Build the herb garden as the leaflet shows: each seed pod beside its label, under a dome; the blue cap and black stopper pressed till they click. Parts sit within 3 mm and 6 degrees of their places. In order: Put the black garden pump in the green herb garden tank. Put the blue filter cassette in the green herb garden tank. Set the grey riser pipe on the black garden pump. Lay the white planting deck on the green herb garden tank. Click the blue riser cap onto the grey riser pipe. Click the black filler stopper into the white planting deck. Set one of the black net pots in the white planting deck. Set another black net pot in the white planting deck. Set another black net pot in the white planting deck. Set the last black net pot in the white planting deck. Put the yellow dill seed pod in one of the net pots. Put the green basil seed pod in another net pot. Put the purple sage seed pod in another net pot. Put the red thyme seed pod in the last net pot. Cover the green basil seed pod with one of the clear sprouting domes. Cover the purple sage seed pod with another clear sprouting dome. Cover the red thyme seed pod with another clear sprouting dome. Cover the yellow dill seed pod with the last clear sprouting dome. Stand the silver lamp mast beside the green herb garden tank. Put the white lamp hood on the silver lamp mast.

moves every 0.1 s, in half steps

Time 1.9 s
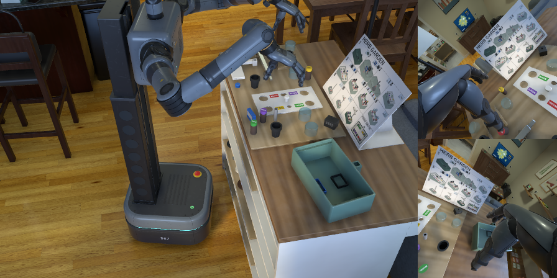C544 R556743578500600500599500489096t517487622i529606624m506607625r482607621e464727532 L576762692499600500401499510096t517513622i529394623m506393625r482393621e505757759

hold
R500494500 L500494500
R500480500e500482500 L500480500e500482500
R500464500e500464500 L500464500e500464500
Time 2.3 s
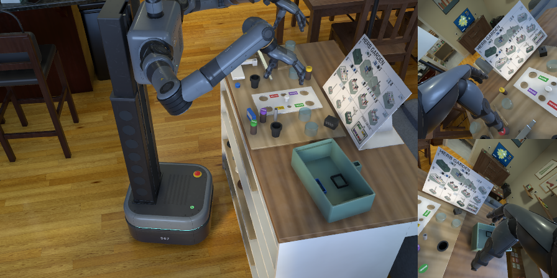C544 R556740578500600500599500489096t517487622i529606624m506607625r482607621e464725532 L576759692499600500401499510096t517513622i529394623m506393625r482393621e506756759

R499452501e500454500 L499452501e500454500
R497448500e503456500 L499446501e501452499
R499450501e501456501 L500448500e501452499
R500456500e500456500 L500456500e500456500
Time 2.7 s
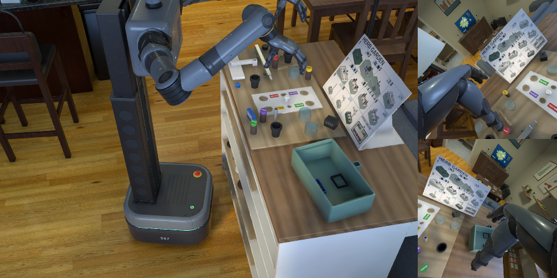C544 R556730578500600500599500489096t517487622i529606624m506607625r482607621e464716533 L576748692499600500401499510096t517513622i529394623m506393625r482393621e506746758

R500464500e497456500 L500466500e497460503
R500478500e496466498 L500478500e494470503
hold
hold
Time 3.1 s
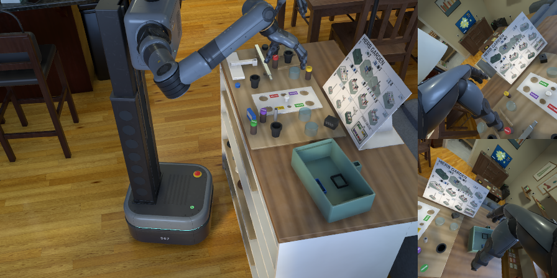C544 R556726578500600500599500489096t517487622i529606623m506607625r482607621e464709532 L576744692499600500401499510096t517513622i529394623m506393625r482393621e505739759

L500502500
hold
hold
B500500498
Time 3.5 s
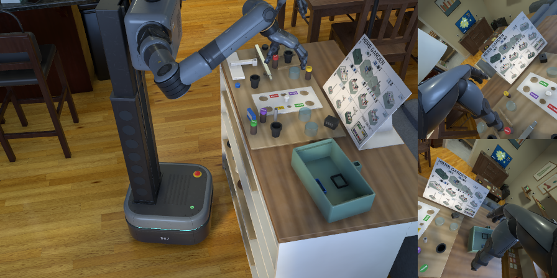C544 R556726578500600500599500489096t517487622i529606623m506607625r482607621e464709532 L576744692499600500401499510096t517513622i529394623m506393625r482393621e505740759

B500500493
B500500485
B500500476
R499500496 B500500468
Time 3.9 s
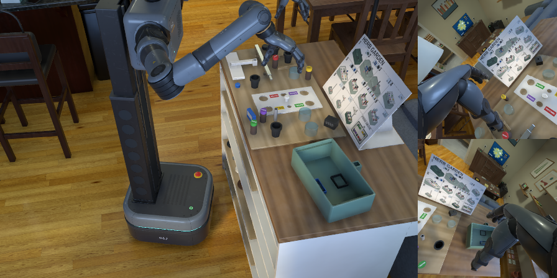C544 R552726572500600500599500484096t517487622i529606623m506607625r482607621e459709531 L578744685499600500401499515096t517513622i529394623m506393625r482393621e509740756

L499498496 B500500460
L499498496 B500500453
B500500448
R499500499 B500500442
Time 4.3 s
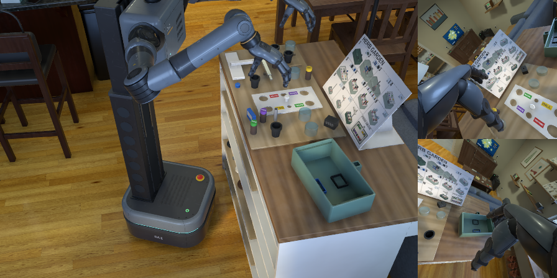C544 R538726555500600500595500470096t517487622i529606623m506607625r482607621e441709528 L580744662499600500404499529096t517513622i529394623m506393625r482393621e521740743

L499500499 B500500437
B500500431
B500500426
R496498498 L499498499 B500500423
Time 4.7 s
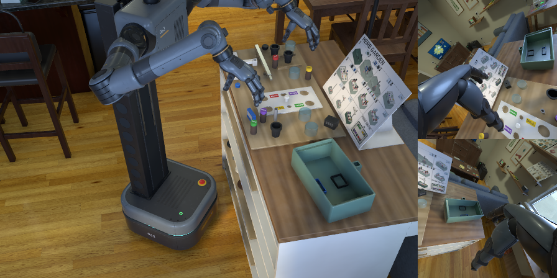C544 R514726534500600500587500451096t517487622i529606623m506607625r482607621e415709527 L577744630499600501412499548096t517513622i529394623m506393625r482393621e537740723

B500500419
B500500417
B500500416
B500500415
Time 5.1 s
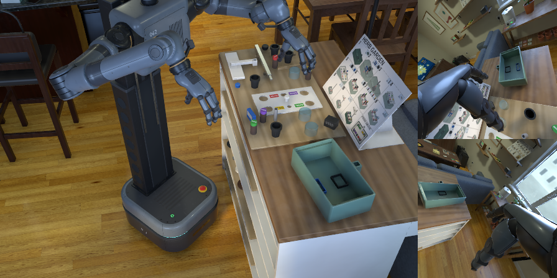C544 R485726518500600500575500433096t517487622i529606623m506607625r482607621e383709534 L568744598499600501425499566096t517513622i529394623m506393625r482393621e549740694

B500500415
B500500415
B500500417
B500500420
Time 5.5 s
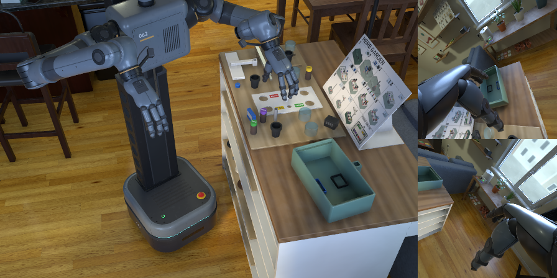C544 R444726507500600500553500415096t517487622i529606623m506607625r482607621e354709549 L546744561500600501446499584096t517513622i529394623m506393625r482393621e554740662

B500500423
R501500501 B500500427
B500500432
B500500436
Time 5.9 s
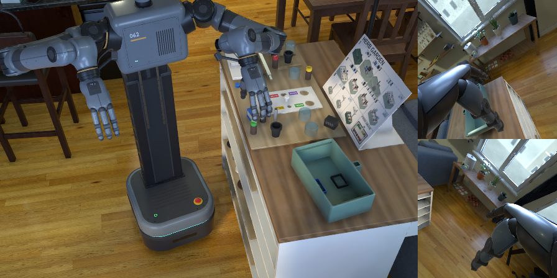C544 R411726507500600500534500406096t517487622i529606623m506607625r482607621e332709567 L522744538500600501465499594096t517513622i529394623m506393625r482393621e552740634

B500500442
L501500501 B500500449
B500500456
R503498500 B500500462
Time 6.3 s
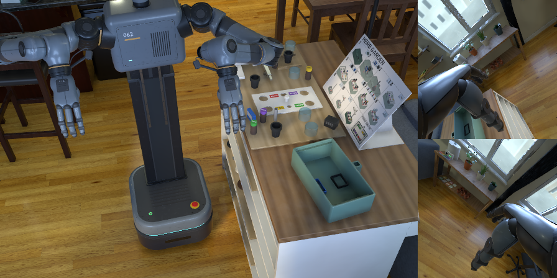C544 R389726511500600500520500402096t517487622i529606623m506607625r482607621e319709584 L504744525500600501480499598096t517513622i529394623m506393625r482393621e547740615

B500500470
R503500500 B500500478
L504500502 B500500486
R506500500 B500500493
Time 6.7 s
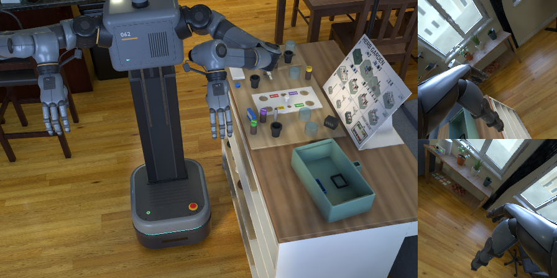C544 R380726513500600500513500401096t517487622i529606623m506607625r482607621e314709591 L496744521500600501486499599096t517513622i529394623m506393625r482393621e544740607

B505500499
B516500501
B529500501
B540500500
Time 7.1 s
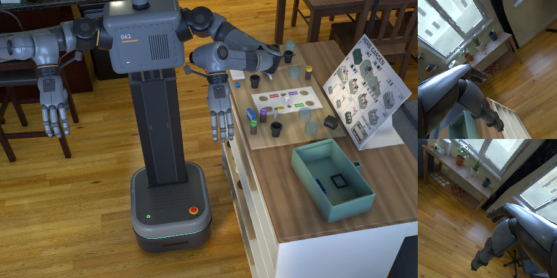C544 R382725506500600499513500401096t517487622i529606623m506607625r482607621e315709585 L497743514500600500486500599096t517513622i529394623m506393625r482393621e544740600

B549500500
B556500500
B559500501
B560500501
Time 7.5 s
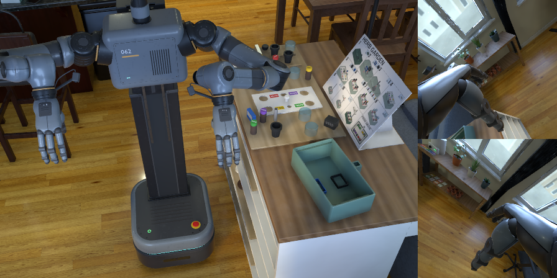C544 R385726481500600500514500401096t517487622i529606623m506607625r482607621e318709562 L501744489500600501485499599096t517513622i529394623m506393625r482393621e548740577

B558500500
B553500500
B543500500
B533500500
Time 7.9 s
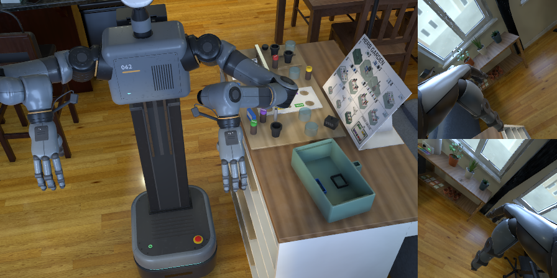C544 R389727458500600501514501401096t517487622i529606623m506607625r482607621e321709540 L504745467500600501485499599096t517513622i529394623m506393625r482393621e551740555

B521500500
B508500501
B501500506
B499500515
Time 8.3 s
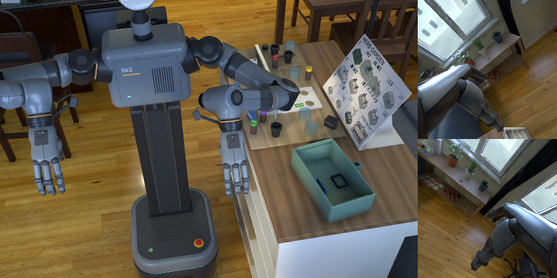C544 R390726456500600500515500401096t517487622i529606623m506607625r482607621e322709534 L505744465500600501485499599096t517513622i529394623m506393625r482393621e552740550

R500498503 B499500526
R504502496 L506502497 B500500537
B500500546
L506502500 B500500554
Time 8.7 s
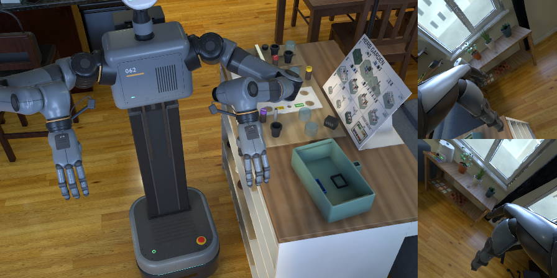C544 R407726451500600500526500403096t517487622i529606623m506607625r482607621e330709523 L521744474500600501473499596096t517513622i529394623m506393625r482393621e556740562

R503498503 B500500561
B500500567
R501498501 B500500573
B500500577
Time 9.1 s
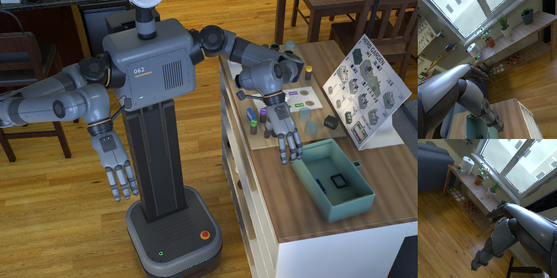C544 R434726449500600500542500409096t517487622i529606623m506607625r482607621e347709504 L541744492500600501457499590096t517513622i529394623m506393625r482393621e562740587

L503500500 B500500581
B500500582
B500500583
R500498503 B500500581
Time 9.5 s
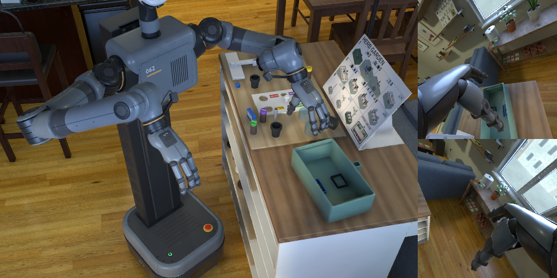C544 R475726455500600500565500424096t517487622i529606623m506607625r482607621e373709485 L568744525499600501434499575096t517513622i529394623m506393625r482393621e561740618

B500500579
B500500575
B500500571
B500500565
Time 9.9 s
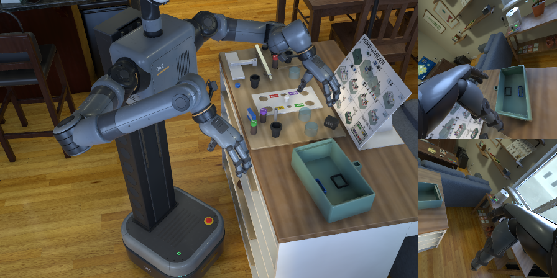C544 R507726467499600500580500440096t517487622i529606623m506607625r482607621e401709475 L581744556499600501419499559096t517513622i529394623m506393625r482393621e554740646

L497500500 B500500556
R497500500 B500500549
R496500498 B500500540
B500500530
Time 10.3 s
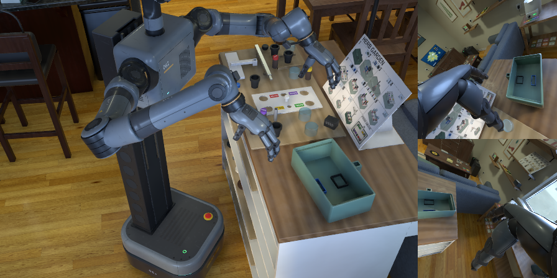C544 R524726479500600500588500452096t517487622i529606623m506607625r482607621e420709471 L586744576499600500412499547096t517513622i529394623m506393625r482393621e546740664

R497500497 B500500520
L499500496 B500500510
R497500497
hold
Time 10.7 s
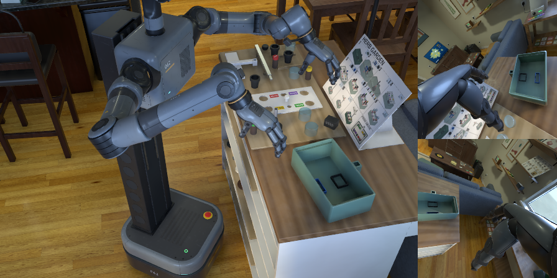C544 R527726481500600500589500454096t517487622i529606623m506607625r482607621e425709470 L586744580499600500411499545096t517513622i529394623m506393625r482393621e544740668

L499498499
hold
hold
hold
hold
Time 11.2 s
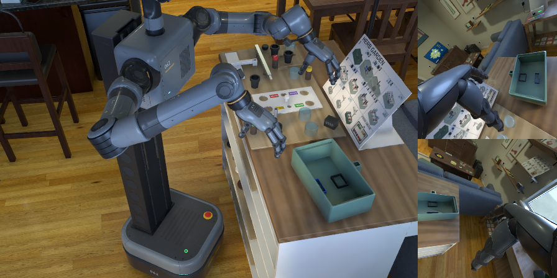C544 R527726481500600500589500454096t517487622i529606623m506607625r482607621e425709471 L586744580499600501411499545096t517513622i529394623m506393625r482393621e544740667

Lr501511502
Lr504542495
Lr505563468
Lr503550450
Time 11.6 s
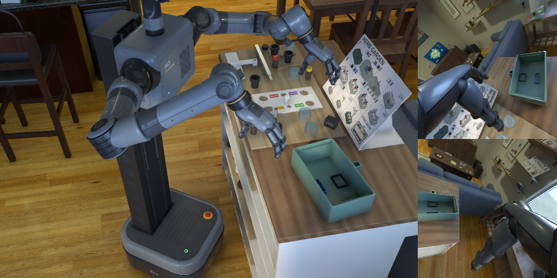C544 R527726480500600500589500454096t517487622i529606623m506607625r482607621e425709471 L586744580499600501411499545096t517513622i529394623m506393625r486439613e544740667

Lr501522458
hold
Lr500501493
Lm500501500r500499495
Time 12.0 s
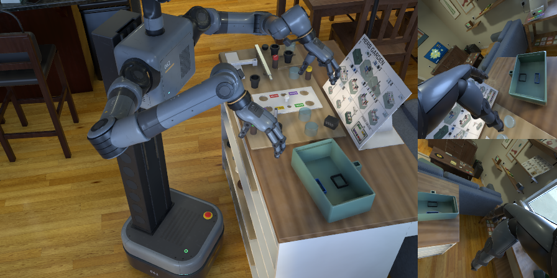C544 R527726480500600500589500454096t517487622i529606623m506607625r482607621e425709471 L586744580499600501411499545096t517513622i529394623m506393625r487461571e544740667

R499494496 L503498503t500494502i499506501m500506500
R495484488500502500500 L505494506501502499500t500489502i499511501m500512500
R489490467500508500500 L514510512504504496500t500489501i499507500
R482508441500516500500 L522540518509506495500t500495500i500505500m500505500
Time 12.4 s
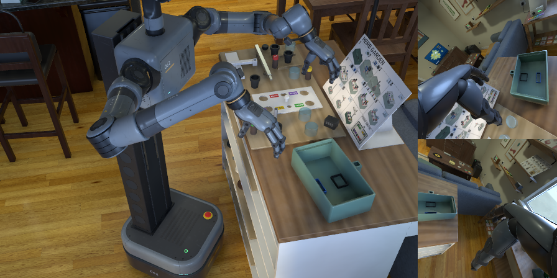C544 R526724477500600500588500452096t517487622i529606623m506607625r482607621e424708471 L588744581501600502411500546083t517503624i528404625m506404625r487460567e543739668

R474526418500520500500 L527568524510508493500t500501500i500502500
R470534405500522500500 L533582527512508492500t500495501i500505501m500504500r500500498
R469536401500524500500 L535588530513508491500t500499500i500501500m500501500r500500499
R469536404500526500500 L537590531513510491500i500499500r500500501
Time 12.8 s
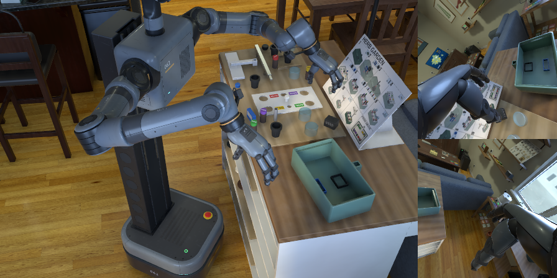C544 R520730458500600500579500439096t517487622i529606623m506607625r482607621e415707472 L595761587506599511414500551076t517500624i528408625m506407625r487460566e539743674

R465538405500526500500 L538590533512510492500r500500501
R458540409497526500500 L538590533512510492500
R446540417497528500500 L537588531513510491500
R436542426500528500500 L534588531513510491500
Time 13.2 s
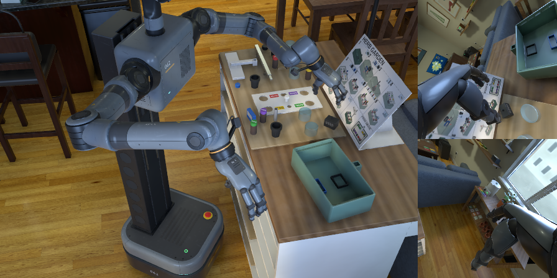C544 R511739438500600500565500424096t517487622i529606623m506607625r482607621e408704475 L603780595513597520418499558079t517501624i528406625m506406625r487460567e535748678

R424542440500528500500 L533588530510508491500
R414542453500530500500 L533590530510508491500e487516506
R408540467500530500500 L527586524509506492500
R405540481500526500500 L518576516506504495500
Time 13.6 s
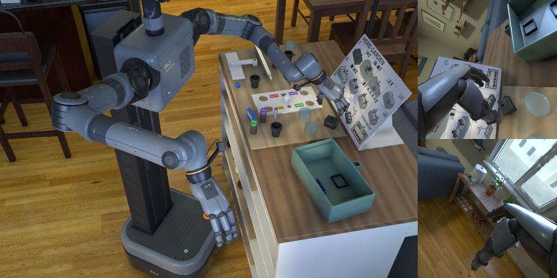C544 R493748428500600500547500412096t517487622i529606623m506607625r482607621e399692483 L610799601520594527422499562079t517501624i528406625m506406625r487460567e533752679

R401538493500526500500e466432561 L508562509
R398536501500526500500 L503540503
R396536505500524500500 L500520500
R396536505500524500500
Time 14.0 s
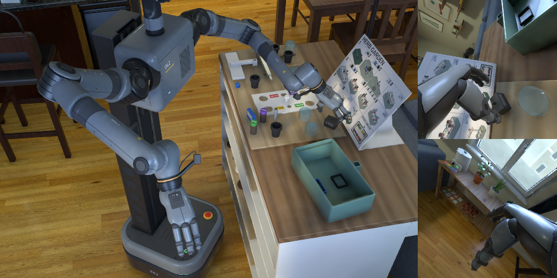C544 R471756427500600500530499405096t517487622i529606623m506607625r482607621e393678496 L611809602521594527422499563079t517501624i528406625m506406625r487460567e531755678

R405534505500522500500 L500500500500502500500
R416530506501520501500
R439526504501514501500
R466522501501508501500
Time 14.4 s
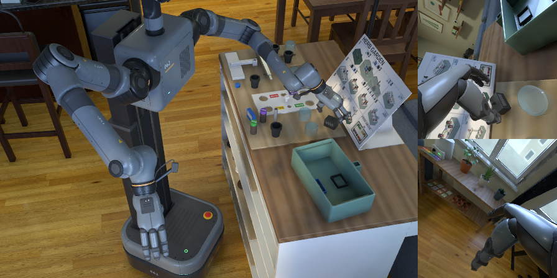C544 R454763428501600500516500401096t517487622i529606623m506607625r482607621e391672504 L611809602522594527423499564079t517501624i528406625m506406625r487460567e531755678

R486516499
R497508500
hold
hold
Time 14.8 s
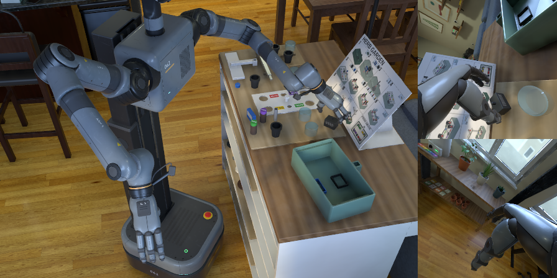C544 R452765428500600500515500401096t517487622i529606623m506607625r482607621e391672504 L611809602521594527423499564079t517501624i528406625m506406625r487460567e531755678

L499502501m500501500
L501518507t500496500i500505500m500505500
L505534514
L509542516t500496500i500505500m500505500
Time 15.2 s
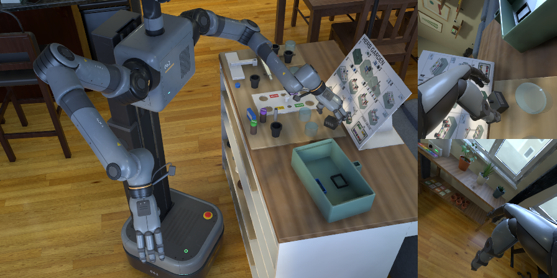C544 R452765428500600500515500401096t517487622i529606623m506607625r482607621e391672504 L612812604521594527423499564072t517498624i528409625m506410625r487460567e530756678

L511542515t500496500i500505500m500505500
L508536512t500496500i500505500m500505500
L505526506t500496500i500505500m500505500
L503514503t500496500i500505500m500505500
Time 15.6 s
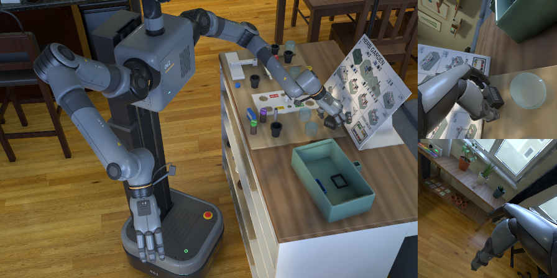C544 R452765428500600500515500401096t517487622i529606623m506607625r482607621e391672504 L614820606521594527423499564062t517494624i527415625m506416625r487460567e529759677

Lt500496500i500505500m500505500
Lt500496500i500505500m500505500
Lt500496500i500505500m500505500
Lt500496500i500505500m500505500
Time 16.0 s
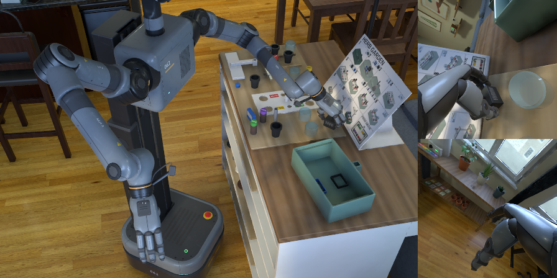C544 R452765428500600500515500401096t517487622i529606623m506607625r482607621e391672504 L614821606521594527423499564051t517489624i526422625m506422625r487460567e529759677

Lt500496500i500505500m500505500
Lt499500500i500505500m500502500
Lt500496500i500501500
Lt500490499i500503499m500503499r500500498
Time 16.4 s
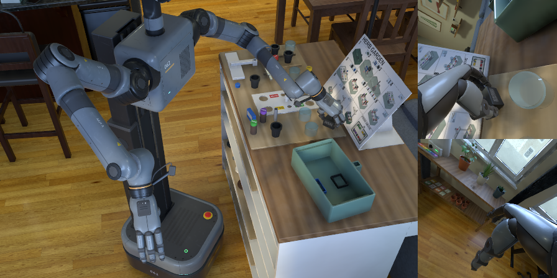C544 R452765428500600500515500401096t517487622i529606623m506607625r482607621e391672504 L614821606521594527423499564048t517489624i526425625m506424625r487460567e529759677

Lt501484498i500505499m500506498r500500497
Lt501485498i500506499r500500497
Lt501484498i499509499m500509498r500500497
L500496500r500500497
L500484500r500500497
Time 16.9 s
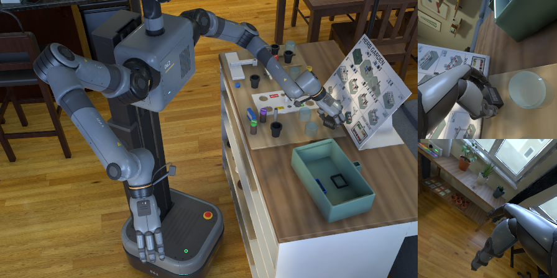C544 R452765428500600500515500401096t517487622i529606623m506607625r482607621e391672504 L614821606521594527423499564045t517486624i526425625m506425625r487460562e529759677

L500466500r500500497
L500442497
L498420491r500499497
L496410474501506499500e521464502
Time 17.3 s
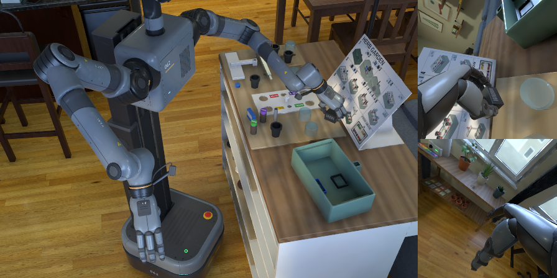C544 R452765428500600500515500401096t517487622i529606623m506607625r482607621e391672504 L614809605522594527423499564045t517487624i526425625m506425625r487459559e531755679

L494412454501510499500e526468490
L491430430501514499500r500499499e528482469
L489450410500518497500e529496452
L489470399500520497500e528504442
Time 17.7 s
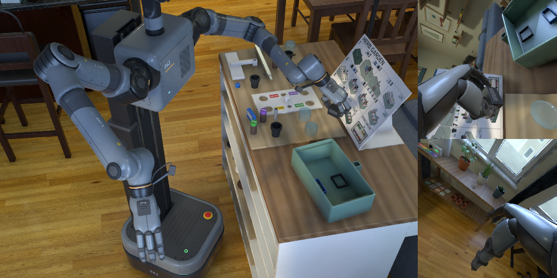C544 R452765428500600500515500401096t517487622i529606623m506607625r482607621e391672504 L612794591526593525430500571045t517487624i526425625m506425625r487458557e536751673

L488486395500522497500
L487490393499524496500
L485490395499522496500
L485490395499522496500
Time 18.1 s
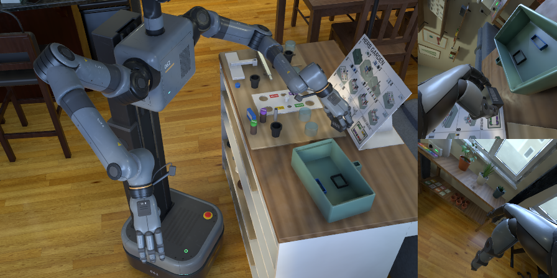C544 R452765428500600500515500401096t517487622i529606623m506607625r482607621e391672504 L610791568532593520443502582045t517487624i526425625m506425625r487458557e542753659

L486490396499522496500
L486492396499522496500
L486496396499522496500
L488512400499522496500
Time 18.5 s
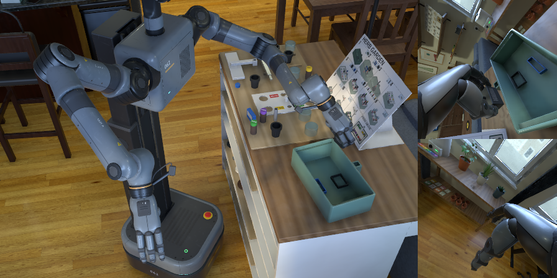C544 R452765428500600500515500401096t517487622i529606623m506607625r482607621e391672504 L607790545537592515457503590045t517487624i526425625m506425625r487458557e544752642

L489532407499520496500
L491562427500516497500
L494584452499512499500
L498590477e482524471
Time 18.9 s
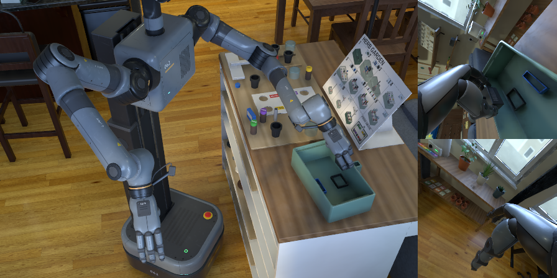C544 R452765428500600500515500401096t517487622i529606623m506607625r482607621e391672504 L606802529540591510468503595045t517487624i526425625m506425625r487458557e542755628

L499582493e484524482
L501558501
L500536503
L500516503
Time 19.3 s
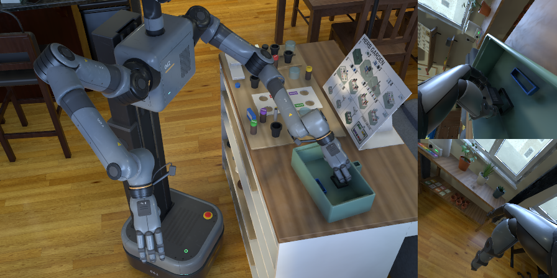C544 R452765428500600500515500401096t517487622i529606623m506607625r482607621e391672504 L606815528540591509469504595045t517487624i526425625m506425625r487458557e539758624

hold
hold
hold
hold
L500502503499500499500
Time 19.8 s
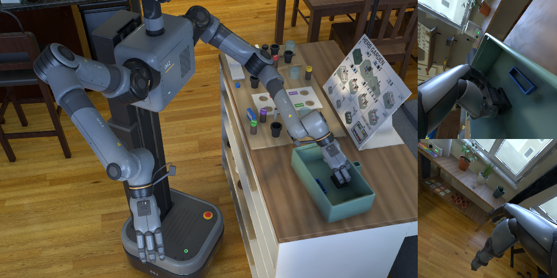C544 R452765428500600500515500401096t517487622i529606623m506607625r482607621e391672504 L606816528541591509469504595045t517487624i526425625m506425625r487458557e539759625

L500504506499502499500
L500506506
L500508503
hold
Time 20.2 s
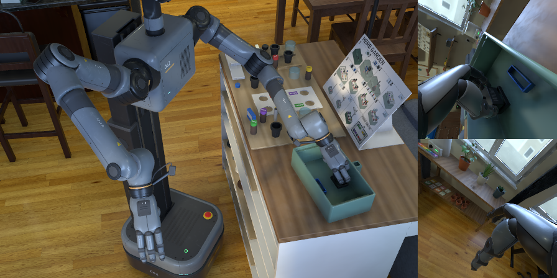C544 R452765428500600500515500401096t517487622i529606623m506607625r482607621e391672504 L606817529541591508470505595045t517487624i526425625m506425625r487458557e539759626

L500504500
L497502500
L496500501
L497498503t502484498r500499500
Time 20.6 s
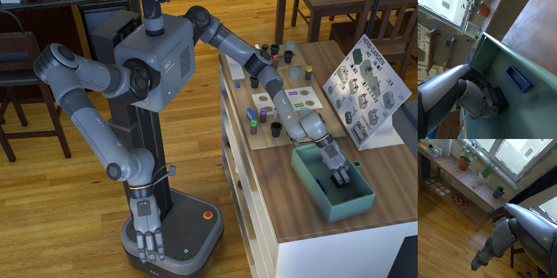C544 R452765428500600500515500401096t517487622i529606623m506607625r482607621e391672504 L605818529541591508470505595045t517487624i526425625m506425625r487458557e538760626

L497500503
L499502501499500501500
L500502500500500503500
L501504501503500506500
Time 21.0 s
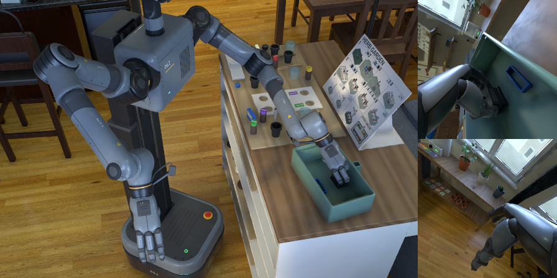C544 R452765428500600500515500401096t517487622i529606623m506607625r482607621e391672504 L605818529540591508470505595045t517486624i526425625m506425625r486457557e539760626

L501506499502500509500
L503506500502500509500
L504506499502500509500
L503508500503500506500
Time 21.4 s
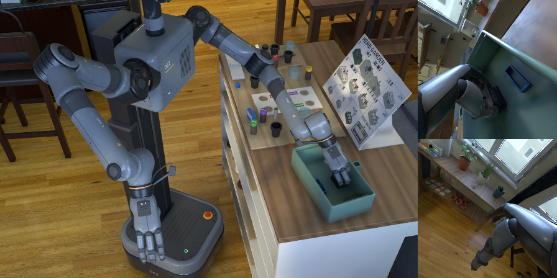C544 R452765428500600500515500401096t517487622i529606623m506607625r482607621e391672504 L606820529534594510470501595045t517486624i526425625m506425625r486457557e539758623

L503512500
hold
L500502500
hold
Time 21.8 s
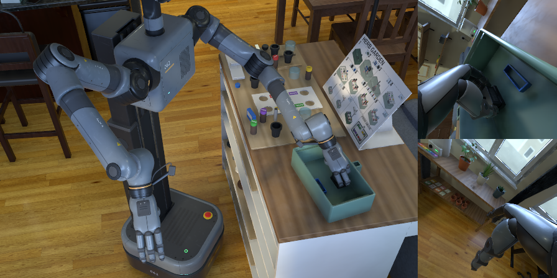C544 R452765428500600500515500401096t517487622i529606623m506607625r482607621e391672504 L606821529534594510470500595045t517486624i526425625m506425625r486457557e539758622

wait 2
L500500500t501492499i500504499m500504499
L500498500t501500500i500501500m500501500
Lt500501500i500499500m500499500
L500496500t500501500i500498500m500498500
L500486500t500501500i500498500m500498500
L500474500t500502500i500497500m500497500
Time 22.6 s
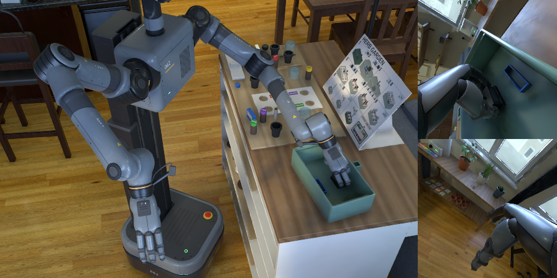C544 R452765428500600500515500401096t517487622i529606623m506607625r482607621e391672504 L606820529534594511470500595050t517489624i526423625m506423625r486457557e539758622

L500460500t500507500i501490500m500491500r500501504
L500448500t500512500i501486500m500486500r500501505
L500434500t500515500i502484500m500483500r500501505
L499424501t500512500i501487500m500486500r500501505
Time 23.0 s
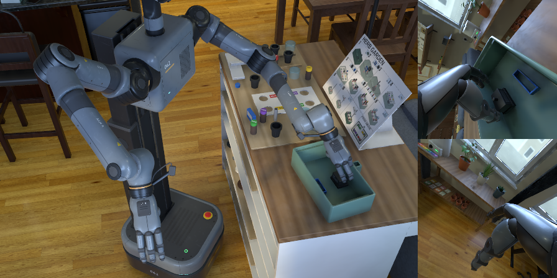C544 R452765428500600500515500401096t517487622i529606623m506607625r482607621e391672504 L606809528534594510470501595076t517501624i528408625m506408625r487458562e541755625

L499426501t500505500r500501504e519468512
L500438500r500501503
L500464500r500501502
hold
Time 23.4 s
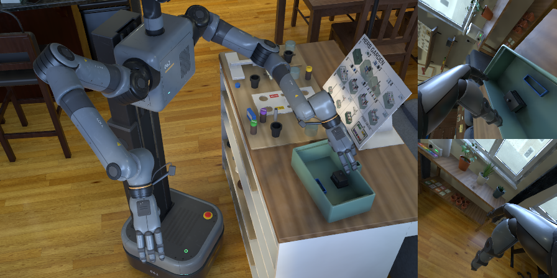C544 R452765428500600500515500401096t517487622i529606623m506607625r482607621e391672504 L606796528534594510470501595089t517506624i528400625m506400625r487460566e544749627

hold
hold
B500500503
B500500511
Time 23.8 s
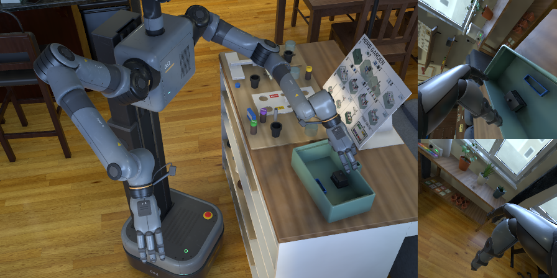C544 R452765428500600500515500401096t517487622i529606623m506607625r482607621e391672504 L606796529534594511469500595089t517506624i528400625m506400625r487460566e544749627

B500500523
R504500502 L503500503 B500500535
B500500546
L504502504 B500500555
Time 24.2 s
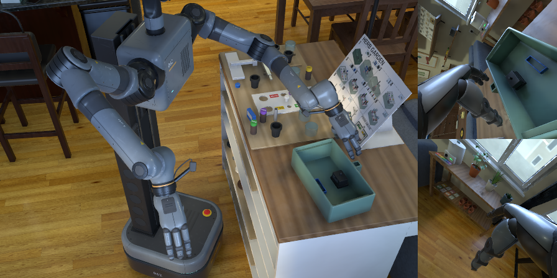C544 R472765431500600500526500403096t517487622i529606623m506607625r482607621e400672500 L613796549532594514459500591089t517506624i528400625m506400625r487460566e542749637

R503498503 L501500504 B500500563
L500500503499498501500 B500500569
B500500575
L499500501 B500500578
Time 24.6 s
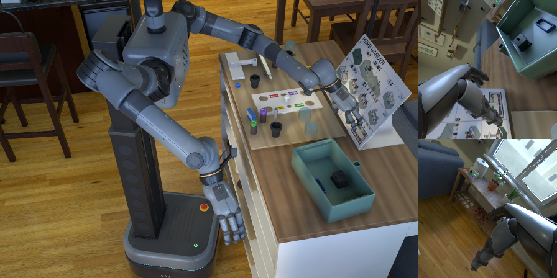C544 R507765443500600500546500411096t517487622i529606623m506607625r482607621e421672495 L620796587528594520440501580089t517506624i528400625m506400625r487460566e532749658

R501498501 L500500503 B500500580
R501498501 B500500580
B500500578
B500500573
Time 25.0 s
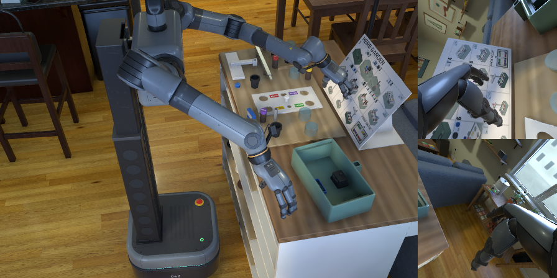C544 R542765464500600500565500424096t517487622i529606623m506607625r482607621e447672495 L618796631522594526423501564089t517506624i528400625m506400625r487460566e516749679

B500500568
B500500561
R499500499 B500500553
R499500499 L500498497 B500500542
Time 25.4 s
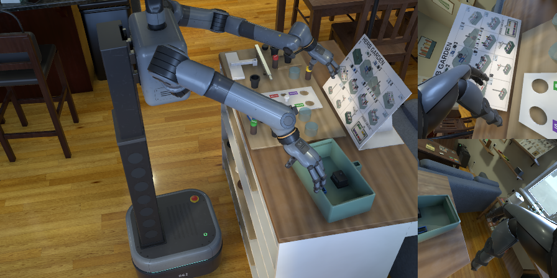C544 R564765485500600500577500437096t517487622i529606623m506607625r482607621e466672499 L610796663518594530413501549089t517506624i528400625m506400625r487460566e500749693

R497500497 B500500532
B500500520
R497500497 L500500497 B500500509
R497500497 L500500494501502501500
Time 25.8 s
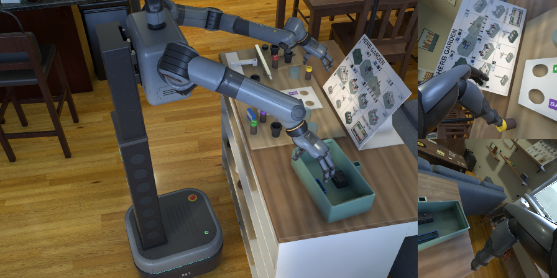C544 R570765492500600500581500441096t517487622i529606623m506607625r482607621e473672502 L607796672516594531411501545089t517506624i528400625m506400625r487460566e494749697

hold
L500500500500500500500
R500500500 L500500503
hold
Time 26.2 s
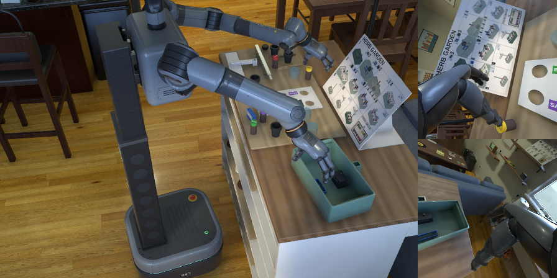C544 R569765491500600500581500441096t517487622i529606623m506607625r482607621e473672502 L607796671516594531411500545089t517506624i528400625m506400625r487460566e494749697

hold
hold
Lm500500499
Lt500501500m500505499
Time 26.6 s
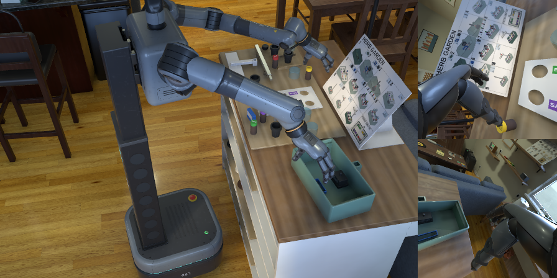C544 R569765491500600500581500441096t517487622i529606623m506607625r482607621e473672502 L607796671516594531411500545089t517506624i528400625m506401625r487460566e494749697

Lt499503499i500498499m500524494
Lt500505499i501496499m500546477
Lt500505498i501495499m500545462
Lt500504499m500528463
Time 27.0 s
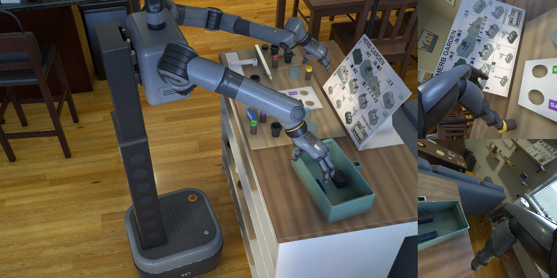C544 R569765491500600500581500441096t517487622i529606623m506607625r482607621e473672502 L607796671516594531411500545071t517511622i529395624m506451593r487460566e494749697

Lm500510475
hold
Lm500500495
L500498500t500497501i500502501m500500498
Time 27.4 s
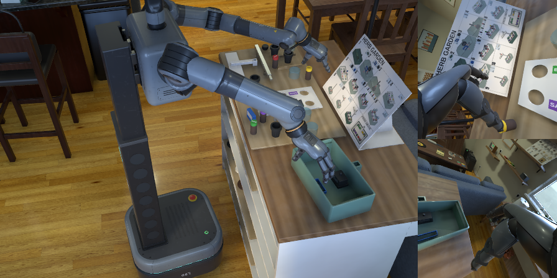C544 R569765491500600500581500441096t517487622i529606623m506607625r482607621e473672502 L607796671516594531411500545071t517513622i529395624m506456576r487460566e494749697

L494490497t500495501i499504501
L486480491499504501500t500495501
L463486477496508504500t500496501i500504501
L440498460494514505500t500494501i500505501m500500499
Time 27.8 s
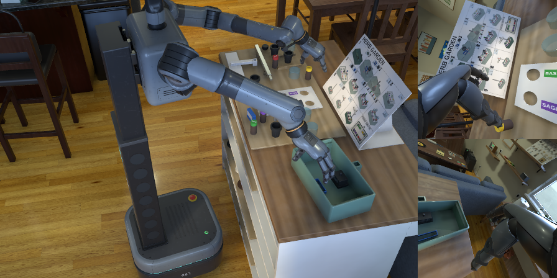C544 R570765491500600500581500441096t517487622i529606623m506607625r482607621e473672502 L602794667515595528413500549062t517507623i528400625m506456575r487460566e492749699

L422508450494518508500t500499500i500502500
L413510444492520510500
L409514442491520511500t500502500
L411514441491520511500m500500501
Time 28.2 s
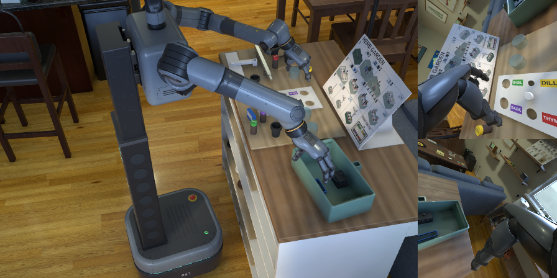C544 R569765491500600500581500441096t517487622i529606623m506607625r482607621e473672502 L583796655513597521421498561061t517506624i528402625m506456574r487460566e484754706

L411514441491520511500e466512522
L411514441491520511500e468510521
L411514441491520511500
L411512441491520511500
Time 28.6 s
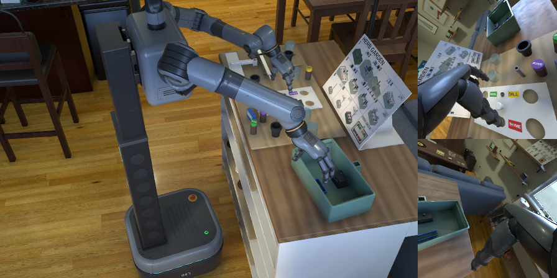C544 R569765491500600500581500441096t517487622i529606623m506607625r482607621e473672502 L564799642509599513431497572061t517506624i528402625m506456575r487460566e477757710

L411514441491522511500
L411514441491522511500
L411514441491520511500
L412514442492520510500
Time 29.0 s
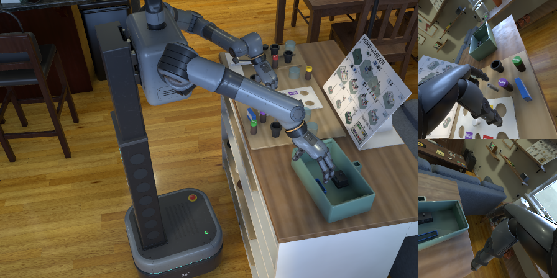C544 R569765491500600500581500441096t517487622i529606623m506607625r482607621e473672502 L545802628504600505443498582061t517506624i528402625m506456575r487460566e471760712

L423520448491518508500
L436526456493514507500
L462528473496508504500
L484526488497504503500
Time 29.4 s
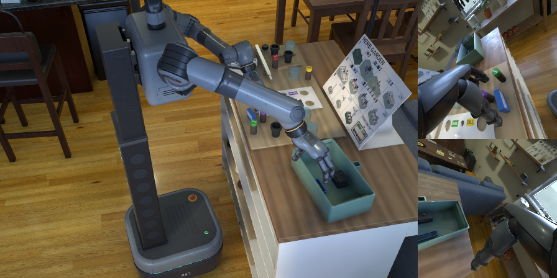C544 R569765491500600500581500441096t517487622i529606623m506607625r482607621e473672502 L533807620500600501451499587061t517506624i528402625m506456575r487460566e467764711

L496516498
hold
hold
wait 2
L504522502t500496500i500505500
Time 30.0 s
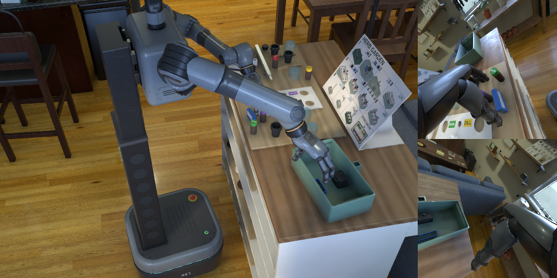C544 R569765491500600500581500441096t517487622i529606623m506607625r482607621e473672502 L533808620500600500451500587061t517506624i528402625m506456575r487460566e466765711

L506544503
L503546503t500496500i500504500
L500536500t500497500i500504500
L500520500t500497500
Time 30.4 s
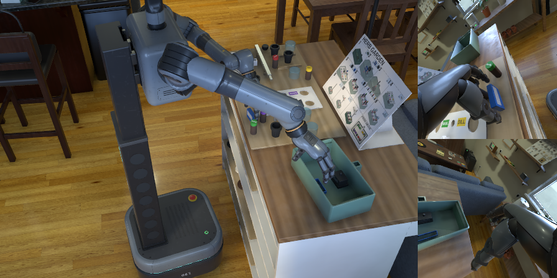C544 R569765491500600500581500441096t517487622i529606623m506607625r482607621e473672502 L534817621500600500451499587053t517501624i528408625m506456575r487460566e465767709

Lt500497500
L500500500t500499500i500502500m500500499
Lt500494500i500507500m500500498r500500498
Lt500497500i500503500m500500499r500500501
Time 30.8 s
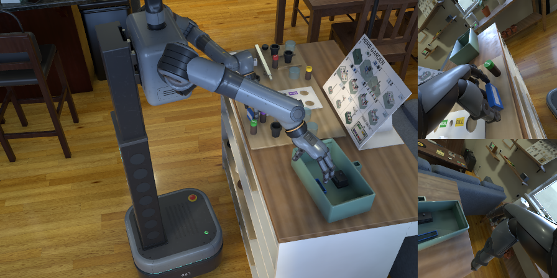C544 R569765491500600500581500441096t517487622i529606623m506607625r482607621e473672502 L534818621500600501451499587047t517497624i527412625m506456574r487460566e465768709

Li500504500m500500501r500500501
Lt500498500i500504500m500500501
hold
Li500505500
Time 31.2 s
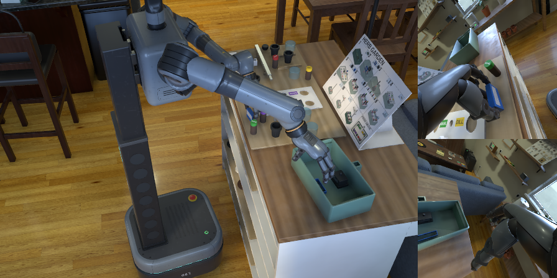C544 R569765491500600500581500441096t517487622i529606623m506607625r482607621e473672502 L534818621500600500451499587041t517494624i527418625m506456575r487460567e465768709

Lt500498500i500505500
Li500505500
Lt500501500i500502500
Lt500495500i500506499m500500498r500500498
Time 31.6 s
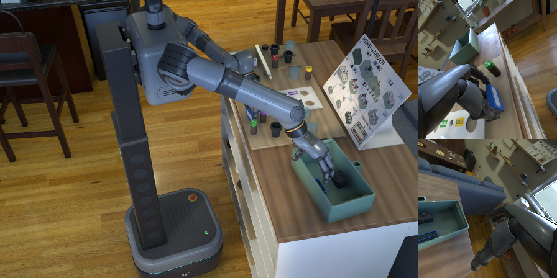C544 R569765491500600500581500441096t517487622i529606623m506607625r482607621e473672502 L534818621500600500451499587040t517495624i526421625m506456575r487460567e465768709

Lt500488500i499511499m500500497r500500497
Lt500486499i499513498m500500497r500500497
Lt501485499i499514498m500500497r500500497
Lt502485499m500500497r500500497
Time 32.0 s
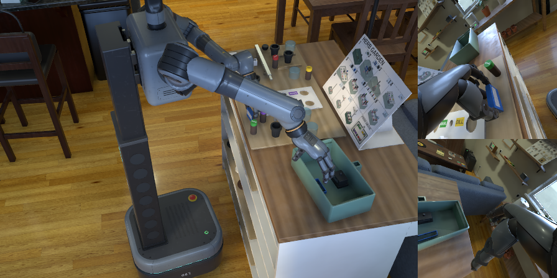C544 R569765491500600500581500441096t517487622i529606623m506607625r482607621e473672502 L534818621500600500451499587037t516492624i526422625m506456571r487460563e465768709

Li499515497m500500497r500500497
Lm500500497r500500497
L500498500
L500490500i499514498m500500497r500499497
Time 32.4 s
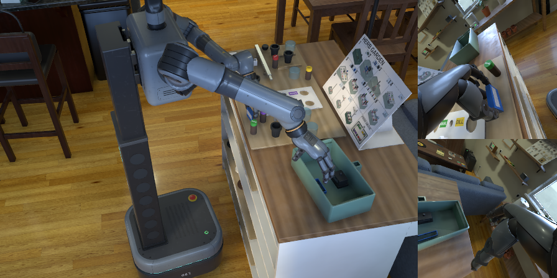C544 R569765491500600500581500441096t517487622i529606623m506607625r482607621e473672502 L534818621500600500451499587037t516493624i526423625m506456567r487460559e465768709

L500476500
L499460501t504484500m500500497
L499446501m500499498r500499499
L500430500
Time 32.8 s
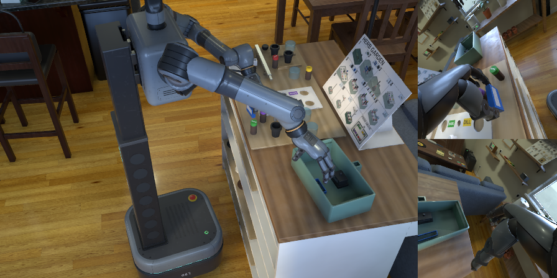C544 R569765491500600500581500441096t517487622i529606623m506607625r482607621e473672502 L534808621500600500451500587037t517492624i526422625m506455564r487458557e466765711

L500420500
L499424499t502485499r500499499
L497438500
L499464501
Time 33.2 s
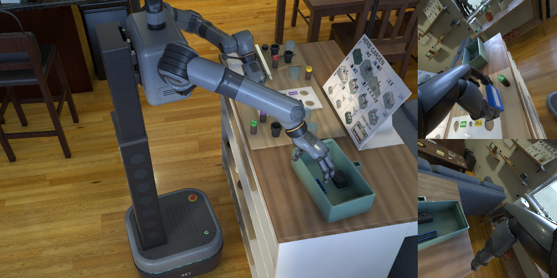C544 R569765491500600500581500441096t517487622i529606623m506607625r482607621e473672502 L534793621500600500451500587037t517492624i526422625m506455564r486457556e470760713

hold
L500500500
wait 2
B500500494
B500500484
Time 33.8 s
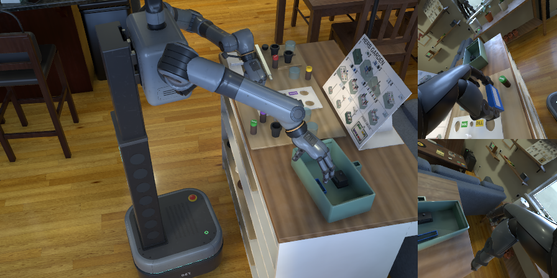C544 R569765491500600500580500440096t517487622i529606623m506607625r482607621e472672502 L534793620500600500451500587037t517492624i526422625m506455564r486457556e471759713

B500500470
R497500497 L500498497500502500500 B500500459
B500500449
R499500496 B500500441
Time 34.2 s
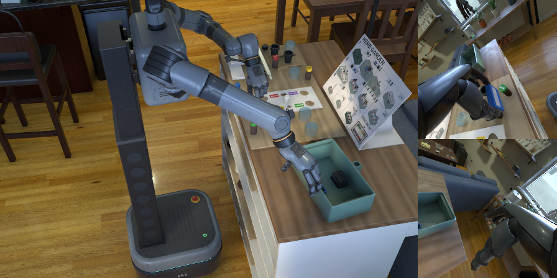C544 R556765477500600500573500432096t517487622i529606623m506607625r482607621e461672498 L535793609500600500462500593037t517492624i526422625m506455564r486457556e483759708

R497500497 L499500499 B500500434
L499500499 B500500428
B500500423
B500500420
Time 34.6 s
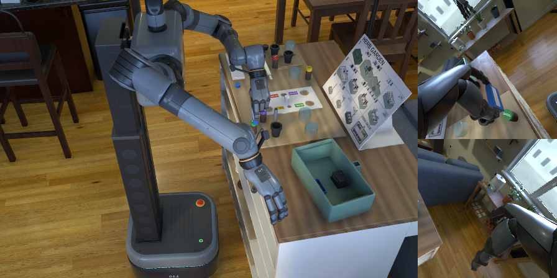C544 R531765457500600500560500420096t517487622i529606623m506607625r482607621e439672495 L535793591500600500479500598037t517492624i526422625m506455564r486457556e504759695

B500500420
B500500421
B500500424
B500500428
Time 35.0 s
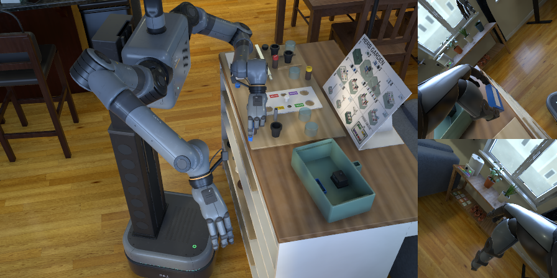C544 R490765436500600500537500407096t517487622i529606623m506607625r482607621e414672497 L529793565500600500506500600037t517492624i526422625m506455564r486457556e524759676

B500500435
B500500443
B500500452
B500500463
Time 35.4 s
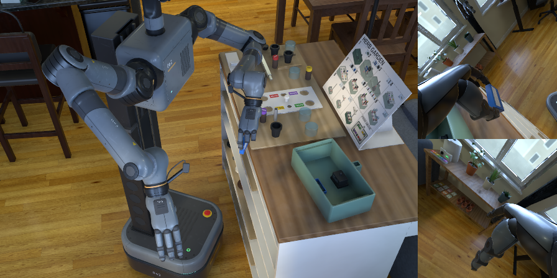C544 R460765429500600500520500402096t517487622i529606623m506607625r482607621e396672502 L521793549500600500523500597037t517492624i526422625m506455564r486457556e536759659

R504500502 B500500474
L503500503 B500500486
R504498502
hold
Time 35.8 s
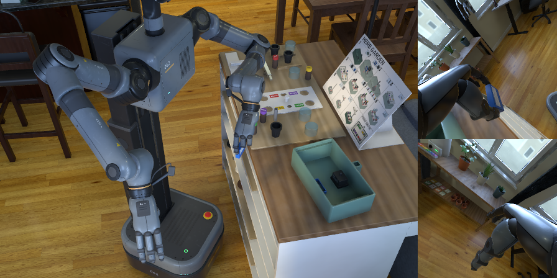C544 R452765428500600500515500401096t517487622i529606623m506607625r482607621e391672504 L518793545500600500528500596037t517492624i526422625m506455564r486457556e539759654

hold
hold
hold
L506486497500498500500
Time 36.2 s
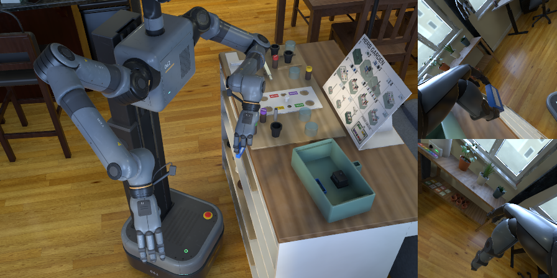C544 R452765428500600500515500401096t517487622i529606623m506607625r482607621e391672504 L518793545500600500528500596037t517492624i526422625m506455564r486457556e539759655

L519476494499494499500
L547482484499484496500
L578496473499476496500
L596502466497470494500
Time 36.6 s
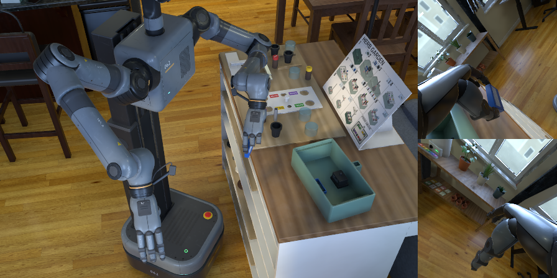C544 R452764428500600500515500401096t517487622i529606623m506607625r482607621e391672504 L528790542502600500517500598037t517492624i526422625m506455564r486457556e540758652

L604504465497468494500
L605502464496466493500
L607502463496466493500
L607504463498466491500
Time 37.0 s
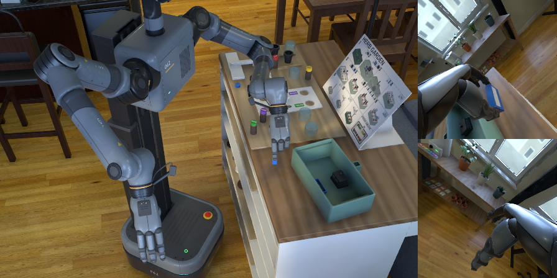C544 R452765428500600500515500401096t517487622i529606623m506607625r482607621e391672504 L551791534506600499493501600037t517492624i526422625m506455564r486457556e541757646

L605504464498466491500
L605508464498466491500
L604514462496468493500
L595532465495470491500
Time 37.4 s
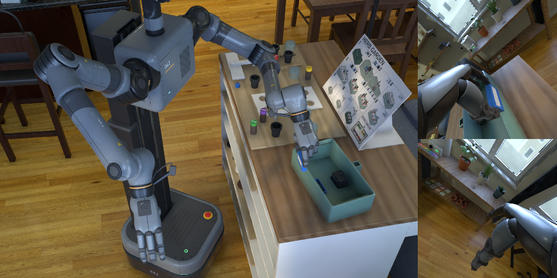C544 R452765428500600500515500401096t517487622i529606623m506607625r482607621e391672504 L574793526511599500469503595037t517492624i526422625m506455564r486457556e542756636

L584556470498472491500
L558574480497480494500
L533580489499490496500
L513564496499496496500
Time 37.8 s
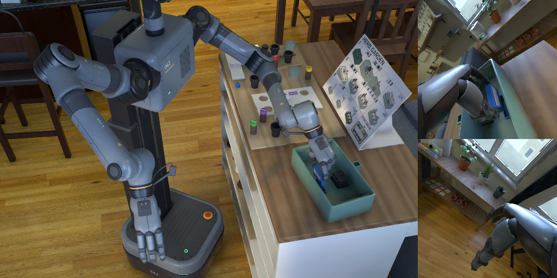C544 R452765428500600500515500401096t517487622i529606623m506607625r482607621e391672504 L587807522514599502455505589037t517492624i526422625m506455564r486457556e539759627

L503540497t501485499
L500518500
L499506501
hold
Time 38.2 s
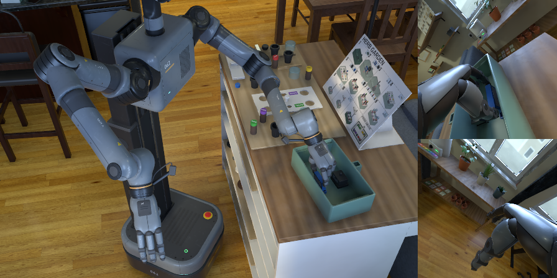C544 R452765428500600500515500401096t517487622i529606623m506607625r482607621e391672504 L588812521516599501455506589037t516492624i526422625m506455564r486457556e537761626

hold
hold
L501500504
L503502506
L501502507
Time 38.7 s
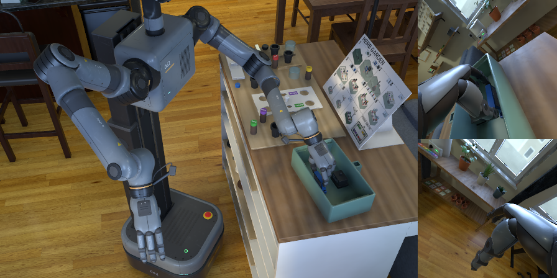C544 R452765428500600500515500401096t517487622i529606623m506607625r482607621e391672504 L588812522516599501455506589037t516492624i526422625m506455564r486457556e537762627

L501504507
L501504504
L501506501
L500506500
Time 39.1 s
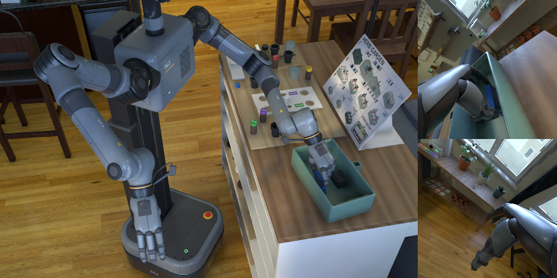C544 R452765428500600500515500401096t517487622i529606623m506607625r482607621e391672504 L588814523516599501455506589037t516492624i526422625m506455564r486457556e537762627

hold
L499500501
L496500501
L497500503
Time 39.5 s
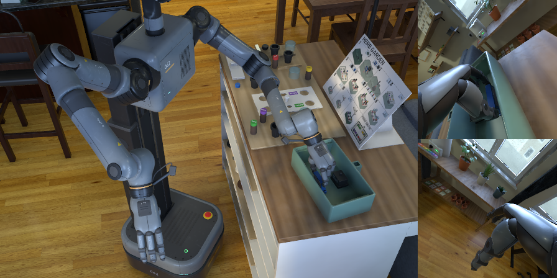C544 R452765428500600500515500401096t517487622i529606623m506607625r482607621e391672504 L588814523516599501455506589037t516492624i526422625m506455564r486457556e537762627

L497500503
L499502501500500503500t503485499
L503504500500500506500e506492497
L506504500501500510500
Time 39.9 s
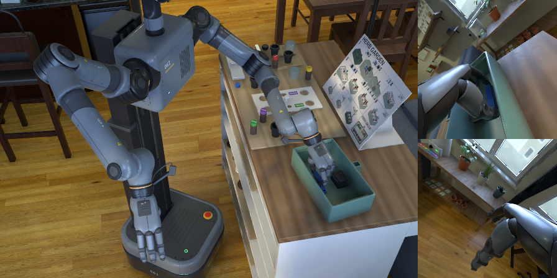C544 R452765428500600500515500401096t517487622i529606623m506607625r482607621e391672504 L588814523514599501455506589037t516492624i526422625m506455564r486457556e537762627

L507506502499500514500
L508508500499500517500
L510510502499500517500
L507516502499500511500
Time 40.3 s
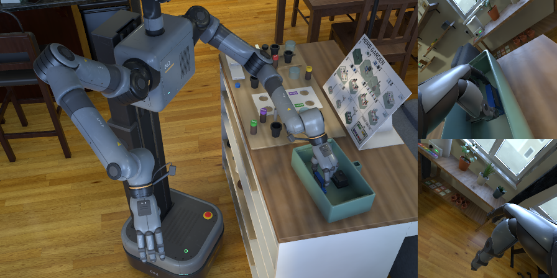C544 R452765428500600500515500401096t517487622i529606623m506607625r482607621e391672504 L589816523503600501455501589037t517492624i526422625m506455564r486457556e539759625

L506516500500500506500
L500510500
L500502500
hold
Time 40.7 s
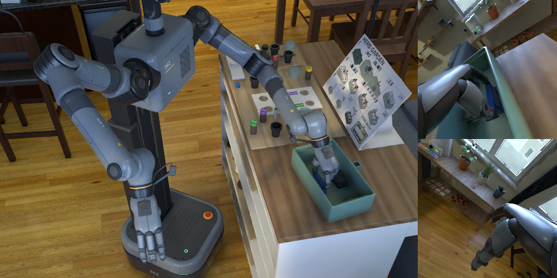C544 R452765428500600500515500401096t517487622i529606623m506607625r482607621e391672504 L590818523500600501455500589037t517492624i526422625m506455564r486457556e538759624

hold
hold
Lt501493500i499508499
L500498500t500499500i500500501
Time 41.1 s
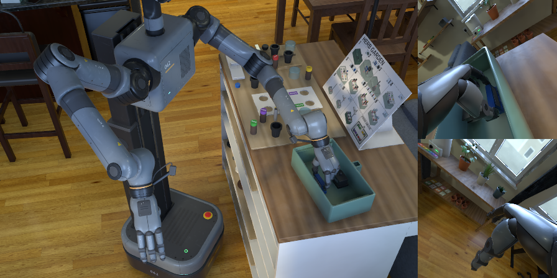C544 R452765428500600500515500401096t517487622i529606623m506607625r482607621e391672504 L590818523500600501455500589037t517492624i526422625m506455564r486457556e538759624

L500496500t500501500i500499500
L499494501t500501500i500499500
L499484501t500502500i500499499
L500468503t500503500i500498500
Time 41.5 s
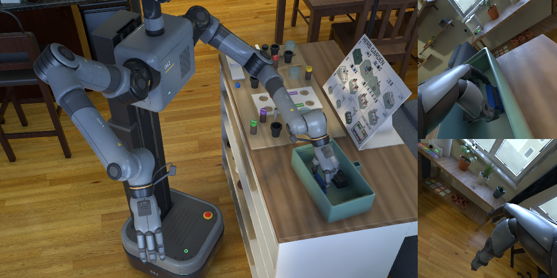C544 R452765428500600500515500401096t517487622i529606623m506607625r482607621e391672504 L589817523500600500455500589041t517494624i527419625m506455564r486457556e538759624

L497446511500502500500t500507500i501490500m500501504r500501504
L492430524500504500500t500504500i501491500m500500506r500501505
L485430549499508501500t500501500m500500506r500501505
L477442573499512501500t500498500m500500506r500501505e517486587
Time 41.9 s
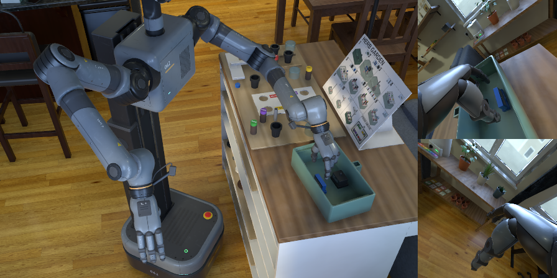C544 R452765428500600500515500401096t517487622i529606623m506607625r482607621e391672504 L588803528500600500457500590050t516499624i527410625m506455569r487458561e542757633

L472464591501516501500m500501505r500501505e508490598
L468484599501516501500r500501504e497496600
L468496602501518501500m500500502
L468498602501518501500
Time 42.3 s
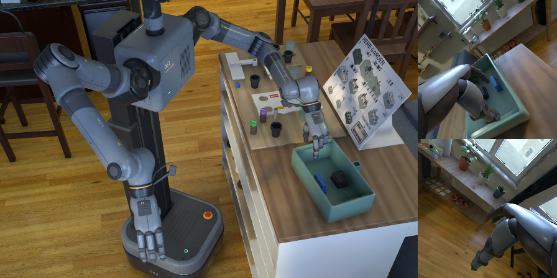C544 R452765428500600500515500401096t517487622i529606623m506607625r482607621e391672504 L582798546501600500467501594048t517498624i528410625m506456574r487460566e541755655

L467498600501518501500
L468500602501518501500
L468500602501518501500
L467500603501518501500
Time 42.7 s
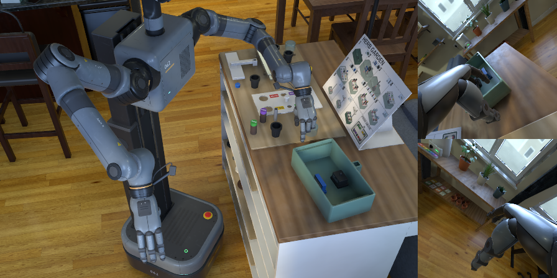C544 R452765428500600500515500401096t517487622i529606623m506607625r482607621e391672504 L574797570501600500481500598048t517498624i528410625m506456575r487460566e535751676

L467500600501518501500
L467500600501516501500
L468498602501516501500
L468500602503518503500
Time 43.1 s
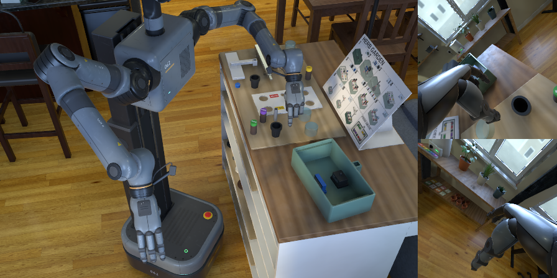C544 R452765428500600500515500401096t517487622i529606623m506607625r482607621e391672504 L567797592501600500493500600048t517498624i528410625m506456575r487460566e525739694

L468500602503518503500
L468500602501518501500
L472500591501516501500
L475500577501512501500e470398511
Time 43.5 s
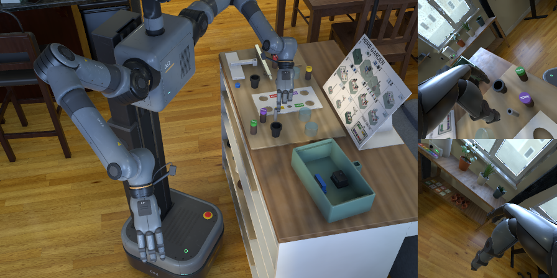C544 R452764428500600500515500401096t517487622i529606623m506607625r482607621e391672504 L560796612501600501506499600048t517498624i528410625m506456575r487460566e515719704

L483506550501508501500e484430501
L493512525
L498510510500502503500
hold
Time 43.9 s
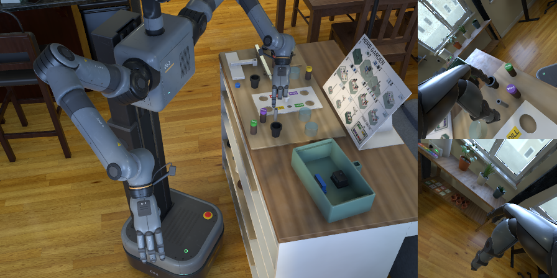C544 R452765428500600500515500401096t517487622i529606623m506607625r482607621e391672504 L558798619500600501510499600048t517498624i528410625m506456575r487460566e513710704

L501500501500500500500
hold
hold
hold
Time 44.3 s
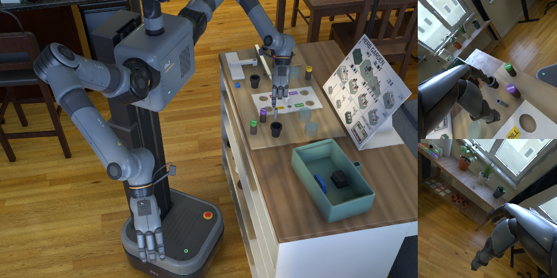C544 R452765428500600500515500401096t517487622i529606623m506607625r482607621e391672504 L558798619500600501510499600048t517498624i528410625m506456575r487460566e513711704

Lt500502500i500498500m500500504
Lt500506500i501493500m500498520
Lt500511499i501487499m500477541
Lt501512498i501488498m500445542
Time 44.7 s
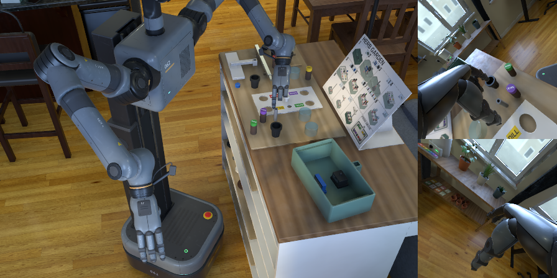C544 R452764428500600500515500401096t517487622i529606623m506607625r482607621e391672504 L558798619500600501510499600068t516506623i529399625m506444609r487460566e513711704

Lt501509499i501492499m500447526
Lt500505499m500465507
Lm500483500
hold
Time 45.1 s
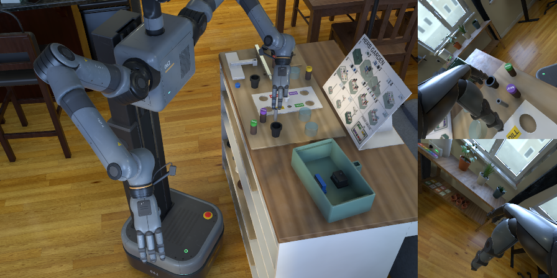C544 R452765428500600500515500401096t517487622i529606623m506607625r482607621e391672504 L558798619500600501510499600096t517513622i529395624m506395625r487460566e513711704

hold
hold
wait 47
L500508500t500488502i499506501m500506500
L500516500t500483502i499511501m500511500
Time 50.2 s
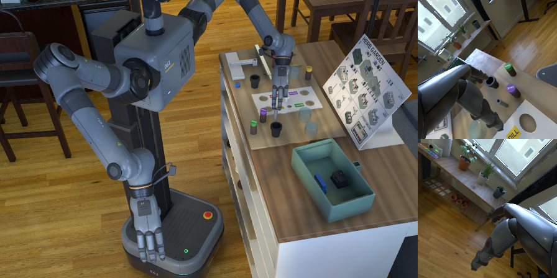C544 R452765428500600500515500401096t517487622i529606623m506607625r482607621e391672504 L558799619500600501510499600096t517510623i529397625m506394625r487460566e513711704

L500522500t500484501i499510500m500511500
L501524501t500489500i499507499m500511500
L501524501t500489500i499508499m500511500
L500524500t500487500i499510500m500512500
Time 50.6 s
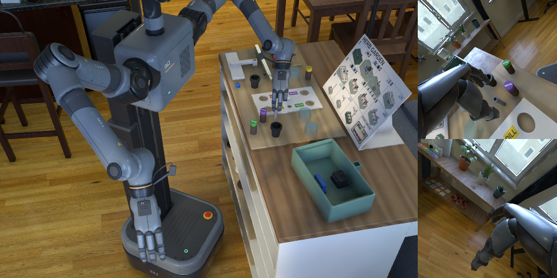C544 R452765428500600500515500401096t517487622i529606623m506607625r482607621e391672504 L558803619500600501510499600068t517493624i528409625m506408625r487460566e513717705

L499524499t500487500i499511500m500512500
L500524500499500499500t500490500i499511500m500512500
L500524500t500492500i499511500m500512500
L500524500t500498500i499511500
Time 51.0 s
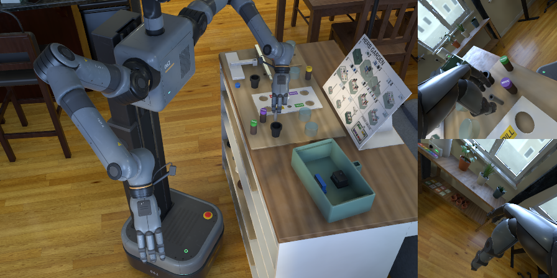C544 R452765428500600500515500401096t517487622i529606623m506607625r482607621e391672504 L558809619500600500510500600036t517477624i526425625m506425625r487460566e513722705

L500520500t500497500i499506500m500506500
L500518500t500498499i500502499m500502499
L500514500t500492498i500503499m500504499r500500499
L500508500t500499500i500501500m500501500r500500501
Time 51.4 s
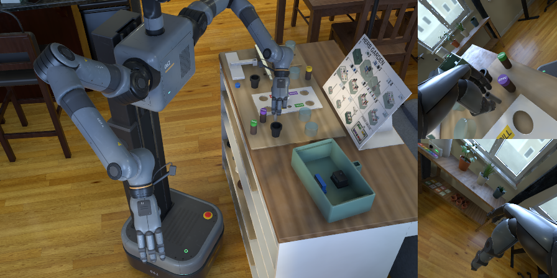C544 R452765428500600500515500401096t517487622i529606623m506607625r482607621e391672504 L558813619500600500510500600025t517473623i525432624m506431624r487460566e513726705

L500504500r500500501
hold
hold
Lt500501500
Lt500497500i500503500m500503500
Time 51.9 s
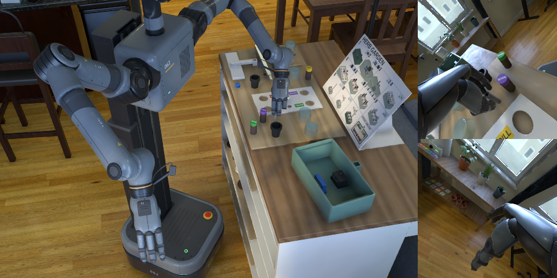C544 R452765428500600500515500401096t517487622i529606623m506607625r482607621e391672504 L558814619501600500510500600026t517474624i525432625m506432625r487460567e513727705

Lt500495500i500505500m500505500
Lt500495500i500505500m500505500
Lt500495500i499505500m500505500
Lt500496500i499505500m500505500
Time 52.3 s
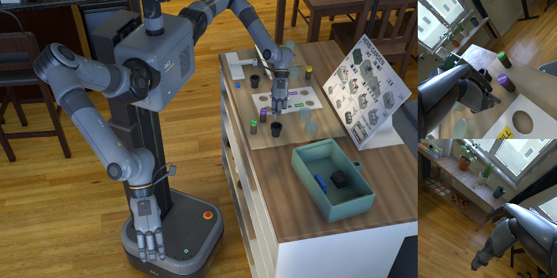C544 R452765428500600500515500401096t517487622i529606623m506607625r482607621e391672504 L558814619501600500510500600013t517468624i525438625m506438625r487460567e513727705

Lt500496500i499506500m500505500
Lt500495500i499506500m500505500
Lt500500499i500501500m500503500
Lt501494498i500503498m500502498r500500499
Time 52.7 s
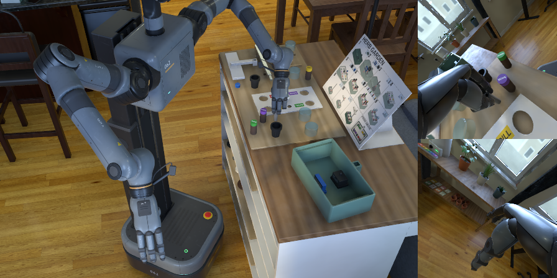C544 R452765428500600500515500401096t517487622i529606623m506607625r482607621e391672504 L558813619501600500510500600009t517467624i524442625m506442625r487460567e513727705

Lt501488496i500505497m500504497r500500497
Lt501484495i499507497m500506497
Lr500500497
Lt502487496r500500497
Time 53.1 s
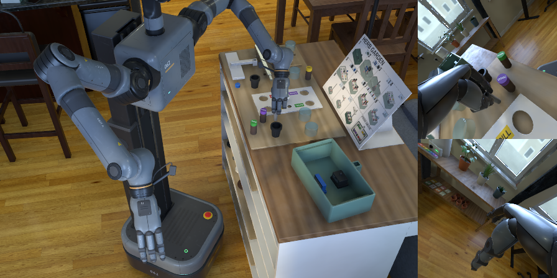C544 R452765428500600500515500401096t517487622i529606623m506607625r482607621e391672504 L558814619501600500510500600006t517464623i524442624m506442624r487460563e513727705

Lr500500497
Lr500500497
L500498500
L500488500t501487496r500499497
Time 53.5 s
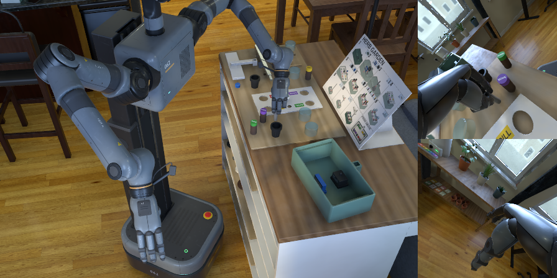C544 R452765428500600500515500401096t517487622i529606623m506607625r482607621e391672504 L558813619501600500510500600006t517465623i524442624m506442624r487460560e513727705

L500476500
L500466497
L502456493m500506497r500499498
L510438478499496499500
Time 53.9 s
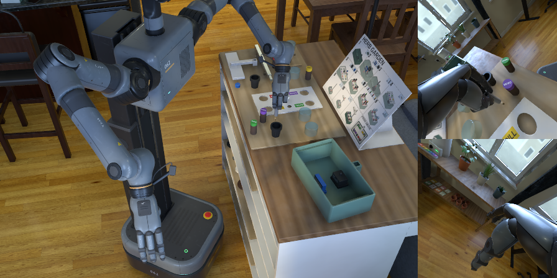C544 R452764428500600500515500401096t517487622i529606623m506607625r482607621e391672504 L559805618501600500509500600006t517465623i524442624m506442624r487458557e513721705

L520426460499494499500
L531434439496492498500
L542452421493490495500
L548468410495488494500
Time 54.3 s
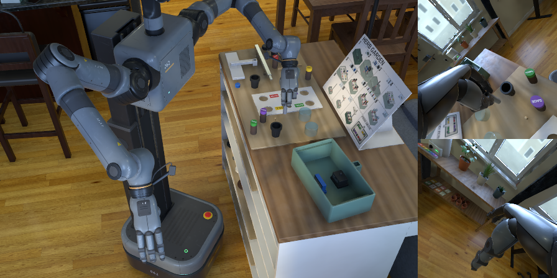C544 R452765428500600500515500401096t517487622i529606623m506607625r482607621e391672504 L566792604504600497503503600006t517465623i524442624m506442624r487458556e518725702

L550478406495486494500
L550482403493486493500
L547484403493488493500
L547484403493488493500
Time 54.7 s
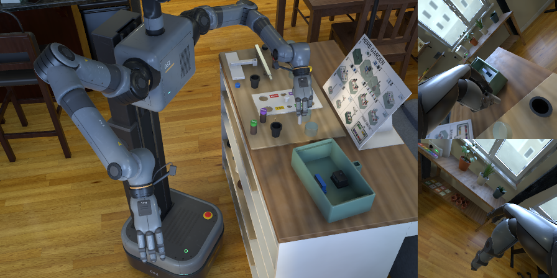C544 R452764428500600500515500401096t517487622i529606623m506607625r482607621e391672504 L577788583508600494493507600006t517465623i524442624m506442624r487458556e529739690

L548484405493486493500
L550484406493486493500
L548484405492486491500
L548484405492486491500
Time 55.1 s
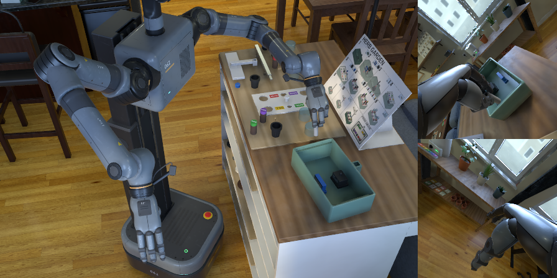C544 R452764428500600500515500401096t517487622i529606623m506607625r482607621e391672504 L588785562513599491484512598006t517465623i524442624m506442624r487458556e538748672

L548484405493488493500
L548488405493488493500
L548496407493486493500
L545520413493486493500
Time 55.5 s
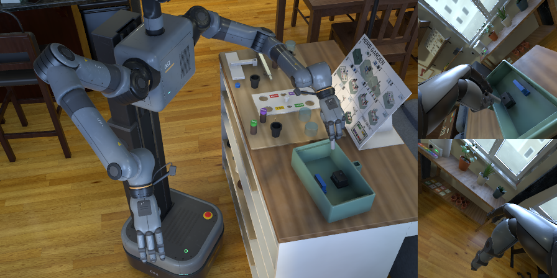C544 R452765428500600500515500401096t517487622i529606623m506607625r482607621e391672504 L599783542519598488475517595006t517465623i524442624m506442624r487458556e544750652

L540546423493490493500
L528568448495494494500
L517576474497496497500
L507560493
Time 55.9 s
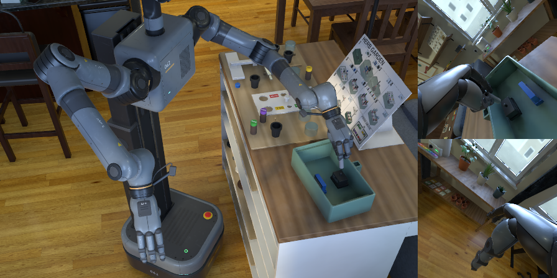C544 R452765428500600500515500401096t517487622i529606623m506607625r482607621e391672504 L604797532521597487472519594006t517465623i524442624m506442624r487458556e543755638

L503538500499498499500
L501518504
hold
L500500500
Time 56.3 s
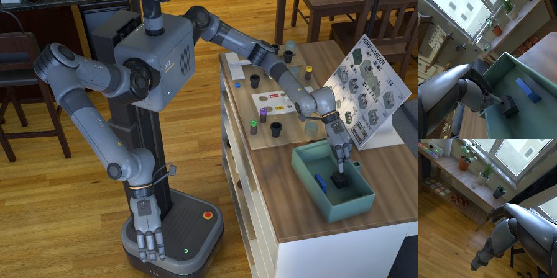C544 R452765428500600500515500401096t517487622i529606623m506607625r482607621e391672504 L604800532522597486471520594006t517465623i524442624m506442624r487458556e542757638

hold
L500500500
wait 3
L500502500
L500504500501500501500
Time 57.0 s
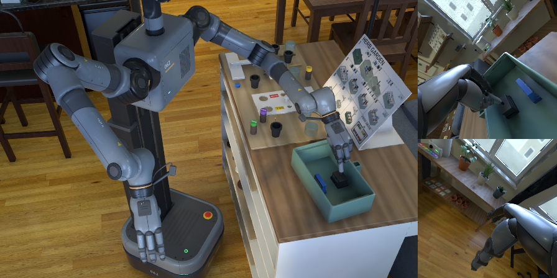C544 R452765428500600500515500401096t517487622i529606623m506607625r482607621e391672504 L604800532522597486471520594006t517465623i524442624m506442624r487458556e542757638

L500510500
L500512500
L500510500
L500504500
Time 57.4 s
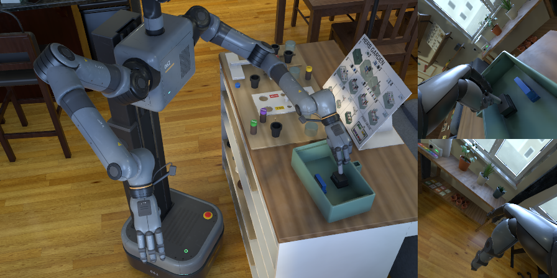C544 R452765428500600500515500401096t517487622i529606623m506607625r482607621e391672504 L604802532521597487471519594006t517465623i524442624m506442624r487458556e542757637

hold
L501500499
hold
L503500497
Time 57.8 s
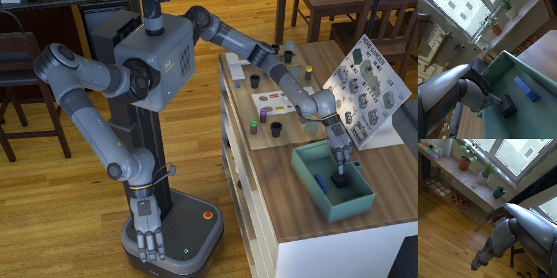C544 R452765428500600500515500401096t517487622i529606623m506607625r482607621e391672504 L604802532521597487471519594006t517465623i524442624m506442624r487458556e542757637

L504502499501500501500
L504502499504500504500
L507502496508500512500
L512502492511500517500
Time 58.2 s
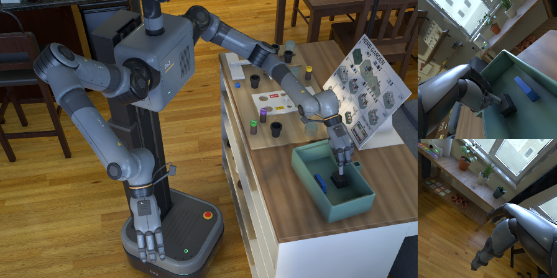C544 R452764428500600500515500401096t517487622i529606623m506607625r482607621e391672504 L605803531517598490470515594006t517465623i524442624m506442624r487458556e542755634

L512502489515500519500
L509504492515500519500
L506508495509500513500
L504514499504500507500
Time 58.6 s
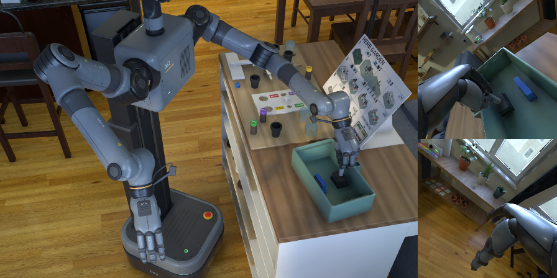C544 R452765428500600500515500401096t517487622i529606623m506607625r482607621e391672504 L607804530504600499469502595006t517465623i524442624m506442624r487458556e543749623

L501512501503500503500
hold
hold
L500502500
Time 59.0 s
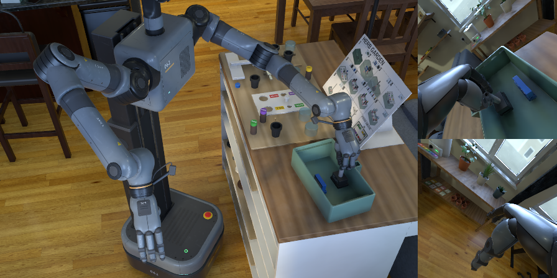C544 R452764428500600500515500401096t517487622i529606623m506607625r482607621e391672504 L607805530503600500469501595006t517465623i524442624m506442624r487458556e543749621

hold
hold
Lt501490497i500505499m500504498r500499500
L500500500t500497499i500502499m500502499r500499500
L500498500t500501500i500499500m500499500r500501500
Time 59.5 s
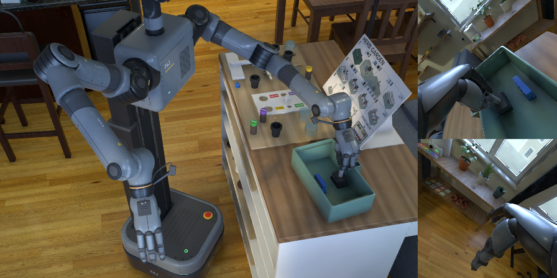C544 R452765428500600500515500401096t517487622i529606623m506607625r482607621e391672504 L607805530503600500469501595007t517465623i525442624m506442624r486457556e543749621

L500496500t500501500m500499500r500501500
L501482501t500501500i500498500m500498500
L498466507t500502500i500498500m500498500
L493448528500506500500t500506500i501494500m500494500r500500502e516488545
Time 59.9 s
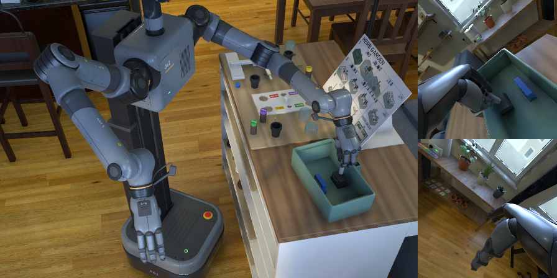C544 R452765428500600500515500401096t517487622i529606623m506607625r482607621e391672504 L607800531503600500469501595012t517468623i525439625m506439624r487458556e544748623

L485444552500514500500t500511500i501489500m500489500r500501505e519488569
L479466581500522500500t500515500i501485500m500485500r500502506
L474494602501530501500t500515500i501486500m500485500r500501506
L472508609500532503500i501491500r500500505
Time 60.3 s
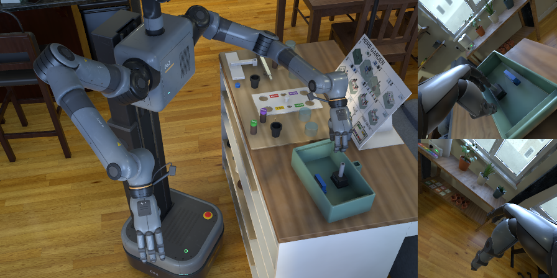C544 R452765428500600500515500401096t517487622i529606623m506607625r482607621e391672504 L602795549504600500487501599046t517484624i526422625m506422624r487460564e546748641

L472510609500532503500t500505500
L471514610503532503500m500499500r500500502
L469514609503532503500
L469514609501532501500
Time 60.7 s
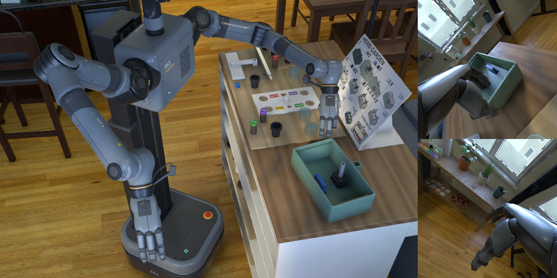C544 R452765428500600500515500401096t517487622i529606623m506607625r482607621e391672504 L595797572503600499510500600051t517487624i527420625m506419624r487460566e543749661

L471512610500532503500
L471512610501532504500e476484568
L471514610503532503500e473480565
L472514609501532501500e472480561
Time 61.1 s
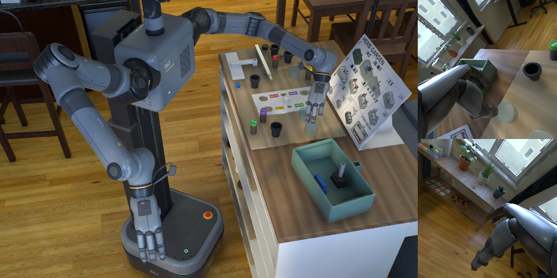C544 R452764428500600500515500401096t517487622i529606623m506607625r482607621e391672504 L589800596502600500533500595051t517487624i527420625m506419624r487460566e537746677

L471514610501532501500
L469512609501530501500
L471514610501530501500
L472514609503532503500
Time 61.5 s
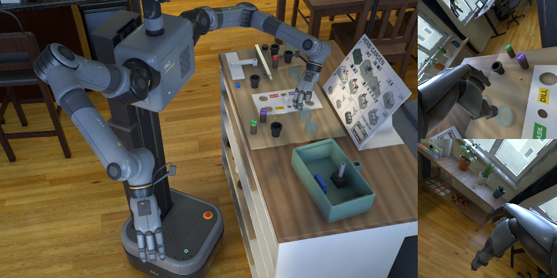C544 R452764428500600500515500401096t517487622i529606623m506607625r482607621e391672504 L582802619502600500553499585051t517487624i527420625m506419624r487460566e529741689

L472514609503532503500
L471514608500532503500
L471514608500530503500
L476520595501528501500
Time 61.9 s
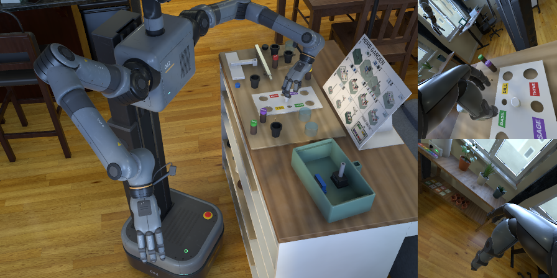C544 R452765428500600500515500401096t517487622i529606623m506607625r482607621e391672504 L576805642501600499571500571051t517487624i527420625m506419624r487460566e523736697

L479526578501522501500
L488528546501514501500
L495526518e501500499
L500516503e503502497
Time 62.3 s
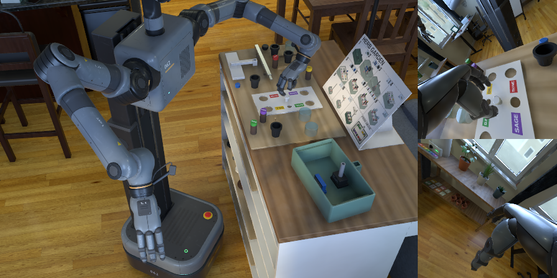C544 R452764428500600500515500401096t517487622i529606623m506607625r482607621e391672504 L574811650500600500577500564051t517487624i527420625m506419624r487460566e521735699

hold
hold
hold
hold
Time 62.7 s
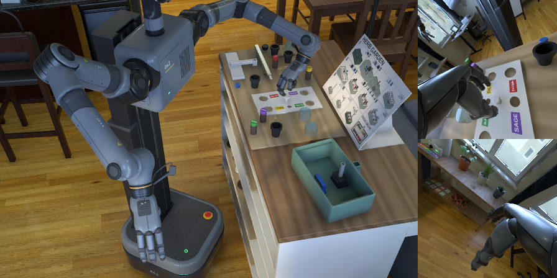C544 R452764428500600500515500401096t517487622i529606623m506607625r482607621e391672504 L574811650500600500577500564051t517487624i527420625m506419624r487460566e521735699

L500502500
hold
hold
L500522500t500497500i500503500m500503500
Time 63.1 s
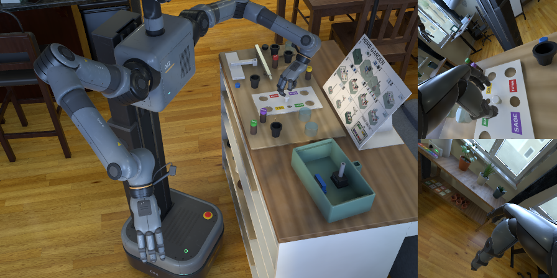C544 R452765428500600500515500401096t517487622i529606623m506607625r482607621e391672504 L574811650500600500577500564051t517487624i527420625m506420624r487460566e521735699

L500542503t500494500i500505500m500505500
L501546501m500505500
L501536501t500496500i500505500m500505500
L499520499t500496500i500505500m500505500
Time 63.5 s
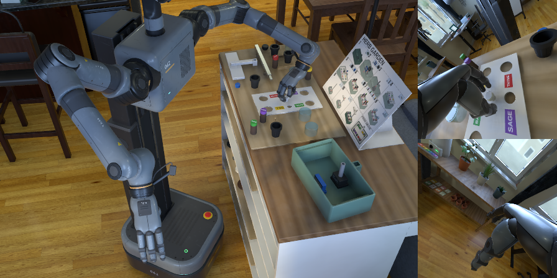C544 R452764428500600500515500401096t517487622i529606623m506607625r482607621e391672504 L574820650500600500577500564039t517481624i526426625m506426624r487460566e521741697

Lt500496500i500505500m500505500
Lt500496500i500505500m500505500
Lt500496500i500505500m500505500
Lt500496500i500505500m500505500
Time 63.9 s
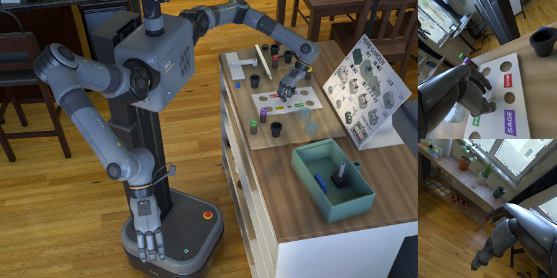C544 R452765428500600500515500401096t517487622i529606623m506607625r482607621e391672504 L574820650500600500577500564027t517476624i525433625m506433624r487460566e521741697

Lt500496500i500505500m500505500
Lt500495500i500505500m500505500
L500500500t500495500i500505500m500505500
Lt500495500i500499500m500505500
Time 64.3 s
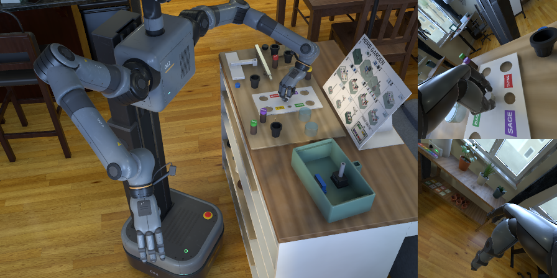C544 R452765428500600500515500401096t517487622i529606623m506607625r482607621e391672504 L574820650500600500577500564018t517472624i525437625m506438625r487460566e521741697

Lt500497499i500502499m500501499
Lt501490497i500506498m500504498r500500498
Lt501487496i499507498m500505497r500500497
Lm500506497r500500497
Li499507498m500507497r500500497
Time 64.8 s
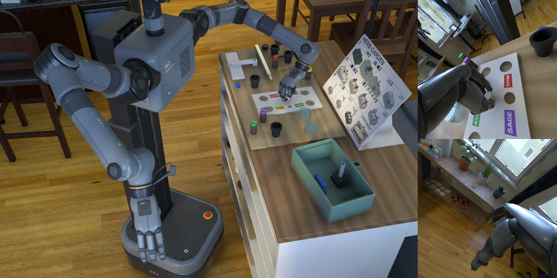C544 R452765428500600500515500401096t517487622i529606623m506607625r482607621e391672504 L574820650500600500577500564016t517471623i525437624m506438624r487460564e521741697

L500496500t501487496r500500497
L500484500r500500497
L500466500i499507498r500500497
L500440500t502486496i499508498m500508497
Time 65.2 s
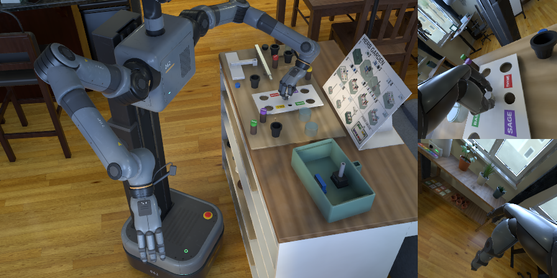C544 R452765428500600500515500401096t517487622i529606623m506607625r482607621e391673504 L574817650500600500577500564016t517470623i525438624m506438624r487460560e521739697

L500418492500496500500t502484496i499509498r500499498
L506418462500484500500t502483495i499509497m500509497r500499498
L512432427500472500500e512478495
L517452400500462500500r500499499e519496485
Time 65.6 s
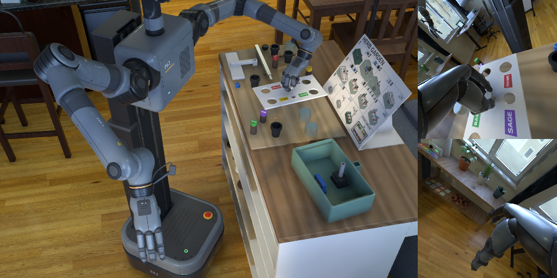C544 R452764428500600500515500401096t517487622i529606623m506607625r482607621e391672504 L575801642500600500569499572016t517470623i525438625m506439625r487459557e521732699

L521470386500456500500e522512480
L521480383499454501500e524522476
L521478383499452501500e525522471
L521476383499452499500e527522467
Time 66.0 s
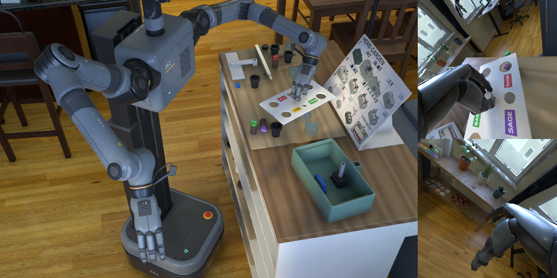C544 R452764428500600500515500401096t517487622i529606623m506607625r482607621e391672504 L580796618499600501541499591016t517470623i525438624m506439625r487458557e527736693

L521476381499454499500e529522463
L520478382499454499500e532516460
L521478381497454497500
L521478381497454497500
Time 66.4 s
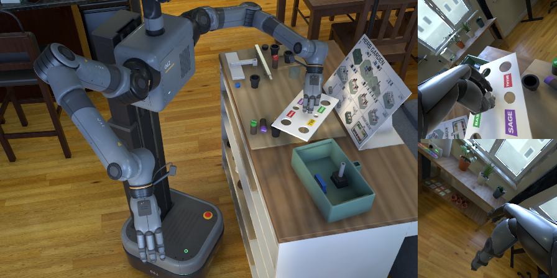C544 R452765428500600500515500401096t517487622i529606623m506607625r482607621e391672504 L585792593499600501508499600016t517470623i525438624m506439625r487458557e534740684

L520478382499452499500
L520478382500452497500
L521478381500454497500
L521478381497454497500
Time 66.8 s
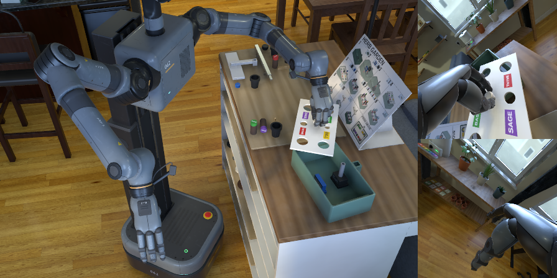C544 R452764428500600500515500401096t517487622i529606623m506607625r482607621e391672504 L590787568499600502474498596016t517470623i525438624m506439625r487458557e542744668

L521478381497452497500
L521478383500454497500
L521480381500454497500
L520488382500454497500
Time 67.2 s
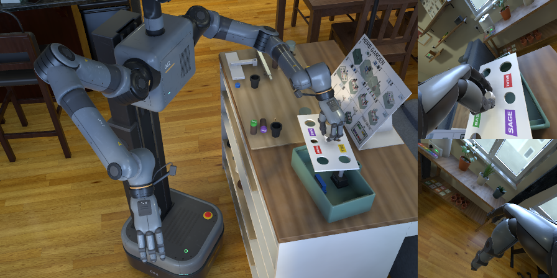C544 R452764428500600500515500401096t517487622i529606623m506607625r482607621e391672504 L595783542499600501442498582016t517470623i525438624m506439625r487458557e547746644

L518502389500456497500
L512534427500470497500
L506560468499486496500
L503556494
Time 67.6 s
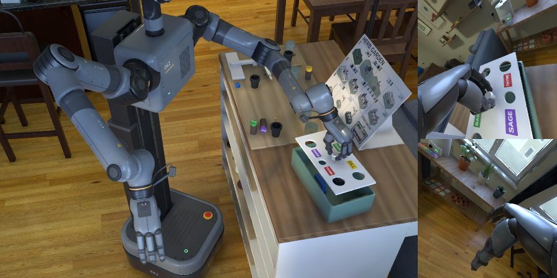C544 R452765428500600500515500401096t517487622i529606623m506607625r482607621e391672504 L597790526499600502426498567016t517470623i525438624m506439625r487458557e545748625

L501536504
L500516503
hold
hold
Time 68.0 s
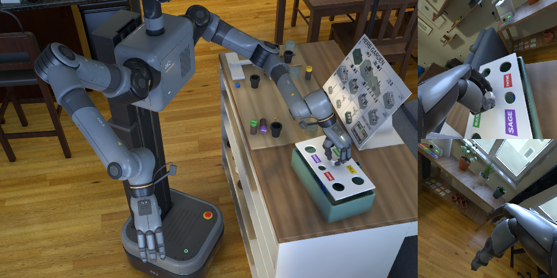C544 R452764428500600500515500401096t517487622i529606623m506607625r482607621e391672504 L598795526500600501425499567016t517470623i525438624m506439625r487458557e544750625

hold
L500498503
hold
hold
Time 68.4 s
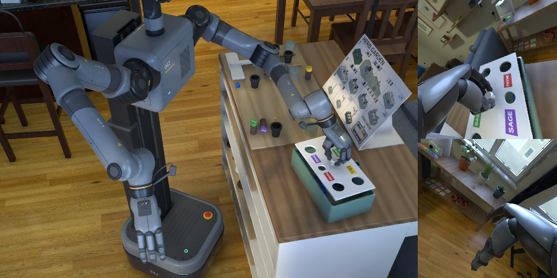C544 R452765428500600500515500401096t517487622i529606623m506607625r482607621e391672504 L598795526500600501426500567016t517470623i525438624m506439625r487458557e544750625

hold
hold
hold
L499500501500504497500
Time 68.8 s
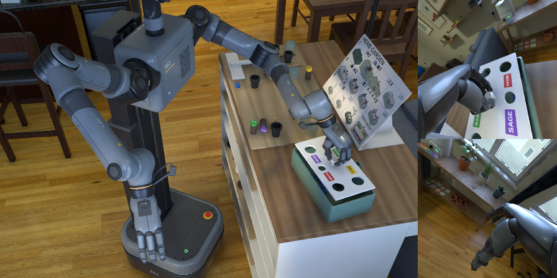C544 R452765428500600500515500401096t517487622i529606623m506607625r482607621e391672504 L598795526500600501426500567016t517470623i525438624m506439625r487458557e544750625

L499504501500506497500
L499508501
L500510500499502499500
L500512500
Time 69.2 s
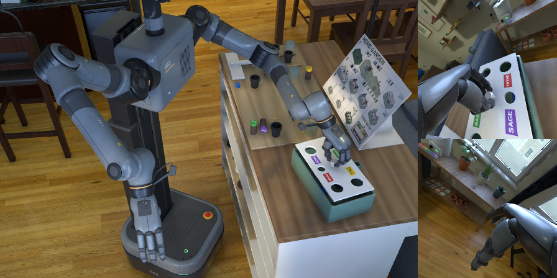C544 R452765428500600500515500401096t517487622i529606623m506607625r482607621e391672504 L598796526502600501428501569016t517470623i525438624m506439625r487458557e543751626

L500512500
hold
L499500501
Lt501483495m500509496r500499499
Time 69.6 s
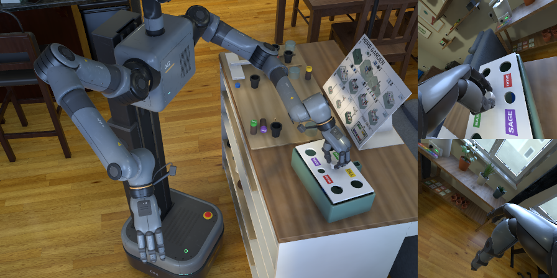C544 R452765428500600500515500401096t517487622i529606623m506607625r482607621e391672504 L598798526502600501428501569016t517470623i525438624m506439625r487458557e543752626

hold
hold
hold
hold
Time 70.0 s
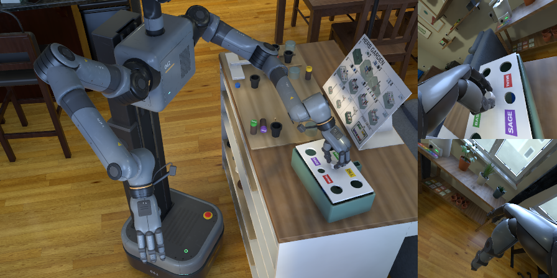C544 R452765428500600500515500401096t517487622i529606623m506607625r482607621e391672504 L598798526502600501428501569016t517470623i525438624m506439625r486457556e543752626

L500498500500500497500
L500500500500500494500
L500502500502500493500
L500502500500500494500
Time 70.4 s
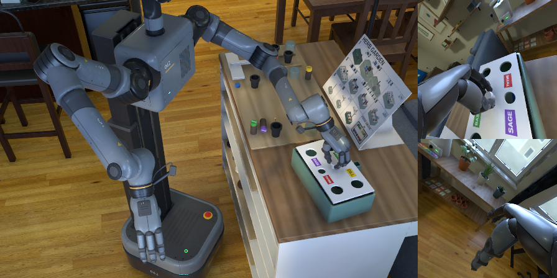C544 R452765428500600500515500401096t517487622i529606623m506607625r482607621e391672504 L598799526506600501428503569016t517470623i525438624m506439625r486457556e543752626

L499502499499500496500
L499504501
L498502504
L498500507
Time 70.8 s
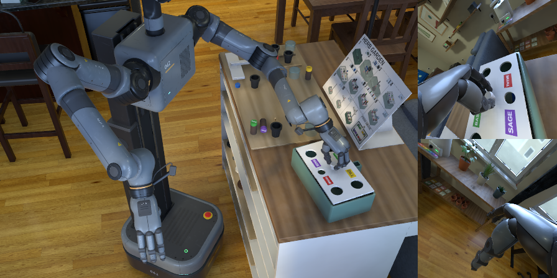C544 R452765428500600500515500401096t517487622i529606623m506607625r482607621e391672504 L598800526507600501428505569016t517470623i525438624m506439625r486457556e543753627

L498500504503498500500
hold
L496500498503500500500
L493500498
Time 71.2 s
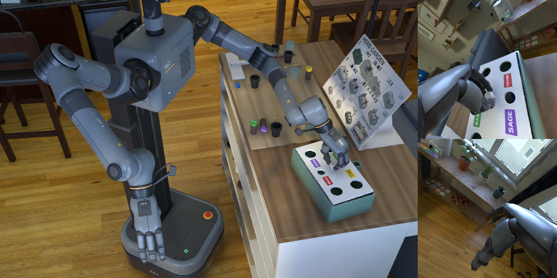C544 R452765428500600500515500401096t517487622i529606623m506607625r482607621e391672504 L597800526507600503428503569015t517470623i525438624m506439625r486457556e543753626

L493500498500500503500
L499502499497500506500
L501504499497500506500
L503506500497500506500
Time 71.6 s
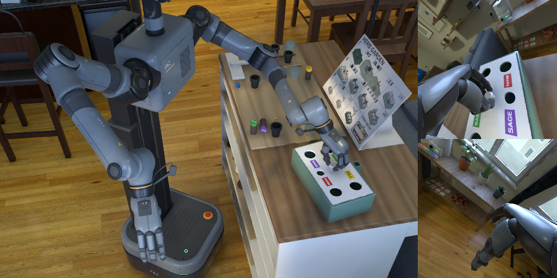C544 R452765428500600500515500401096t517487622i529606623m506607625r482607621e391672504 L597801526504600501427502569015t517470623i525438624m506438625r486457556e542753626

L503510500498500504500
L501514501
L501508501
L501502501m500510495
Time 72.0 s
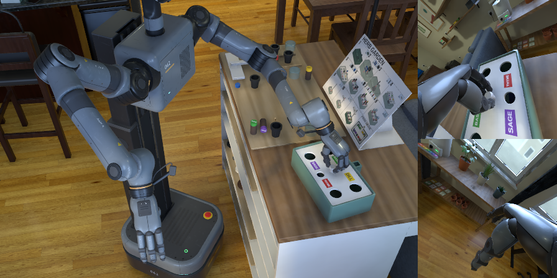C544 R452765428500600500515500401096t517487622i529606623m506607625r482607621e391672504 L598804526502600501427501569015t517470623i525438624m506439625r486457556e542754625

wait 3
Lt500491498i500504499m500505498
Lt501500500i500500501m500501500
L500498500t500501500i500499500m500499500
L499494501t500501500i500499500m500499500
L497484503t500502499i500498499m500498499e508488506
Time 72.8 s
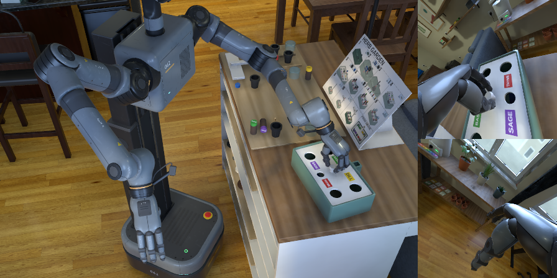C544 R452765428500600500515500401096t517487622i529606623m506607625r482607621e391672504 L598803526502600501427501569020t517473624i525436625m506436625r486457556e542754625

L495470510500504500500t500502500i500497500m500498500
L484464533500512500500t500508500i501491500m500490500r500502504
L472472561501522501500t500513500i501487500m500486500r500503506
L460486587501530501500t500512500i501487500m500487500r500502508
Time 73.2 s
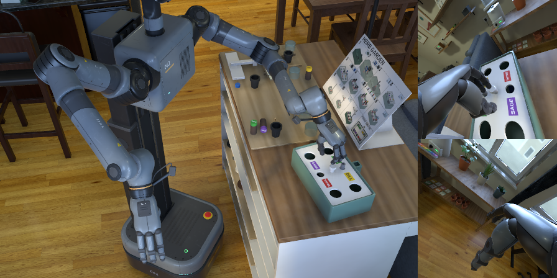C544 R452765428500600500515500401096t517487622i529606623m506607625r482607621e391672504 L593796535502600501436501577041t517482623i526425625m506425625r487460561e544752635

L451500604501536501500m500492500
L447508611501540501500r500500504
L445508612501542501500
L445508612500542503500r500500502
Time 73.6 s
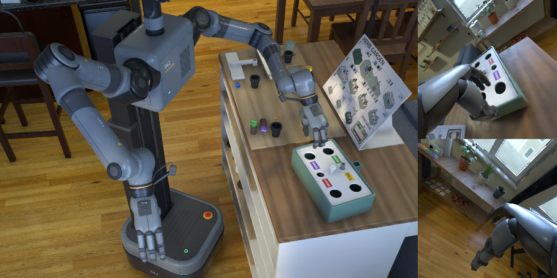C544 R452765428500600500515500401096t517487622i529606623m506607625r482607621e391672504 L582798558503600500461501592051t517487623i527420625m506420625r487460566e542751662

L447508611500540503500e469452615
L447508611501540501500
L445510612503540503500
L447508611503540503500
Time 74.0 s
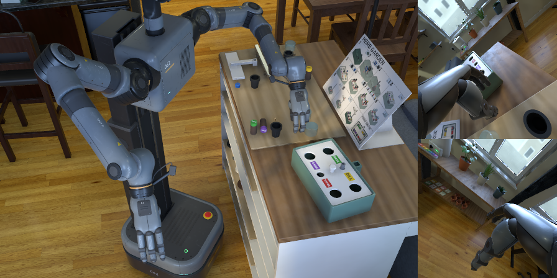C544 R452764428500600500515500401096t517487622i529606623m506607625r482607621e391672504 L570799582502600500489500599051t517487623i527420625m506419625r487460567e534740684

L447508611501542501500
L447508611501542501500
L447508611503540503500
L447508611503540503500
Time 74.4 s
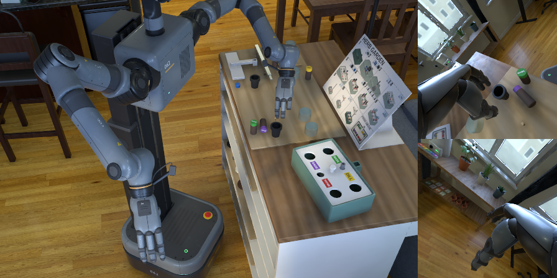C544 R452765428500600500515500401096t517487622i529606623m506607625r482607621e391672504 L558800605502600500519500598051t517487623i527420625m506419625r487460567e523723698

L447508611503540503500
L447508611500540503500
L447508611500540503500
L447508611501540501500
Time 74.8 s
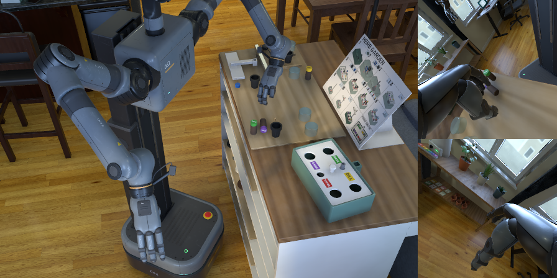C544 R452765428500600500515500401096t517487622i529606623m506607625r482607621e391672504 L547802629502600499547500588051t517487623i527420625m506419625r487460567e514704702

L447508611503542503500
L447508611503542503500
L449508611501540501500
L448508612501540501500
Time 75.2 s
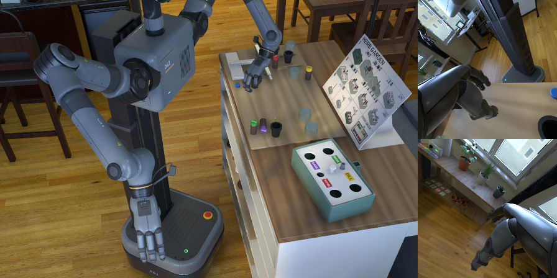C544 R452765428500600500515500401096t517487622i529606623m506607625r482607621e391672504 L535803652501600499571500571051t517487623i527420625m506419625r487460567e509689698

L447508614501540501500
L447508614501540501500
L450512608503538500500
L461528585503532500500
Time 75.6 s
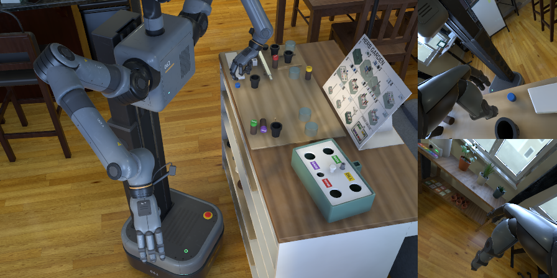C544 R452765428500600500515500401096t517487622i529606623m506607625r482607621e391672504 L524806675501600499588499548051t517487623i527420625m506419625r487460567e506682695

L472546558501522501500
L486546532501512501500
L495534513
L500516503
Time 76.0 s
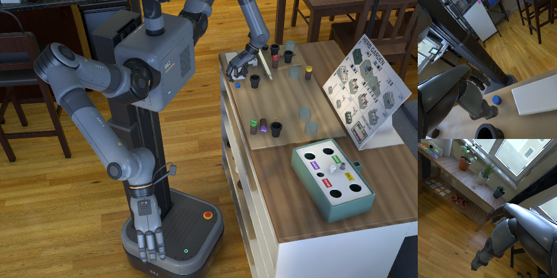C544 R452764428500600500515500401096t517487622i529606623m506607625r482607621e391672504 L521814681500600499591500541051t517487623i527420625m506419625r487460567e508687697

hold
hold
hold
hold
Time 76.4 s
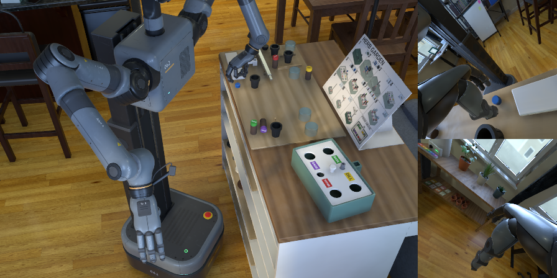C544 R452765428500600500515500401096t517487622i529606623m506607625r482607621e391672504 L521814681500600500591500541051t517487623i527420625m506419625r487460567e508688698

hold
hold
L501522499t500497500i500503500m500503500
L503542500t500495500i500505500m500505500
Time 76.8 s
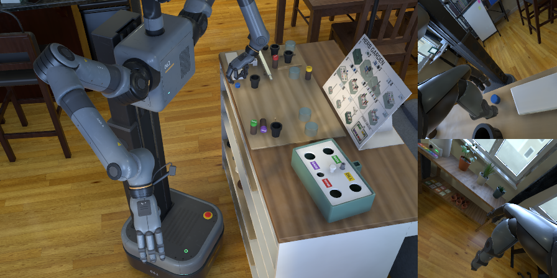C544 R452765428500600500515500401096t517487622i529606623m506607625r482607621e391672504 L521817681500600500591500541048t517486623i526421625m506421625r487460567e509689698

L501546501t500495500i500505500m500505500
L501536501t500495500i500505500m500505500
L500520500t500496500i500505500m500505500
Lt500496500i500505500m500505500
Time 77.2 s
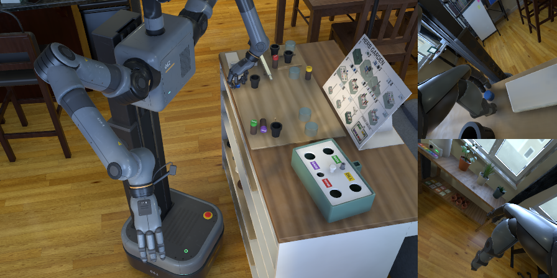C544 R452764428500600500515500401096t517487622i529606623m506607625r482607621e391672504 L522824681500600500591500541036t517480623i526428625m506428625r487460567e510697701

Lt500496500i499505500m500505500
Lt500496500i499505500m500505500
Lt500496500i499505500m500505500
L501500501t500496500i499506500m500505500
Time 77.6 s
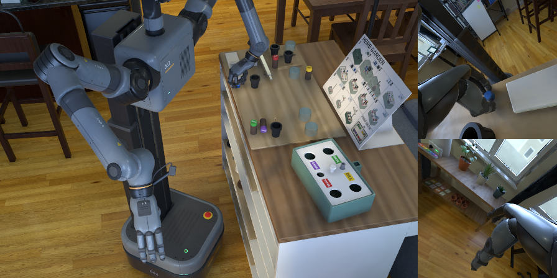C544 R452765428500600500515500401096t517487622i529606623m506607625r482607621e391672504 L521824681500600500591500541025t517476624i525434625m506434625r487460567e510697701

Lt500496500i499506500m500505500
Lt500496500i499506500m500505500
Lt500496500i499506500m500505500
Lt500499500i500502500m500501500
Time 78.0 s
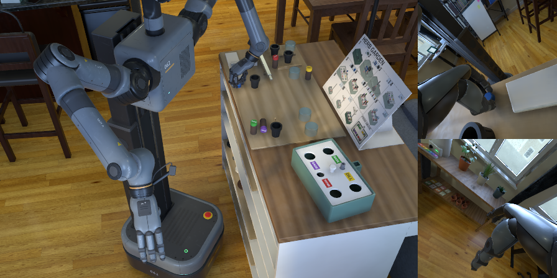C544 R452765428500600500515500401096t517487622i529606623m506607625r482607621e391672504 L521823681500600500591500541018t517474624i525440626m506439625r487460567e510697701

Lt501492498i500504498m500503498r500500499
Lt501484496i500507497m500506497r500500497
Lt502481494i499509496m500508496
Lr500500497
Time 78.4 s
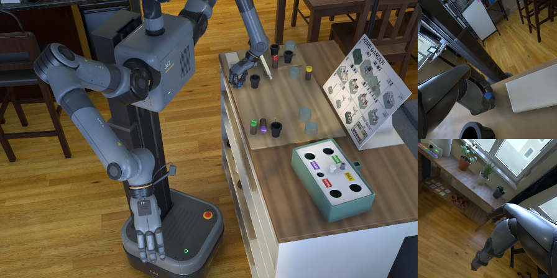C544 R452764428500600500515500401096t517487622i529606623m506607625r482607621e391672504 L522824681500600500591500541015t517471623i525440624m506439624r487460564e510697701

L500498500t502481495i499510497m500509497r500500497
L499484499t501482495r500500497
L502466496m500509496r500500497
L512446481500494500500
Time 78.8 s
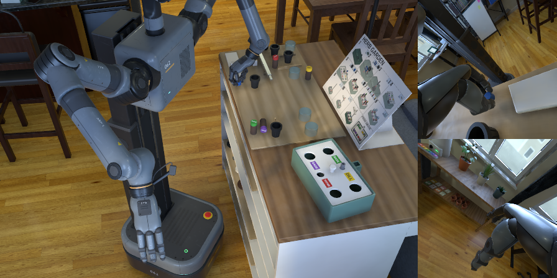C544 R452764428500600500515500401096t517487622i529606623m506607625r482607621e391672504 L522819680500600500591500542015t517471623i525440625m506439625r487460560e510693700

L523436460499488499500r500499497
L537446431499482499500
L551464405497474497500
L557478394497470497500r500499499
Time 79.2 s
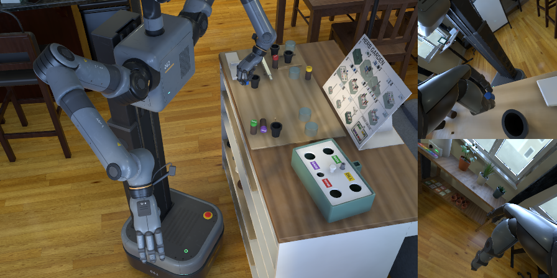C544 R452765428500600500515500401096t517487622i529606623m506607625r482607621e391672504 L531808664503600499583498556015t517471623i525440625m506439625r487459558e508688698

L559484392496470496500
L559486392496470496500
L560484391496470496500
L559484390497470494500
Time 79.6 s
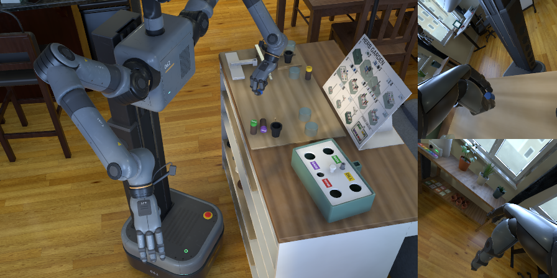C544 R452764428500600500515500401096t517487622i529606623m506607625r482607621e391672504 L544805640506600499569497573015t517471623i525440625m506439625r487458557e512697701

L559484390497470494500
L560484388495470494500
L560484391495470494500
L560484391496468493500
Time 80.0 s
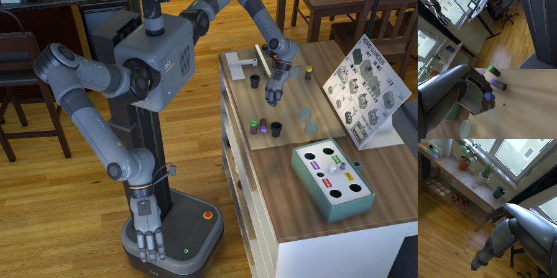C544 R452764428500600500515500401096t517487622i529606623m506607625r482607621e391672504 L557802617509600499551496586015t517471623i525440625m506439625r487458557e518714701

L562484390496468493500
L560484388496470493500
L560484388496470493500
L559484390496470493500
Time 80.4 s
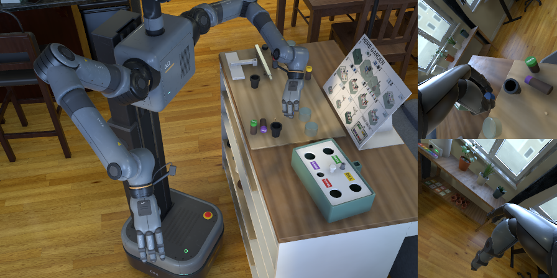C544 R452764428500600500515500401096t517487622i529606623m506607625r482607621e391672504 L570798593513599500530496595015t517471623i525440625m506439625r487458557e529731693

L559484390497470494500
L559484390497470494500
L559484390496470493500e545534416
L559486390496470493500
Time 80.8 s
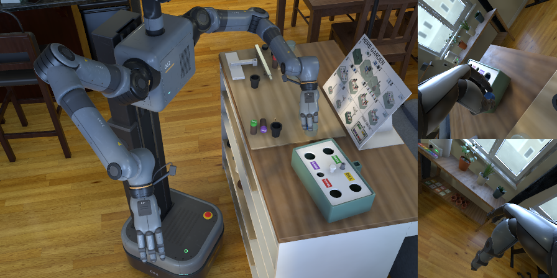C544 R452765428500600500515500401096t517487622i529606623m506607625r482607621e391672504 L583795570517599501508497600015t517471623i525440625m506439625r487458557e540741675

L559486390496470493500
L559486390496470493500
L559486390496468493500
L559486390496470493500
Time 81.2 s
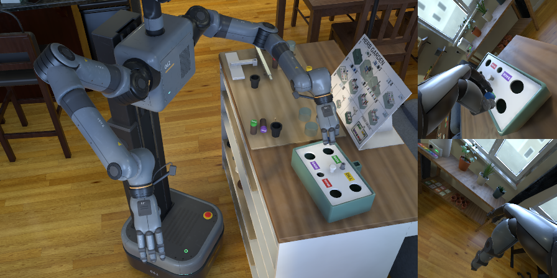C544 R452764428500600500515500401096t517487622i529606623m506607625r482607621e391672504 L596791547519598503485499599015t517471623i525440625m506439625r487458557e546745652

L556490392498472491500
L547510409499476493500
L536532432497480494500
L520540463
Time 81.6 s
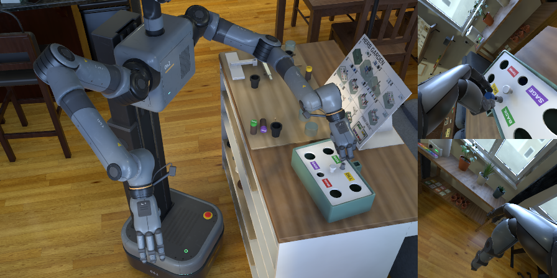C544 R452765428500600500515500401096t517487622i529606623m506607625r482607621e391672504 L605795529521598506470501595015t517471623i525440625m506439625r487458557e546746629

L508534488499496496500
L501520501
hold
hold
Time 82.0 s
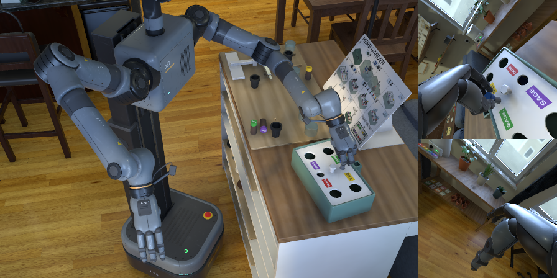C544 R452764428500600500515500401096t517487622i529606623m506607625r482607621e391672504 L606798529523597506469502595015t517471623i525440625m506439625r487458557e545747627

hold
hold
hold
hold
L500502503497500497500
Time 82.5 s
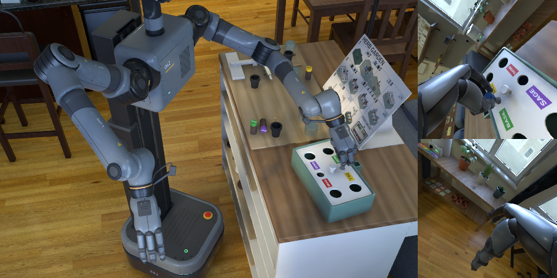C544 R452765428500600500515500401096t517487622i529606623m506607625r482607621e391672504 L606798529523597506469502595015t517471623i525440625m506439625r487458557e545747627

L499506501496500496500
L499510501
L499510501
L499510501
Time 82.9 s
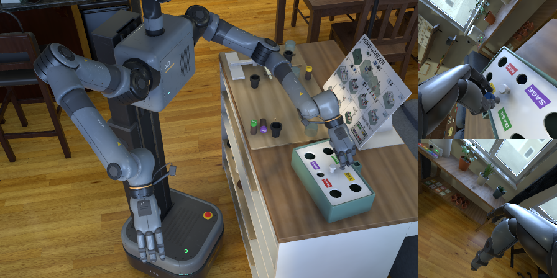C544 R452765428500600500515500401096t517487622i529606623m506607625r482607621e391672504 L606800529525597504469504595015t517471623i525440625m506439625r487458557e545749628

L500506500
L503502500t503482494r500499499
L504500502
L504500502
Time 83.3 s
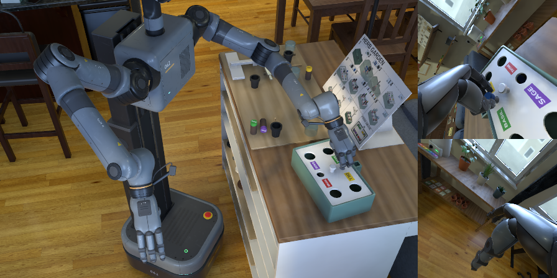C544 R452765428500600500515500401096t517487622i529606623m506607625r482607621e391672504 L606801529525597504469504595015t517471623i525440625m506439624r486457556e545749628

L504500502
L503500500
L503502500500500506500
L504502502498500513500
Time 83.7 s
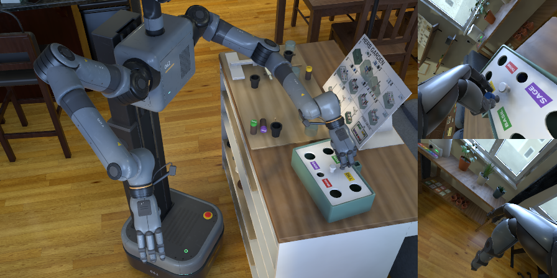C544 R452765428500600500515500401096t517487622i529606623m506607625r482607621e391672504 L607801529523597504469504595015t518471623i525440625m506439624r486457556e545749627

L506502500496500520500
L506504500495500524500
L504502502495500524500t501482495i499511496
L501502501496500517500
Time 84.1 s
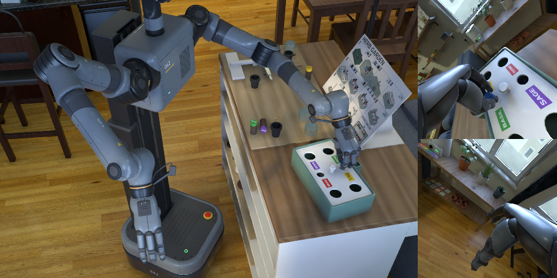C544 R452765428500600500515500401096t517487622i529606623m506607625r482607621e391672504 L608802529507600500468502595015t518471623i525440625m506439624r486457556e545747624

L499502499
L500502500500500503500
hold
hold
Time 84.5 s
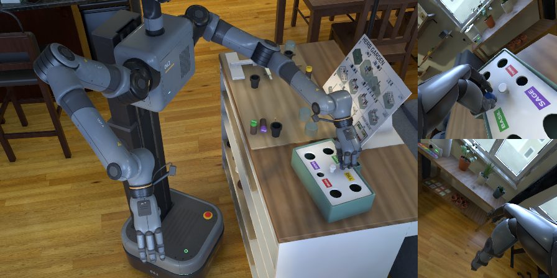C544 R452765428500600500515500401096t517487622i529606623m506607625r482607621e391672504 L607802529503600500468501595015t517472623i525440625m506439624r486457556e545746622

hold
hold
L499502501t502474491i499514495m500512495
L499506501t503470489i499516494m500514494
L500510500t503469488i499517493m500515493
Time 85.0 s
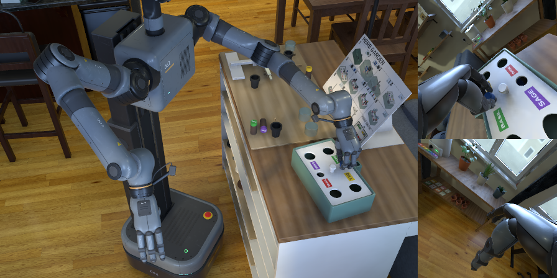C544 R452764428500600500515500401096t517487622i529606623m506607625r482607621e391672504 L607802529504600500468502595014t517471623i525441625m506440624r486457556e545746622

L500514500
L501518501
L501522501
L501522501
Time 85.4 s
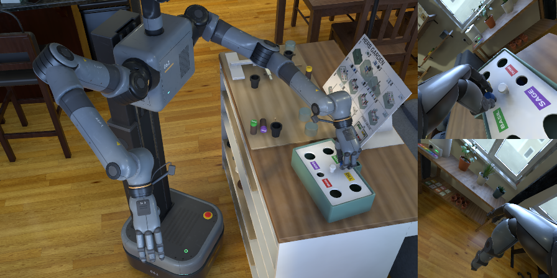C544 R452764428500600500515500401096t517487622i529606623m506607625r482607621e391672504 L607803529504600499468502595014t517471623i525441624m506440624r486457556e544747621

L500524503
hold
hold
L501518501
L501512501
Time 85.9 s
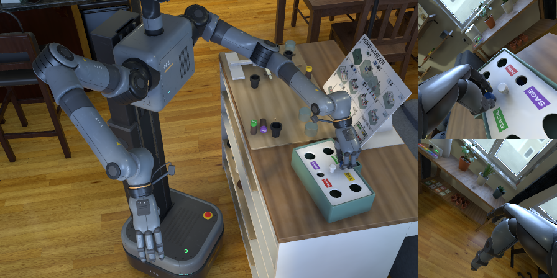C544 R452764428500600500515500401096t517487622i529606623m506607625r482607621e391672504 L607803529504600499468502595014t517471623i525441624m506440624r486457556e544747622

L501506501
L501502501
hold
L499502501
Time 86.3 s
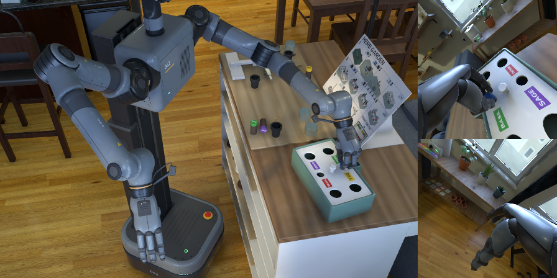C544 R452765428500600500515500401096t517487622i529606623m506607625r482607621e391672504 L607803529504600500468501595014t516471623i525441624m506440624r486457556e544747622

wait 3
Lt503471489i499515494m500514494
Lt502485496i499507498m500507498
L500500500t500501500i500499500m500501500
Lm500499500
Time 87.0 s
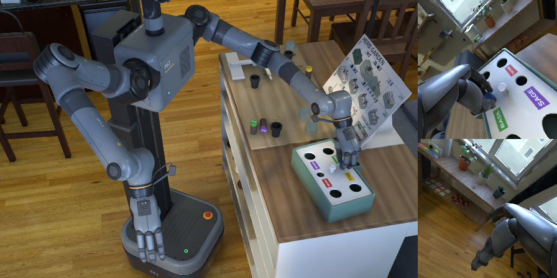C544 R452764428500600500515500401096t517487622i529606623m506607625r482607621e391672504 L607802529504600500468501595017t517473624i525440625m506439625r486457556e544747622

L501496501t500501500i500499500m500498500
L501484501t500501500i500498500e507488507
L502470509500498500500t500502500i500497500m500497500
L504464534500490500500t500508499i501489499m500490499r500502504
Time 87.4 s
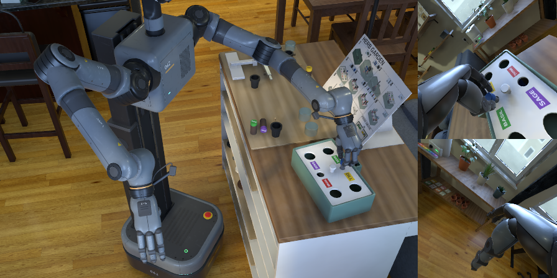C544 R452765428500600500515500401096t517487622i529606623m506607625r482607621e391673504 L608798531504600500467501594023t516475624i525437625m506435625r486457556e546745624

L505468565499480501500t500512500i501485500m500486500r500501505
L511482598499470501500t500515500i502483500m500483500r500501505
L514494620499464501500t500512500i501486500m500486500r500501505
L515502630499460501500t500507500r500501505
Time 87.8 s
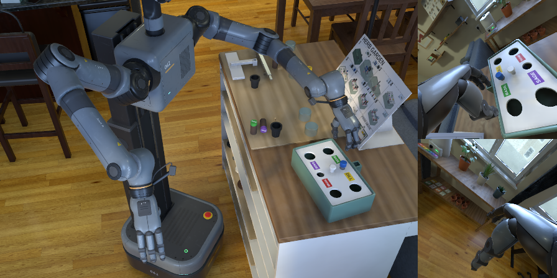C544 R452764428500600500515500401096t517487622i529606623m506607625r482607621e391673504 L610795552504600500446502584058t516491624i527417625m506416625r487459564e547747645

L514504631501460501500r500501504
L515504632501460501500
L516502631500460503500e470490595
L514502631500460503500e467484589
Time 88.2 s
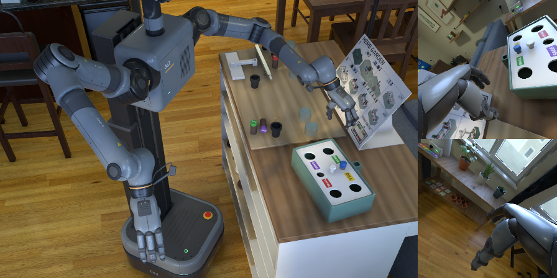C544 R452764428500600500515500401096t517487622i529606623m506607625r482607621e391672504 L613795581503600500423502564062t516493624i527415624m506414624r487460566e541748667

L512502632500458500500e463482585
L511504631500458500500
L508502631501460501500
L501502632501460501500
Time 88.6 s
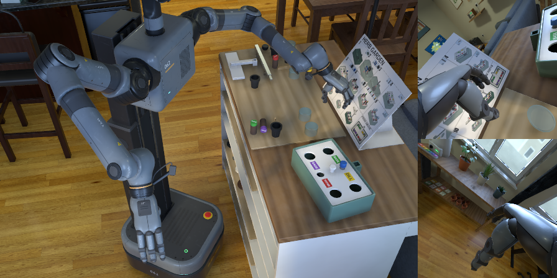C544 R452765428500600500515500401096t517487622i529606623m506607625r482607621e391672504 L614795609503600501407502538062t516493624i527415624m506414624r487460566e532744684

L497502633501460501500
L491504630499460501500
L488504630499460501500e453444556
L481504631501460501500e449434551
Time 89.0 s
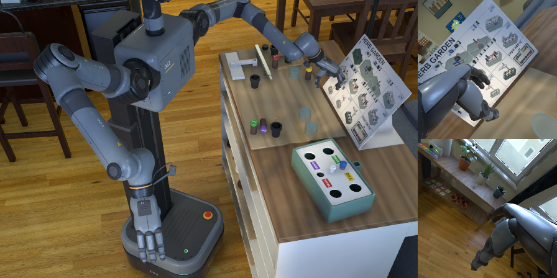C544 R452765428500600500515500401096t517487622i529606623m506607625r482607621e391672504 L612796638502600501400502508062t516493624i527415624m506414624r487460566e521734698

L477502629501460501500e454426542
L470502627501460501500
L466502626500460500500
L468500608500466500500
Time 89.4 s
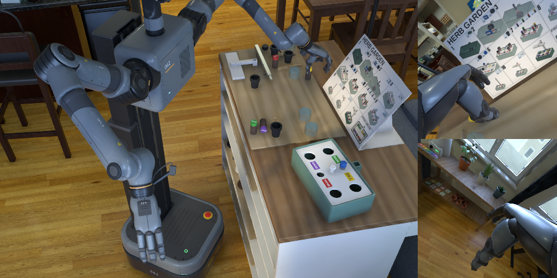C544 R452764428500600500515500401096t517487622i529606623m506607625r482607621e391672504 L606796665502600501402502479062t516493624i527415624m506414624r487460566e512714705

L469504588500472503500e508356452
L468504578500476503500e514374438
R500502497 L463500593501470501500e499408452
R500500500 L452500611500464500500
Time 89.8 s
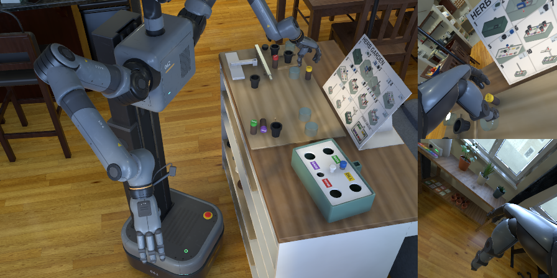C544 R452765428500600500515500401096t517487622i529606623m506607625r482607621e391672504 L598796684501600502409502459062t516493624i527415624m506414624r487460566e512689695

L442502623499462501500
L439504623499462501500
L439504620500464503500
R501502499 L439502617501464501500
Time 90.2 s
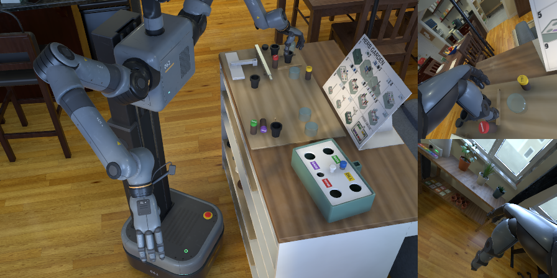C544 R452764428500600500515500401096t517487622i529606623m506607625r482607621e391672504 L585797710500600501423501436062t516493624i527415624m506414624r487460566e508681692

L441502616501464501500
L441502616500464500500
L439502617500462500500
L439504617501464501500
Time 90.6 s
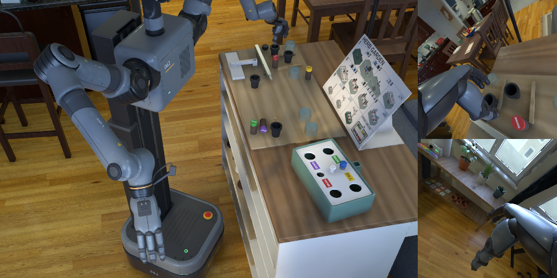C544 R452765428500600500515500401096t517487622i529606623m506607625r482607621e391672504 L572797735500600501444501417062t516493624i527415624m506414624r487460566e505679693

L441512616501464501500
L445522609500466500500
L456544583500474500500
L474562551501484501500
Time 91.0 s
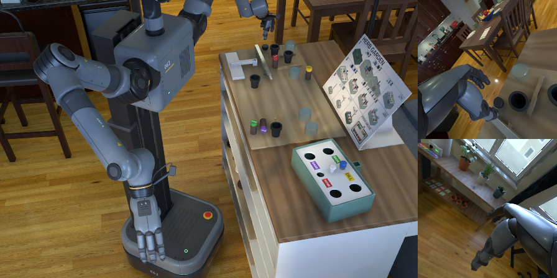C544 R452765428500600500515500401096t517487622i529606623m506607625r482607621e391672504 L562802754500600500462500408062t516493624i527415624m506414624r487460566e506685697

L488558522501492501500
L497542508
L501520499
hold
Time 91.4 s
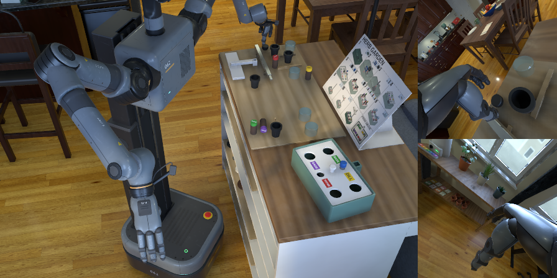C544 R452765428500600500515500401096t517487622i529606623m506607625r482607621e391672504 L560811758499600501465500406062t516493624i527415624m506414624r487460566e507693701

hold
hold
hold
L500524500t500497500i500503500m500502500
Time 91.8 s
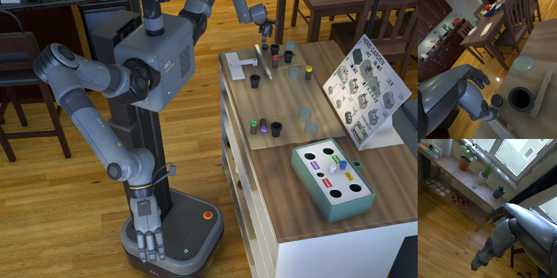C544 R452765428500600500515500401096t517487622i529606623m506607625r482607621e391672504 L560811757499600501465501406062t516493624i527415624m506414624r487460566e507693701

L499544499t500495500i499505500m500505500
L497546500t500495500i499506500m500505500
L500534503t500495500i500505500m500505500
L501518501t500496500i500505500m500505500
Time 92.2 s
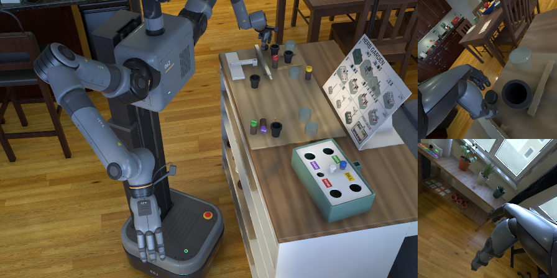C544 R452764428500600500515500401096t517487622i529606623m506607625r482607621e391672504 L560820758499600501465500406049t516487624i526422624m506420625r487460566e508699704

Lt500496500i500505500m500505500
Lt500496500i500505500m500505500
L499500499t500496500i500504500m500505500
Lt500496500i500504500m500505500
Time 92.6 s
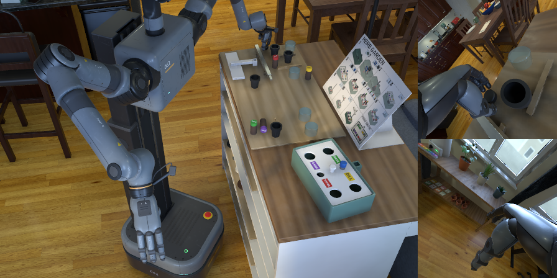C544 R452765428500600500515500401096t517487622i529606623m506607625r482607621e391672504 L560820757499600501465501406038t517482624i526427624m506427625r487460566e508700704

Lt500496500i500504500m500505500
Lt500496500i500504500m500505500
Lt500495500i500504500m500505500
Lt500495500i500504500m500505500
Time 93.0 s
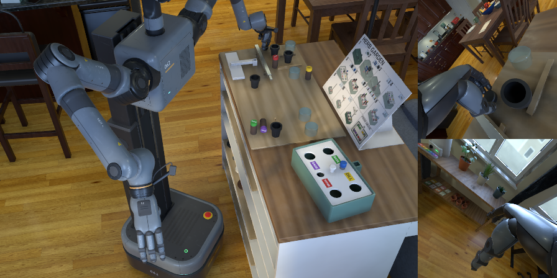C544 R452765428500600500515500401096t517487622i529606623m506607625r482607621e391672504 L560821757499600501465501406029t517478624i525432625m506432625r487460566e508700704

Lt501500500i500504500m500501500
Lt500496499i500501500m500502499
Lt501488497i500504499m500505498r500500498
Lt501481495i500506498m500508497r500500497
Lt501481496i499508498r500500497
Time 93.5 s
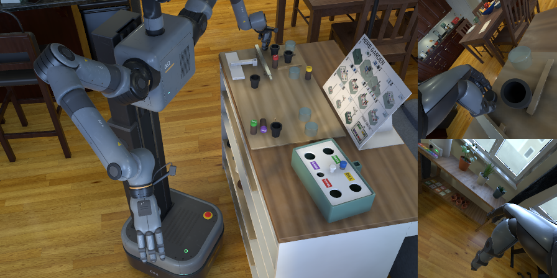C544 R452765428500600500515500401096t517487622i529606623m506607625r482607621e391672504 L560821757499600501465501406026t517476623i525433625m506433625r487460565e508700704

L500498500t502481496i499509498m500509497r500500497
L500484500t502482496m500510497r500500497
L500466500r500500497
L500440500i499509497r500500497
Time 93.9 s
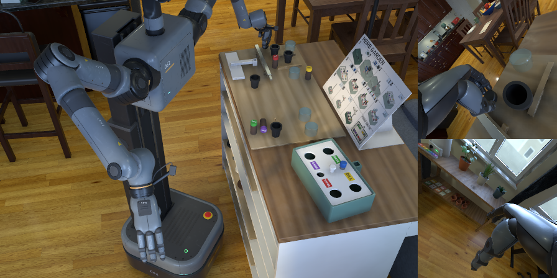C544 R452764428500600500515500401096t517487622i529606623m506607625r482607621e391672504 L560817757499600501465501406025t517475624i525433625m506434625r487460561e507697703

L500418500
L499392501r500499498e500418449
L499380493500504500500
L505398458500514500500
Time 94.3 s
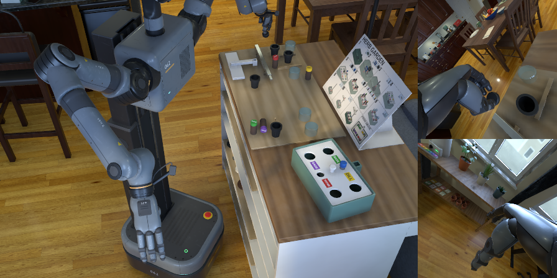C544 R452765428500600500515500401096t517487622i529606623m506607625r482607621e391672504 L560796757500600502464501407009t518465621i525439623m506440623r487459558e506681693

L508428420499524501500t501490497i500505499m500505498r500499499e464432460
L511466390499532501500i500504500
L514492376499538501500t498509504i500496503m500499503r500501509
L508506414499526501500t498508505i500498503
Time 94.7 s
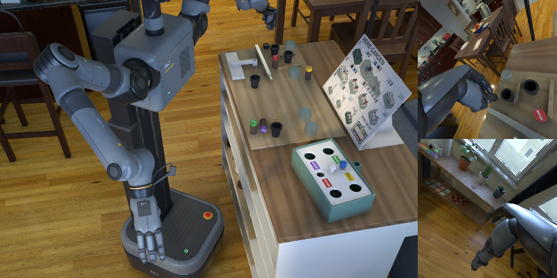C544 R452765428500600500515500401096t517487622i529606623m506607625r482607621e391672504 L563786736499600502444501417000t518458620i524442623m506444622r487459560e497670688

L504504466t499505504i500500502m500500503
Lt500498501i500505500m500504501
Lt500494500i499507500m500505500
Lt500494500i499506500m500505500
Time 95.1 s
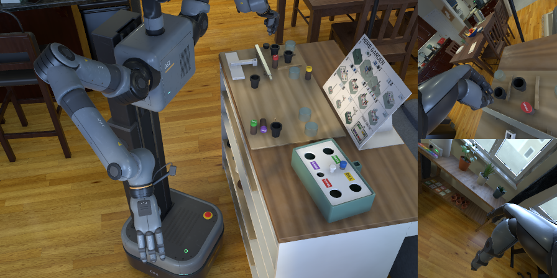C544 R452765428500600500515500401096t517487622i529606623m506607625r482607621e391672504 L563787732499600501441500419000t517461624i524444625m506446625r487460567e496669688

Lt501492497i500504498m500504498r500500499
Lt502486495i499508497m500507497r500500497
Lt501488496i499507497
Lt500496499i500504499m500502499r500500497
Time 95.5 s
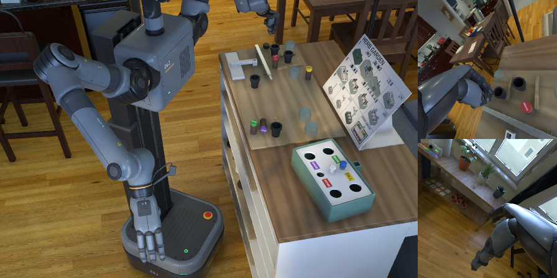C544 R452765428500600500515500401096t517487622i529606623m506607625r482607621e391672504 L563787731499600501441500419000t517457623i524447625m506450624r487459564e496670688

Li500503499m500501500r500500497
Lt501497499r500500497
Li500503499r500499498
Lt500497499i500502499m500501499r500499500
Lt500497499r500500501
Lm500501499
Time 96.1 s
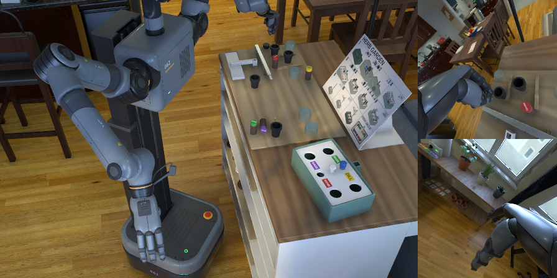C544 R452765428500600500515500401096t517487622i529606623m506607625r482607621e391672504 L563787731499600501441500419000t517458623i524447625m506449624r487459562e496670688

Li500503499
L498494504t500502500i500498501m500496501r500500501
L499488511500498500500t500517501i501489501m500482502r500500503
L499502525500492500500t500528501i502474500m500471501r500501504
L498528542500488500500t500530500i503471500m500472500r500501504
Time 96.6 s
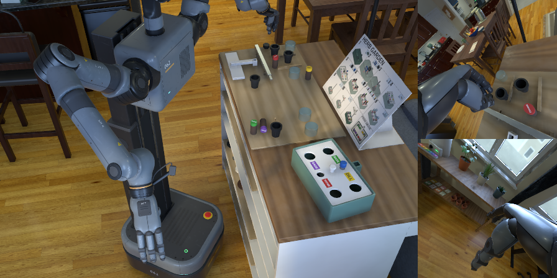C544 R452765428500600500515500401096t517487622i529606623m506607625r482607621e391672504 L563786734499600501443500418023t517473625i525435626m506432626r487459564e497670688

L497552557500486500500i502481499m500482499
L500564568501482499500i501491499m500492499
L498568572501482499500
L497568571500482500500
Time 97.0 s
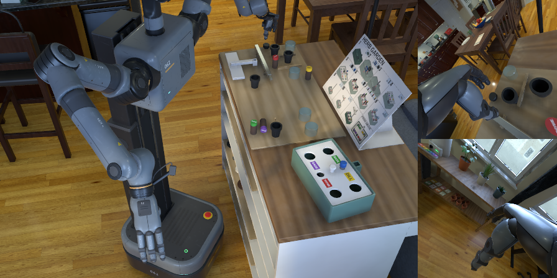C544 R452764428500600500515500401096t517487622i529606623m506607625r482607621e391672504 L562798748499600501453500412061t516492624i527415625m506414625r487460567e502681696

L497560562500482500500
L496550552501484499500
L500538535501490499500
L501528518
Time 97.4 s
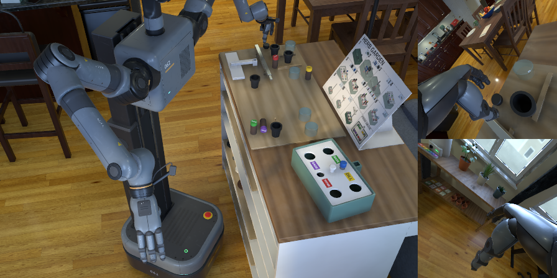C544 R452765428500600500515500401096t517487622i529606623m506607625r482607621e391672504 L562810759499600500463500407062t516492624i527414625m506414625r487460567e506693702

L500516506
hold
hold
L500498500
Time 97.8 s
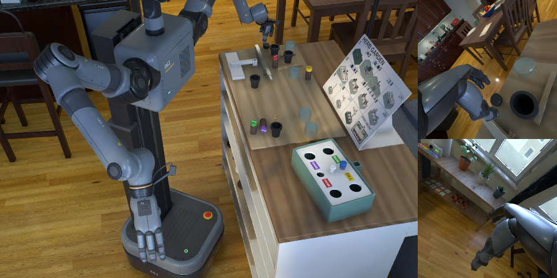C544 R452765428500600500515500401096t517487622i529606623m506607625r482607621e391672504 L562812760499600501464500407062t516492624i527414625m506414625r487460567e506695703

hold
hold
L500522503t500499500i500501500m500501500
L500542503t500495500i500504500m500505500
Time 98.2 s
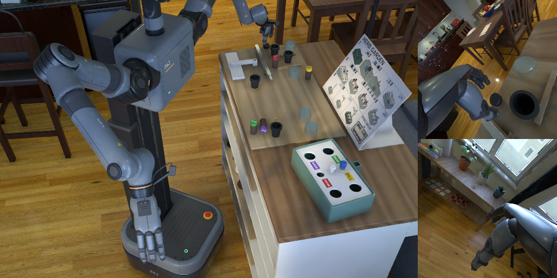C544 R452765428500600500515500401096t517487622i529606623m506607625r482607621e391672504 L562815760499600501463500407061t516492624i527415625m506415625r487460567e507696703

L499546501i500504500
L501536501t500495500i500505500m500505500
L501520501t500496500i500505500m500505500
Lt500496500i500505500m500505500
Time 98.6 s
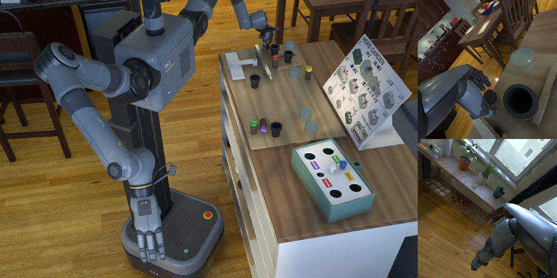C544 R452764428500600500515500401096t517487622i529606623m506607625r482607621e391672504 L562821761499600501463500407050t517486624i527420625m506421625r487460567e508703705

Lt500496500i500505500m500505500
L499500499t500496500i500505500m500505500
Lt500496500i499505500m500505500
Lt500496500i499506500m500505500
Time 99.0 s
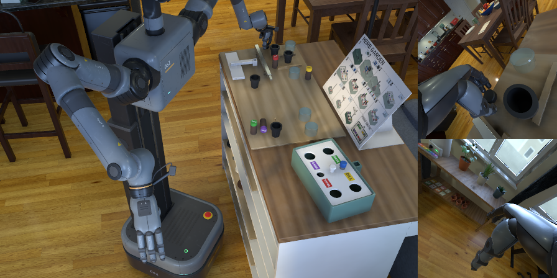C544 R452765428500600500515500401096t517487622i529606623m506607625r482607621e391672504 L562821761499600501463501407037t517481624i526427625m506428625r487460567e508703705

Lt500496500i499506500m500505500
Lt500495500i499506500m500505500
Lt500495500i499506500m500505500
Lt500499500i500501500m500506500
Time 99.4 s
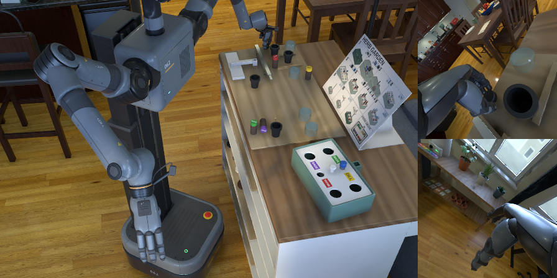C544 R452765428500600500515500401096t517487622i529606623m506607625r482607621e391672504 L562821761499600501463501407029t516478624i525433625m506433625r487460567e508703705

Lt501495499i500503499m500502499
Lt501488497i500506498m500504498r500499498
Lt502481496i499509498m500506497r500500497
Lt501483496m500507497r500500497
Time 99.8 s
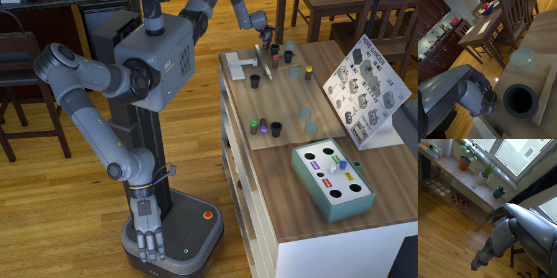C544 R452765428500600500515500401096t517487622i529606623m506607625r482607621e391672504 L562821761499600501463501407026t517477624i525433625m506434625r487460564e508703705

L500496500t502483496i499510497m500508497r500500497
L500484500t502483496r500500497
L501466499t502482496r500500497
L502438496m500508497r500500497
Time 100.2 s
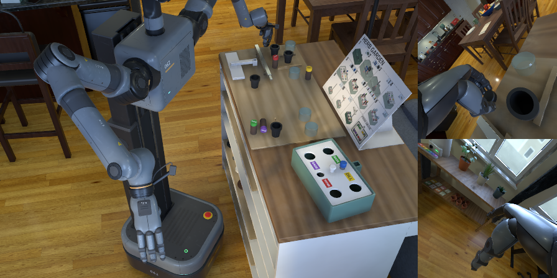C544 R452764428500600500515500401096t517487622i529606623m506607625r482607621e391672504 L562816760499600501463501407026t516477624i525434625m506434625r487460561e507700704

L501416486501504501500t502481495r500500497
L502404458501514501500i499510497m500509497
L505406425500522500500r500499498
L509434394500530500500
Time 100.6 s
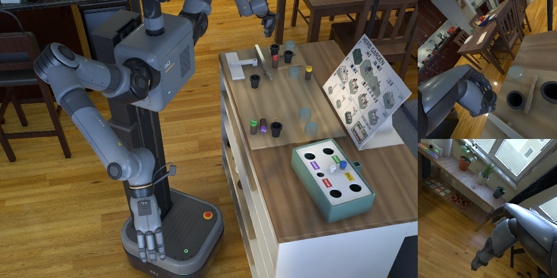C544 R452765428500600500515500401096t517487622i529606623m506607625r482607621e391672504 L563797749500600502453502412026t516476624i525434625m506434625r487459558e503683697

L512468376499538501500
L513490366499540501500t503481495r500499499
L515498365497540500500
L515500362497542500500
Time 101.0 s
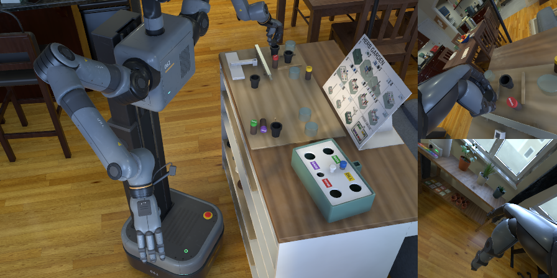C544 R452765428500600500515500401096t517487622i529606623m506607625r482607621e391672504 L566794721500600502429501429026t516476624i525434625m506434625r487458557e496675694

L515500362499542501500
L514498363499540501500e503494492
L514498363499540501500e510496493
L514498363497542500500e513502499
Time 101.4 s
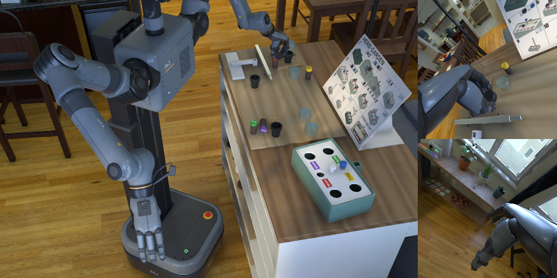C544 R452765428500600500515500401096t517487622i529606623m506607625r482607621e391672504 L569794691499600502411500454026t516476624i525434625m506434625r487458557e496674693

L513498366497542500500
L515498365499540501500
L515498365499540501500
L514498363499540499500
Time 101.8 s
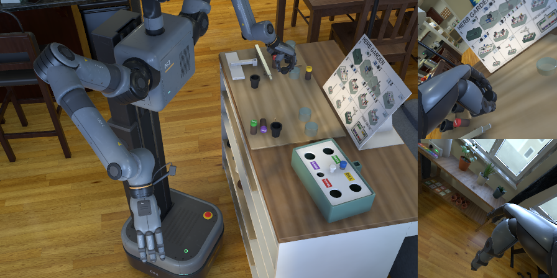C544 R452765428500600500515500401096t517487622i529606623m506607625r482607621e391672504 L572794662499600502402499483026t516476624i525434625m506434625r487458557e501677694

L513498366499540499500
L513498366500540500500
L513496366500540500500
L515496365497540500500
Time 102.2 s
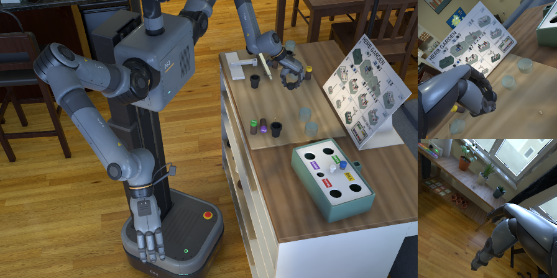C544 R452765428500600500515500401096t517487622i529606623m506607625r482607621e391672504 L575793632499600502401499512026t516476624i525434625m506434625r487458557e510693700

L516498366499540499500
L515498365499542499500
L515496362499542499500
L514496360500542500500
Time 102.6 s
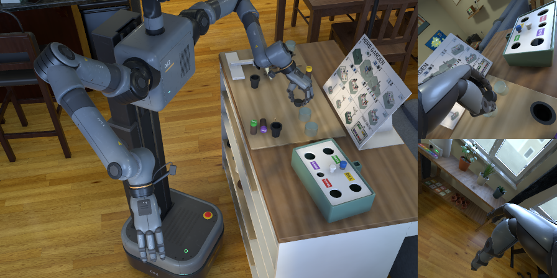C544 R452764428500600500515500401096t517487622i529606623m506607625r482607621e391672504 L579793604499600501409499541026t516476624i525434625m506434625r487458557e522728699

L511498360500542500500
L512498362499540499500
L514498363499540499500
L512498365499540499500e556528398
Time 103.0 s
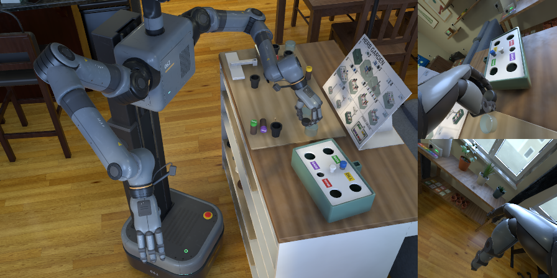C544 R452765428500600500515500401096t517487622i529606623m506607625r482607621e391672504 L582793573499600502426498567026t516476624i525434625m506434625r487458557e536744679

L513498366499540499500
L513498366499540499500
L514498363497540500500
L515498365497540500500
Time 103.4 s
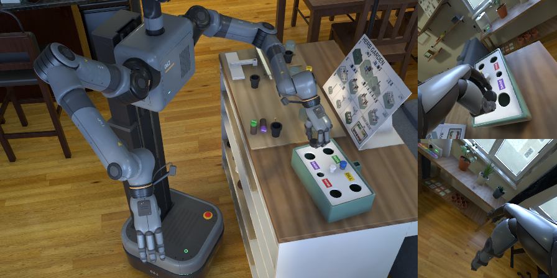C544 R452765428500600500515500401096t517487622i529606623m506607625r482607621e391672504 L585793544500600502449498586026t516476624i525434625m506434625r487458557e546746654

L515502370497538500500
L514520393497532500500
L511538423499524499500
L508542461499512499500
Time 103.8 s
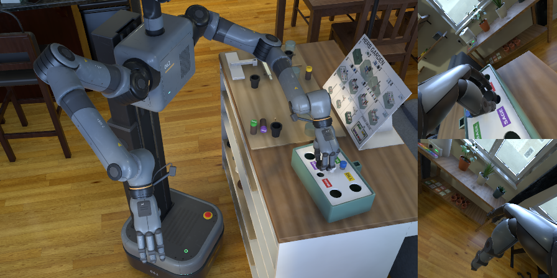C544 R452765428500600500515500401096t517487622i529606623m506607625r482607621e391672504 L586798523500600502470498595026t516476624i525434625m506434625r487458557e547745629

L505536487
L506522503
L504508504
hold
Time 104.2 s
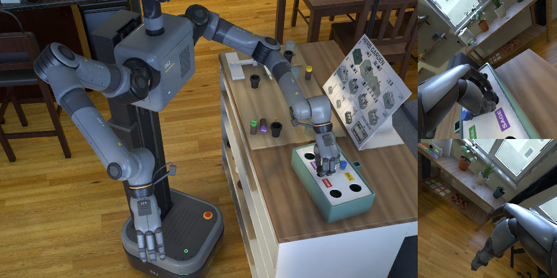C544 R452764428500600500515500401096t517487622i529606623m506607625r482607621e391672504 L587801522500600501470499595026t516476624i525434625m506434625r487458557e545747627

hold
hold
hold
hold
L501502504
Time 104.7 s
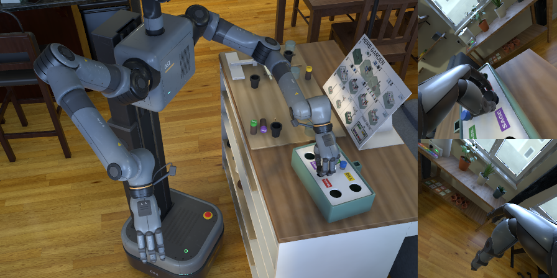C544 R452765428500600500515500401096t517487622i529606623m506607625r482607621e391672504 L587801522500600501470499595026t516476624i525434625m506434625r487458557e545747627

L501506504497500500500
L500510503
L500514500500500500500
L500516500
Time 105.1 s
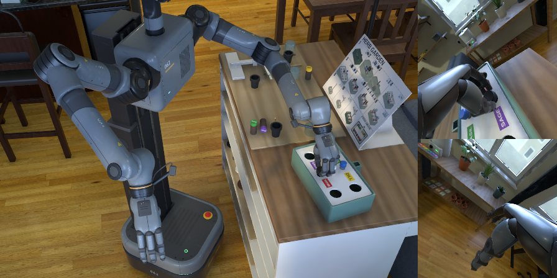C544 R452765428500600500515500401096t517487622i529606623m506607625r482607621e391672504 L587804523500600501470500595026t516476624i525434625m506434625r487458557e545748627

L500512500
L500506500
hold
hold
hold
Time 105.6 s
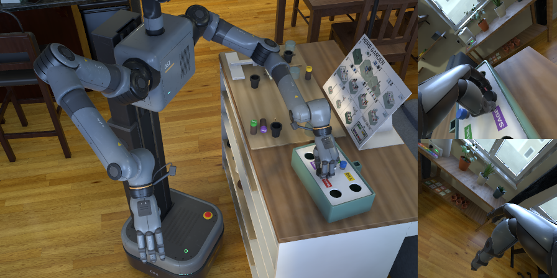C544 R452765428500600500515500401096t517487622i529606623m506607625r482607621e391672504 L587805523500600501470499595026t516476624i525434625m506434625r487458557e545748627

hold
L500502500t504473492i499514496m500513495r500499500
L500506500t504469490i499516495m500515494
L500510500t504468489i499517495
L499514501
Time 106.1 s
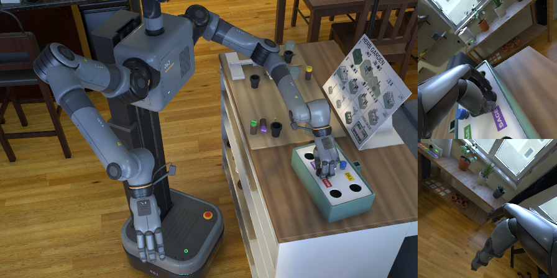C544 R452764428500600500515500401096t517487622i529606623m506607625r482607621e391672504 L587806523500600500470500595025t516476624i525434625m506435624r486457557e545749627

L499518501
L500522500
L501524501
L501526501
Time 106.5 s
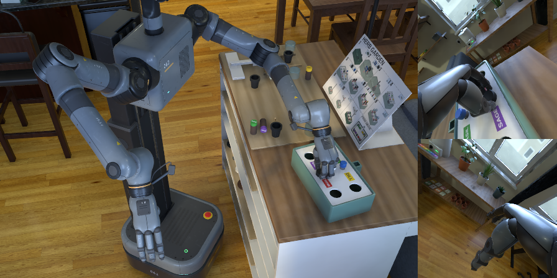C544 R452764429500600500515500401096t517487622i529606623m506607625r482607621e391672504 L587806523501600500469500595025t516476623i525434625m506435624r486457557e544749626

hold
hold
L501520501
L501514501
L501508501
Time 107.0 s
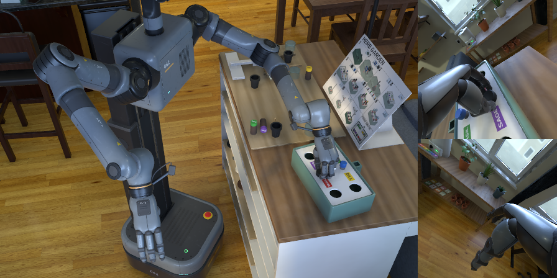C544 R452765428500600500515500401096t517487622i529606623m506607625r482607621e391672504 L587806523500600500470500595025t516476624i525434625m506435624r486457557e544749626

L501504501
hold
L500504500
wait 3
L500502500t502483496i499509498m500508497
Lt500499500i500501500m500501500
L500500500t500501500i500499500m500499500
L500498500t500501500i500498500m500499500
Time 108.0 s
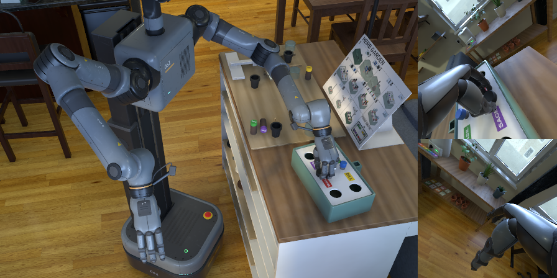C544 R452765428500600500515500401096t517487622i529606623m506607625r482607621e391672504 L587806523500600501470499595029t516478624i525433625m506433625r486457557e545749627

L500492503t500501500i500498500m500498500
L500482503t500502500i500498500m500497500
L500474503t500506499i501493499m500491499r500501504e507484507
L500474503t500504500m500493500r500501505
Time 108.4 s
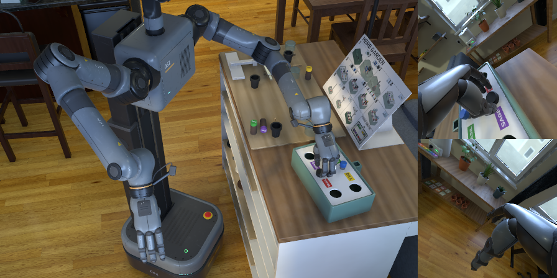C544 R452765428500600500515500401096t517487622i529606623m506607625r482607621e391672504 L587803523500600501470499595035t516481624i526429625m506429625r486457558e545747628

L501482501t500501500r500501505
L500494500499500501500m500499500r500501505
Lr500501504
Lr500501504
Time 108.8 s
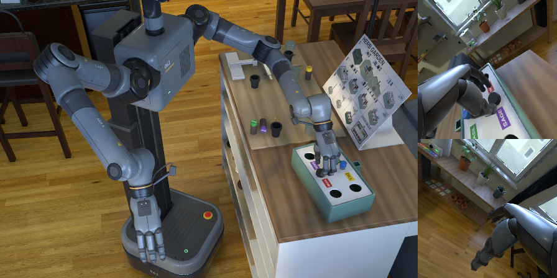C544 R452765428500600500515500401096t517487622i529606623m506607625r482607621e391672504 L587800523500600500469500595041t516482624i526425624m506425625r487459565e546746628

Lt500496500i500502500m500503500
Lt500495500i500504500m500505500
L499502501t500495500m500505500
L500504500t500495500i500504500m500505500
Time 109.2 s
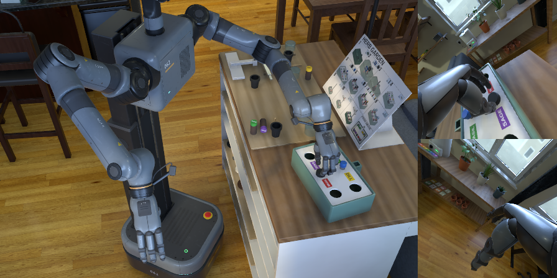C544 R452765428500600500515500401096t517487622i529606623m506607625r482607621e391672504 L587801523500600500469500595032t516477624i526428624m506430625r487460567e546746628

L500504500t500496500i500504500m500505500
L500502500t500496500m500505500
L500502500t500496500i500504500m500505500
L500502500t500496500m500505500
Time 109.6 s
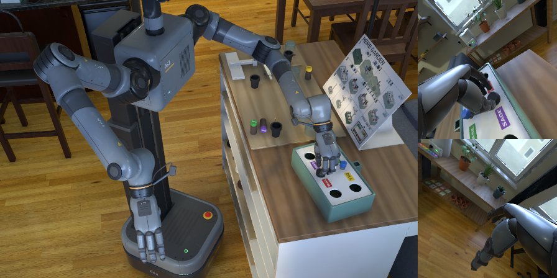C544 R452765428500600500515500401096t517487622i529606623m506607625r482607621e391672504 L587801523500600500470500595021t516472624i525433624m506436625r487460567e546746628

L500504500t500495500i500504500m500505500
L500508500t500495500i500504500m500505500
L500510500t500495500m500505500
L501512501t500495500i500504500m500505500
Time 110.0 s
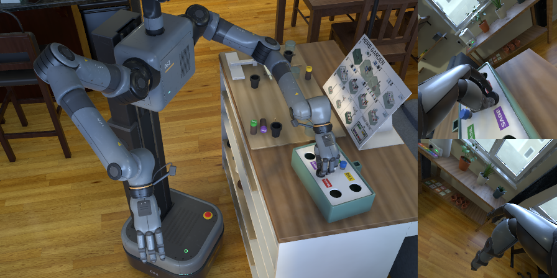C544 R452765428500600500515500401096t517487622i529606623m506607625r482607621e391672504 L587803523500600500470500595010t517466624i525437624m506442625r487460567e545747628

L500514503t500495500i500504500m500505500
L500518503t500499500m500505500
L500520503i500504500m500505500
L501522501i500504500
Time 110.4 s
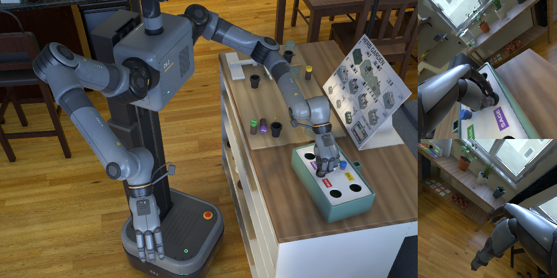C544 R452764428500600500515500401096t517487622i529606623m506607625r482607621e391672504 L587803523500600499470501595006t516467624i525442624m506448624r487460567e545747628

L503520503i500504500
L501514504t501499499i500504500
L500506506i500505500
L500498506t501496499i500503500
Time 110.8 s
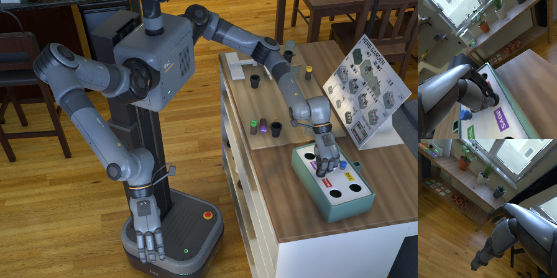C544 R452765428500600500515500401096t517487622i529606623m506607625r482607621e391672504 L587802523500600499470500595003t517466624i524444625m506449625r487460567e545747628

L501490504t501490498i500504498m500503498r500500499
Lt501490498i500503498m500504498r500500498
L500492500t501491497r500500497
Lt501493498i500502499m500503499r500500497
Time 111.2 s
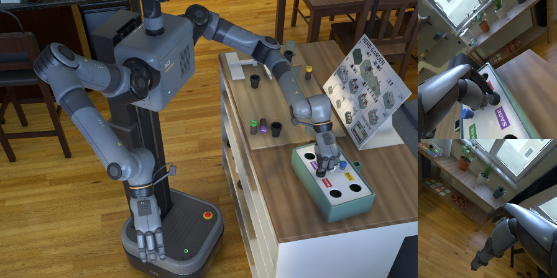C544 R452765428500600500515500401096t517487622i529606623m506607625r482607621e391672504 L587801523500600500469500595000t517459622i524447624m506451624r487459564e546747628

Lt501493498i500503499r500500497
Lm500503498
Lt500504500i501493501m500492501r500500501
L499498501t499525503i502476503m500471503r500500503
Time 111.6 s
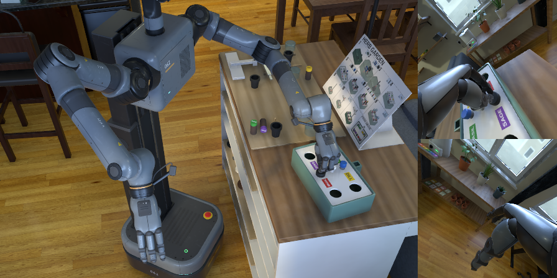C544 R452765428500600500515500401096t517487622i529606623m506607625r482607621e391672504 L587801523500600500469500595000t517460622i524443624m506446624r487460563e546747628

L499496501t499539502i503465501m500460502r500500504
L500494500t500534500i503474500m500471500r500500503
L500482503i502483498m500482498
L495470510500502500500
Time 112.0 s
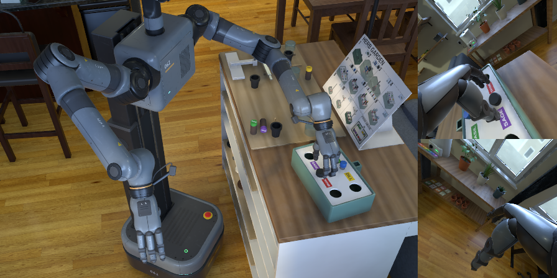C544 R452765428500600500515500401096t517487622i529606623m506607625r482607621e391672504 L587798523500600500470500595072t517498624i528410625m506409625r487460566e546746629

L484470536500510500500m500496499
L473476565500518500500
L466490590500522500500e505492598
L458504603500526500500
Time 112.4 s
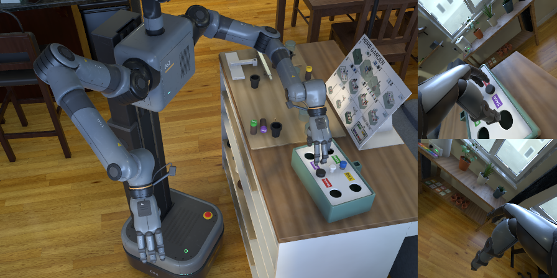C544 R452765428500600500515500401096t517487622i529606623m506607625r482607621e391672504 L581794538501600500482501598076t517499623i528407625m506407624r487460567e547745643

L457510607501528501500
L457510604501528501500
L456512603501528501500
L456512603501528501500
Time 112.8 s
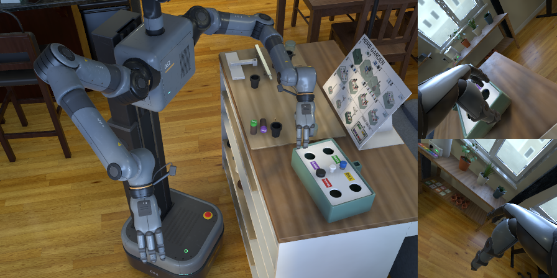C544 R452765428500600500515500401096t517487622i529606623m506607625r482607621e391672504 L571797560501600499503500600076t517499623i528407625m506407624r487460567e544743665

L457510604501528501500
L458512606503528503500
L457512607503528503500
L457512604501528501500
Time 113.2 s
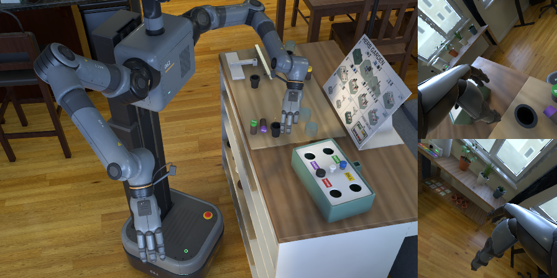C544 R452765428500600500515500401096t517487622i529606623m506607625r482607621e391672504 L562799583501600500523500597076t517499623i528407625m506407624r487460567e536736683

L460518593501526501500
L468524575501520501500e470464541
L481528547501512501500
L493528520501506501500
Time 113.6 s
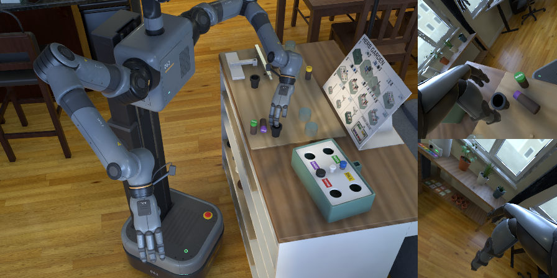C544 R452765428500600500515500401096t517487622i529606623m506607625r482607621e391672504 L556803596501600500535500594076t517499623i528407625m506407624r487460567e529729693

L498518504
hold
hold
hold
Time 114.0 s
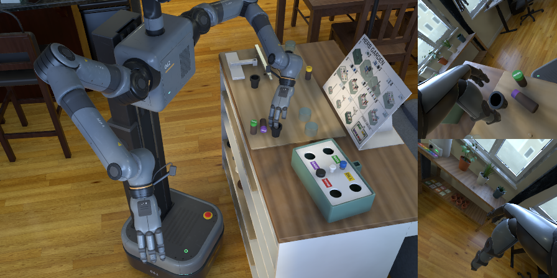C544 R452765428500600500515500401096t517487622i529606623m506607625r482607621e391672504 L556805596500600500536500593076t517499623i528407625m506407624r487460567e529730693

hold
hold
L501522499t500495500i500504500m500503500
L501544499t500493500i499506500m500505500
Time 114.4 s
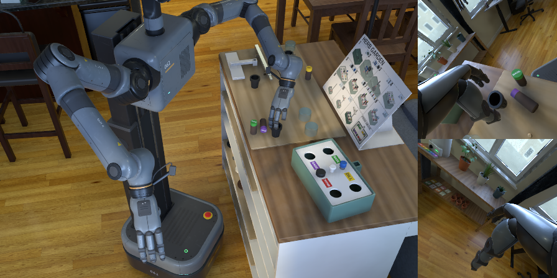C544 R452765428500600500515500401096t517487622i529606623m506607625r482607621e391672504 L556808596500600500536500593071t517497623i528410625m506409624r487460567e529731692

L500546500t500493500i499506500m500505500
L501534501t500494500i499506500m500505500
L501520501t500495500i499505500m500505500
Lt500495500i499505500m500505500
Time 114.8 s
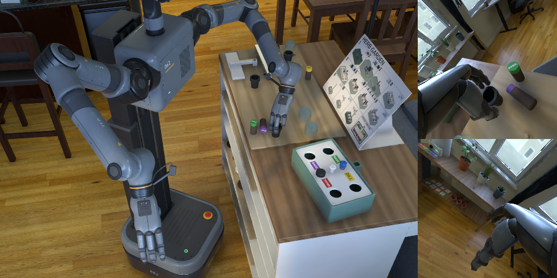C544 R452765428500600500515500401096t517487622i529606623m506607625r482607621e391672504 L556814596500600500536500593057t517489623i527417625m506415624r487460567e529736691

Lt500496500i499505500m500505500
Lt500496500i500505500m500505500
Lt499496500i500505500m500505500
Lt499496500i500505500m500505500
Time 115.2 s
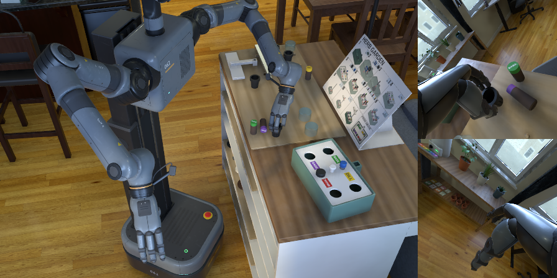C544 R452765428500600500515500401096t517487622i529606623m506607625r482607621e391672504 L556814596500600500536500593046t517484623i526423625m506421624r487460567e529736691

Lt500496500i500505500m500505500
Lt500501500i500499500m500505500
Li500499500m500505500
Lt500497500i500502500m500501500
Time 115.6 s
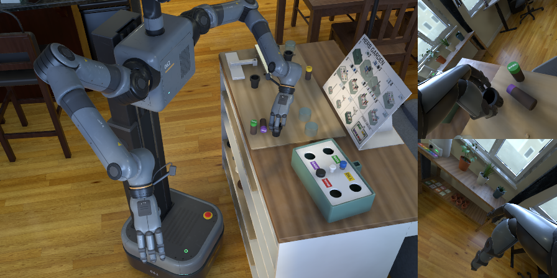C544 R452765428500600500515500401096t517487622i529606623m506607625r482607621e391672504 L556814596500600500536500593044t516486623i526424625m506426625r487460567e529736691

Lt501490499i500505499m500502499r500500498
Lt501484498i499508499m500504498r500500497
Lt501485498m500506498r500500497
Lt501485498i499508499m500507499r500500497
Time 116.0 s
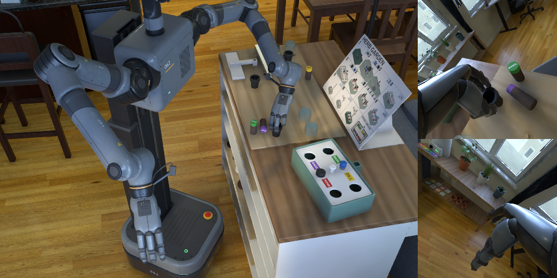C544 R452765428500600500515500401096t517487622i529606623m506607625r482607621e391672504 L556814596500600500536500593041t516482623i526425625m506426624r487460563e529736691

L499498499r500500497
L499486499r500500497
L501468499m500507498r500500497
L507446493
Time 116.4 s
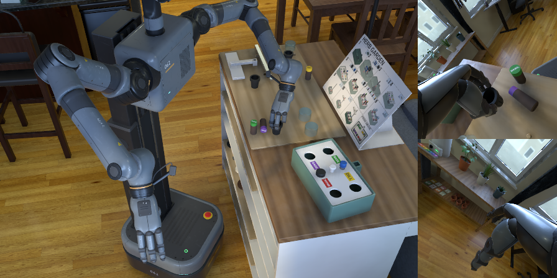C544 R452765428500600500515500401096t517487622i529606623m506607625r482607621e391672504 L557810596500600500536500593040t516483624i526425625m506426625r487459560e529734692

L513430485500498500500r500499497
L530424467500496500500
L548430451500496500500
L561448436501494501500r500499499
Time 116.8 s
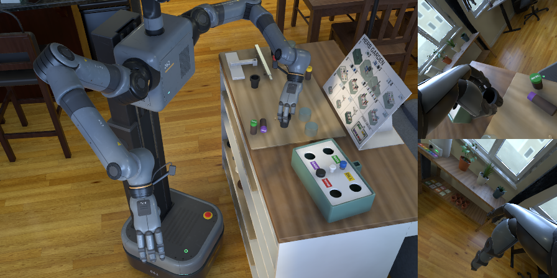C544 R452764428500600500515500401096t517487622i529606623m506607625r482607621e391672504 L564794588500600500533500594040t516483624i526426625m506426625r487458557e533732688

L568466430501494501500e547522430
L570478425500492500500e546518423
L572480424499492499500
L570480425499492499500
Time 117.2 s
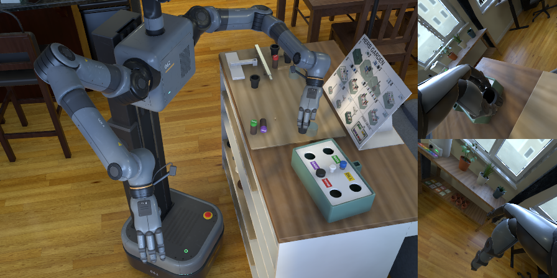C544 R452765428500600500515500401096t517487622i529606623m506607625r482607621e391672504 L580790572499600501528500596040t516483624i526426625m506426625r486458557e543736672

L571480427499494499500
L573482426500494497500
L571486427500492497500
L558508439
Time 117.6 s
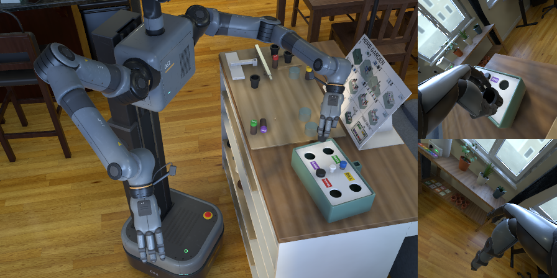C544 R452765428500600500515500401096t517487622i529606623m506607625r482607621e391672504 L595786556499600501523499597040t516483624i526426625m506426625r486458557e549737651

L543532455499496499500
L522536477500496497500
L509528495
L503516503
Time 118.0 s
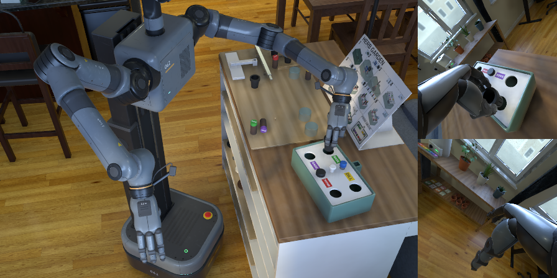C544 R452765428500600500515500401096t517487622i529606623m506607625r482607621e391672504 L599793552500600501522499598040t516483624i526426625m506426625r486458557e549739640

hold
L500502500499500499500
hold
hold
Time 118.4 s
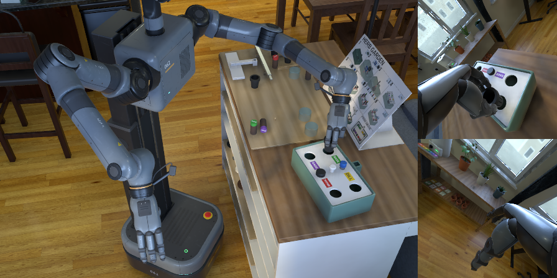C544 R452765428500600500515500401096t517487622i529606623m506607625r482607621e391672504 L599793552501600501521499598040t516483624i526426625m506426625r486458557e549740641

hold
hold
L500502503499500501500
L501506501
L501518501
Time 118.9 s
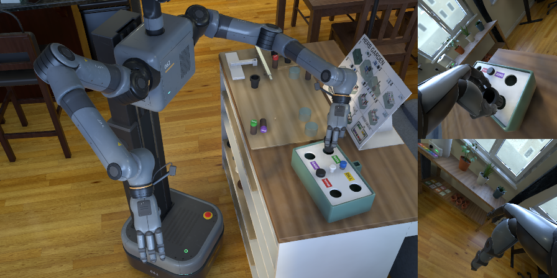C544 R452765428500600500515500401096t517487622i529606623m506607625r482607621e391672504 L599794552500600500521500598040t516483624i526426625m506426625r486458557e549740641

L500532500e497506497
L500542500
L500544500
L500538500
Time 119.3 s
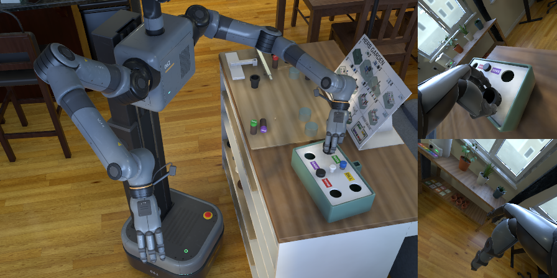C544 R452765428500600500515500401096t517487622i529606623m506607625r482607621e391672504 L599802552500600500521500598040t516483624i526426625m506426625r486458557e548743639

L500526500
L500514500
hold
hold
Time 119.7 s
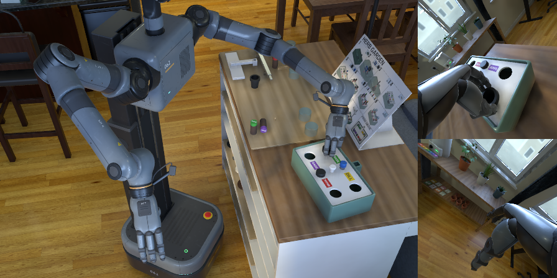C544 R452765428500600500515500401096t517487622i529606623m506607625r482607621e391672504 L599806552500600500521500598040t516483624i526426625m506426625r486458557e548744638

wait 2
L500500500t501492499i500504499m500503499
Lt499500500i500500501m500501500
L500498500t500501500i500499500m500499500
L499494501t500501500i500499500m500498500
L500482503t500502500i500498500m500498500
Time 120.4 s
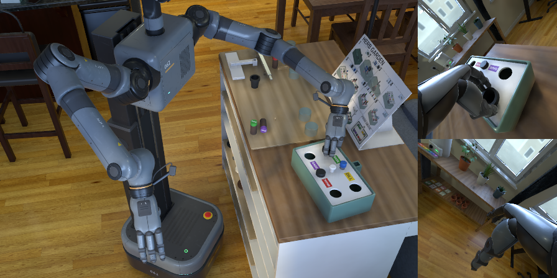C544 R452765428500600500515500401096t517487622i529606623m506607625r482607621e391672504 L599805552500600500521500598044t516485624i526424625m506424625r486458557e548744639

L497470511500502500500t500502500i500497500m500497500
L486466535500510500500t500508500i501492500m500492500r500501504
L470472562500518500500t501512500i501487500m500487500r500501505
L460484590500524500500m500489500r500501505e492492589
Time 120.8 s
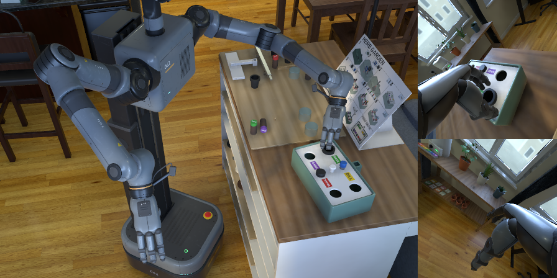C544 R452765428500600500515500401096t517487622i529606623m506607625r482607621e391672504 L596799559501600500528500596060t516492624i527415625m506416625r487459560e548742647

L452496608500528503500r500501505e484488598
L449504617500530503500r500501505
L448506615501530501500
L448506615501532501500
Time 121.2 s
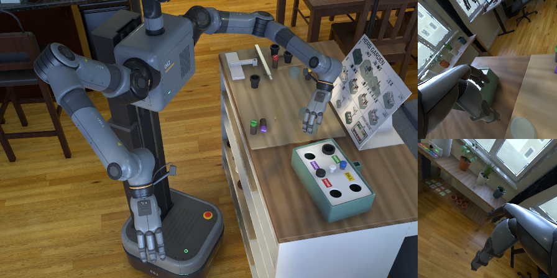C544 R452765428500600500515500401096t517487622i529606623m506607625r482607621e391672504 L586799583501600500547500588072t517498624i528410625m506410625r487460566e543740669

L448506612501532501500
L448506615500532503500
L448506615500532503500
L449506617501530501500e459454565
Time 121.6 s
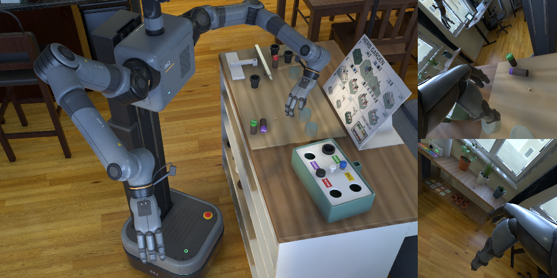C544 R452765428500600500515500401096t517487622i529606623m506607625r482607621e391672504 L574800607501600499567500575072t517498624i528410625m506410625r487460566e534735685

L449506614501530501500
L449504614501532501500
L449506614501532501500
L448506615501530501500
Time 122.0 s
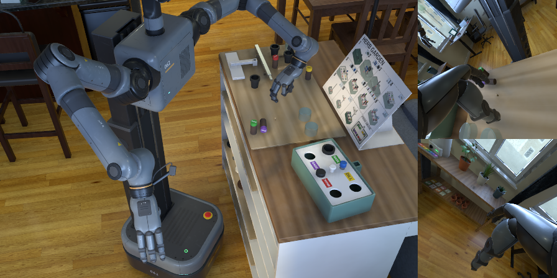C544 R452765428500600500515500401096t517487622i529606623m506607625r482607621e391672504 L564801631501600500582500558072t517498624i528410625m506410625r487460566e524723697

L448506615501530501500
L448506615501532501500
L449504614501532501500
L449504614501530501500
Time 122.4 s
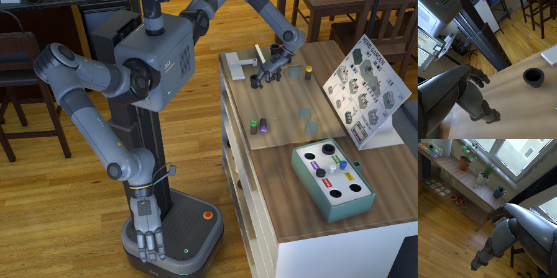C544 R452765428500600500515500401096t517487622i529606623m506607625r482607621e391672504 L552802656501600500593499538072t517498624i528410625m506410625r487460566e515706702

L449504611501530501500
L456504600501528501500
L464504579501522501500
L476510551501514501500
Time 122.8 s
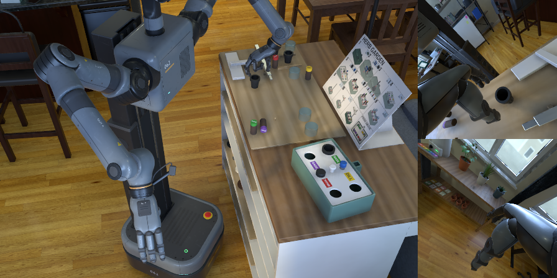C544 R452765428500600500515500401096t517487622i529606623m506607625r482607621e391672504 L543802676500600500598500519072t517498624i528410625m506410625r487460566e510693700

L489514526
L497510511501502501500
hold
hold
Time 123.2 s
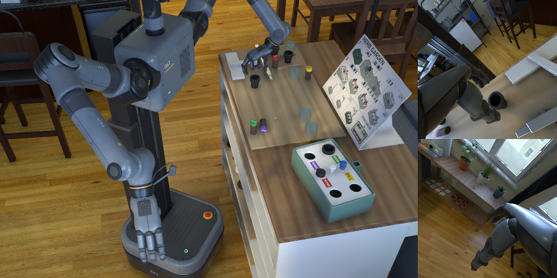C544 R452765428500600500515500401096t517487622i529606623m506607625r482607621e391672504 L541804680500600500599500516072t517498624i528410625m506410625r487460566e510693700

hold
hold
L500522497t500495500i500503500m500505500
L500544497
L500546497t500495500i500503500m500505500
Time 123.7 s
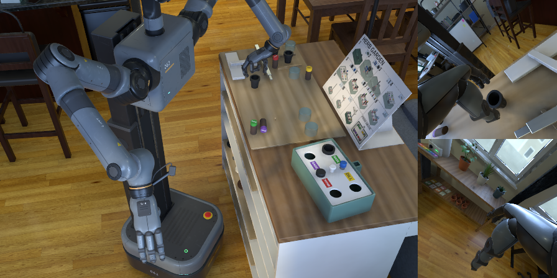C544 R452765428500600500515500401096t517487622i529606623m506607625r482607621e391672504 L541809679499600500599500516065t517494624i527412625m506413625r487460566e511697701

L500536500t500495500i500504500m500505500
L500520500t500495500m500505500
Lt500496500i500504500m500505500
Lt500496500i500504500m500505500
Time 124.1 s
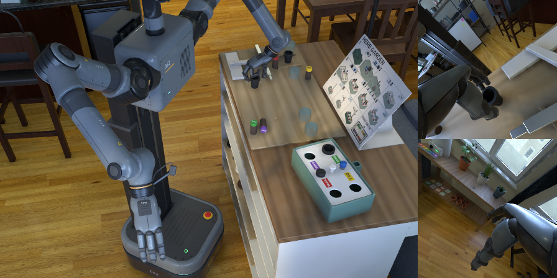C544 R452765428500600500515500401096t517487622i529606623m506607625r482607621e391672504 L541814680499600500599501516055t517489624i527416625m506419625r487460566e512702702

Lt500496500i500504500m500506500
Lt500496500i500504500m500506500
Lt500496500i500505500m500506500
Lt500496500i500505500m500506500
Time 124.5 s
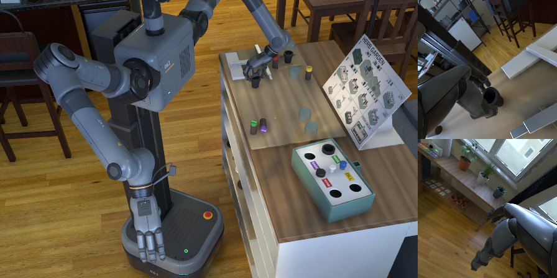C544 R452765428500600500515500401096t517487622i529606623m506607625r482607621e391672504 L541814679500600500599500516046t517485624i527421625m506425625r487460566e512702702

Lt500501500i499506500m500500499
Li499506500
Li499506500
Lt500494500i500502500m500503500
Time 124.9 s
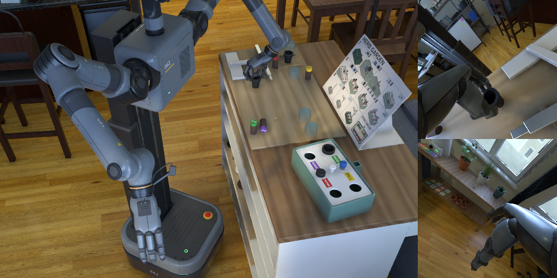C544 R452765428500600500515500401096t517487622i529606623m506607625r482607621e391672504 L541814679500600500599500516044t517487624i526427625m506426624r487460566e512702702

Lt501487499i500503499m500506499r500500498
Lt501482497i500505498m500508498r500500497
Li499507498r500500497
L500498500t501490499i500506499m500505499r500500497
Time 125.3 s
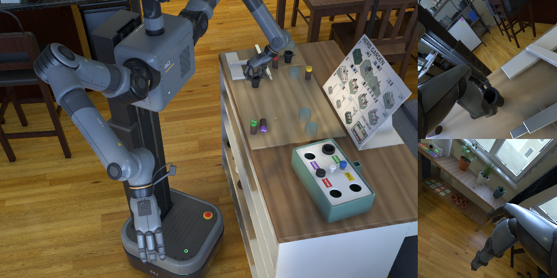C544 R452765428500600500515500401096t517487622i529606623m506607625r482607621e391672504 L541814679500600500599500516040t517484623i526426625m506428624r487460564e512702702

L500486494r500500497
L504474483500496500500r500500497
L515472454500488500500i500505499r500500497
L524476422500480500500
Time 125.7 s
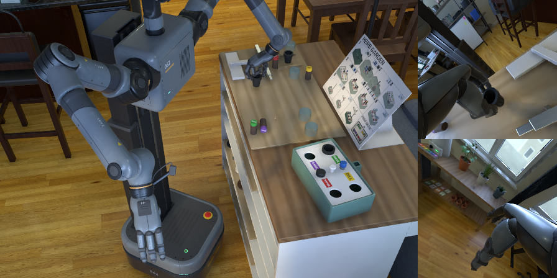C544 R452765428500600500515500401096t517487622i529606623m506607625r482607621e391672504 L543809675500600500598500520041t517484624i526427625m506428624r487460560e512700702

L530478399500474500500r500499498
L534478388500470500500
L535478381500470500500t501489498r500499498
L534476380500470500500t501487498i500506499m500506498r500499499
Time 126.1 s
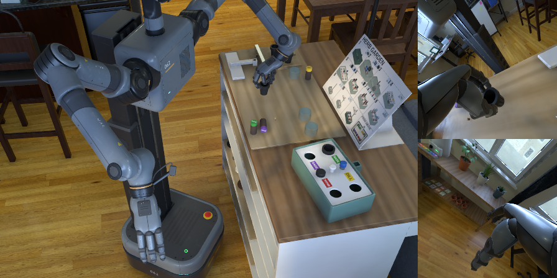C544 R452765428500600500515500401096t517487622i529606623m506607625r482607621e391672504 L550805651500600501592500540041t517484624i526427625m506428624r487459558e516710702

L534476380500470500500t501486498i499507499r500499499e535554485
L535476381497468500500t501486498m500507498r500499499
L537476380499468499500
L535476381499470499500
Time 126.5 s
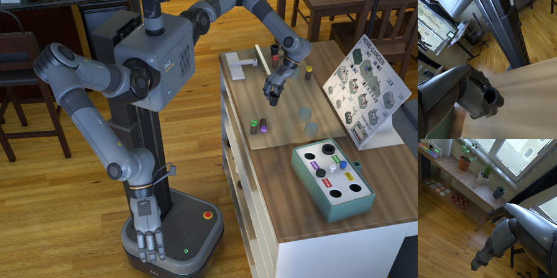C544 R452765428500600500515500401096t517487622i529606623m506607625r482607621e391672504 L557800626499600501580500560040t517484623i526427625m506428624r486457556e524722697

L535476381499470499500
L535478381499468499500
L535478381499468499500
L537476380499468499500
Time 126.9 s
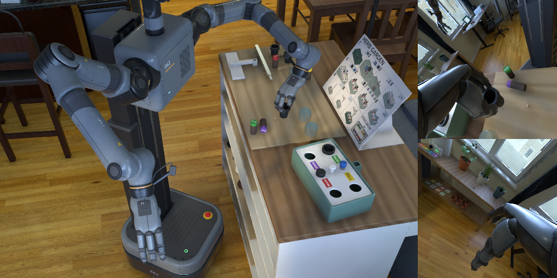C544 R452765428500600500515500401096t517487622i529606623m506607625r482607621e391672504 L565795600499600501565500576040t517484623i526427625m506428624r486457556e534733686

L537476380499470499500e543522431
L535478381499470499500
L535478381499468499500
L534478383499468499500
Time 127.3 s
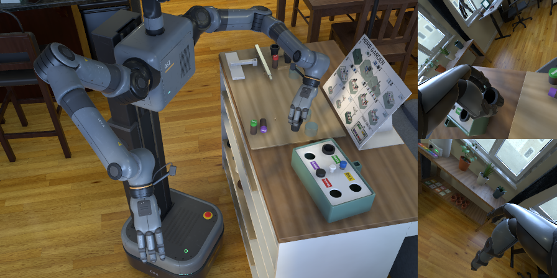C544 R452765428500600500515500401096t517487622i529606623m506607625r482607621e391672504 L573790574499600501545499589040t517484623i526427625m506428624r486457556e543738669

L535478381499468496500
L535482384499470496500
L530506405499476499500
L522530432499482499500
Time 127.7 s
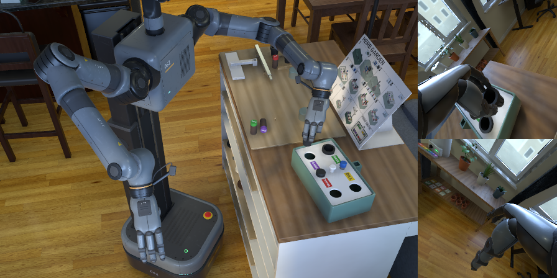C544 R452765428500600500515500401096t517487622i529606623m506607625r482607621e391672504 L580787550499600502526499597040t517484623i526427625m506428624r486457556e548739650

L513538464497490497500
L506532492
L503518503499498499500t501488498i500506499m500506498
Lt500490499i500505499m500505499
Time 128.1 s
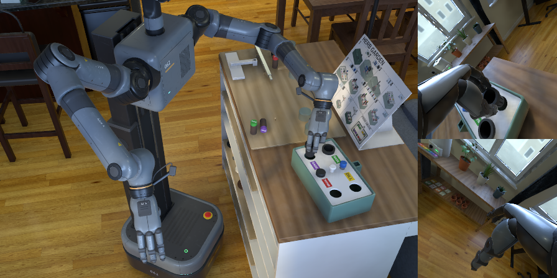C544 R452765428500600500515500401096t517487622i529606623m506607625r482607621e391672504 L581793545499600501521499598040t517484623i526427625m506428624r486457556e548742646

hold
hold
L501502501
hold
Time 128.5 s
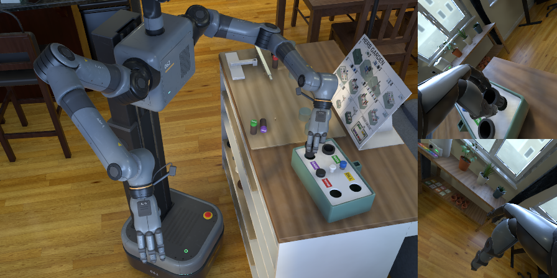C544 R452765428500600500515500401096t517487622i529606623m506607625r482607621e391672504 L582793545500600501521499598041t517484624i526427625m506428624r486457556e548742646

hold
hold
L499502501497500494500
L498506504495500491500e499498520
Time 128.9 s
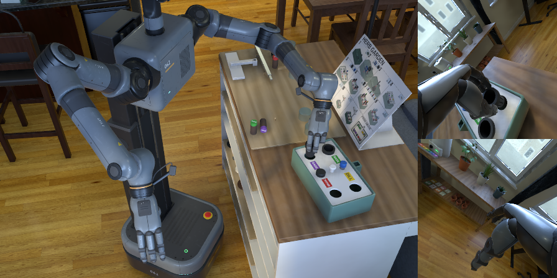C544 R452765428500600500515500401096t517487622i529606623m506607625r482607621e391672504 L582793545500600500521500598041t517484624i526427625m506428624r486457556e548742647

L498520504496500493500
L500532503
L500542500
L500546500
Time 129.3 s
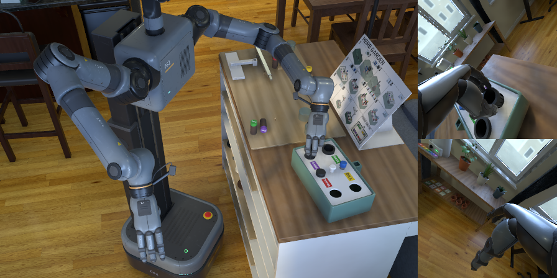C544 R452764428500600500515500401096t517487622i529606623m506607625r482607621e391672504 L582800546504600498521501598041t516484624i526427625m506428624r486457556e547744648

L499540499
L499528499
L501514501t502489499
hold
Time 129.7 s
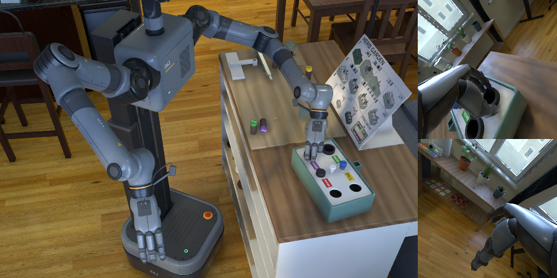C544 R452765428500600500515500401096t517487622i529606623m506607625r482607621e391672504 L582806546504600498521501598041t517484624i526427625m506428624r486457556e546747647

Lt502488498m500506498
Lt502487498i500506499
Lt502485498i500507499m500507498
hold
Lt501485498
hold
Lt501489499i500505500m500505499
Lt500496500i500502500m500502500
L499502501t500501500i500499500m500499500
L499500501t500501500i500499500m500499500
L500496500t500502500i500498500m500498500
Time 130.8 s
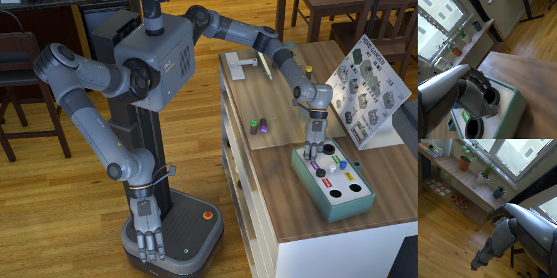C544 R452765428500600500515500401096t517487622i529606623m506607625r482607621e391672504 L581806546504600498521501598043t517486623i526425625m506427625r486457556e546747647

L500482503500498500500t500502500i500497500m500498500
L499468511500496500500t500505500i501493500m500493500r500501502
L498464540500488500500t500510500i501489500m500487500r500501505
L495470572499480501500t500508500i501490500m500488500r500502507
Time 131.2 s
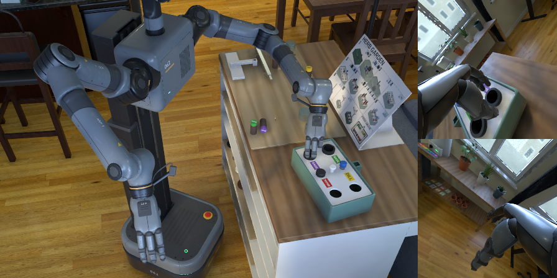C544 R452765428500600500515500401096t517487622i529606623m506607625r482607621e391672504 L581800549505600499517501599056t517491624i527418625m506419625r487458558e546745652

L494482603499472501500t500504500m500492500r500502506
L494494621500468503500r500501505e465470619
L494502627500466503500i500499500e456460615
L493502626500464503500r500500502
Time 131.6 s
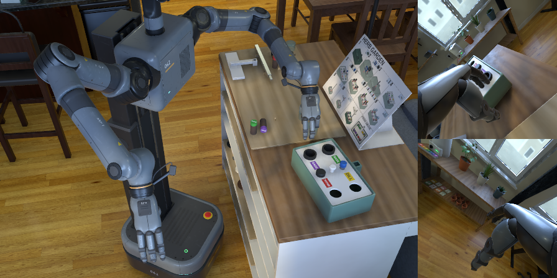C544 R452764428500600500515500401096t517487622i529606623m506607625r482607621e391672504 L580798574504600499494502600067t517495624i527412625m506411625r487460565e539739677

L493504626500464503500
L494502624501464501500
L493502626501464501500
L493502626500466503500
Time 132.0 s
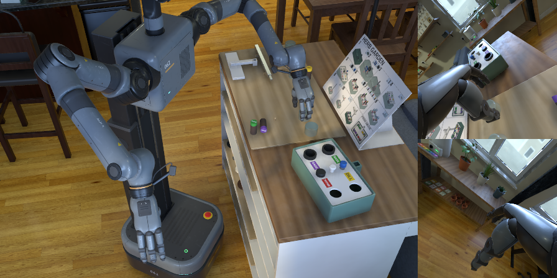C544 R452765428500600500515500401096t517487622i529606623m506607625r482607621e391672504 L578798601504600500467502594067t517495624i527412625m506411625r487460566e525724697

L493504626500466503500
L494504624501466501500
L496502614501468501500
L495502605500470500500
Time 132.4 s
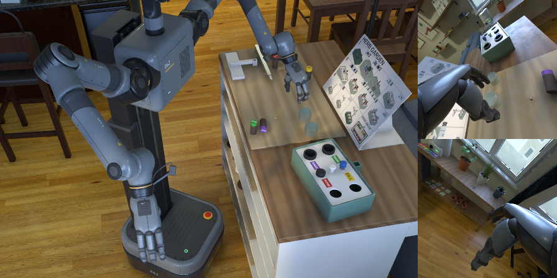C544 R452765428500600500515500401096t517487622i529606623m506607625r482607621e391672504 L577799627503600500444501583067t517495624i527412625m506411625r487460566e512701702

L496502593500472500500
L495502580500478503500
L497502571500480503500
L494504570501480501500
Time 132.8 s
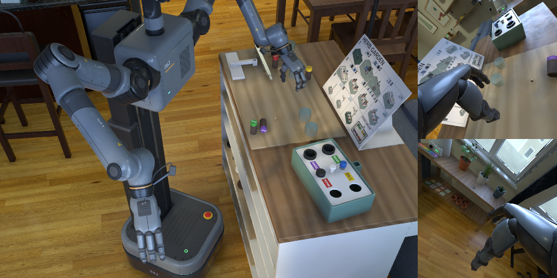C544 R452765428500600500515500401096t517487622i529606623m506607625r482607621e391672504 L576798645502600501431501572067t517495624i527412625m506411625r487460566e505692702

L495502586500476500500
L492502607499470501500
L492504619499466501500
L493504626501464501500
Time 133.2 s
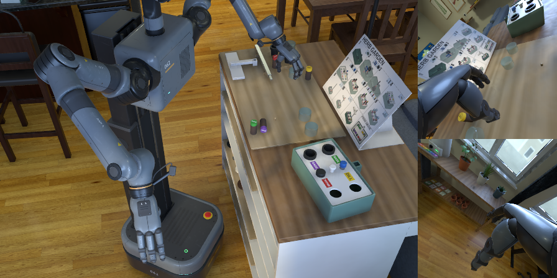C544 R452765428500600500515500401096t517487622i529606623m506607625r482607621e391672504 L575799667502600501417501556067t517495624i527412625m506411625r487460566e493691705

L494504627501464501500
L493504628501464501500
L493502626500464500500
L494500627500464500500
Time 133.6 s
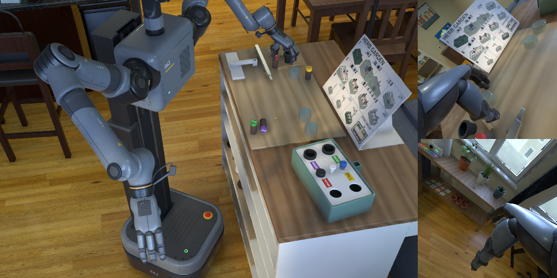C544 R452765428500600500515500401096t517487622i529606623m506607625r482607621e391672504 L573799694501600501405501532067t517495624i527412625m506411625r487460566e485691707

L494500627500464500500
L494502627501464501500
L495502626501464501500
L493502626500464500500
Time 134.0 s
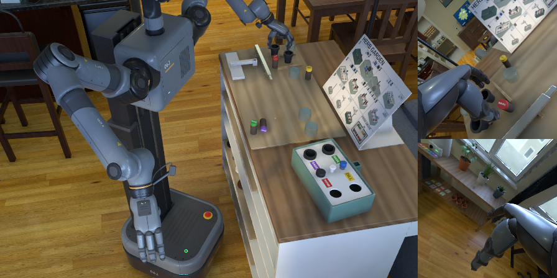C544 R452765428500600500515500401096t517487622i529606623m506607625r482607621e391672504 L571799722500600501400500505067t517495624i527412625m506411625r487460566e485691707

L495506613500468500500
L495512596501472501500
L497518565501482501500
L500524530501492499500
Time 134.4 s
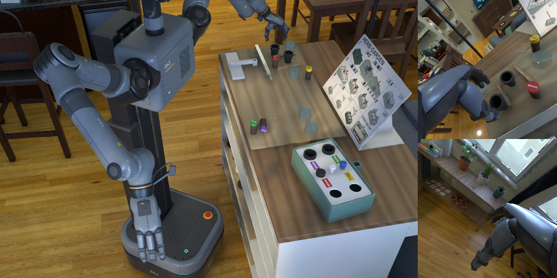C544 R452765428500600500515500401096t517487622i529606623m506607625r482607621e391672504 L570802742500600501401500485067t517495624i527412625m506411625r487460566e489694707

L501520507
hold
L500500500501500501500
hold
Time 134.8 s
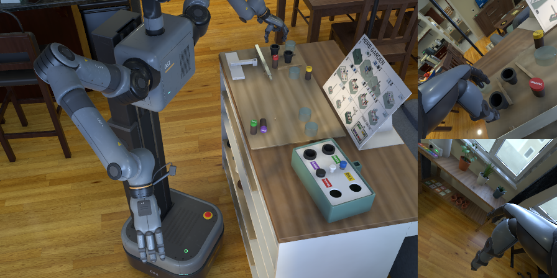C544 R452765428500600500515500401096t517487622i529606623m506607625r482607621e391672504 L570804743500600501401500484067t517495624i527412625m506411625r487460566e490696708

hold
hold
L497522500t500496500i500503500m500504500
L497542500t500495500i500504500m500505500
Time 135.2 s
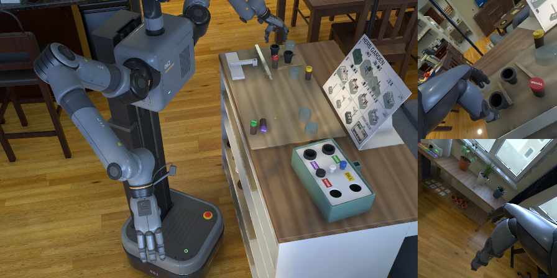C544 R452765428500600500515500401096t517487622i529606623m506607625r482607621e391672504 L570806743500600501401500484066t517495624i527412625m506412625r487460566e490697708

L501544499t500495500i500504500m500505500
L501536499t500495500i500504500m500505500
L499520499t500496500i500504500m500505500
Lt500496500i500504500m500505500
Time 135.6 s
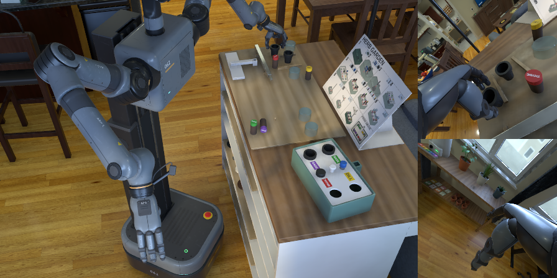C544 R452765428500600500515500401096t517487622i529606623m506607625r482607621e391672504 L570814743500600501401500484054t517488624i527418625m506419625r487460566e494701709

Lt500496500i500505500m500505500
Lt500496500i500505500m500505500
Lt500496500i500505500m500505500
Lt500496500i499505500m500505500
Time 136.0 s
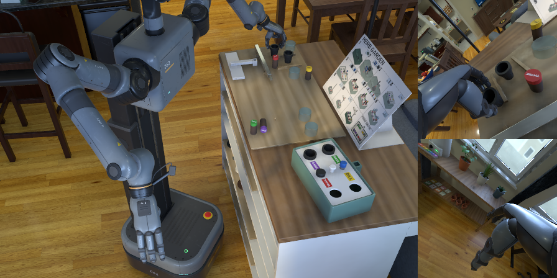C544 R452765428500600500515500401096t517487622i529606623m506607625r482607621e391672504 L570813743500600501401500484044t517484624i526424625m506424625r487460566e493701709

Lt500501500i499506500m500500499
Lt499500500i500501500m500501500
Lt500493499i500502499m500503499
Lt501486498i500504499m500506499r500500497
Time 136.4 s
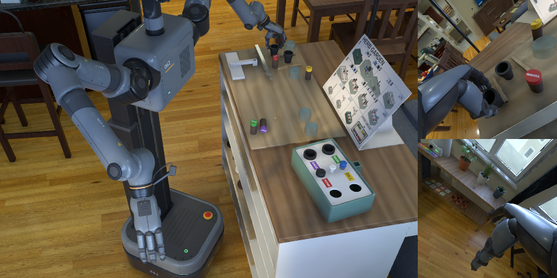C544 R452765428500600500515500401096t517487622i529606623m506607625r482607621e391672504 L570813743500600501401500484043t517486624i526426625m506425625r487460566e493701709

Lt502483498i499507499m500508498
Lt501485498r500500497
L500498500t501485498i499508499m500509498r500500497
L500486500r500500497e504486496
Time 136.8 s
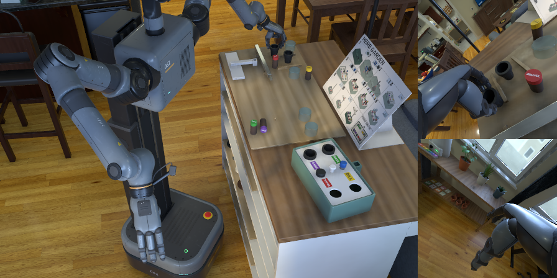C544 R452765428500600500515500401096t517487622i529606623m506607625r482607621e391672504 L570813743500600501401500484040t517483624i526427625m506426625r487460562e493701709

L500468500r500500497e500470492
L499444496e488458490
L501420489r500499497e480444483
L503406462499504501500e474430475
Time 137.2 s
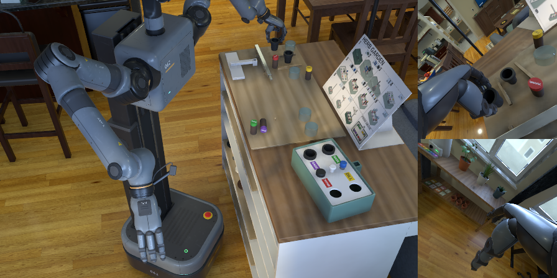C544 R452765428500600500515500401096t517487622i529606623m506607625r482607621e391672504 L570802742500600502401500484040t517483624i526427625m506426625r487460559e491692706

L505406431499508501500e473428468
L509432400499510501500r500499499
L513462377499512499500
L515482368499514499500
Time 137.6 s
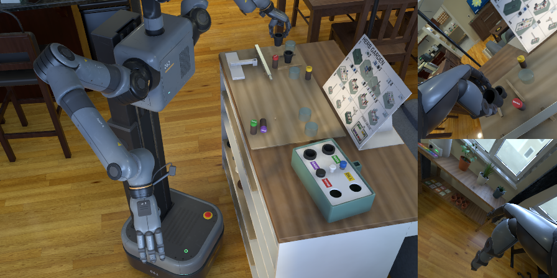C544 R452765428500600500515500401096t517487622i529606623m506607625r482607621e391672504 L572787722499600502400500491040t517483624i526427625m506426625r487458557e483681701

L515492368499516501500r500499499
L513496369499516501500
L513496366500514500500
L513494366500514500500
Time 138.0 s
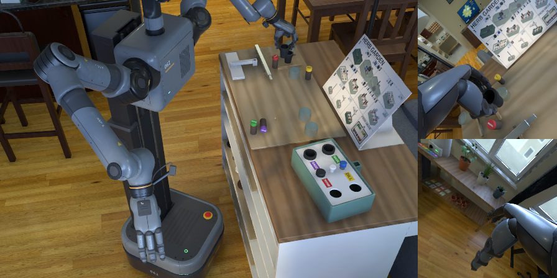C544 R452765428500600500515500401096t517487622i529606623m506607625r482607621e391672504 L575786694499600502400499502040t517483624i526427625m506426625r486457556e481683703

L513494366497514500500
L512496367497516500500
L513496369500516500500
L513496369500514500500
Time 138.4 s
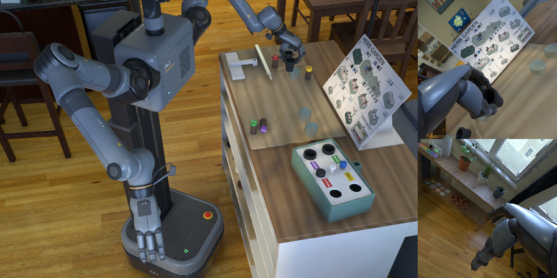C544 R452765428500600500515500401096t517487622i529606623m506607625r482607621e391672504 L578785665499600501401499513040t517483624i526427625m506426625r486457556e488687705

L513494366499514499500
L513494366499514499500
L512494367500514500500
L512494367500514500500
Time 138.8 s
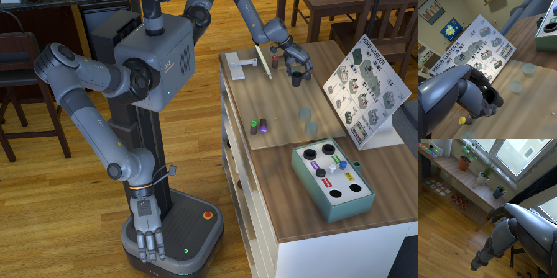C544 R452765428500600500515500401096t517487622i529606623m506607625r482607621e391672504 L581784636500600501403500523040t517483624i526427625m506426625r486457556e505695704

L515494368500514500500
L515494368499516499500
L513494369499516499500
L512494367500514500500e591544431
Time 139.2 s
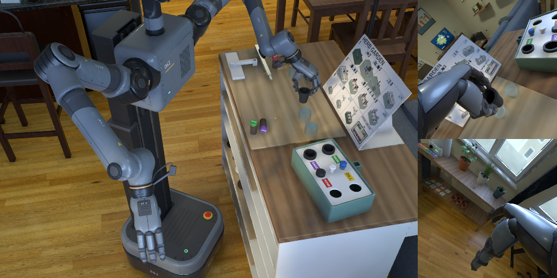C544 R452765428500600500515500401096t517487622i529606623m506607625r482607621e391672504 L584783608500600501406500534040t517483624i526427625m506426625r486457556e525706695

L512494367500514500500t502485498e586538419
L513492366499514499500e578536407
L513494366499514499500e568534403
L513496369499514499500e557528399
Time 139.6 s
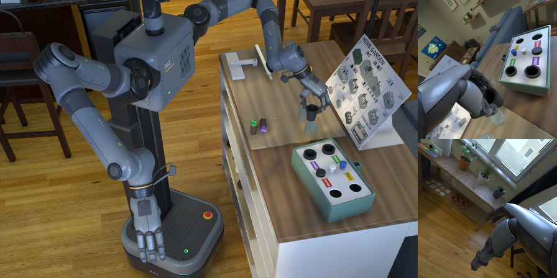C544 R452765428500600500515500401096t517487622i529606623m506607625r482607621e391672504 L587782579500600501410499543040t517483624i526427625m506427625r486457556e543714675

L513494369499514499500
L513494369499514499500
L513494369499514499500
L513494369499514499500
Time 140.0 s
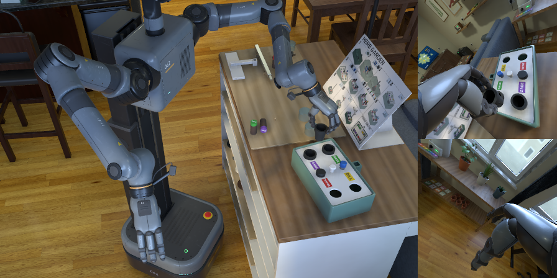C544 R452765428500600500515500401096t517487622i529606623m506607625r482607621e391672504 L590781550500600501415499552040t517483624i526427625m506427625r486457556e551719651

L515494368499514499500e506506379
L515494368499514499500
L515496370499514499500
L514504376499514499500
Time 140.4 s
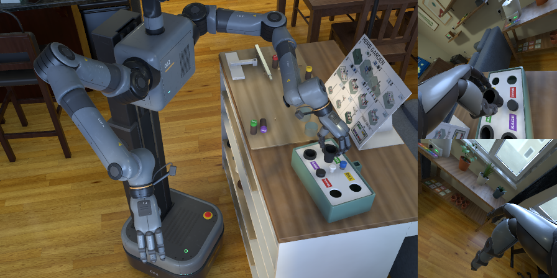C544 R452765428500600500515500401096t517487622i529606623m506607625r482607621e392672504 L593780521499600502421498561040t517483624i526427625m506427625r486457556e550721623

L515512383497512497500e455512368
L513534407497510497500e446518390
L511556438497506497500
L508558471
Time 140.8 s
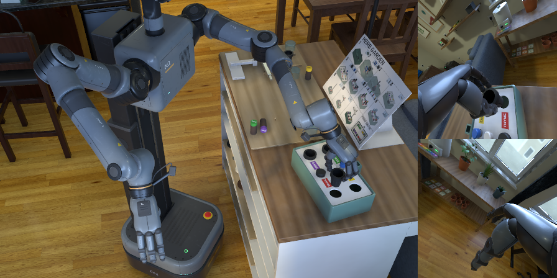C544 R452765428500600500515500401096t517487622i529606623m506607625r482607621e391672504 L595787501500600502426498567040t517483624i526427625m506427625r486457556e539726599

L507546493
L508524503
L506510503499502499500
hold
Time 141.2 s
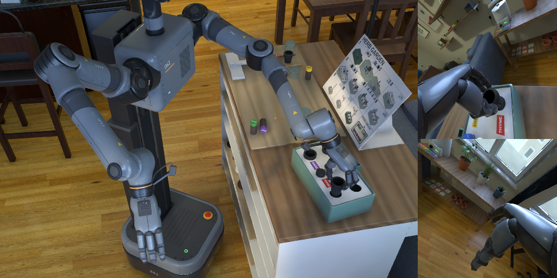C544 R452765428500600500515500401096t517487622i529606623m506607625r482607621e391672504 L596793500500600501426500567040t517483624i526427625m506427625r486457556e536730595

L500500500
L500500500500498500500
hold
hold
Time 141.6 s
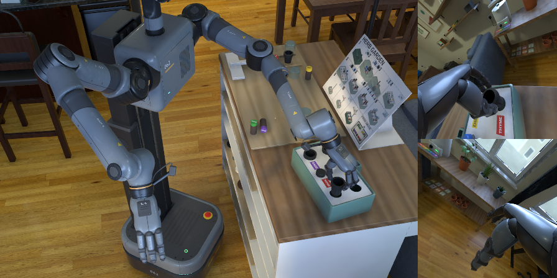C544 R452765428500600500515500401096t517487622i529606623m506607625r482607621e391672504 L596793500500600501426500567040t517483624i526427625m506427625r486457556e536730595

L501502504
L501506507501498499500
L501518504
L501532501
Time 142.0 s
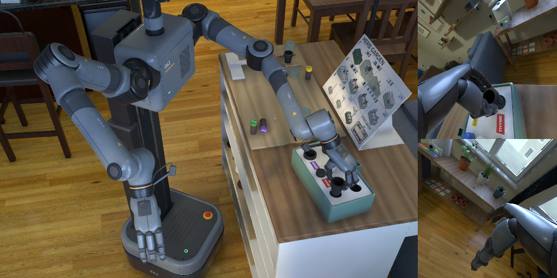C544 R452765428500600500515500401096t517487622i529606623m506607625r482607621e391672504 L596795501501600502425500567040t517483624i526427625m506427625r486457556e536731595

L500544500
L500546500
L500536500
L500526500
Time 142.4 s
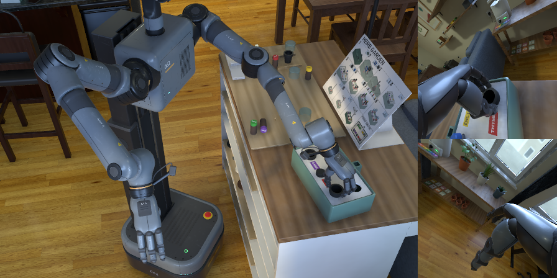C544 R452765428500600500515500401096t517487622i529606623m506607625r482607621e391672504 L596804501501600502425499567040t517483624i526427625m506427625r486457556e531736592

L500512500
L499504501
hold
hold
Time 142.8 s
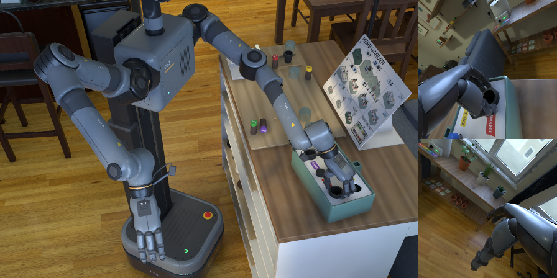C544 R452765428500600500515500401096t517487622i529606623m506607625r482607621e391672504 L596805501501600502425500567040t517483624i526427625m506427625r486457556e530737591

hold
Lt500492499i500503499m500504499
L500498500t499500500i500501500m500501500
Lt500501500i500499500m500499500
L501494501t500501500i500498500m500498500
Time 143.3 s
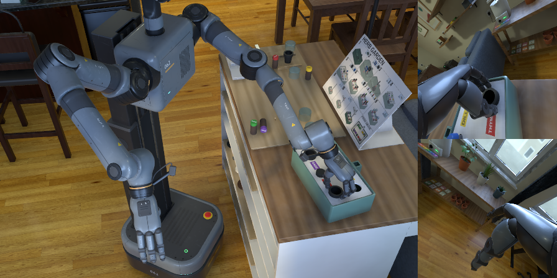C544 R452765428500600500515500401096t517487622i529606623m506607625r482607621e391672504 L596805501501600502425500567043t517485624i526426625m506426625r486457556e530737591

L501482501t501501500i500498500m500498500
L500466503t500502500i500497500m500497500
L498444513500498500500t500507500i501491500m500492500r500501504e546460542
L499430531501496501500t500505500m500492500r500501505e558452564
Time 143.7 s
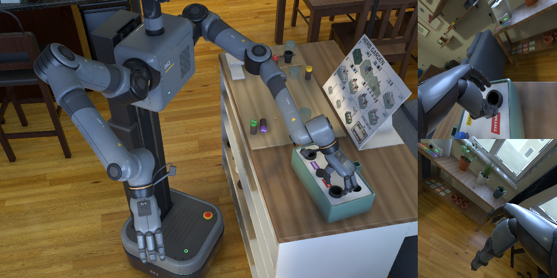C544 R452765428500600500515500401096t517487622i529606623m506607625r482607621e391672504 L596798501501600502425500566050t517488624i526421625m506421625r487458557e536732596

L497438565500490503500r500501505e566466594
L496450593499484501500r500501506e562484619
L496472617500480500500r500501505e551488630
L497496630501478501500r500501504e535492628
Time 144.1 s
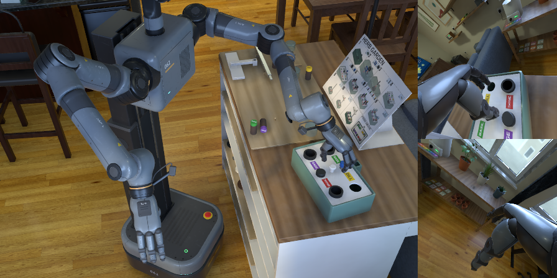C544 R452765428500600500515500401096t517487622i529606623m506607625r482607621e391672504 L595787519501600501418500558059t517491624i527416625m506416625r487460565e549727620

L495510634501476501500e521498624
L494512633501476501500r500500501e510494618
L492512631501476501500e500492610
L492512634500476503500e491490611
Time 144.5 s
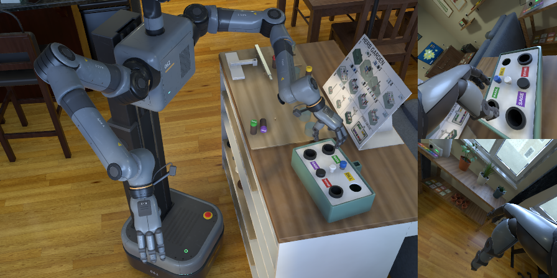C544 R452765428500600500515500401096t517487622i529606623m506607625r482607621e391672504 L594789544501600501410501544059t517491624i527416625m506416625r487460567e551726646

L494512636500476503500e482486608
L495512637501476501500
L495512634503476503500
L494512633503476503500
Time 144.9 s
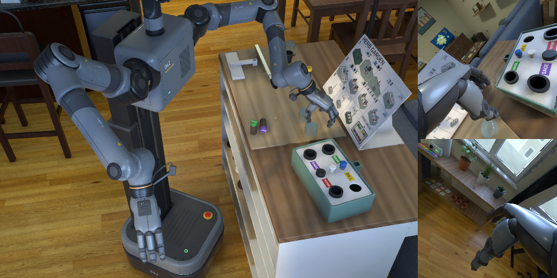C544 R452765428500600500515500401096t517487622i529606623m506607625r482607621e391672504 L593791576501600501403500526059t517491624i527416625m506416625r487460567e546723669

L494512633501476501500
L494512633501476501500e446466587
L495512634501476501500e443456577
L494512636501476501500
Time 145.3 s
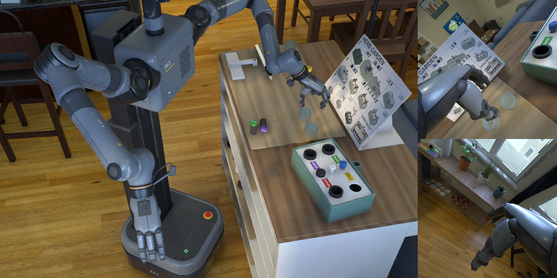C544 R452765428500600500515500401096t517487622i529606623m506607625r482607621e391672504 L591793605500600501400500508059t517491624i527416625m506416625r487460567e535716687

L494512633500476500500
L492512631500476500500
L494510630501476501500
L495510631501476501500
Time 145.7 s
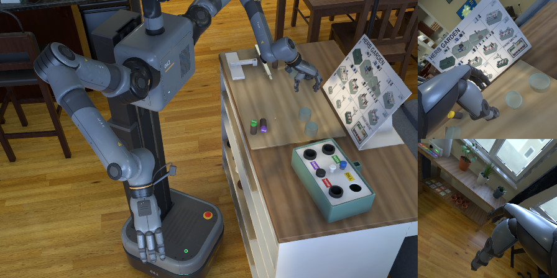C544 R452765428500600500515500401096t517487622i529606623m506607625r482607621e391672504 L589796634500600501400500490059t517491624i527416625m506416625r487460567e520706699

L495510631500476500500
L494510633500476500500
L495510631500476500500
L495510631500476500500
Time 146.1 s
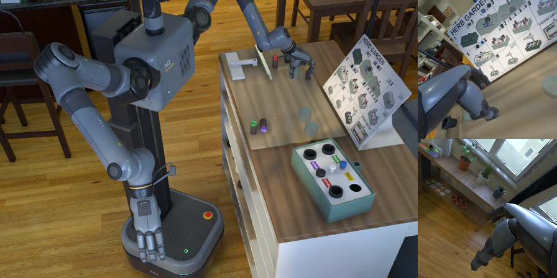C544 R452765428500600500515500401096t517487622i529606623m506607625r482607621e391672504 L588798662500600501404500473059t517491624i527416625m506416625r487460567e508697703

L495510631500476500500e460478507
L495510631501476501500
L494510630500476500500
L492512631500476500500
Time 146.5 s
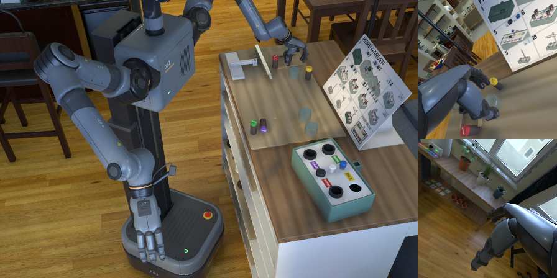C544 R452765428500600500515500401096t517487622i529606623m506607625r482607621e391672504 L587800690499600501410500456059t517491624i527416625m506416625r487460567e501692704

L494510633501476499500
L494510630500476500500
L496508614500480500500
L495508596500484500500
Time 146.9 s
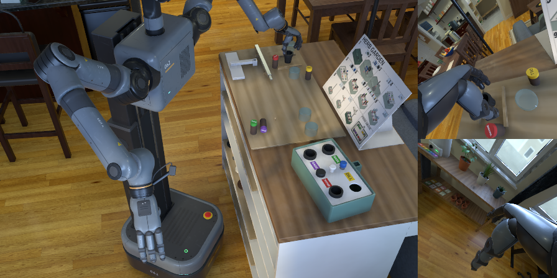C544 R452765428500600500515500401096t517487622i529606623m506607625r482607621e391672504 L585802715499600500418500443059t517491624i527416625m506416625r487460567e500692704

L497510565501488499500
L498514534503492500500
L501510513
hold
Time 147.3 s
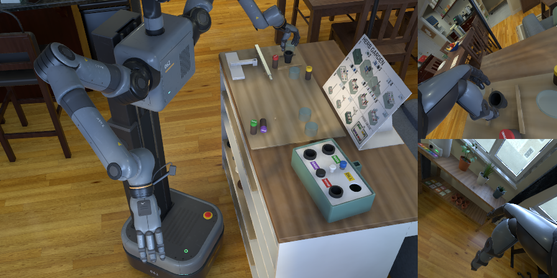C544 R452765428500600500515500401096t517487622i529606623m506607625r482607621e391672504 L585804727499600501423500437059t517491624i527416625m506416625r487460567e501693704

L500500500
hold
hold
L500522500
L503544500
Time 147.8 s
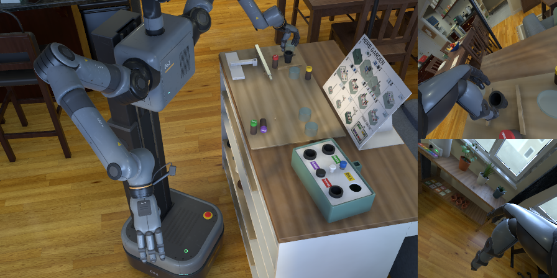C544 R452765428500600500515500401096t517487622i529606623m506607625r482607621e391672504 L585806727499600502423501437059t517491624i527416625m506416625r487460567e502694704

L503548500
L501538501
L499520501
hold
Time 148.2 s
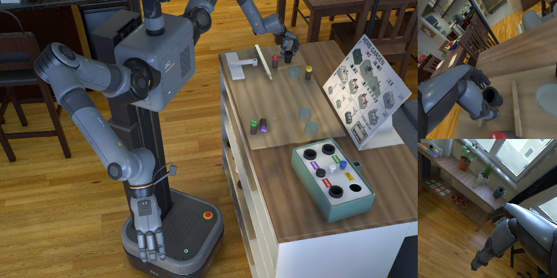C544 R452765428500600500515500401096t517487622i529606623m506607625r482607621e391672504 L585814728499600502422500437059t517491624i527416625m506416625r487460567e506699704

hold
hold
Lt500498500i500502500m500503500
Lt500496500i500505500m500505500
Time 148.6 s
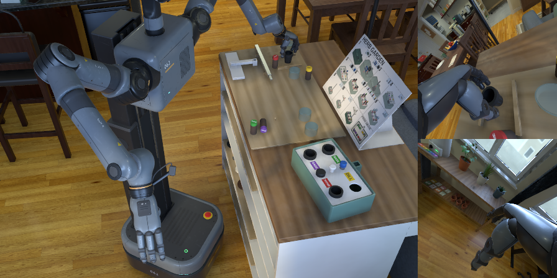C544 R452765428500600500515500401096t517487622i529606623m506607625r482607621e391672504 L585814728499600502422501437058t517491624i527416625m506416625r487460567e506699704

Lt500496500m500505500
Lt500496500i500505500m500506500
Lt500496500i500505500m500506500
Lt500496500i499505500m500506500
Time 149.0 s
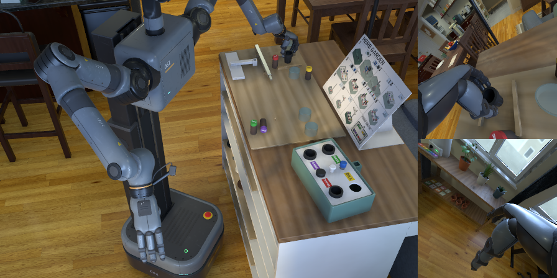C544 R452765428500600500515500401096t517487622i529606623m506607625r482607621e391672504 L585814728499600502422501437046t517486624i526423625m506424625r487460567e506699704

Lt500496500i499506500m500506500
Lt500501500i499506500m500501500
Lt500498500i500501500m500502499
Lt500491499i500502499m500504498r500500498
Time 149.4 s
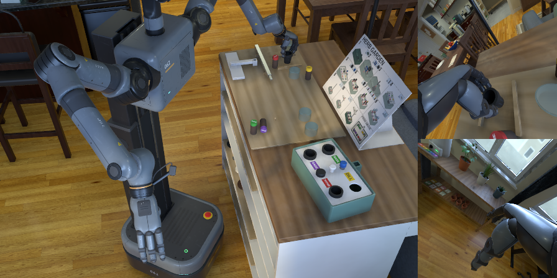C544 R452765428500600500515500401096t517487622i529606623m506607625r482607621e391672504 L585814728499600502422501437043t517487624i526427625m506427625r487460567e506699704

Lt501485498i500504499m500506498r500500497
Lt501484497i500506498m500507498r500500497
Lt501484498i499508499m500509498r500500497
Lr500500497
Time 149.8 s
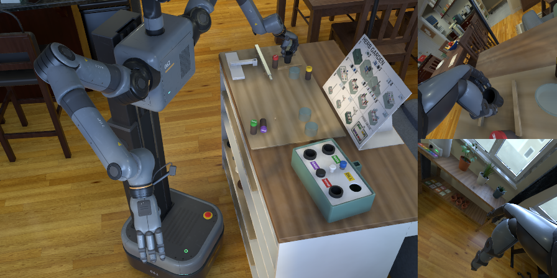C544 R452765428500600500515500401096t517487622i529606623m506607625r482607621e391672504 L585814728499600502422501437040t517484624i526427624m506427625r487460563e506699704

Lr500500497
Lt501486498i500506499m500507498r500500497
Lt501488498i500505499m500506498r500500497
hold
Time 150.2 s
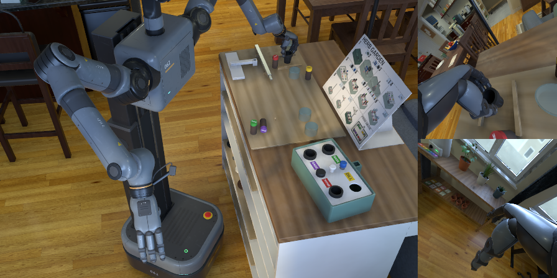C544 R452765428500600500515500401096t517487622i529606623m506607625r482607621e391672504 L585814728499600502422501437041t517484624i526427625m506427625r487460559e506699704

L500490500r500499498
L500476500
L500460500
L500446500r500499499
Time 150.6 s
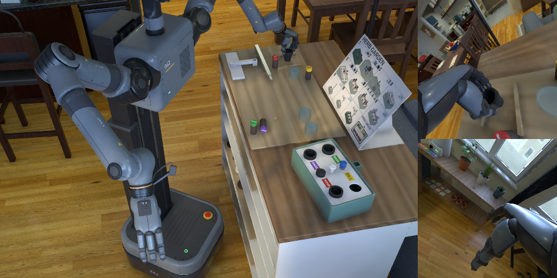C544 R452765428500600500515500401096t517487622i529606623m506607625r482607621e391672504 L585809728500600502423501437041t517484624i526427625m506427625r487459557e504696704

L499430499
L501420499
L501424499r500499500
L500440500
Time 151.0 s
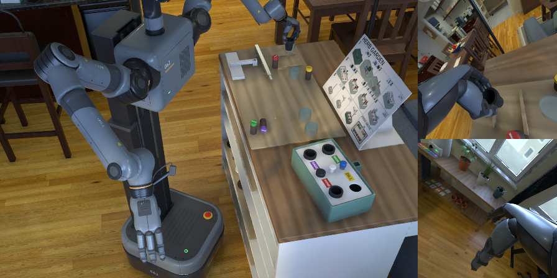C544 R452765428500600500515500401096t517487622i529606623m506607625r482607621e391672504 L585793727500600502423501437041t517484624i526427625m506427625r486458557e497688703

L500466500m500506499
L501488499
hold
hold
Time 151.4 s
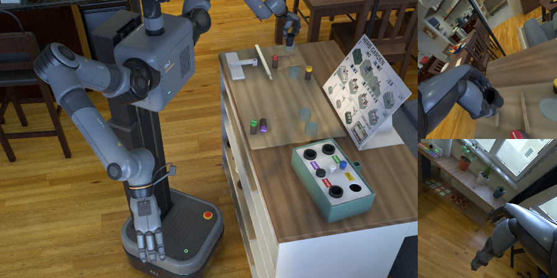C544 R452765428500600500515500401096t517487622i529606623m506607625r482607621e391672504 L585789727499600502423501437041t517484623i526427625m506427625r486457557e495686702

B500500499
B500500489
B500500472
R497500500 L501498499 B500500453
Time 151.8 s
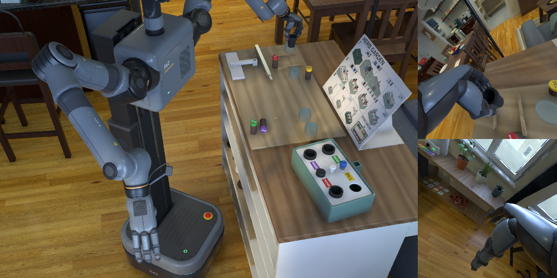C544 R447764428500600500512500401096t517487622i529606623m506607625r482607621e388672505 L589789723500600501421500439041t517484623i526427625m506427625r486457557e498686700

R496502498 L502498496500502500500 B500500442
B500500440
B500500446
B500500458
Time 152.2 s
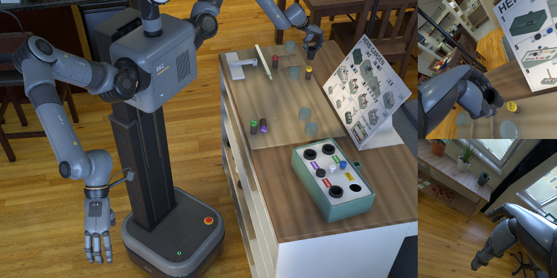C544 R416765428500600500495500400096t517487622i529606623m506607625r482607621e373672515 L608789694500600502411501455041t517484623i526427625m506427625r486457557e514686688

B500500477
hold
R504498502 L500502506
hold
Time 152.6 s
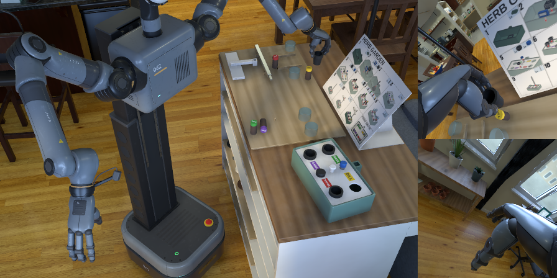C544 R409765429500600500491500400096t517487622i529606623m506607625r482607621e369672518 L611789687500600502409500458041t517484623i526427625m506427625r486457557e518686685

hold
hold
hold
hold
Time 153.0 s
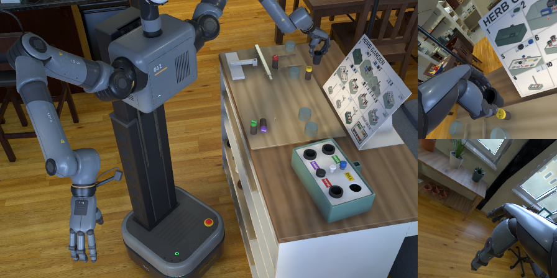C544 R410765429500600500491500400096t517487622i529606623m506607625r482607621e369672517 L611789687500600502409500458041t517484623i526427625m506427625r486457557e518686685

hold
L499488493500502500500
L500476479500504500500
L500478449500508500500
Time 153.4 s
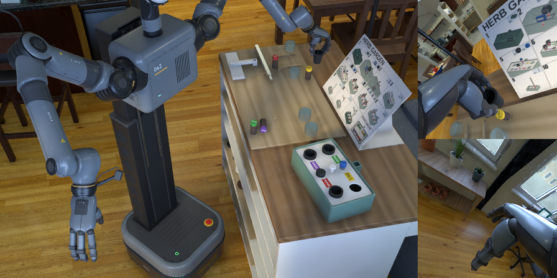C544 R410764429500600500491500400096t517487622i529606623m506607625r482607621e369672517 L611786684500600502408501460041t517484623i526427625m506427625r486457557e516684685

L500486416500516500500
L502494393500520500500
L503496378500522500500
L503496373500524500500
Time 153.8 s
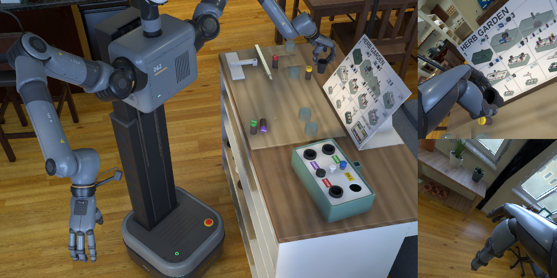C544 R410765429500600500491500400096t517487622i529606623m506607625r482607621e369672517 L612784660500600502403501474041t517484623i526427625m506427625r486457557e518685684

L500496373500524500500t501487499i500506499m500507498
L499496374499524501500t501486498i500507499m500508498
L500494373499524501500t501487499i500506499m500507498
L502494374500524500500t501489499
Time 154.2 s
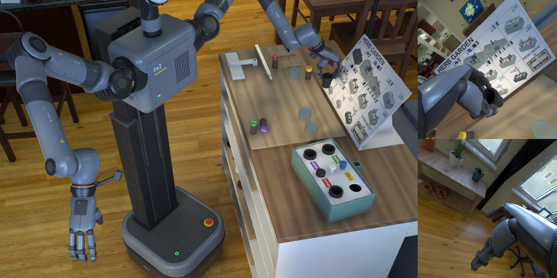C544 R410765429500600500491500400096t517487622i529606623m506607625r482607621e369672517 L612784633500600501400500492041t517484624i526427625m506427625r486457557e525691683

L502494374500524500500
R503500500 L502494374500524500500m500506498
R500500500 L502496374499522499500i500505499
L500496373499524499500
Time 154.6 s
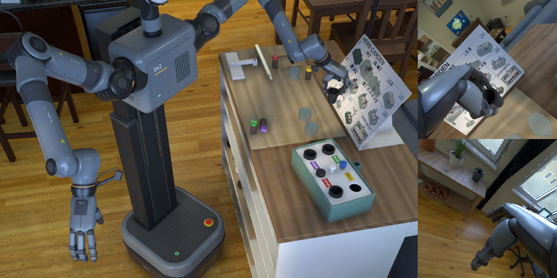C544 R410765429500600500491500400096t517487622i529606623m506607625r482607621e369672517 L613783606500600501400500509041t517485624i526427625m506427625r486457557e537701678

L500494373500524500500
L502494374500524500500e555550445
L502496374499524499500
L502494374499524499500t501487498
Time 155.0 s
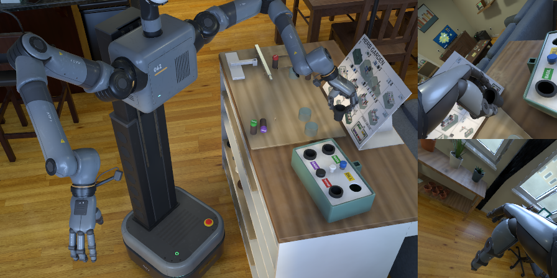C544 R410765429500600500491500400096t517487622i529606623m506607625r482607621e369672517 L613782578500600501404500527041t517485624i526427625m506427625r486457557e549713667

L500494375500522500500t501486498i500506499m500507498
L500494373500522500500t501484498i500507499m500508498
L502494374499524499500
L502494374499524499500
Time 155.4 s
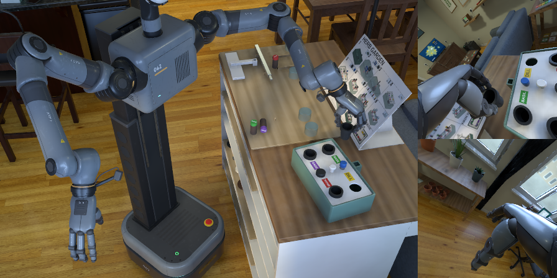C544 R410765429500600500491500400096t517487622i529606623m506607625r482607621e369672517 L614781551500600502410499544040t517484624i526427625m506427625r486457557e557722648

L500494375499524499500e519518399
L500496375499524499500
L502496374499522499500
L502502374499522499500
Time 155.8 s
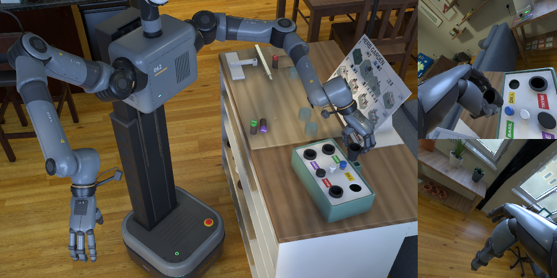C544 R410765429500600500491500400096t517487622i529606623m506607625r482607621e369672518 L614780523500600502419499558040t517484624i526427625m506427625r486457557e560726624

L501514383499522499500
L501540409499518499500
L503562443499510499500
R501498501 L504560478
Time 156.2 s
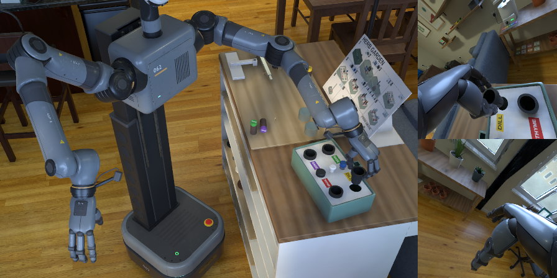C544 R410765429500600500491500400096t517487622i529606623m506607625r482607621e369672518 L613790506500600502426498567040t517484624i526427625m506427625r486457557e555731603

R503498503 L504542499
L505520506t501486498m500507498
Lt501489498i500505499m500506498
L501500501499500499500
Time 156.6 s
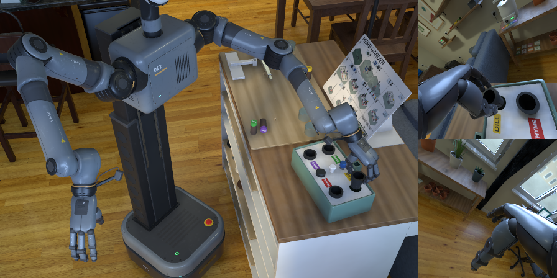C544 R410765429500600500491500400096t517487622i529606623m506607625r482607621e369672517 L614793506500600501426499567041t517485624i526427625m506427625r486457557e553734601

R497500500 L499500499
R497500500 Lm500506499
hold
hold
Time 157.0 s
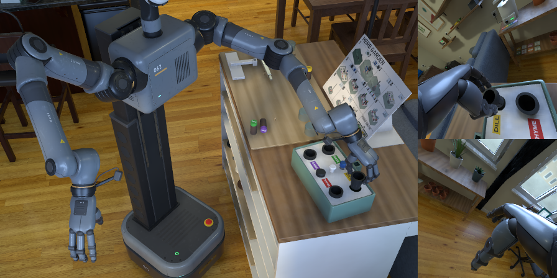C544 R410765429500600500491500400096t517487622i529606623m506607625r482607621e369672518 L614793506501600501426500567041t517485623i526427625m506427625r486457557e553734601

hold
hold
L501502504
L504506507
L504518504e497502500
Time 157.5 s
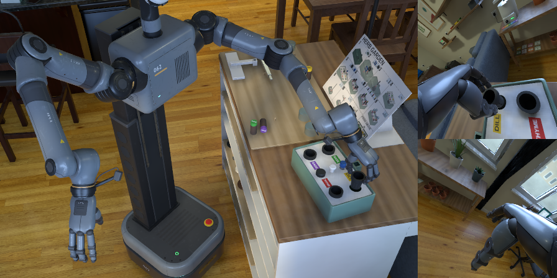C544 R410765429500600500491500400096t517487622i529606623m506607625r482607621e369672518 L615794507501600501426500567041t517484623i526427625m506427625r486457557e554734602

L501532501e495508494
L500542500e492516491
L500548500e489520491
L499538499
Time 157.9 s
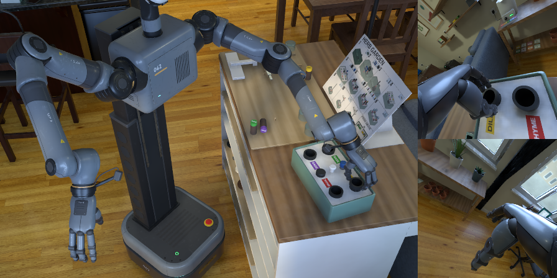C544 R410765429500600500491500400096t517487622i529606623m506607625r482607621e369672517 L615804507501600501426500567041t517484623i526427625m506427625r486457557e552737600

L500524500
L500512500
hold
hold
hold
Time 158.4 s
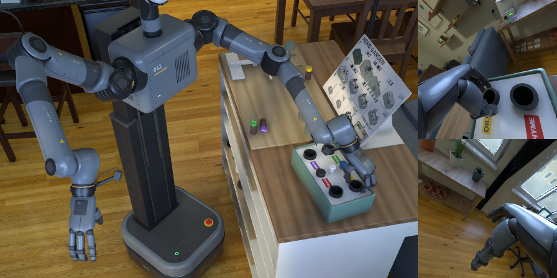C544 R410765429500600500491500400096t517487622i529606623m506607625r482607621e369672517 L615806507501600501426500567041t517485623i526427625m506427625r486457557e551739599

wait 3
L500502503
hold
hold
L501500501t501491499i500504499m500505498
Lt500497500i500502500m500502500
L501498501t500501500i500499500m500499500
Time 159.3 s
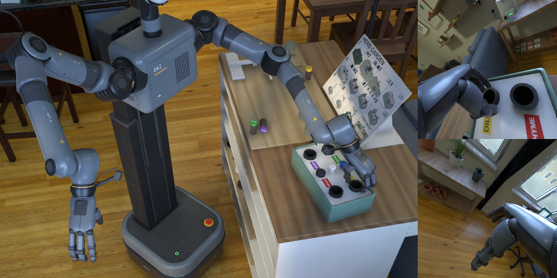C544 R410765429500600500491500400096t517487622i529606623m506607625r482607621e369672517 L615806507501600501426500567041t517485623i526427625m506427625r486457557e551739599

R503500500 L503494503t500501500i500499500m500499500
L501482504t500502500i500498500m500498500
L500468506t500502500i500498500m500498500
L498450521t500505500i501493500m500493500r500501501
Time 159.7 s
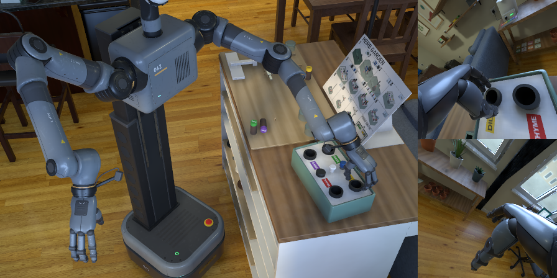C544 R410765429500600500491500400096t517487622i529606623m506607625r482607621e369672517 L615802508501600501426500567046t517487624i526425625m506425625r486457557e553737601

R497498503 L497442544500498500500t500506500i501491500m500490500r500501505
R497498503 L495458578499496501500t500503500m500493499r500503506
L492482607499494501500r500502506
L494496621500492500500r500501505e515480624
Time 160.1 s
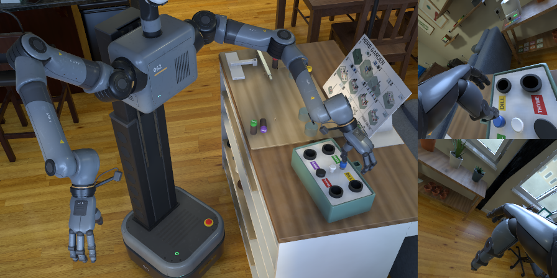C544 R410765429500600500491500400096t517487622i529606623m506607625r482607621e369672517 L614794523501600500424501565059t517492624i527416625m506416625r487460563e558733621

L494504621501492501500
L494506621500494503500
L493506620500494503500r500500501
L491506621501494501500
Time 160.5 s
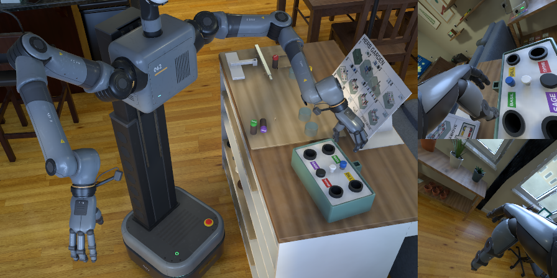C544 R410765429500600500491500400096t517487622i529606623m506607625r482607621e369672517 L613794549501600500421501561059t517491624i527416625m506416624r487460566e557728646

L493506623501494501500
L494506624501492501500
L493506620500492503500
L493506620500492503500
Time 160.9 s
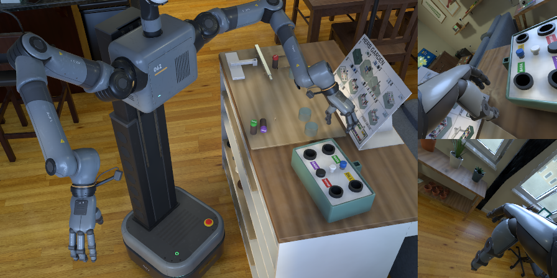C544 R410765429500600500491500400096t517487622i529606623m506607625r482607621e369672517 L611795575501600501417500556059t517491624i527416625m506416624r487460566e550720665

L493506620501494501500
L493506620501494501500
L494506619500492500500
L494506619500492500500
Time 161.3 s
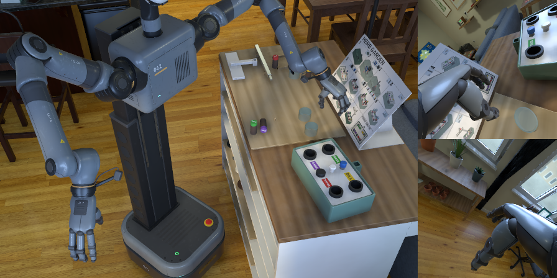C544 R410765429500600500491500400096t517487622i529606623m506607625r482607621e369672517 L609796601501600501415501552059t517491624i527416625m506416624r487460566e539707677

L494506621501494501500
L494506621501494501500
L493506620499492501500
L493506620499492501500
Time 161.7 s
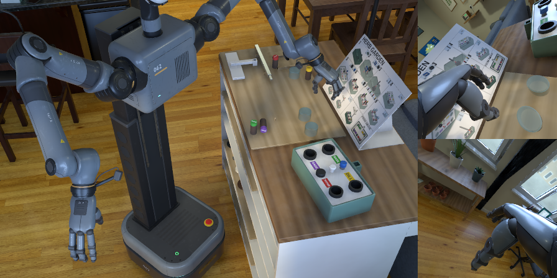C544 R410765429500600500491500400096t517487622i529606623m506607625r482607621e369672517 L608797627501600501412500548059t517491624i527416625m506416624r487460566e530695682

L494506621501492501500
L494506621501494501500
L494508619500494500500
L493508620500492500500
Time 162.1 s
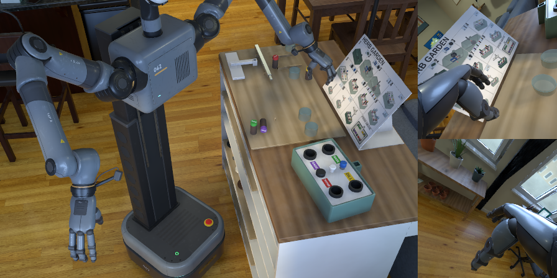C544 R410765429500600500491500400096t517487622i529606623m506607625r482607621e369672517 L607798653501600501410500543059t517491624i527416625m506416624r487460566e521693686

L490508620500492500500
L491508624501492501500
L493506617501494501500
L495506605500494500500
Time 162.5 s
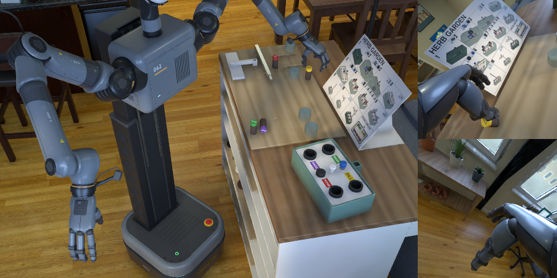C544 R410765429500600500491500400096t517487622i529606623m506607625r482607621e369672517 L605799678500600501408500538059t517491624i527416625m506416624r487460566e516694690

L497506586500494500500
L497510557
L500512527
L501508507
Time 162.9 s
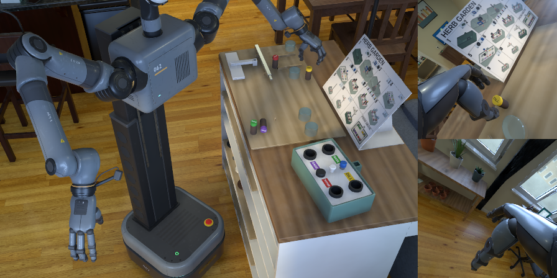C544 R410765429500600500491500400096t517487622i529606623m506607625r482607621e369672517 L604801692500600501407500536059t517491624i527416625m506416624r487460566e517695690

L499504501
hold
hold
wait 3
L499500499
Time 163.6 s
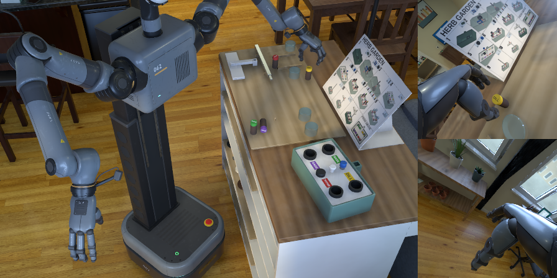C544 R410765429500600500491500400096t517487622i529606623m506607625r482607621e369672517 L604802692500600501407500536059t517491624i527416625m506416624r487460566e517695690

hold
hold
hold
L500514497t500495500i500505500m500505500
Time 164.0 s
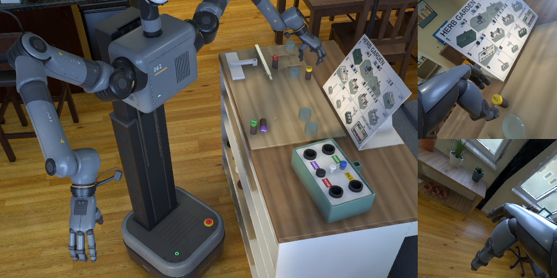C544 R410765429500600500491500400096t517487622i529606623m506607625r482607621e369672517 L604802692500600501407500536059t517491624i527416625m506416624r487460566e517695690

L499528496e516510496
L499534499t500495500i500505500m500505500e520508492
L497536500t499496500i500505500m500505500e524510491
L500528500t499496500i500505500m500505500
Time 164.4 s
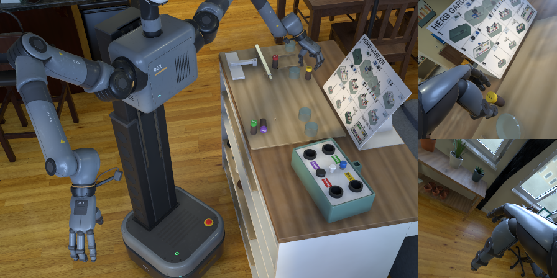C544 R410765429500600500491500400096t517487622i529606623m506607625r482607621e369672517 L603809691500600501407499536046t517485624i526423625m506423624r487460566e521697689

L500520500t500496500i500505500m500505500
Lt500496500i499505500m500505500
Lt500496500i499505500m500505500
Lt500496500i499506500m500505500
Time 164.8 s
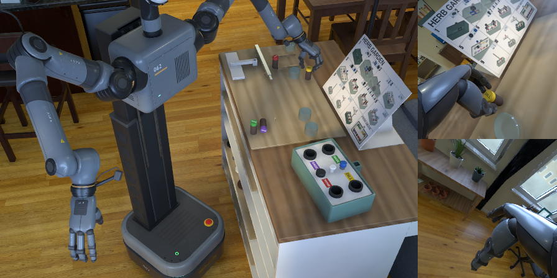C544 R410765429500600500491500400096t517487622i529606623m506607625r482607621e369672517 L604811691500600501407500536035t517480624i526429625m506429624r487460566e523699688

Lt500496500i499506500m500505500
Lt500496500i499506500m500505500
Lt500495500i499506500m500505500
Lt500495500i499506500m500505500
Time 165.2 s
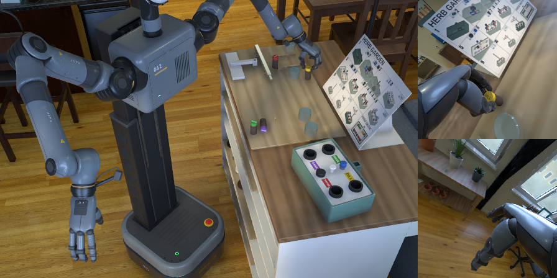C544 R410765429500600500491500400096t517487622i529606623m506607625r482607621e369672517 L604811691500600501407500536023t517476624i525437625m506436625r487460566e523699688

Lt500495500i499506500m500505500
Lt500497499i500502499m500501499
Lt501492498i500504498m500502498r500500499
Lt501486496i500506497m500505497r500500497
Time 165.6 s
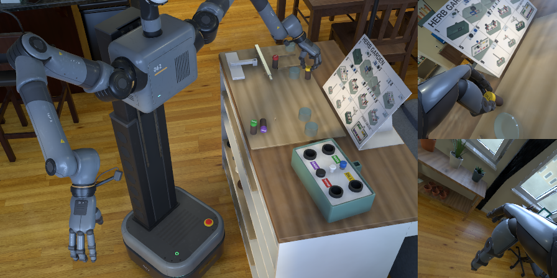C544 R410765429500600500491500400096t517487622i529606623m506607625r482607621e369672517 L604811691500600501407500536021t517475623i525438625m506437624r487460566e522699688

Lt502485496i499507498m500506498
Li499508498m500507498r500500497
Lr500500497
L499498499r500500497
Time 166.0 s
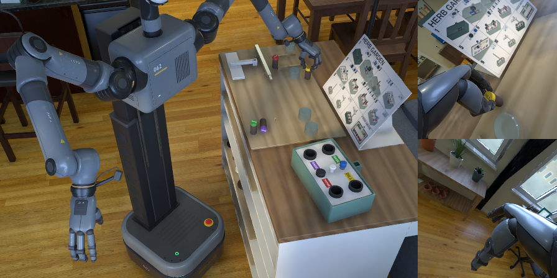C544 R410765429500600500491500400096t517487622i529606623m506607625r482607621e369672517 L604811691500600501407500536019t517473623i525438625m506437624r487460562e523699688

L500486497r500500497
L500470492
L502460466r500499497
L502456436
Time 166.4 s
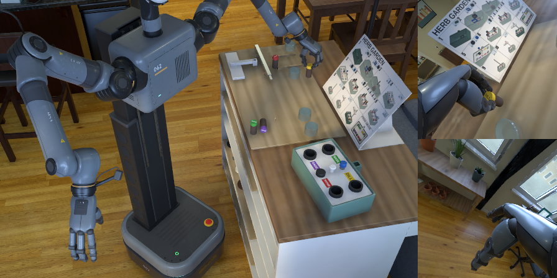C544 R410764429500600500491500400096t517487622i529606623m506607625r482607621e369672517 L604805686500600501407500536019t517473623i525438625m506437624r487459558e519696689

L504464407500502500500
L505474387t501486497r500499499
L507480377500502503500
L507480377500504503500
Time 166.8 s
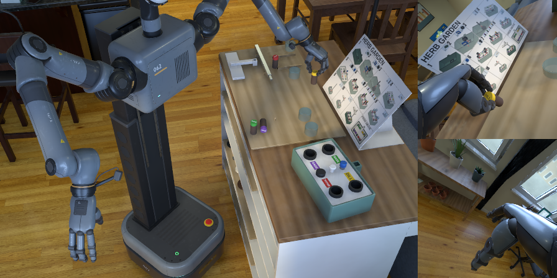C544 R410765429500600500491500400096t517487622i529606623m506607625r482607621e369672517 L605799662499600502407499537019t516474623i525439625m506437624r487458557e518692688

L504482377
L507480377
L506480379500502500500
L506478379
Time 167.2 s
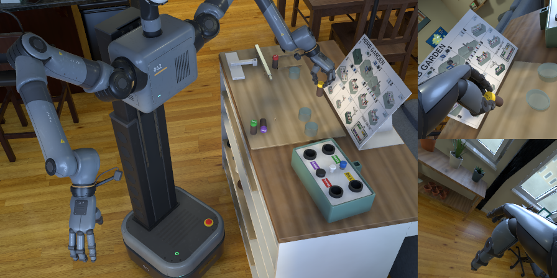C544 R410765429500600500491500400096t517487622i529606623m506607625r482607621e369672517 L607795635499600502408498539019t516473623i525439625m506437624r487458557e524692685

L506478379500504500500
L506478379
L506480379501502501500
L509478379501502501500
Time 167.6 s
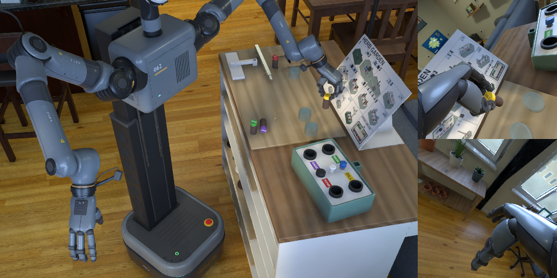C544 R410765429500600500491500400096t517487622i529606623m506607625r482607621e369672517 L608790609498600502408497540019t516473623i525439625m506437624r487458557e533699681

L509478379
L507480377500502500500
L506480379500504500500
L506478379e554538432
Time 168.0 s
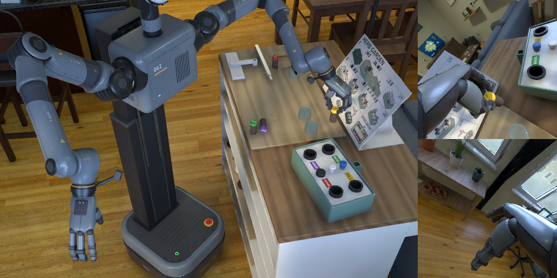C544 R410765429500600500491500400096t517487622i529606623m506607625r482607621e369672517 L610786583497600503409496542019t516473623i525439625m506437624r487458557e546709670

L506478379501502499500e552532420
L506478379501502499500
L506480379500502500500
L506480379500502500500
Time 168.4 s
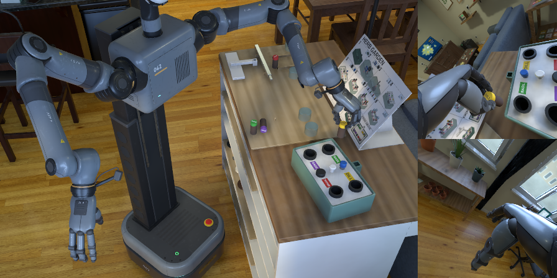C544 R410765429500600500491500400096t517487622i529606623m506607625r482607621e369672517 L612782556497600504410495543019t516473623i525439625m506437624r487458557e556716652

L507480380500502500500
L507478380500502500500
L506478379e507506386
L506480379499502499500
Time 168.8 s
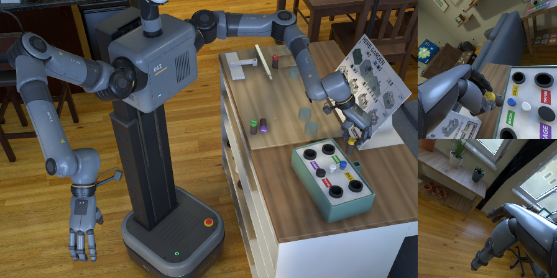C544 R410764429500600500491500400096t517487622i529606623m506607625r482607621e369672517 L613778530496600504410494544019t516473623i525439625m506437624r487458557e560720628

L507488377500504497500
L505502384t503486496r500499500
L506530411499502499500
L504556445
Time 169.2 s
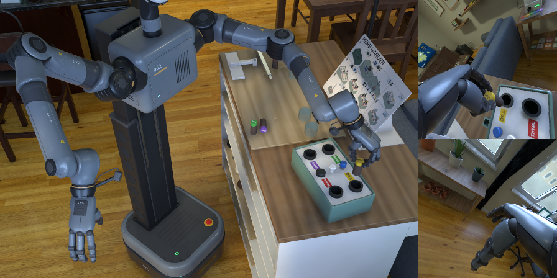C544 R410765429500600500491500400096t517487622i529606623m506607625r482607621e369672517 L614781508496600505411494546019t517473623i525439625m506437624r486457557e555724601

R501498501 L507554478499500499500
L506538497
R503498503 L504520504
hold
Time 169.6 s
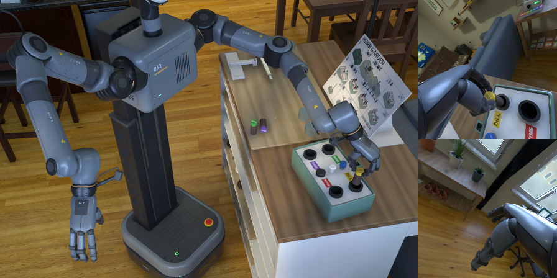C544 R410764429500600500491500400096t517487622i529606623m506607625r482607621e369672517 L615788507496600504411495546019t517473623i525439625m506437624r486457557e552728596

hold
R497500500 L499500499
R497500500
L500500500
hold
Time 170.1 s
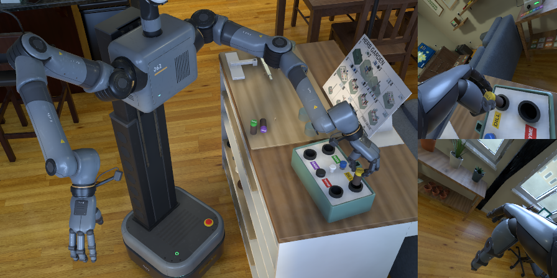C544 R410765429500600500491500400096t517487622i529606623m506607625r482607621e369672517 L615788506496600504411495546019t517473623i525439625m506437624r486457557e552728596

hold
L500502500
L501506501497500500500
L501522501
L501538501499500499500t501487497
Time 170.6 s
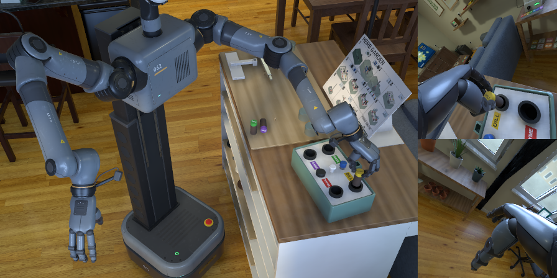C544 R410765429500600500491500400096t517487622i529606623m506607625r482607621e369672517 L615790506497600503411496546019t517473623i525439625m506437624r486457557e552729596

L500550500
L500552500
L500546500e492516488
L500534500
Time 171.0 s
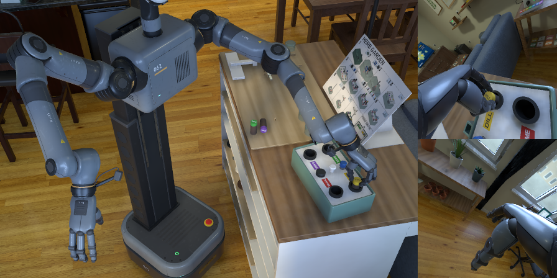C544 R410765429500600500491500400096t517487622i529606623m506607625r482607621e369672517 L615801506497600503411496546019t517474623i525439625m506437624r486457557e550734594

L500514500
L499504501
hold
hold
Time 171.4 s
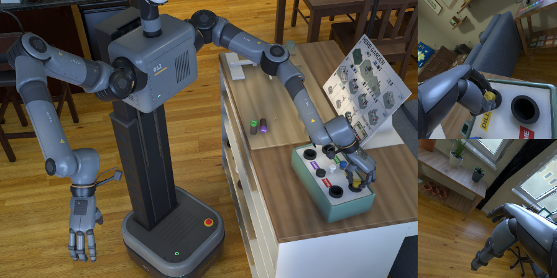C544 R410765429500600500491500400096t517487622i529606623m506607625r482607621e369672517 L615802506497600503411496546019t517474623i525439625m506437624r486457557e550735594

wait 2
Lt501490498i500506498m500505498
Lt500496499i500502499m500502499
L500498500t500501500i500499500m500499500
L500494500t500501500i500499500
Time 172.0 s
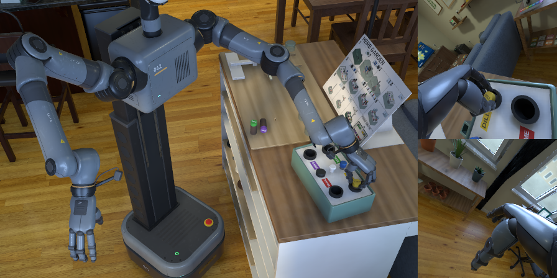C544 R410765429500600500491500400096t517487622i529606623m506607625r482607621e369672517 L615802506497600503411496546021t517475623i525438625m506437624r486457557e550735594

L500482500t500501500i500498500m500498500
L500466500t500502500i500497500m500498500
L500446500t500505500i501493500m500493500r500501501
L500438500t500510500i501486500m500488500r500501505
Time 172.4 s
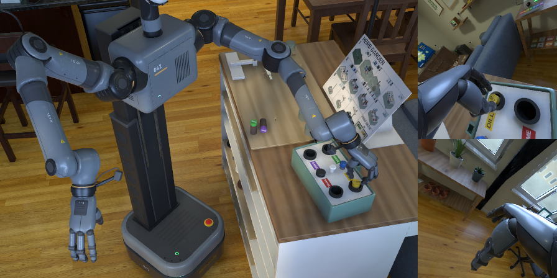C544 R410765429500600500491500400096t517487622i529606623m506607625r482607621e369672517 L615795506497600503411496546028t516478623i525434625m506433624r486457557e551732596

L500458500t500513500i502484500m500485500r500501505
Lt500509500r500501505
L500500500t500503500r500501505
L500500500r500501504
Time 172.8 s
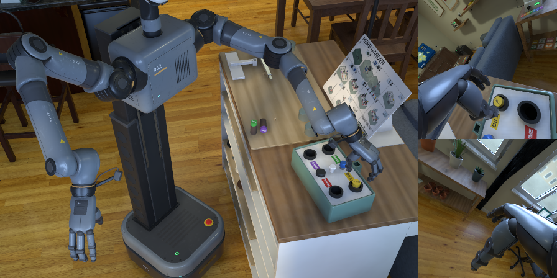C544 R410765429500600500491500400096t517487622i529606623m506607625r482607621e369672517 L615790506497600503411496546054t516489624i527418625m506418625r487459564e552729597

hold
Lr500500501 B500500502
Lr500500501 B500500511
B500500528
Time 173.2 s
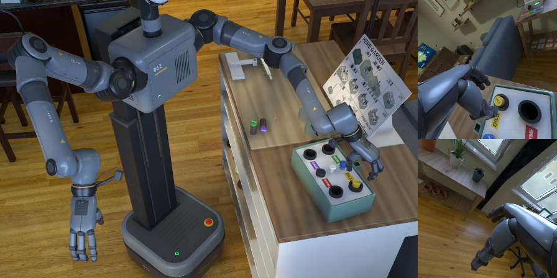C544 R411765429500600500492500400096t517487622i529606623m506607625r482607621e370672517 L615790508497600503411496545054t516488624i527418625m506418625r487460566e552729598

R504500502 L503502503 B500500547
R507498502 L505502506 B500500559
R508498503 L507502507 B500500561
B500500555
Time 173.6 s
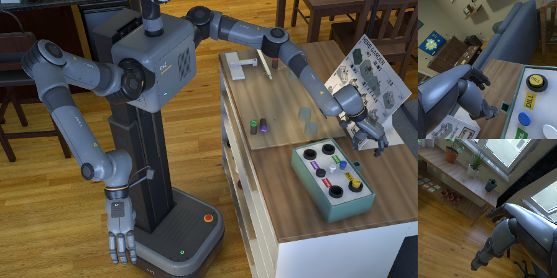C544 R435765427500600500505500400096t517487622i529606623m506607625r482607621e384672508 L626790533497600503406496533054t516488624i527418625m506418625r487460567e551729616

B500500542
R493500498 B500500523
L495498494
R493502495 L496498493
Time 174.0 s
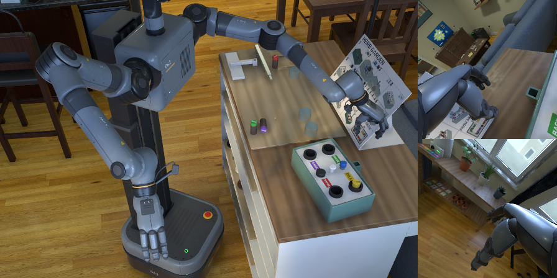C544 R454764429500600500516500401096t517487622i529606623m506607625r482607621e392672504 L633790554496600502403496523054t516488624i527418625m506418625r487460567e550729626

hold
hold
hold
hold
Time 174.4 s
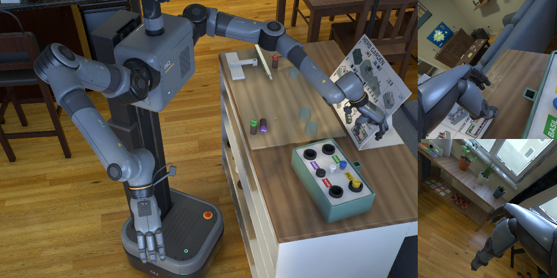C544 R452765428500600500515500401096t517487622i529606623m506607625r482607621e392672504 L632790553496600502403496523054t516488624i527418625m506418625r487460567e550729625

L493486504500504500500
L483476508500510500500
L462486518500524500500
L441502530499540501500
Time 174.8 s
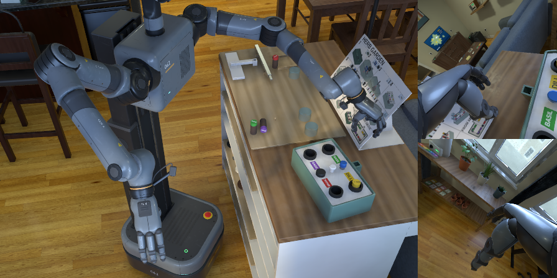C544 R452765428500600500515500401096t517487622i529606623m506607625r482607621e392672504 L628787554497600503405496532054t516488624i527418625m506418625r487460567e551728633

L429510538499548501500
L426510540499548501500e494490597
L425510536499548501500e490486584
L423510535499550501500e485488579
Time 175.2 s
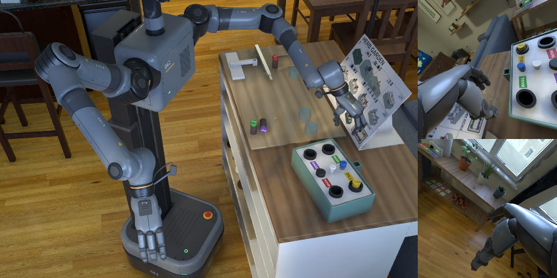C544 R453765428500600500515500401096t517487622i529606623m506607625r482607621e392672504 L613789563498600503422497562054t516488624i527418625m506418625r487460567e550726654

L423510535499550501500e484484569
L426512538499548501500
L426512538500548503500
L426510538500548503500
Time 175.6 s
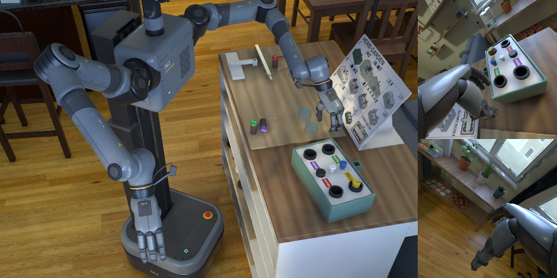C544 R453765428500600500515500401096t517487622i529606623m506607625r482607621e392672504 L597791570499600503449497586054t516488624i527418625m506418625r487460567e546723668

L425510536499550501500
L425512536499550501500
L426512535500550503500
L426512535500548503500
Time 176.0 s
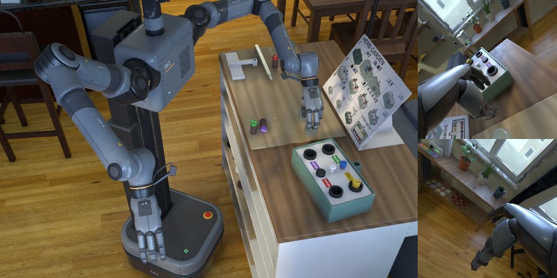C544 R452765428500600500515500401096t517487622i529606623m506607625r482607621e392672504 L580794578499600502483498599054t516488624i527418625m506418625r487460567e541720678

L426510535499548501500
L426512538499550501500
L428510536500550503500e486486518
L425512536500548503500e486490518
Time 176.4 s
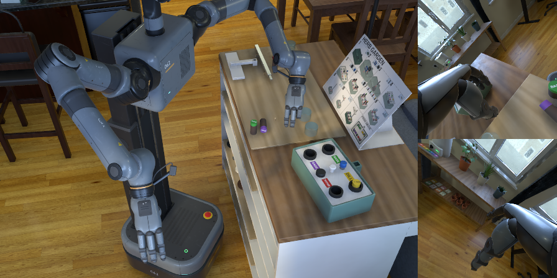C544 R452765428500600500515500401096t517487622i529606623m506607625r482607621e392672504 L564796585500600501519499598054t516488624i527418625m506418625r487460567e537718684

L426510535500548500500e485494519
L425512536500550500500e488496514
L426510535500550503500
L428510536500548503500
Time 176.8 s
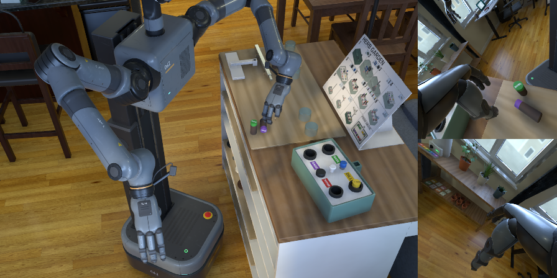C544 R452765428500600500515500401096t517487622i529606623m506607625r482607621e392673504 L548798593500600501553499585054t516488624i527418625m506418625r487460567e534716687

L429510535500548500500
L435512532500544500500
L454514523500530503500
L475516512500516503500
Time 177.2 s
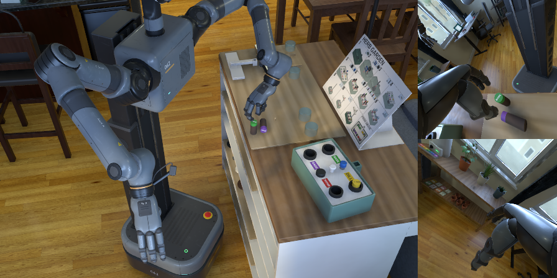C544 R452765428500600500515500401096t517487622i529606623m506607625r482607621e392672504 L535800599500600500576500566054t516488624i527418625m506418625r487460567e532716689

L490512504
L497504500500502500500
hold
hold
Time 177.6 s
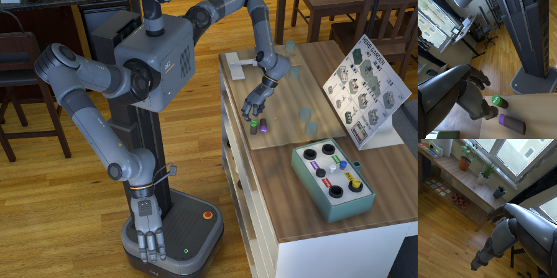C544 R453765428500600500515500401096t517487622i529606623m506607625r482607621e392672504 L534802600500600500578500563054t516488624i527418625m506418625r487460567e533717689

hold
L503522500t500495500i500505500m500505500
L503544500
L500548500t500495500i500505500m500505500
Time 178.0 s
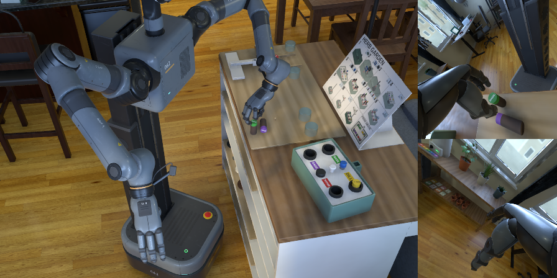C544 R452765428500600500515500401096t517487622i529606623m506607625r482607621e392672504 L534808600500600500577500563046t517484624i526422625m506422625r487460567e534720688

L500536500t500496500i500505500m500505500
L500520500t500496500i499506500m500505500
L500506500t500496500i499506500m500505500
Lt500496500i499506500m500505500
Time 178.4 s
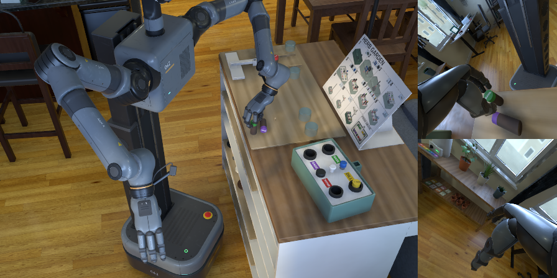C544 R452765428500600500515500401096t517487622i529606623m506607625r482607621e392672504 L534812600500600500578500563034t517480624i526429625m506428625r487460567e534723687

Lt500496500i499506500m500505500
Lt500496500i499506500m500505500
Lt500496500i499506500m500505500
Lt500495500i499506500m500505500
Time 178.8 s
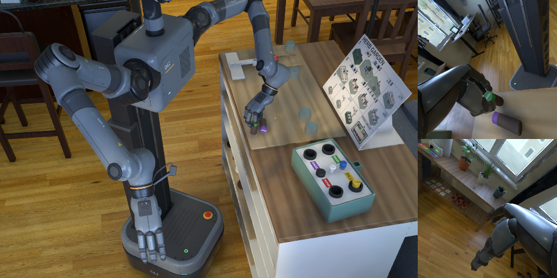C544 R453765428500600500515500401096t517487622i529606623m506607625r482607621e392672504 L534812600500600500577500563023t517475624i525437625m506435625r487460567e534723688

Lt500495500i499506500m500505500
Lt500499500i500502500m500501500
Lt501494499i500504499m500502499r500500499
Lt501488497i500506498m500504498r500500497
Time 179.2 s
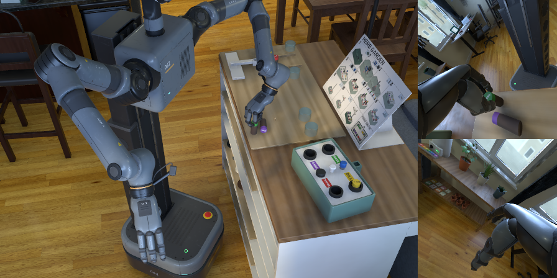C544 R452765428500600500515500401096t517487622i529606623m506607625r482607621e392672504 L534811600500600500577500563021t517475624i525439625m506436625r487460566e534722688

Lt502484496i499508497m500506497
Lr500500497
Lt502484496i499509497m500508497r500500497
L500498500r500500497
L501486499r500500497
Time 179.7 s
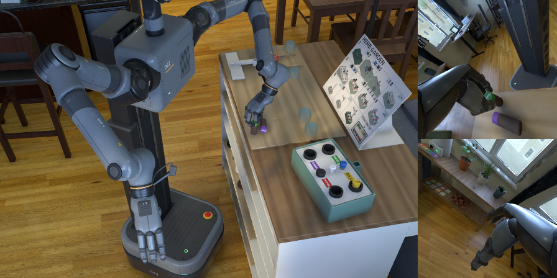C544 R453765428500600500515500401096t517487622i529606623m506607625r482607621e392672504 L534811600500600500577500563019t517473624i525439625m506437624r487460562e534722688

L507470496500498500500
L523456484500492500500m500507498r500499497
L541450468500488500500e513484485
L562454452501482499500
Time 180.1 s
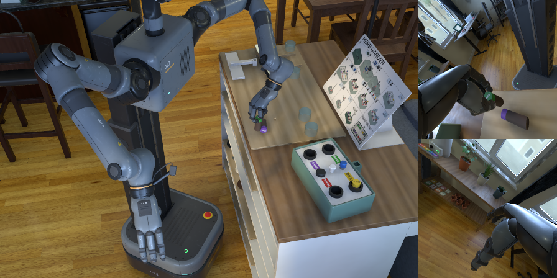C544 R452765428500600500515500401096t517487622i529606623m506607625r482607621e392672504 L539803596500600500574500567019t517473624i525439625m506437625r487459558e535719687

L576464441501478499500r500499499
L582468439501476499500
L582466439500474497500
L582466439500474497500e529502452
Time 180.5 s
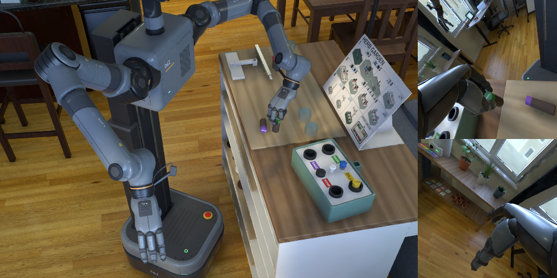C544 R453765428500600500515500401096t517487622i529606623m506607625r482607621e392671504 L556795583501600501561499579019t517473624i525439625m506437625r487458557e541721678

L581466440499476499500e528500448
L581466437500476497500
L581466437500474497500
L582468439500474497500
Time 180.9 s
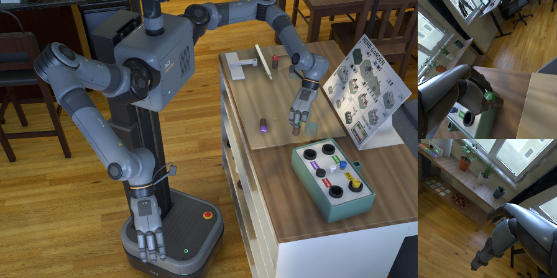C544 R452765428500600500515500401096t517487622i529606623m506607625r482607621e392672504 L574788570501600502545498589019t517473624i525439625m506437625r487458557e547722666

L584468437500476497500
L582468439500476497500e517496430
L581472440499476496500e515492427
L569496448500480497500e510500428
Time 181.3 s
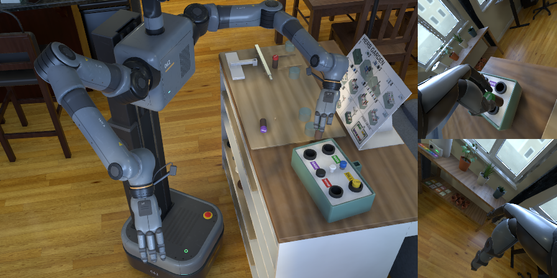C544 R453765428500600500515500401096t517487622i529606623m506607625r482607621e392671504 L592782557502600503529497596019t517473624i525439625m506437625r487458557e551722650

L553522460500484497500
L529530479500490497500
L510526493
L501518501
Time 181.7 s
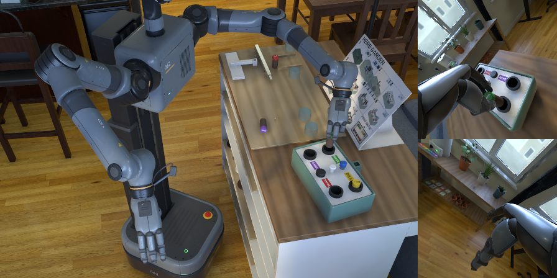C544 R453765428500600500515500401096t517487622i529606623m506607625r482607621e392672504 L599787551502600503521496598019t517473624i525439625m506437625r487458557e552725641

hold
hold
hold
hold
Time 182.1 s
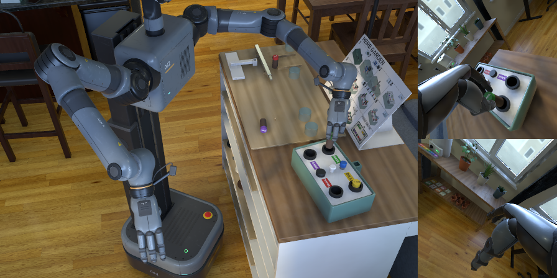C544 R452765428500600500515500401096t517487622i529606623m506607625r482607621e392672504 L599787551503600503521496598019t517473624i525439625m506437625r487458557e552725642

hold
hold
L498502504497500497500
L497508506
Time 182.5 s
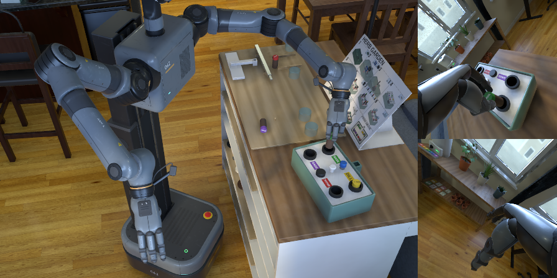C544 R453765428500600500515500401096t517487622i529606623m506607625r482607621e392672504 L599788552504600502521497598019t517473624i525439625m506437625r487458557e552725642

L498522504497498497500
L500538503
L501550501
L500554500
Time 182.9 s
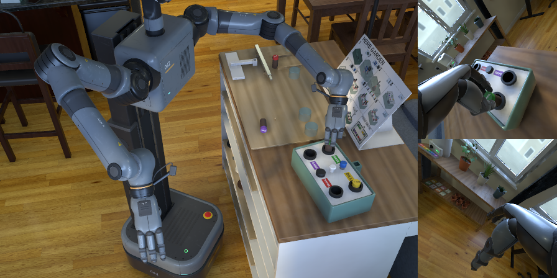C544 R453765428500600500515500401096t517487622i529606623m506607625r482607621e392672504 L599797552505600502520498598019t517473624i525439625m506437625r487458557e551729643

L500546497
L500534500
L500516500
hold
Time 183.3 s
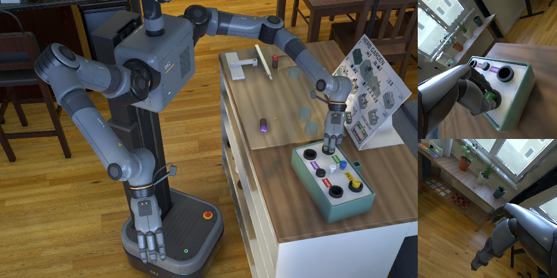C544 R452765428500600500515500401096t517487622i529606623m506607625r482607621e392672504 L599802552505600501520498598019t517473624i525439625m506437625r487458557e551732642

hold
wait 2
Lt501492499i500504499m500504499
L500500500t499500500i500501500m500501500
L500498500t500501500i500499500m500499500
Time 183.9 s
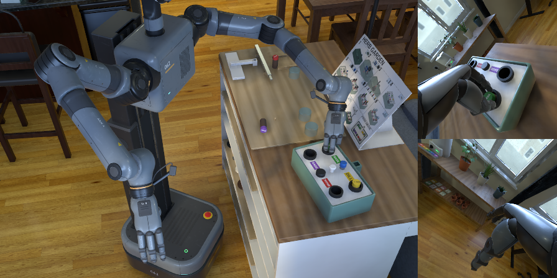C544 R452765428500600500515500401096t517487622i529606623m506607625r482607621e392672504 L599802552505600501520498598020t516474624i525439625m506437625r487458557e551732642

L500494500t500501500i500498500m500498500
L499482501t500501500i500498500m500497500e503484503
L497466503501502501500t500502500i500497500m500497500
L485450511506510503500t501507499i501489499m500492499r500501503
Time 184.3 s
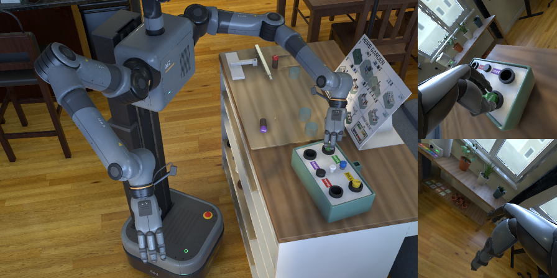C544 R453765428500600500515500401096t517487622i529606623m506607625r482607621e392672504 L598797553504600502522497598026t516477624i525435625m506433625r487458557e551730642

L471446521508518506500t501512499i501485499m500487499r500502506
L460466531514524509500t500513500i502484500m500486500r500502506
L453494535516530512500t500507500r500501505
L449512536516532512500r500500504
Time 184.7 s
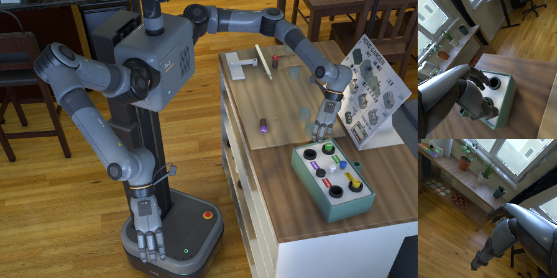C544 R452765428500600500515500401096t517487622i529606623m506607625r482607621e392672504 L589792559499599511540490591055t517489624i527418625m506418625r487460565e551726645

L447516537516532512500e501498499
L447516540518534514500e500496497
L449514539518534514500
L447516537518534511500
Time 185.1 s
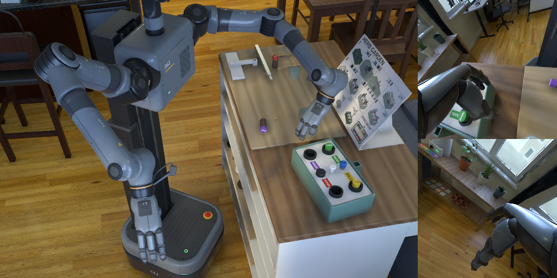C544 R452765428500600500515500401096t517487622i529606623m506607625r482607621e392672504 L578795568495597524562484577055t517489623i527417625m506418625r487460566e551726645

L446516539518532511500
L446516539518532514500
L447518537518532514500
L447518537516532512500e500502494
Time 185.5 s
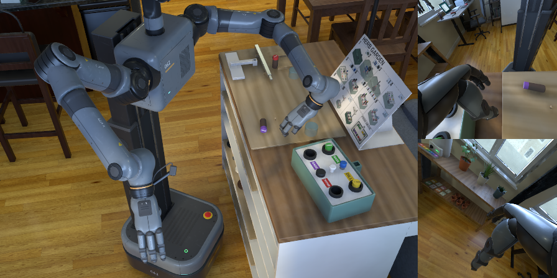C544 R453765428500600500515500401096t517487622i529606623m506607625r482607621e392672504 L566799576494593537580482557055t517489623i527417625m506418625r487460566e551728645

L447516537516532512500
L447514537516532512500
L444516537516534512500
L446516539518534511500
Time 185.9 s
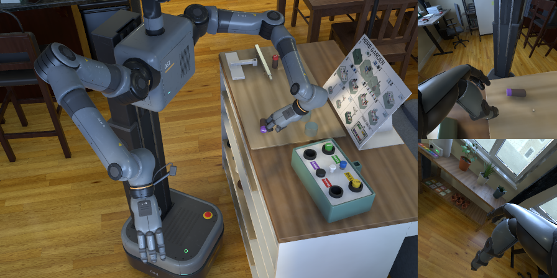C544 R453765428500600500515500401096t517487622i529606623m506607625r482607621e392672504 L555802585497587549593484534055t517489623i527417625m506418625r487460566e551729644

L446518539518532511500
L450524534516528512500e499510490
L456530529514526509500
L474528519508516506500
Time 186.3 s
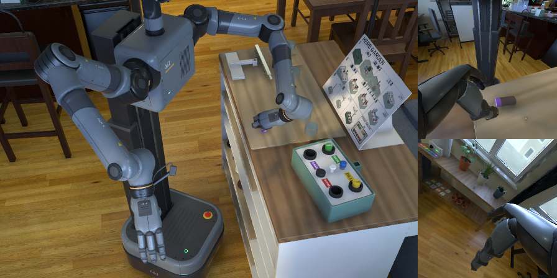C544 R452765428500600500515500401096t517487622i529606623m506607625r482607621e392672504 L545807592502581558599488512055t517489623i527417625m506418625r487460566e551731642

L490526507503506503500
L499516501
hold
hold
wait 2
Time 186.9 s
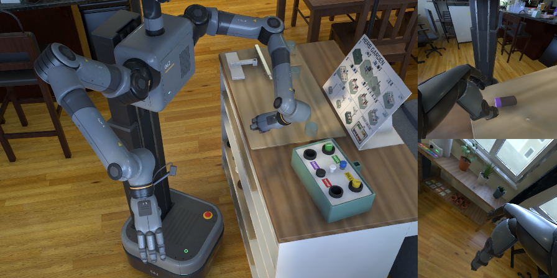C544 R452765428500600500515500401096t517487622i529606623m506607625r482607621e392672504 L544810592502581559599489511055t517489623i527417625m506418625r487460566e551734641

hold
Lt500502501i500497501m500504498
Lt500510501i501489501m500518489
Lt500517500i502484500m500532472
Lt500519498i501485499m500531460
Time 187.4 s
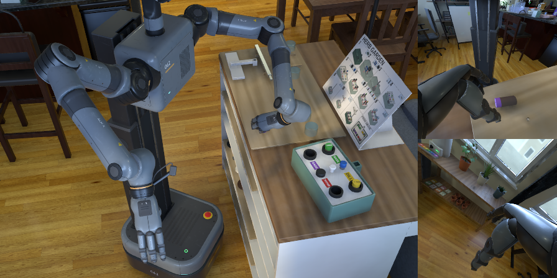C544 R453765428500600500515500401096t517487622i529606623m506607625r482607621e392672504 L544810593502581559599489511062t517503624i528403626m506445604r487460566e551734642

Lt500514498i501489498m500516467
Lt500507498m500506481
Li500497499m500501492
Lm500501496
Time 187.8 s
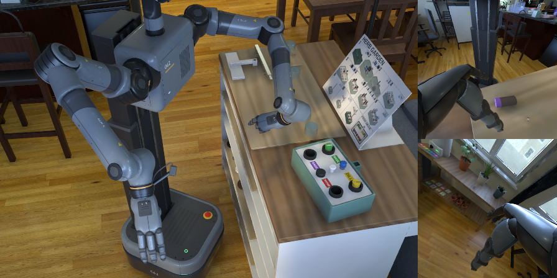C544 R453765428500600500515500401096t517487622i529606623m506607625r482607621e392672504 L544810593502581559599489511071t516513622i529395624m506456576r487460566e551734642

hold
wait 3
L500510503t500489502i499504501
L500522508t500484502i499510501
L499528511t500484501i499511501
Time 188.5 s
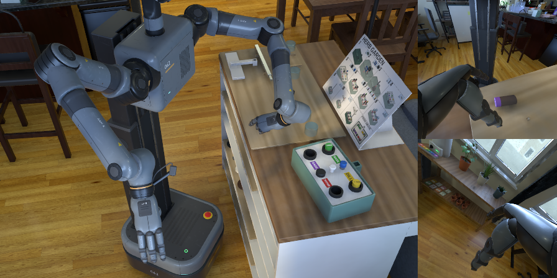C544 R452765428500600500515500401096t517487622i529606623m506607625r482607621e392672504 L544812593502581559599489511059t517503624i528400625m506456575r487460566e550735642

L499526514t500489500i499512500
L501524516t500489500i499512500
L501524518t500486500i499511500
L501526518t500493500i499511500
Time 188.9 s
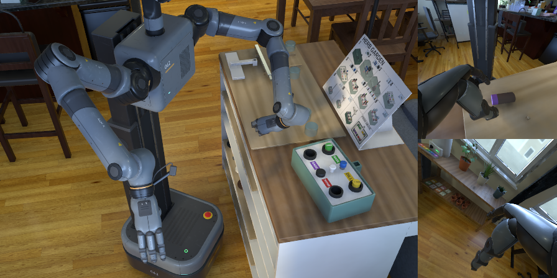C544 R453765428500600500515500401096t517487622i529606623m506607625r482607621e392672504 L544817597502581559599489511035t517487624i527416625m506456575r487460566e550737643

L501526518t500497500i499511500
L502524517i499505500
L502520517i499504500
L501514513t500498500
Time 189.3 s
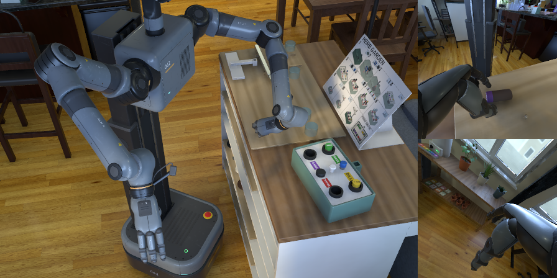C544 R453765428500600500515500401096t517487622i529606623m506607625r482607621e392672504 L544823600502581559599489511027t517484624i526425625m506456575r487460566e549739645

L500510508t500496500
Li500505499m500500499
L501502501t500498500i500501500m500500499
Li500499500m500500501
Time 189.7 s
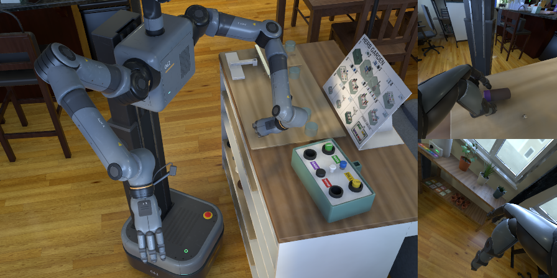C544 R453765428500600500515500401096t517487622i529606623m506607625r482607621e392672504 L545824601502581559599489511022t517481624i526429625m506456574r487460566e549740646

Lm500500501
Lt500497500i500503500
Lt500494500i499505500
hold
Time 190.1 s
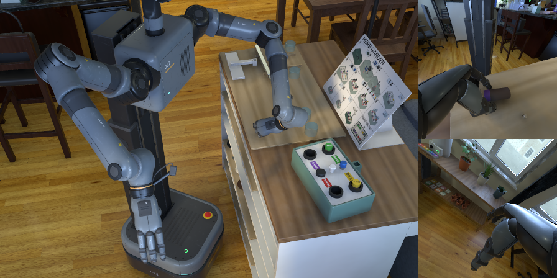C544 R453765428500600500515500401096t517487622i529606623m506607625r482607621e392672504 L545824601502581559599489511017t517477624i525431625m506456575r487460566e549740646

Lt500495500i499505500
Lt500495500i499505500
Lt500495500i499505500
Lt501497499i500503499
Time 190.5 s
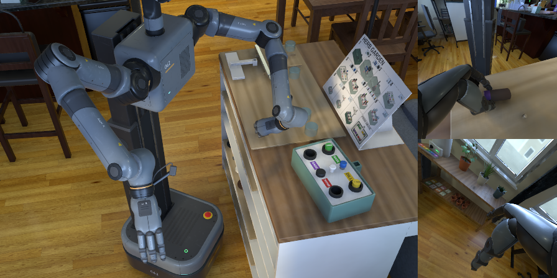C544 R453765428500600500515500401096t517487622i529606623m506607625r482607621e392672504 L545824601502581559599489511012t517474624i525435626m506456575r487460566e549740646

Lt501492497i499508497m500500497r500500498
Lt501487496i499513495r500500497
Lt501486496i499514495m500500497r500500497
Lt502486497i499513496m500500497r500500497
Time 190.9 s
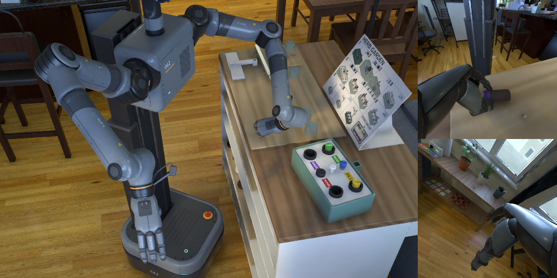C544 R453765428500600500515500401096t517487622i529606623m506607625r482607621e392672504 L545824601502581559599489511010t515473623i525436624m506456572r487460563e549740646

Lt504486497m500500497r500500497
Lm500500497r500500497
Lm500500497r500500497
hold
L500498500m500500497r500499498
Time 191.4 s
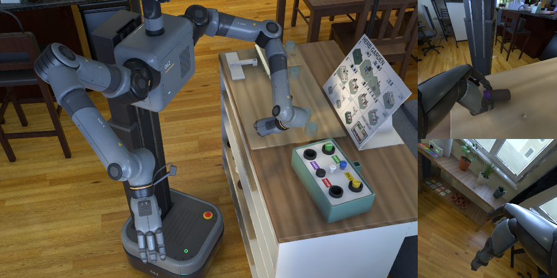C544 R453765428500600500515500401096t517487622i529606623m506607625r482607621e392672504 L545824601502581559599489511010t516472623i525436624m506456568r487460559e549740646

L500486500497500500500e503488506
L501474501493500501500m500500497r500499498e505474514
L506474500482500501500e501478534
L508482500470498503500e498482548
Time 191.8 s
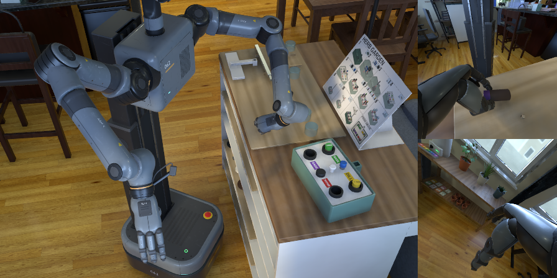C544 R453765428500600500515500401096t517487622i529606623m506607625r482607621e392672504 L545820601502585553599490512010t516472623i525436624m506456564r487459557e549736649

L510488502466498504500m500499499r500499499
L510490502464498503500
L510490502464498503500
L511490501464498503500
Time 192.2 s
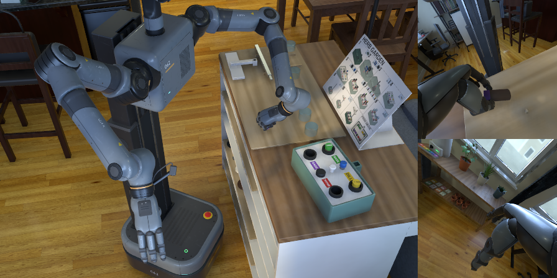C544 R453765428500600500515500401096t517487622i529606623m506607625r482607621e392672504 L547818601500596529599495515010t516472623i525436624m506455563r486458556e548733661

L510490502464500503500
L510490502464500503500
L510492502464500505500
L510492502464498505500
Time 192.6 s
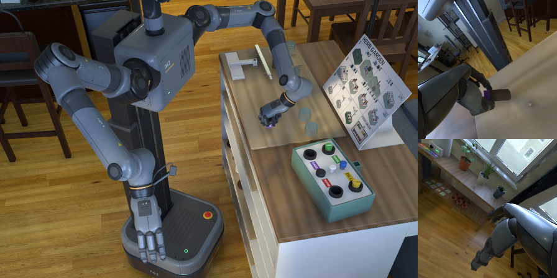C544 R452765428500600500515500401096t517487622i529606623m506607625r482607621e392672504 L549816600498600503599502516010t516472623i525436624m506455563r486458556e544731671

L511492501464498503500
L511492501464498503500
L510492502464500503500e483490532
L510492502464500503500
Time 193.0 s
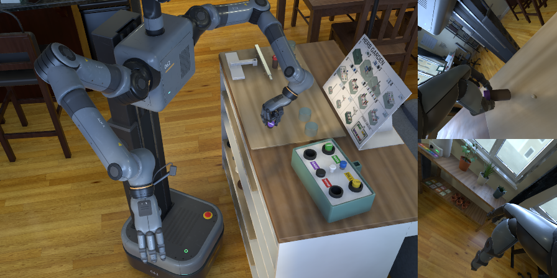C544 R453765428500600500515500401096t517487622i529606623m506607625r482607621e392672504 L552814599496597476598508516010t516472623i525436624m506455563r486458556e540730679

L508494500463498504500
L510494499463498504500
L511494501464498503500
L510496502464500503500
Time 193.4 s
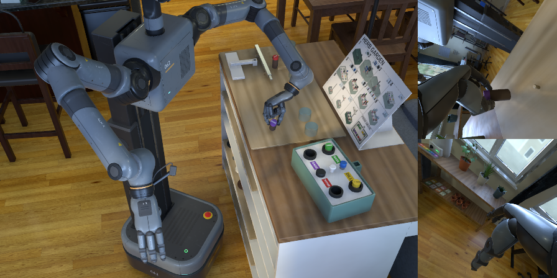C544 R453765428500600500515500401096t517487622i529606623m506607625r482607621e392672504 L554813598495587451598514514010t516472623i525436624m506455563r486458556e536731684

L508496500464500503500
L510496499464500503500
L510494499464498503500t505487497e484536509
L510496499466498504500e480542510
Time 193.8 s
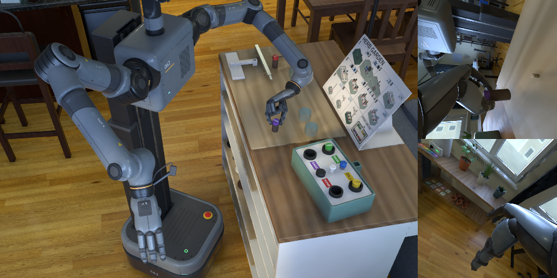C544 R453765428500600500515500401096t517487622i529606623m506607625r482607621e392672504 L556811597494571430598519510011t516472623i525436624m506455563r486458556e533736687

L507504502474500502500e484540504
L503510500484500501500
L500510500
hold
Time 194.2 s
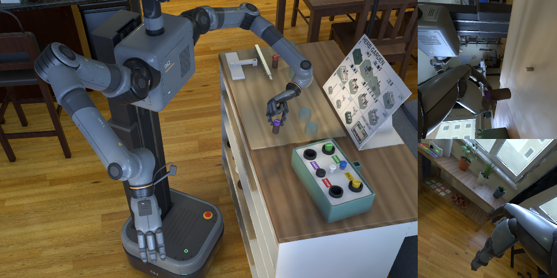C544 R453765428500600500515500401096t517487622i529606623m506607625r482607621e392672504 L557812597493561421597521508011t518473623i525436625m506455563r486458556e531742687

hold
hold
Lt502486496
hold
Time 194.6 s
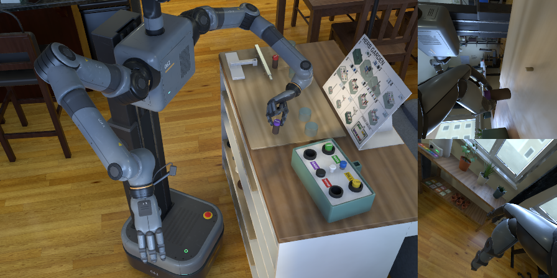C544 R453765428500600500515500401096t517487622i529606623m506607625r482607621e392672504 L557812597493561421597521508011t517473623i525436625m506455563r486458556e531742687

hold
hold
hold
L501498499
hold
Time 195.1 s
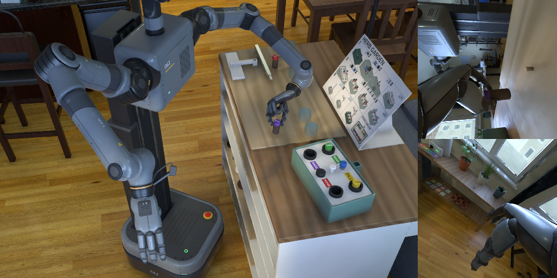C544 R453765428500600500515500401096t517487622i529606623m506607625r482607621e392672504 L557812597493561421597521508011t517472623i525436625m506455563r486458556e531742687

hold
hold
L500504500497500497500e493508504
L499506501496500493500e488512508
L497508500496500493500e490512507
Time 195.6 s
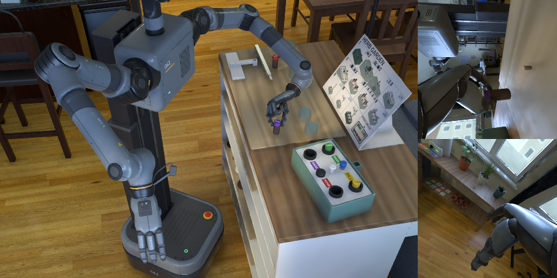C544 R453765428500600500515500401096t517487622i529606623m506607625r482607621e392672504 L557812597494561421598520508011t517472623i525436625m506455563r486458556e530744688

L500508500e493516501
L500512500e493518498
L500512500e494516497
Le496510498
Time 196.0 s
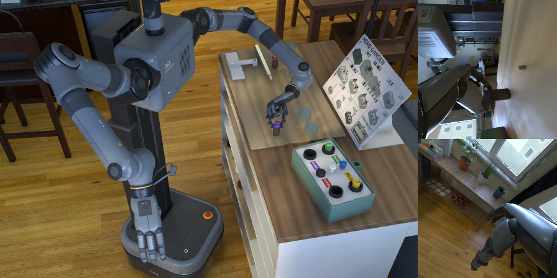C544 R453765428500600500515500401096t517487622i529606623m506607625r482607621e392672504 L557815597495560420598517507011t517472623i525436625m506455563r486458556e528747687

hold
hold
Lt502490498i499510497
Lt501497499i500504499
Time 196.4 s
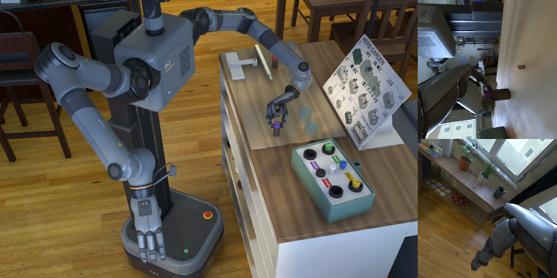C544 R452765428500600500515500401096t517487622i529606623m506607625r482607621e392672504 L557815597496560420598517507011t516473623i525436625m506455563r486458556e528747687

Lt500501500i500499500
Lt500501500
Lt500501500i500498500
Lt500502500i500498500
Lt501506500i501494500m500500502r500501502
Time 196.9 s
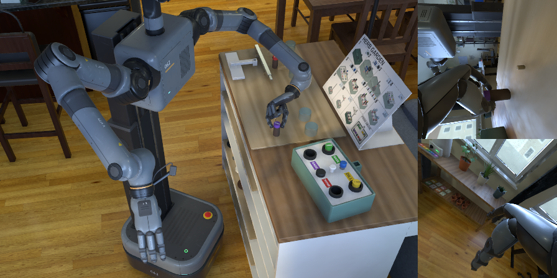C544 R453765428500600500515500401096t517487622i529606623m506607625r482607621e392672504 L557815597496560420598517507015t516476623i525432625m506455563r486458556e528747687

Lt501508500i501492500m500501505r500501505
Lm500500506r500501505
Lt500503500m500500506r500501506
Lm500500506r500501505
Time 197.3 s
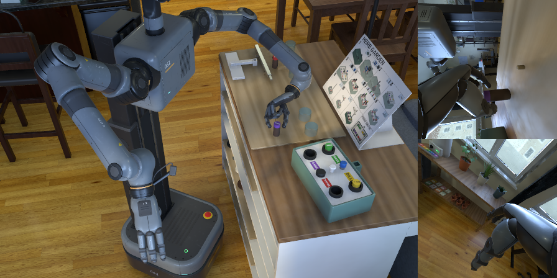C544 R453765428500600500515500401096t517487622i529606623m506607625r482607621e392672504 L557815597496560420598517507026t517482623i526425625m506455571r487459563e528747687

Lm500501505r500501504
hold
Lr500500501
Lr500500501
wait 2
Lt500506500i501494500
Le496508501
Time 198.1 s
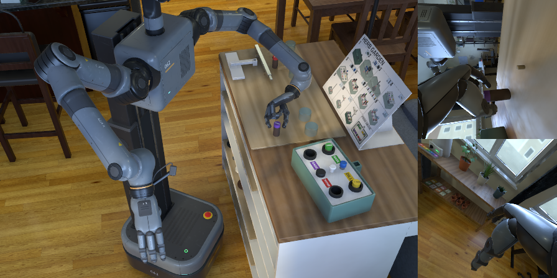C544 R453765428500600500515500401096t517487622i529606623m506607625r482607621e392672504 L557815597496560420598517507027t517484623i526424625m506456575r487460567e528747687

L500498503
L500496506e490512504
L501488516e485508511
L500478527e479504519
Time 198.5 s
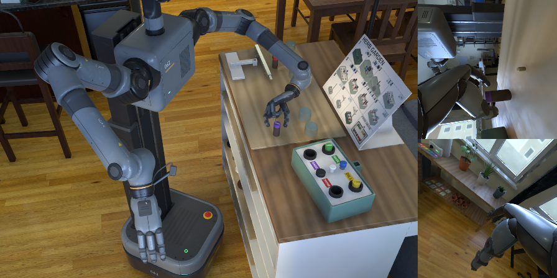C544 R453765428500600500515500401096t517487622i529606623m506607625r482607621e392672504 L557814598495560420598517507034t517488623i527419625m506456575r487460567e526749689

L502462544506500500500e475492529
L505452553511500501500e473484533
L503458530521498500500e486482521
L500470500531498499500
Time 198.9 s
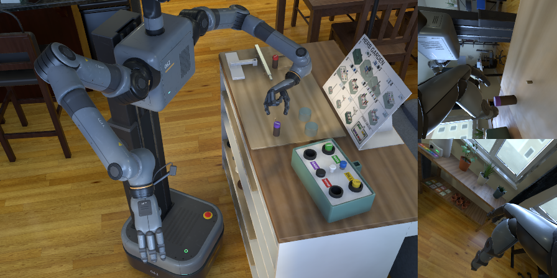C544 R453765428500600500515500401096t517487622i529606623m506607625r482607621e392672504 L557805607496567426598516510034t517488623i527419625m506456575r487460567e521747695

L499478482535498500500
L500480479538498500500
L500480479537498499500
L500480479537498499500
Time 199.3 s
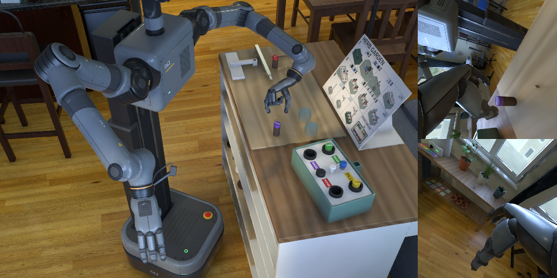C544 R453765428500600500515500401096t517487622i529606623m506607625r482607621e392672504 L557801604497584446598513515034t517488623i527419625m506456575r487460567e526742692

L498482480537498499500
L498482480537498499500
L500480479537498499500
L500482479537498499500
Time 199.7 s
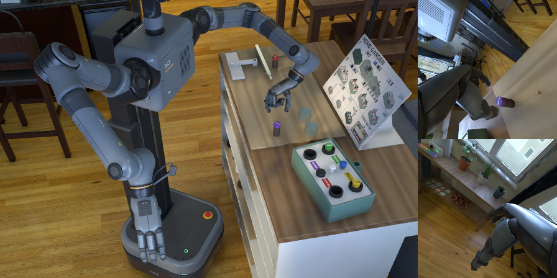C544 R453765428500600500515500401096t517487622i529606623m506607625r482607621e392672504 L557798600498596471598507519034t517488623i527419625m506456575r487460567e533740685

L498482477537498499500e538488455
L498484480537498499500e536484454
L501494486528498499500
L500504492517498498500
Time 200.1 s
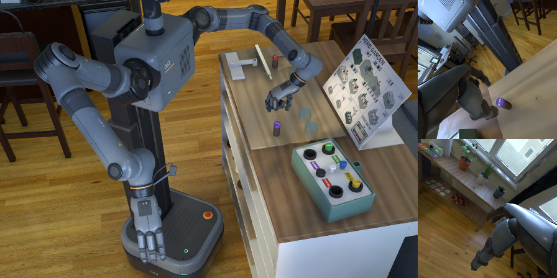C544 R452765428500600500515500401096t517487622i529606623m506607625r482607621e392672504 L557795597499600497598501522034t517488623i527419625m506456575r487460567e540738676

L499506496507500499500
hold
L500498500500500500500
hold
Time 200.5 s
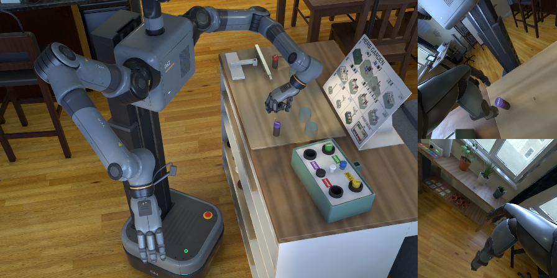C544 R453765428500600500515500401096t517487622i529606623m506607625r482607621e392672504 L557796597500600500598500522034t517488623i527419625m506456575r487460567e541739674

L500500500
Lt500503500i500496501m500500504
Lt500510501i501488501m500498520
Lt500518500i502480500m500477541
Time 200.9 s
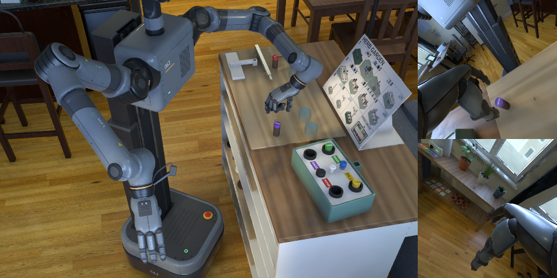C544 R453765428500600500515500401096t517487622i529606623m506607625r482607621e392672504 L557796597500600500598500522046t517495624i527410626m506456589r487460567e541739674

Lt500519499i502481498m500445543
Lt500514497i501490498m500447526
Lt500507498i500495498m500465507
Li500498499m500483499
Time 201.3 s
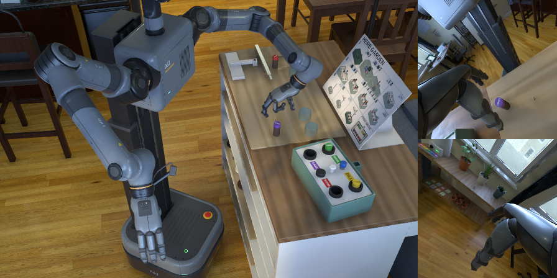C544 R453765428500600500515500401096t517487622i529606623m506607625r482607621e392672504 L557796597500600500598500522096t517512622i529395624m506400625r487460567e541739674

hold
hold
hold
L501510499t500496501i499509501m500505500
L500520497t500491502i499514502m500511501
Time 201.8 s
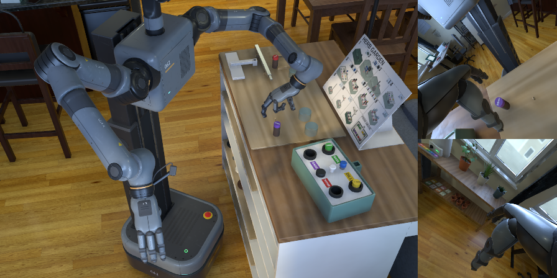C544 R452765428500600500515500401096t517487622i529606623m506607625r482607621e392672504 L557797597500600500598500522096t517512622i529397624m506395624r487460567e541739674

L500526497t500488502i499515501m500513501
L500528497t500486501i499512500m500512500
L499530499t500489500i499511500m500511500
L499528501t500491500i499511500m500512500
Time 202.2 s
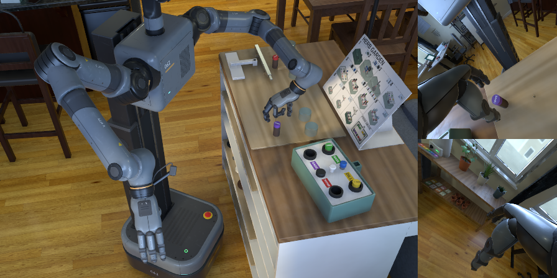C544 R453765428500600500515500401096t517487622i529606623m506607625r482607621e392672504 L557803596500600500598500522066t517496624i527415625m506411625r487460567e540742673

L499528501t500490500i499511500m500512500
L500528500t500490500i500505500m500512500
L500526500t500491500i500504500m500506500
L500522500t500502500m500501500
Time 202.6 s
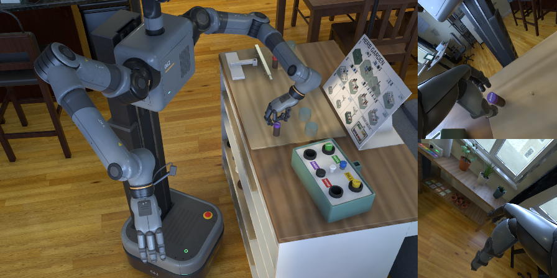C544 R453765428500600500515500401096t517487622i529606623m506607625r482607621e392672504 L557809596500600500598500522043t517485624i526425625m506425625r487460567e540745672

L500518500t500498499i500505499m500503499r500500499
L500512500i500501500m500502500r500499500
L500506500t500495500
Lt500496500i500501500m500502500
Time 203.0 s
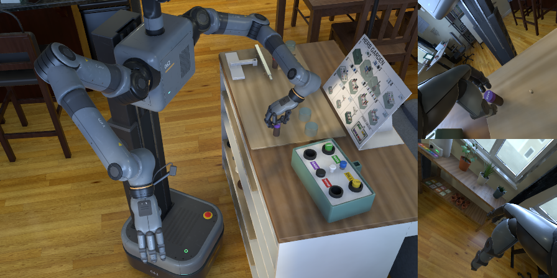C544 R453765428500600500515500401096t517487622i529606623m506607625r482607621e392672504 L557812596500600500598500522039t517483623i526427625m506427625r487459566e540746672

Lt501491499i500504499m500504499r500500498
Lt500499500i500499500m500499500r500501500
Lt500499500i500501500m500502500
Lt499497500i500503500m500504500r500500501
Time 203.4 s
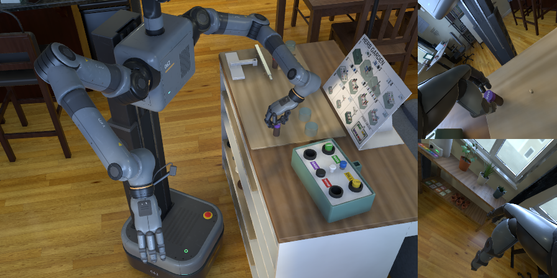C544 R453765428500600500515500401096t517487622i529606623m506607625r482607621e392672504 L557812596500600500598500522034t517478623i526428624m506428625r487460566e540746672

Lt500496500m500505500
Lt500496500i500504500m500505500
Lt500497500i500503500m500505500
Lt500497500i500504500m500505500
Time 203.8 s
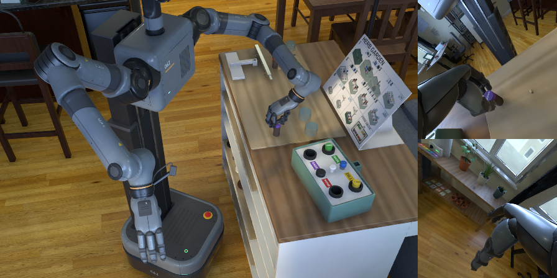C544 R453765428500600500515500401096t517487622i529606623m506607625r482607621e392672504 L557812596500600500598500522023t517474623i525433624m506435625r487460566e540746672

Lt500499500i500504500m500502500
Lt500501500i500504500m500499500
Lt500496499i500500499m500502499
Lt501490498i500501499m500505498r500500498
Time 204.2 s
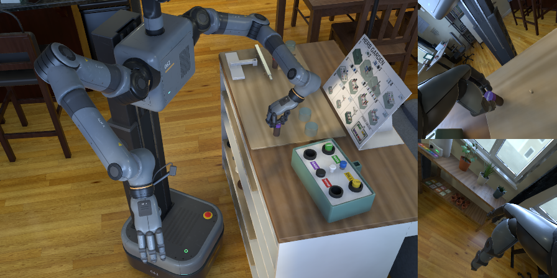C544 R452765428500600500515500401096t517487622i529606623m506607625r482607621e392672504 L557812596500600500598500522022t517475623i525436624m506436625r487460566e540746672

Lt501491498r500500497
Lt501491498i500503499r500500497
Li500504499m500505498r500500497
Lt500491498m500506498r500500497
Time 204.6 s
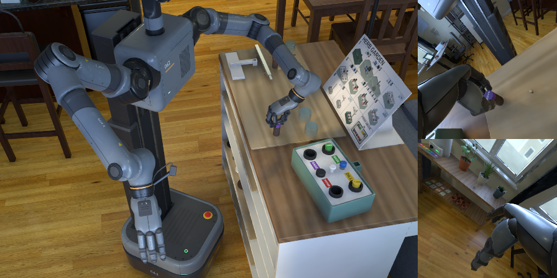C544 R453765428500600500515500401096t517487622i529606623m506607625r482607621e392672504 L557812596500600500598500522020t517472623i525435624m506436624r487459563e540746672

Lr500500497
L500496500i500504499r500500497
L500484500t501490498
L502468496500498500500r500499497
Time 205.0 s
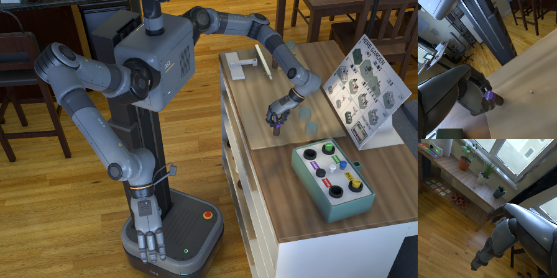C544 R453765428500600500515500401096t517487622i529606623m506607625r482607621e392672504 L557810596500600500598500522020t517472623i525435624m506436624r487459559e540745672

L508446485500494500500m500506498
L516430470500488500500t501489497i500505499e516476485
L527432446500480500500r500499499e523476469
L536446424500474500500m500507497
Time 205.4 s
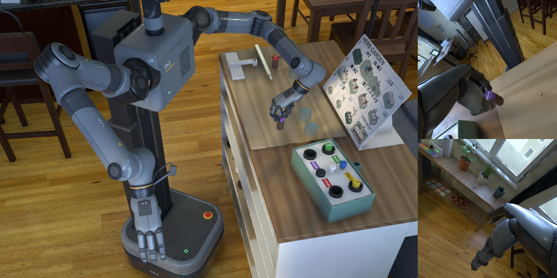C544 R452765428500600500515500401096t517487622i529606623m506607625r482607621e392672504 L561797589500600500595500530020t517472623i525435624m506436625r487458557e543741669

L542454410500470500500t501489497
L545460407500468500500t501488497i500506499r500499500
L544462409499466499500
L544462409499466499500
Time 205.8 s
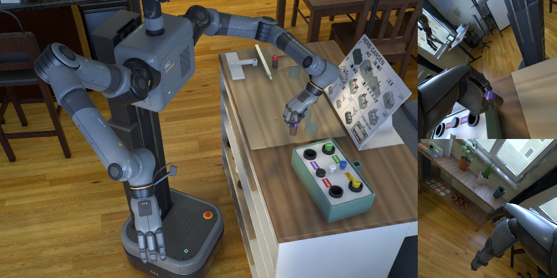C544 R453765428500600500515500401096t517487622i529606623m506607625r482607621e392672504 L570788570500600500586500552019t517472623i525435624m506437624r486457557e548740654

L544460409500468497500
L542466410499468496500
L538490420499472496500
L531516436499478499500
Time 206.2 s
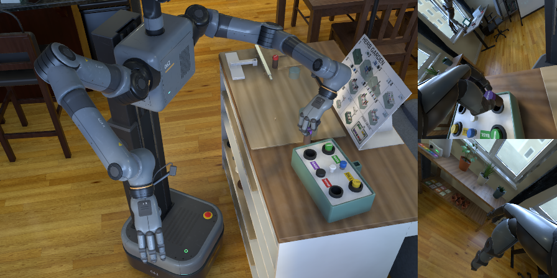C544 R452765428500600500515500401096t517487622i529606623m506607625r482607621e392672504 L579782551501600501572499570019t517472623i525435624m506437624r486457557e550737638

L519530464499486499500
L509530489
L501518501
hold
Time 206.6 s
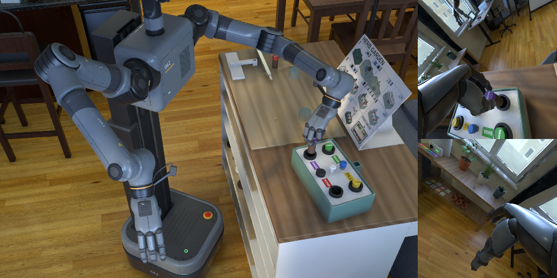C544 R453765428500600500515500401096t517487622i529606623m506607625r482607621e392672504 L582787546501600501567499574019t517472623i525435624m506437624r486457557e549739633

hold
hold
hold
L500504500501500501500
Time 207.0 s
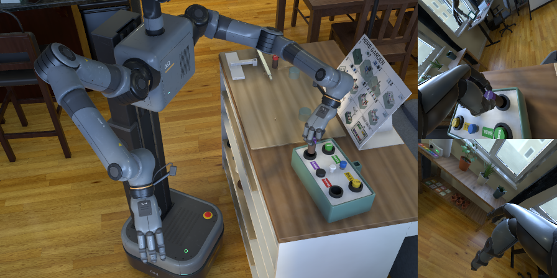C544 R453765428500600500515500401096t517487622i529606623m506607625r482607621e392672504 L582787546502600501567499574019t517472623i525435624m506437624r486457557e549739633

L499508501504500502500
L499522501504500502500e500498492
L500538500
L500550500
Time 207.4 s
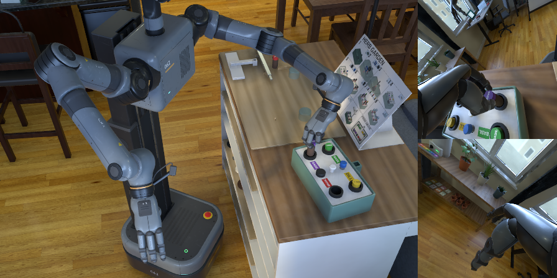C544 R452765428500600500515500401096t517487622i529606623m506607625r482607621e392672504 L581792546500600503567498574019t517472623i525435624m506437624r486457557e549739631

L500554500
L500546500
L500534500
L500518500
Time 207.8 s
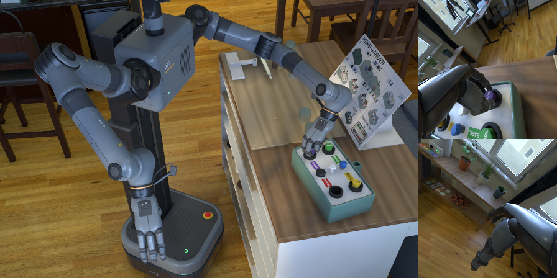C544 R453765428500600500515500401096t517487622i529606623m506607625r482607621e392672504 L581802546500600503567498574019t517472623i525435624m506437624r486457557e547743630

hold
hold
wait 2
Lt500494499i500503499m500503499
L500500500t499500500i500501500m500501500
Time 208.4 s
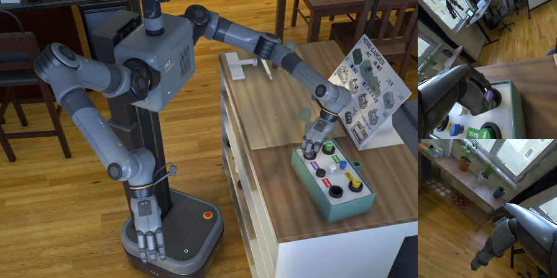C544 R452765428500600500515500401096t517487622i529606623m506607625r482607621e392672504 L581802546501600503567498574020t517473623i525436624m506437624r486457557e547743630

L500498500t500501500i500499500m500499500
L501496501t500501500i500498500m500498500
L501482504t500501500i500497500m500497500
L499468511t500502500i500497500m500497500
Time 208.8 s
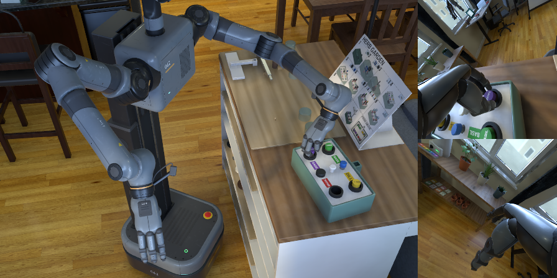C544 R453765428500600500515500401096t517487622i529606623m506607625r482607621e392672504 L582800547501600503567498574025t517474623i525433625m506434624r486457557e547743630

L495464539t500508500i501492500m500491500r500502504
L494472573t500513500i501487500m500486500r500502506
L494484603499502501500i501488500m500487500r500502507e501496602
L493498620499504501500t500507500r500501505e491494611
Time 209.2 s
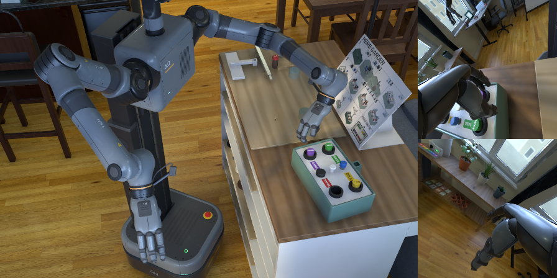C544 R452765428500600500515500401096t517487622i529606623m506607625r482607621e392672504 L580795564501600502568498573050t517486624i527420625m506419625r487459563e548742646

L491504627r500501504e482494611
L490506626501504501500e474490605
L490506626501504501500e468484599
L490504626500504503500e463480593
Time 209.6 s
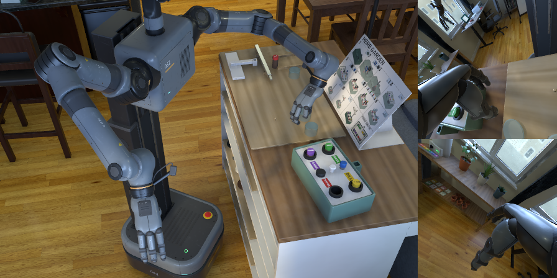C544 R453765428500600500515500401096t517487622i529606623m506607625r482607621e392672504 L578796591501600502570498572054t516488624i527418625m506418625r487460566e543740669

L490504628500504503500e459472589
L491506630e458468579
L493506628500504500500e454460574
L491506627e455458563
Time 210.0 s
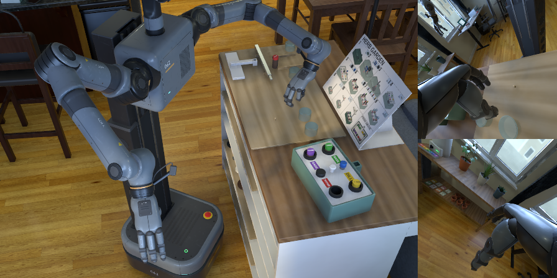C544 R453765428500600500515500401096t517487622i529606623m506607625r482607621e392672504 L576797618501600501572498570054t516488624i527418625m506418625r487460566e533732688

L491504624500504503500e455454555
L491504627500504503500
L491506627
L491506627501504501500
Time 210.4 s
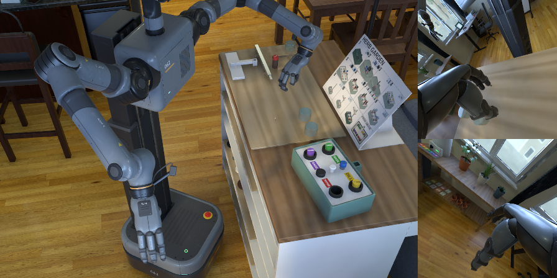C544 R453765428500600500515500401096t517487622i529606623m506607625r482607621e392672504 L574798645501600501573499568054t516488624i527418625m506418625r487460566e523722698

L491506627
L490504626500504500500
L491504624
L491504624501504501500
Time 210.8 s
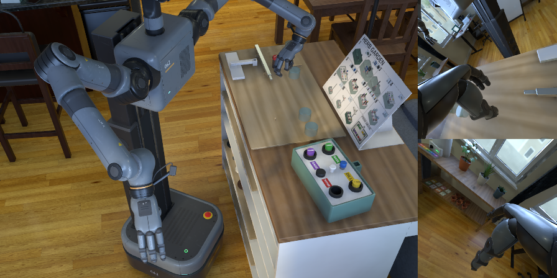C544 R452765428500600500515500401096t517487622i529606623m506607625r482607621e392672504 L571798672501600500575499566054t516488624i527418625m506418625r487460566e517712702

L491506627
L491506627500504500500
L491504624
L491504621501502501500
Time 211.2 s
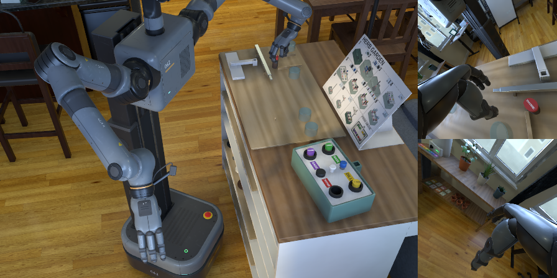C544 R453765428500600500515500401096t517487622i529606623m506607625r482607621e392672504 L569799699501600500576500565054t516488624i527418625m506418625r487460566e514710703

L492506610501502501500
L493506593
L494510559501502499500
L499514528
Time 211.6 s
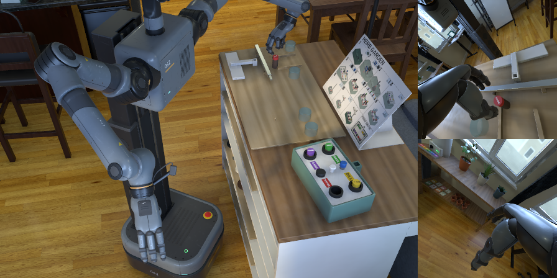C544 R453765428500600500515500401096t517487622i529606623m506607625r482607621e392672504 L568801716500600499577500564054t516488624i527418625m506418625r487460566e515716704

L500510508501502501500
hold
hold
hold
hold
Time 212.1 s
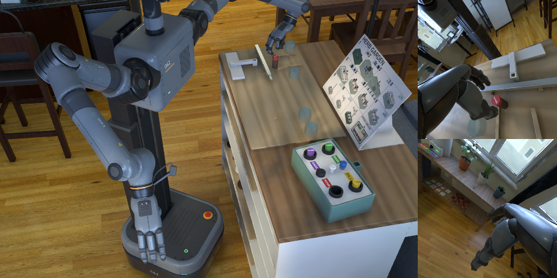C544 R453765428500600500515500401096t517487622i529606623m506607625r482607621e392672504 L568802717500600500578500563054t516488624i527418625m506418625r487460566e515717704

L503522500t500494500i500505500m500505500e509512495
L503542500
L504546499t500495500i500505500m500505500
L500536500t500496500i500505500m500505500
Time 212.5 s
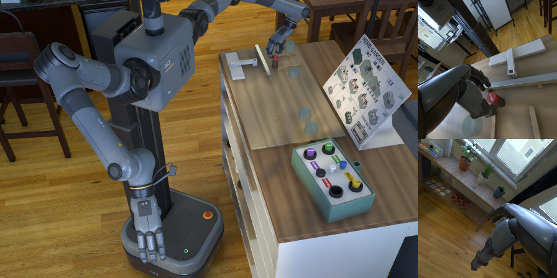C544 R453765428500600500515500401096t517487622i529606623m506607625r482607621e392672504 L568808717499600500578501563044t517483624i526423625m506423625r487460566e517722703

L500520500t500496500i500505500m500505500
Lt500496500i500505500m500505500
Lt500496500i500505500m500505500
Lt500496500i500505500m500505500
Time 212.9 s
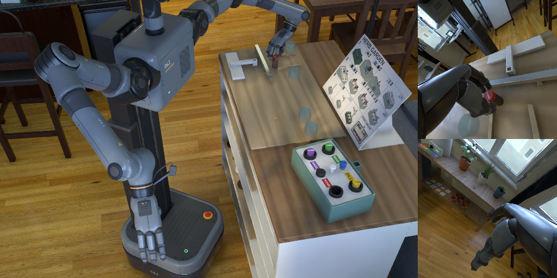C544 R452765428500600500515500401096t517487622i529606623m506607625r482607621e392672504 L568811717500600500578500563033t517479624i526429625m506429625r487460566e518724702

Lt500496500i500505500m500505500
Lt500496500i500505500m500505500
Lt500495500i500505500m500505500
Lt500495500i500505500m500505500
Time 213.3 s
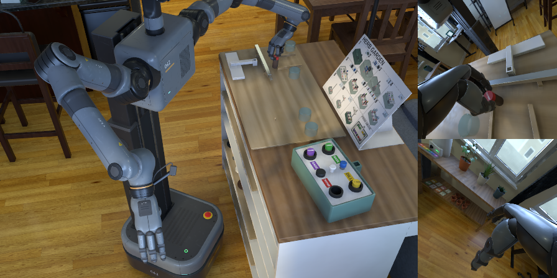C544 R453765428500600500515500401096t517487622i529606623m506607625r482607621e392672504 L568811717500600500578500563023t517474624i525435625m506435625r487460566e518724702

Lt500499500i500501500m500501500
Lt501494499i500502499m500502499
Lt501488497i500505498m500504498r500500497
Lt502485496i499507498m500507497
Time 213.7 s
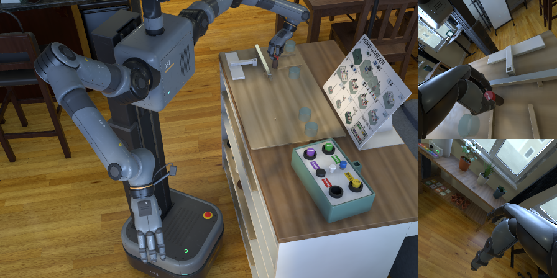C544 R453765428500600500515500401096t517487622i529606623m506607625r482607621e392672504 L568811717500600500578500563020t517473624i525436625m506436625r487460565e518724702

Lr500500497
Lt501485496i499508498m500508497r500500497
L499498499t501486496i499509498r500500497
L499484499r500500497
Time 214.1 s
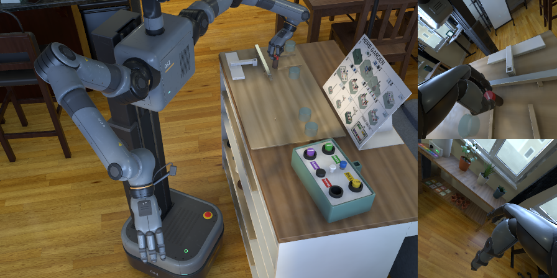C544 R453765428500600500515500401096t517487622i529606623m506607625r482607621e392672504 L568811717500600500578500563019t517472623i525437625m506437624r487460561e518724702

L500466494
L504446478501494501500r500499497
L506436454501488501500
L510446416501480499500
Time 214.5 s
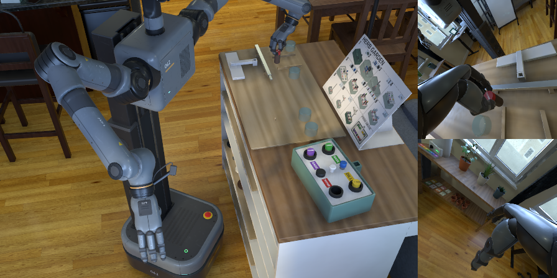C544 R453765428500600500515500401096t517487622i529606623m506607625r482607621e392672504 L569799710500600501574500568019t517472623i525437625m506437624r487459558e516715703

L511464382500474500500r500499499
L513476366500470500500
L518482362499468499500
L518484362499468499500r500499499
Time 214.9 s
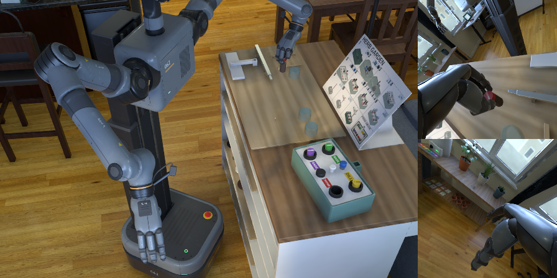C544 R453765428500600500515500401096t517487622i529606623m506607625r482607621e392672504 L573795681500600502557498582019t516472623i525437625m506437624r487458557e514705702

L516482363499468499500
L516482363499468499500
L518482362499468499500
L519484361499468499500
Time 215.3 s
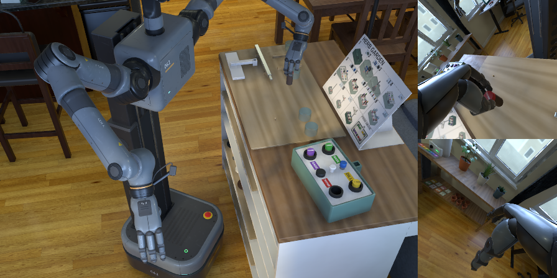C544 R452765428500600500515500401096t517487622i529606623m506607625r482607621e392672504 L576791652500600503536497593019t516472623i525437625m506437624r486457556e515705702

L518484362499468499500
L518484362499468499500
L518482362499468499500e532544485
L518482362499468499500e544550474
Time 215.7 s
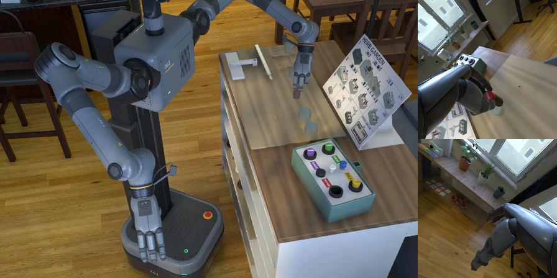C544 R453765428500600500515500401096t517487622i529606623m506607625r482607621e392672504 L580788623499600503514497599019t516472623i525437625m506437624r486457556e520714700

L519482361499470496500e548556467
L519482358499468496500e552556456
L518482359499468499500e556550443
L518482359499468499500
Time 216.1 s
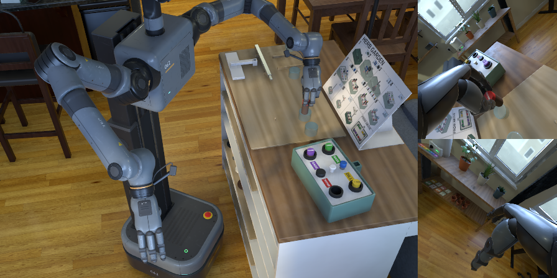C544 R453765428500600500515500401096t517487622i529606623m506607625r482607621e392672504 L584784594498600504490496599019t516472623i525437625m506437624r486457556e532726690

L519484361499468496500
L516482361499468496500
L516482361500468497500
L516482361500468497500
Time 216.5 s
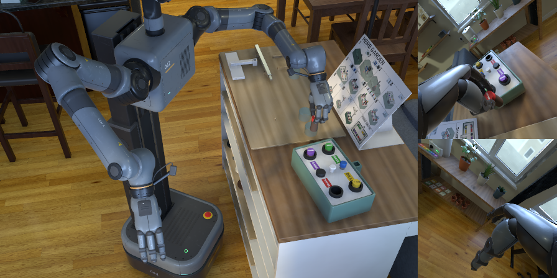C544 R453765428500600500515500401096t517487622i529606623m506607625r482607621e392672504 L587781564498600504468495594019t516472623i525437625m506437624r486457556e544735670

L518484359499470496500
L518484359499468496500
L516484361502468496500
L516482361502468496500
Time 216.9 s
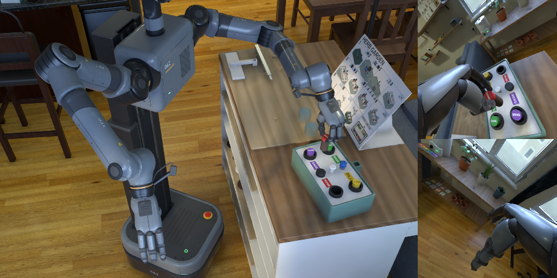C544 R453765428500600500515500401096t517487622i529606623m506607625r482607621e392672504 L591778535498600505447495584019t516472623i525437625m506437624r486457556e550737642

L515484362499470496500
L515490365499470496500e472472350
L513500372500472497500e456454348
L510524399500476497500e445468369
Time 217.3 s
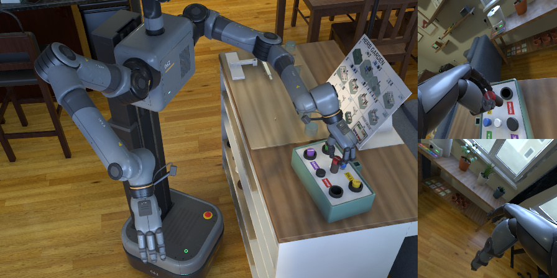C544 R453765428500600500515500401096t517487622i529606623m506607625r482607621e392672504 L594777510497600505432494573019t516472623i525437625m506437624r486457556e544731609

L509552430500482494500e437498395
L506556462
L503542486
L503524500
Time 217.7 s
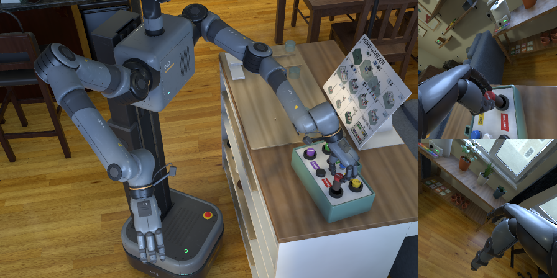C544 R452765428500600500515500401096t517487622i529606623m506607625r482607621e392672504 L596787500499600505426495567019t516472623i525437625m506437624r486457556e534732594

hold
hold
hold
hold
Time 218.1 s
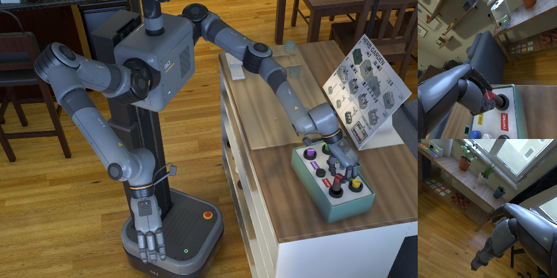C544 R453765428500600500515500401096t517487622i529606623m506607625r482607621e392672504 L596788501499600505426496567019t516472623i525437625m506437624r486457556e534732594

L504502502496498501500
L507508505490498504500
L504522504
L501538501
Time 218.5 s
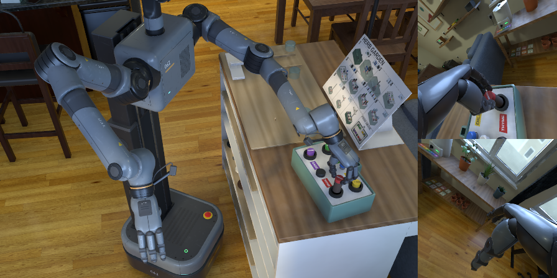C544 R453765428500600500515500401096t517487622i529606623m506607625r482607621e392672504 L597790501498600500425498567019t516472623i525437625m506437624r486457556e535734596

L499550499
L499552499
L500544500
L500532500
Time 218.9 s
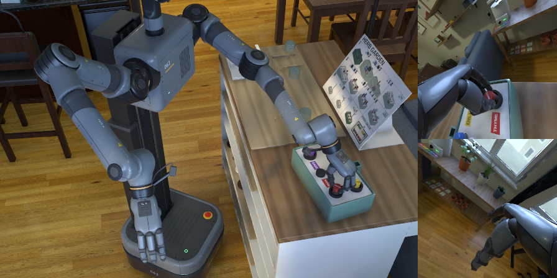C544 R452765428500600500515500401096t517487622i529606623m506607625r482607621e392672504 L596801501497600501426498567019t516472623i525437625m506437624r486457556e531738592

L500516500
hold
hold
hold
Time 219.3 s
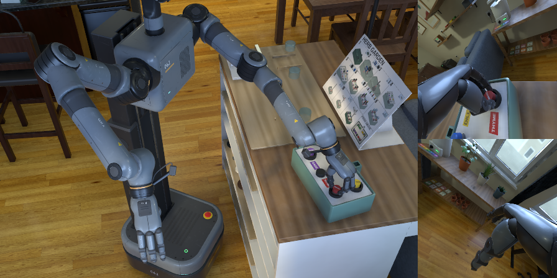C544 R452765428500600500515500401096t517487622i529606623m506607625r482607621e392672504 L596802501498600500426498567019t516472623i525437625m506437624r486457556e529739591

hold
hold
Lt501493499i500504499m500503499
L501500501t499500500i500501500m500501500
L501498501t500501500i500499500m500499500
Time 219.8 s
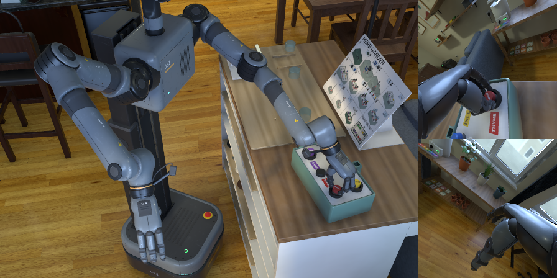C544 R452765428500600500515500401096t517487622i529606623m506607625r482607621e392672504 L596802501498600501426498567021t516474624i525436625m506437625r486457556e529739591

L500496500t500501500i500498500m500498500
L499482501t500501500i500497500m500497500
L500466506t500502500i500497500m500497500
L500450524500502500500t501508500i501491500m500491500r500501504
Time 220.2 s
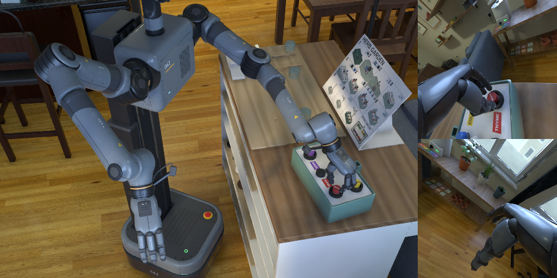C544 R452765428500600500515500401096t517487622i529606623m506607625r482607621e392672504 L596797502498600501426498567027t516476624i525433625m506433625r486458556e533738594

L499442544t501512500i501486500m500487500r500501505e562488586
L499456576500504500500t500516500i502483500m500484500r500500506e567494612
L495478599t500517500i502483500m500483500r500501505e555506626
L496494612500504500500t500517500i502484500m500483500r500501505e541512628
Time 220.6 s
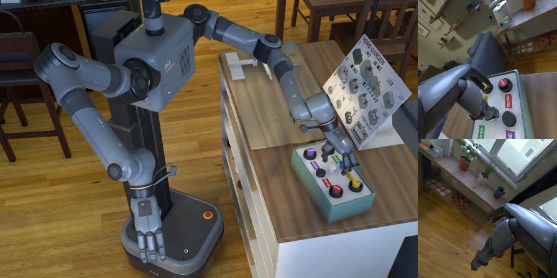C544 R453765428500600500515500401096t517487622i529606623m506607625r482607621e392672504 L596789518499600500427499569067t517495624i527411625m506412625r487459564e546738617

L495500610501506501500t500510499i501490499e525508620
L493502609501506501500e514504614
L495502610501506501500t500501500e506500611
L496502609501506501500e496496609
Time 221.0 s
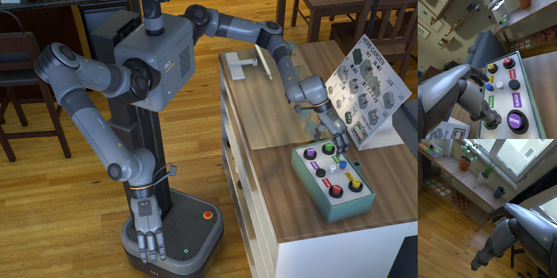C544 R453765428500600500515500401096t517487622i529606623m506607625r482607621e392672504 L595790542500600501430499572082t517503624i528404624m506404625r487459566e549739642

L496502609e489488607
L496502609501504501500
L495504610501506501500
L495504610501506501500
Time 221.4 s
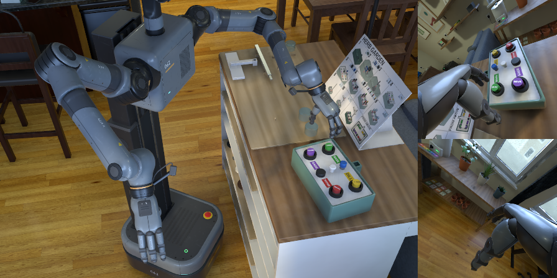C544 R453765428500600500515500401096t517487622i529606623m506607625r482607621e392672504 L593790565500600501433499574082t517503624i528404624m506404625r487459566e546736665

L496504609501506501500r500500501
L496506609
L496516606500504500500
L497538595500504500500
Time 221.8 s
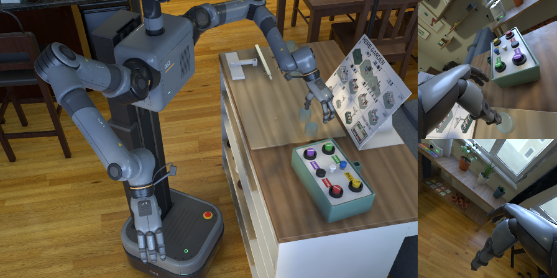C544 R453765428500600500515500401096t517487622i529606623m506607625r482607621e392672504 L592792588501600501435500576082t517503624i528404624m506404625r487459567e537729684

L498560581501504501500
L500574554
L501576528e494520503
L498558510500500500500
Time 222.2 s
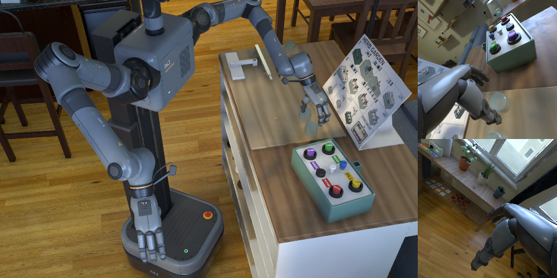C544 R453765428500600500515500401096t517487622i529606623m506607625r482607621e392672504 L592807598500600501436499577082t517503624i528404624m506404625r487459567e532730689

L500534503
L499516499
L500504500
hold
hold
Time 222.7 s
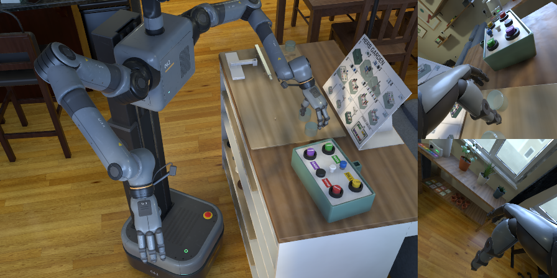C544 R452765428500600500515500401096t517487622i529606623m506607625r482607621e392671504 L592810598500600501436499577082t517503624i528404624m506404625r487459567e532732689

hold
L501522501t500496500i499506501m500504500
L503542503
L501546501i500505500m500504500
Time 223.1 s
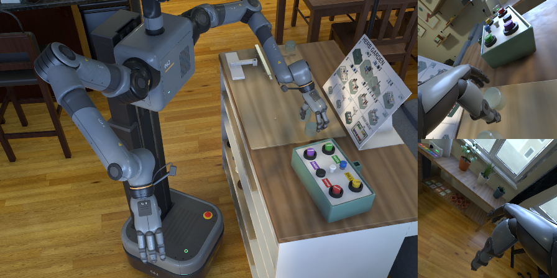C544 R452765428500600500515500401096t517487622i529606623m506607625r482607621e392671504 L592816598500600501436499577074t517499624i528410625m506407625r487459567e532735688

L501536501t500497500i500503500m500505500
L500522500t500497500i500503500m500505500
Lt500497500i500504500m500505500
Lt500497500m500505500
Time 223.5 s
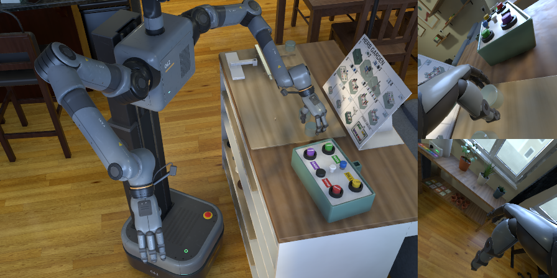C544 R453765428500600500515500401096t517487622i529606623m506607625r482607621e392671504 L592820598500600501436499577066t517496624i527414625m506413625r487459567e532738687

Lt500497500i500503500m500505500
Lt500497500i500504500m500505500
Lt500497500i500504500m500505500
Lt500497500i500504500m500505500
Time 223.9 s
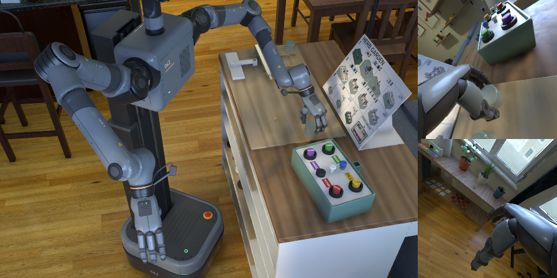C544 R453765428500600500515500401096t517487622i529606623m506607625r482607621e392671504 L592820598500600501436499577057t517492624i527418625m506420625r487459567e532738687

Lt500497500i500505500m500506500
Lt500497500i500505500m500506500
Lt500496500i500505500m500506500
Lt500496500i499506500m500506500
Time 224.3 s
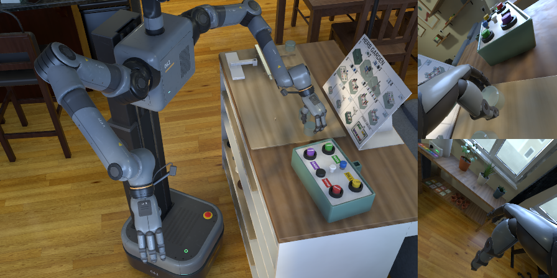C544 R453765428500600500515500401096t517487622i529606623m506607625r482607621e392671504 L592820598500600501436499577049t517490624i526424625m506426625r487459567e532738687

Lt500501500i499506500m500500499
Lt500496500i500502500m500502499
Lt500489499i500503499m500505498r500500498
L500498500t501483498i500505498m500507498r500500497
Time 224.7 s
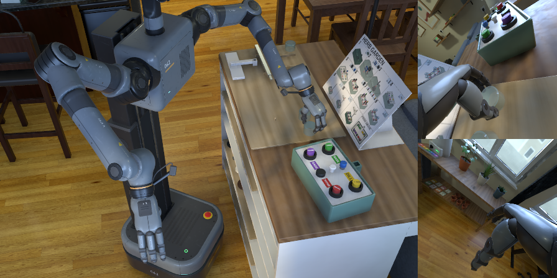C544 R453765428500600500515500401096t517487622i529606623m506607625r482607621e392671504 L592820598500600501436499577047t517490624i526425625m506427625r487459566e532738687

L500486500i500506498m500507498r500500497
L500470497t501484498i499509499m500509498r500500497
L500448492r500500497
L501430483r500500497
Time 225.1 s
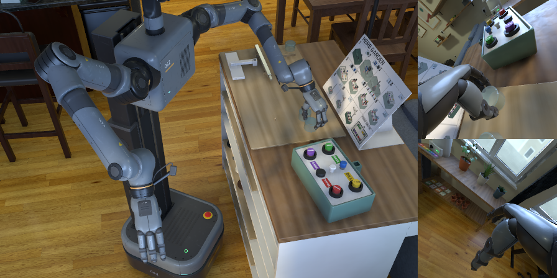C544 R453765428500600500515500401096t517487622i529606623m506607625r482607621e392671504 L593812597500600501436499577046t517489623i526426625m506427625r487459562e532735688

L503420462500496497500r500500497
L507424442500494497500
L511436423499492496500r500499497
L513452410500492494500e538516441
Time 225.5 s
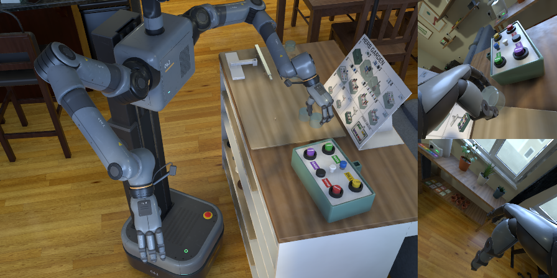C544 R452765428500600500515500401096t517487622i529606623m506607625r482607621e392671504 L594797584503600501433502574046t517489623i526426625m506427625r487459558e536733683

L513464404500492494500
L512468403499492496500r500499499
L512468403499490496500
L512474406499490493500
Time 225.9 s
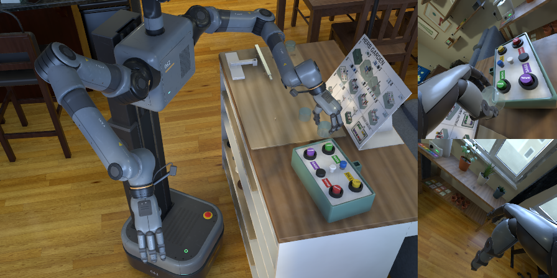C544 R453765428500600500515500401096t517487622i529606623m506607625r482607621e392672504 L598790563506600501428504569046t517489623i526426625m506427625r486457557e544738666

L511498420499492493500
L507524439
L504532469500498497500
L502528490
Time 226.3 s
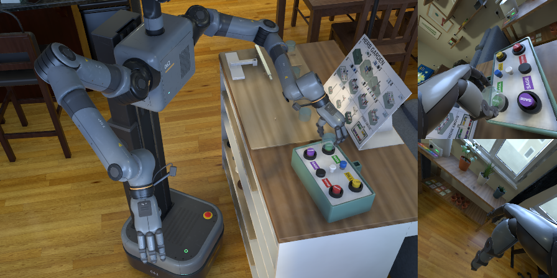C544 R453765428500600500515500401096t517487622i529606623m506607625r482607621e392672504 L599794551509600502426505567046t517489623i526426625m506427625r486457557e547743653

L500516500
hold
L499500501
hold
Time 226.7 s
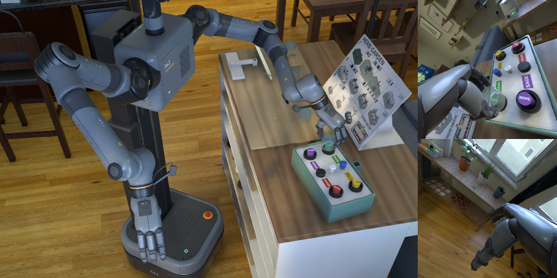C544 R452765428500600500515500401096t517487622i529606623m506607625r482607621e392672504 L599795552509600501426506567046t517489623i526426625m506427625r486457557e546744653

hold
hold
hold
L501502501499500499500
L501506501497500497500
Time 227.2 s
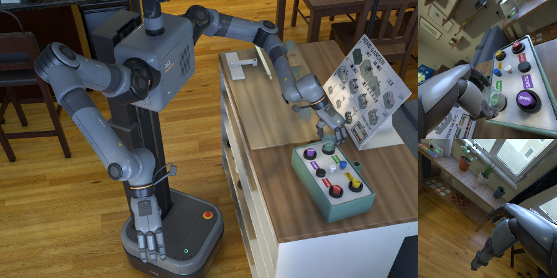C544 R453765428500600500515500401096t517487622i529606623m506607625r482607621e392672504 L599795552509600501426507567046t517489623i526426625m506427625r486457557e546744653

L501510501
L499510501t502484499
L500508500
L500504500
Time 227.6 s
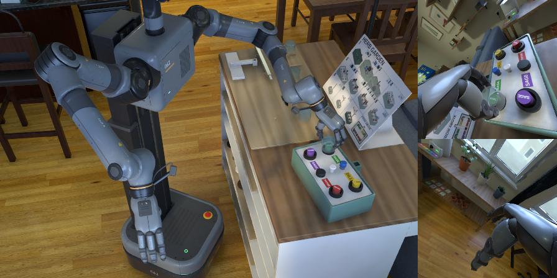C544 R453765428500600500515500401096t517487622i529606623m506607625r482607621e392672504 L599797552510599500426508567046t517489624i526426625m506427625r486457557e546745654

hold
L503500500
hold
L503500500
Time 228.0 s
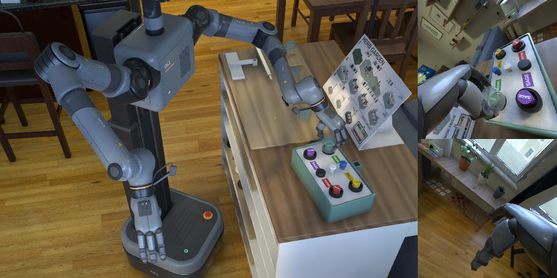C544 R453765428500600500515500401096t517487622i529606623m506607625r482607621e392672504 L600798552510599500426508567046t517489624i526426625m506428625r486457557e546745653

L501502499
L501502499500500503500
L503504500500500506500
L503504500500500508500
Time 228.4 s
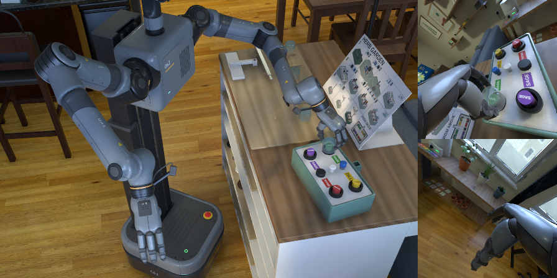C544 R452765428500600500515500401096t517487622i529606623m506607625r482607621e392672504 L600798552508600500426506567046t517489624i526426625m506428625r486457557e546745653

L503504500501500510500
L503504500502500509500
L501510501e505494493
L500514500500500503500
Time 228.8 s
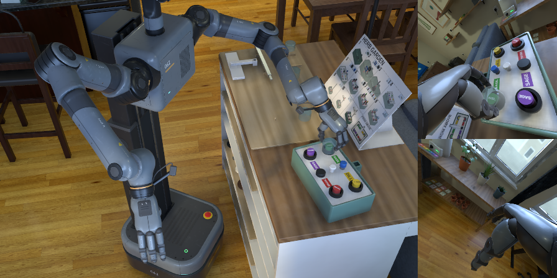C544 R453765428500600500515500401096t517487622i529606623m506607625r482607621e392672504 L600800552503600501426501567046t517489624i526426625m506428625r486457557e547744651

hold
hold
hold
L500502500
hold
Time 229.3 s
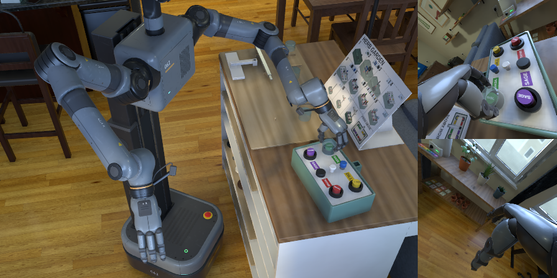C544 R452765428500600500515500401096t517487622i529606623m506607625r482607621e392672504 L600801552502600501426501567047t517490623i526426625m506427625r486457557e547744651

hold
Lt501492499i500504499m500504499
L501500501t500501500i500501500m500501500
Li500499500m500499500
L500494500t500501500i500498500m500498500
L499482501t500501500i500497500m500497500
L500468506t500502500i500497500m500497500
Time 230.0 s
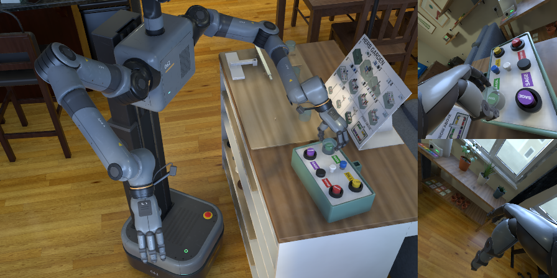C544 R453765428500600500515500401096t517487622i529606623m506607625r482607621e392672504 L601798552502600501426501567052t517492624i526423625m506425625r486457557e547744652

L496452522500508500500t500507500i501489500m500488500r500501503
L492444545501518501500t500511500i501485500m500484500r500501505
L488462570501526501500t500512500i502484500m500483500r500501505
L486488589500534503500t500506500r500501505
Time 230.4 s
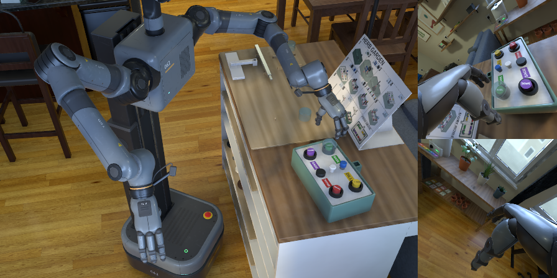C544 R452765428500600500515500401096t517487622i529606623m506607625r482607621e392672504 L598790563502600501436500577082t517505624i528406625m506407625r487459562e546738662

L486506597500538503500t500501500r500501505
L486510597500536500500t500497500
L486512597501536501500t500498500e467454573
L486512597501538501500
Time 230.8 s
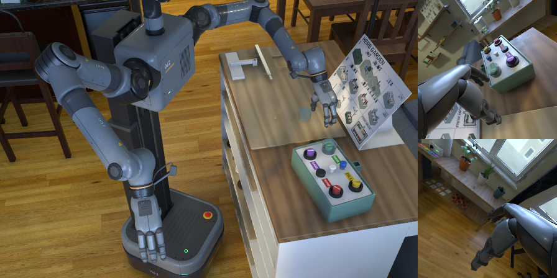C544 R453765428500600500515500401096t517487622i529606623m506607625r482607621e392672504 L595792584502600501459500591082t517503624i528404625m506404625r487460566e540730679

L486510597501538501500
L486512597500538503500
L486512597500538503500
L487514598501538501500
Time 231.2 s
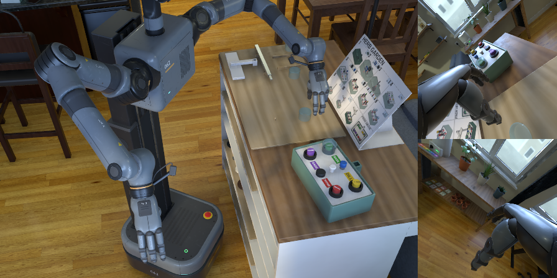C544 R453765428500600500515500401096t517487622i529606623m506607625r482607621e392672504 L592794604501600500486500599082t517503624i528404625m506404625r487460566e533723689

L487524596501536501500
L487538587501534501500
L490556566501526501500
L494568541500516503500
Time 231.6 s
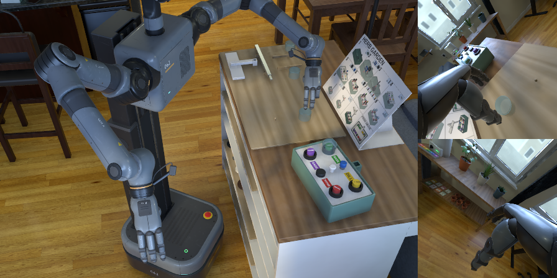C544 R452765428500600500515500401096t517487622i529606623m506607625r482607621e392672504 L589803621501600500508500600082t517503624i528404625m506404625r487460566e528723694

L498558518
L500536506501502501500
L500516500
hold
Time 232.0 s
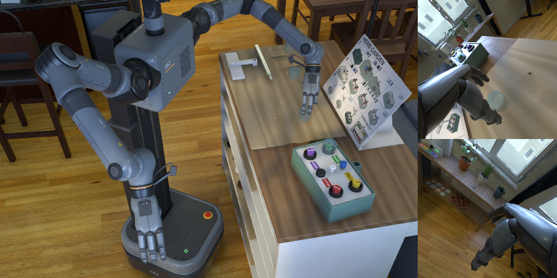C544 R453765428500600500515500401096t517487622i529606623m506607625r482607621e392672504 L589810622500600500510500599082t517503624i528404625m506404625r487460566e529727693

hold
hold
hold
L501522501t500495500i500503500m500504500
L501544501
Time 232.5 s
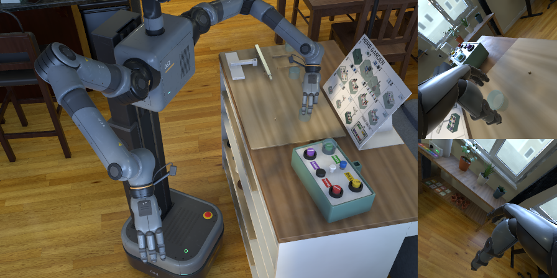C544 R452765428500600500515500401096t517487622i529606623m506607625r482607621e392672504 L589811622500600500510500600080t517501624i528405625m506405625r487460566e529728692

L500548500t500496500i500503500m500504500
L501536499t500496500i500503500m500504500e508512490
L500520500t500496500m500505500e502506496
Lt500496500i500503500m500505500
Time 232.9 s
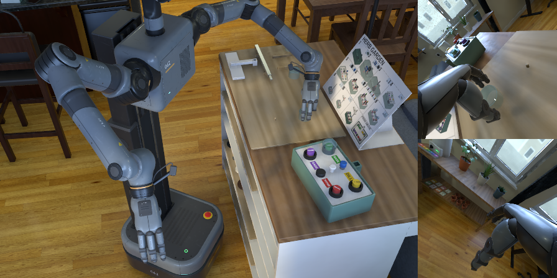C544 R453765428500600500515500401096t517487622i529606623m506607625r482607621e392672504 L590819622500600500510500599069t517496624i528409625m506411625r487460566e530732691

Lt500496500i500503500m500505500
L499500499t500496500m500505500
Lt500496500i500503500m500505500
Lt500496500i500503500m500505500
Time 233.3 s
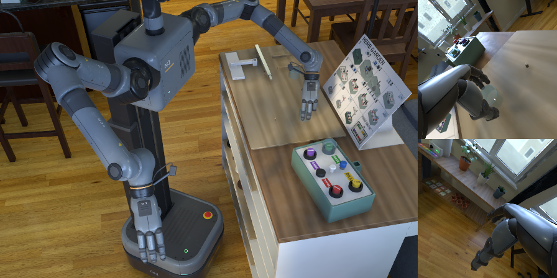C544 R452765428500600500515500401096t517487622i529606623m506607625r482607621e392672504 L589820622500600500510500599060t517491624i527412625m506417625r487460566e530732691

Lt500496500i500503500m500506500
Lt500496500i500503500m500506500
Lt500496500i500503500m500506500
Lt500501500i500504500m500500499
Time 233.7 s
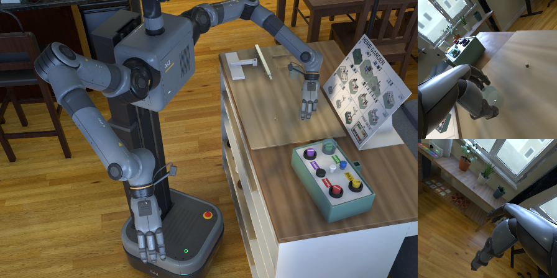C544 R453765428500600500515500401096t517487622i529606623m506607625r482607621e392672504 L589819622500600500510500599052t517488624i527416625m506423625r487460566e530732691

Lm500500499
Li500504500
Li500505500
Li500505500
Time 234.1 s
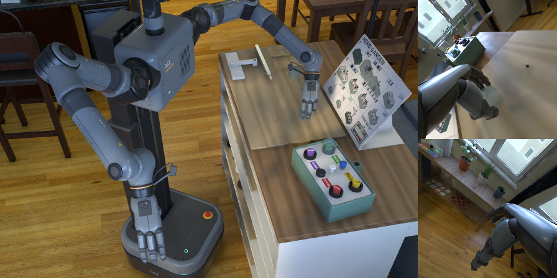C544 R453765428500600500515500401096t517487622i529606623m506607625r482607621e392672504 L589819622500600500510500599051t517489624i526421625m506422625r487460566e530732691

Li499506500
Li499506500
Lt500497500i500502500m500501500
Lt500490499i500503499m500504499r500500499
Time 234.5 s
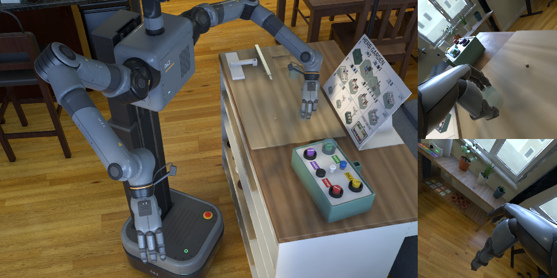C544 R453765428500600500515500401096t517487622i529606623m506607625r482607621e392672504 L589819622500600500510500599050t517490624i526425625m506423624r487460566e530732691

Lt501484499i500505499m500506499r500500497
Lt501484498i499507498
Lt501484498i499510498m500508498r500500497
L500498500r500500497
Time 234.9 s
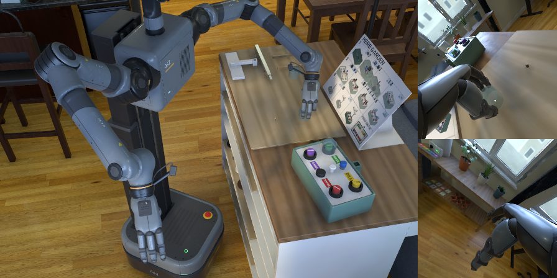C544 R453765428500600500515500401096t517487622i529606623m506607625r482607621e392672504 L589819622500600500510500599046t517487624i526425625m506424624r487460563e530732691

L499486499r500500497
L499470493r500500497
L497456476499500499500
L494450454499502499500r500499497
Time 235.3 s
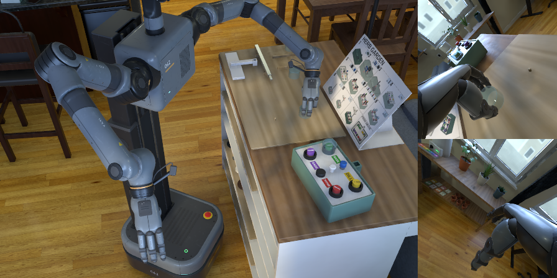C544 R453765428500600500515500401096t517487622i529606623m506607625r482607621e392672504 L589814620501600500510500600046t517487624i526425625m506424624r487460560e530730691

L491454430499504499500
L489460410499504499500e524500473
Re499504501 L488466403499504499500r500499499e527504467
L488466403496504498500e529510463
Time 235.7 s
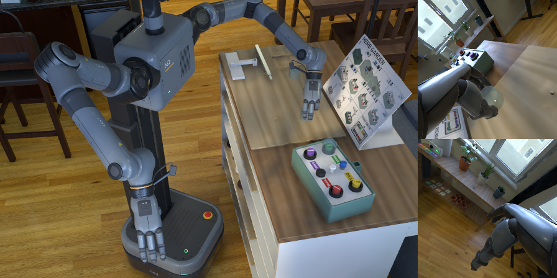C544 R453765428500600500515500401096t517487622i529606623m506607625r482607621e392672504 L587805602502600499513501599046t516487624i526425625m506424624r487458557e534729686

L486468404496504498500e527512462
L486464402497504497500e531510453
L486468404497504497500e529510452
L488466403497504497500
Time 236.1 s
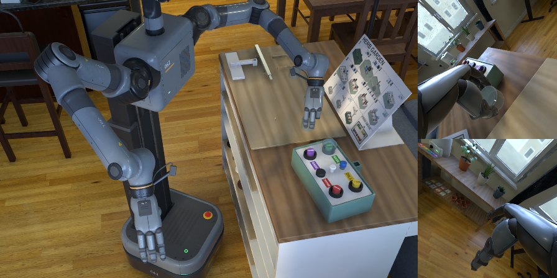C544 R452765428500600500515500401096t517487622i529606623m506607625r482607621e392672504 L585798581503600497516503599046t516487624i526425625m506424624r487458557e541732677

L488466403496504498500
L488466403496504498500
L486466404497504497500
L486472407497504497500t503484499
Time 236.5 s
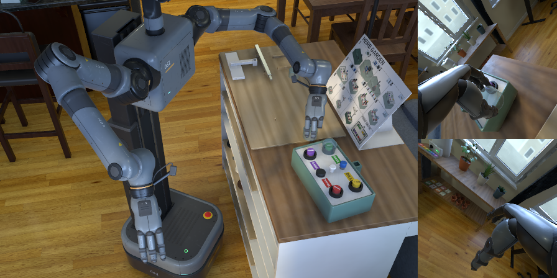C544 R453765428500600500515500401096t517487622i529606623m506607625r482607621e392672504 L582792562503600495519504598046t516487624i526425625m506424624r487458557e547734663

L489496423497504497500
L493522442e508512452
L497530467
L499526490
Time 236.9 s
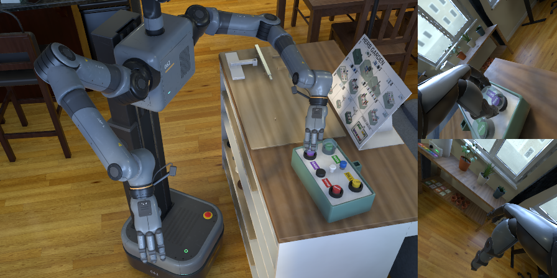C544 R452765428500600500515500401096t517487622i529606623m506607625r482607621e392672504 L580793547505600494521505598046t518487624i526425625m506424624r487458557e549736652

L499516501
Lt501484498m500507499
L500500500499500499500
hold
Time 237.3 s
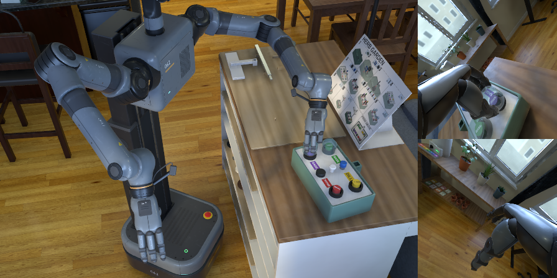C544 R452765428500600500515500401096t517487622i529606623m506607625r482607621e392672504 L580795547505600494521505598046t518487624i526425625m506424624r487458557e548738652

L500500500
hold
hold
L500502503500500497500
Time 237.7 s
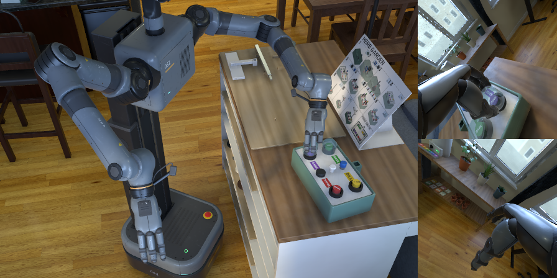C544 R453765428500600500515500401096t517487622i529606623m506607625r482607621e392672504 L580795547506600493521505598046t518487624i526425625m506424624r487458557e548738653

L500504503499500493500
L499508501
L500510500t500484498i499509499
L501510499
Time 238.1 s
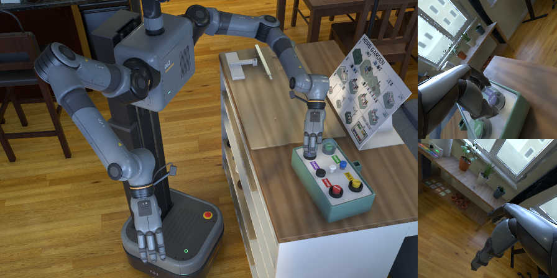C544 R452765428500600500515500401096t517487622i529606623m506607625r482607621e392672504 L580797547508599493521505598046t517487624i526425625m506424625r487458557e548738653

hold
hold
L501500499
hold
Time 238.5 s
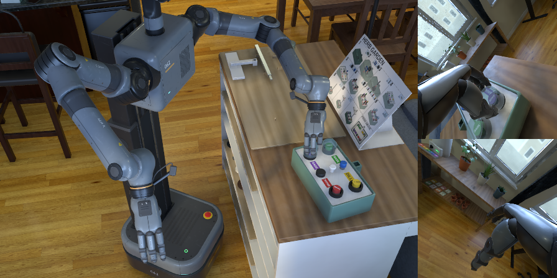C544 R453765428500600500515500401096t517487622i529606623m506607625r482607621e392672504 L581798547508599493521505598046t517487624i526425625m506424625r487458557e548739653

L500500497
hold
L501502499503500500500
L501504499506500503500
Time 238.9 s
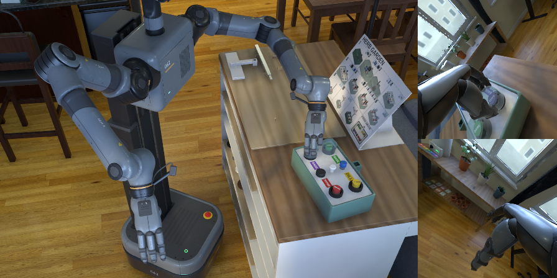C544 R453765428500600500515500401096t517487622i529606623m506607625r482607621e392672504 L581798546508600494521504598046t517487624i526425625m506424625r487458557e548739652

L500504497508500503500
L500504497508500503500
L500506497508500503500
L501510499506500503500
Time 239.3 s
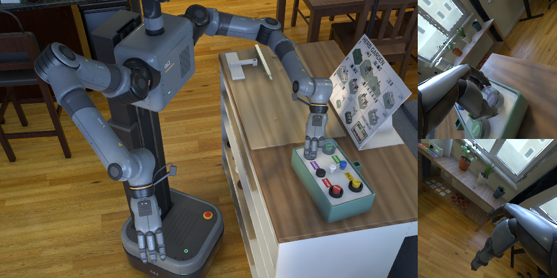C544 R453765428500600500515500401096t517487622i529606623m506607625r482607621e392672504 L581799546505600500521499598046t517487624i526425625m506424625r487458557e549738649

L500512500
L501510501501500501500
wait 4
L500500500t501492499i500504499m500504499
Lt500499500i500500501m500501500
L500498500t500501500i500499500m500499500
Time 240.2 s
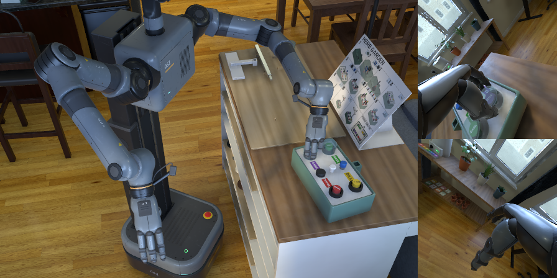C544 R452765428500600500515500401096t517487622i529606623m506607625r482607621e392672504 L581801546504600501521498598048t517489624i526425625m506424625r487458557e549739647

L500494500t500501500i500498500m500498500
L499482501t500502500i500498499m500498500
L500466506t500502500i500497500m500497500
L501450528t500507500i501490500m500491500r500501504
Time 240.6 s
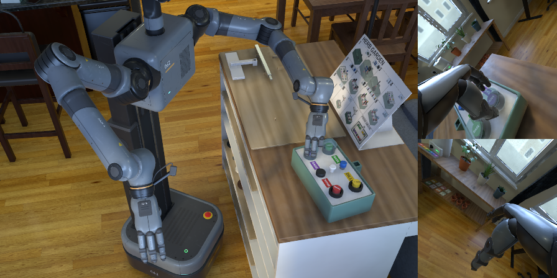C544 R453765428500600500515500401096t517487622i529606623m506607625r482607621e392672504 L581797546505600501521498598053t516491624i526422625m506421625r487458557e549737648

L503446557500502500500t500511500i501486500m500486500r500501505e499468552
L506468589t500512500i501485500m500485500r500501505e489472577
L506496614500504503500t500506500r500501505e479480590
L507514626500504503500r500501505
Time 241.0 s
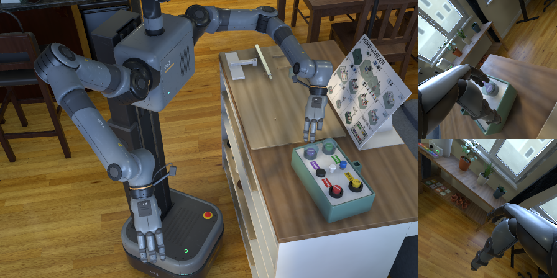C544 R452765428500600500515500401096t517487622i529606623m506607625r482607621e392672504 L582790563505600501523498597082t516503624i528405625m506405625r487459563e547732664

L508518628501504501500
L507518623501504501500
L505518625500504503500
L505518625500504503500
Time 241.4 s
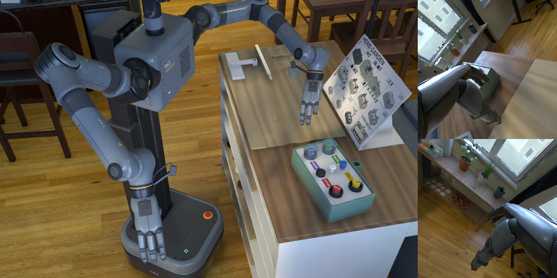C544 R453765428500600500515500401096t517487622i529606623m506607625r482607621e392672504 L583794590504600500525499597082t516503624i528404625m506404625r487460566e538728682

L508518625e459466556
L508518628503504503500
L508518625
L508518625500504503500
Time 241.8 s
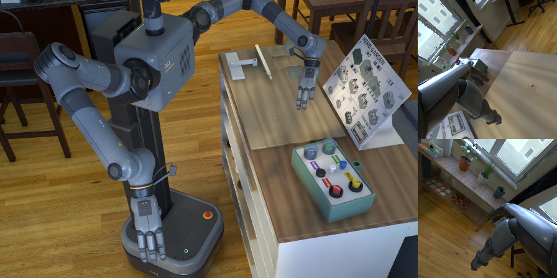C544 R453765428500600500515500401096t517487622i529606623m506607625r482607621e392672504 L584797617503600501528499596082t516503624i528404625m506404625r487460566e529721693

L508516625500504503500
L507516626
L507518626501504501500
L507518623
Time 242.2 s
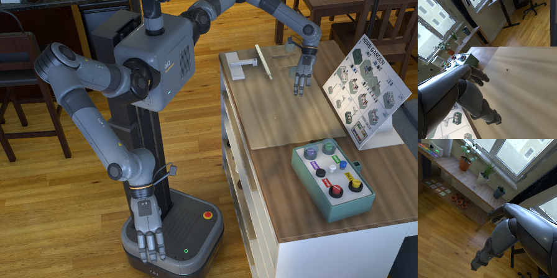C544 R452765428500600500515500401096t517487622i529606623m506607625r482607621e392672504 L586801644502600500530499595082t516503624i528404625m506404625r487460566e523717699

L508518622501504501500e490492507
L507518623e496498504
L508516622501504501500e499508501
L507516623
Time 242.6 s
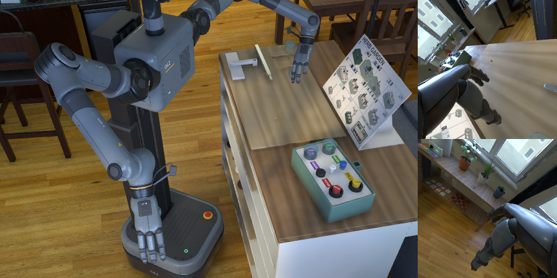C544 R452765428500600500515500401096t517487622i529606623m506607625r482607621e392672504 L587804671502600500533499594082t516503624i528404625m506404625r487460566e521716700

L507516621500502503500
L505516606500502503500
L504514588501504501500
L503516557
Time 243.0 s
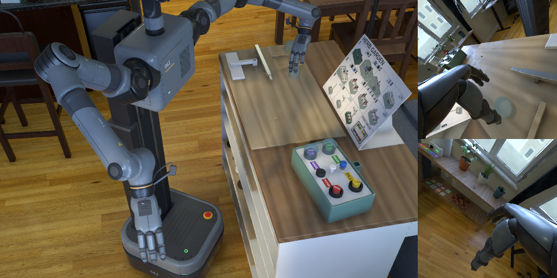C544 R453765428500600500515500401096t517487622i529606623m506607625r482607621e392672504 L588807694500600499535501594082t516503624i528404625m506404625r487460566e523723698

L502516526
L501510507
hold
hold
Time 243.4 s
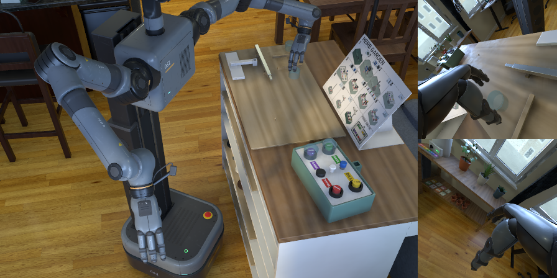C544 R453765428500600500515500401096t517487622i529606623m506607625r482607621e392672504 L588809698500600500535500594082t516503624i528404625m506404625r487460566e524726697

hold
hold
L503522500t500497500i500503500m500505500
L504544499
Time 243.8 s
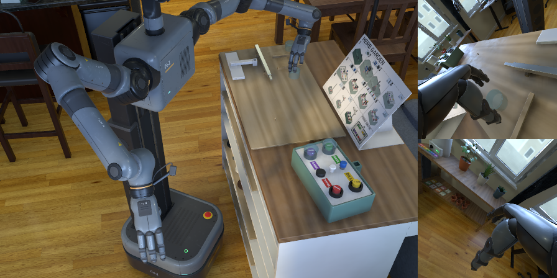C544 R452765428500600500515500401096t517487622i529606623m506607625r482607621e392672504 L588812698500600500535500594078t516501624i528406625m506406625r487460566e525727697

L503548497t500497500m500505500
L501538499t500497500i500503500m500505500
L500520500m500505500
L500506500t500498500i500503500m500505500
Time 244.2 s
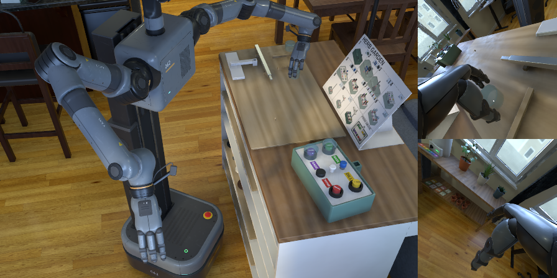C544 R453765428500600500515500401096t517487622i529606623m506607625r482607621e392672504 L589819698500600500535500594070t517497624i528409625m506413625r487460566e527734694

Lt500498500i500502500m500505500
Li500502500m500505500
Lt500498500i500503500m500505500
Lt500498500m500505500
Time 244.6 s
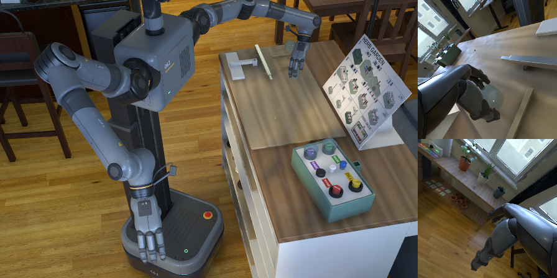C544 R453765428500600500515500401096t517487622i529606623m506607625r482607621e392672504 L589819698500600500535500594063t517495624i527412625m506419625r487460566e527734694

Li500503500m500505500
Lt500498500i500503500m500505500
Lt500497500m500506500
Li500503500m500506500
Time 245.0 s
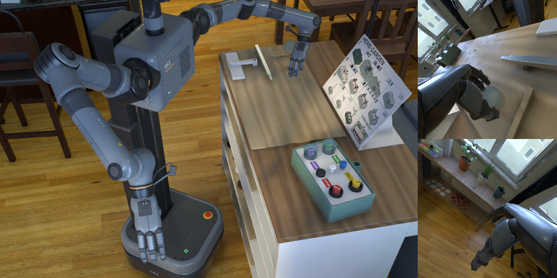C544 R452765428500600500515500401096t517487622i529606623m506607625r482607621e392672504 L589819698500600500535500594056t517493624i527415625m506426625r487460566e527734694

Lt500498500i500503500m500506500
Lt500501500i500503500m500501500
Lt500502499i500504499
Li500504499
Li500505500
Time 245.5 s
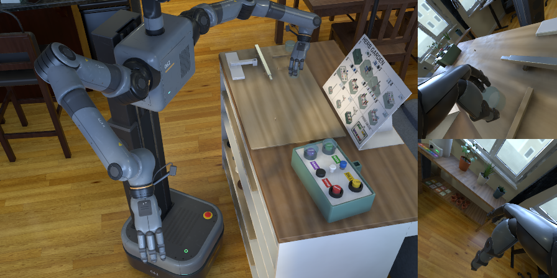C544 R453765428500600500515500401096t517487622i529606623m506607625r482607621e392672504 L589819698500600500535500594053t517494623i526421624m506427625r487460566e527734694

Li500505500
Li500505500
Li500505500
Li500505500
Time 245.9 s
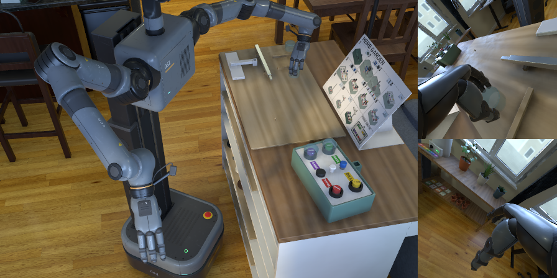C544 R453765428500600500515500401096t517487622i529606623m506607625r482607621e392672504 L589819698500600500535500594051t517495623i526427625m506427625r487460566e527734694

Li500504500
Lt500493501i500501500m500502499
L500496500t501487500i500502499m500505498r500500498
L499484499t501482500i500505499m500507498r500500497
L499468496500498500500t501484499i499508498m500507498r500500497
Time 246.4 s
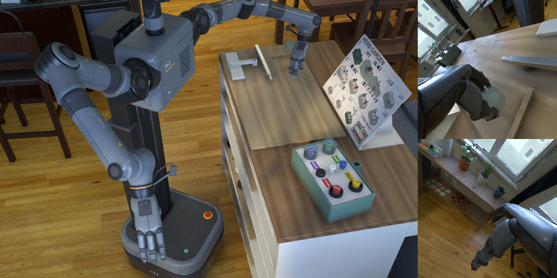C544 R453765428500600500515500401096t517487622i529606623m506607625r482607621e392672504 L589818697500600500535500594047t517491624i526427625m506429624r487460565e527732694

L501446477500496500500t501484499i499510498m500508498r500500497
L501432453500492500500r500500497e479434524
L502442419500486500500r500500497e481432517
L502460393497480500500r500500497
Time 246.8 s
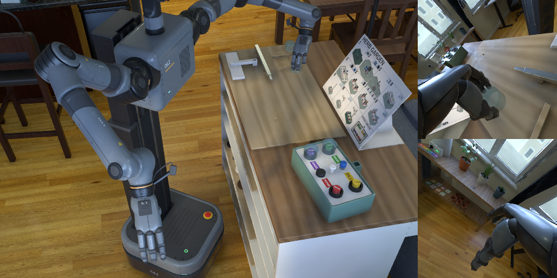C544 R453765428500600500515500401096t517487622i529606623m506607625r482607621e392672504 L589806688500600501529499596046t517491624i526428624m506429624r487460561e522720699

L502472377497478500500
L503476376497478500500r500499498
L505480374497478500500
L506480376497478500500
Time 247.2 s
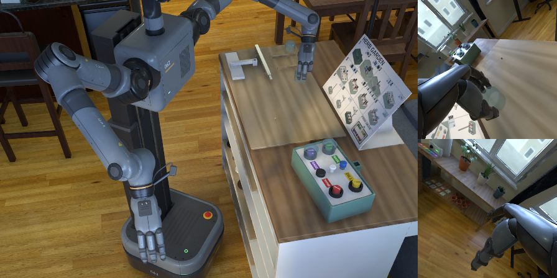C544 R453765428500600500515500401096t517487622i529606623m506607625r482607621e392672504 L590801661500600500513500599046t517491624i526428624m506429624r487459558e520714700

L505478374496478498500r500499498
L503478376496478498500
L505478374497478500500
L506480376497480500500
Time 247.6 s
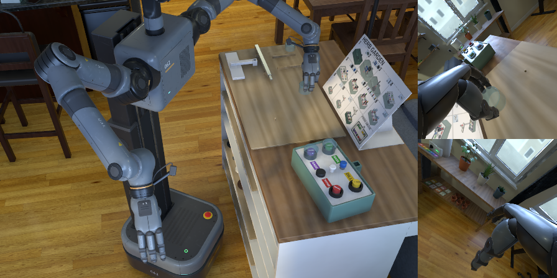C544 R452765428500600500515500401096t517487622i529606623m506607625r482607621e392672504 L591796634500600498497502600046t517491624i526428624m506429624r487458556e523714698

L506480376497478497500
L506480376497478497500e534516472
L505478374497478497500
L505478374497478497500
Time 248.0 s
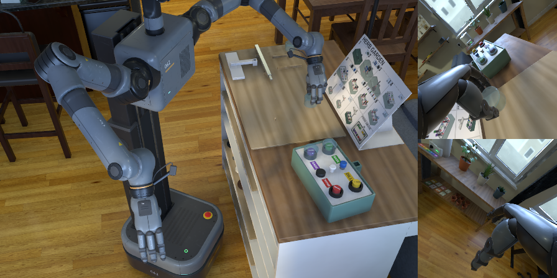C544 R453765428500600500515500401096t517487622i529606623m506607625r482607621e392672504 L593792607501600497481503598046t517491624i526428624m506429624r487458556e530719693

L505478374497478500500
L505478374496478498500
L506480376497478497500
L506480376499478499500
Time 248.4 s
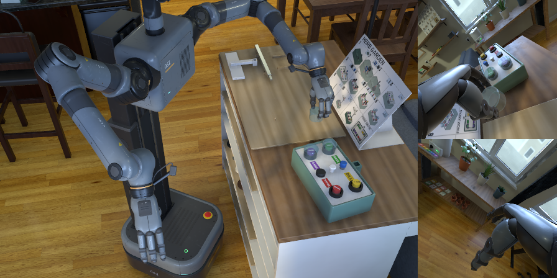C544 R453765428500600500515500401096t517487622i529606623m506607625r482607621e392672504 L593788580502600496465505594046t517491624i526428624m506429624r487458556e539726681

L507480374499478499500
L507480374497478497500
L507480374499476496500e533524397
L506482376500476497500e526518389
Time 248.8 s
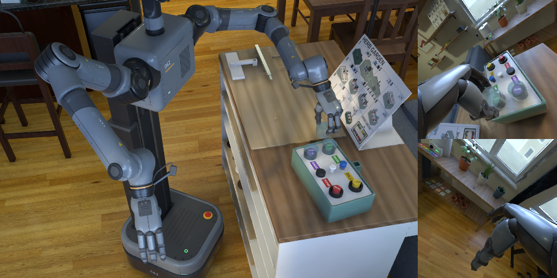C544 R453765428500600500515500401096t517487622i529606623m506607625r482607621e392672504 L595783553503600495450506587046t517491624i526428624m506430624r487458556e548733660

L506480376499478499500e518514383
L506480376497478497500e508508381
L506480376497478497500
L506486376500476497500
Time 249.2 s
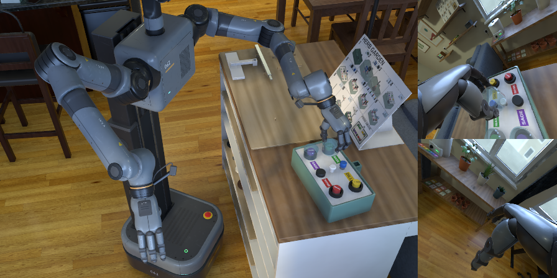C544 R453765428500600500515500401096t517487622i529606623m506607625r482607621e392672504 L596780530504600494439507579046t517491624i526428624m506430624r487458556e550734634

L506506379500478497500
L504532386497480497500
L504562421497484497500
L502578458500490497500
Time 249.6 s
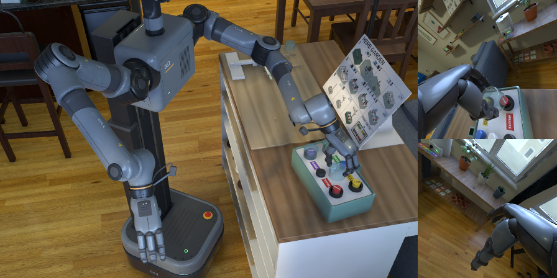C544 R452765428500600500515500401096t517487622i529606623m506607625r482607621e392672504 L596785503505600494427508568046t517491624i526428624m506430624r487458556e542736607

L503568486
L504544499
L504524504
hold
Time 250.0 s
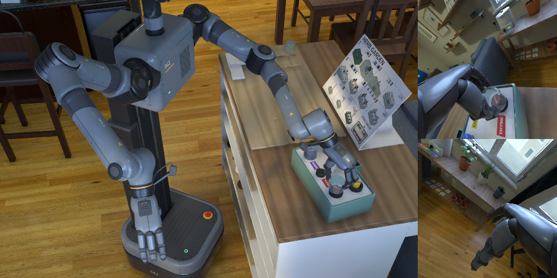C544 R453765428500600500515500401096t517487622i529606623m506607625r482607621e392672504 L597795501506600494426508567046t517491624i526428624m506430624r487458556e538740602

L500502500
hold
hold
hold
L501502501
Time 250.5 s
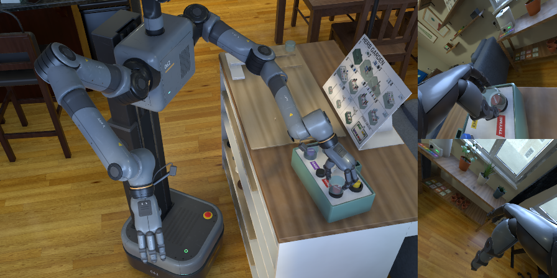C544 R453765428500600500515500401096t517487622i529606623m506607625r482607621e392672504 L597795501506600494426508567046t517491624i526428624m506430624r487458556e538740602

L503504500501500501500
L503508500
L500510500
L499510501
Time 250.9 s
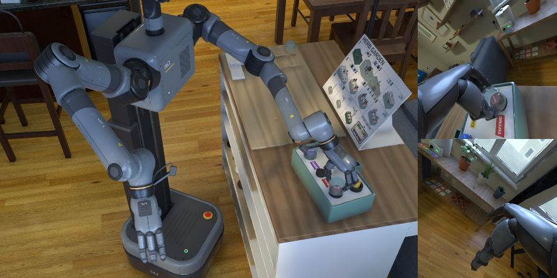C544 R453765428500600500515500401096t517487622i529606623m506607625r482607621e392672504 L597797501506600495426507567046t517491624i526428624m506430624r487458556e537740601

L500506500
L501502499
hold
L501498499
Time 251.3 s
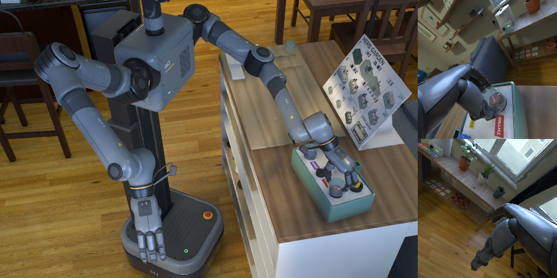C544 R453765428500600500515500401096t517487622i529606623m506607625r482607621e392672504 L597798501506600495426507567046t517491624i526428624m506430624r487458556e536741600

L501500499t500484499i499508499m500506499r500499500
L501502499
L501502499501500501500
L503504500504500504500
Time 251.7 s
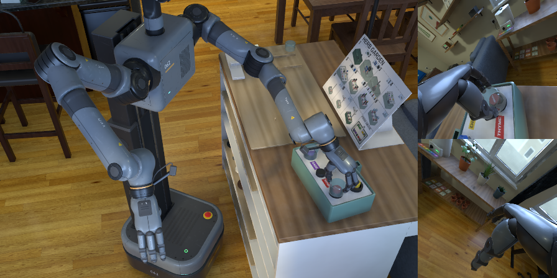C544 R453765428500600500515500401096t517487622i529606623m506607625r482607621e392672504 L598798501505600496426506567046t516491624i526428625m506429625r486457556e536740599

L503504497505500506500
L503506497508500506500
L500506497508500506500
L499510499
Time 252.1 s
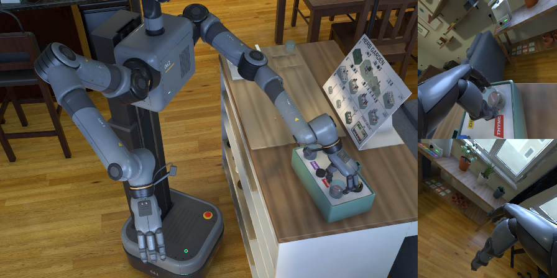C544 R453765428500600500515500401096t517487622i529606623m506607625r482607621e392672504 L598800500500600501426499567046t516491624i526428625m506429625r486457556e530738591

L500512500501500501500t502484499i499509498m500507498
hold
hold
hold
hold
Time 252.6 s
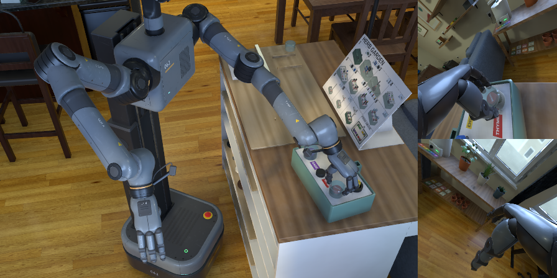C544 R452765428500600500515500401096t517487622i529606623m506607625r482607621e392672504 L598801500500600501426499567046t516491624i526428625m506429625r486457556e526737587

hold
Lt501492499i500504499m500503499
Lt499500500i500501500m500501500
L500500500t500501500i500499500m500499500
L499498501501500501500t500501500i500498500m500498500
L497488500t500501500i500497500m500497500e504502504
L501472501t500502500i500497500m500497500e516506521
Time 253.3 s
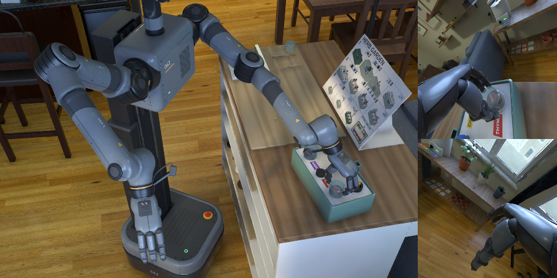C544 R453765428500600500515500401096t517487622i529606623m506607625r482607621e392672504 L598800500499600502426498567051t516494623i526425625m506427625r486457556e526737587

L505448512500496500500t501507500i501488500m500488500r500501504
L509426527499492499500t501511500i502483500m500482500r500501505
L517430560499484499500t501512500i502483500m500481500r500501505
L527450598500472500500t500506500r500501505
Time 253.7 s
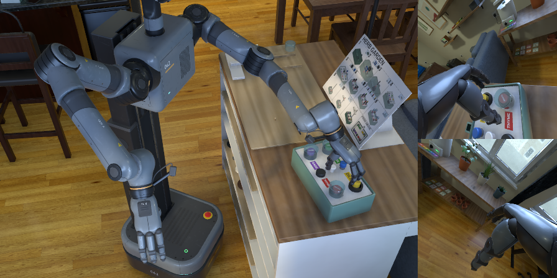C544 R452765428500600500515500401096t517487622i529606623m506607625r482607621e392672504 L600787506500600501422500562080t517505624i528408625m506409625r487458561e537739601

L532478622501466501500t501500500r500501505
L535500630501464501500t500496500r500501504
L535514630501462501500e521526603
L535516630501462501500t500498500
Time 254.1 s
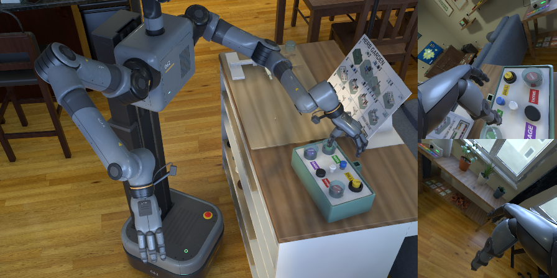C544 R453765428500600500515500401096t517487622i529606623m506607625r482607621e392672504 L607785533500600501408500539083t517503624i528404625m506404625r487460566e545746624

L535516630501462501500
L535516630501462501500
L533516632501462501500
L533518632501462501500e493508579
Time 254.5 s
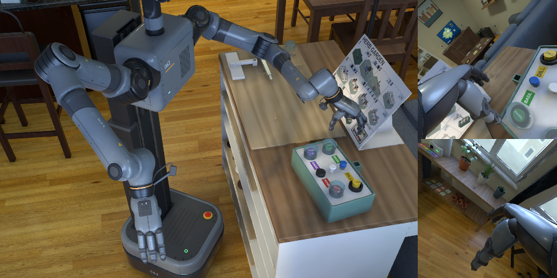C544 R453765428500600500515500401096t517487622i529606623m506607625r482607621e392672504 L614788561500600501401500512082t517503624i528404625m506404625r487460566e545750643

L532518633501462501500e489504577
L528516634501462501500e485504573
L521516633501464501500e481502571
L518516633500462500500e480500570
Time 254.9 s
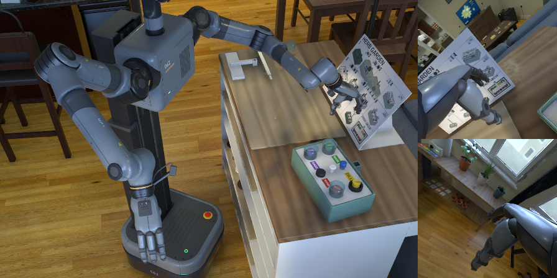C544 R453765428500600500515500401096t517487622i529606623m506607625r482607621e392672504 L620791590500600501401500484082t517503624i528404625m506404625r487460566e542751659

L514514634500462500500
L509514632501462501500
L506510592501474501500
L502504538
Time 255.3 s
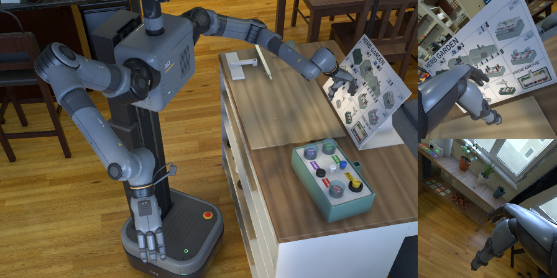C544 R453765428500600500515500401096t517487622i529606623m506607625r482607621e392672504 L622794616499600501408500460082t517503624i528404625m506404625r487460566e537751672

L500500506
L500500497
hold
hold
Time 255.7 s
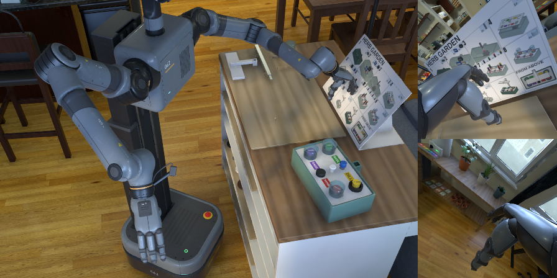C544 R453765428500600500515500401096t517487622i529606623m506607625r482607621e392672504 L622794617499600501409500459082t517503624i528404625m506404625r487460566e537751672

L500506557500484500500
L499512612500468500500e474490551
L493514638500462500500e466484564
L489512637500464500500e465484559
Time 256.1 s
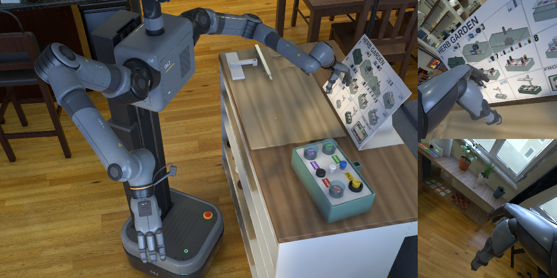C544 R453765428500600500515500401096t517487622i529606623m506607625r482607621e392672504 L621796635499600501418500443082t517503624i528404625m506404625r487460566e532749681

L486514637500462500500e462484556
L484514634500462500500
L478514631501464501500
L473514630503464500500
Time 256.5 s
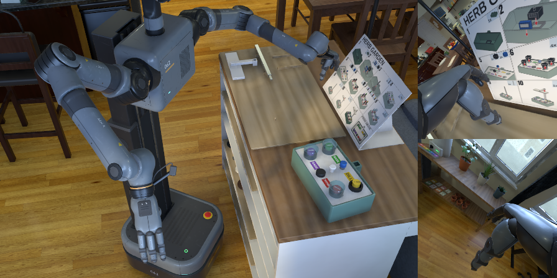C544 R453765428500600500515500401096t517487622i529606623m506607625r482607621e392672504 L617799664499600500436500423082t517503624i528404625m506404625r487460566e524746693

L468512632503464500500
L467512633500466500500e461472541
L464512630500466500500
L464512627501466501500
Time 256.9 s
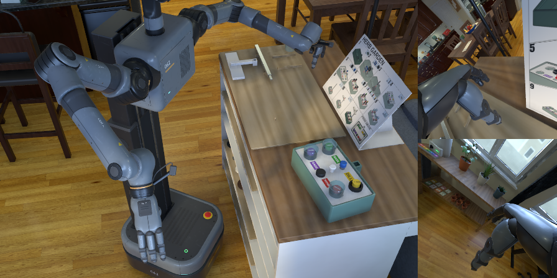C544 R453765428500600500515500401096t517487622i529606623m506607625r482607621e392672504 L610801693499600500458500409082t517503624i528404625m506404625r487460566e515741701

L463514628501466501500
L463514628500466500500
L463514628503464500500e478488515
L463512628503464500500
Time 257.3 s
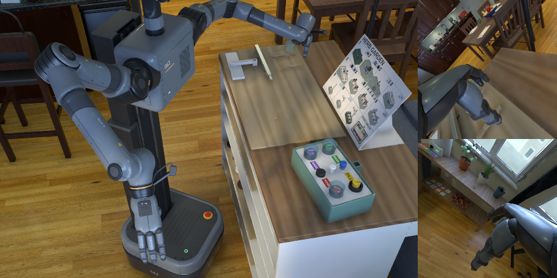C544 R453765428500600500515500401096t517487622i529606623m506607625r482607621e392672504 L602804720499600500483500401082t517503624i528404625m506404625r487460566e509738706

L464512630500466500500
L463514626500466500500
L468512610503470500500
L474510591503476500500
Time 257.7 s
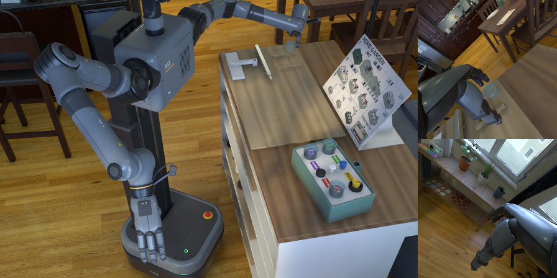C544 R452765428500600500515500401096t517487622i529606623m506607625r482607621e392672504 L594806747499600500508500400082t517503624i528404625m506404625r487460566e508739706

L483512559501484501500
L492516529501492501500
L497510511
hold
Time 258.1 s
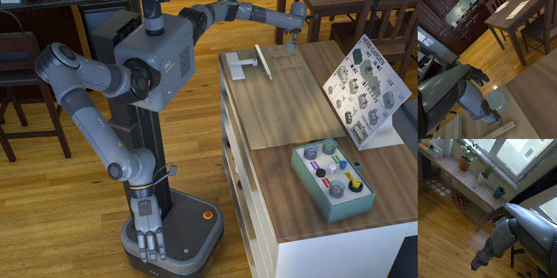C544 R453765428500600500515500401096t517487622i529606623m506607625r482607621e392672504 L591809756498600500516501401082t517503624i528404625m506404625r487460566e510742704

hold
hold
hold
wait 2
L501524499t500496500i500504500m500504500
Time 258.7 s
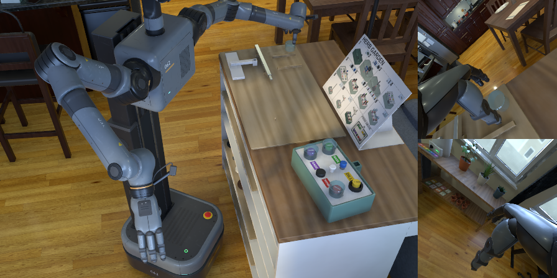C544 R453765428500600500515500401096t517487622i529606623m506607625r482607621e392672504 L591809756498600501516501401082t517503624i528404625m506404625r487460566e510742704

L501546499499498499500
L503550500t500496500i500504500m500504500
L503538500t500496500i500504500m500504500
L500522500t500496500i500504500m500505500
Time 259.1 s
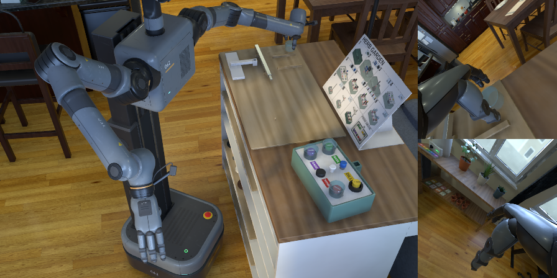C544 R453765428500600500515500401096t517487622i529606623m506607625r482607621e392672504 L592818756499600500517500401072t517498624i528410625m506409625r487460566e513747700

Lt500496500i500504500m500505500
Lt500496500i500504500m500505500
Lt500496500i500504500m500505500
Lt500496500i500504500m500505500
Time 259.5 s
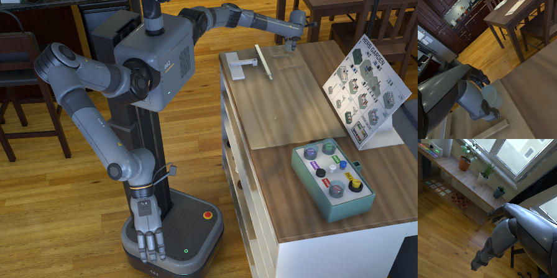C544 R452765428500600500515500401096t517487622i529606623m506607625r482607621e392672504 L592819756499600500517500401061t517493624i527415625m506415625r487460566e513748700

Lt500496500i500504500m500505500
Lt500496500i500505500m500506500
Lt499496500i500505500m500506500
Lt499496500i500505500m500506500
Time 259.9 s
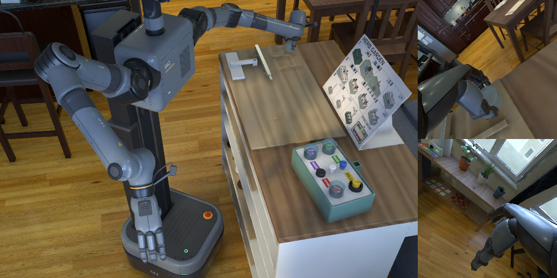C544 R453765428500600500515500401096t517487622i529606623m506607625r482607621e392672504 L592819756499600500517500401051t517488624i527420625m506422625r487460566e513747700

Lt500501500i500505500m500501500
Li500505500m500500499
Lt500497500i500501500m500503499
Lt500489499i500502499m500506498r500500498
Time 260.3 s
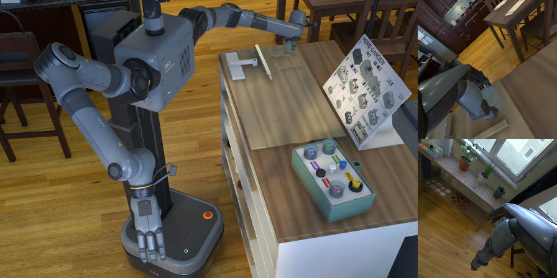C544 R453765428500600500515500401096t517487622i529606623m506607625r482607621e392672504 L592819756499600500517500401050t517490624i526424625m506424625r487460566e513747700

Lt501484498i500504499m500507498r500500497
L500498500t501484498i500506499m500508498r500500497
L500484500t501484498i499508499m500509498r500500497
L500466500t501485498r500500497
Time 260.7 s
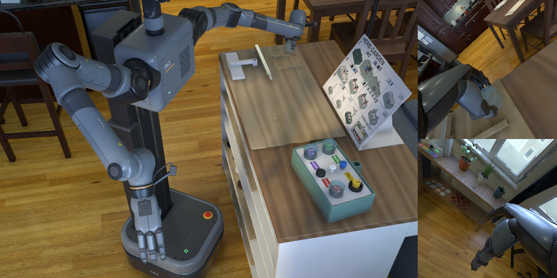C544 R453765428500600500515500401096t517487622i529606623m506607625r482607621e392672504 L592818756499600500517500401047t517487624i526424625m506424624r487460563e513747701

L499444501r500500497e483462520
L497436500r500500497
L499454499
Lr500499498
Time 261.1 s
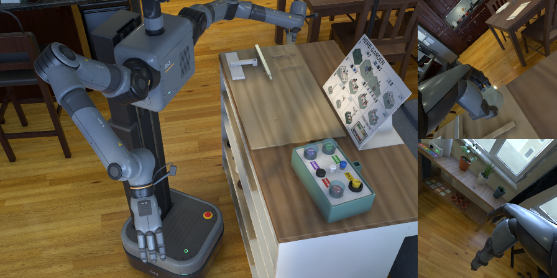C544 R452765428500600500515500401096t517487622i529606623m506607625r482607621e392672504 L591807756499600501517501401046t517487623i526424625m506424624r487460559e510740705

hold
hold
Lr500499498
B500500498
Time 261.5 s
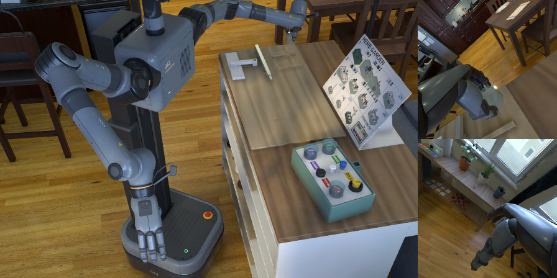C544 R453765428500600500515500401096t517487622i529606623m506607625r482607621e392672504 L592807756499600500517500401046t517487623i526424625m506424624r487458558e510740705

B500500489
B500500472
R497500500 L503498497 B500500453
R496502498 L503498494 B500500441
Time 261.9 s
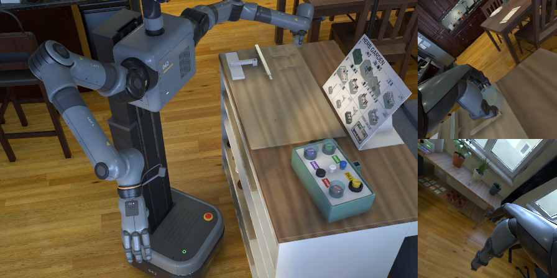C544 R444764428500600500510500401096t517487622i529606623m506607625r482607621e385672507 L599807748499600500512500401046t517487623i526424625m506424624r486458556e517740699

R494502497 B500500439
B500500447
R500498500 B500500460
B500500479
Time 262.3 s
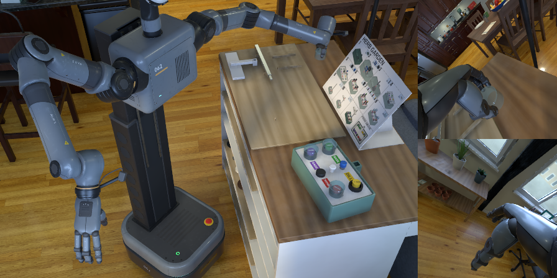C544 R411765429500600500492500400096t517487622i529606623m506607625r482607621e370672517 L623806714499600501493501400046t517487623i526424625m506424624r486458556e532740684

R506498503 L500502506
L500502506
R503500500 L500500503
hold
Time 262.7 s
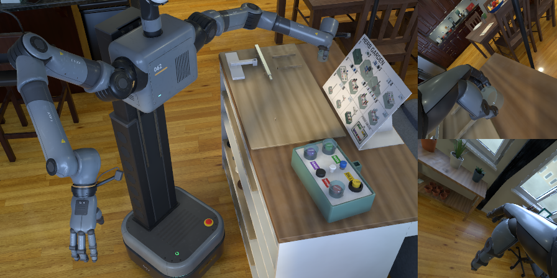C544 R411765429500600500491500400096t517487622i529606623m506607625r482607621e370672517 L624807714499600501493500400046t517487623i526424625m506424624r486458556e533740683

hold
hold
hold
L500498500
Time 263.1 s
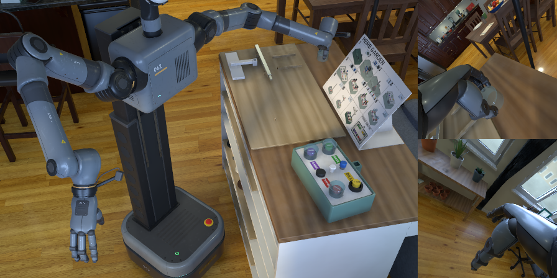C544 R411765429500600500491500400096t517487622i529606623m506607625r482607621e370672517 L624807714499600501493500400046t517487623i526424625m506424624r486458556e533740684

L500486500
L500468494500502500500
L498448477500506500500
L495436456500514500500
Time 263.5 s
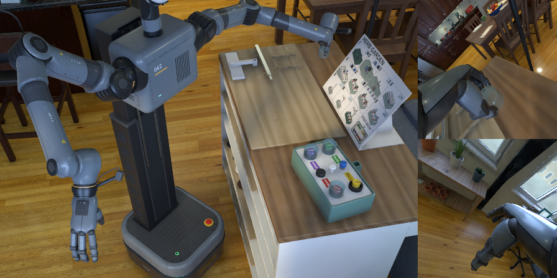C544 R411765429500600500491500400096t517487622i529606623m506607625r482607621e370672517 L624799710500600501489501401046t517487623i526424625m506424624r486458556e531736686

L494448422500524500500t500485498i500507499r500499500
L494470395500532500500
L493484382503536500500e491480511
L493492377503538500500e494486505
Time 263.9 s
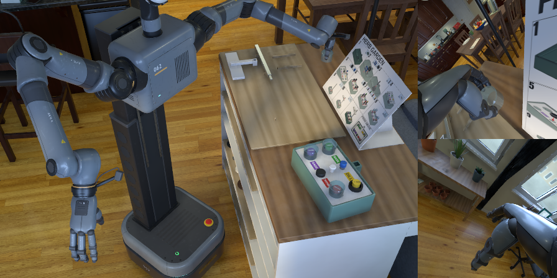C544 R411765429500600500491500400096t517487622i529606623m506607625r482607621e370672517 L623792688500600503466503406046t516487623i526424625m506424624r486457556e528730690

L493492377500538500500e504492499
L493492377500538500500e504492496
L493492377500538500500e515492489
L493492379500538500500
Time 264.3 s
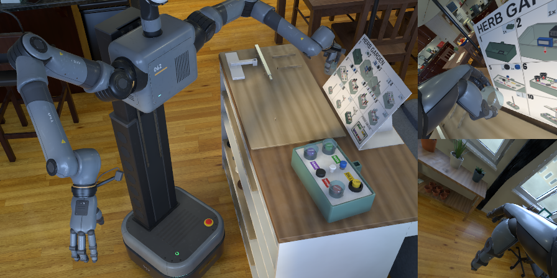C544 R411765429500600500491500400096t517487622i529606623m506607625r482607621e370672517 L621791661501600503441503419046t516487623i526424625m506424624r486457556e529728689

R501500499 L493492379500538500500
L493492377499538499500
R500500500 L493492377499538499500
R499500501 L493492377500538500500
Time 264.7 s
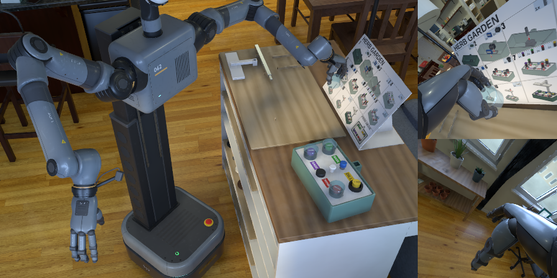C544 R411765429500600500491500400096t517487622i529606623m506607625r482607621e370672517 L620789635503600503421504439046t516487623i526424625m506424624r486457556e534730684

L493492377500538500500
L493492377500538500500
L493492379500538500500
L493492379500538497500
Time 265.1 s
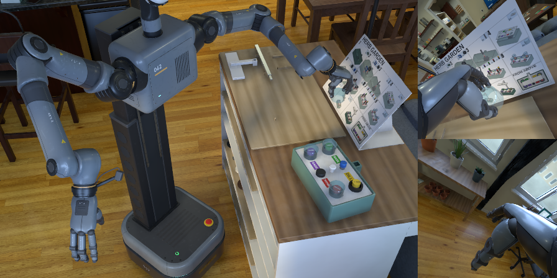C544 R411765429500600500491500400096t517487622i529606623m506607625r482607621e370672517 L619788609503600504407505464046t516487623i526424625m506424624r486457556e541738675

L493492379500538497500
L492492378500538500500e530524441
L493492377500538500500e530520435
L494492378499538499500e527520432
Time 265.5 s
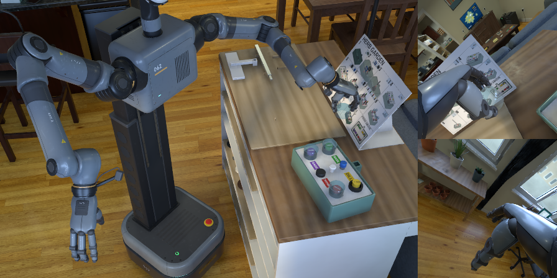C544 R411765429500600500491500400096t517487622i529606623m506607625r482607621e370672517 L617786582505600503400505491046t516487623i526424625m506424624r486457556e548743662

L493492379499538499500e523520430
L493490379500538497500e522514426
L491492381501536499500e519508423
L491492381500536500500
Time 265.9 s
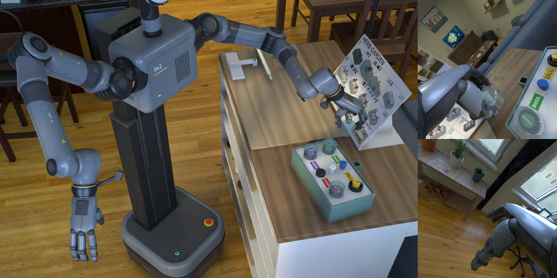C544 R411765429500600500491500400096t517487622i529606623m506607625r482607621e370672517 L616784556506600503402505519046t516487623i526424625m506424624r486457556e553746645

L493492379499538499500
L493494379500538497500
L493494379501538499500
L493494379500538500500
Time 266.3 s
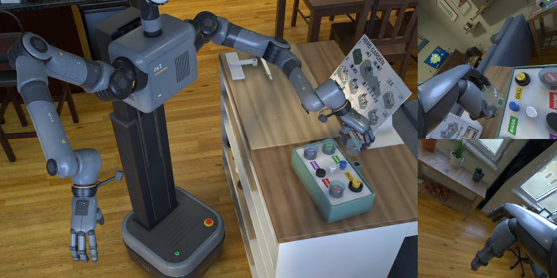C544 R411765429500600500491500400096t517487622i529606623m506607625r482607621e370672517 L615783529507600503412505547046t516487623i526424625m506424624r486457556e555746626

L494500381499536499500
L494514389499534499500
L496540415499526499500
L497562446499516499500
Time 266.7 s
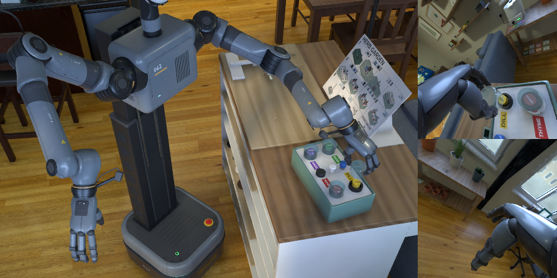C544 R410765429500600500491500400096t517487622i529606623m506607625r482607621e370672517 L613788508509600501424506565046t516487623i526424625m506424624r486457556e552744606

L501560477497508500500
R501498501 L503542497
L503522506t502485498
hold
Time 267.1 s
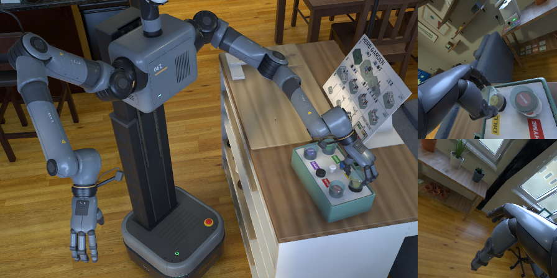C544 R411765429500600500491500400096t517487622i529606623m506607625r482607621e370672517 L613795506509600500426506567046t517487623i526424625m506424624r486457556e549747602

L500502500e504494502
L500502500
hold
hold
hold
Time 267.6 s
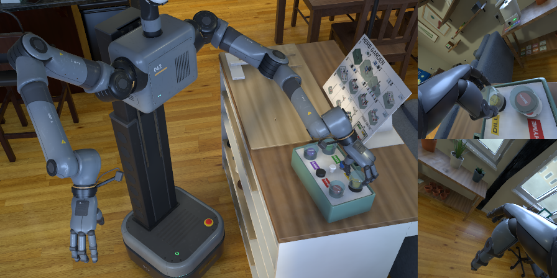C544 R411765429500600500491500400096t517487622i529606623m506607625r482607621e370672517 L614796506509600500426506567046t517487623i526424625m506425624r486457556e550746603

hold
hold
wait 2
L500500503
hold
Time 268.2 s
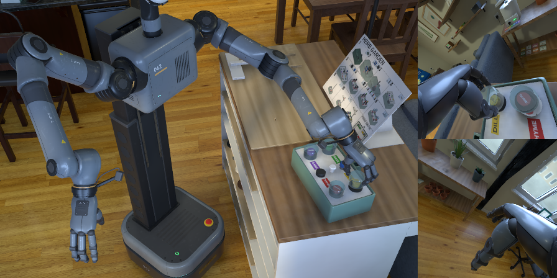C544 R411765429500600500491500400096t517487622i529606623m506607625r482607621e370672517 L614796506509600500426506566046t517487623i526424625m506425624r486457556e550746603

hold
hold
L497502500501500499500
L496504501503500497500
L499508501t500485499m500509498
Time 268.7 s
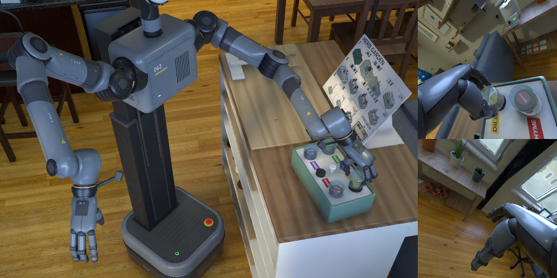C544 R411765429500600500491500400096t517487622i529606623m506607625r482607621e370672517 L613796507509600501426506567046t517487623i526424625m506425624r486457556e550746603

L501510501
L500510500
L500506500
L501502501
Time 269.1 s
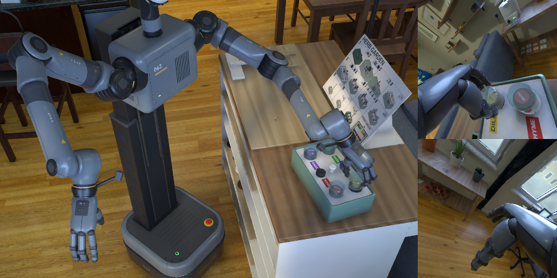C544 R411765429500600500491500400096t517487622i529606623m506607625r482607621e370672517 L613798507510600501426506567047t516488624i526425625m506425624r486457556e550747603

L504500502
hold
hold
L500500500
L503502500
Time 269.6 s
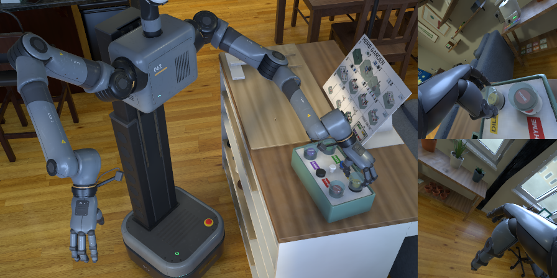C544 R411765429500600500491500400096t517487622i529606623m506607625r482607621e370672517 L614798507510600501426506567047t516488624i526425625m506425624r486457556e549747603

L503504500501500504500
L503504500500500508500
L503504500501500510500
L501506499501500510500
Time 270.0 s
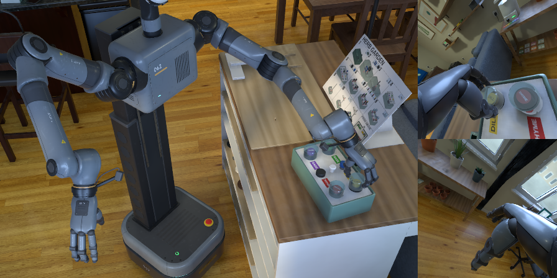C544 R411765429500600500491500400096t517487622i529606623m506607625r482607621e370672517 L614799507505600502425502567047t516488624i526425625m506425624r486457556e549746601

L500510500
L501512501500500503500
L501508501
hold
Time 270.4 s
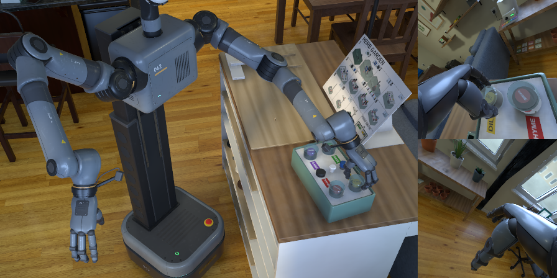C544 R411765429500600500491500400096t517487622i529606623m506607625r482607621e370672517 L614801507501600502425500567046t516488624i526425624m506425624r486457556e548746599

L500500500
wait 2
Lt500492500i500503500m500505499
L500498500t501500500i500501500m500501500
Lt500501500i500499500m500499500
L500494500t500501500i500498500m500498500
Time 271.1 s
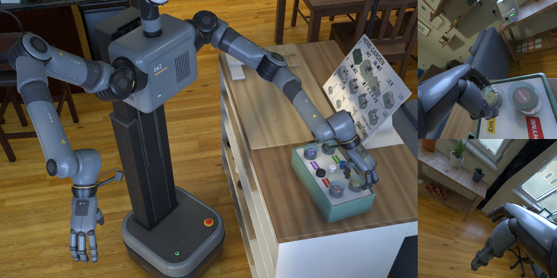C544 R411765429500600500491500400096t517487622i529606623m506607625r482607621e370672517 L614801507502600502425500567050t517490624i526423625m506424625r486457556e548746599

L500482503t500501500i500497500m500498500
L500466508500502500500t500502500i500497500m500497500
L501450528501508504500t500507500i501491500m500490500r500502504
L504444555503516506500t500505500r500503506
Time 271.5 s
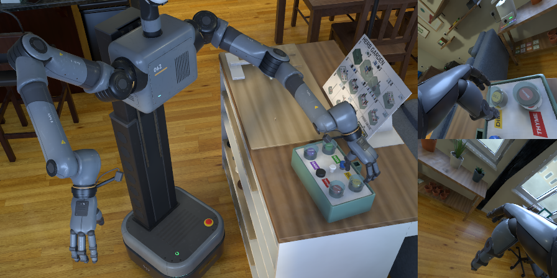C544 R411765429500600500491500400096t517487622i529606623m506607625r482607621e370672517 L614793510500600502428499570061t517494624i527416625m506416625r487458559e551744603

L508466592504528510500t500502500r500502507
L513494624505538514500i500498500r500501506
L513510639505544517500
L510514639505544517500r500500502
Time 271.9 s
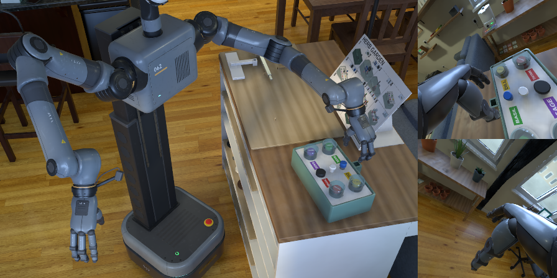C544 R411765429500600500491500400096t517487622i529606623m506607625r482607621e370672517 L616791536492599507451490586065t517495624i527413625m506413625r487460566e556743624

L509516635505544517500r500500501e505484580
L509516635505544517500r500500501
L508516633505544517500
L505516636505544517500
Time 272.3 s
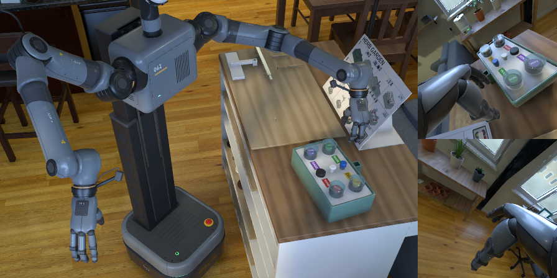C544 R411765429500600500491500400096t517487622i529606623m506607625r482607621e370672517 L617794565484598513482484597065t517495624i527413625m506413625r487460567e556741639

L498516637505544517500
L492518637505542517500
L486516637506542516500
L478516636506542516500
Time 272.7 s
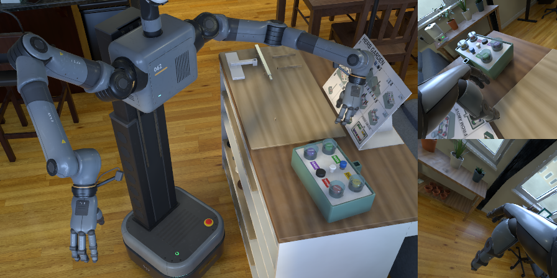C544 R411765429500600500491500400096t517487622i529606623m506607625r482607621e370672517 L615797594479595522515480597065t517495624i527413625m506413625r487460567e555739647

L471516635506540516500
L467516633506540516500
L460514631506538516500e484490547
L453516629505538514500e480486556
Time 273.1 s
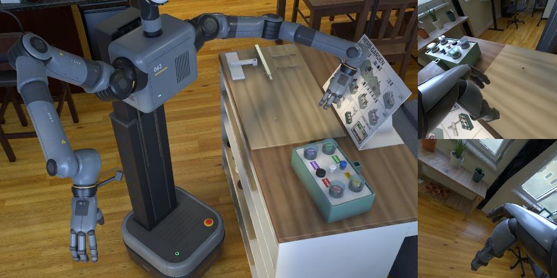C544 R411765429500600500491500400096t517487622i529606623m506607625r482607621e370672517 L608800619478592531541480589065t517495624i527413625m506413625r487460567e552738656

L446514628505536514500e480482559
L442514626505534514500
L436514623505534514500
L432514621505534514500
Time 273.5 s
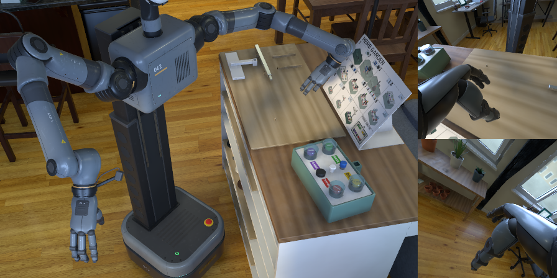C544 R411765429500600500491500400096t517487622i529606623m506607625r482607621e370672517 L594803649479589541567483572065t517495624i527413625m506413625r487460567e546733670

L431512620504534513500
L431512620504532513500
L431512620504532513500
L429514621504532513500
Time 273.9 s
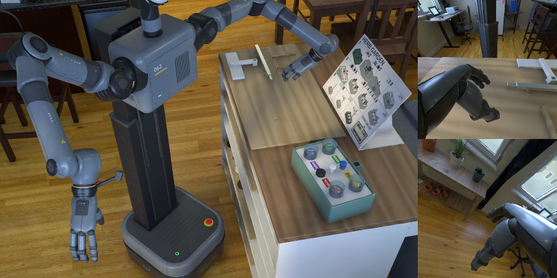C544 R411765429500600500491500400096t517487622i529606623m506607625r482607621e370672517 L580805675482586547584488554065t517495624i527413625m506413625r487460567e538723681

L429514621504534513500
L429512618504534513500
L429512616504532513500
L431510614504532513500
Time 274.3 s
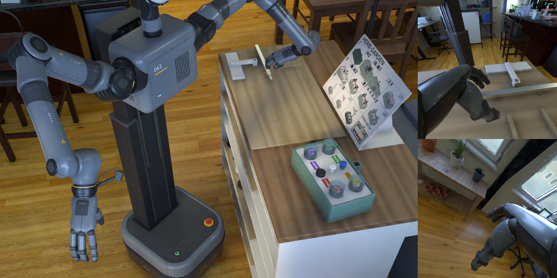C544 R411765429500600500491500400096t517487622i529606623m506607625r482607621e370672517 L565808701487583553595495531065t517495624i527413625m506413625r487460567e533710684

L441508602504528510500
L452508584504522507500
L468512554503514506500
R500500500 L483514529501508504500
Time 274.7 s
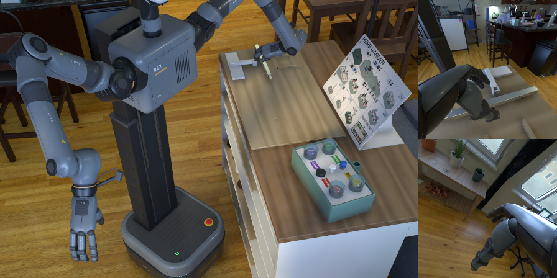C544 R411765429500600500491500400096t517487622i529606623m506607625r482607621e370672517 L556810716490582557599500517065t517495624i527413625m506413625r487460567e532704683

L492512510
hold
hold
hold
hold
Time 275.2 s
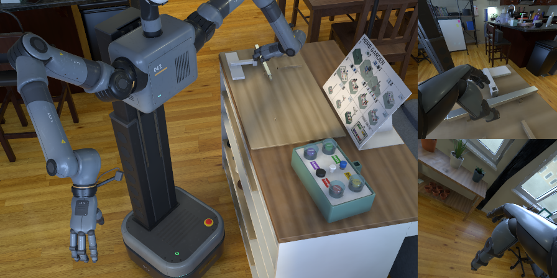C544 R411765429500600500491500400096t517487622i529606623m506607625r482607621e370672517 L555811717490582557599501516065t517495624i527413625m506413625r487460567e532705684

L502506493t500497500i500505500m500505500
L503514486
L504518483t500497500i500505500m500505500
L503520486t500497500i500505500m500505500
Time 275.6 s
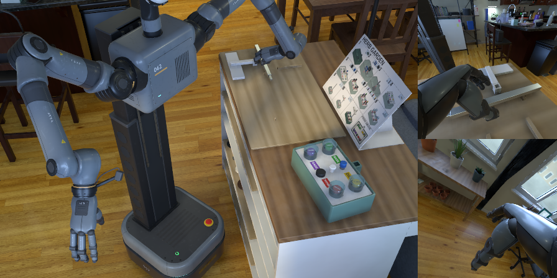C544 R411765429500600500491500400096t517487622i529606623m506607625r482607621e370672517 L556814714490582557599501516057t517492624i527418625m506418625r487460567e532708685

L502524496t500497500i500505500m500505500
L500524506t500496500i500505500m500505500
L497522511t500496500i500505500m500505500
L497518511t500496500i500505500m500505500
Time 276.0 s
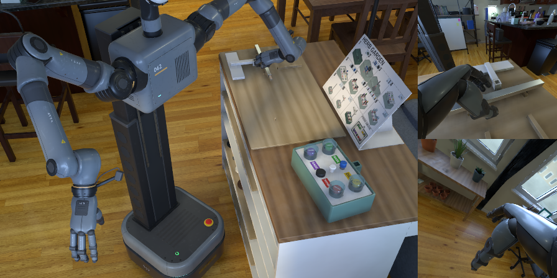C544 R411765429500600500491500400096t517487622i529606623m506607625r482607621e370672517 L556819715490582557599501516046t517487624i526425625m506425625r487460567e531713687

L498514510t500496500i500505500m500505500
L500510506t500495500i499505500m500505500
L500504503t500495500i499505500m500505500
Lt500495500i499506500m500505500
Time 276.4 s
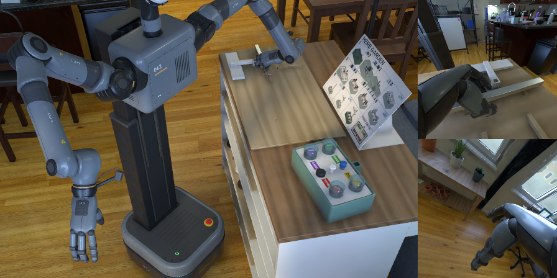C544 R411765429500600500491500400096t517487622i529606623m506607625r482607621e370672517 L555820716490582557599501516034t517482624i525431625m506431625r487460567e531715687

Lt500495500i499506500m500505500
Lt500494500i499506500m500505500
Lt500494500i499506500m500506500
Lt500494500i500502500m500506500
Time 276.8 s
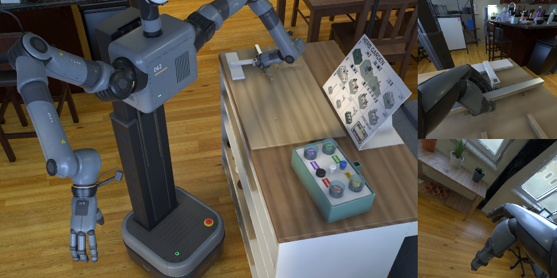C544 R411765429500600500491500400096t517487622i529606623m506607625r482607621e370672517 L555820716490582557599501516020t517475624i525438625m506438625r487460567e531715687

Lt500494500m500506500
Lt500494500m500506500
Lt500498499i500502499m500502499
Lt501490497i499506498m500505497r500500499
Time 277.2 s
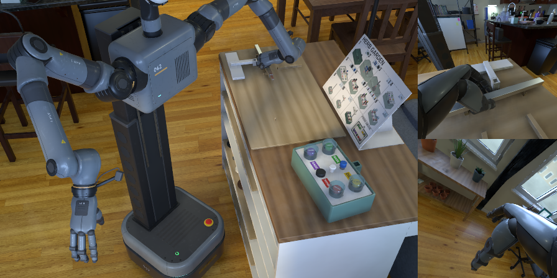C544 R411765429500600500491500400096t517487622i529606623m506607625r482607621e370672517 L555820716490582557599501516015t517472624i525439624m506441625r487460567e531715687

Lt502481494i499510497m500509495r500500497
Lt502476492i499512496m500512494
L500500500r500500497
Lr500500497
L500498500r500500497
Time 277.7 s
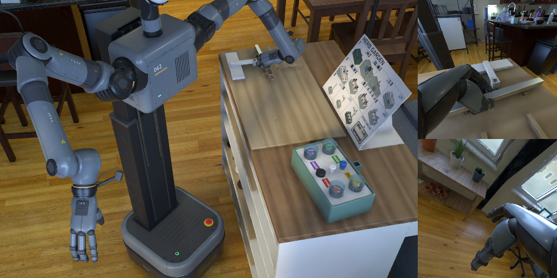C544 R411765429500600500491500400096t517487622i529606623m506607625r482607621e370672517 L555820716490582557599501516012t517470623i525441624m506442625r487460562e531716687

L500484500r500500497
L502468496499500501500
L505444482494500500500t503477492r500499497
L510428464490500498500
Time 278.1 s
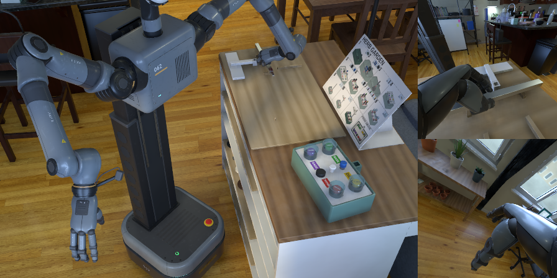C544 R411765429500600500491500400096t517487622i529606623m506607625r482607621e370672517 L556814715490583555599501516012t517470623i525441624m506442624r487460559e532708685

L520430433483500494500
L527442408476500492500r500499499
L533452397472500493500e495450477
L536460394471500492500
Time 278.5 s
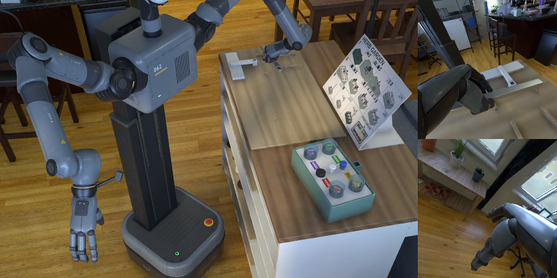C544 R411765429500600500491500400096t517487622i529606623m506607625r482607621e370672517 L562801697495591542599498516012t517470623i525441624m506442625r487458557e532693677

L536464391469500490500
L536464391469500490500
L535462390469500493500
L535462390469498493500
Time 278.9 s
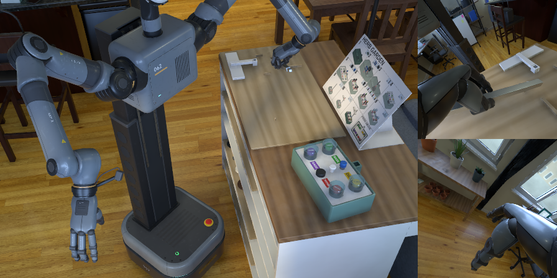C544 R411765429500600500491500400096t517487622i529606623m506607625r482607621e370672517 L570794673502598521599494516012t517470623i525441624m506442625r487458557e531688676

L535462390469498490500
L536464391469500490500
L536464391469500490500
L536464391469500490500
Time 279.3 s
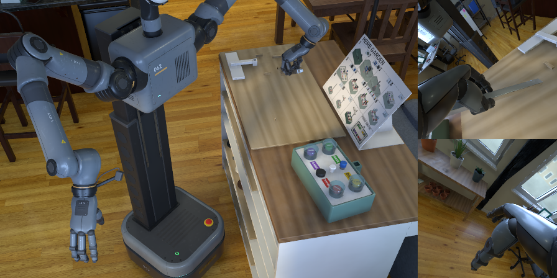C544 R411765429500600500491500400096t517487622i529606623m506607625r482607621e370672517 L578786649509600499598491518012t517470623i525441624m506442625r487458557e531689677

L536464391469500490500
L535464393471500492500
L535464393471500492500
L535466393469500490500
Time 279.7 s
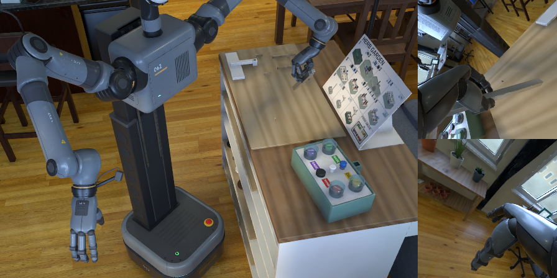C544 R411765429500600500491500400096t517487622i529606623m506607625r482607621e370672517 L586779625516596478597489520012t517470623i525441624m506442625r487458557e534698679

L535466393469500490500
L535464393469500490500
L536464391469500490500
L536466391469500490500
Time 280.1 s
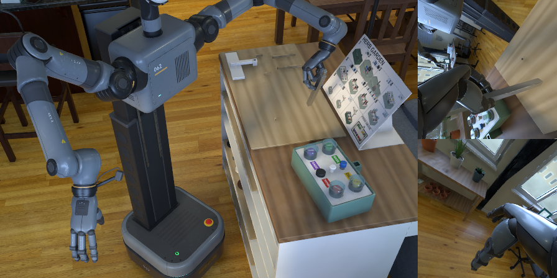C544 R411765429500600500491500400096t517487622i529606623m506607625r482607621e370672517 L594771601522588457596487523012t517470623i525441624m506442625r487458557e540713678

L535466390469500490500
L535466390468500489500
L535466390469500487500
L536468391471500489500
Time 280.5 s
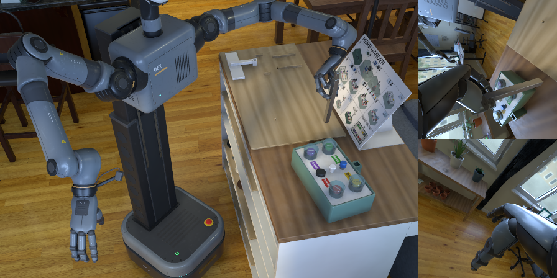C544 R411765429500600500491500400096t517487622i529606623m506607625r482607621e370672517 L600765579527576441596486525012t517470623i525441624m506442625r487458557e548726668

L535468393469498490500
L535470390469498490500
L535474390469500490500e523526427
L535484393471500489500
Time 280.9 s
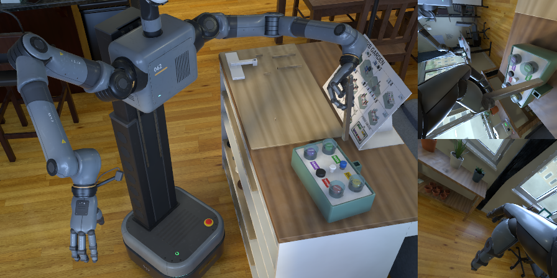C544 R411765429500600500491500400096t517487622i529606623m506607625r482607621e370672517 L609757552532558425595485529012t517470623i525441624m506442625r487458557e554734652

L528518415476498489500
L517552444483498494500
L510556475
L504538496
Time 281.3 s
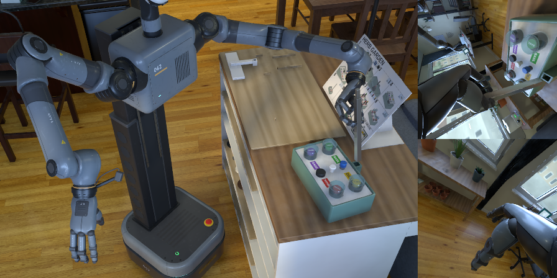C544 R411765429500600500491500400096t517487622i529606623m506607625r482607621e370672517 L613763539534547418594485531012t517470623i525441624m506442625r487458557e556741641

L501518504499500499500
L500506503499500499500
R500500500
R499500499 L497500497
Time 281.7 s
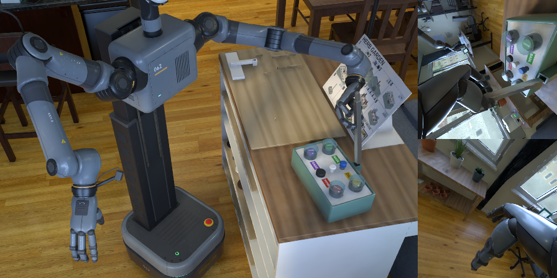C544 R411765429500600500491500400096t517487622i529606623m506607625r482607621e370672517 L614766539535546418594485531012t517470623i525441624m506442625r487458557e555742641

L499500499
hold
hold
hold
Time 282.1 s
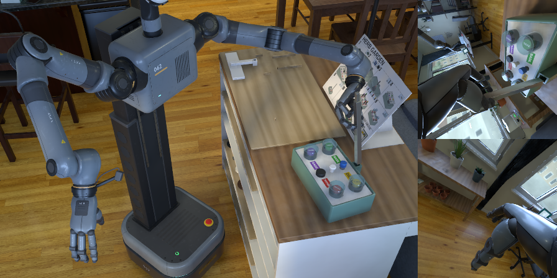C544 R411765429500600500491500400096t517487622i529606623m506607625r482607621e370672517 L614766539535546418594485531012t517470623i525441624m506442625r487458557e555742641

L499502501503500500500
L499504501
L499506501
L500510500
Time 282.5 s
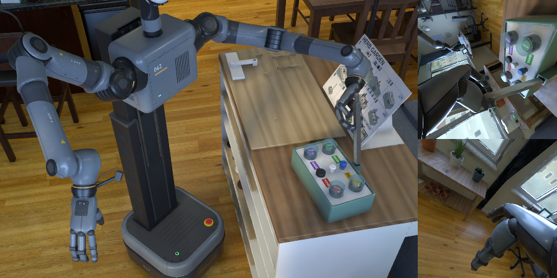C544 R411765429500600500491500400096t517487622i529606623m506607625r482607621e370672517 L614767539535547419594484531012t517470623i525441624m506442625r487458557e555742641

L500508500
L499504501
L497500503
L496500504
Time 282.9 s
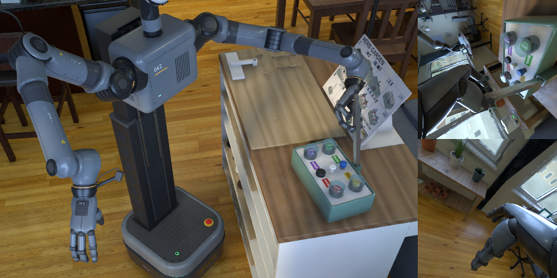C544 R411765429500600500491500400096t517487622i529606623m506607625r482607621e370672517 L614768539535547419594484531012t517470623i525441624m506442625r487458557e555743642

L494500503
hold
L500498500501500501500
L506500497503502506500
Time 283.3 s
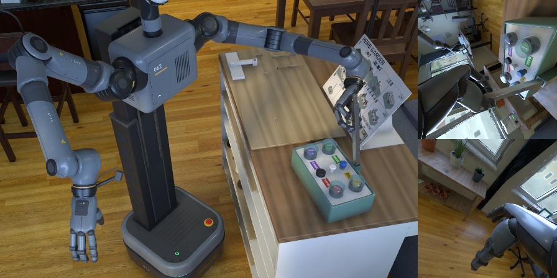C544 R411765429500600500491500400096t517487622i529606623m506607625r482607621e370672517 L613769539534548419594485531012t517470623i525441624m506442625r487458557e555743642

L515500492505502512500
L523498487508500515500
L529498484509498516500
L529502484511500517500
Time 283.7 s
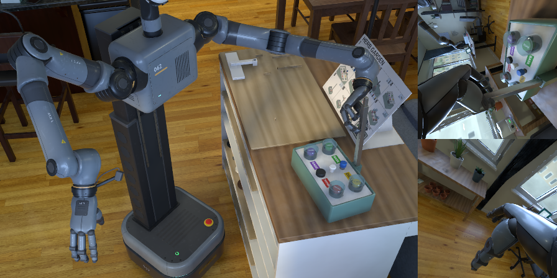C544 R411765429500600500491500400096t517487622i529606623m506607625r482607621e370672517 L618769537528555422595494530012t517470623i525441624m506442625r487458557e557740632

L522504488508500512500
L512508492505500506500
hold
hold
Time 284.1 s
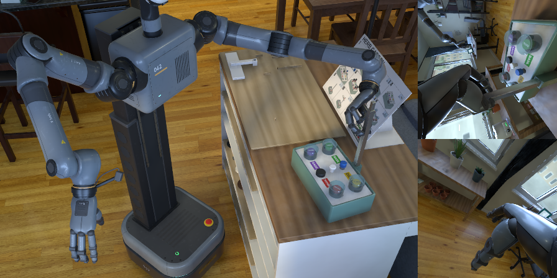C544 R411765429500600500491500400096t517487622i529606623m506607625r482607621e370672517 L620770535525559424596497529012t517470623i525441624m506442625r487458557e558736622

R500500503
hold
R500500500
Li499512496r500499499
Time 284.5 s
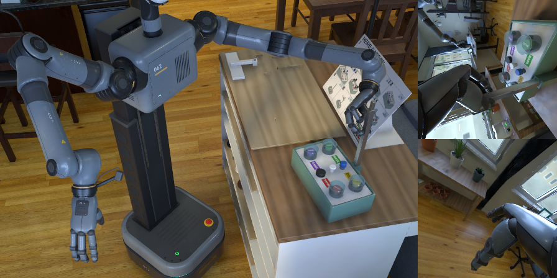C544 R411765429500600500491500400096t517487622i529606623m506607625r482607621e370672517 L620770535525559424595497530012t517470623i525441624m506442625r487458557e558736622

hold
hold
L501512501
L500528500
L500536500
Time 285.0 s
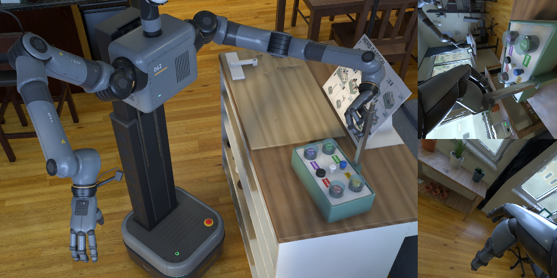C544 R411765429500600500491500400096t517487622i529606623m506607625r482607621e370672517 L620773535525559424595497530012t517470623i525441624m506442625r486457556e557737621

L500538500
L500538500
L499536501
L499528501
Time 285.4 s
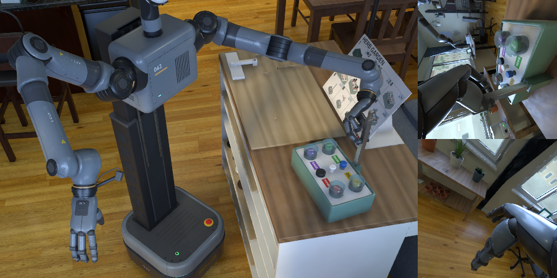C544 R411765429500600500491500400096t517487622i529606623m506607625r482607621e370672517 L621780535525559424595497530012t517470623i525441624m506442625r486457556e556739619

L500520500
L500508500
hold
hold
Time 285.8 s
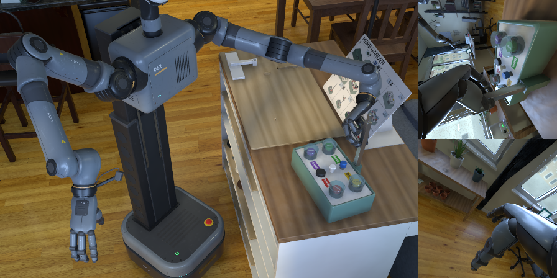C544 R411765429500600500491500400096t517487622i529606623m506607625r482607621e370672517 L620784536526559423595497530012t517470623i525441624m506442625r486457556e556740618

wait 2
Lt501489497i500506498m500506498
Lt501500500i500501500m500501500
L500500503t500501500i500499500m500499500
L500498506t500501500i500498500m500498500
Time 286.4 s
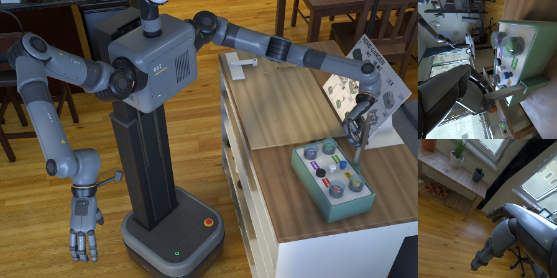C544 R410765429500600500491500400096t517487622i529606623m506607625r482607621e370672517 L620784536526559424595497530016t517473624i525440625m506440625r486457556e556740619

L498492510t500501500i500498500m500498500e502500523
L495484518t500502500i500497500m500497500e501502540
L490474534499500501500t500507500i501491500m500490500r500501504e502504558
L484466545t500512500i501486500m500485500r500503506
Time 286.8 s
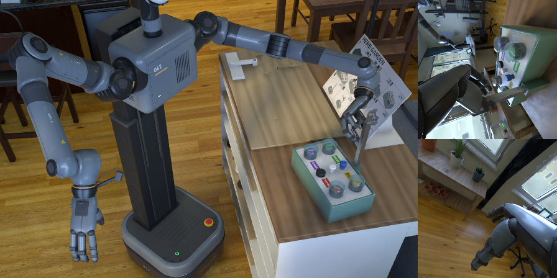C544 R411765429500600500491500400096t517487622i529606623m506607625r482607621e370672517 L619780541526559424595497530028t517477624i525433625m506433625r487458558e557741627

L482462552t500513500i501485500m500485500r500503507
L482464549t500507500r500501506
L489478529r500500504
L497492508
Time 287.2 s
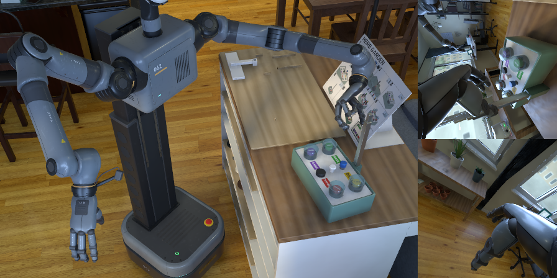C544 R411764429500600500491500400096t517487622i529606623m506607625r482607621e370672517 L616774549526559423595497530049t517486624i527421625m506421625r487460566e556741640

Lr500500501
Lr500500501
hold
hold
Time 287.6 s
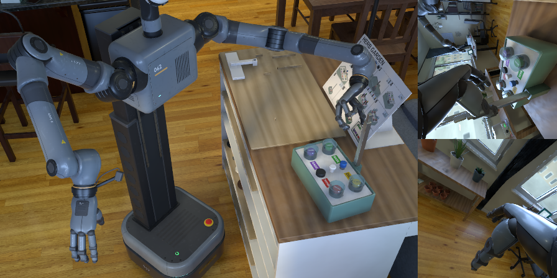C544 R411765429500600500491500400096t517487622i529606623m506607625r482607621e370672517 L616774549525559423595498530049t517486624i527420625m506421625r487460567e556741640

B500500503
B500500509
B500500519
B500500529
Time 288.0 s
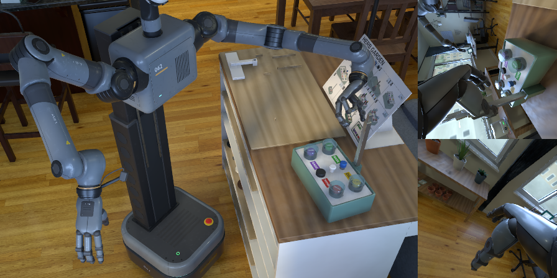C544 R416765428500600500495500400096t517487622i529606623m506607625r482607621e372672516 L617774555528559424594498533049t517486624i527420625m506421625r487460567e555741642

R504498502 L501502504 B500500539
B500500547
L501500504 B500500554
R501500501 B500500561
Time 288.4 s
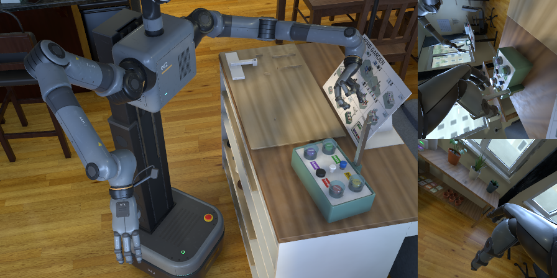C544 R442765427500600500509500400096t517487622i529606623m506607625r482607621e384672508 L622774582539559429589498546049t517486624i527420625m506421625r487460567e548741658

L500500503 B500500567
B500500573
R501498501 B500500577
B500500580
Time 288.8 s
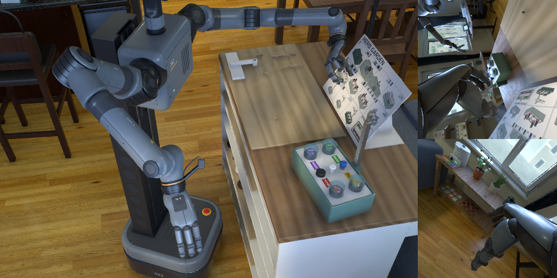C544 R480765433500600500531500405096t517487622i529606623m506607625r482607621e405672499 L622774624553559439576498565049t517486624i527420625m506421625r487460567e534741681

B500500582
B500500583
L499498501 B500500583
B500500581
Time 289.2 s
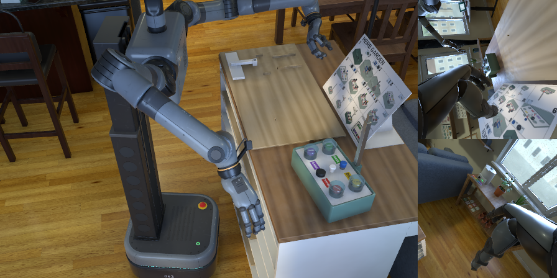C544 R515765447500600500550500414096t517487622i529606623m506607625r482607621e431672495 L613774664565559452561498579049t517486624i527420625m506421625r487460567e511741703

B500500578
B500500574
L500500497 B500500569
B500500563
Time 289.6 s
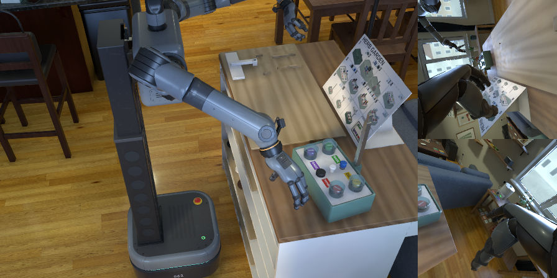C544 R547765469500600500568500427096t517487622i529606623m506607625r482607621e454672497 L594774702574559468542498591049t517486624i527420625m506421625r487460567e487741717

B500500555
B500500548
R497500497 B500500539
L500498497 B500500530
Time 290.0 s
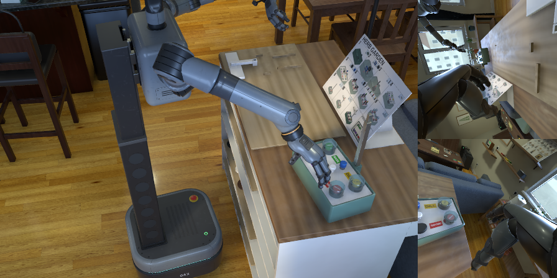C544 R567765488500600500579500439096t517487622i529606623m506607625r482607621e470672501 L576774726578559480526498596049t517486624i527420625m506421625r487460567e469741724

B500500521
R500502497 L503500497 B500500512
R499502496 L503500497
hold
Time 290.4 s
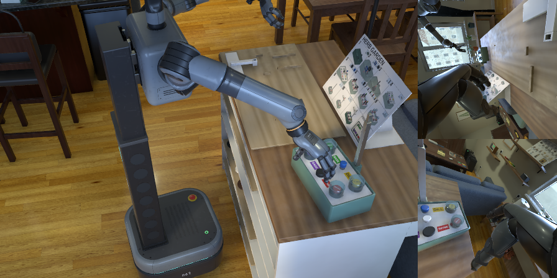C544 R570765492500600500581500441096t517487622i529606623m506607625r482607621e474672502 L573774730579559482523498597049t517486624i527420625m506421625r487460567e464741725

hold
hold
hold
hold
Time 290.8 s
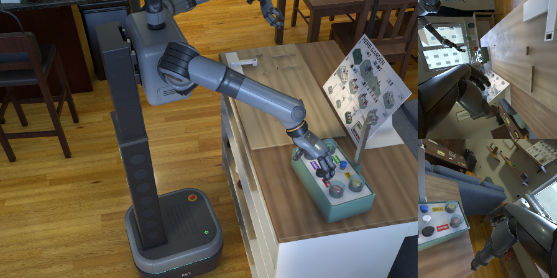C544 R570765492500600500581500441096t517487622i529606623m506607625r482607621e474672502 L573774730579559482524498597049t517486624i527420625m506421625r487460567e464741725

L494490500500498503500
L486484497501498507500
L469500493501494516500
L451524491500490527500
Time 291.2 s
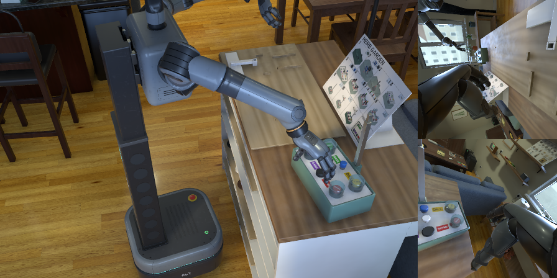C544 R570765492500600500581500441096t517487622i529606623m506607625r482607621e473672502 L568774729574566485520499598049t517486624i527420625m506421625r487460567e461740726

L442538490501488531500
L441540489501488531500
L443540487500488533500
L443540487500488533500e464484511
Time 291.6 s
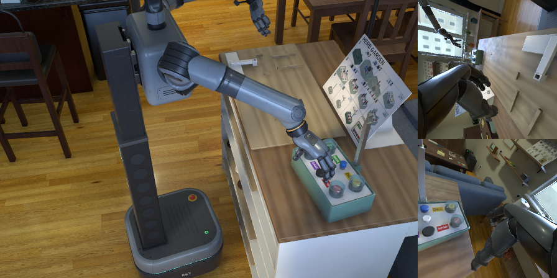C544 R570765492500600500581500441096t517487622i529606623m506607625r482607621e473672502 L555783726557582492511502599049t517486624i527420625m506421625r487460567e451739729

L444540489500488533500
L442540490500490533500
L443540487500490533500
L444540489500488533500
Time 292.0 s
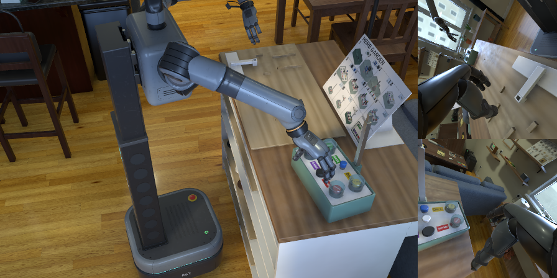C544 R570765492500600500581500441096t517487622i529606623m506607625r482607621e473672502 L542792724537593496501504600049t517486624i527420625m506421625r487460567e444736731

L444542489500488533500
L442542490501488534500
L444540489503488533500
L445542490501488531500
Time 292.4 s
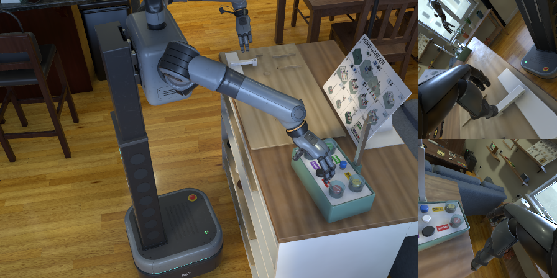C544 R570765492500600500581500441096t517487622i529606623m506607625r482607621e473672502 L530800722516599500492502600049t517486624i527420625m506421625r487460567e440735732

L452546492500490527500e496496501
L461548492499492523500
L478540496501496513500
L493528498
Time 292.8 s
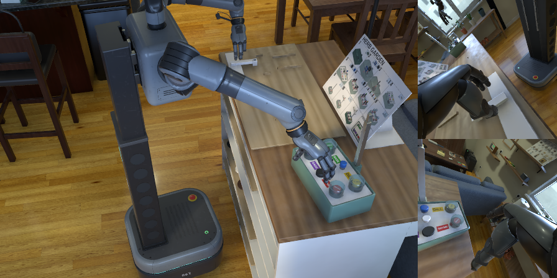C544 R570765492500600500581500441096t517487622i529606623m506607625r482607621e473672502 L521810721500600500486500599049t517486624i527420625m506421625r487460567e439736731

L500512500
L499504499499500501500
hold
L500500500500500500500
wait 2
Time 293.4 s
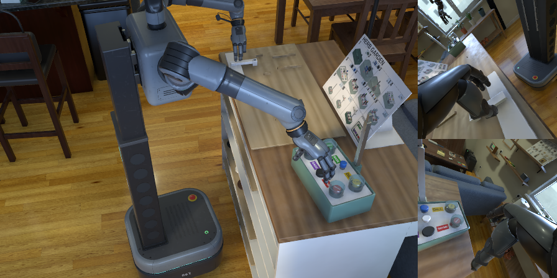C544 R570765492500600500581500441096t517487622i529606623m506607625r482607621e473672502 L521811721499600500486500599049t517486624i527420625m506421625r487460567e440737731

hold
L500522500t500495500i500505500m500506500
L501544501
L501548501t500495500i500505500m500506500
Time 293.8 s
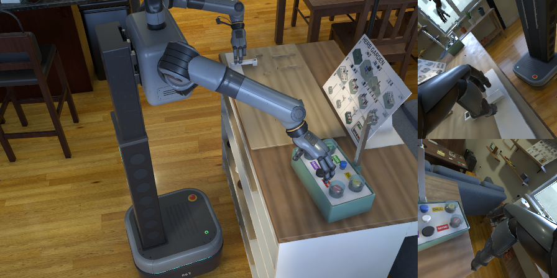C544 R570765492500600500581500441096t517487622i529606623m506607625r482607621e473672502 L521817721499600500486500599041t517482624i526425625m506426625r487460567e441739731

L503536500t500495500i500505500m500506500
L500520500t500496500i499505500m500506500
Lt500496500i499505500m500506500
Lt500495500i499505500m500506500
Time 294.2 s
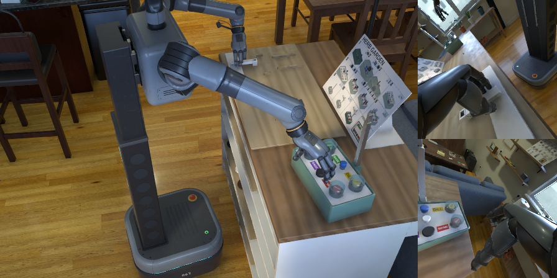C544 R570765492500600500581500441096t517487622i529606623m506607625r482607621e473672502 L521821721499600500486500599029t517477624i526431625m506433625r487460567e442742730

Lt500495500i499506500m500506500
Lt500495500i499506500m500506500
Lt500495500i499506500m500500499
Lt500500499i499506500
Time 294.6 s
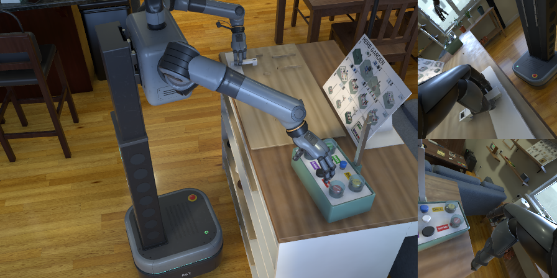C544 R570765492500600500581500441096t517487622i529606623m506607625r482607621e473672502 L521821721499600500486500599020t517473624i525437625m506437625r487460567e442742730

Lt500498499i500501499m500503499
Lt500491498i500504498m500507499r500500499
Lt501483496i500506497m500509497r500500497
Lt502479494i499509497m500510496
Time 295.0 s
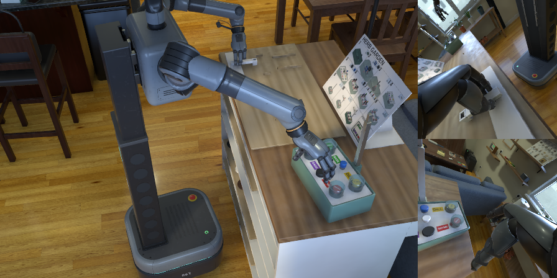C544 R570765492500600500581500441096t517487622i529606623m506607625r482607621e473672502 L521821721499600500486500599017t517472624i525438624m506439625r487460565e442742730

Lr500500497
Lr500500497
Lr500500497
L500496500r500500497
L500488500
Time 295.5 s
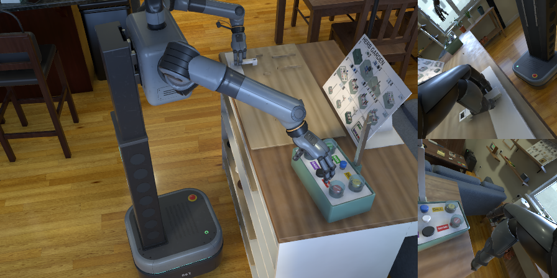C544 R570765492500600500581500441096t517487622i529606623m506607625r482607621e473672502 L521821721499600500486500599017t517472623i525438624m506439625r487460560e442742730

L500476500r500499497
L499460499
L499444499
L500428500t502481495r500499499
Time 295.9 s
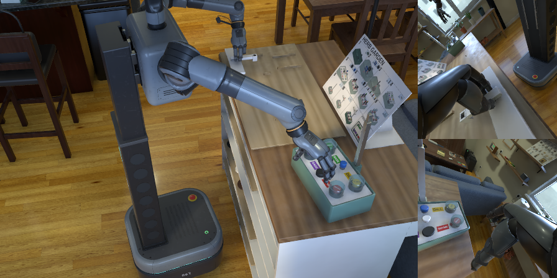C544 R570765492500600500581500441096t517487622i529606623m506607625r482607621e473672502 L521813721500600500486500599017t517472623i525438624m506439625r487459558e440738731

L500420500
L500424500e493460507
L500438500
L500462500500500500500
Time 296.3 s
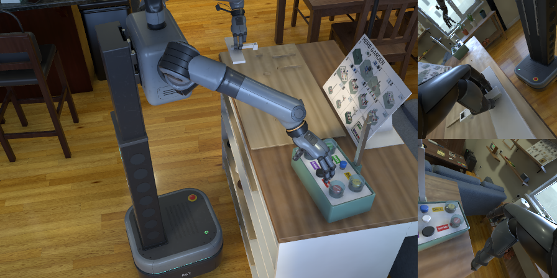C544 R570765492500600500581500441096t517487622i529606623m506607625r482607621e474672502 L521797721500600500486500599017t517472624i525438624m506439625r487458557e438730732

L500488500
hold
hold
hold
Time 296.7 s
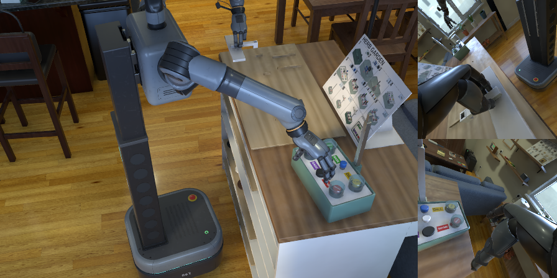C544 R570765492500600500581500441096t517487622i529606623m506607625r482607621e474672502 L522796721500600500486500599017t517472624i525438624m506439625r487458557e437730732

hold
B500500498
B500500492
B500500482
B500500470
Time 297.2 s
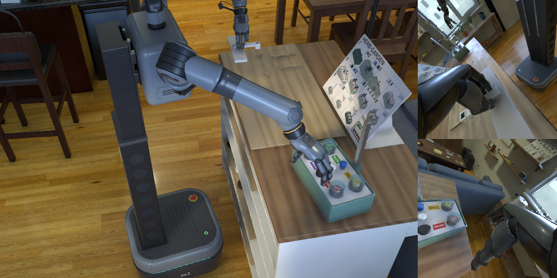C544 R566765488500600500579500439096t517487622i529606623m506607625r482607621e471672501 L525796718500600500489500599017t517472624i525438624m506439625r487458557e440730732

R499502496 L502498496 B500500461
R497502494 B500500452
B500500445
Lm500511495r500499499 B500500439
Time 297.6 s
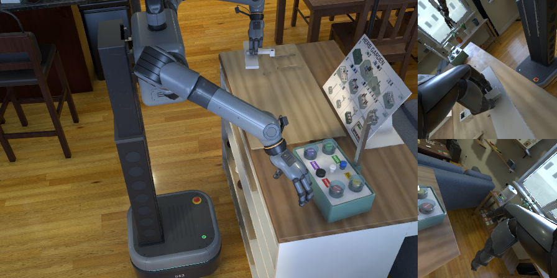C544 R548765469500600500569500428096t517487622i529606623m506607625r482607621e457672497 L542796703500600500504500600017t517472624i525438624m506439625r487458557e458730730

L500498500 B500500434
R497498500 B500500427
L501498499 B500500423
B500500419
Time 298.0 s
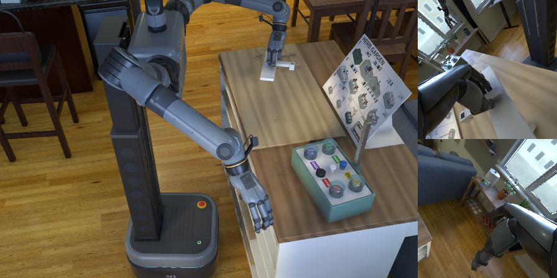C544 R517765448500600500552500414096t517487622i529606623m506607625r482607621e435672495 L562796677500600500526500597017t517472624i525438624m506439625r486457556e485730722

R499502499 B500500417
B500500416
B500500418
B500500419
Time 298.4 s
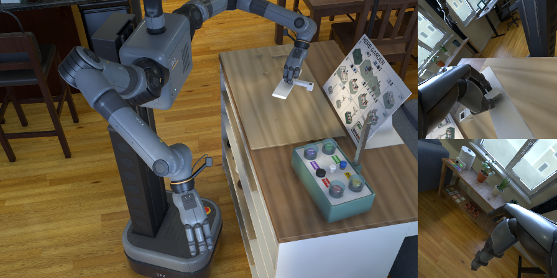C544 R476765432500600500529500404096t517487622i529606623m506607625r482607621e409672498 L576796644500600500549500587017t517472624i525438624m506439625r486457556e513730706

B500500422
B500500426
B500500431
B500500437
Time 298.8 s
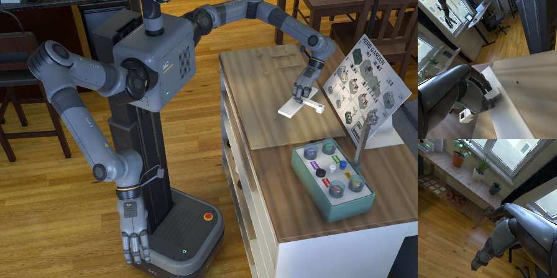C544 R439765427500600500508500400096t517487622i529606623m506607625r482607621e387672506 L582796612500600500566500575017t517472624i525438624m506439625r486457556e535730686

B500500444
R501498501 B500500452
L500500503 B500500460
B500500469
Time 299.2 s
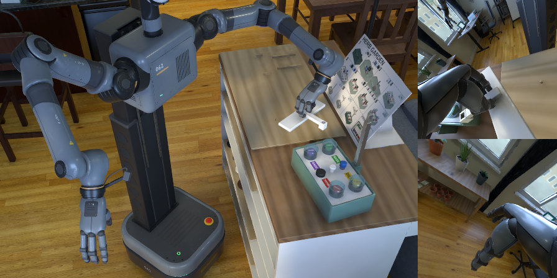C544 R415765428500600500494500400096t517487622i529606623m506607625r482607621e373672515 L582796592500600500576500565017t517472624i525438624m506439625r486457556e546730671

R503500500 B500500479
L500498503 B500500489
R503500500
hold
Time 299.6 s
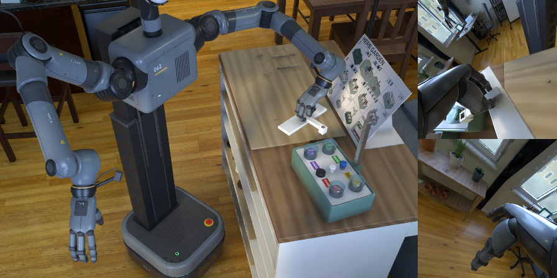C544 R410765429500600500491500400096t517487622i529606623m506607625r482607621e370672517 L582796588500600500578500563017t517472624i525438624m506439625r486457556e549730666

hold
hold
hold
L500484500
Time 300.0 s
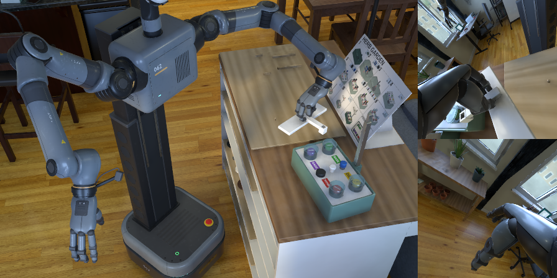C544 R410765429500600500491500400096t517487622i529606623m506607625r482607621e370672517 L582795588500600500578500563017t517472624i525438624m506439625r486457556e549730666

L500464500
L502438493499496499500
L502418485499492499500t503481494i499508498
L506410471496482498500
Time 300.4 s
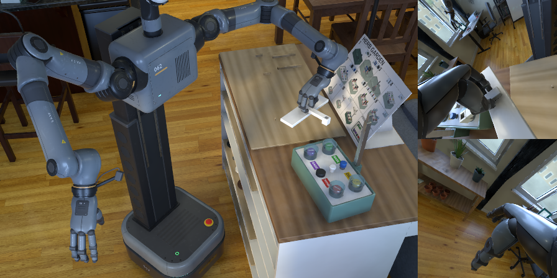C544 R411765429500600500491500400096t517487622i529606623m506607625r482607621e370672517 L583781586501600499575500566017t517472624i525438625m506439625r486457556e549725667

L511412455496474498500
L515426443494468497500
L516444437492466497500
L517454436490464495500e508486488
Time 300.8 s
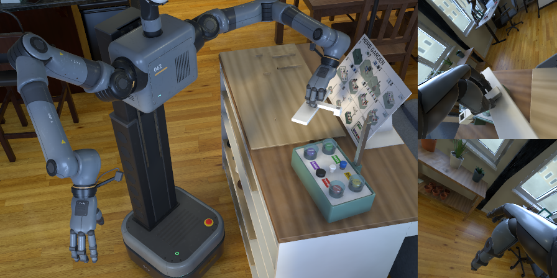C544 R411765429500600500491500400096t517487622i529606623m506607625r482607621e370672517 L586767573504600495557502582017t518471624i525438625m506439625r486457556e550722665

L517456439490464495500e509488489
L517454439490462495500
L516456437490464495500
L516456437492464494500t501482494m500511494
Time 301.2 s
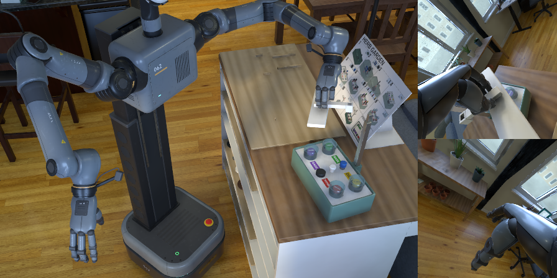C544 R410765429500600500491500400096t517487622i529606623m506607625r482607621e370672517 L590757559509599491533506594017t518471624i525438625m506439625r486457556e552720662

L517456436493464495500
L517456436490464495500
L516458434490464495500
L514456436492464494500
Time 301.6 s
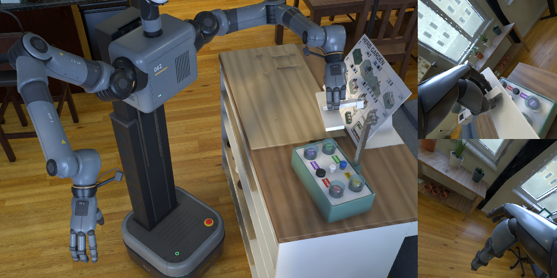C544 R411765429500600500491500400096t517487622i529606623m506607625r482607621e370672517 L594748545514598489507510599017t518472623i525438625m506440624r486457556e555720655

L516456437492462494500
L517456436492462494500
L517462436492464494500
L514488444492468494500
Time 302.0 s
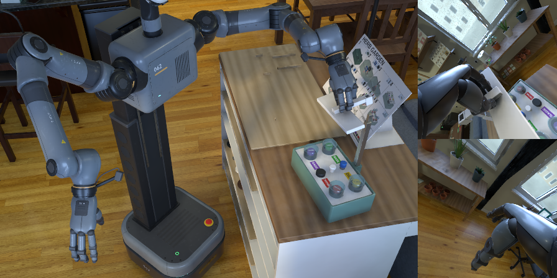C544 R410765429500600500491500400096t517487622i529606623m506607625r482607621e370672517 L598740532521597488481516597017t518472623i525438625m506440624r486457556e558720645

L512514454493474495500
L507526475
L503524492499496499500t500482495
L501516501499498499500
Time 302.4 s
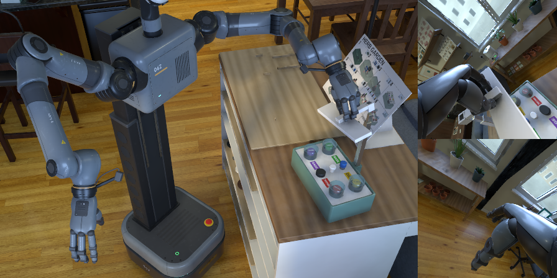C544 R411765429500600500491500400096t517487622i529606623m506607625r482607621e370672517 L599744527523597488472518594017t518472624i525438625m506440624r486457556e559723640

L499506501
hold
hold
hold
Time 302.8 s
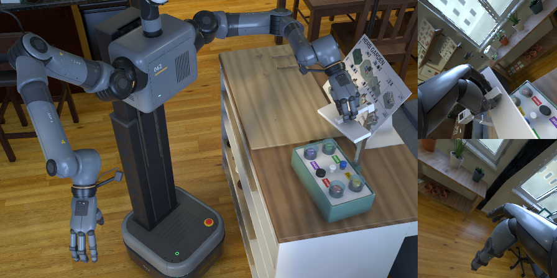C544 R410765429500600500491500400096t517487622i529606623m506607625r482607621e370672517 L599745527524596488472519594017t517472624i525439625m506440624r486457556e559723640

hold
hold
L499500501501502501500
L499500501500506503500
L500500500501506504500
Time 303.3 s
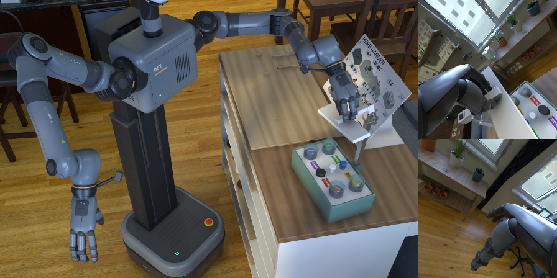C544 R411765429500600500491500400096t517487622i529606623m506607625r482607621e370672517 L599745527522597488474518595017t517472624i525439625m506440624r486457556e559723640

L500502500501504504500
L500504500500504503500e500492503
L499508501e500498503
L500506503e500498503
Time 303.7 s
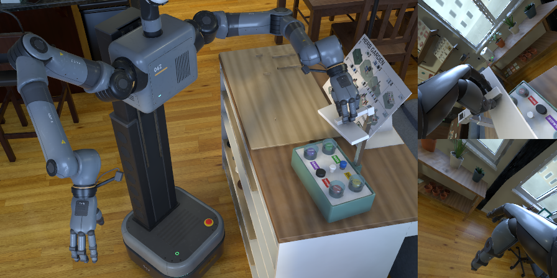C544 R411765429500600500491500400096t517487622i529606623m506607625r482607621e370672517 L599747527520597488476517595017t517472624i525439625m506440624r486457556e559723640

hold
L501500499
L504498496
L506500497
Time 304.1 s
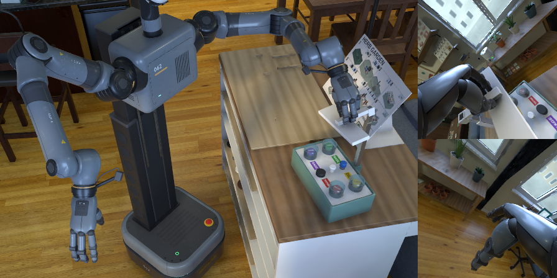C544 R410765429500600500491500400096t517487622i529606623m506607625r482607621e370672517 L600747527520597488476517595017t517472624i525439625m506440624r486457556e559723640

L504500499
L504498499501500501500
L501496499504500507500
L503494497508500515500
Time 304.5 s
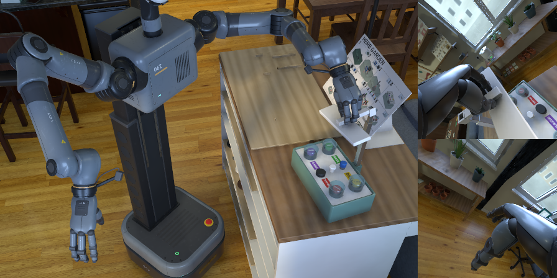C544 R411765429500600500491500400096t517487622i529606623m506607625r482607621e370672517 L600747526516598490475514596017t517472624i525439625m506440624r486457556e559722638

L506490497512500522500
L507486496512500525500
L504488496512500525500
L501496499511500517500
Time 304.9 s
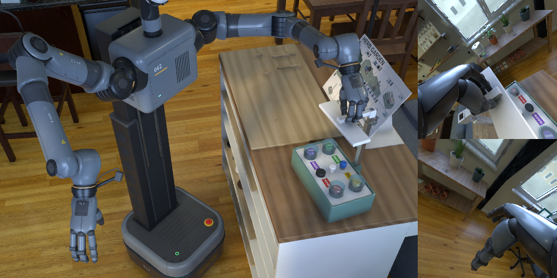C544 R411765429500600500491500400096t517487622i529606623m506607625r482607621e370672517 L601745526499600498474501596017t517472624i525439625m506440624r486457556e560720630

L499500501505500509500
hold
L500500503
hold
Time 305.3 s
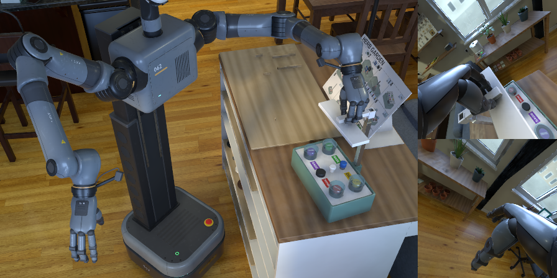C544 R410765429500600500491500400096t517487622i529606623m506607625r482607621e370672517 L601745526496600499474500596017t517472624i525439625m506440624r486457556e560720628

L500500500
hold
Lt500481494m500510496
hold
hold
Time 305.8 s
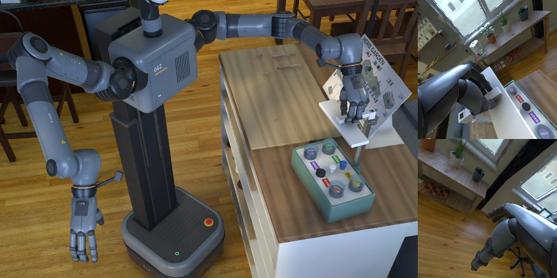C544 R411765429500600500491500400096t517487622i529606623m506607625r482607621e370672517 L601745526496600499474500596017t516472623i525439625m506439624r486457556e560720628

L499500501501500501500
L500514500
L500526500
L500528500
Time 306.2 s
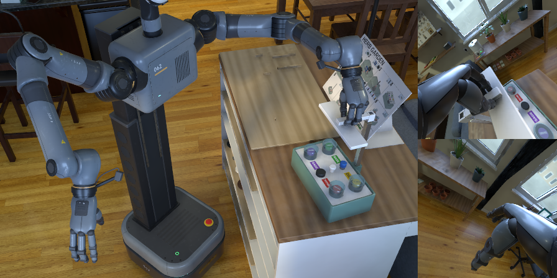C544 R410765429500600500491500400096t517487622i529606623m506607625r482607621e370672517 L601748526496600500474499596017t516472623i525439625m506439624r486457556e560721628

L500520500
hold
hold
hold
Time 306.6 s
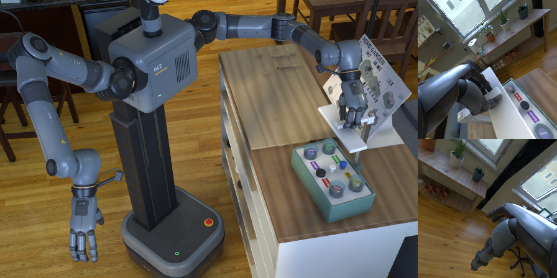C544 R410765429500600500491500400096t517487622i529606623m506607625r482607621e370672517 L601751526496600500473499596017t516472623i525438625m506439624r486457556e560722628

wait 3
Lt501486496i500506498m500508496
Lt500495499i500502499m500503499
L500498500t500501500i500499500m500499500
L500494500t500501500i500499500m500499500
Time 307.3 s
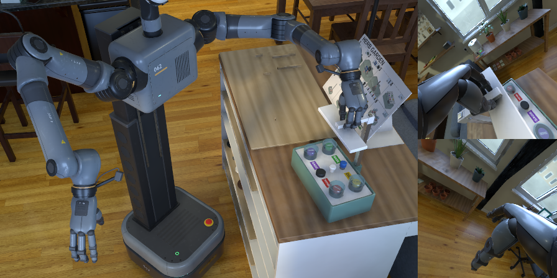C544 R410765429500600500491500400096t517487622i529606623m506607625r482607621e370672517 L601751526496600500473499596020t516474624i525437625m506438625r486457556e560722628

L500484500t500501500i500498500m500498500
L499470501t500502500i500498500m500498500
L499450501t500505500i501493500m500493500r500501502
L494436505t500510500i501488500m500488500r500501505
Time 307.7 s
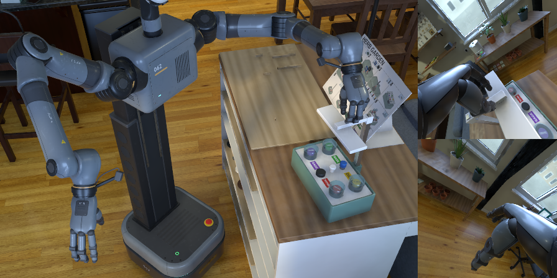C544 R411765429500600500491500400096t517487622i529606623m506607625r482607621e370672517 L601743526496600500474499596028t516477624i525432625m506433624r487458557e560720627

L476436522t500514500i501485500m500484500r500501505
L458448541t500514500i501485500m500484500r500501505
L445470555t500508500m500490500r500501505e495484566
L436490561r500501505e489484580
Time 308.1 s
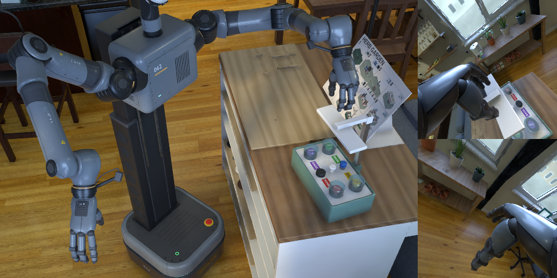C544 R410765429500600500491500400096t517487622i529606623m506607625r482607621e370672517 L591734535496600500473499596059t516491624i527416625m506416625r487459564e560716636

L433500563e483486586
L432502562e479490581
L432502562e472480582
L435504559501500501500e468474575
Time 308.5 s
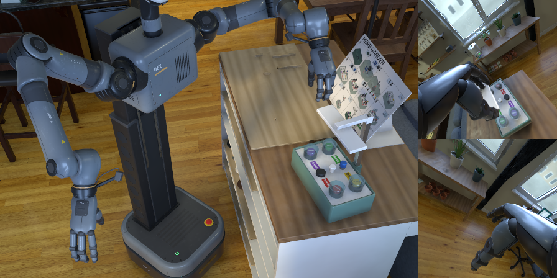C544 R411765429500600500491500400096t517487622i529606623m506607625r482607621e370672517 L577734548497600500473500596060t516492624i527415625m506415625r487460567e555712654

L445500550e470478559
L459502538e474480545
L478502520
hold
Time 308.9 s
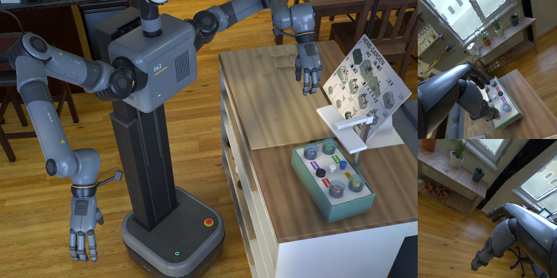C544 R410765429500600500491500400096t517487622i529606623m506607625r482607621e370672517 L569734555496600500473499596060t516492624i527415625m506415625r487460567e549708664

hold
hold
hold
L499500501
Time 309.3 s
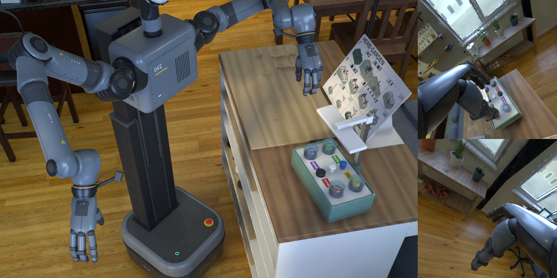C544 R411765429500600500491500400096t517487622i529606623m506607625r482607621e370672517 L569734555496600500473499596060t516492624i527415625m506415625r487460567e549708664

hold
hold
hold
hold
hold
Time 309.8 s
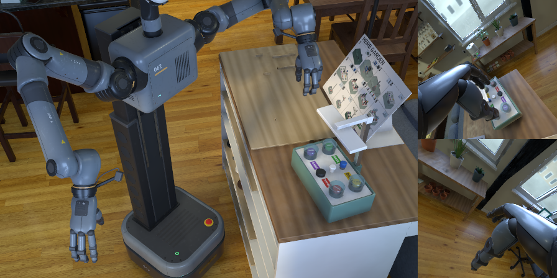C544 R410765429500600500491500400096t517487622i529606623m506607625r482607621e370672517 L569734555496600500473499596060t516492624i527415625m506415625r487460567e549708664

hold
hold
hold
hold
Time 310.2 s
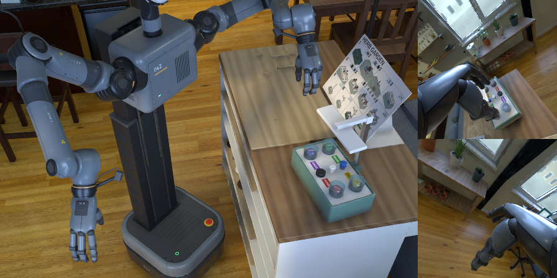C544 R410765429500600500491500400096t517487622i529606623m506607625r482607621e370672517 L569734555496600500473499596060t516492624i527415625m506415625r487460567e549708664

hold
hold
hold
hold
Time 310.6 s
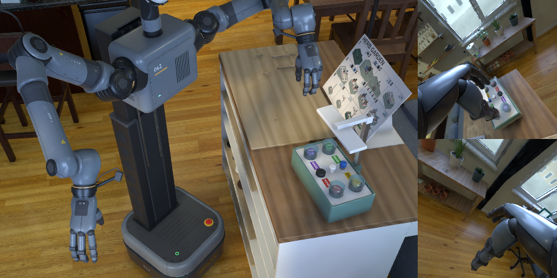C544 R410765429500600500491500400096t517487622i529606623m506607625r482607621e370672517 L569734555496600500473499596060t516492624i527415625m506415625r487460567e549708664

done
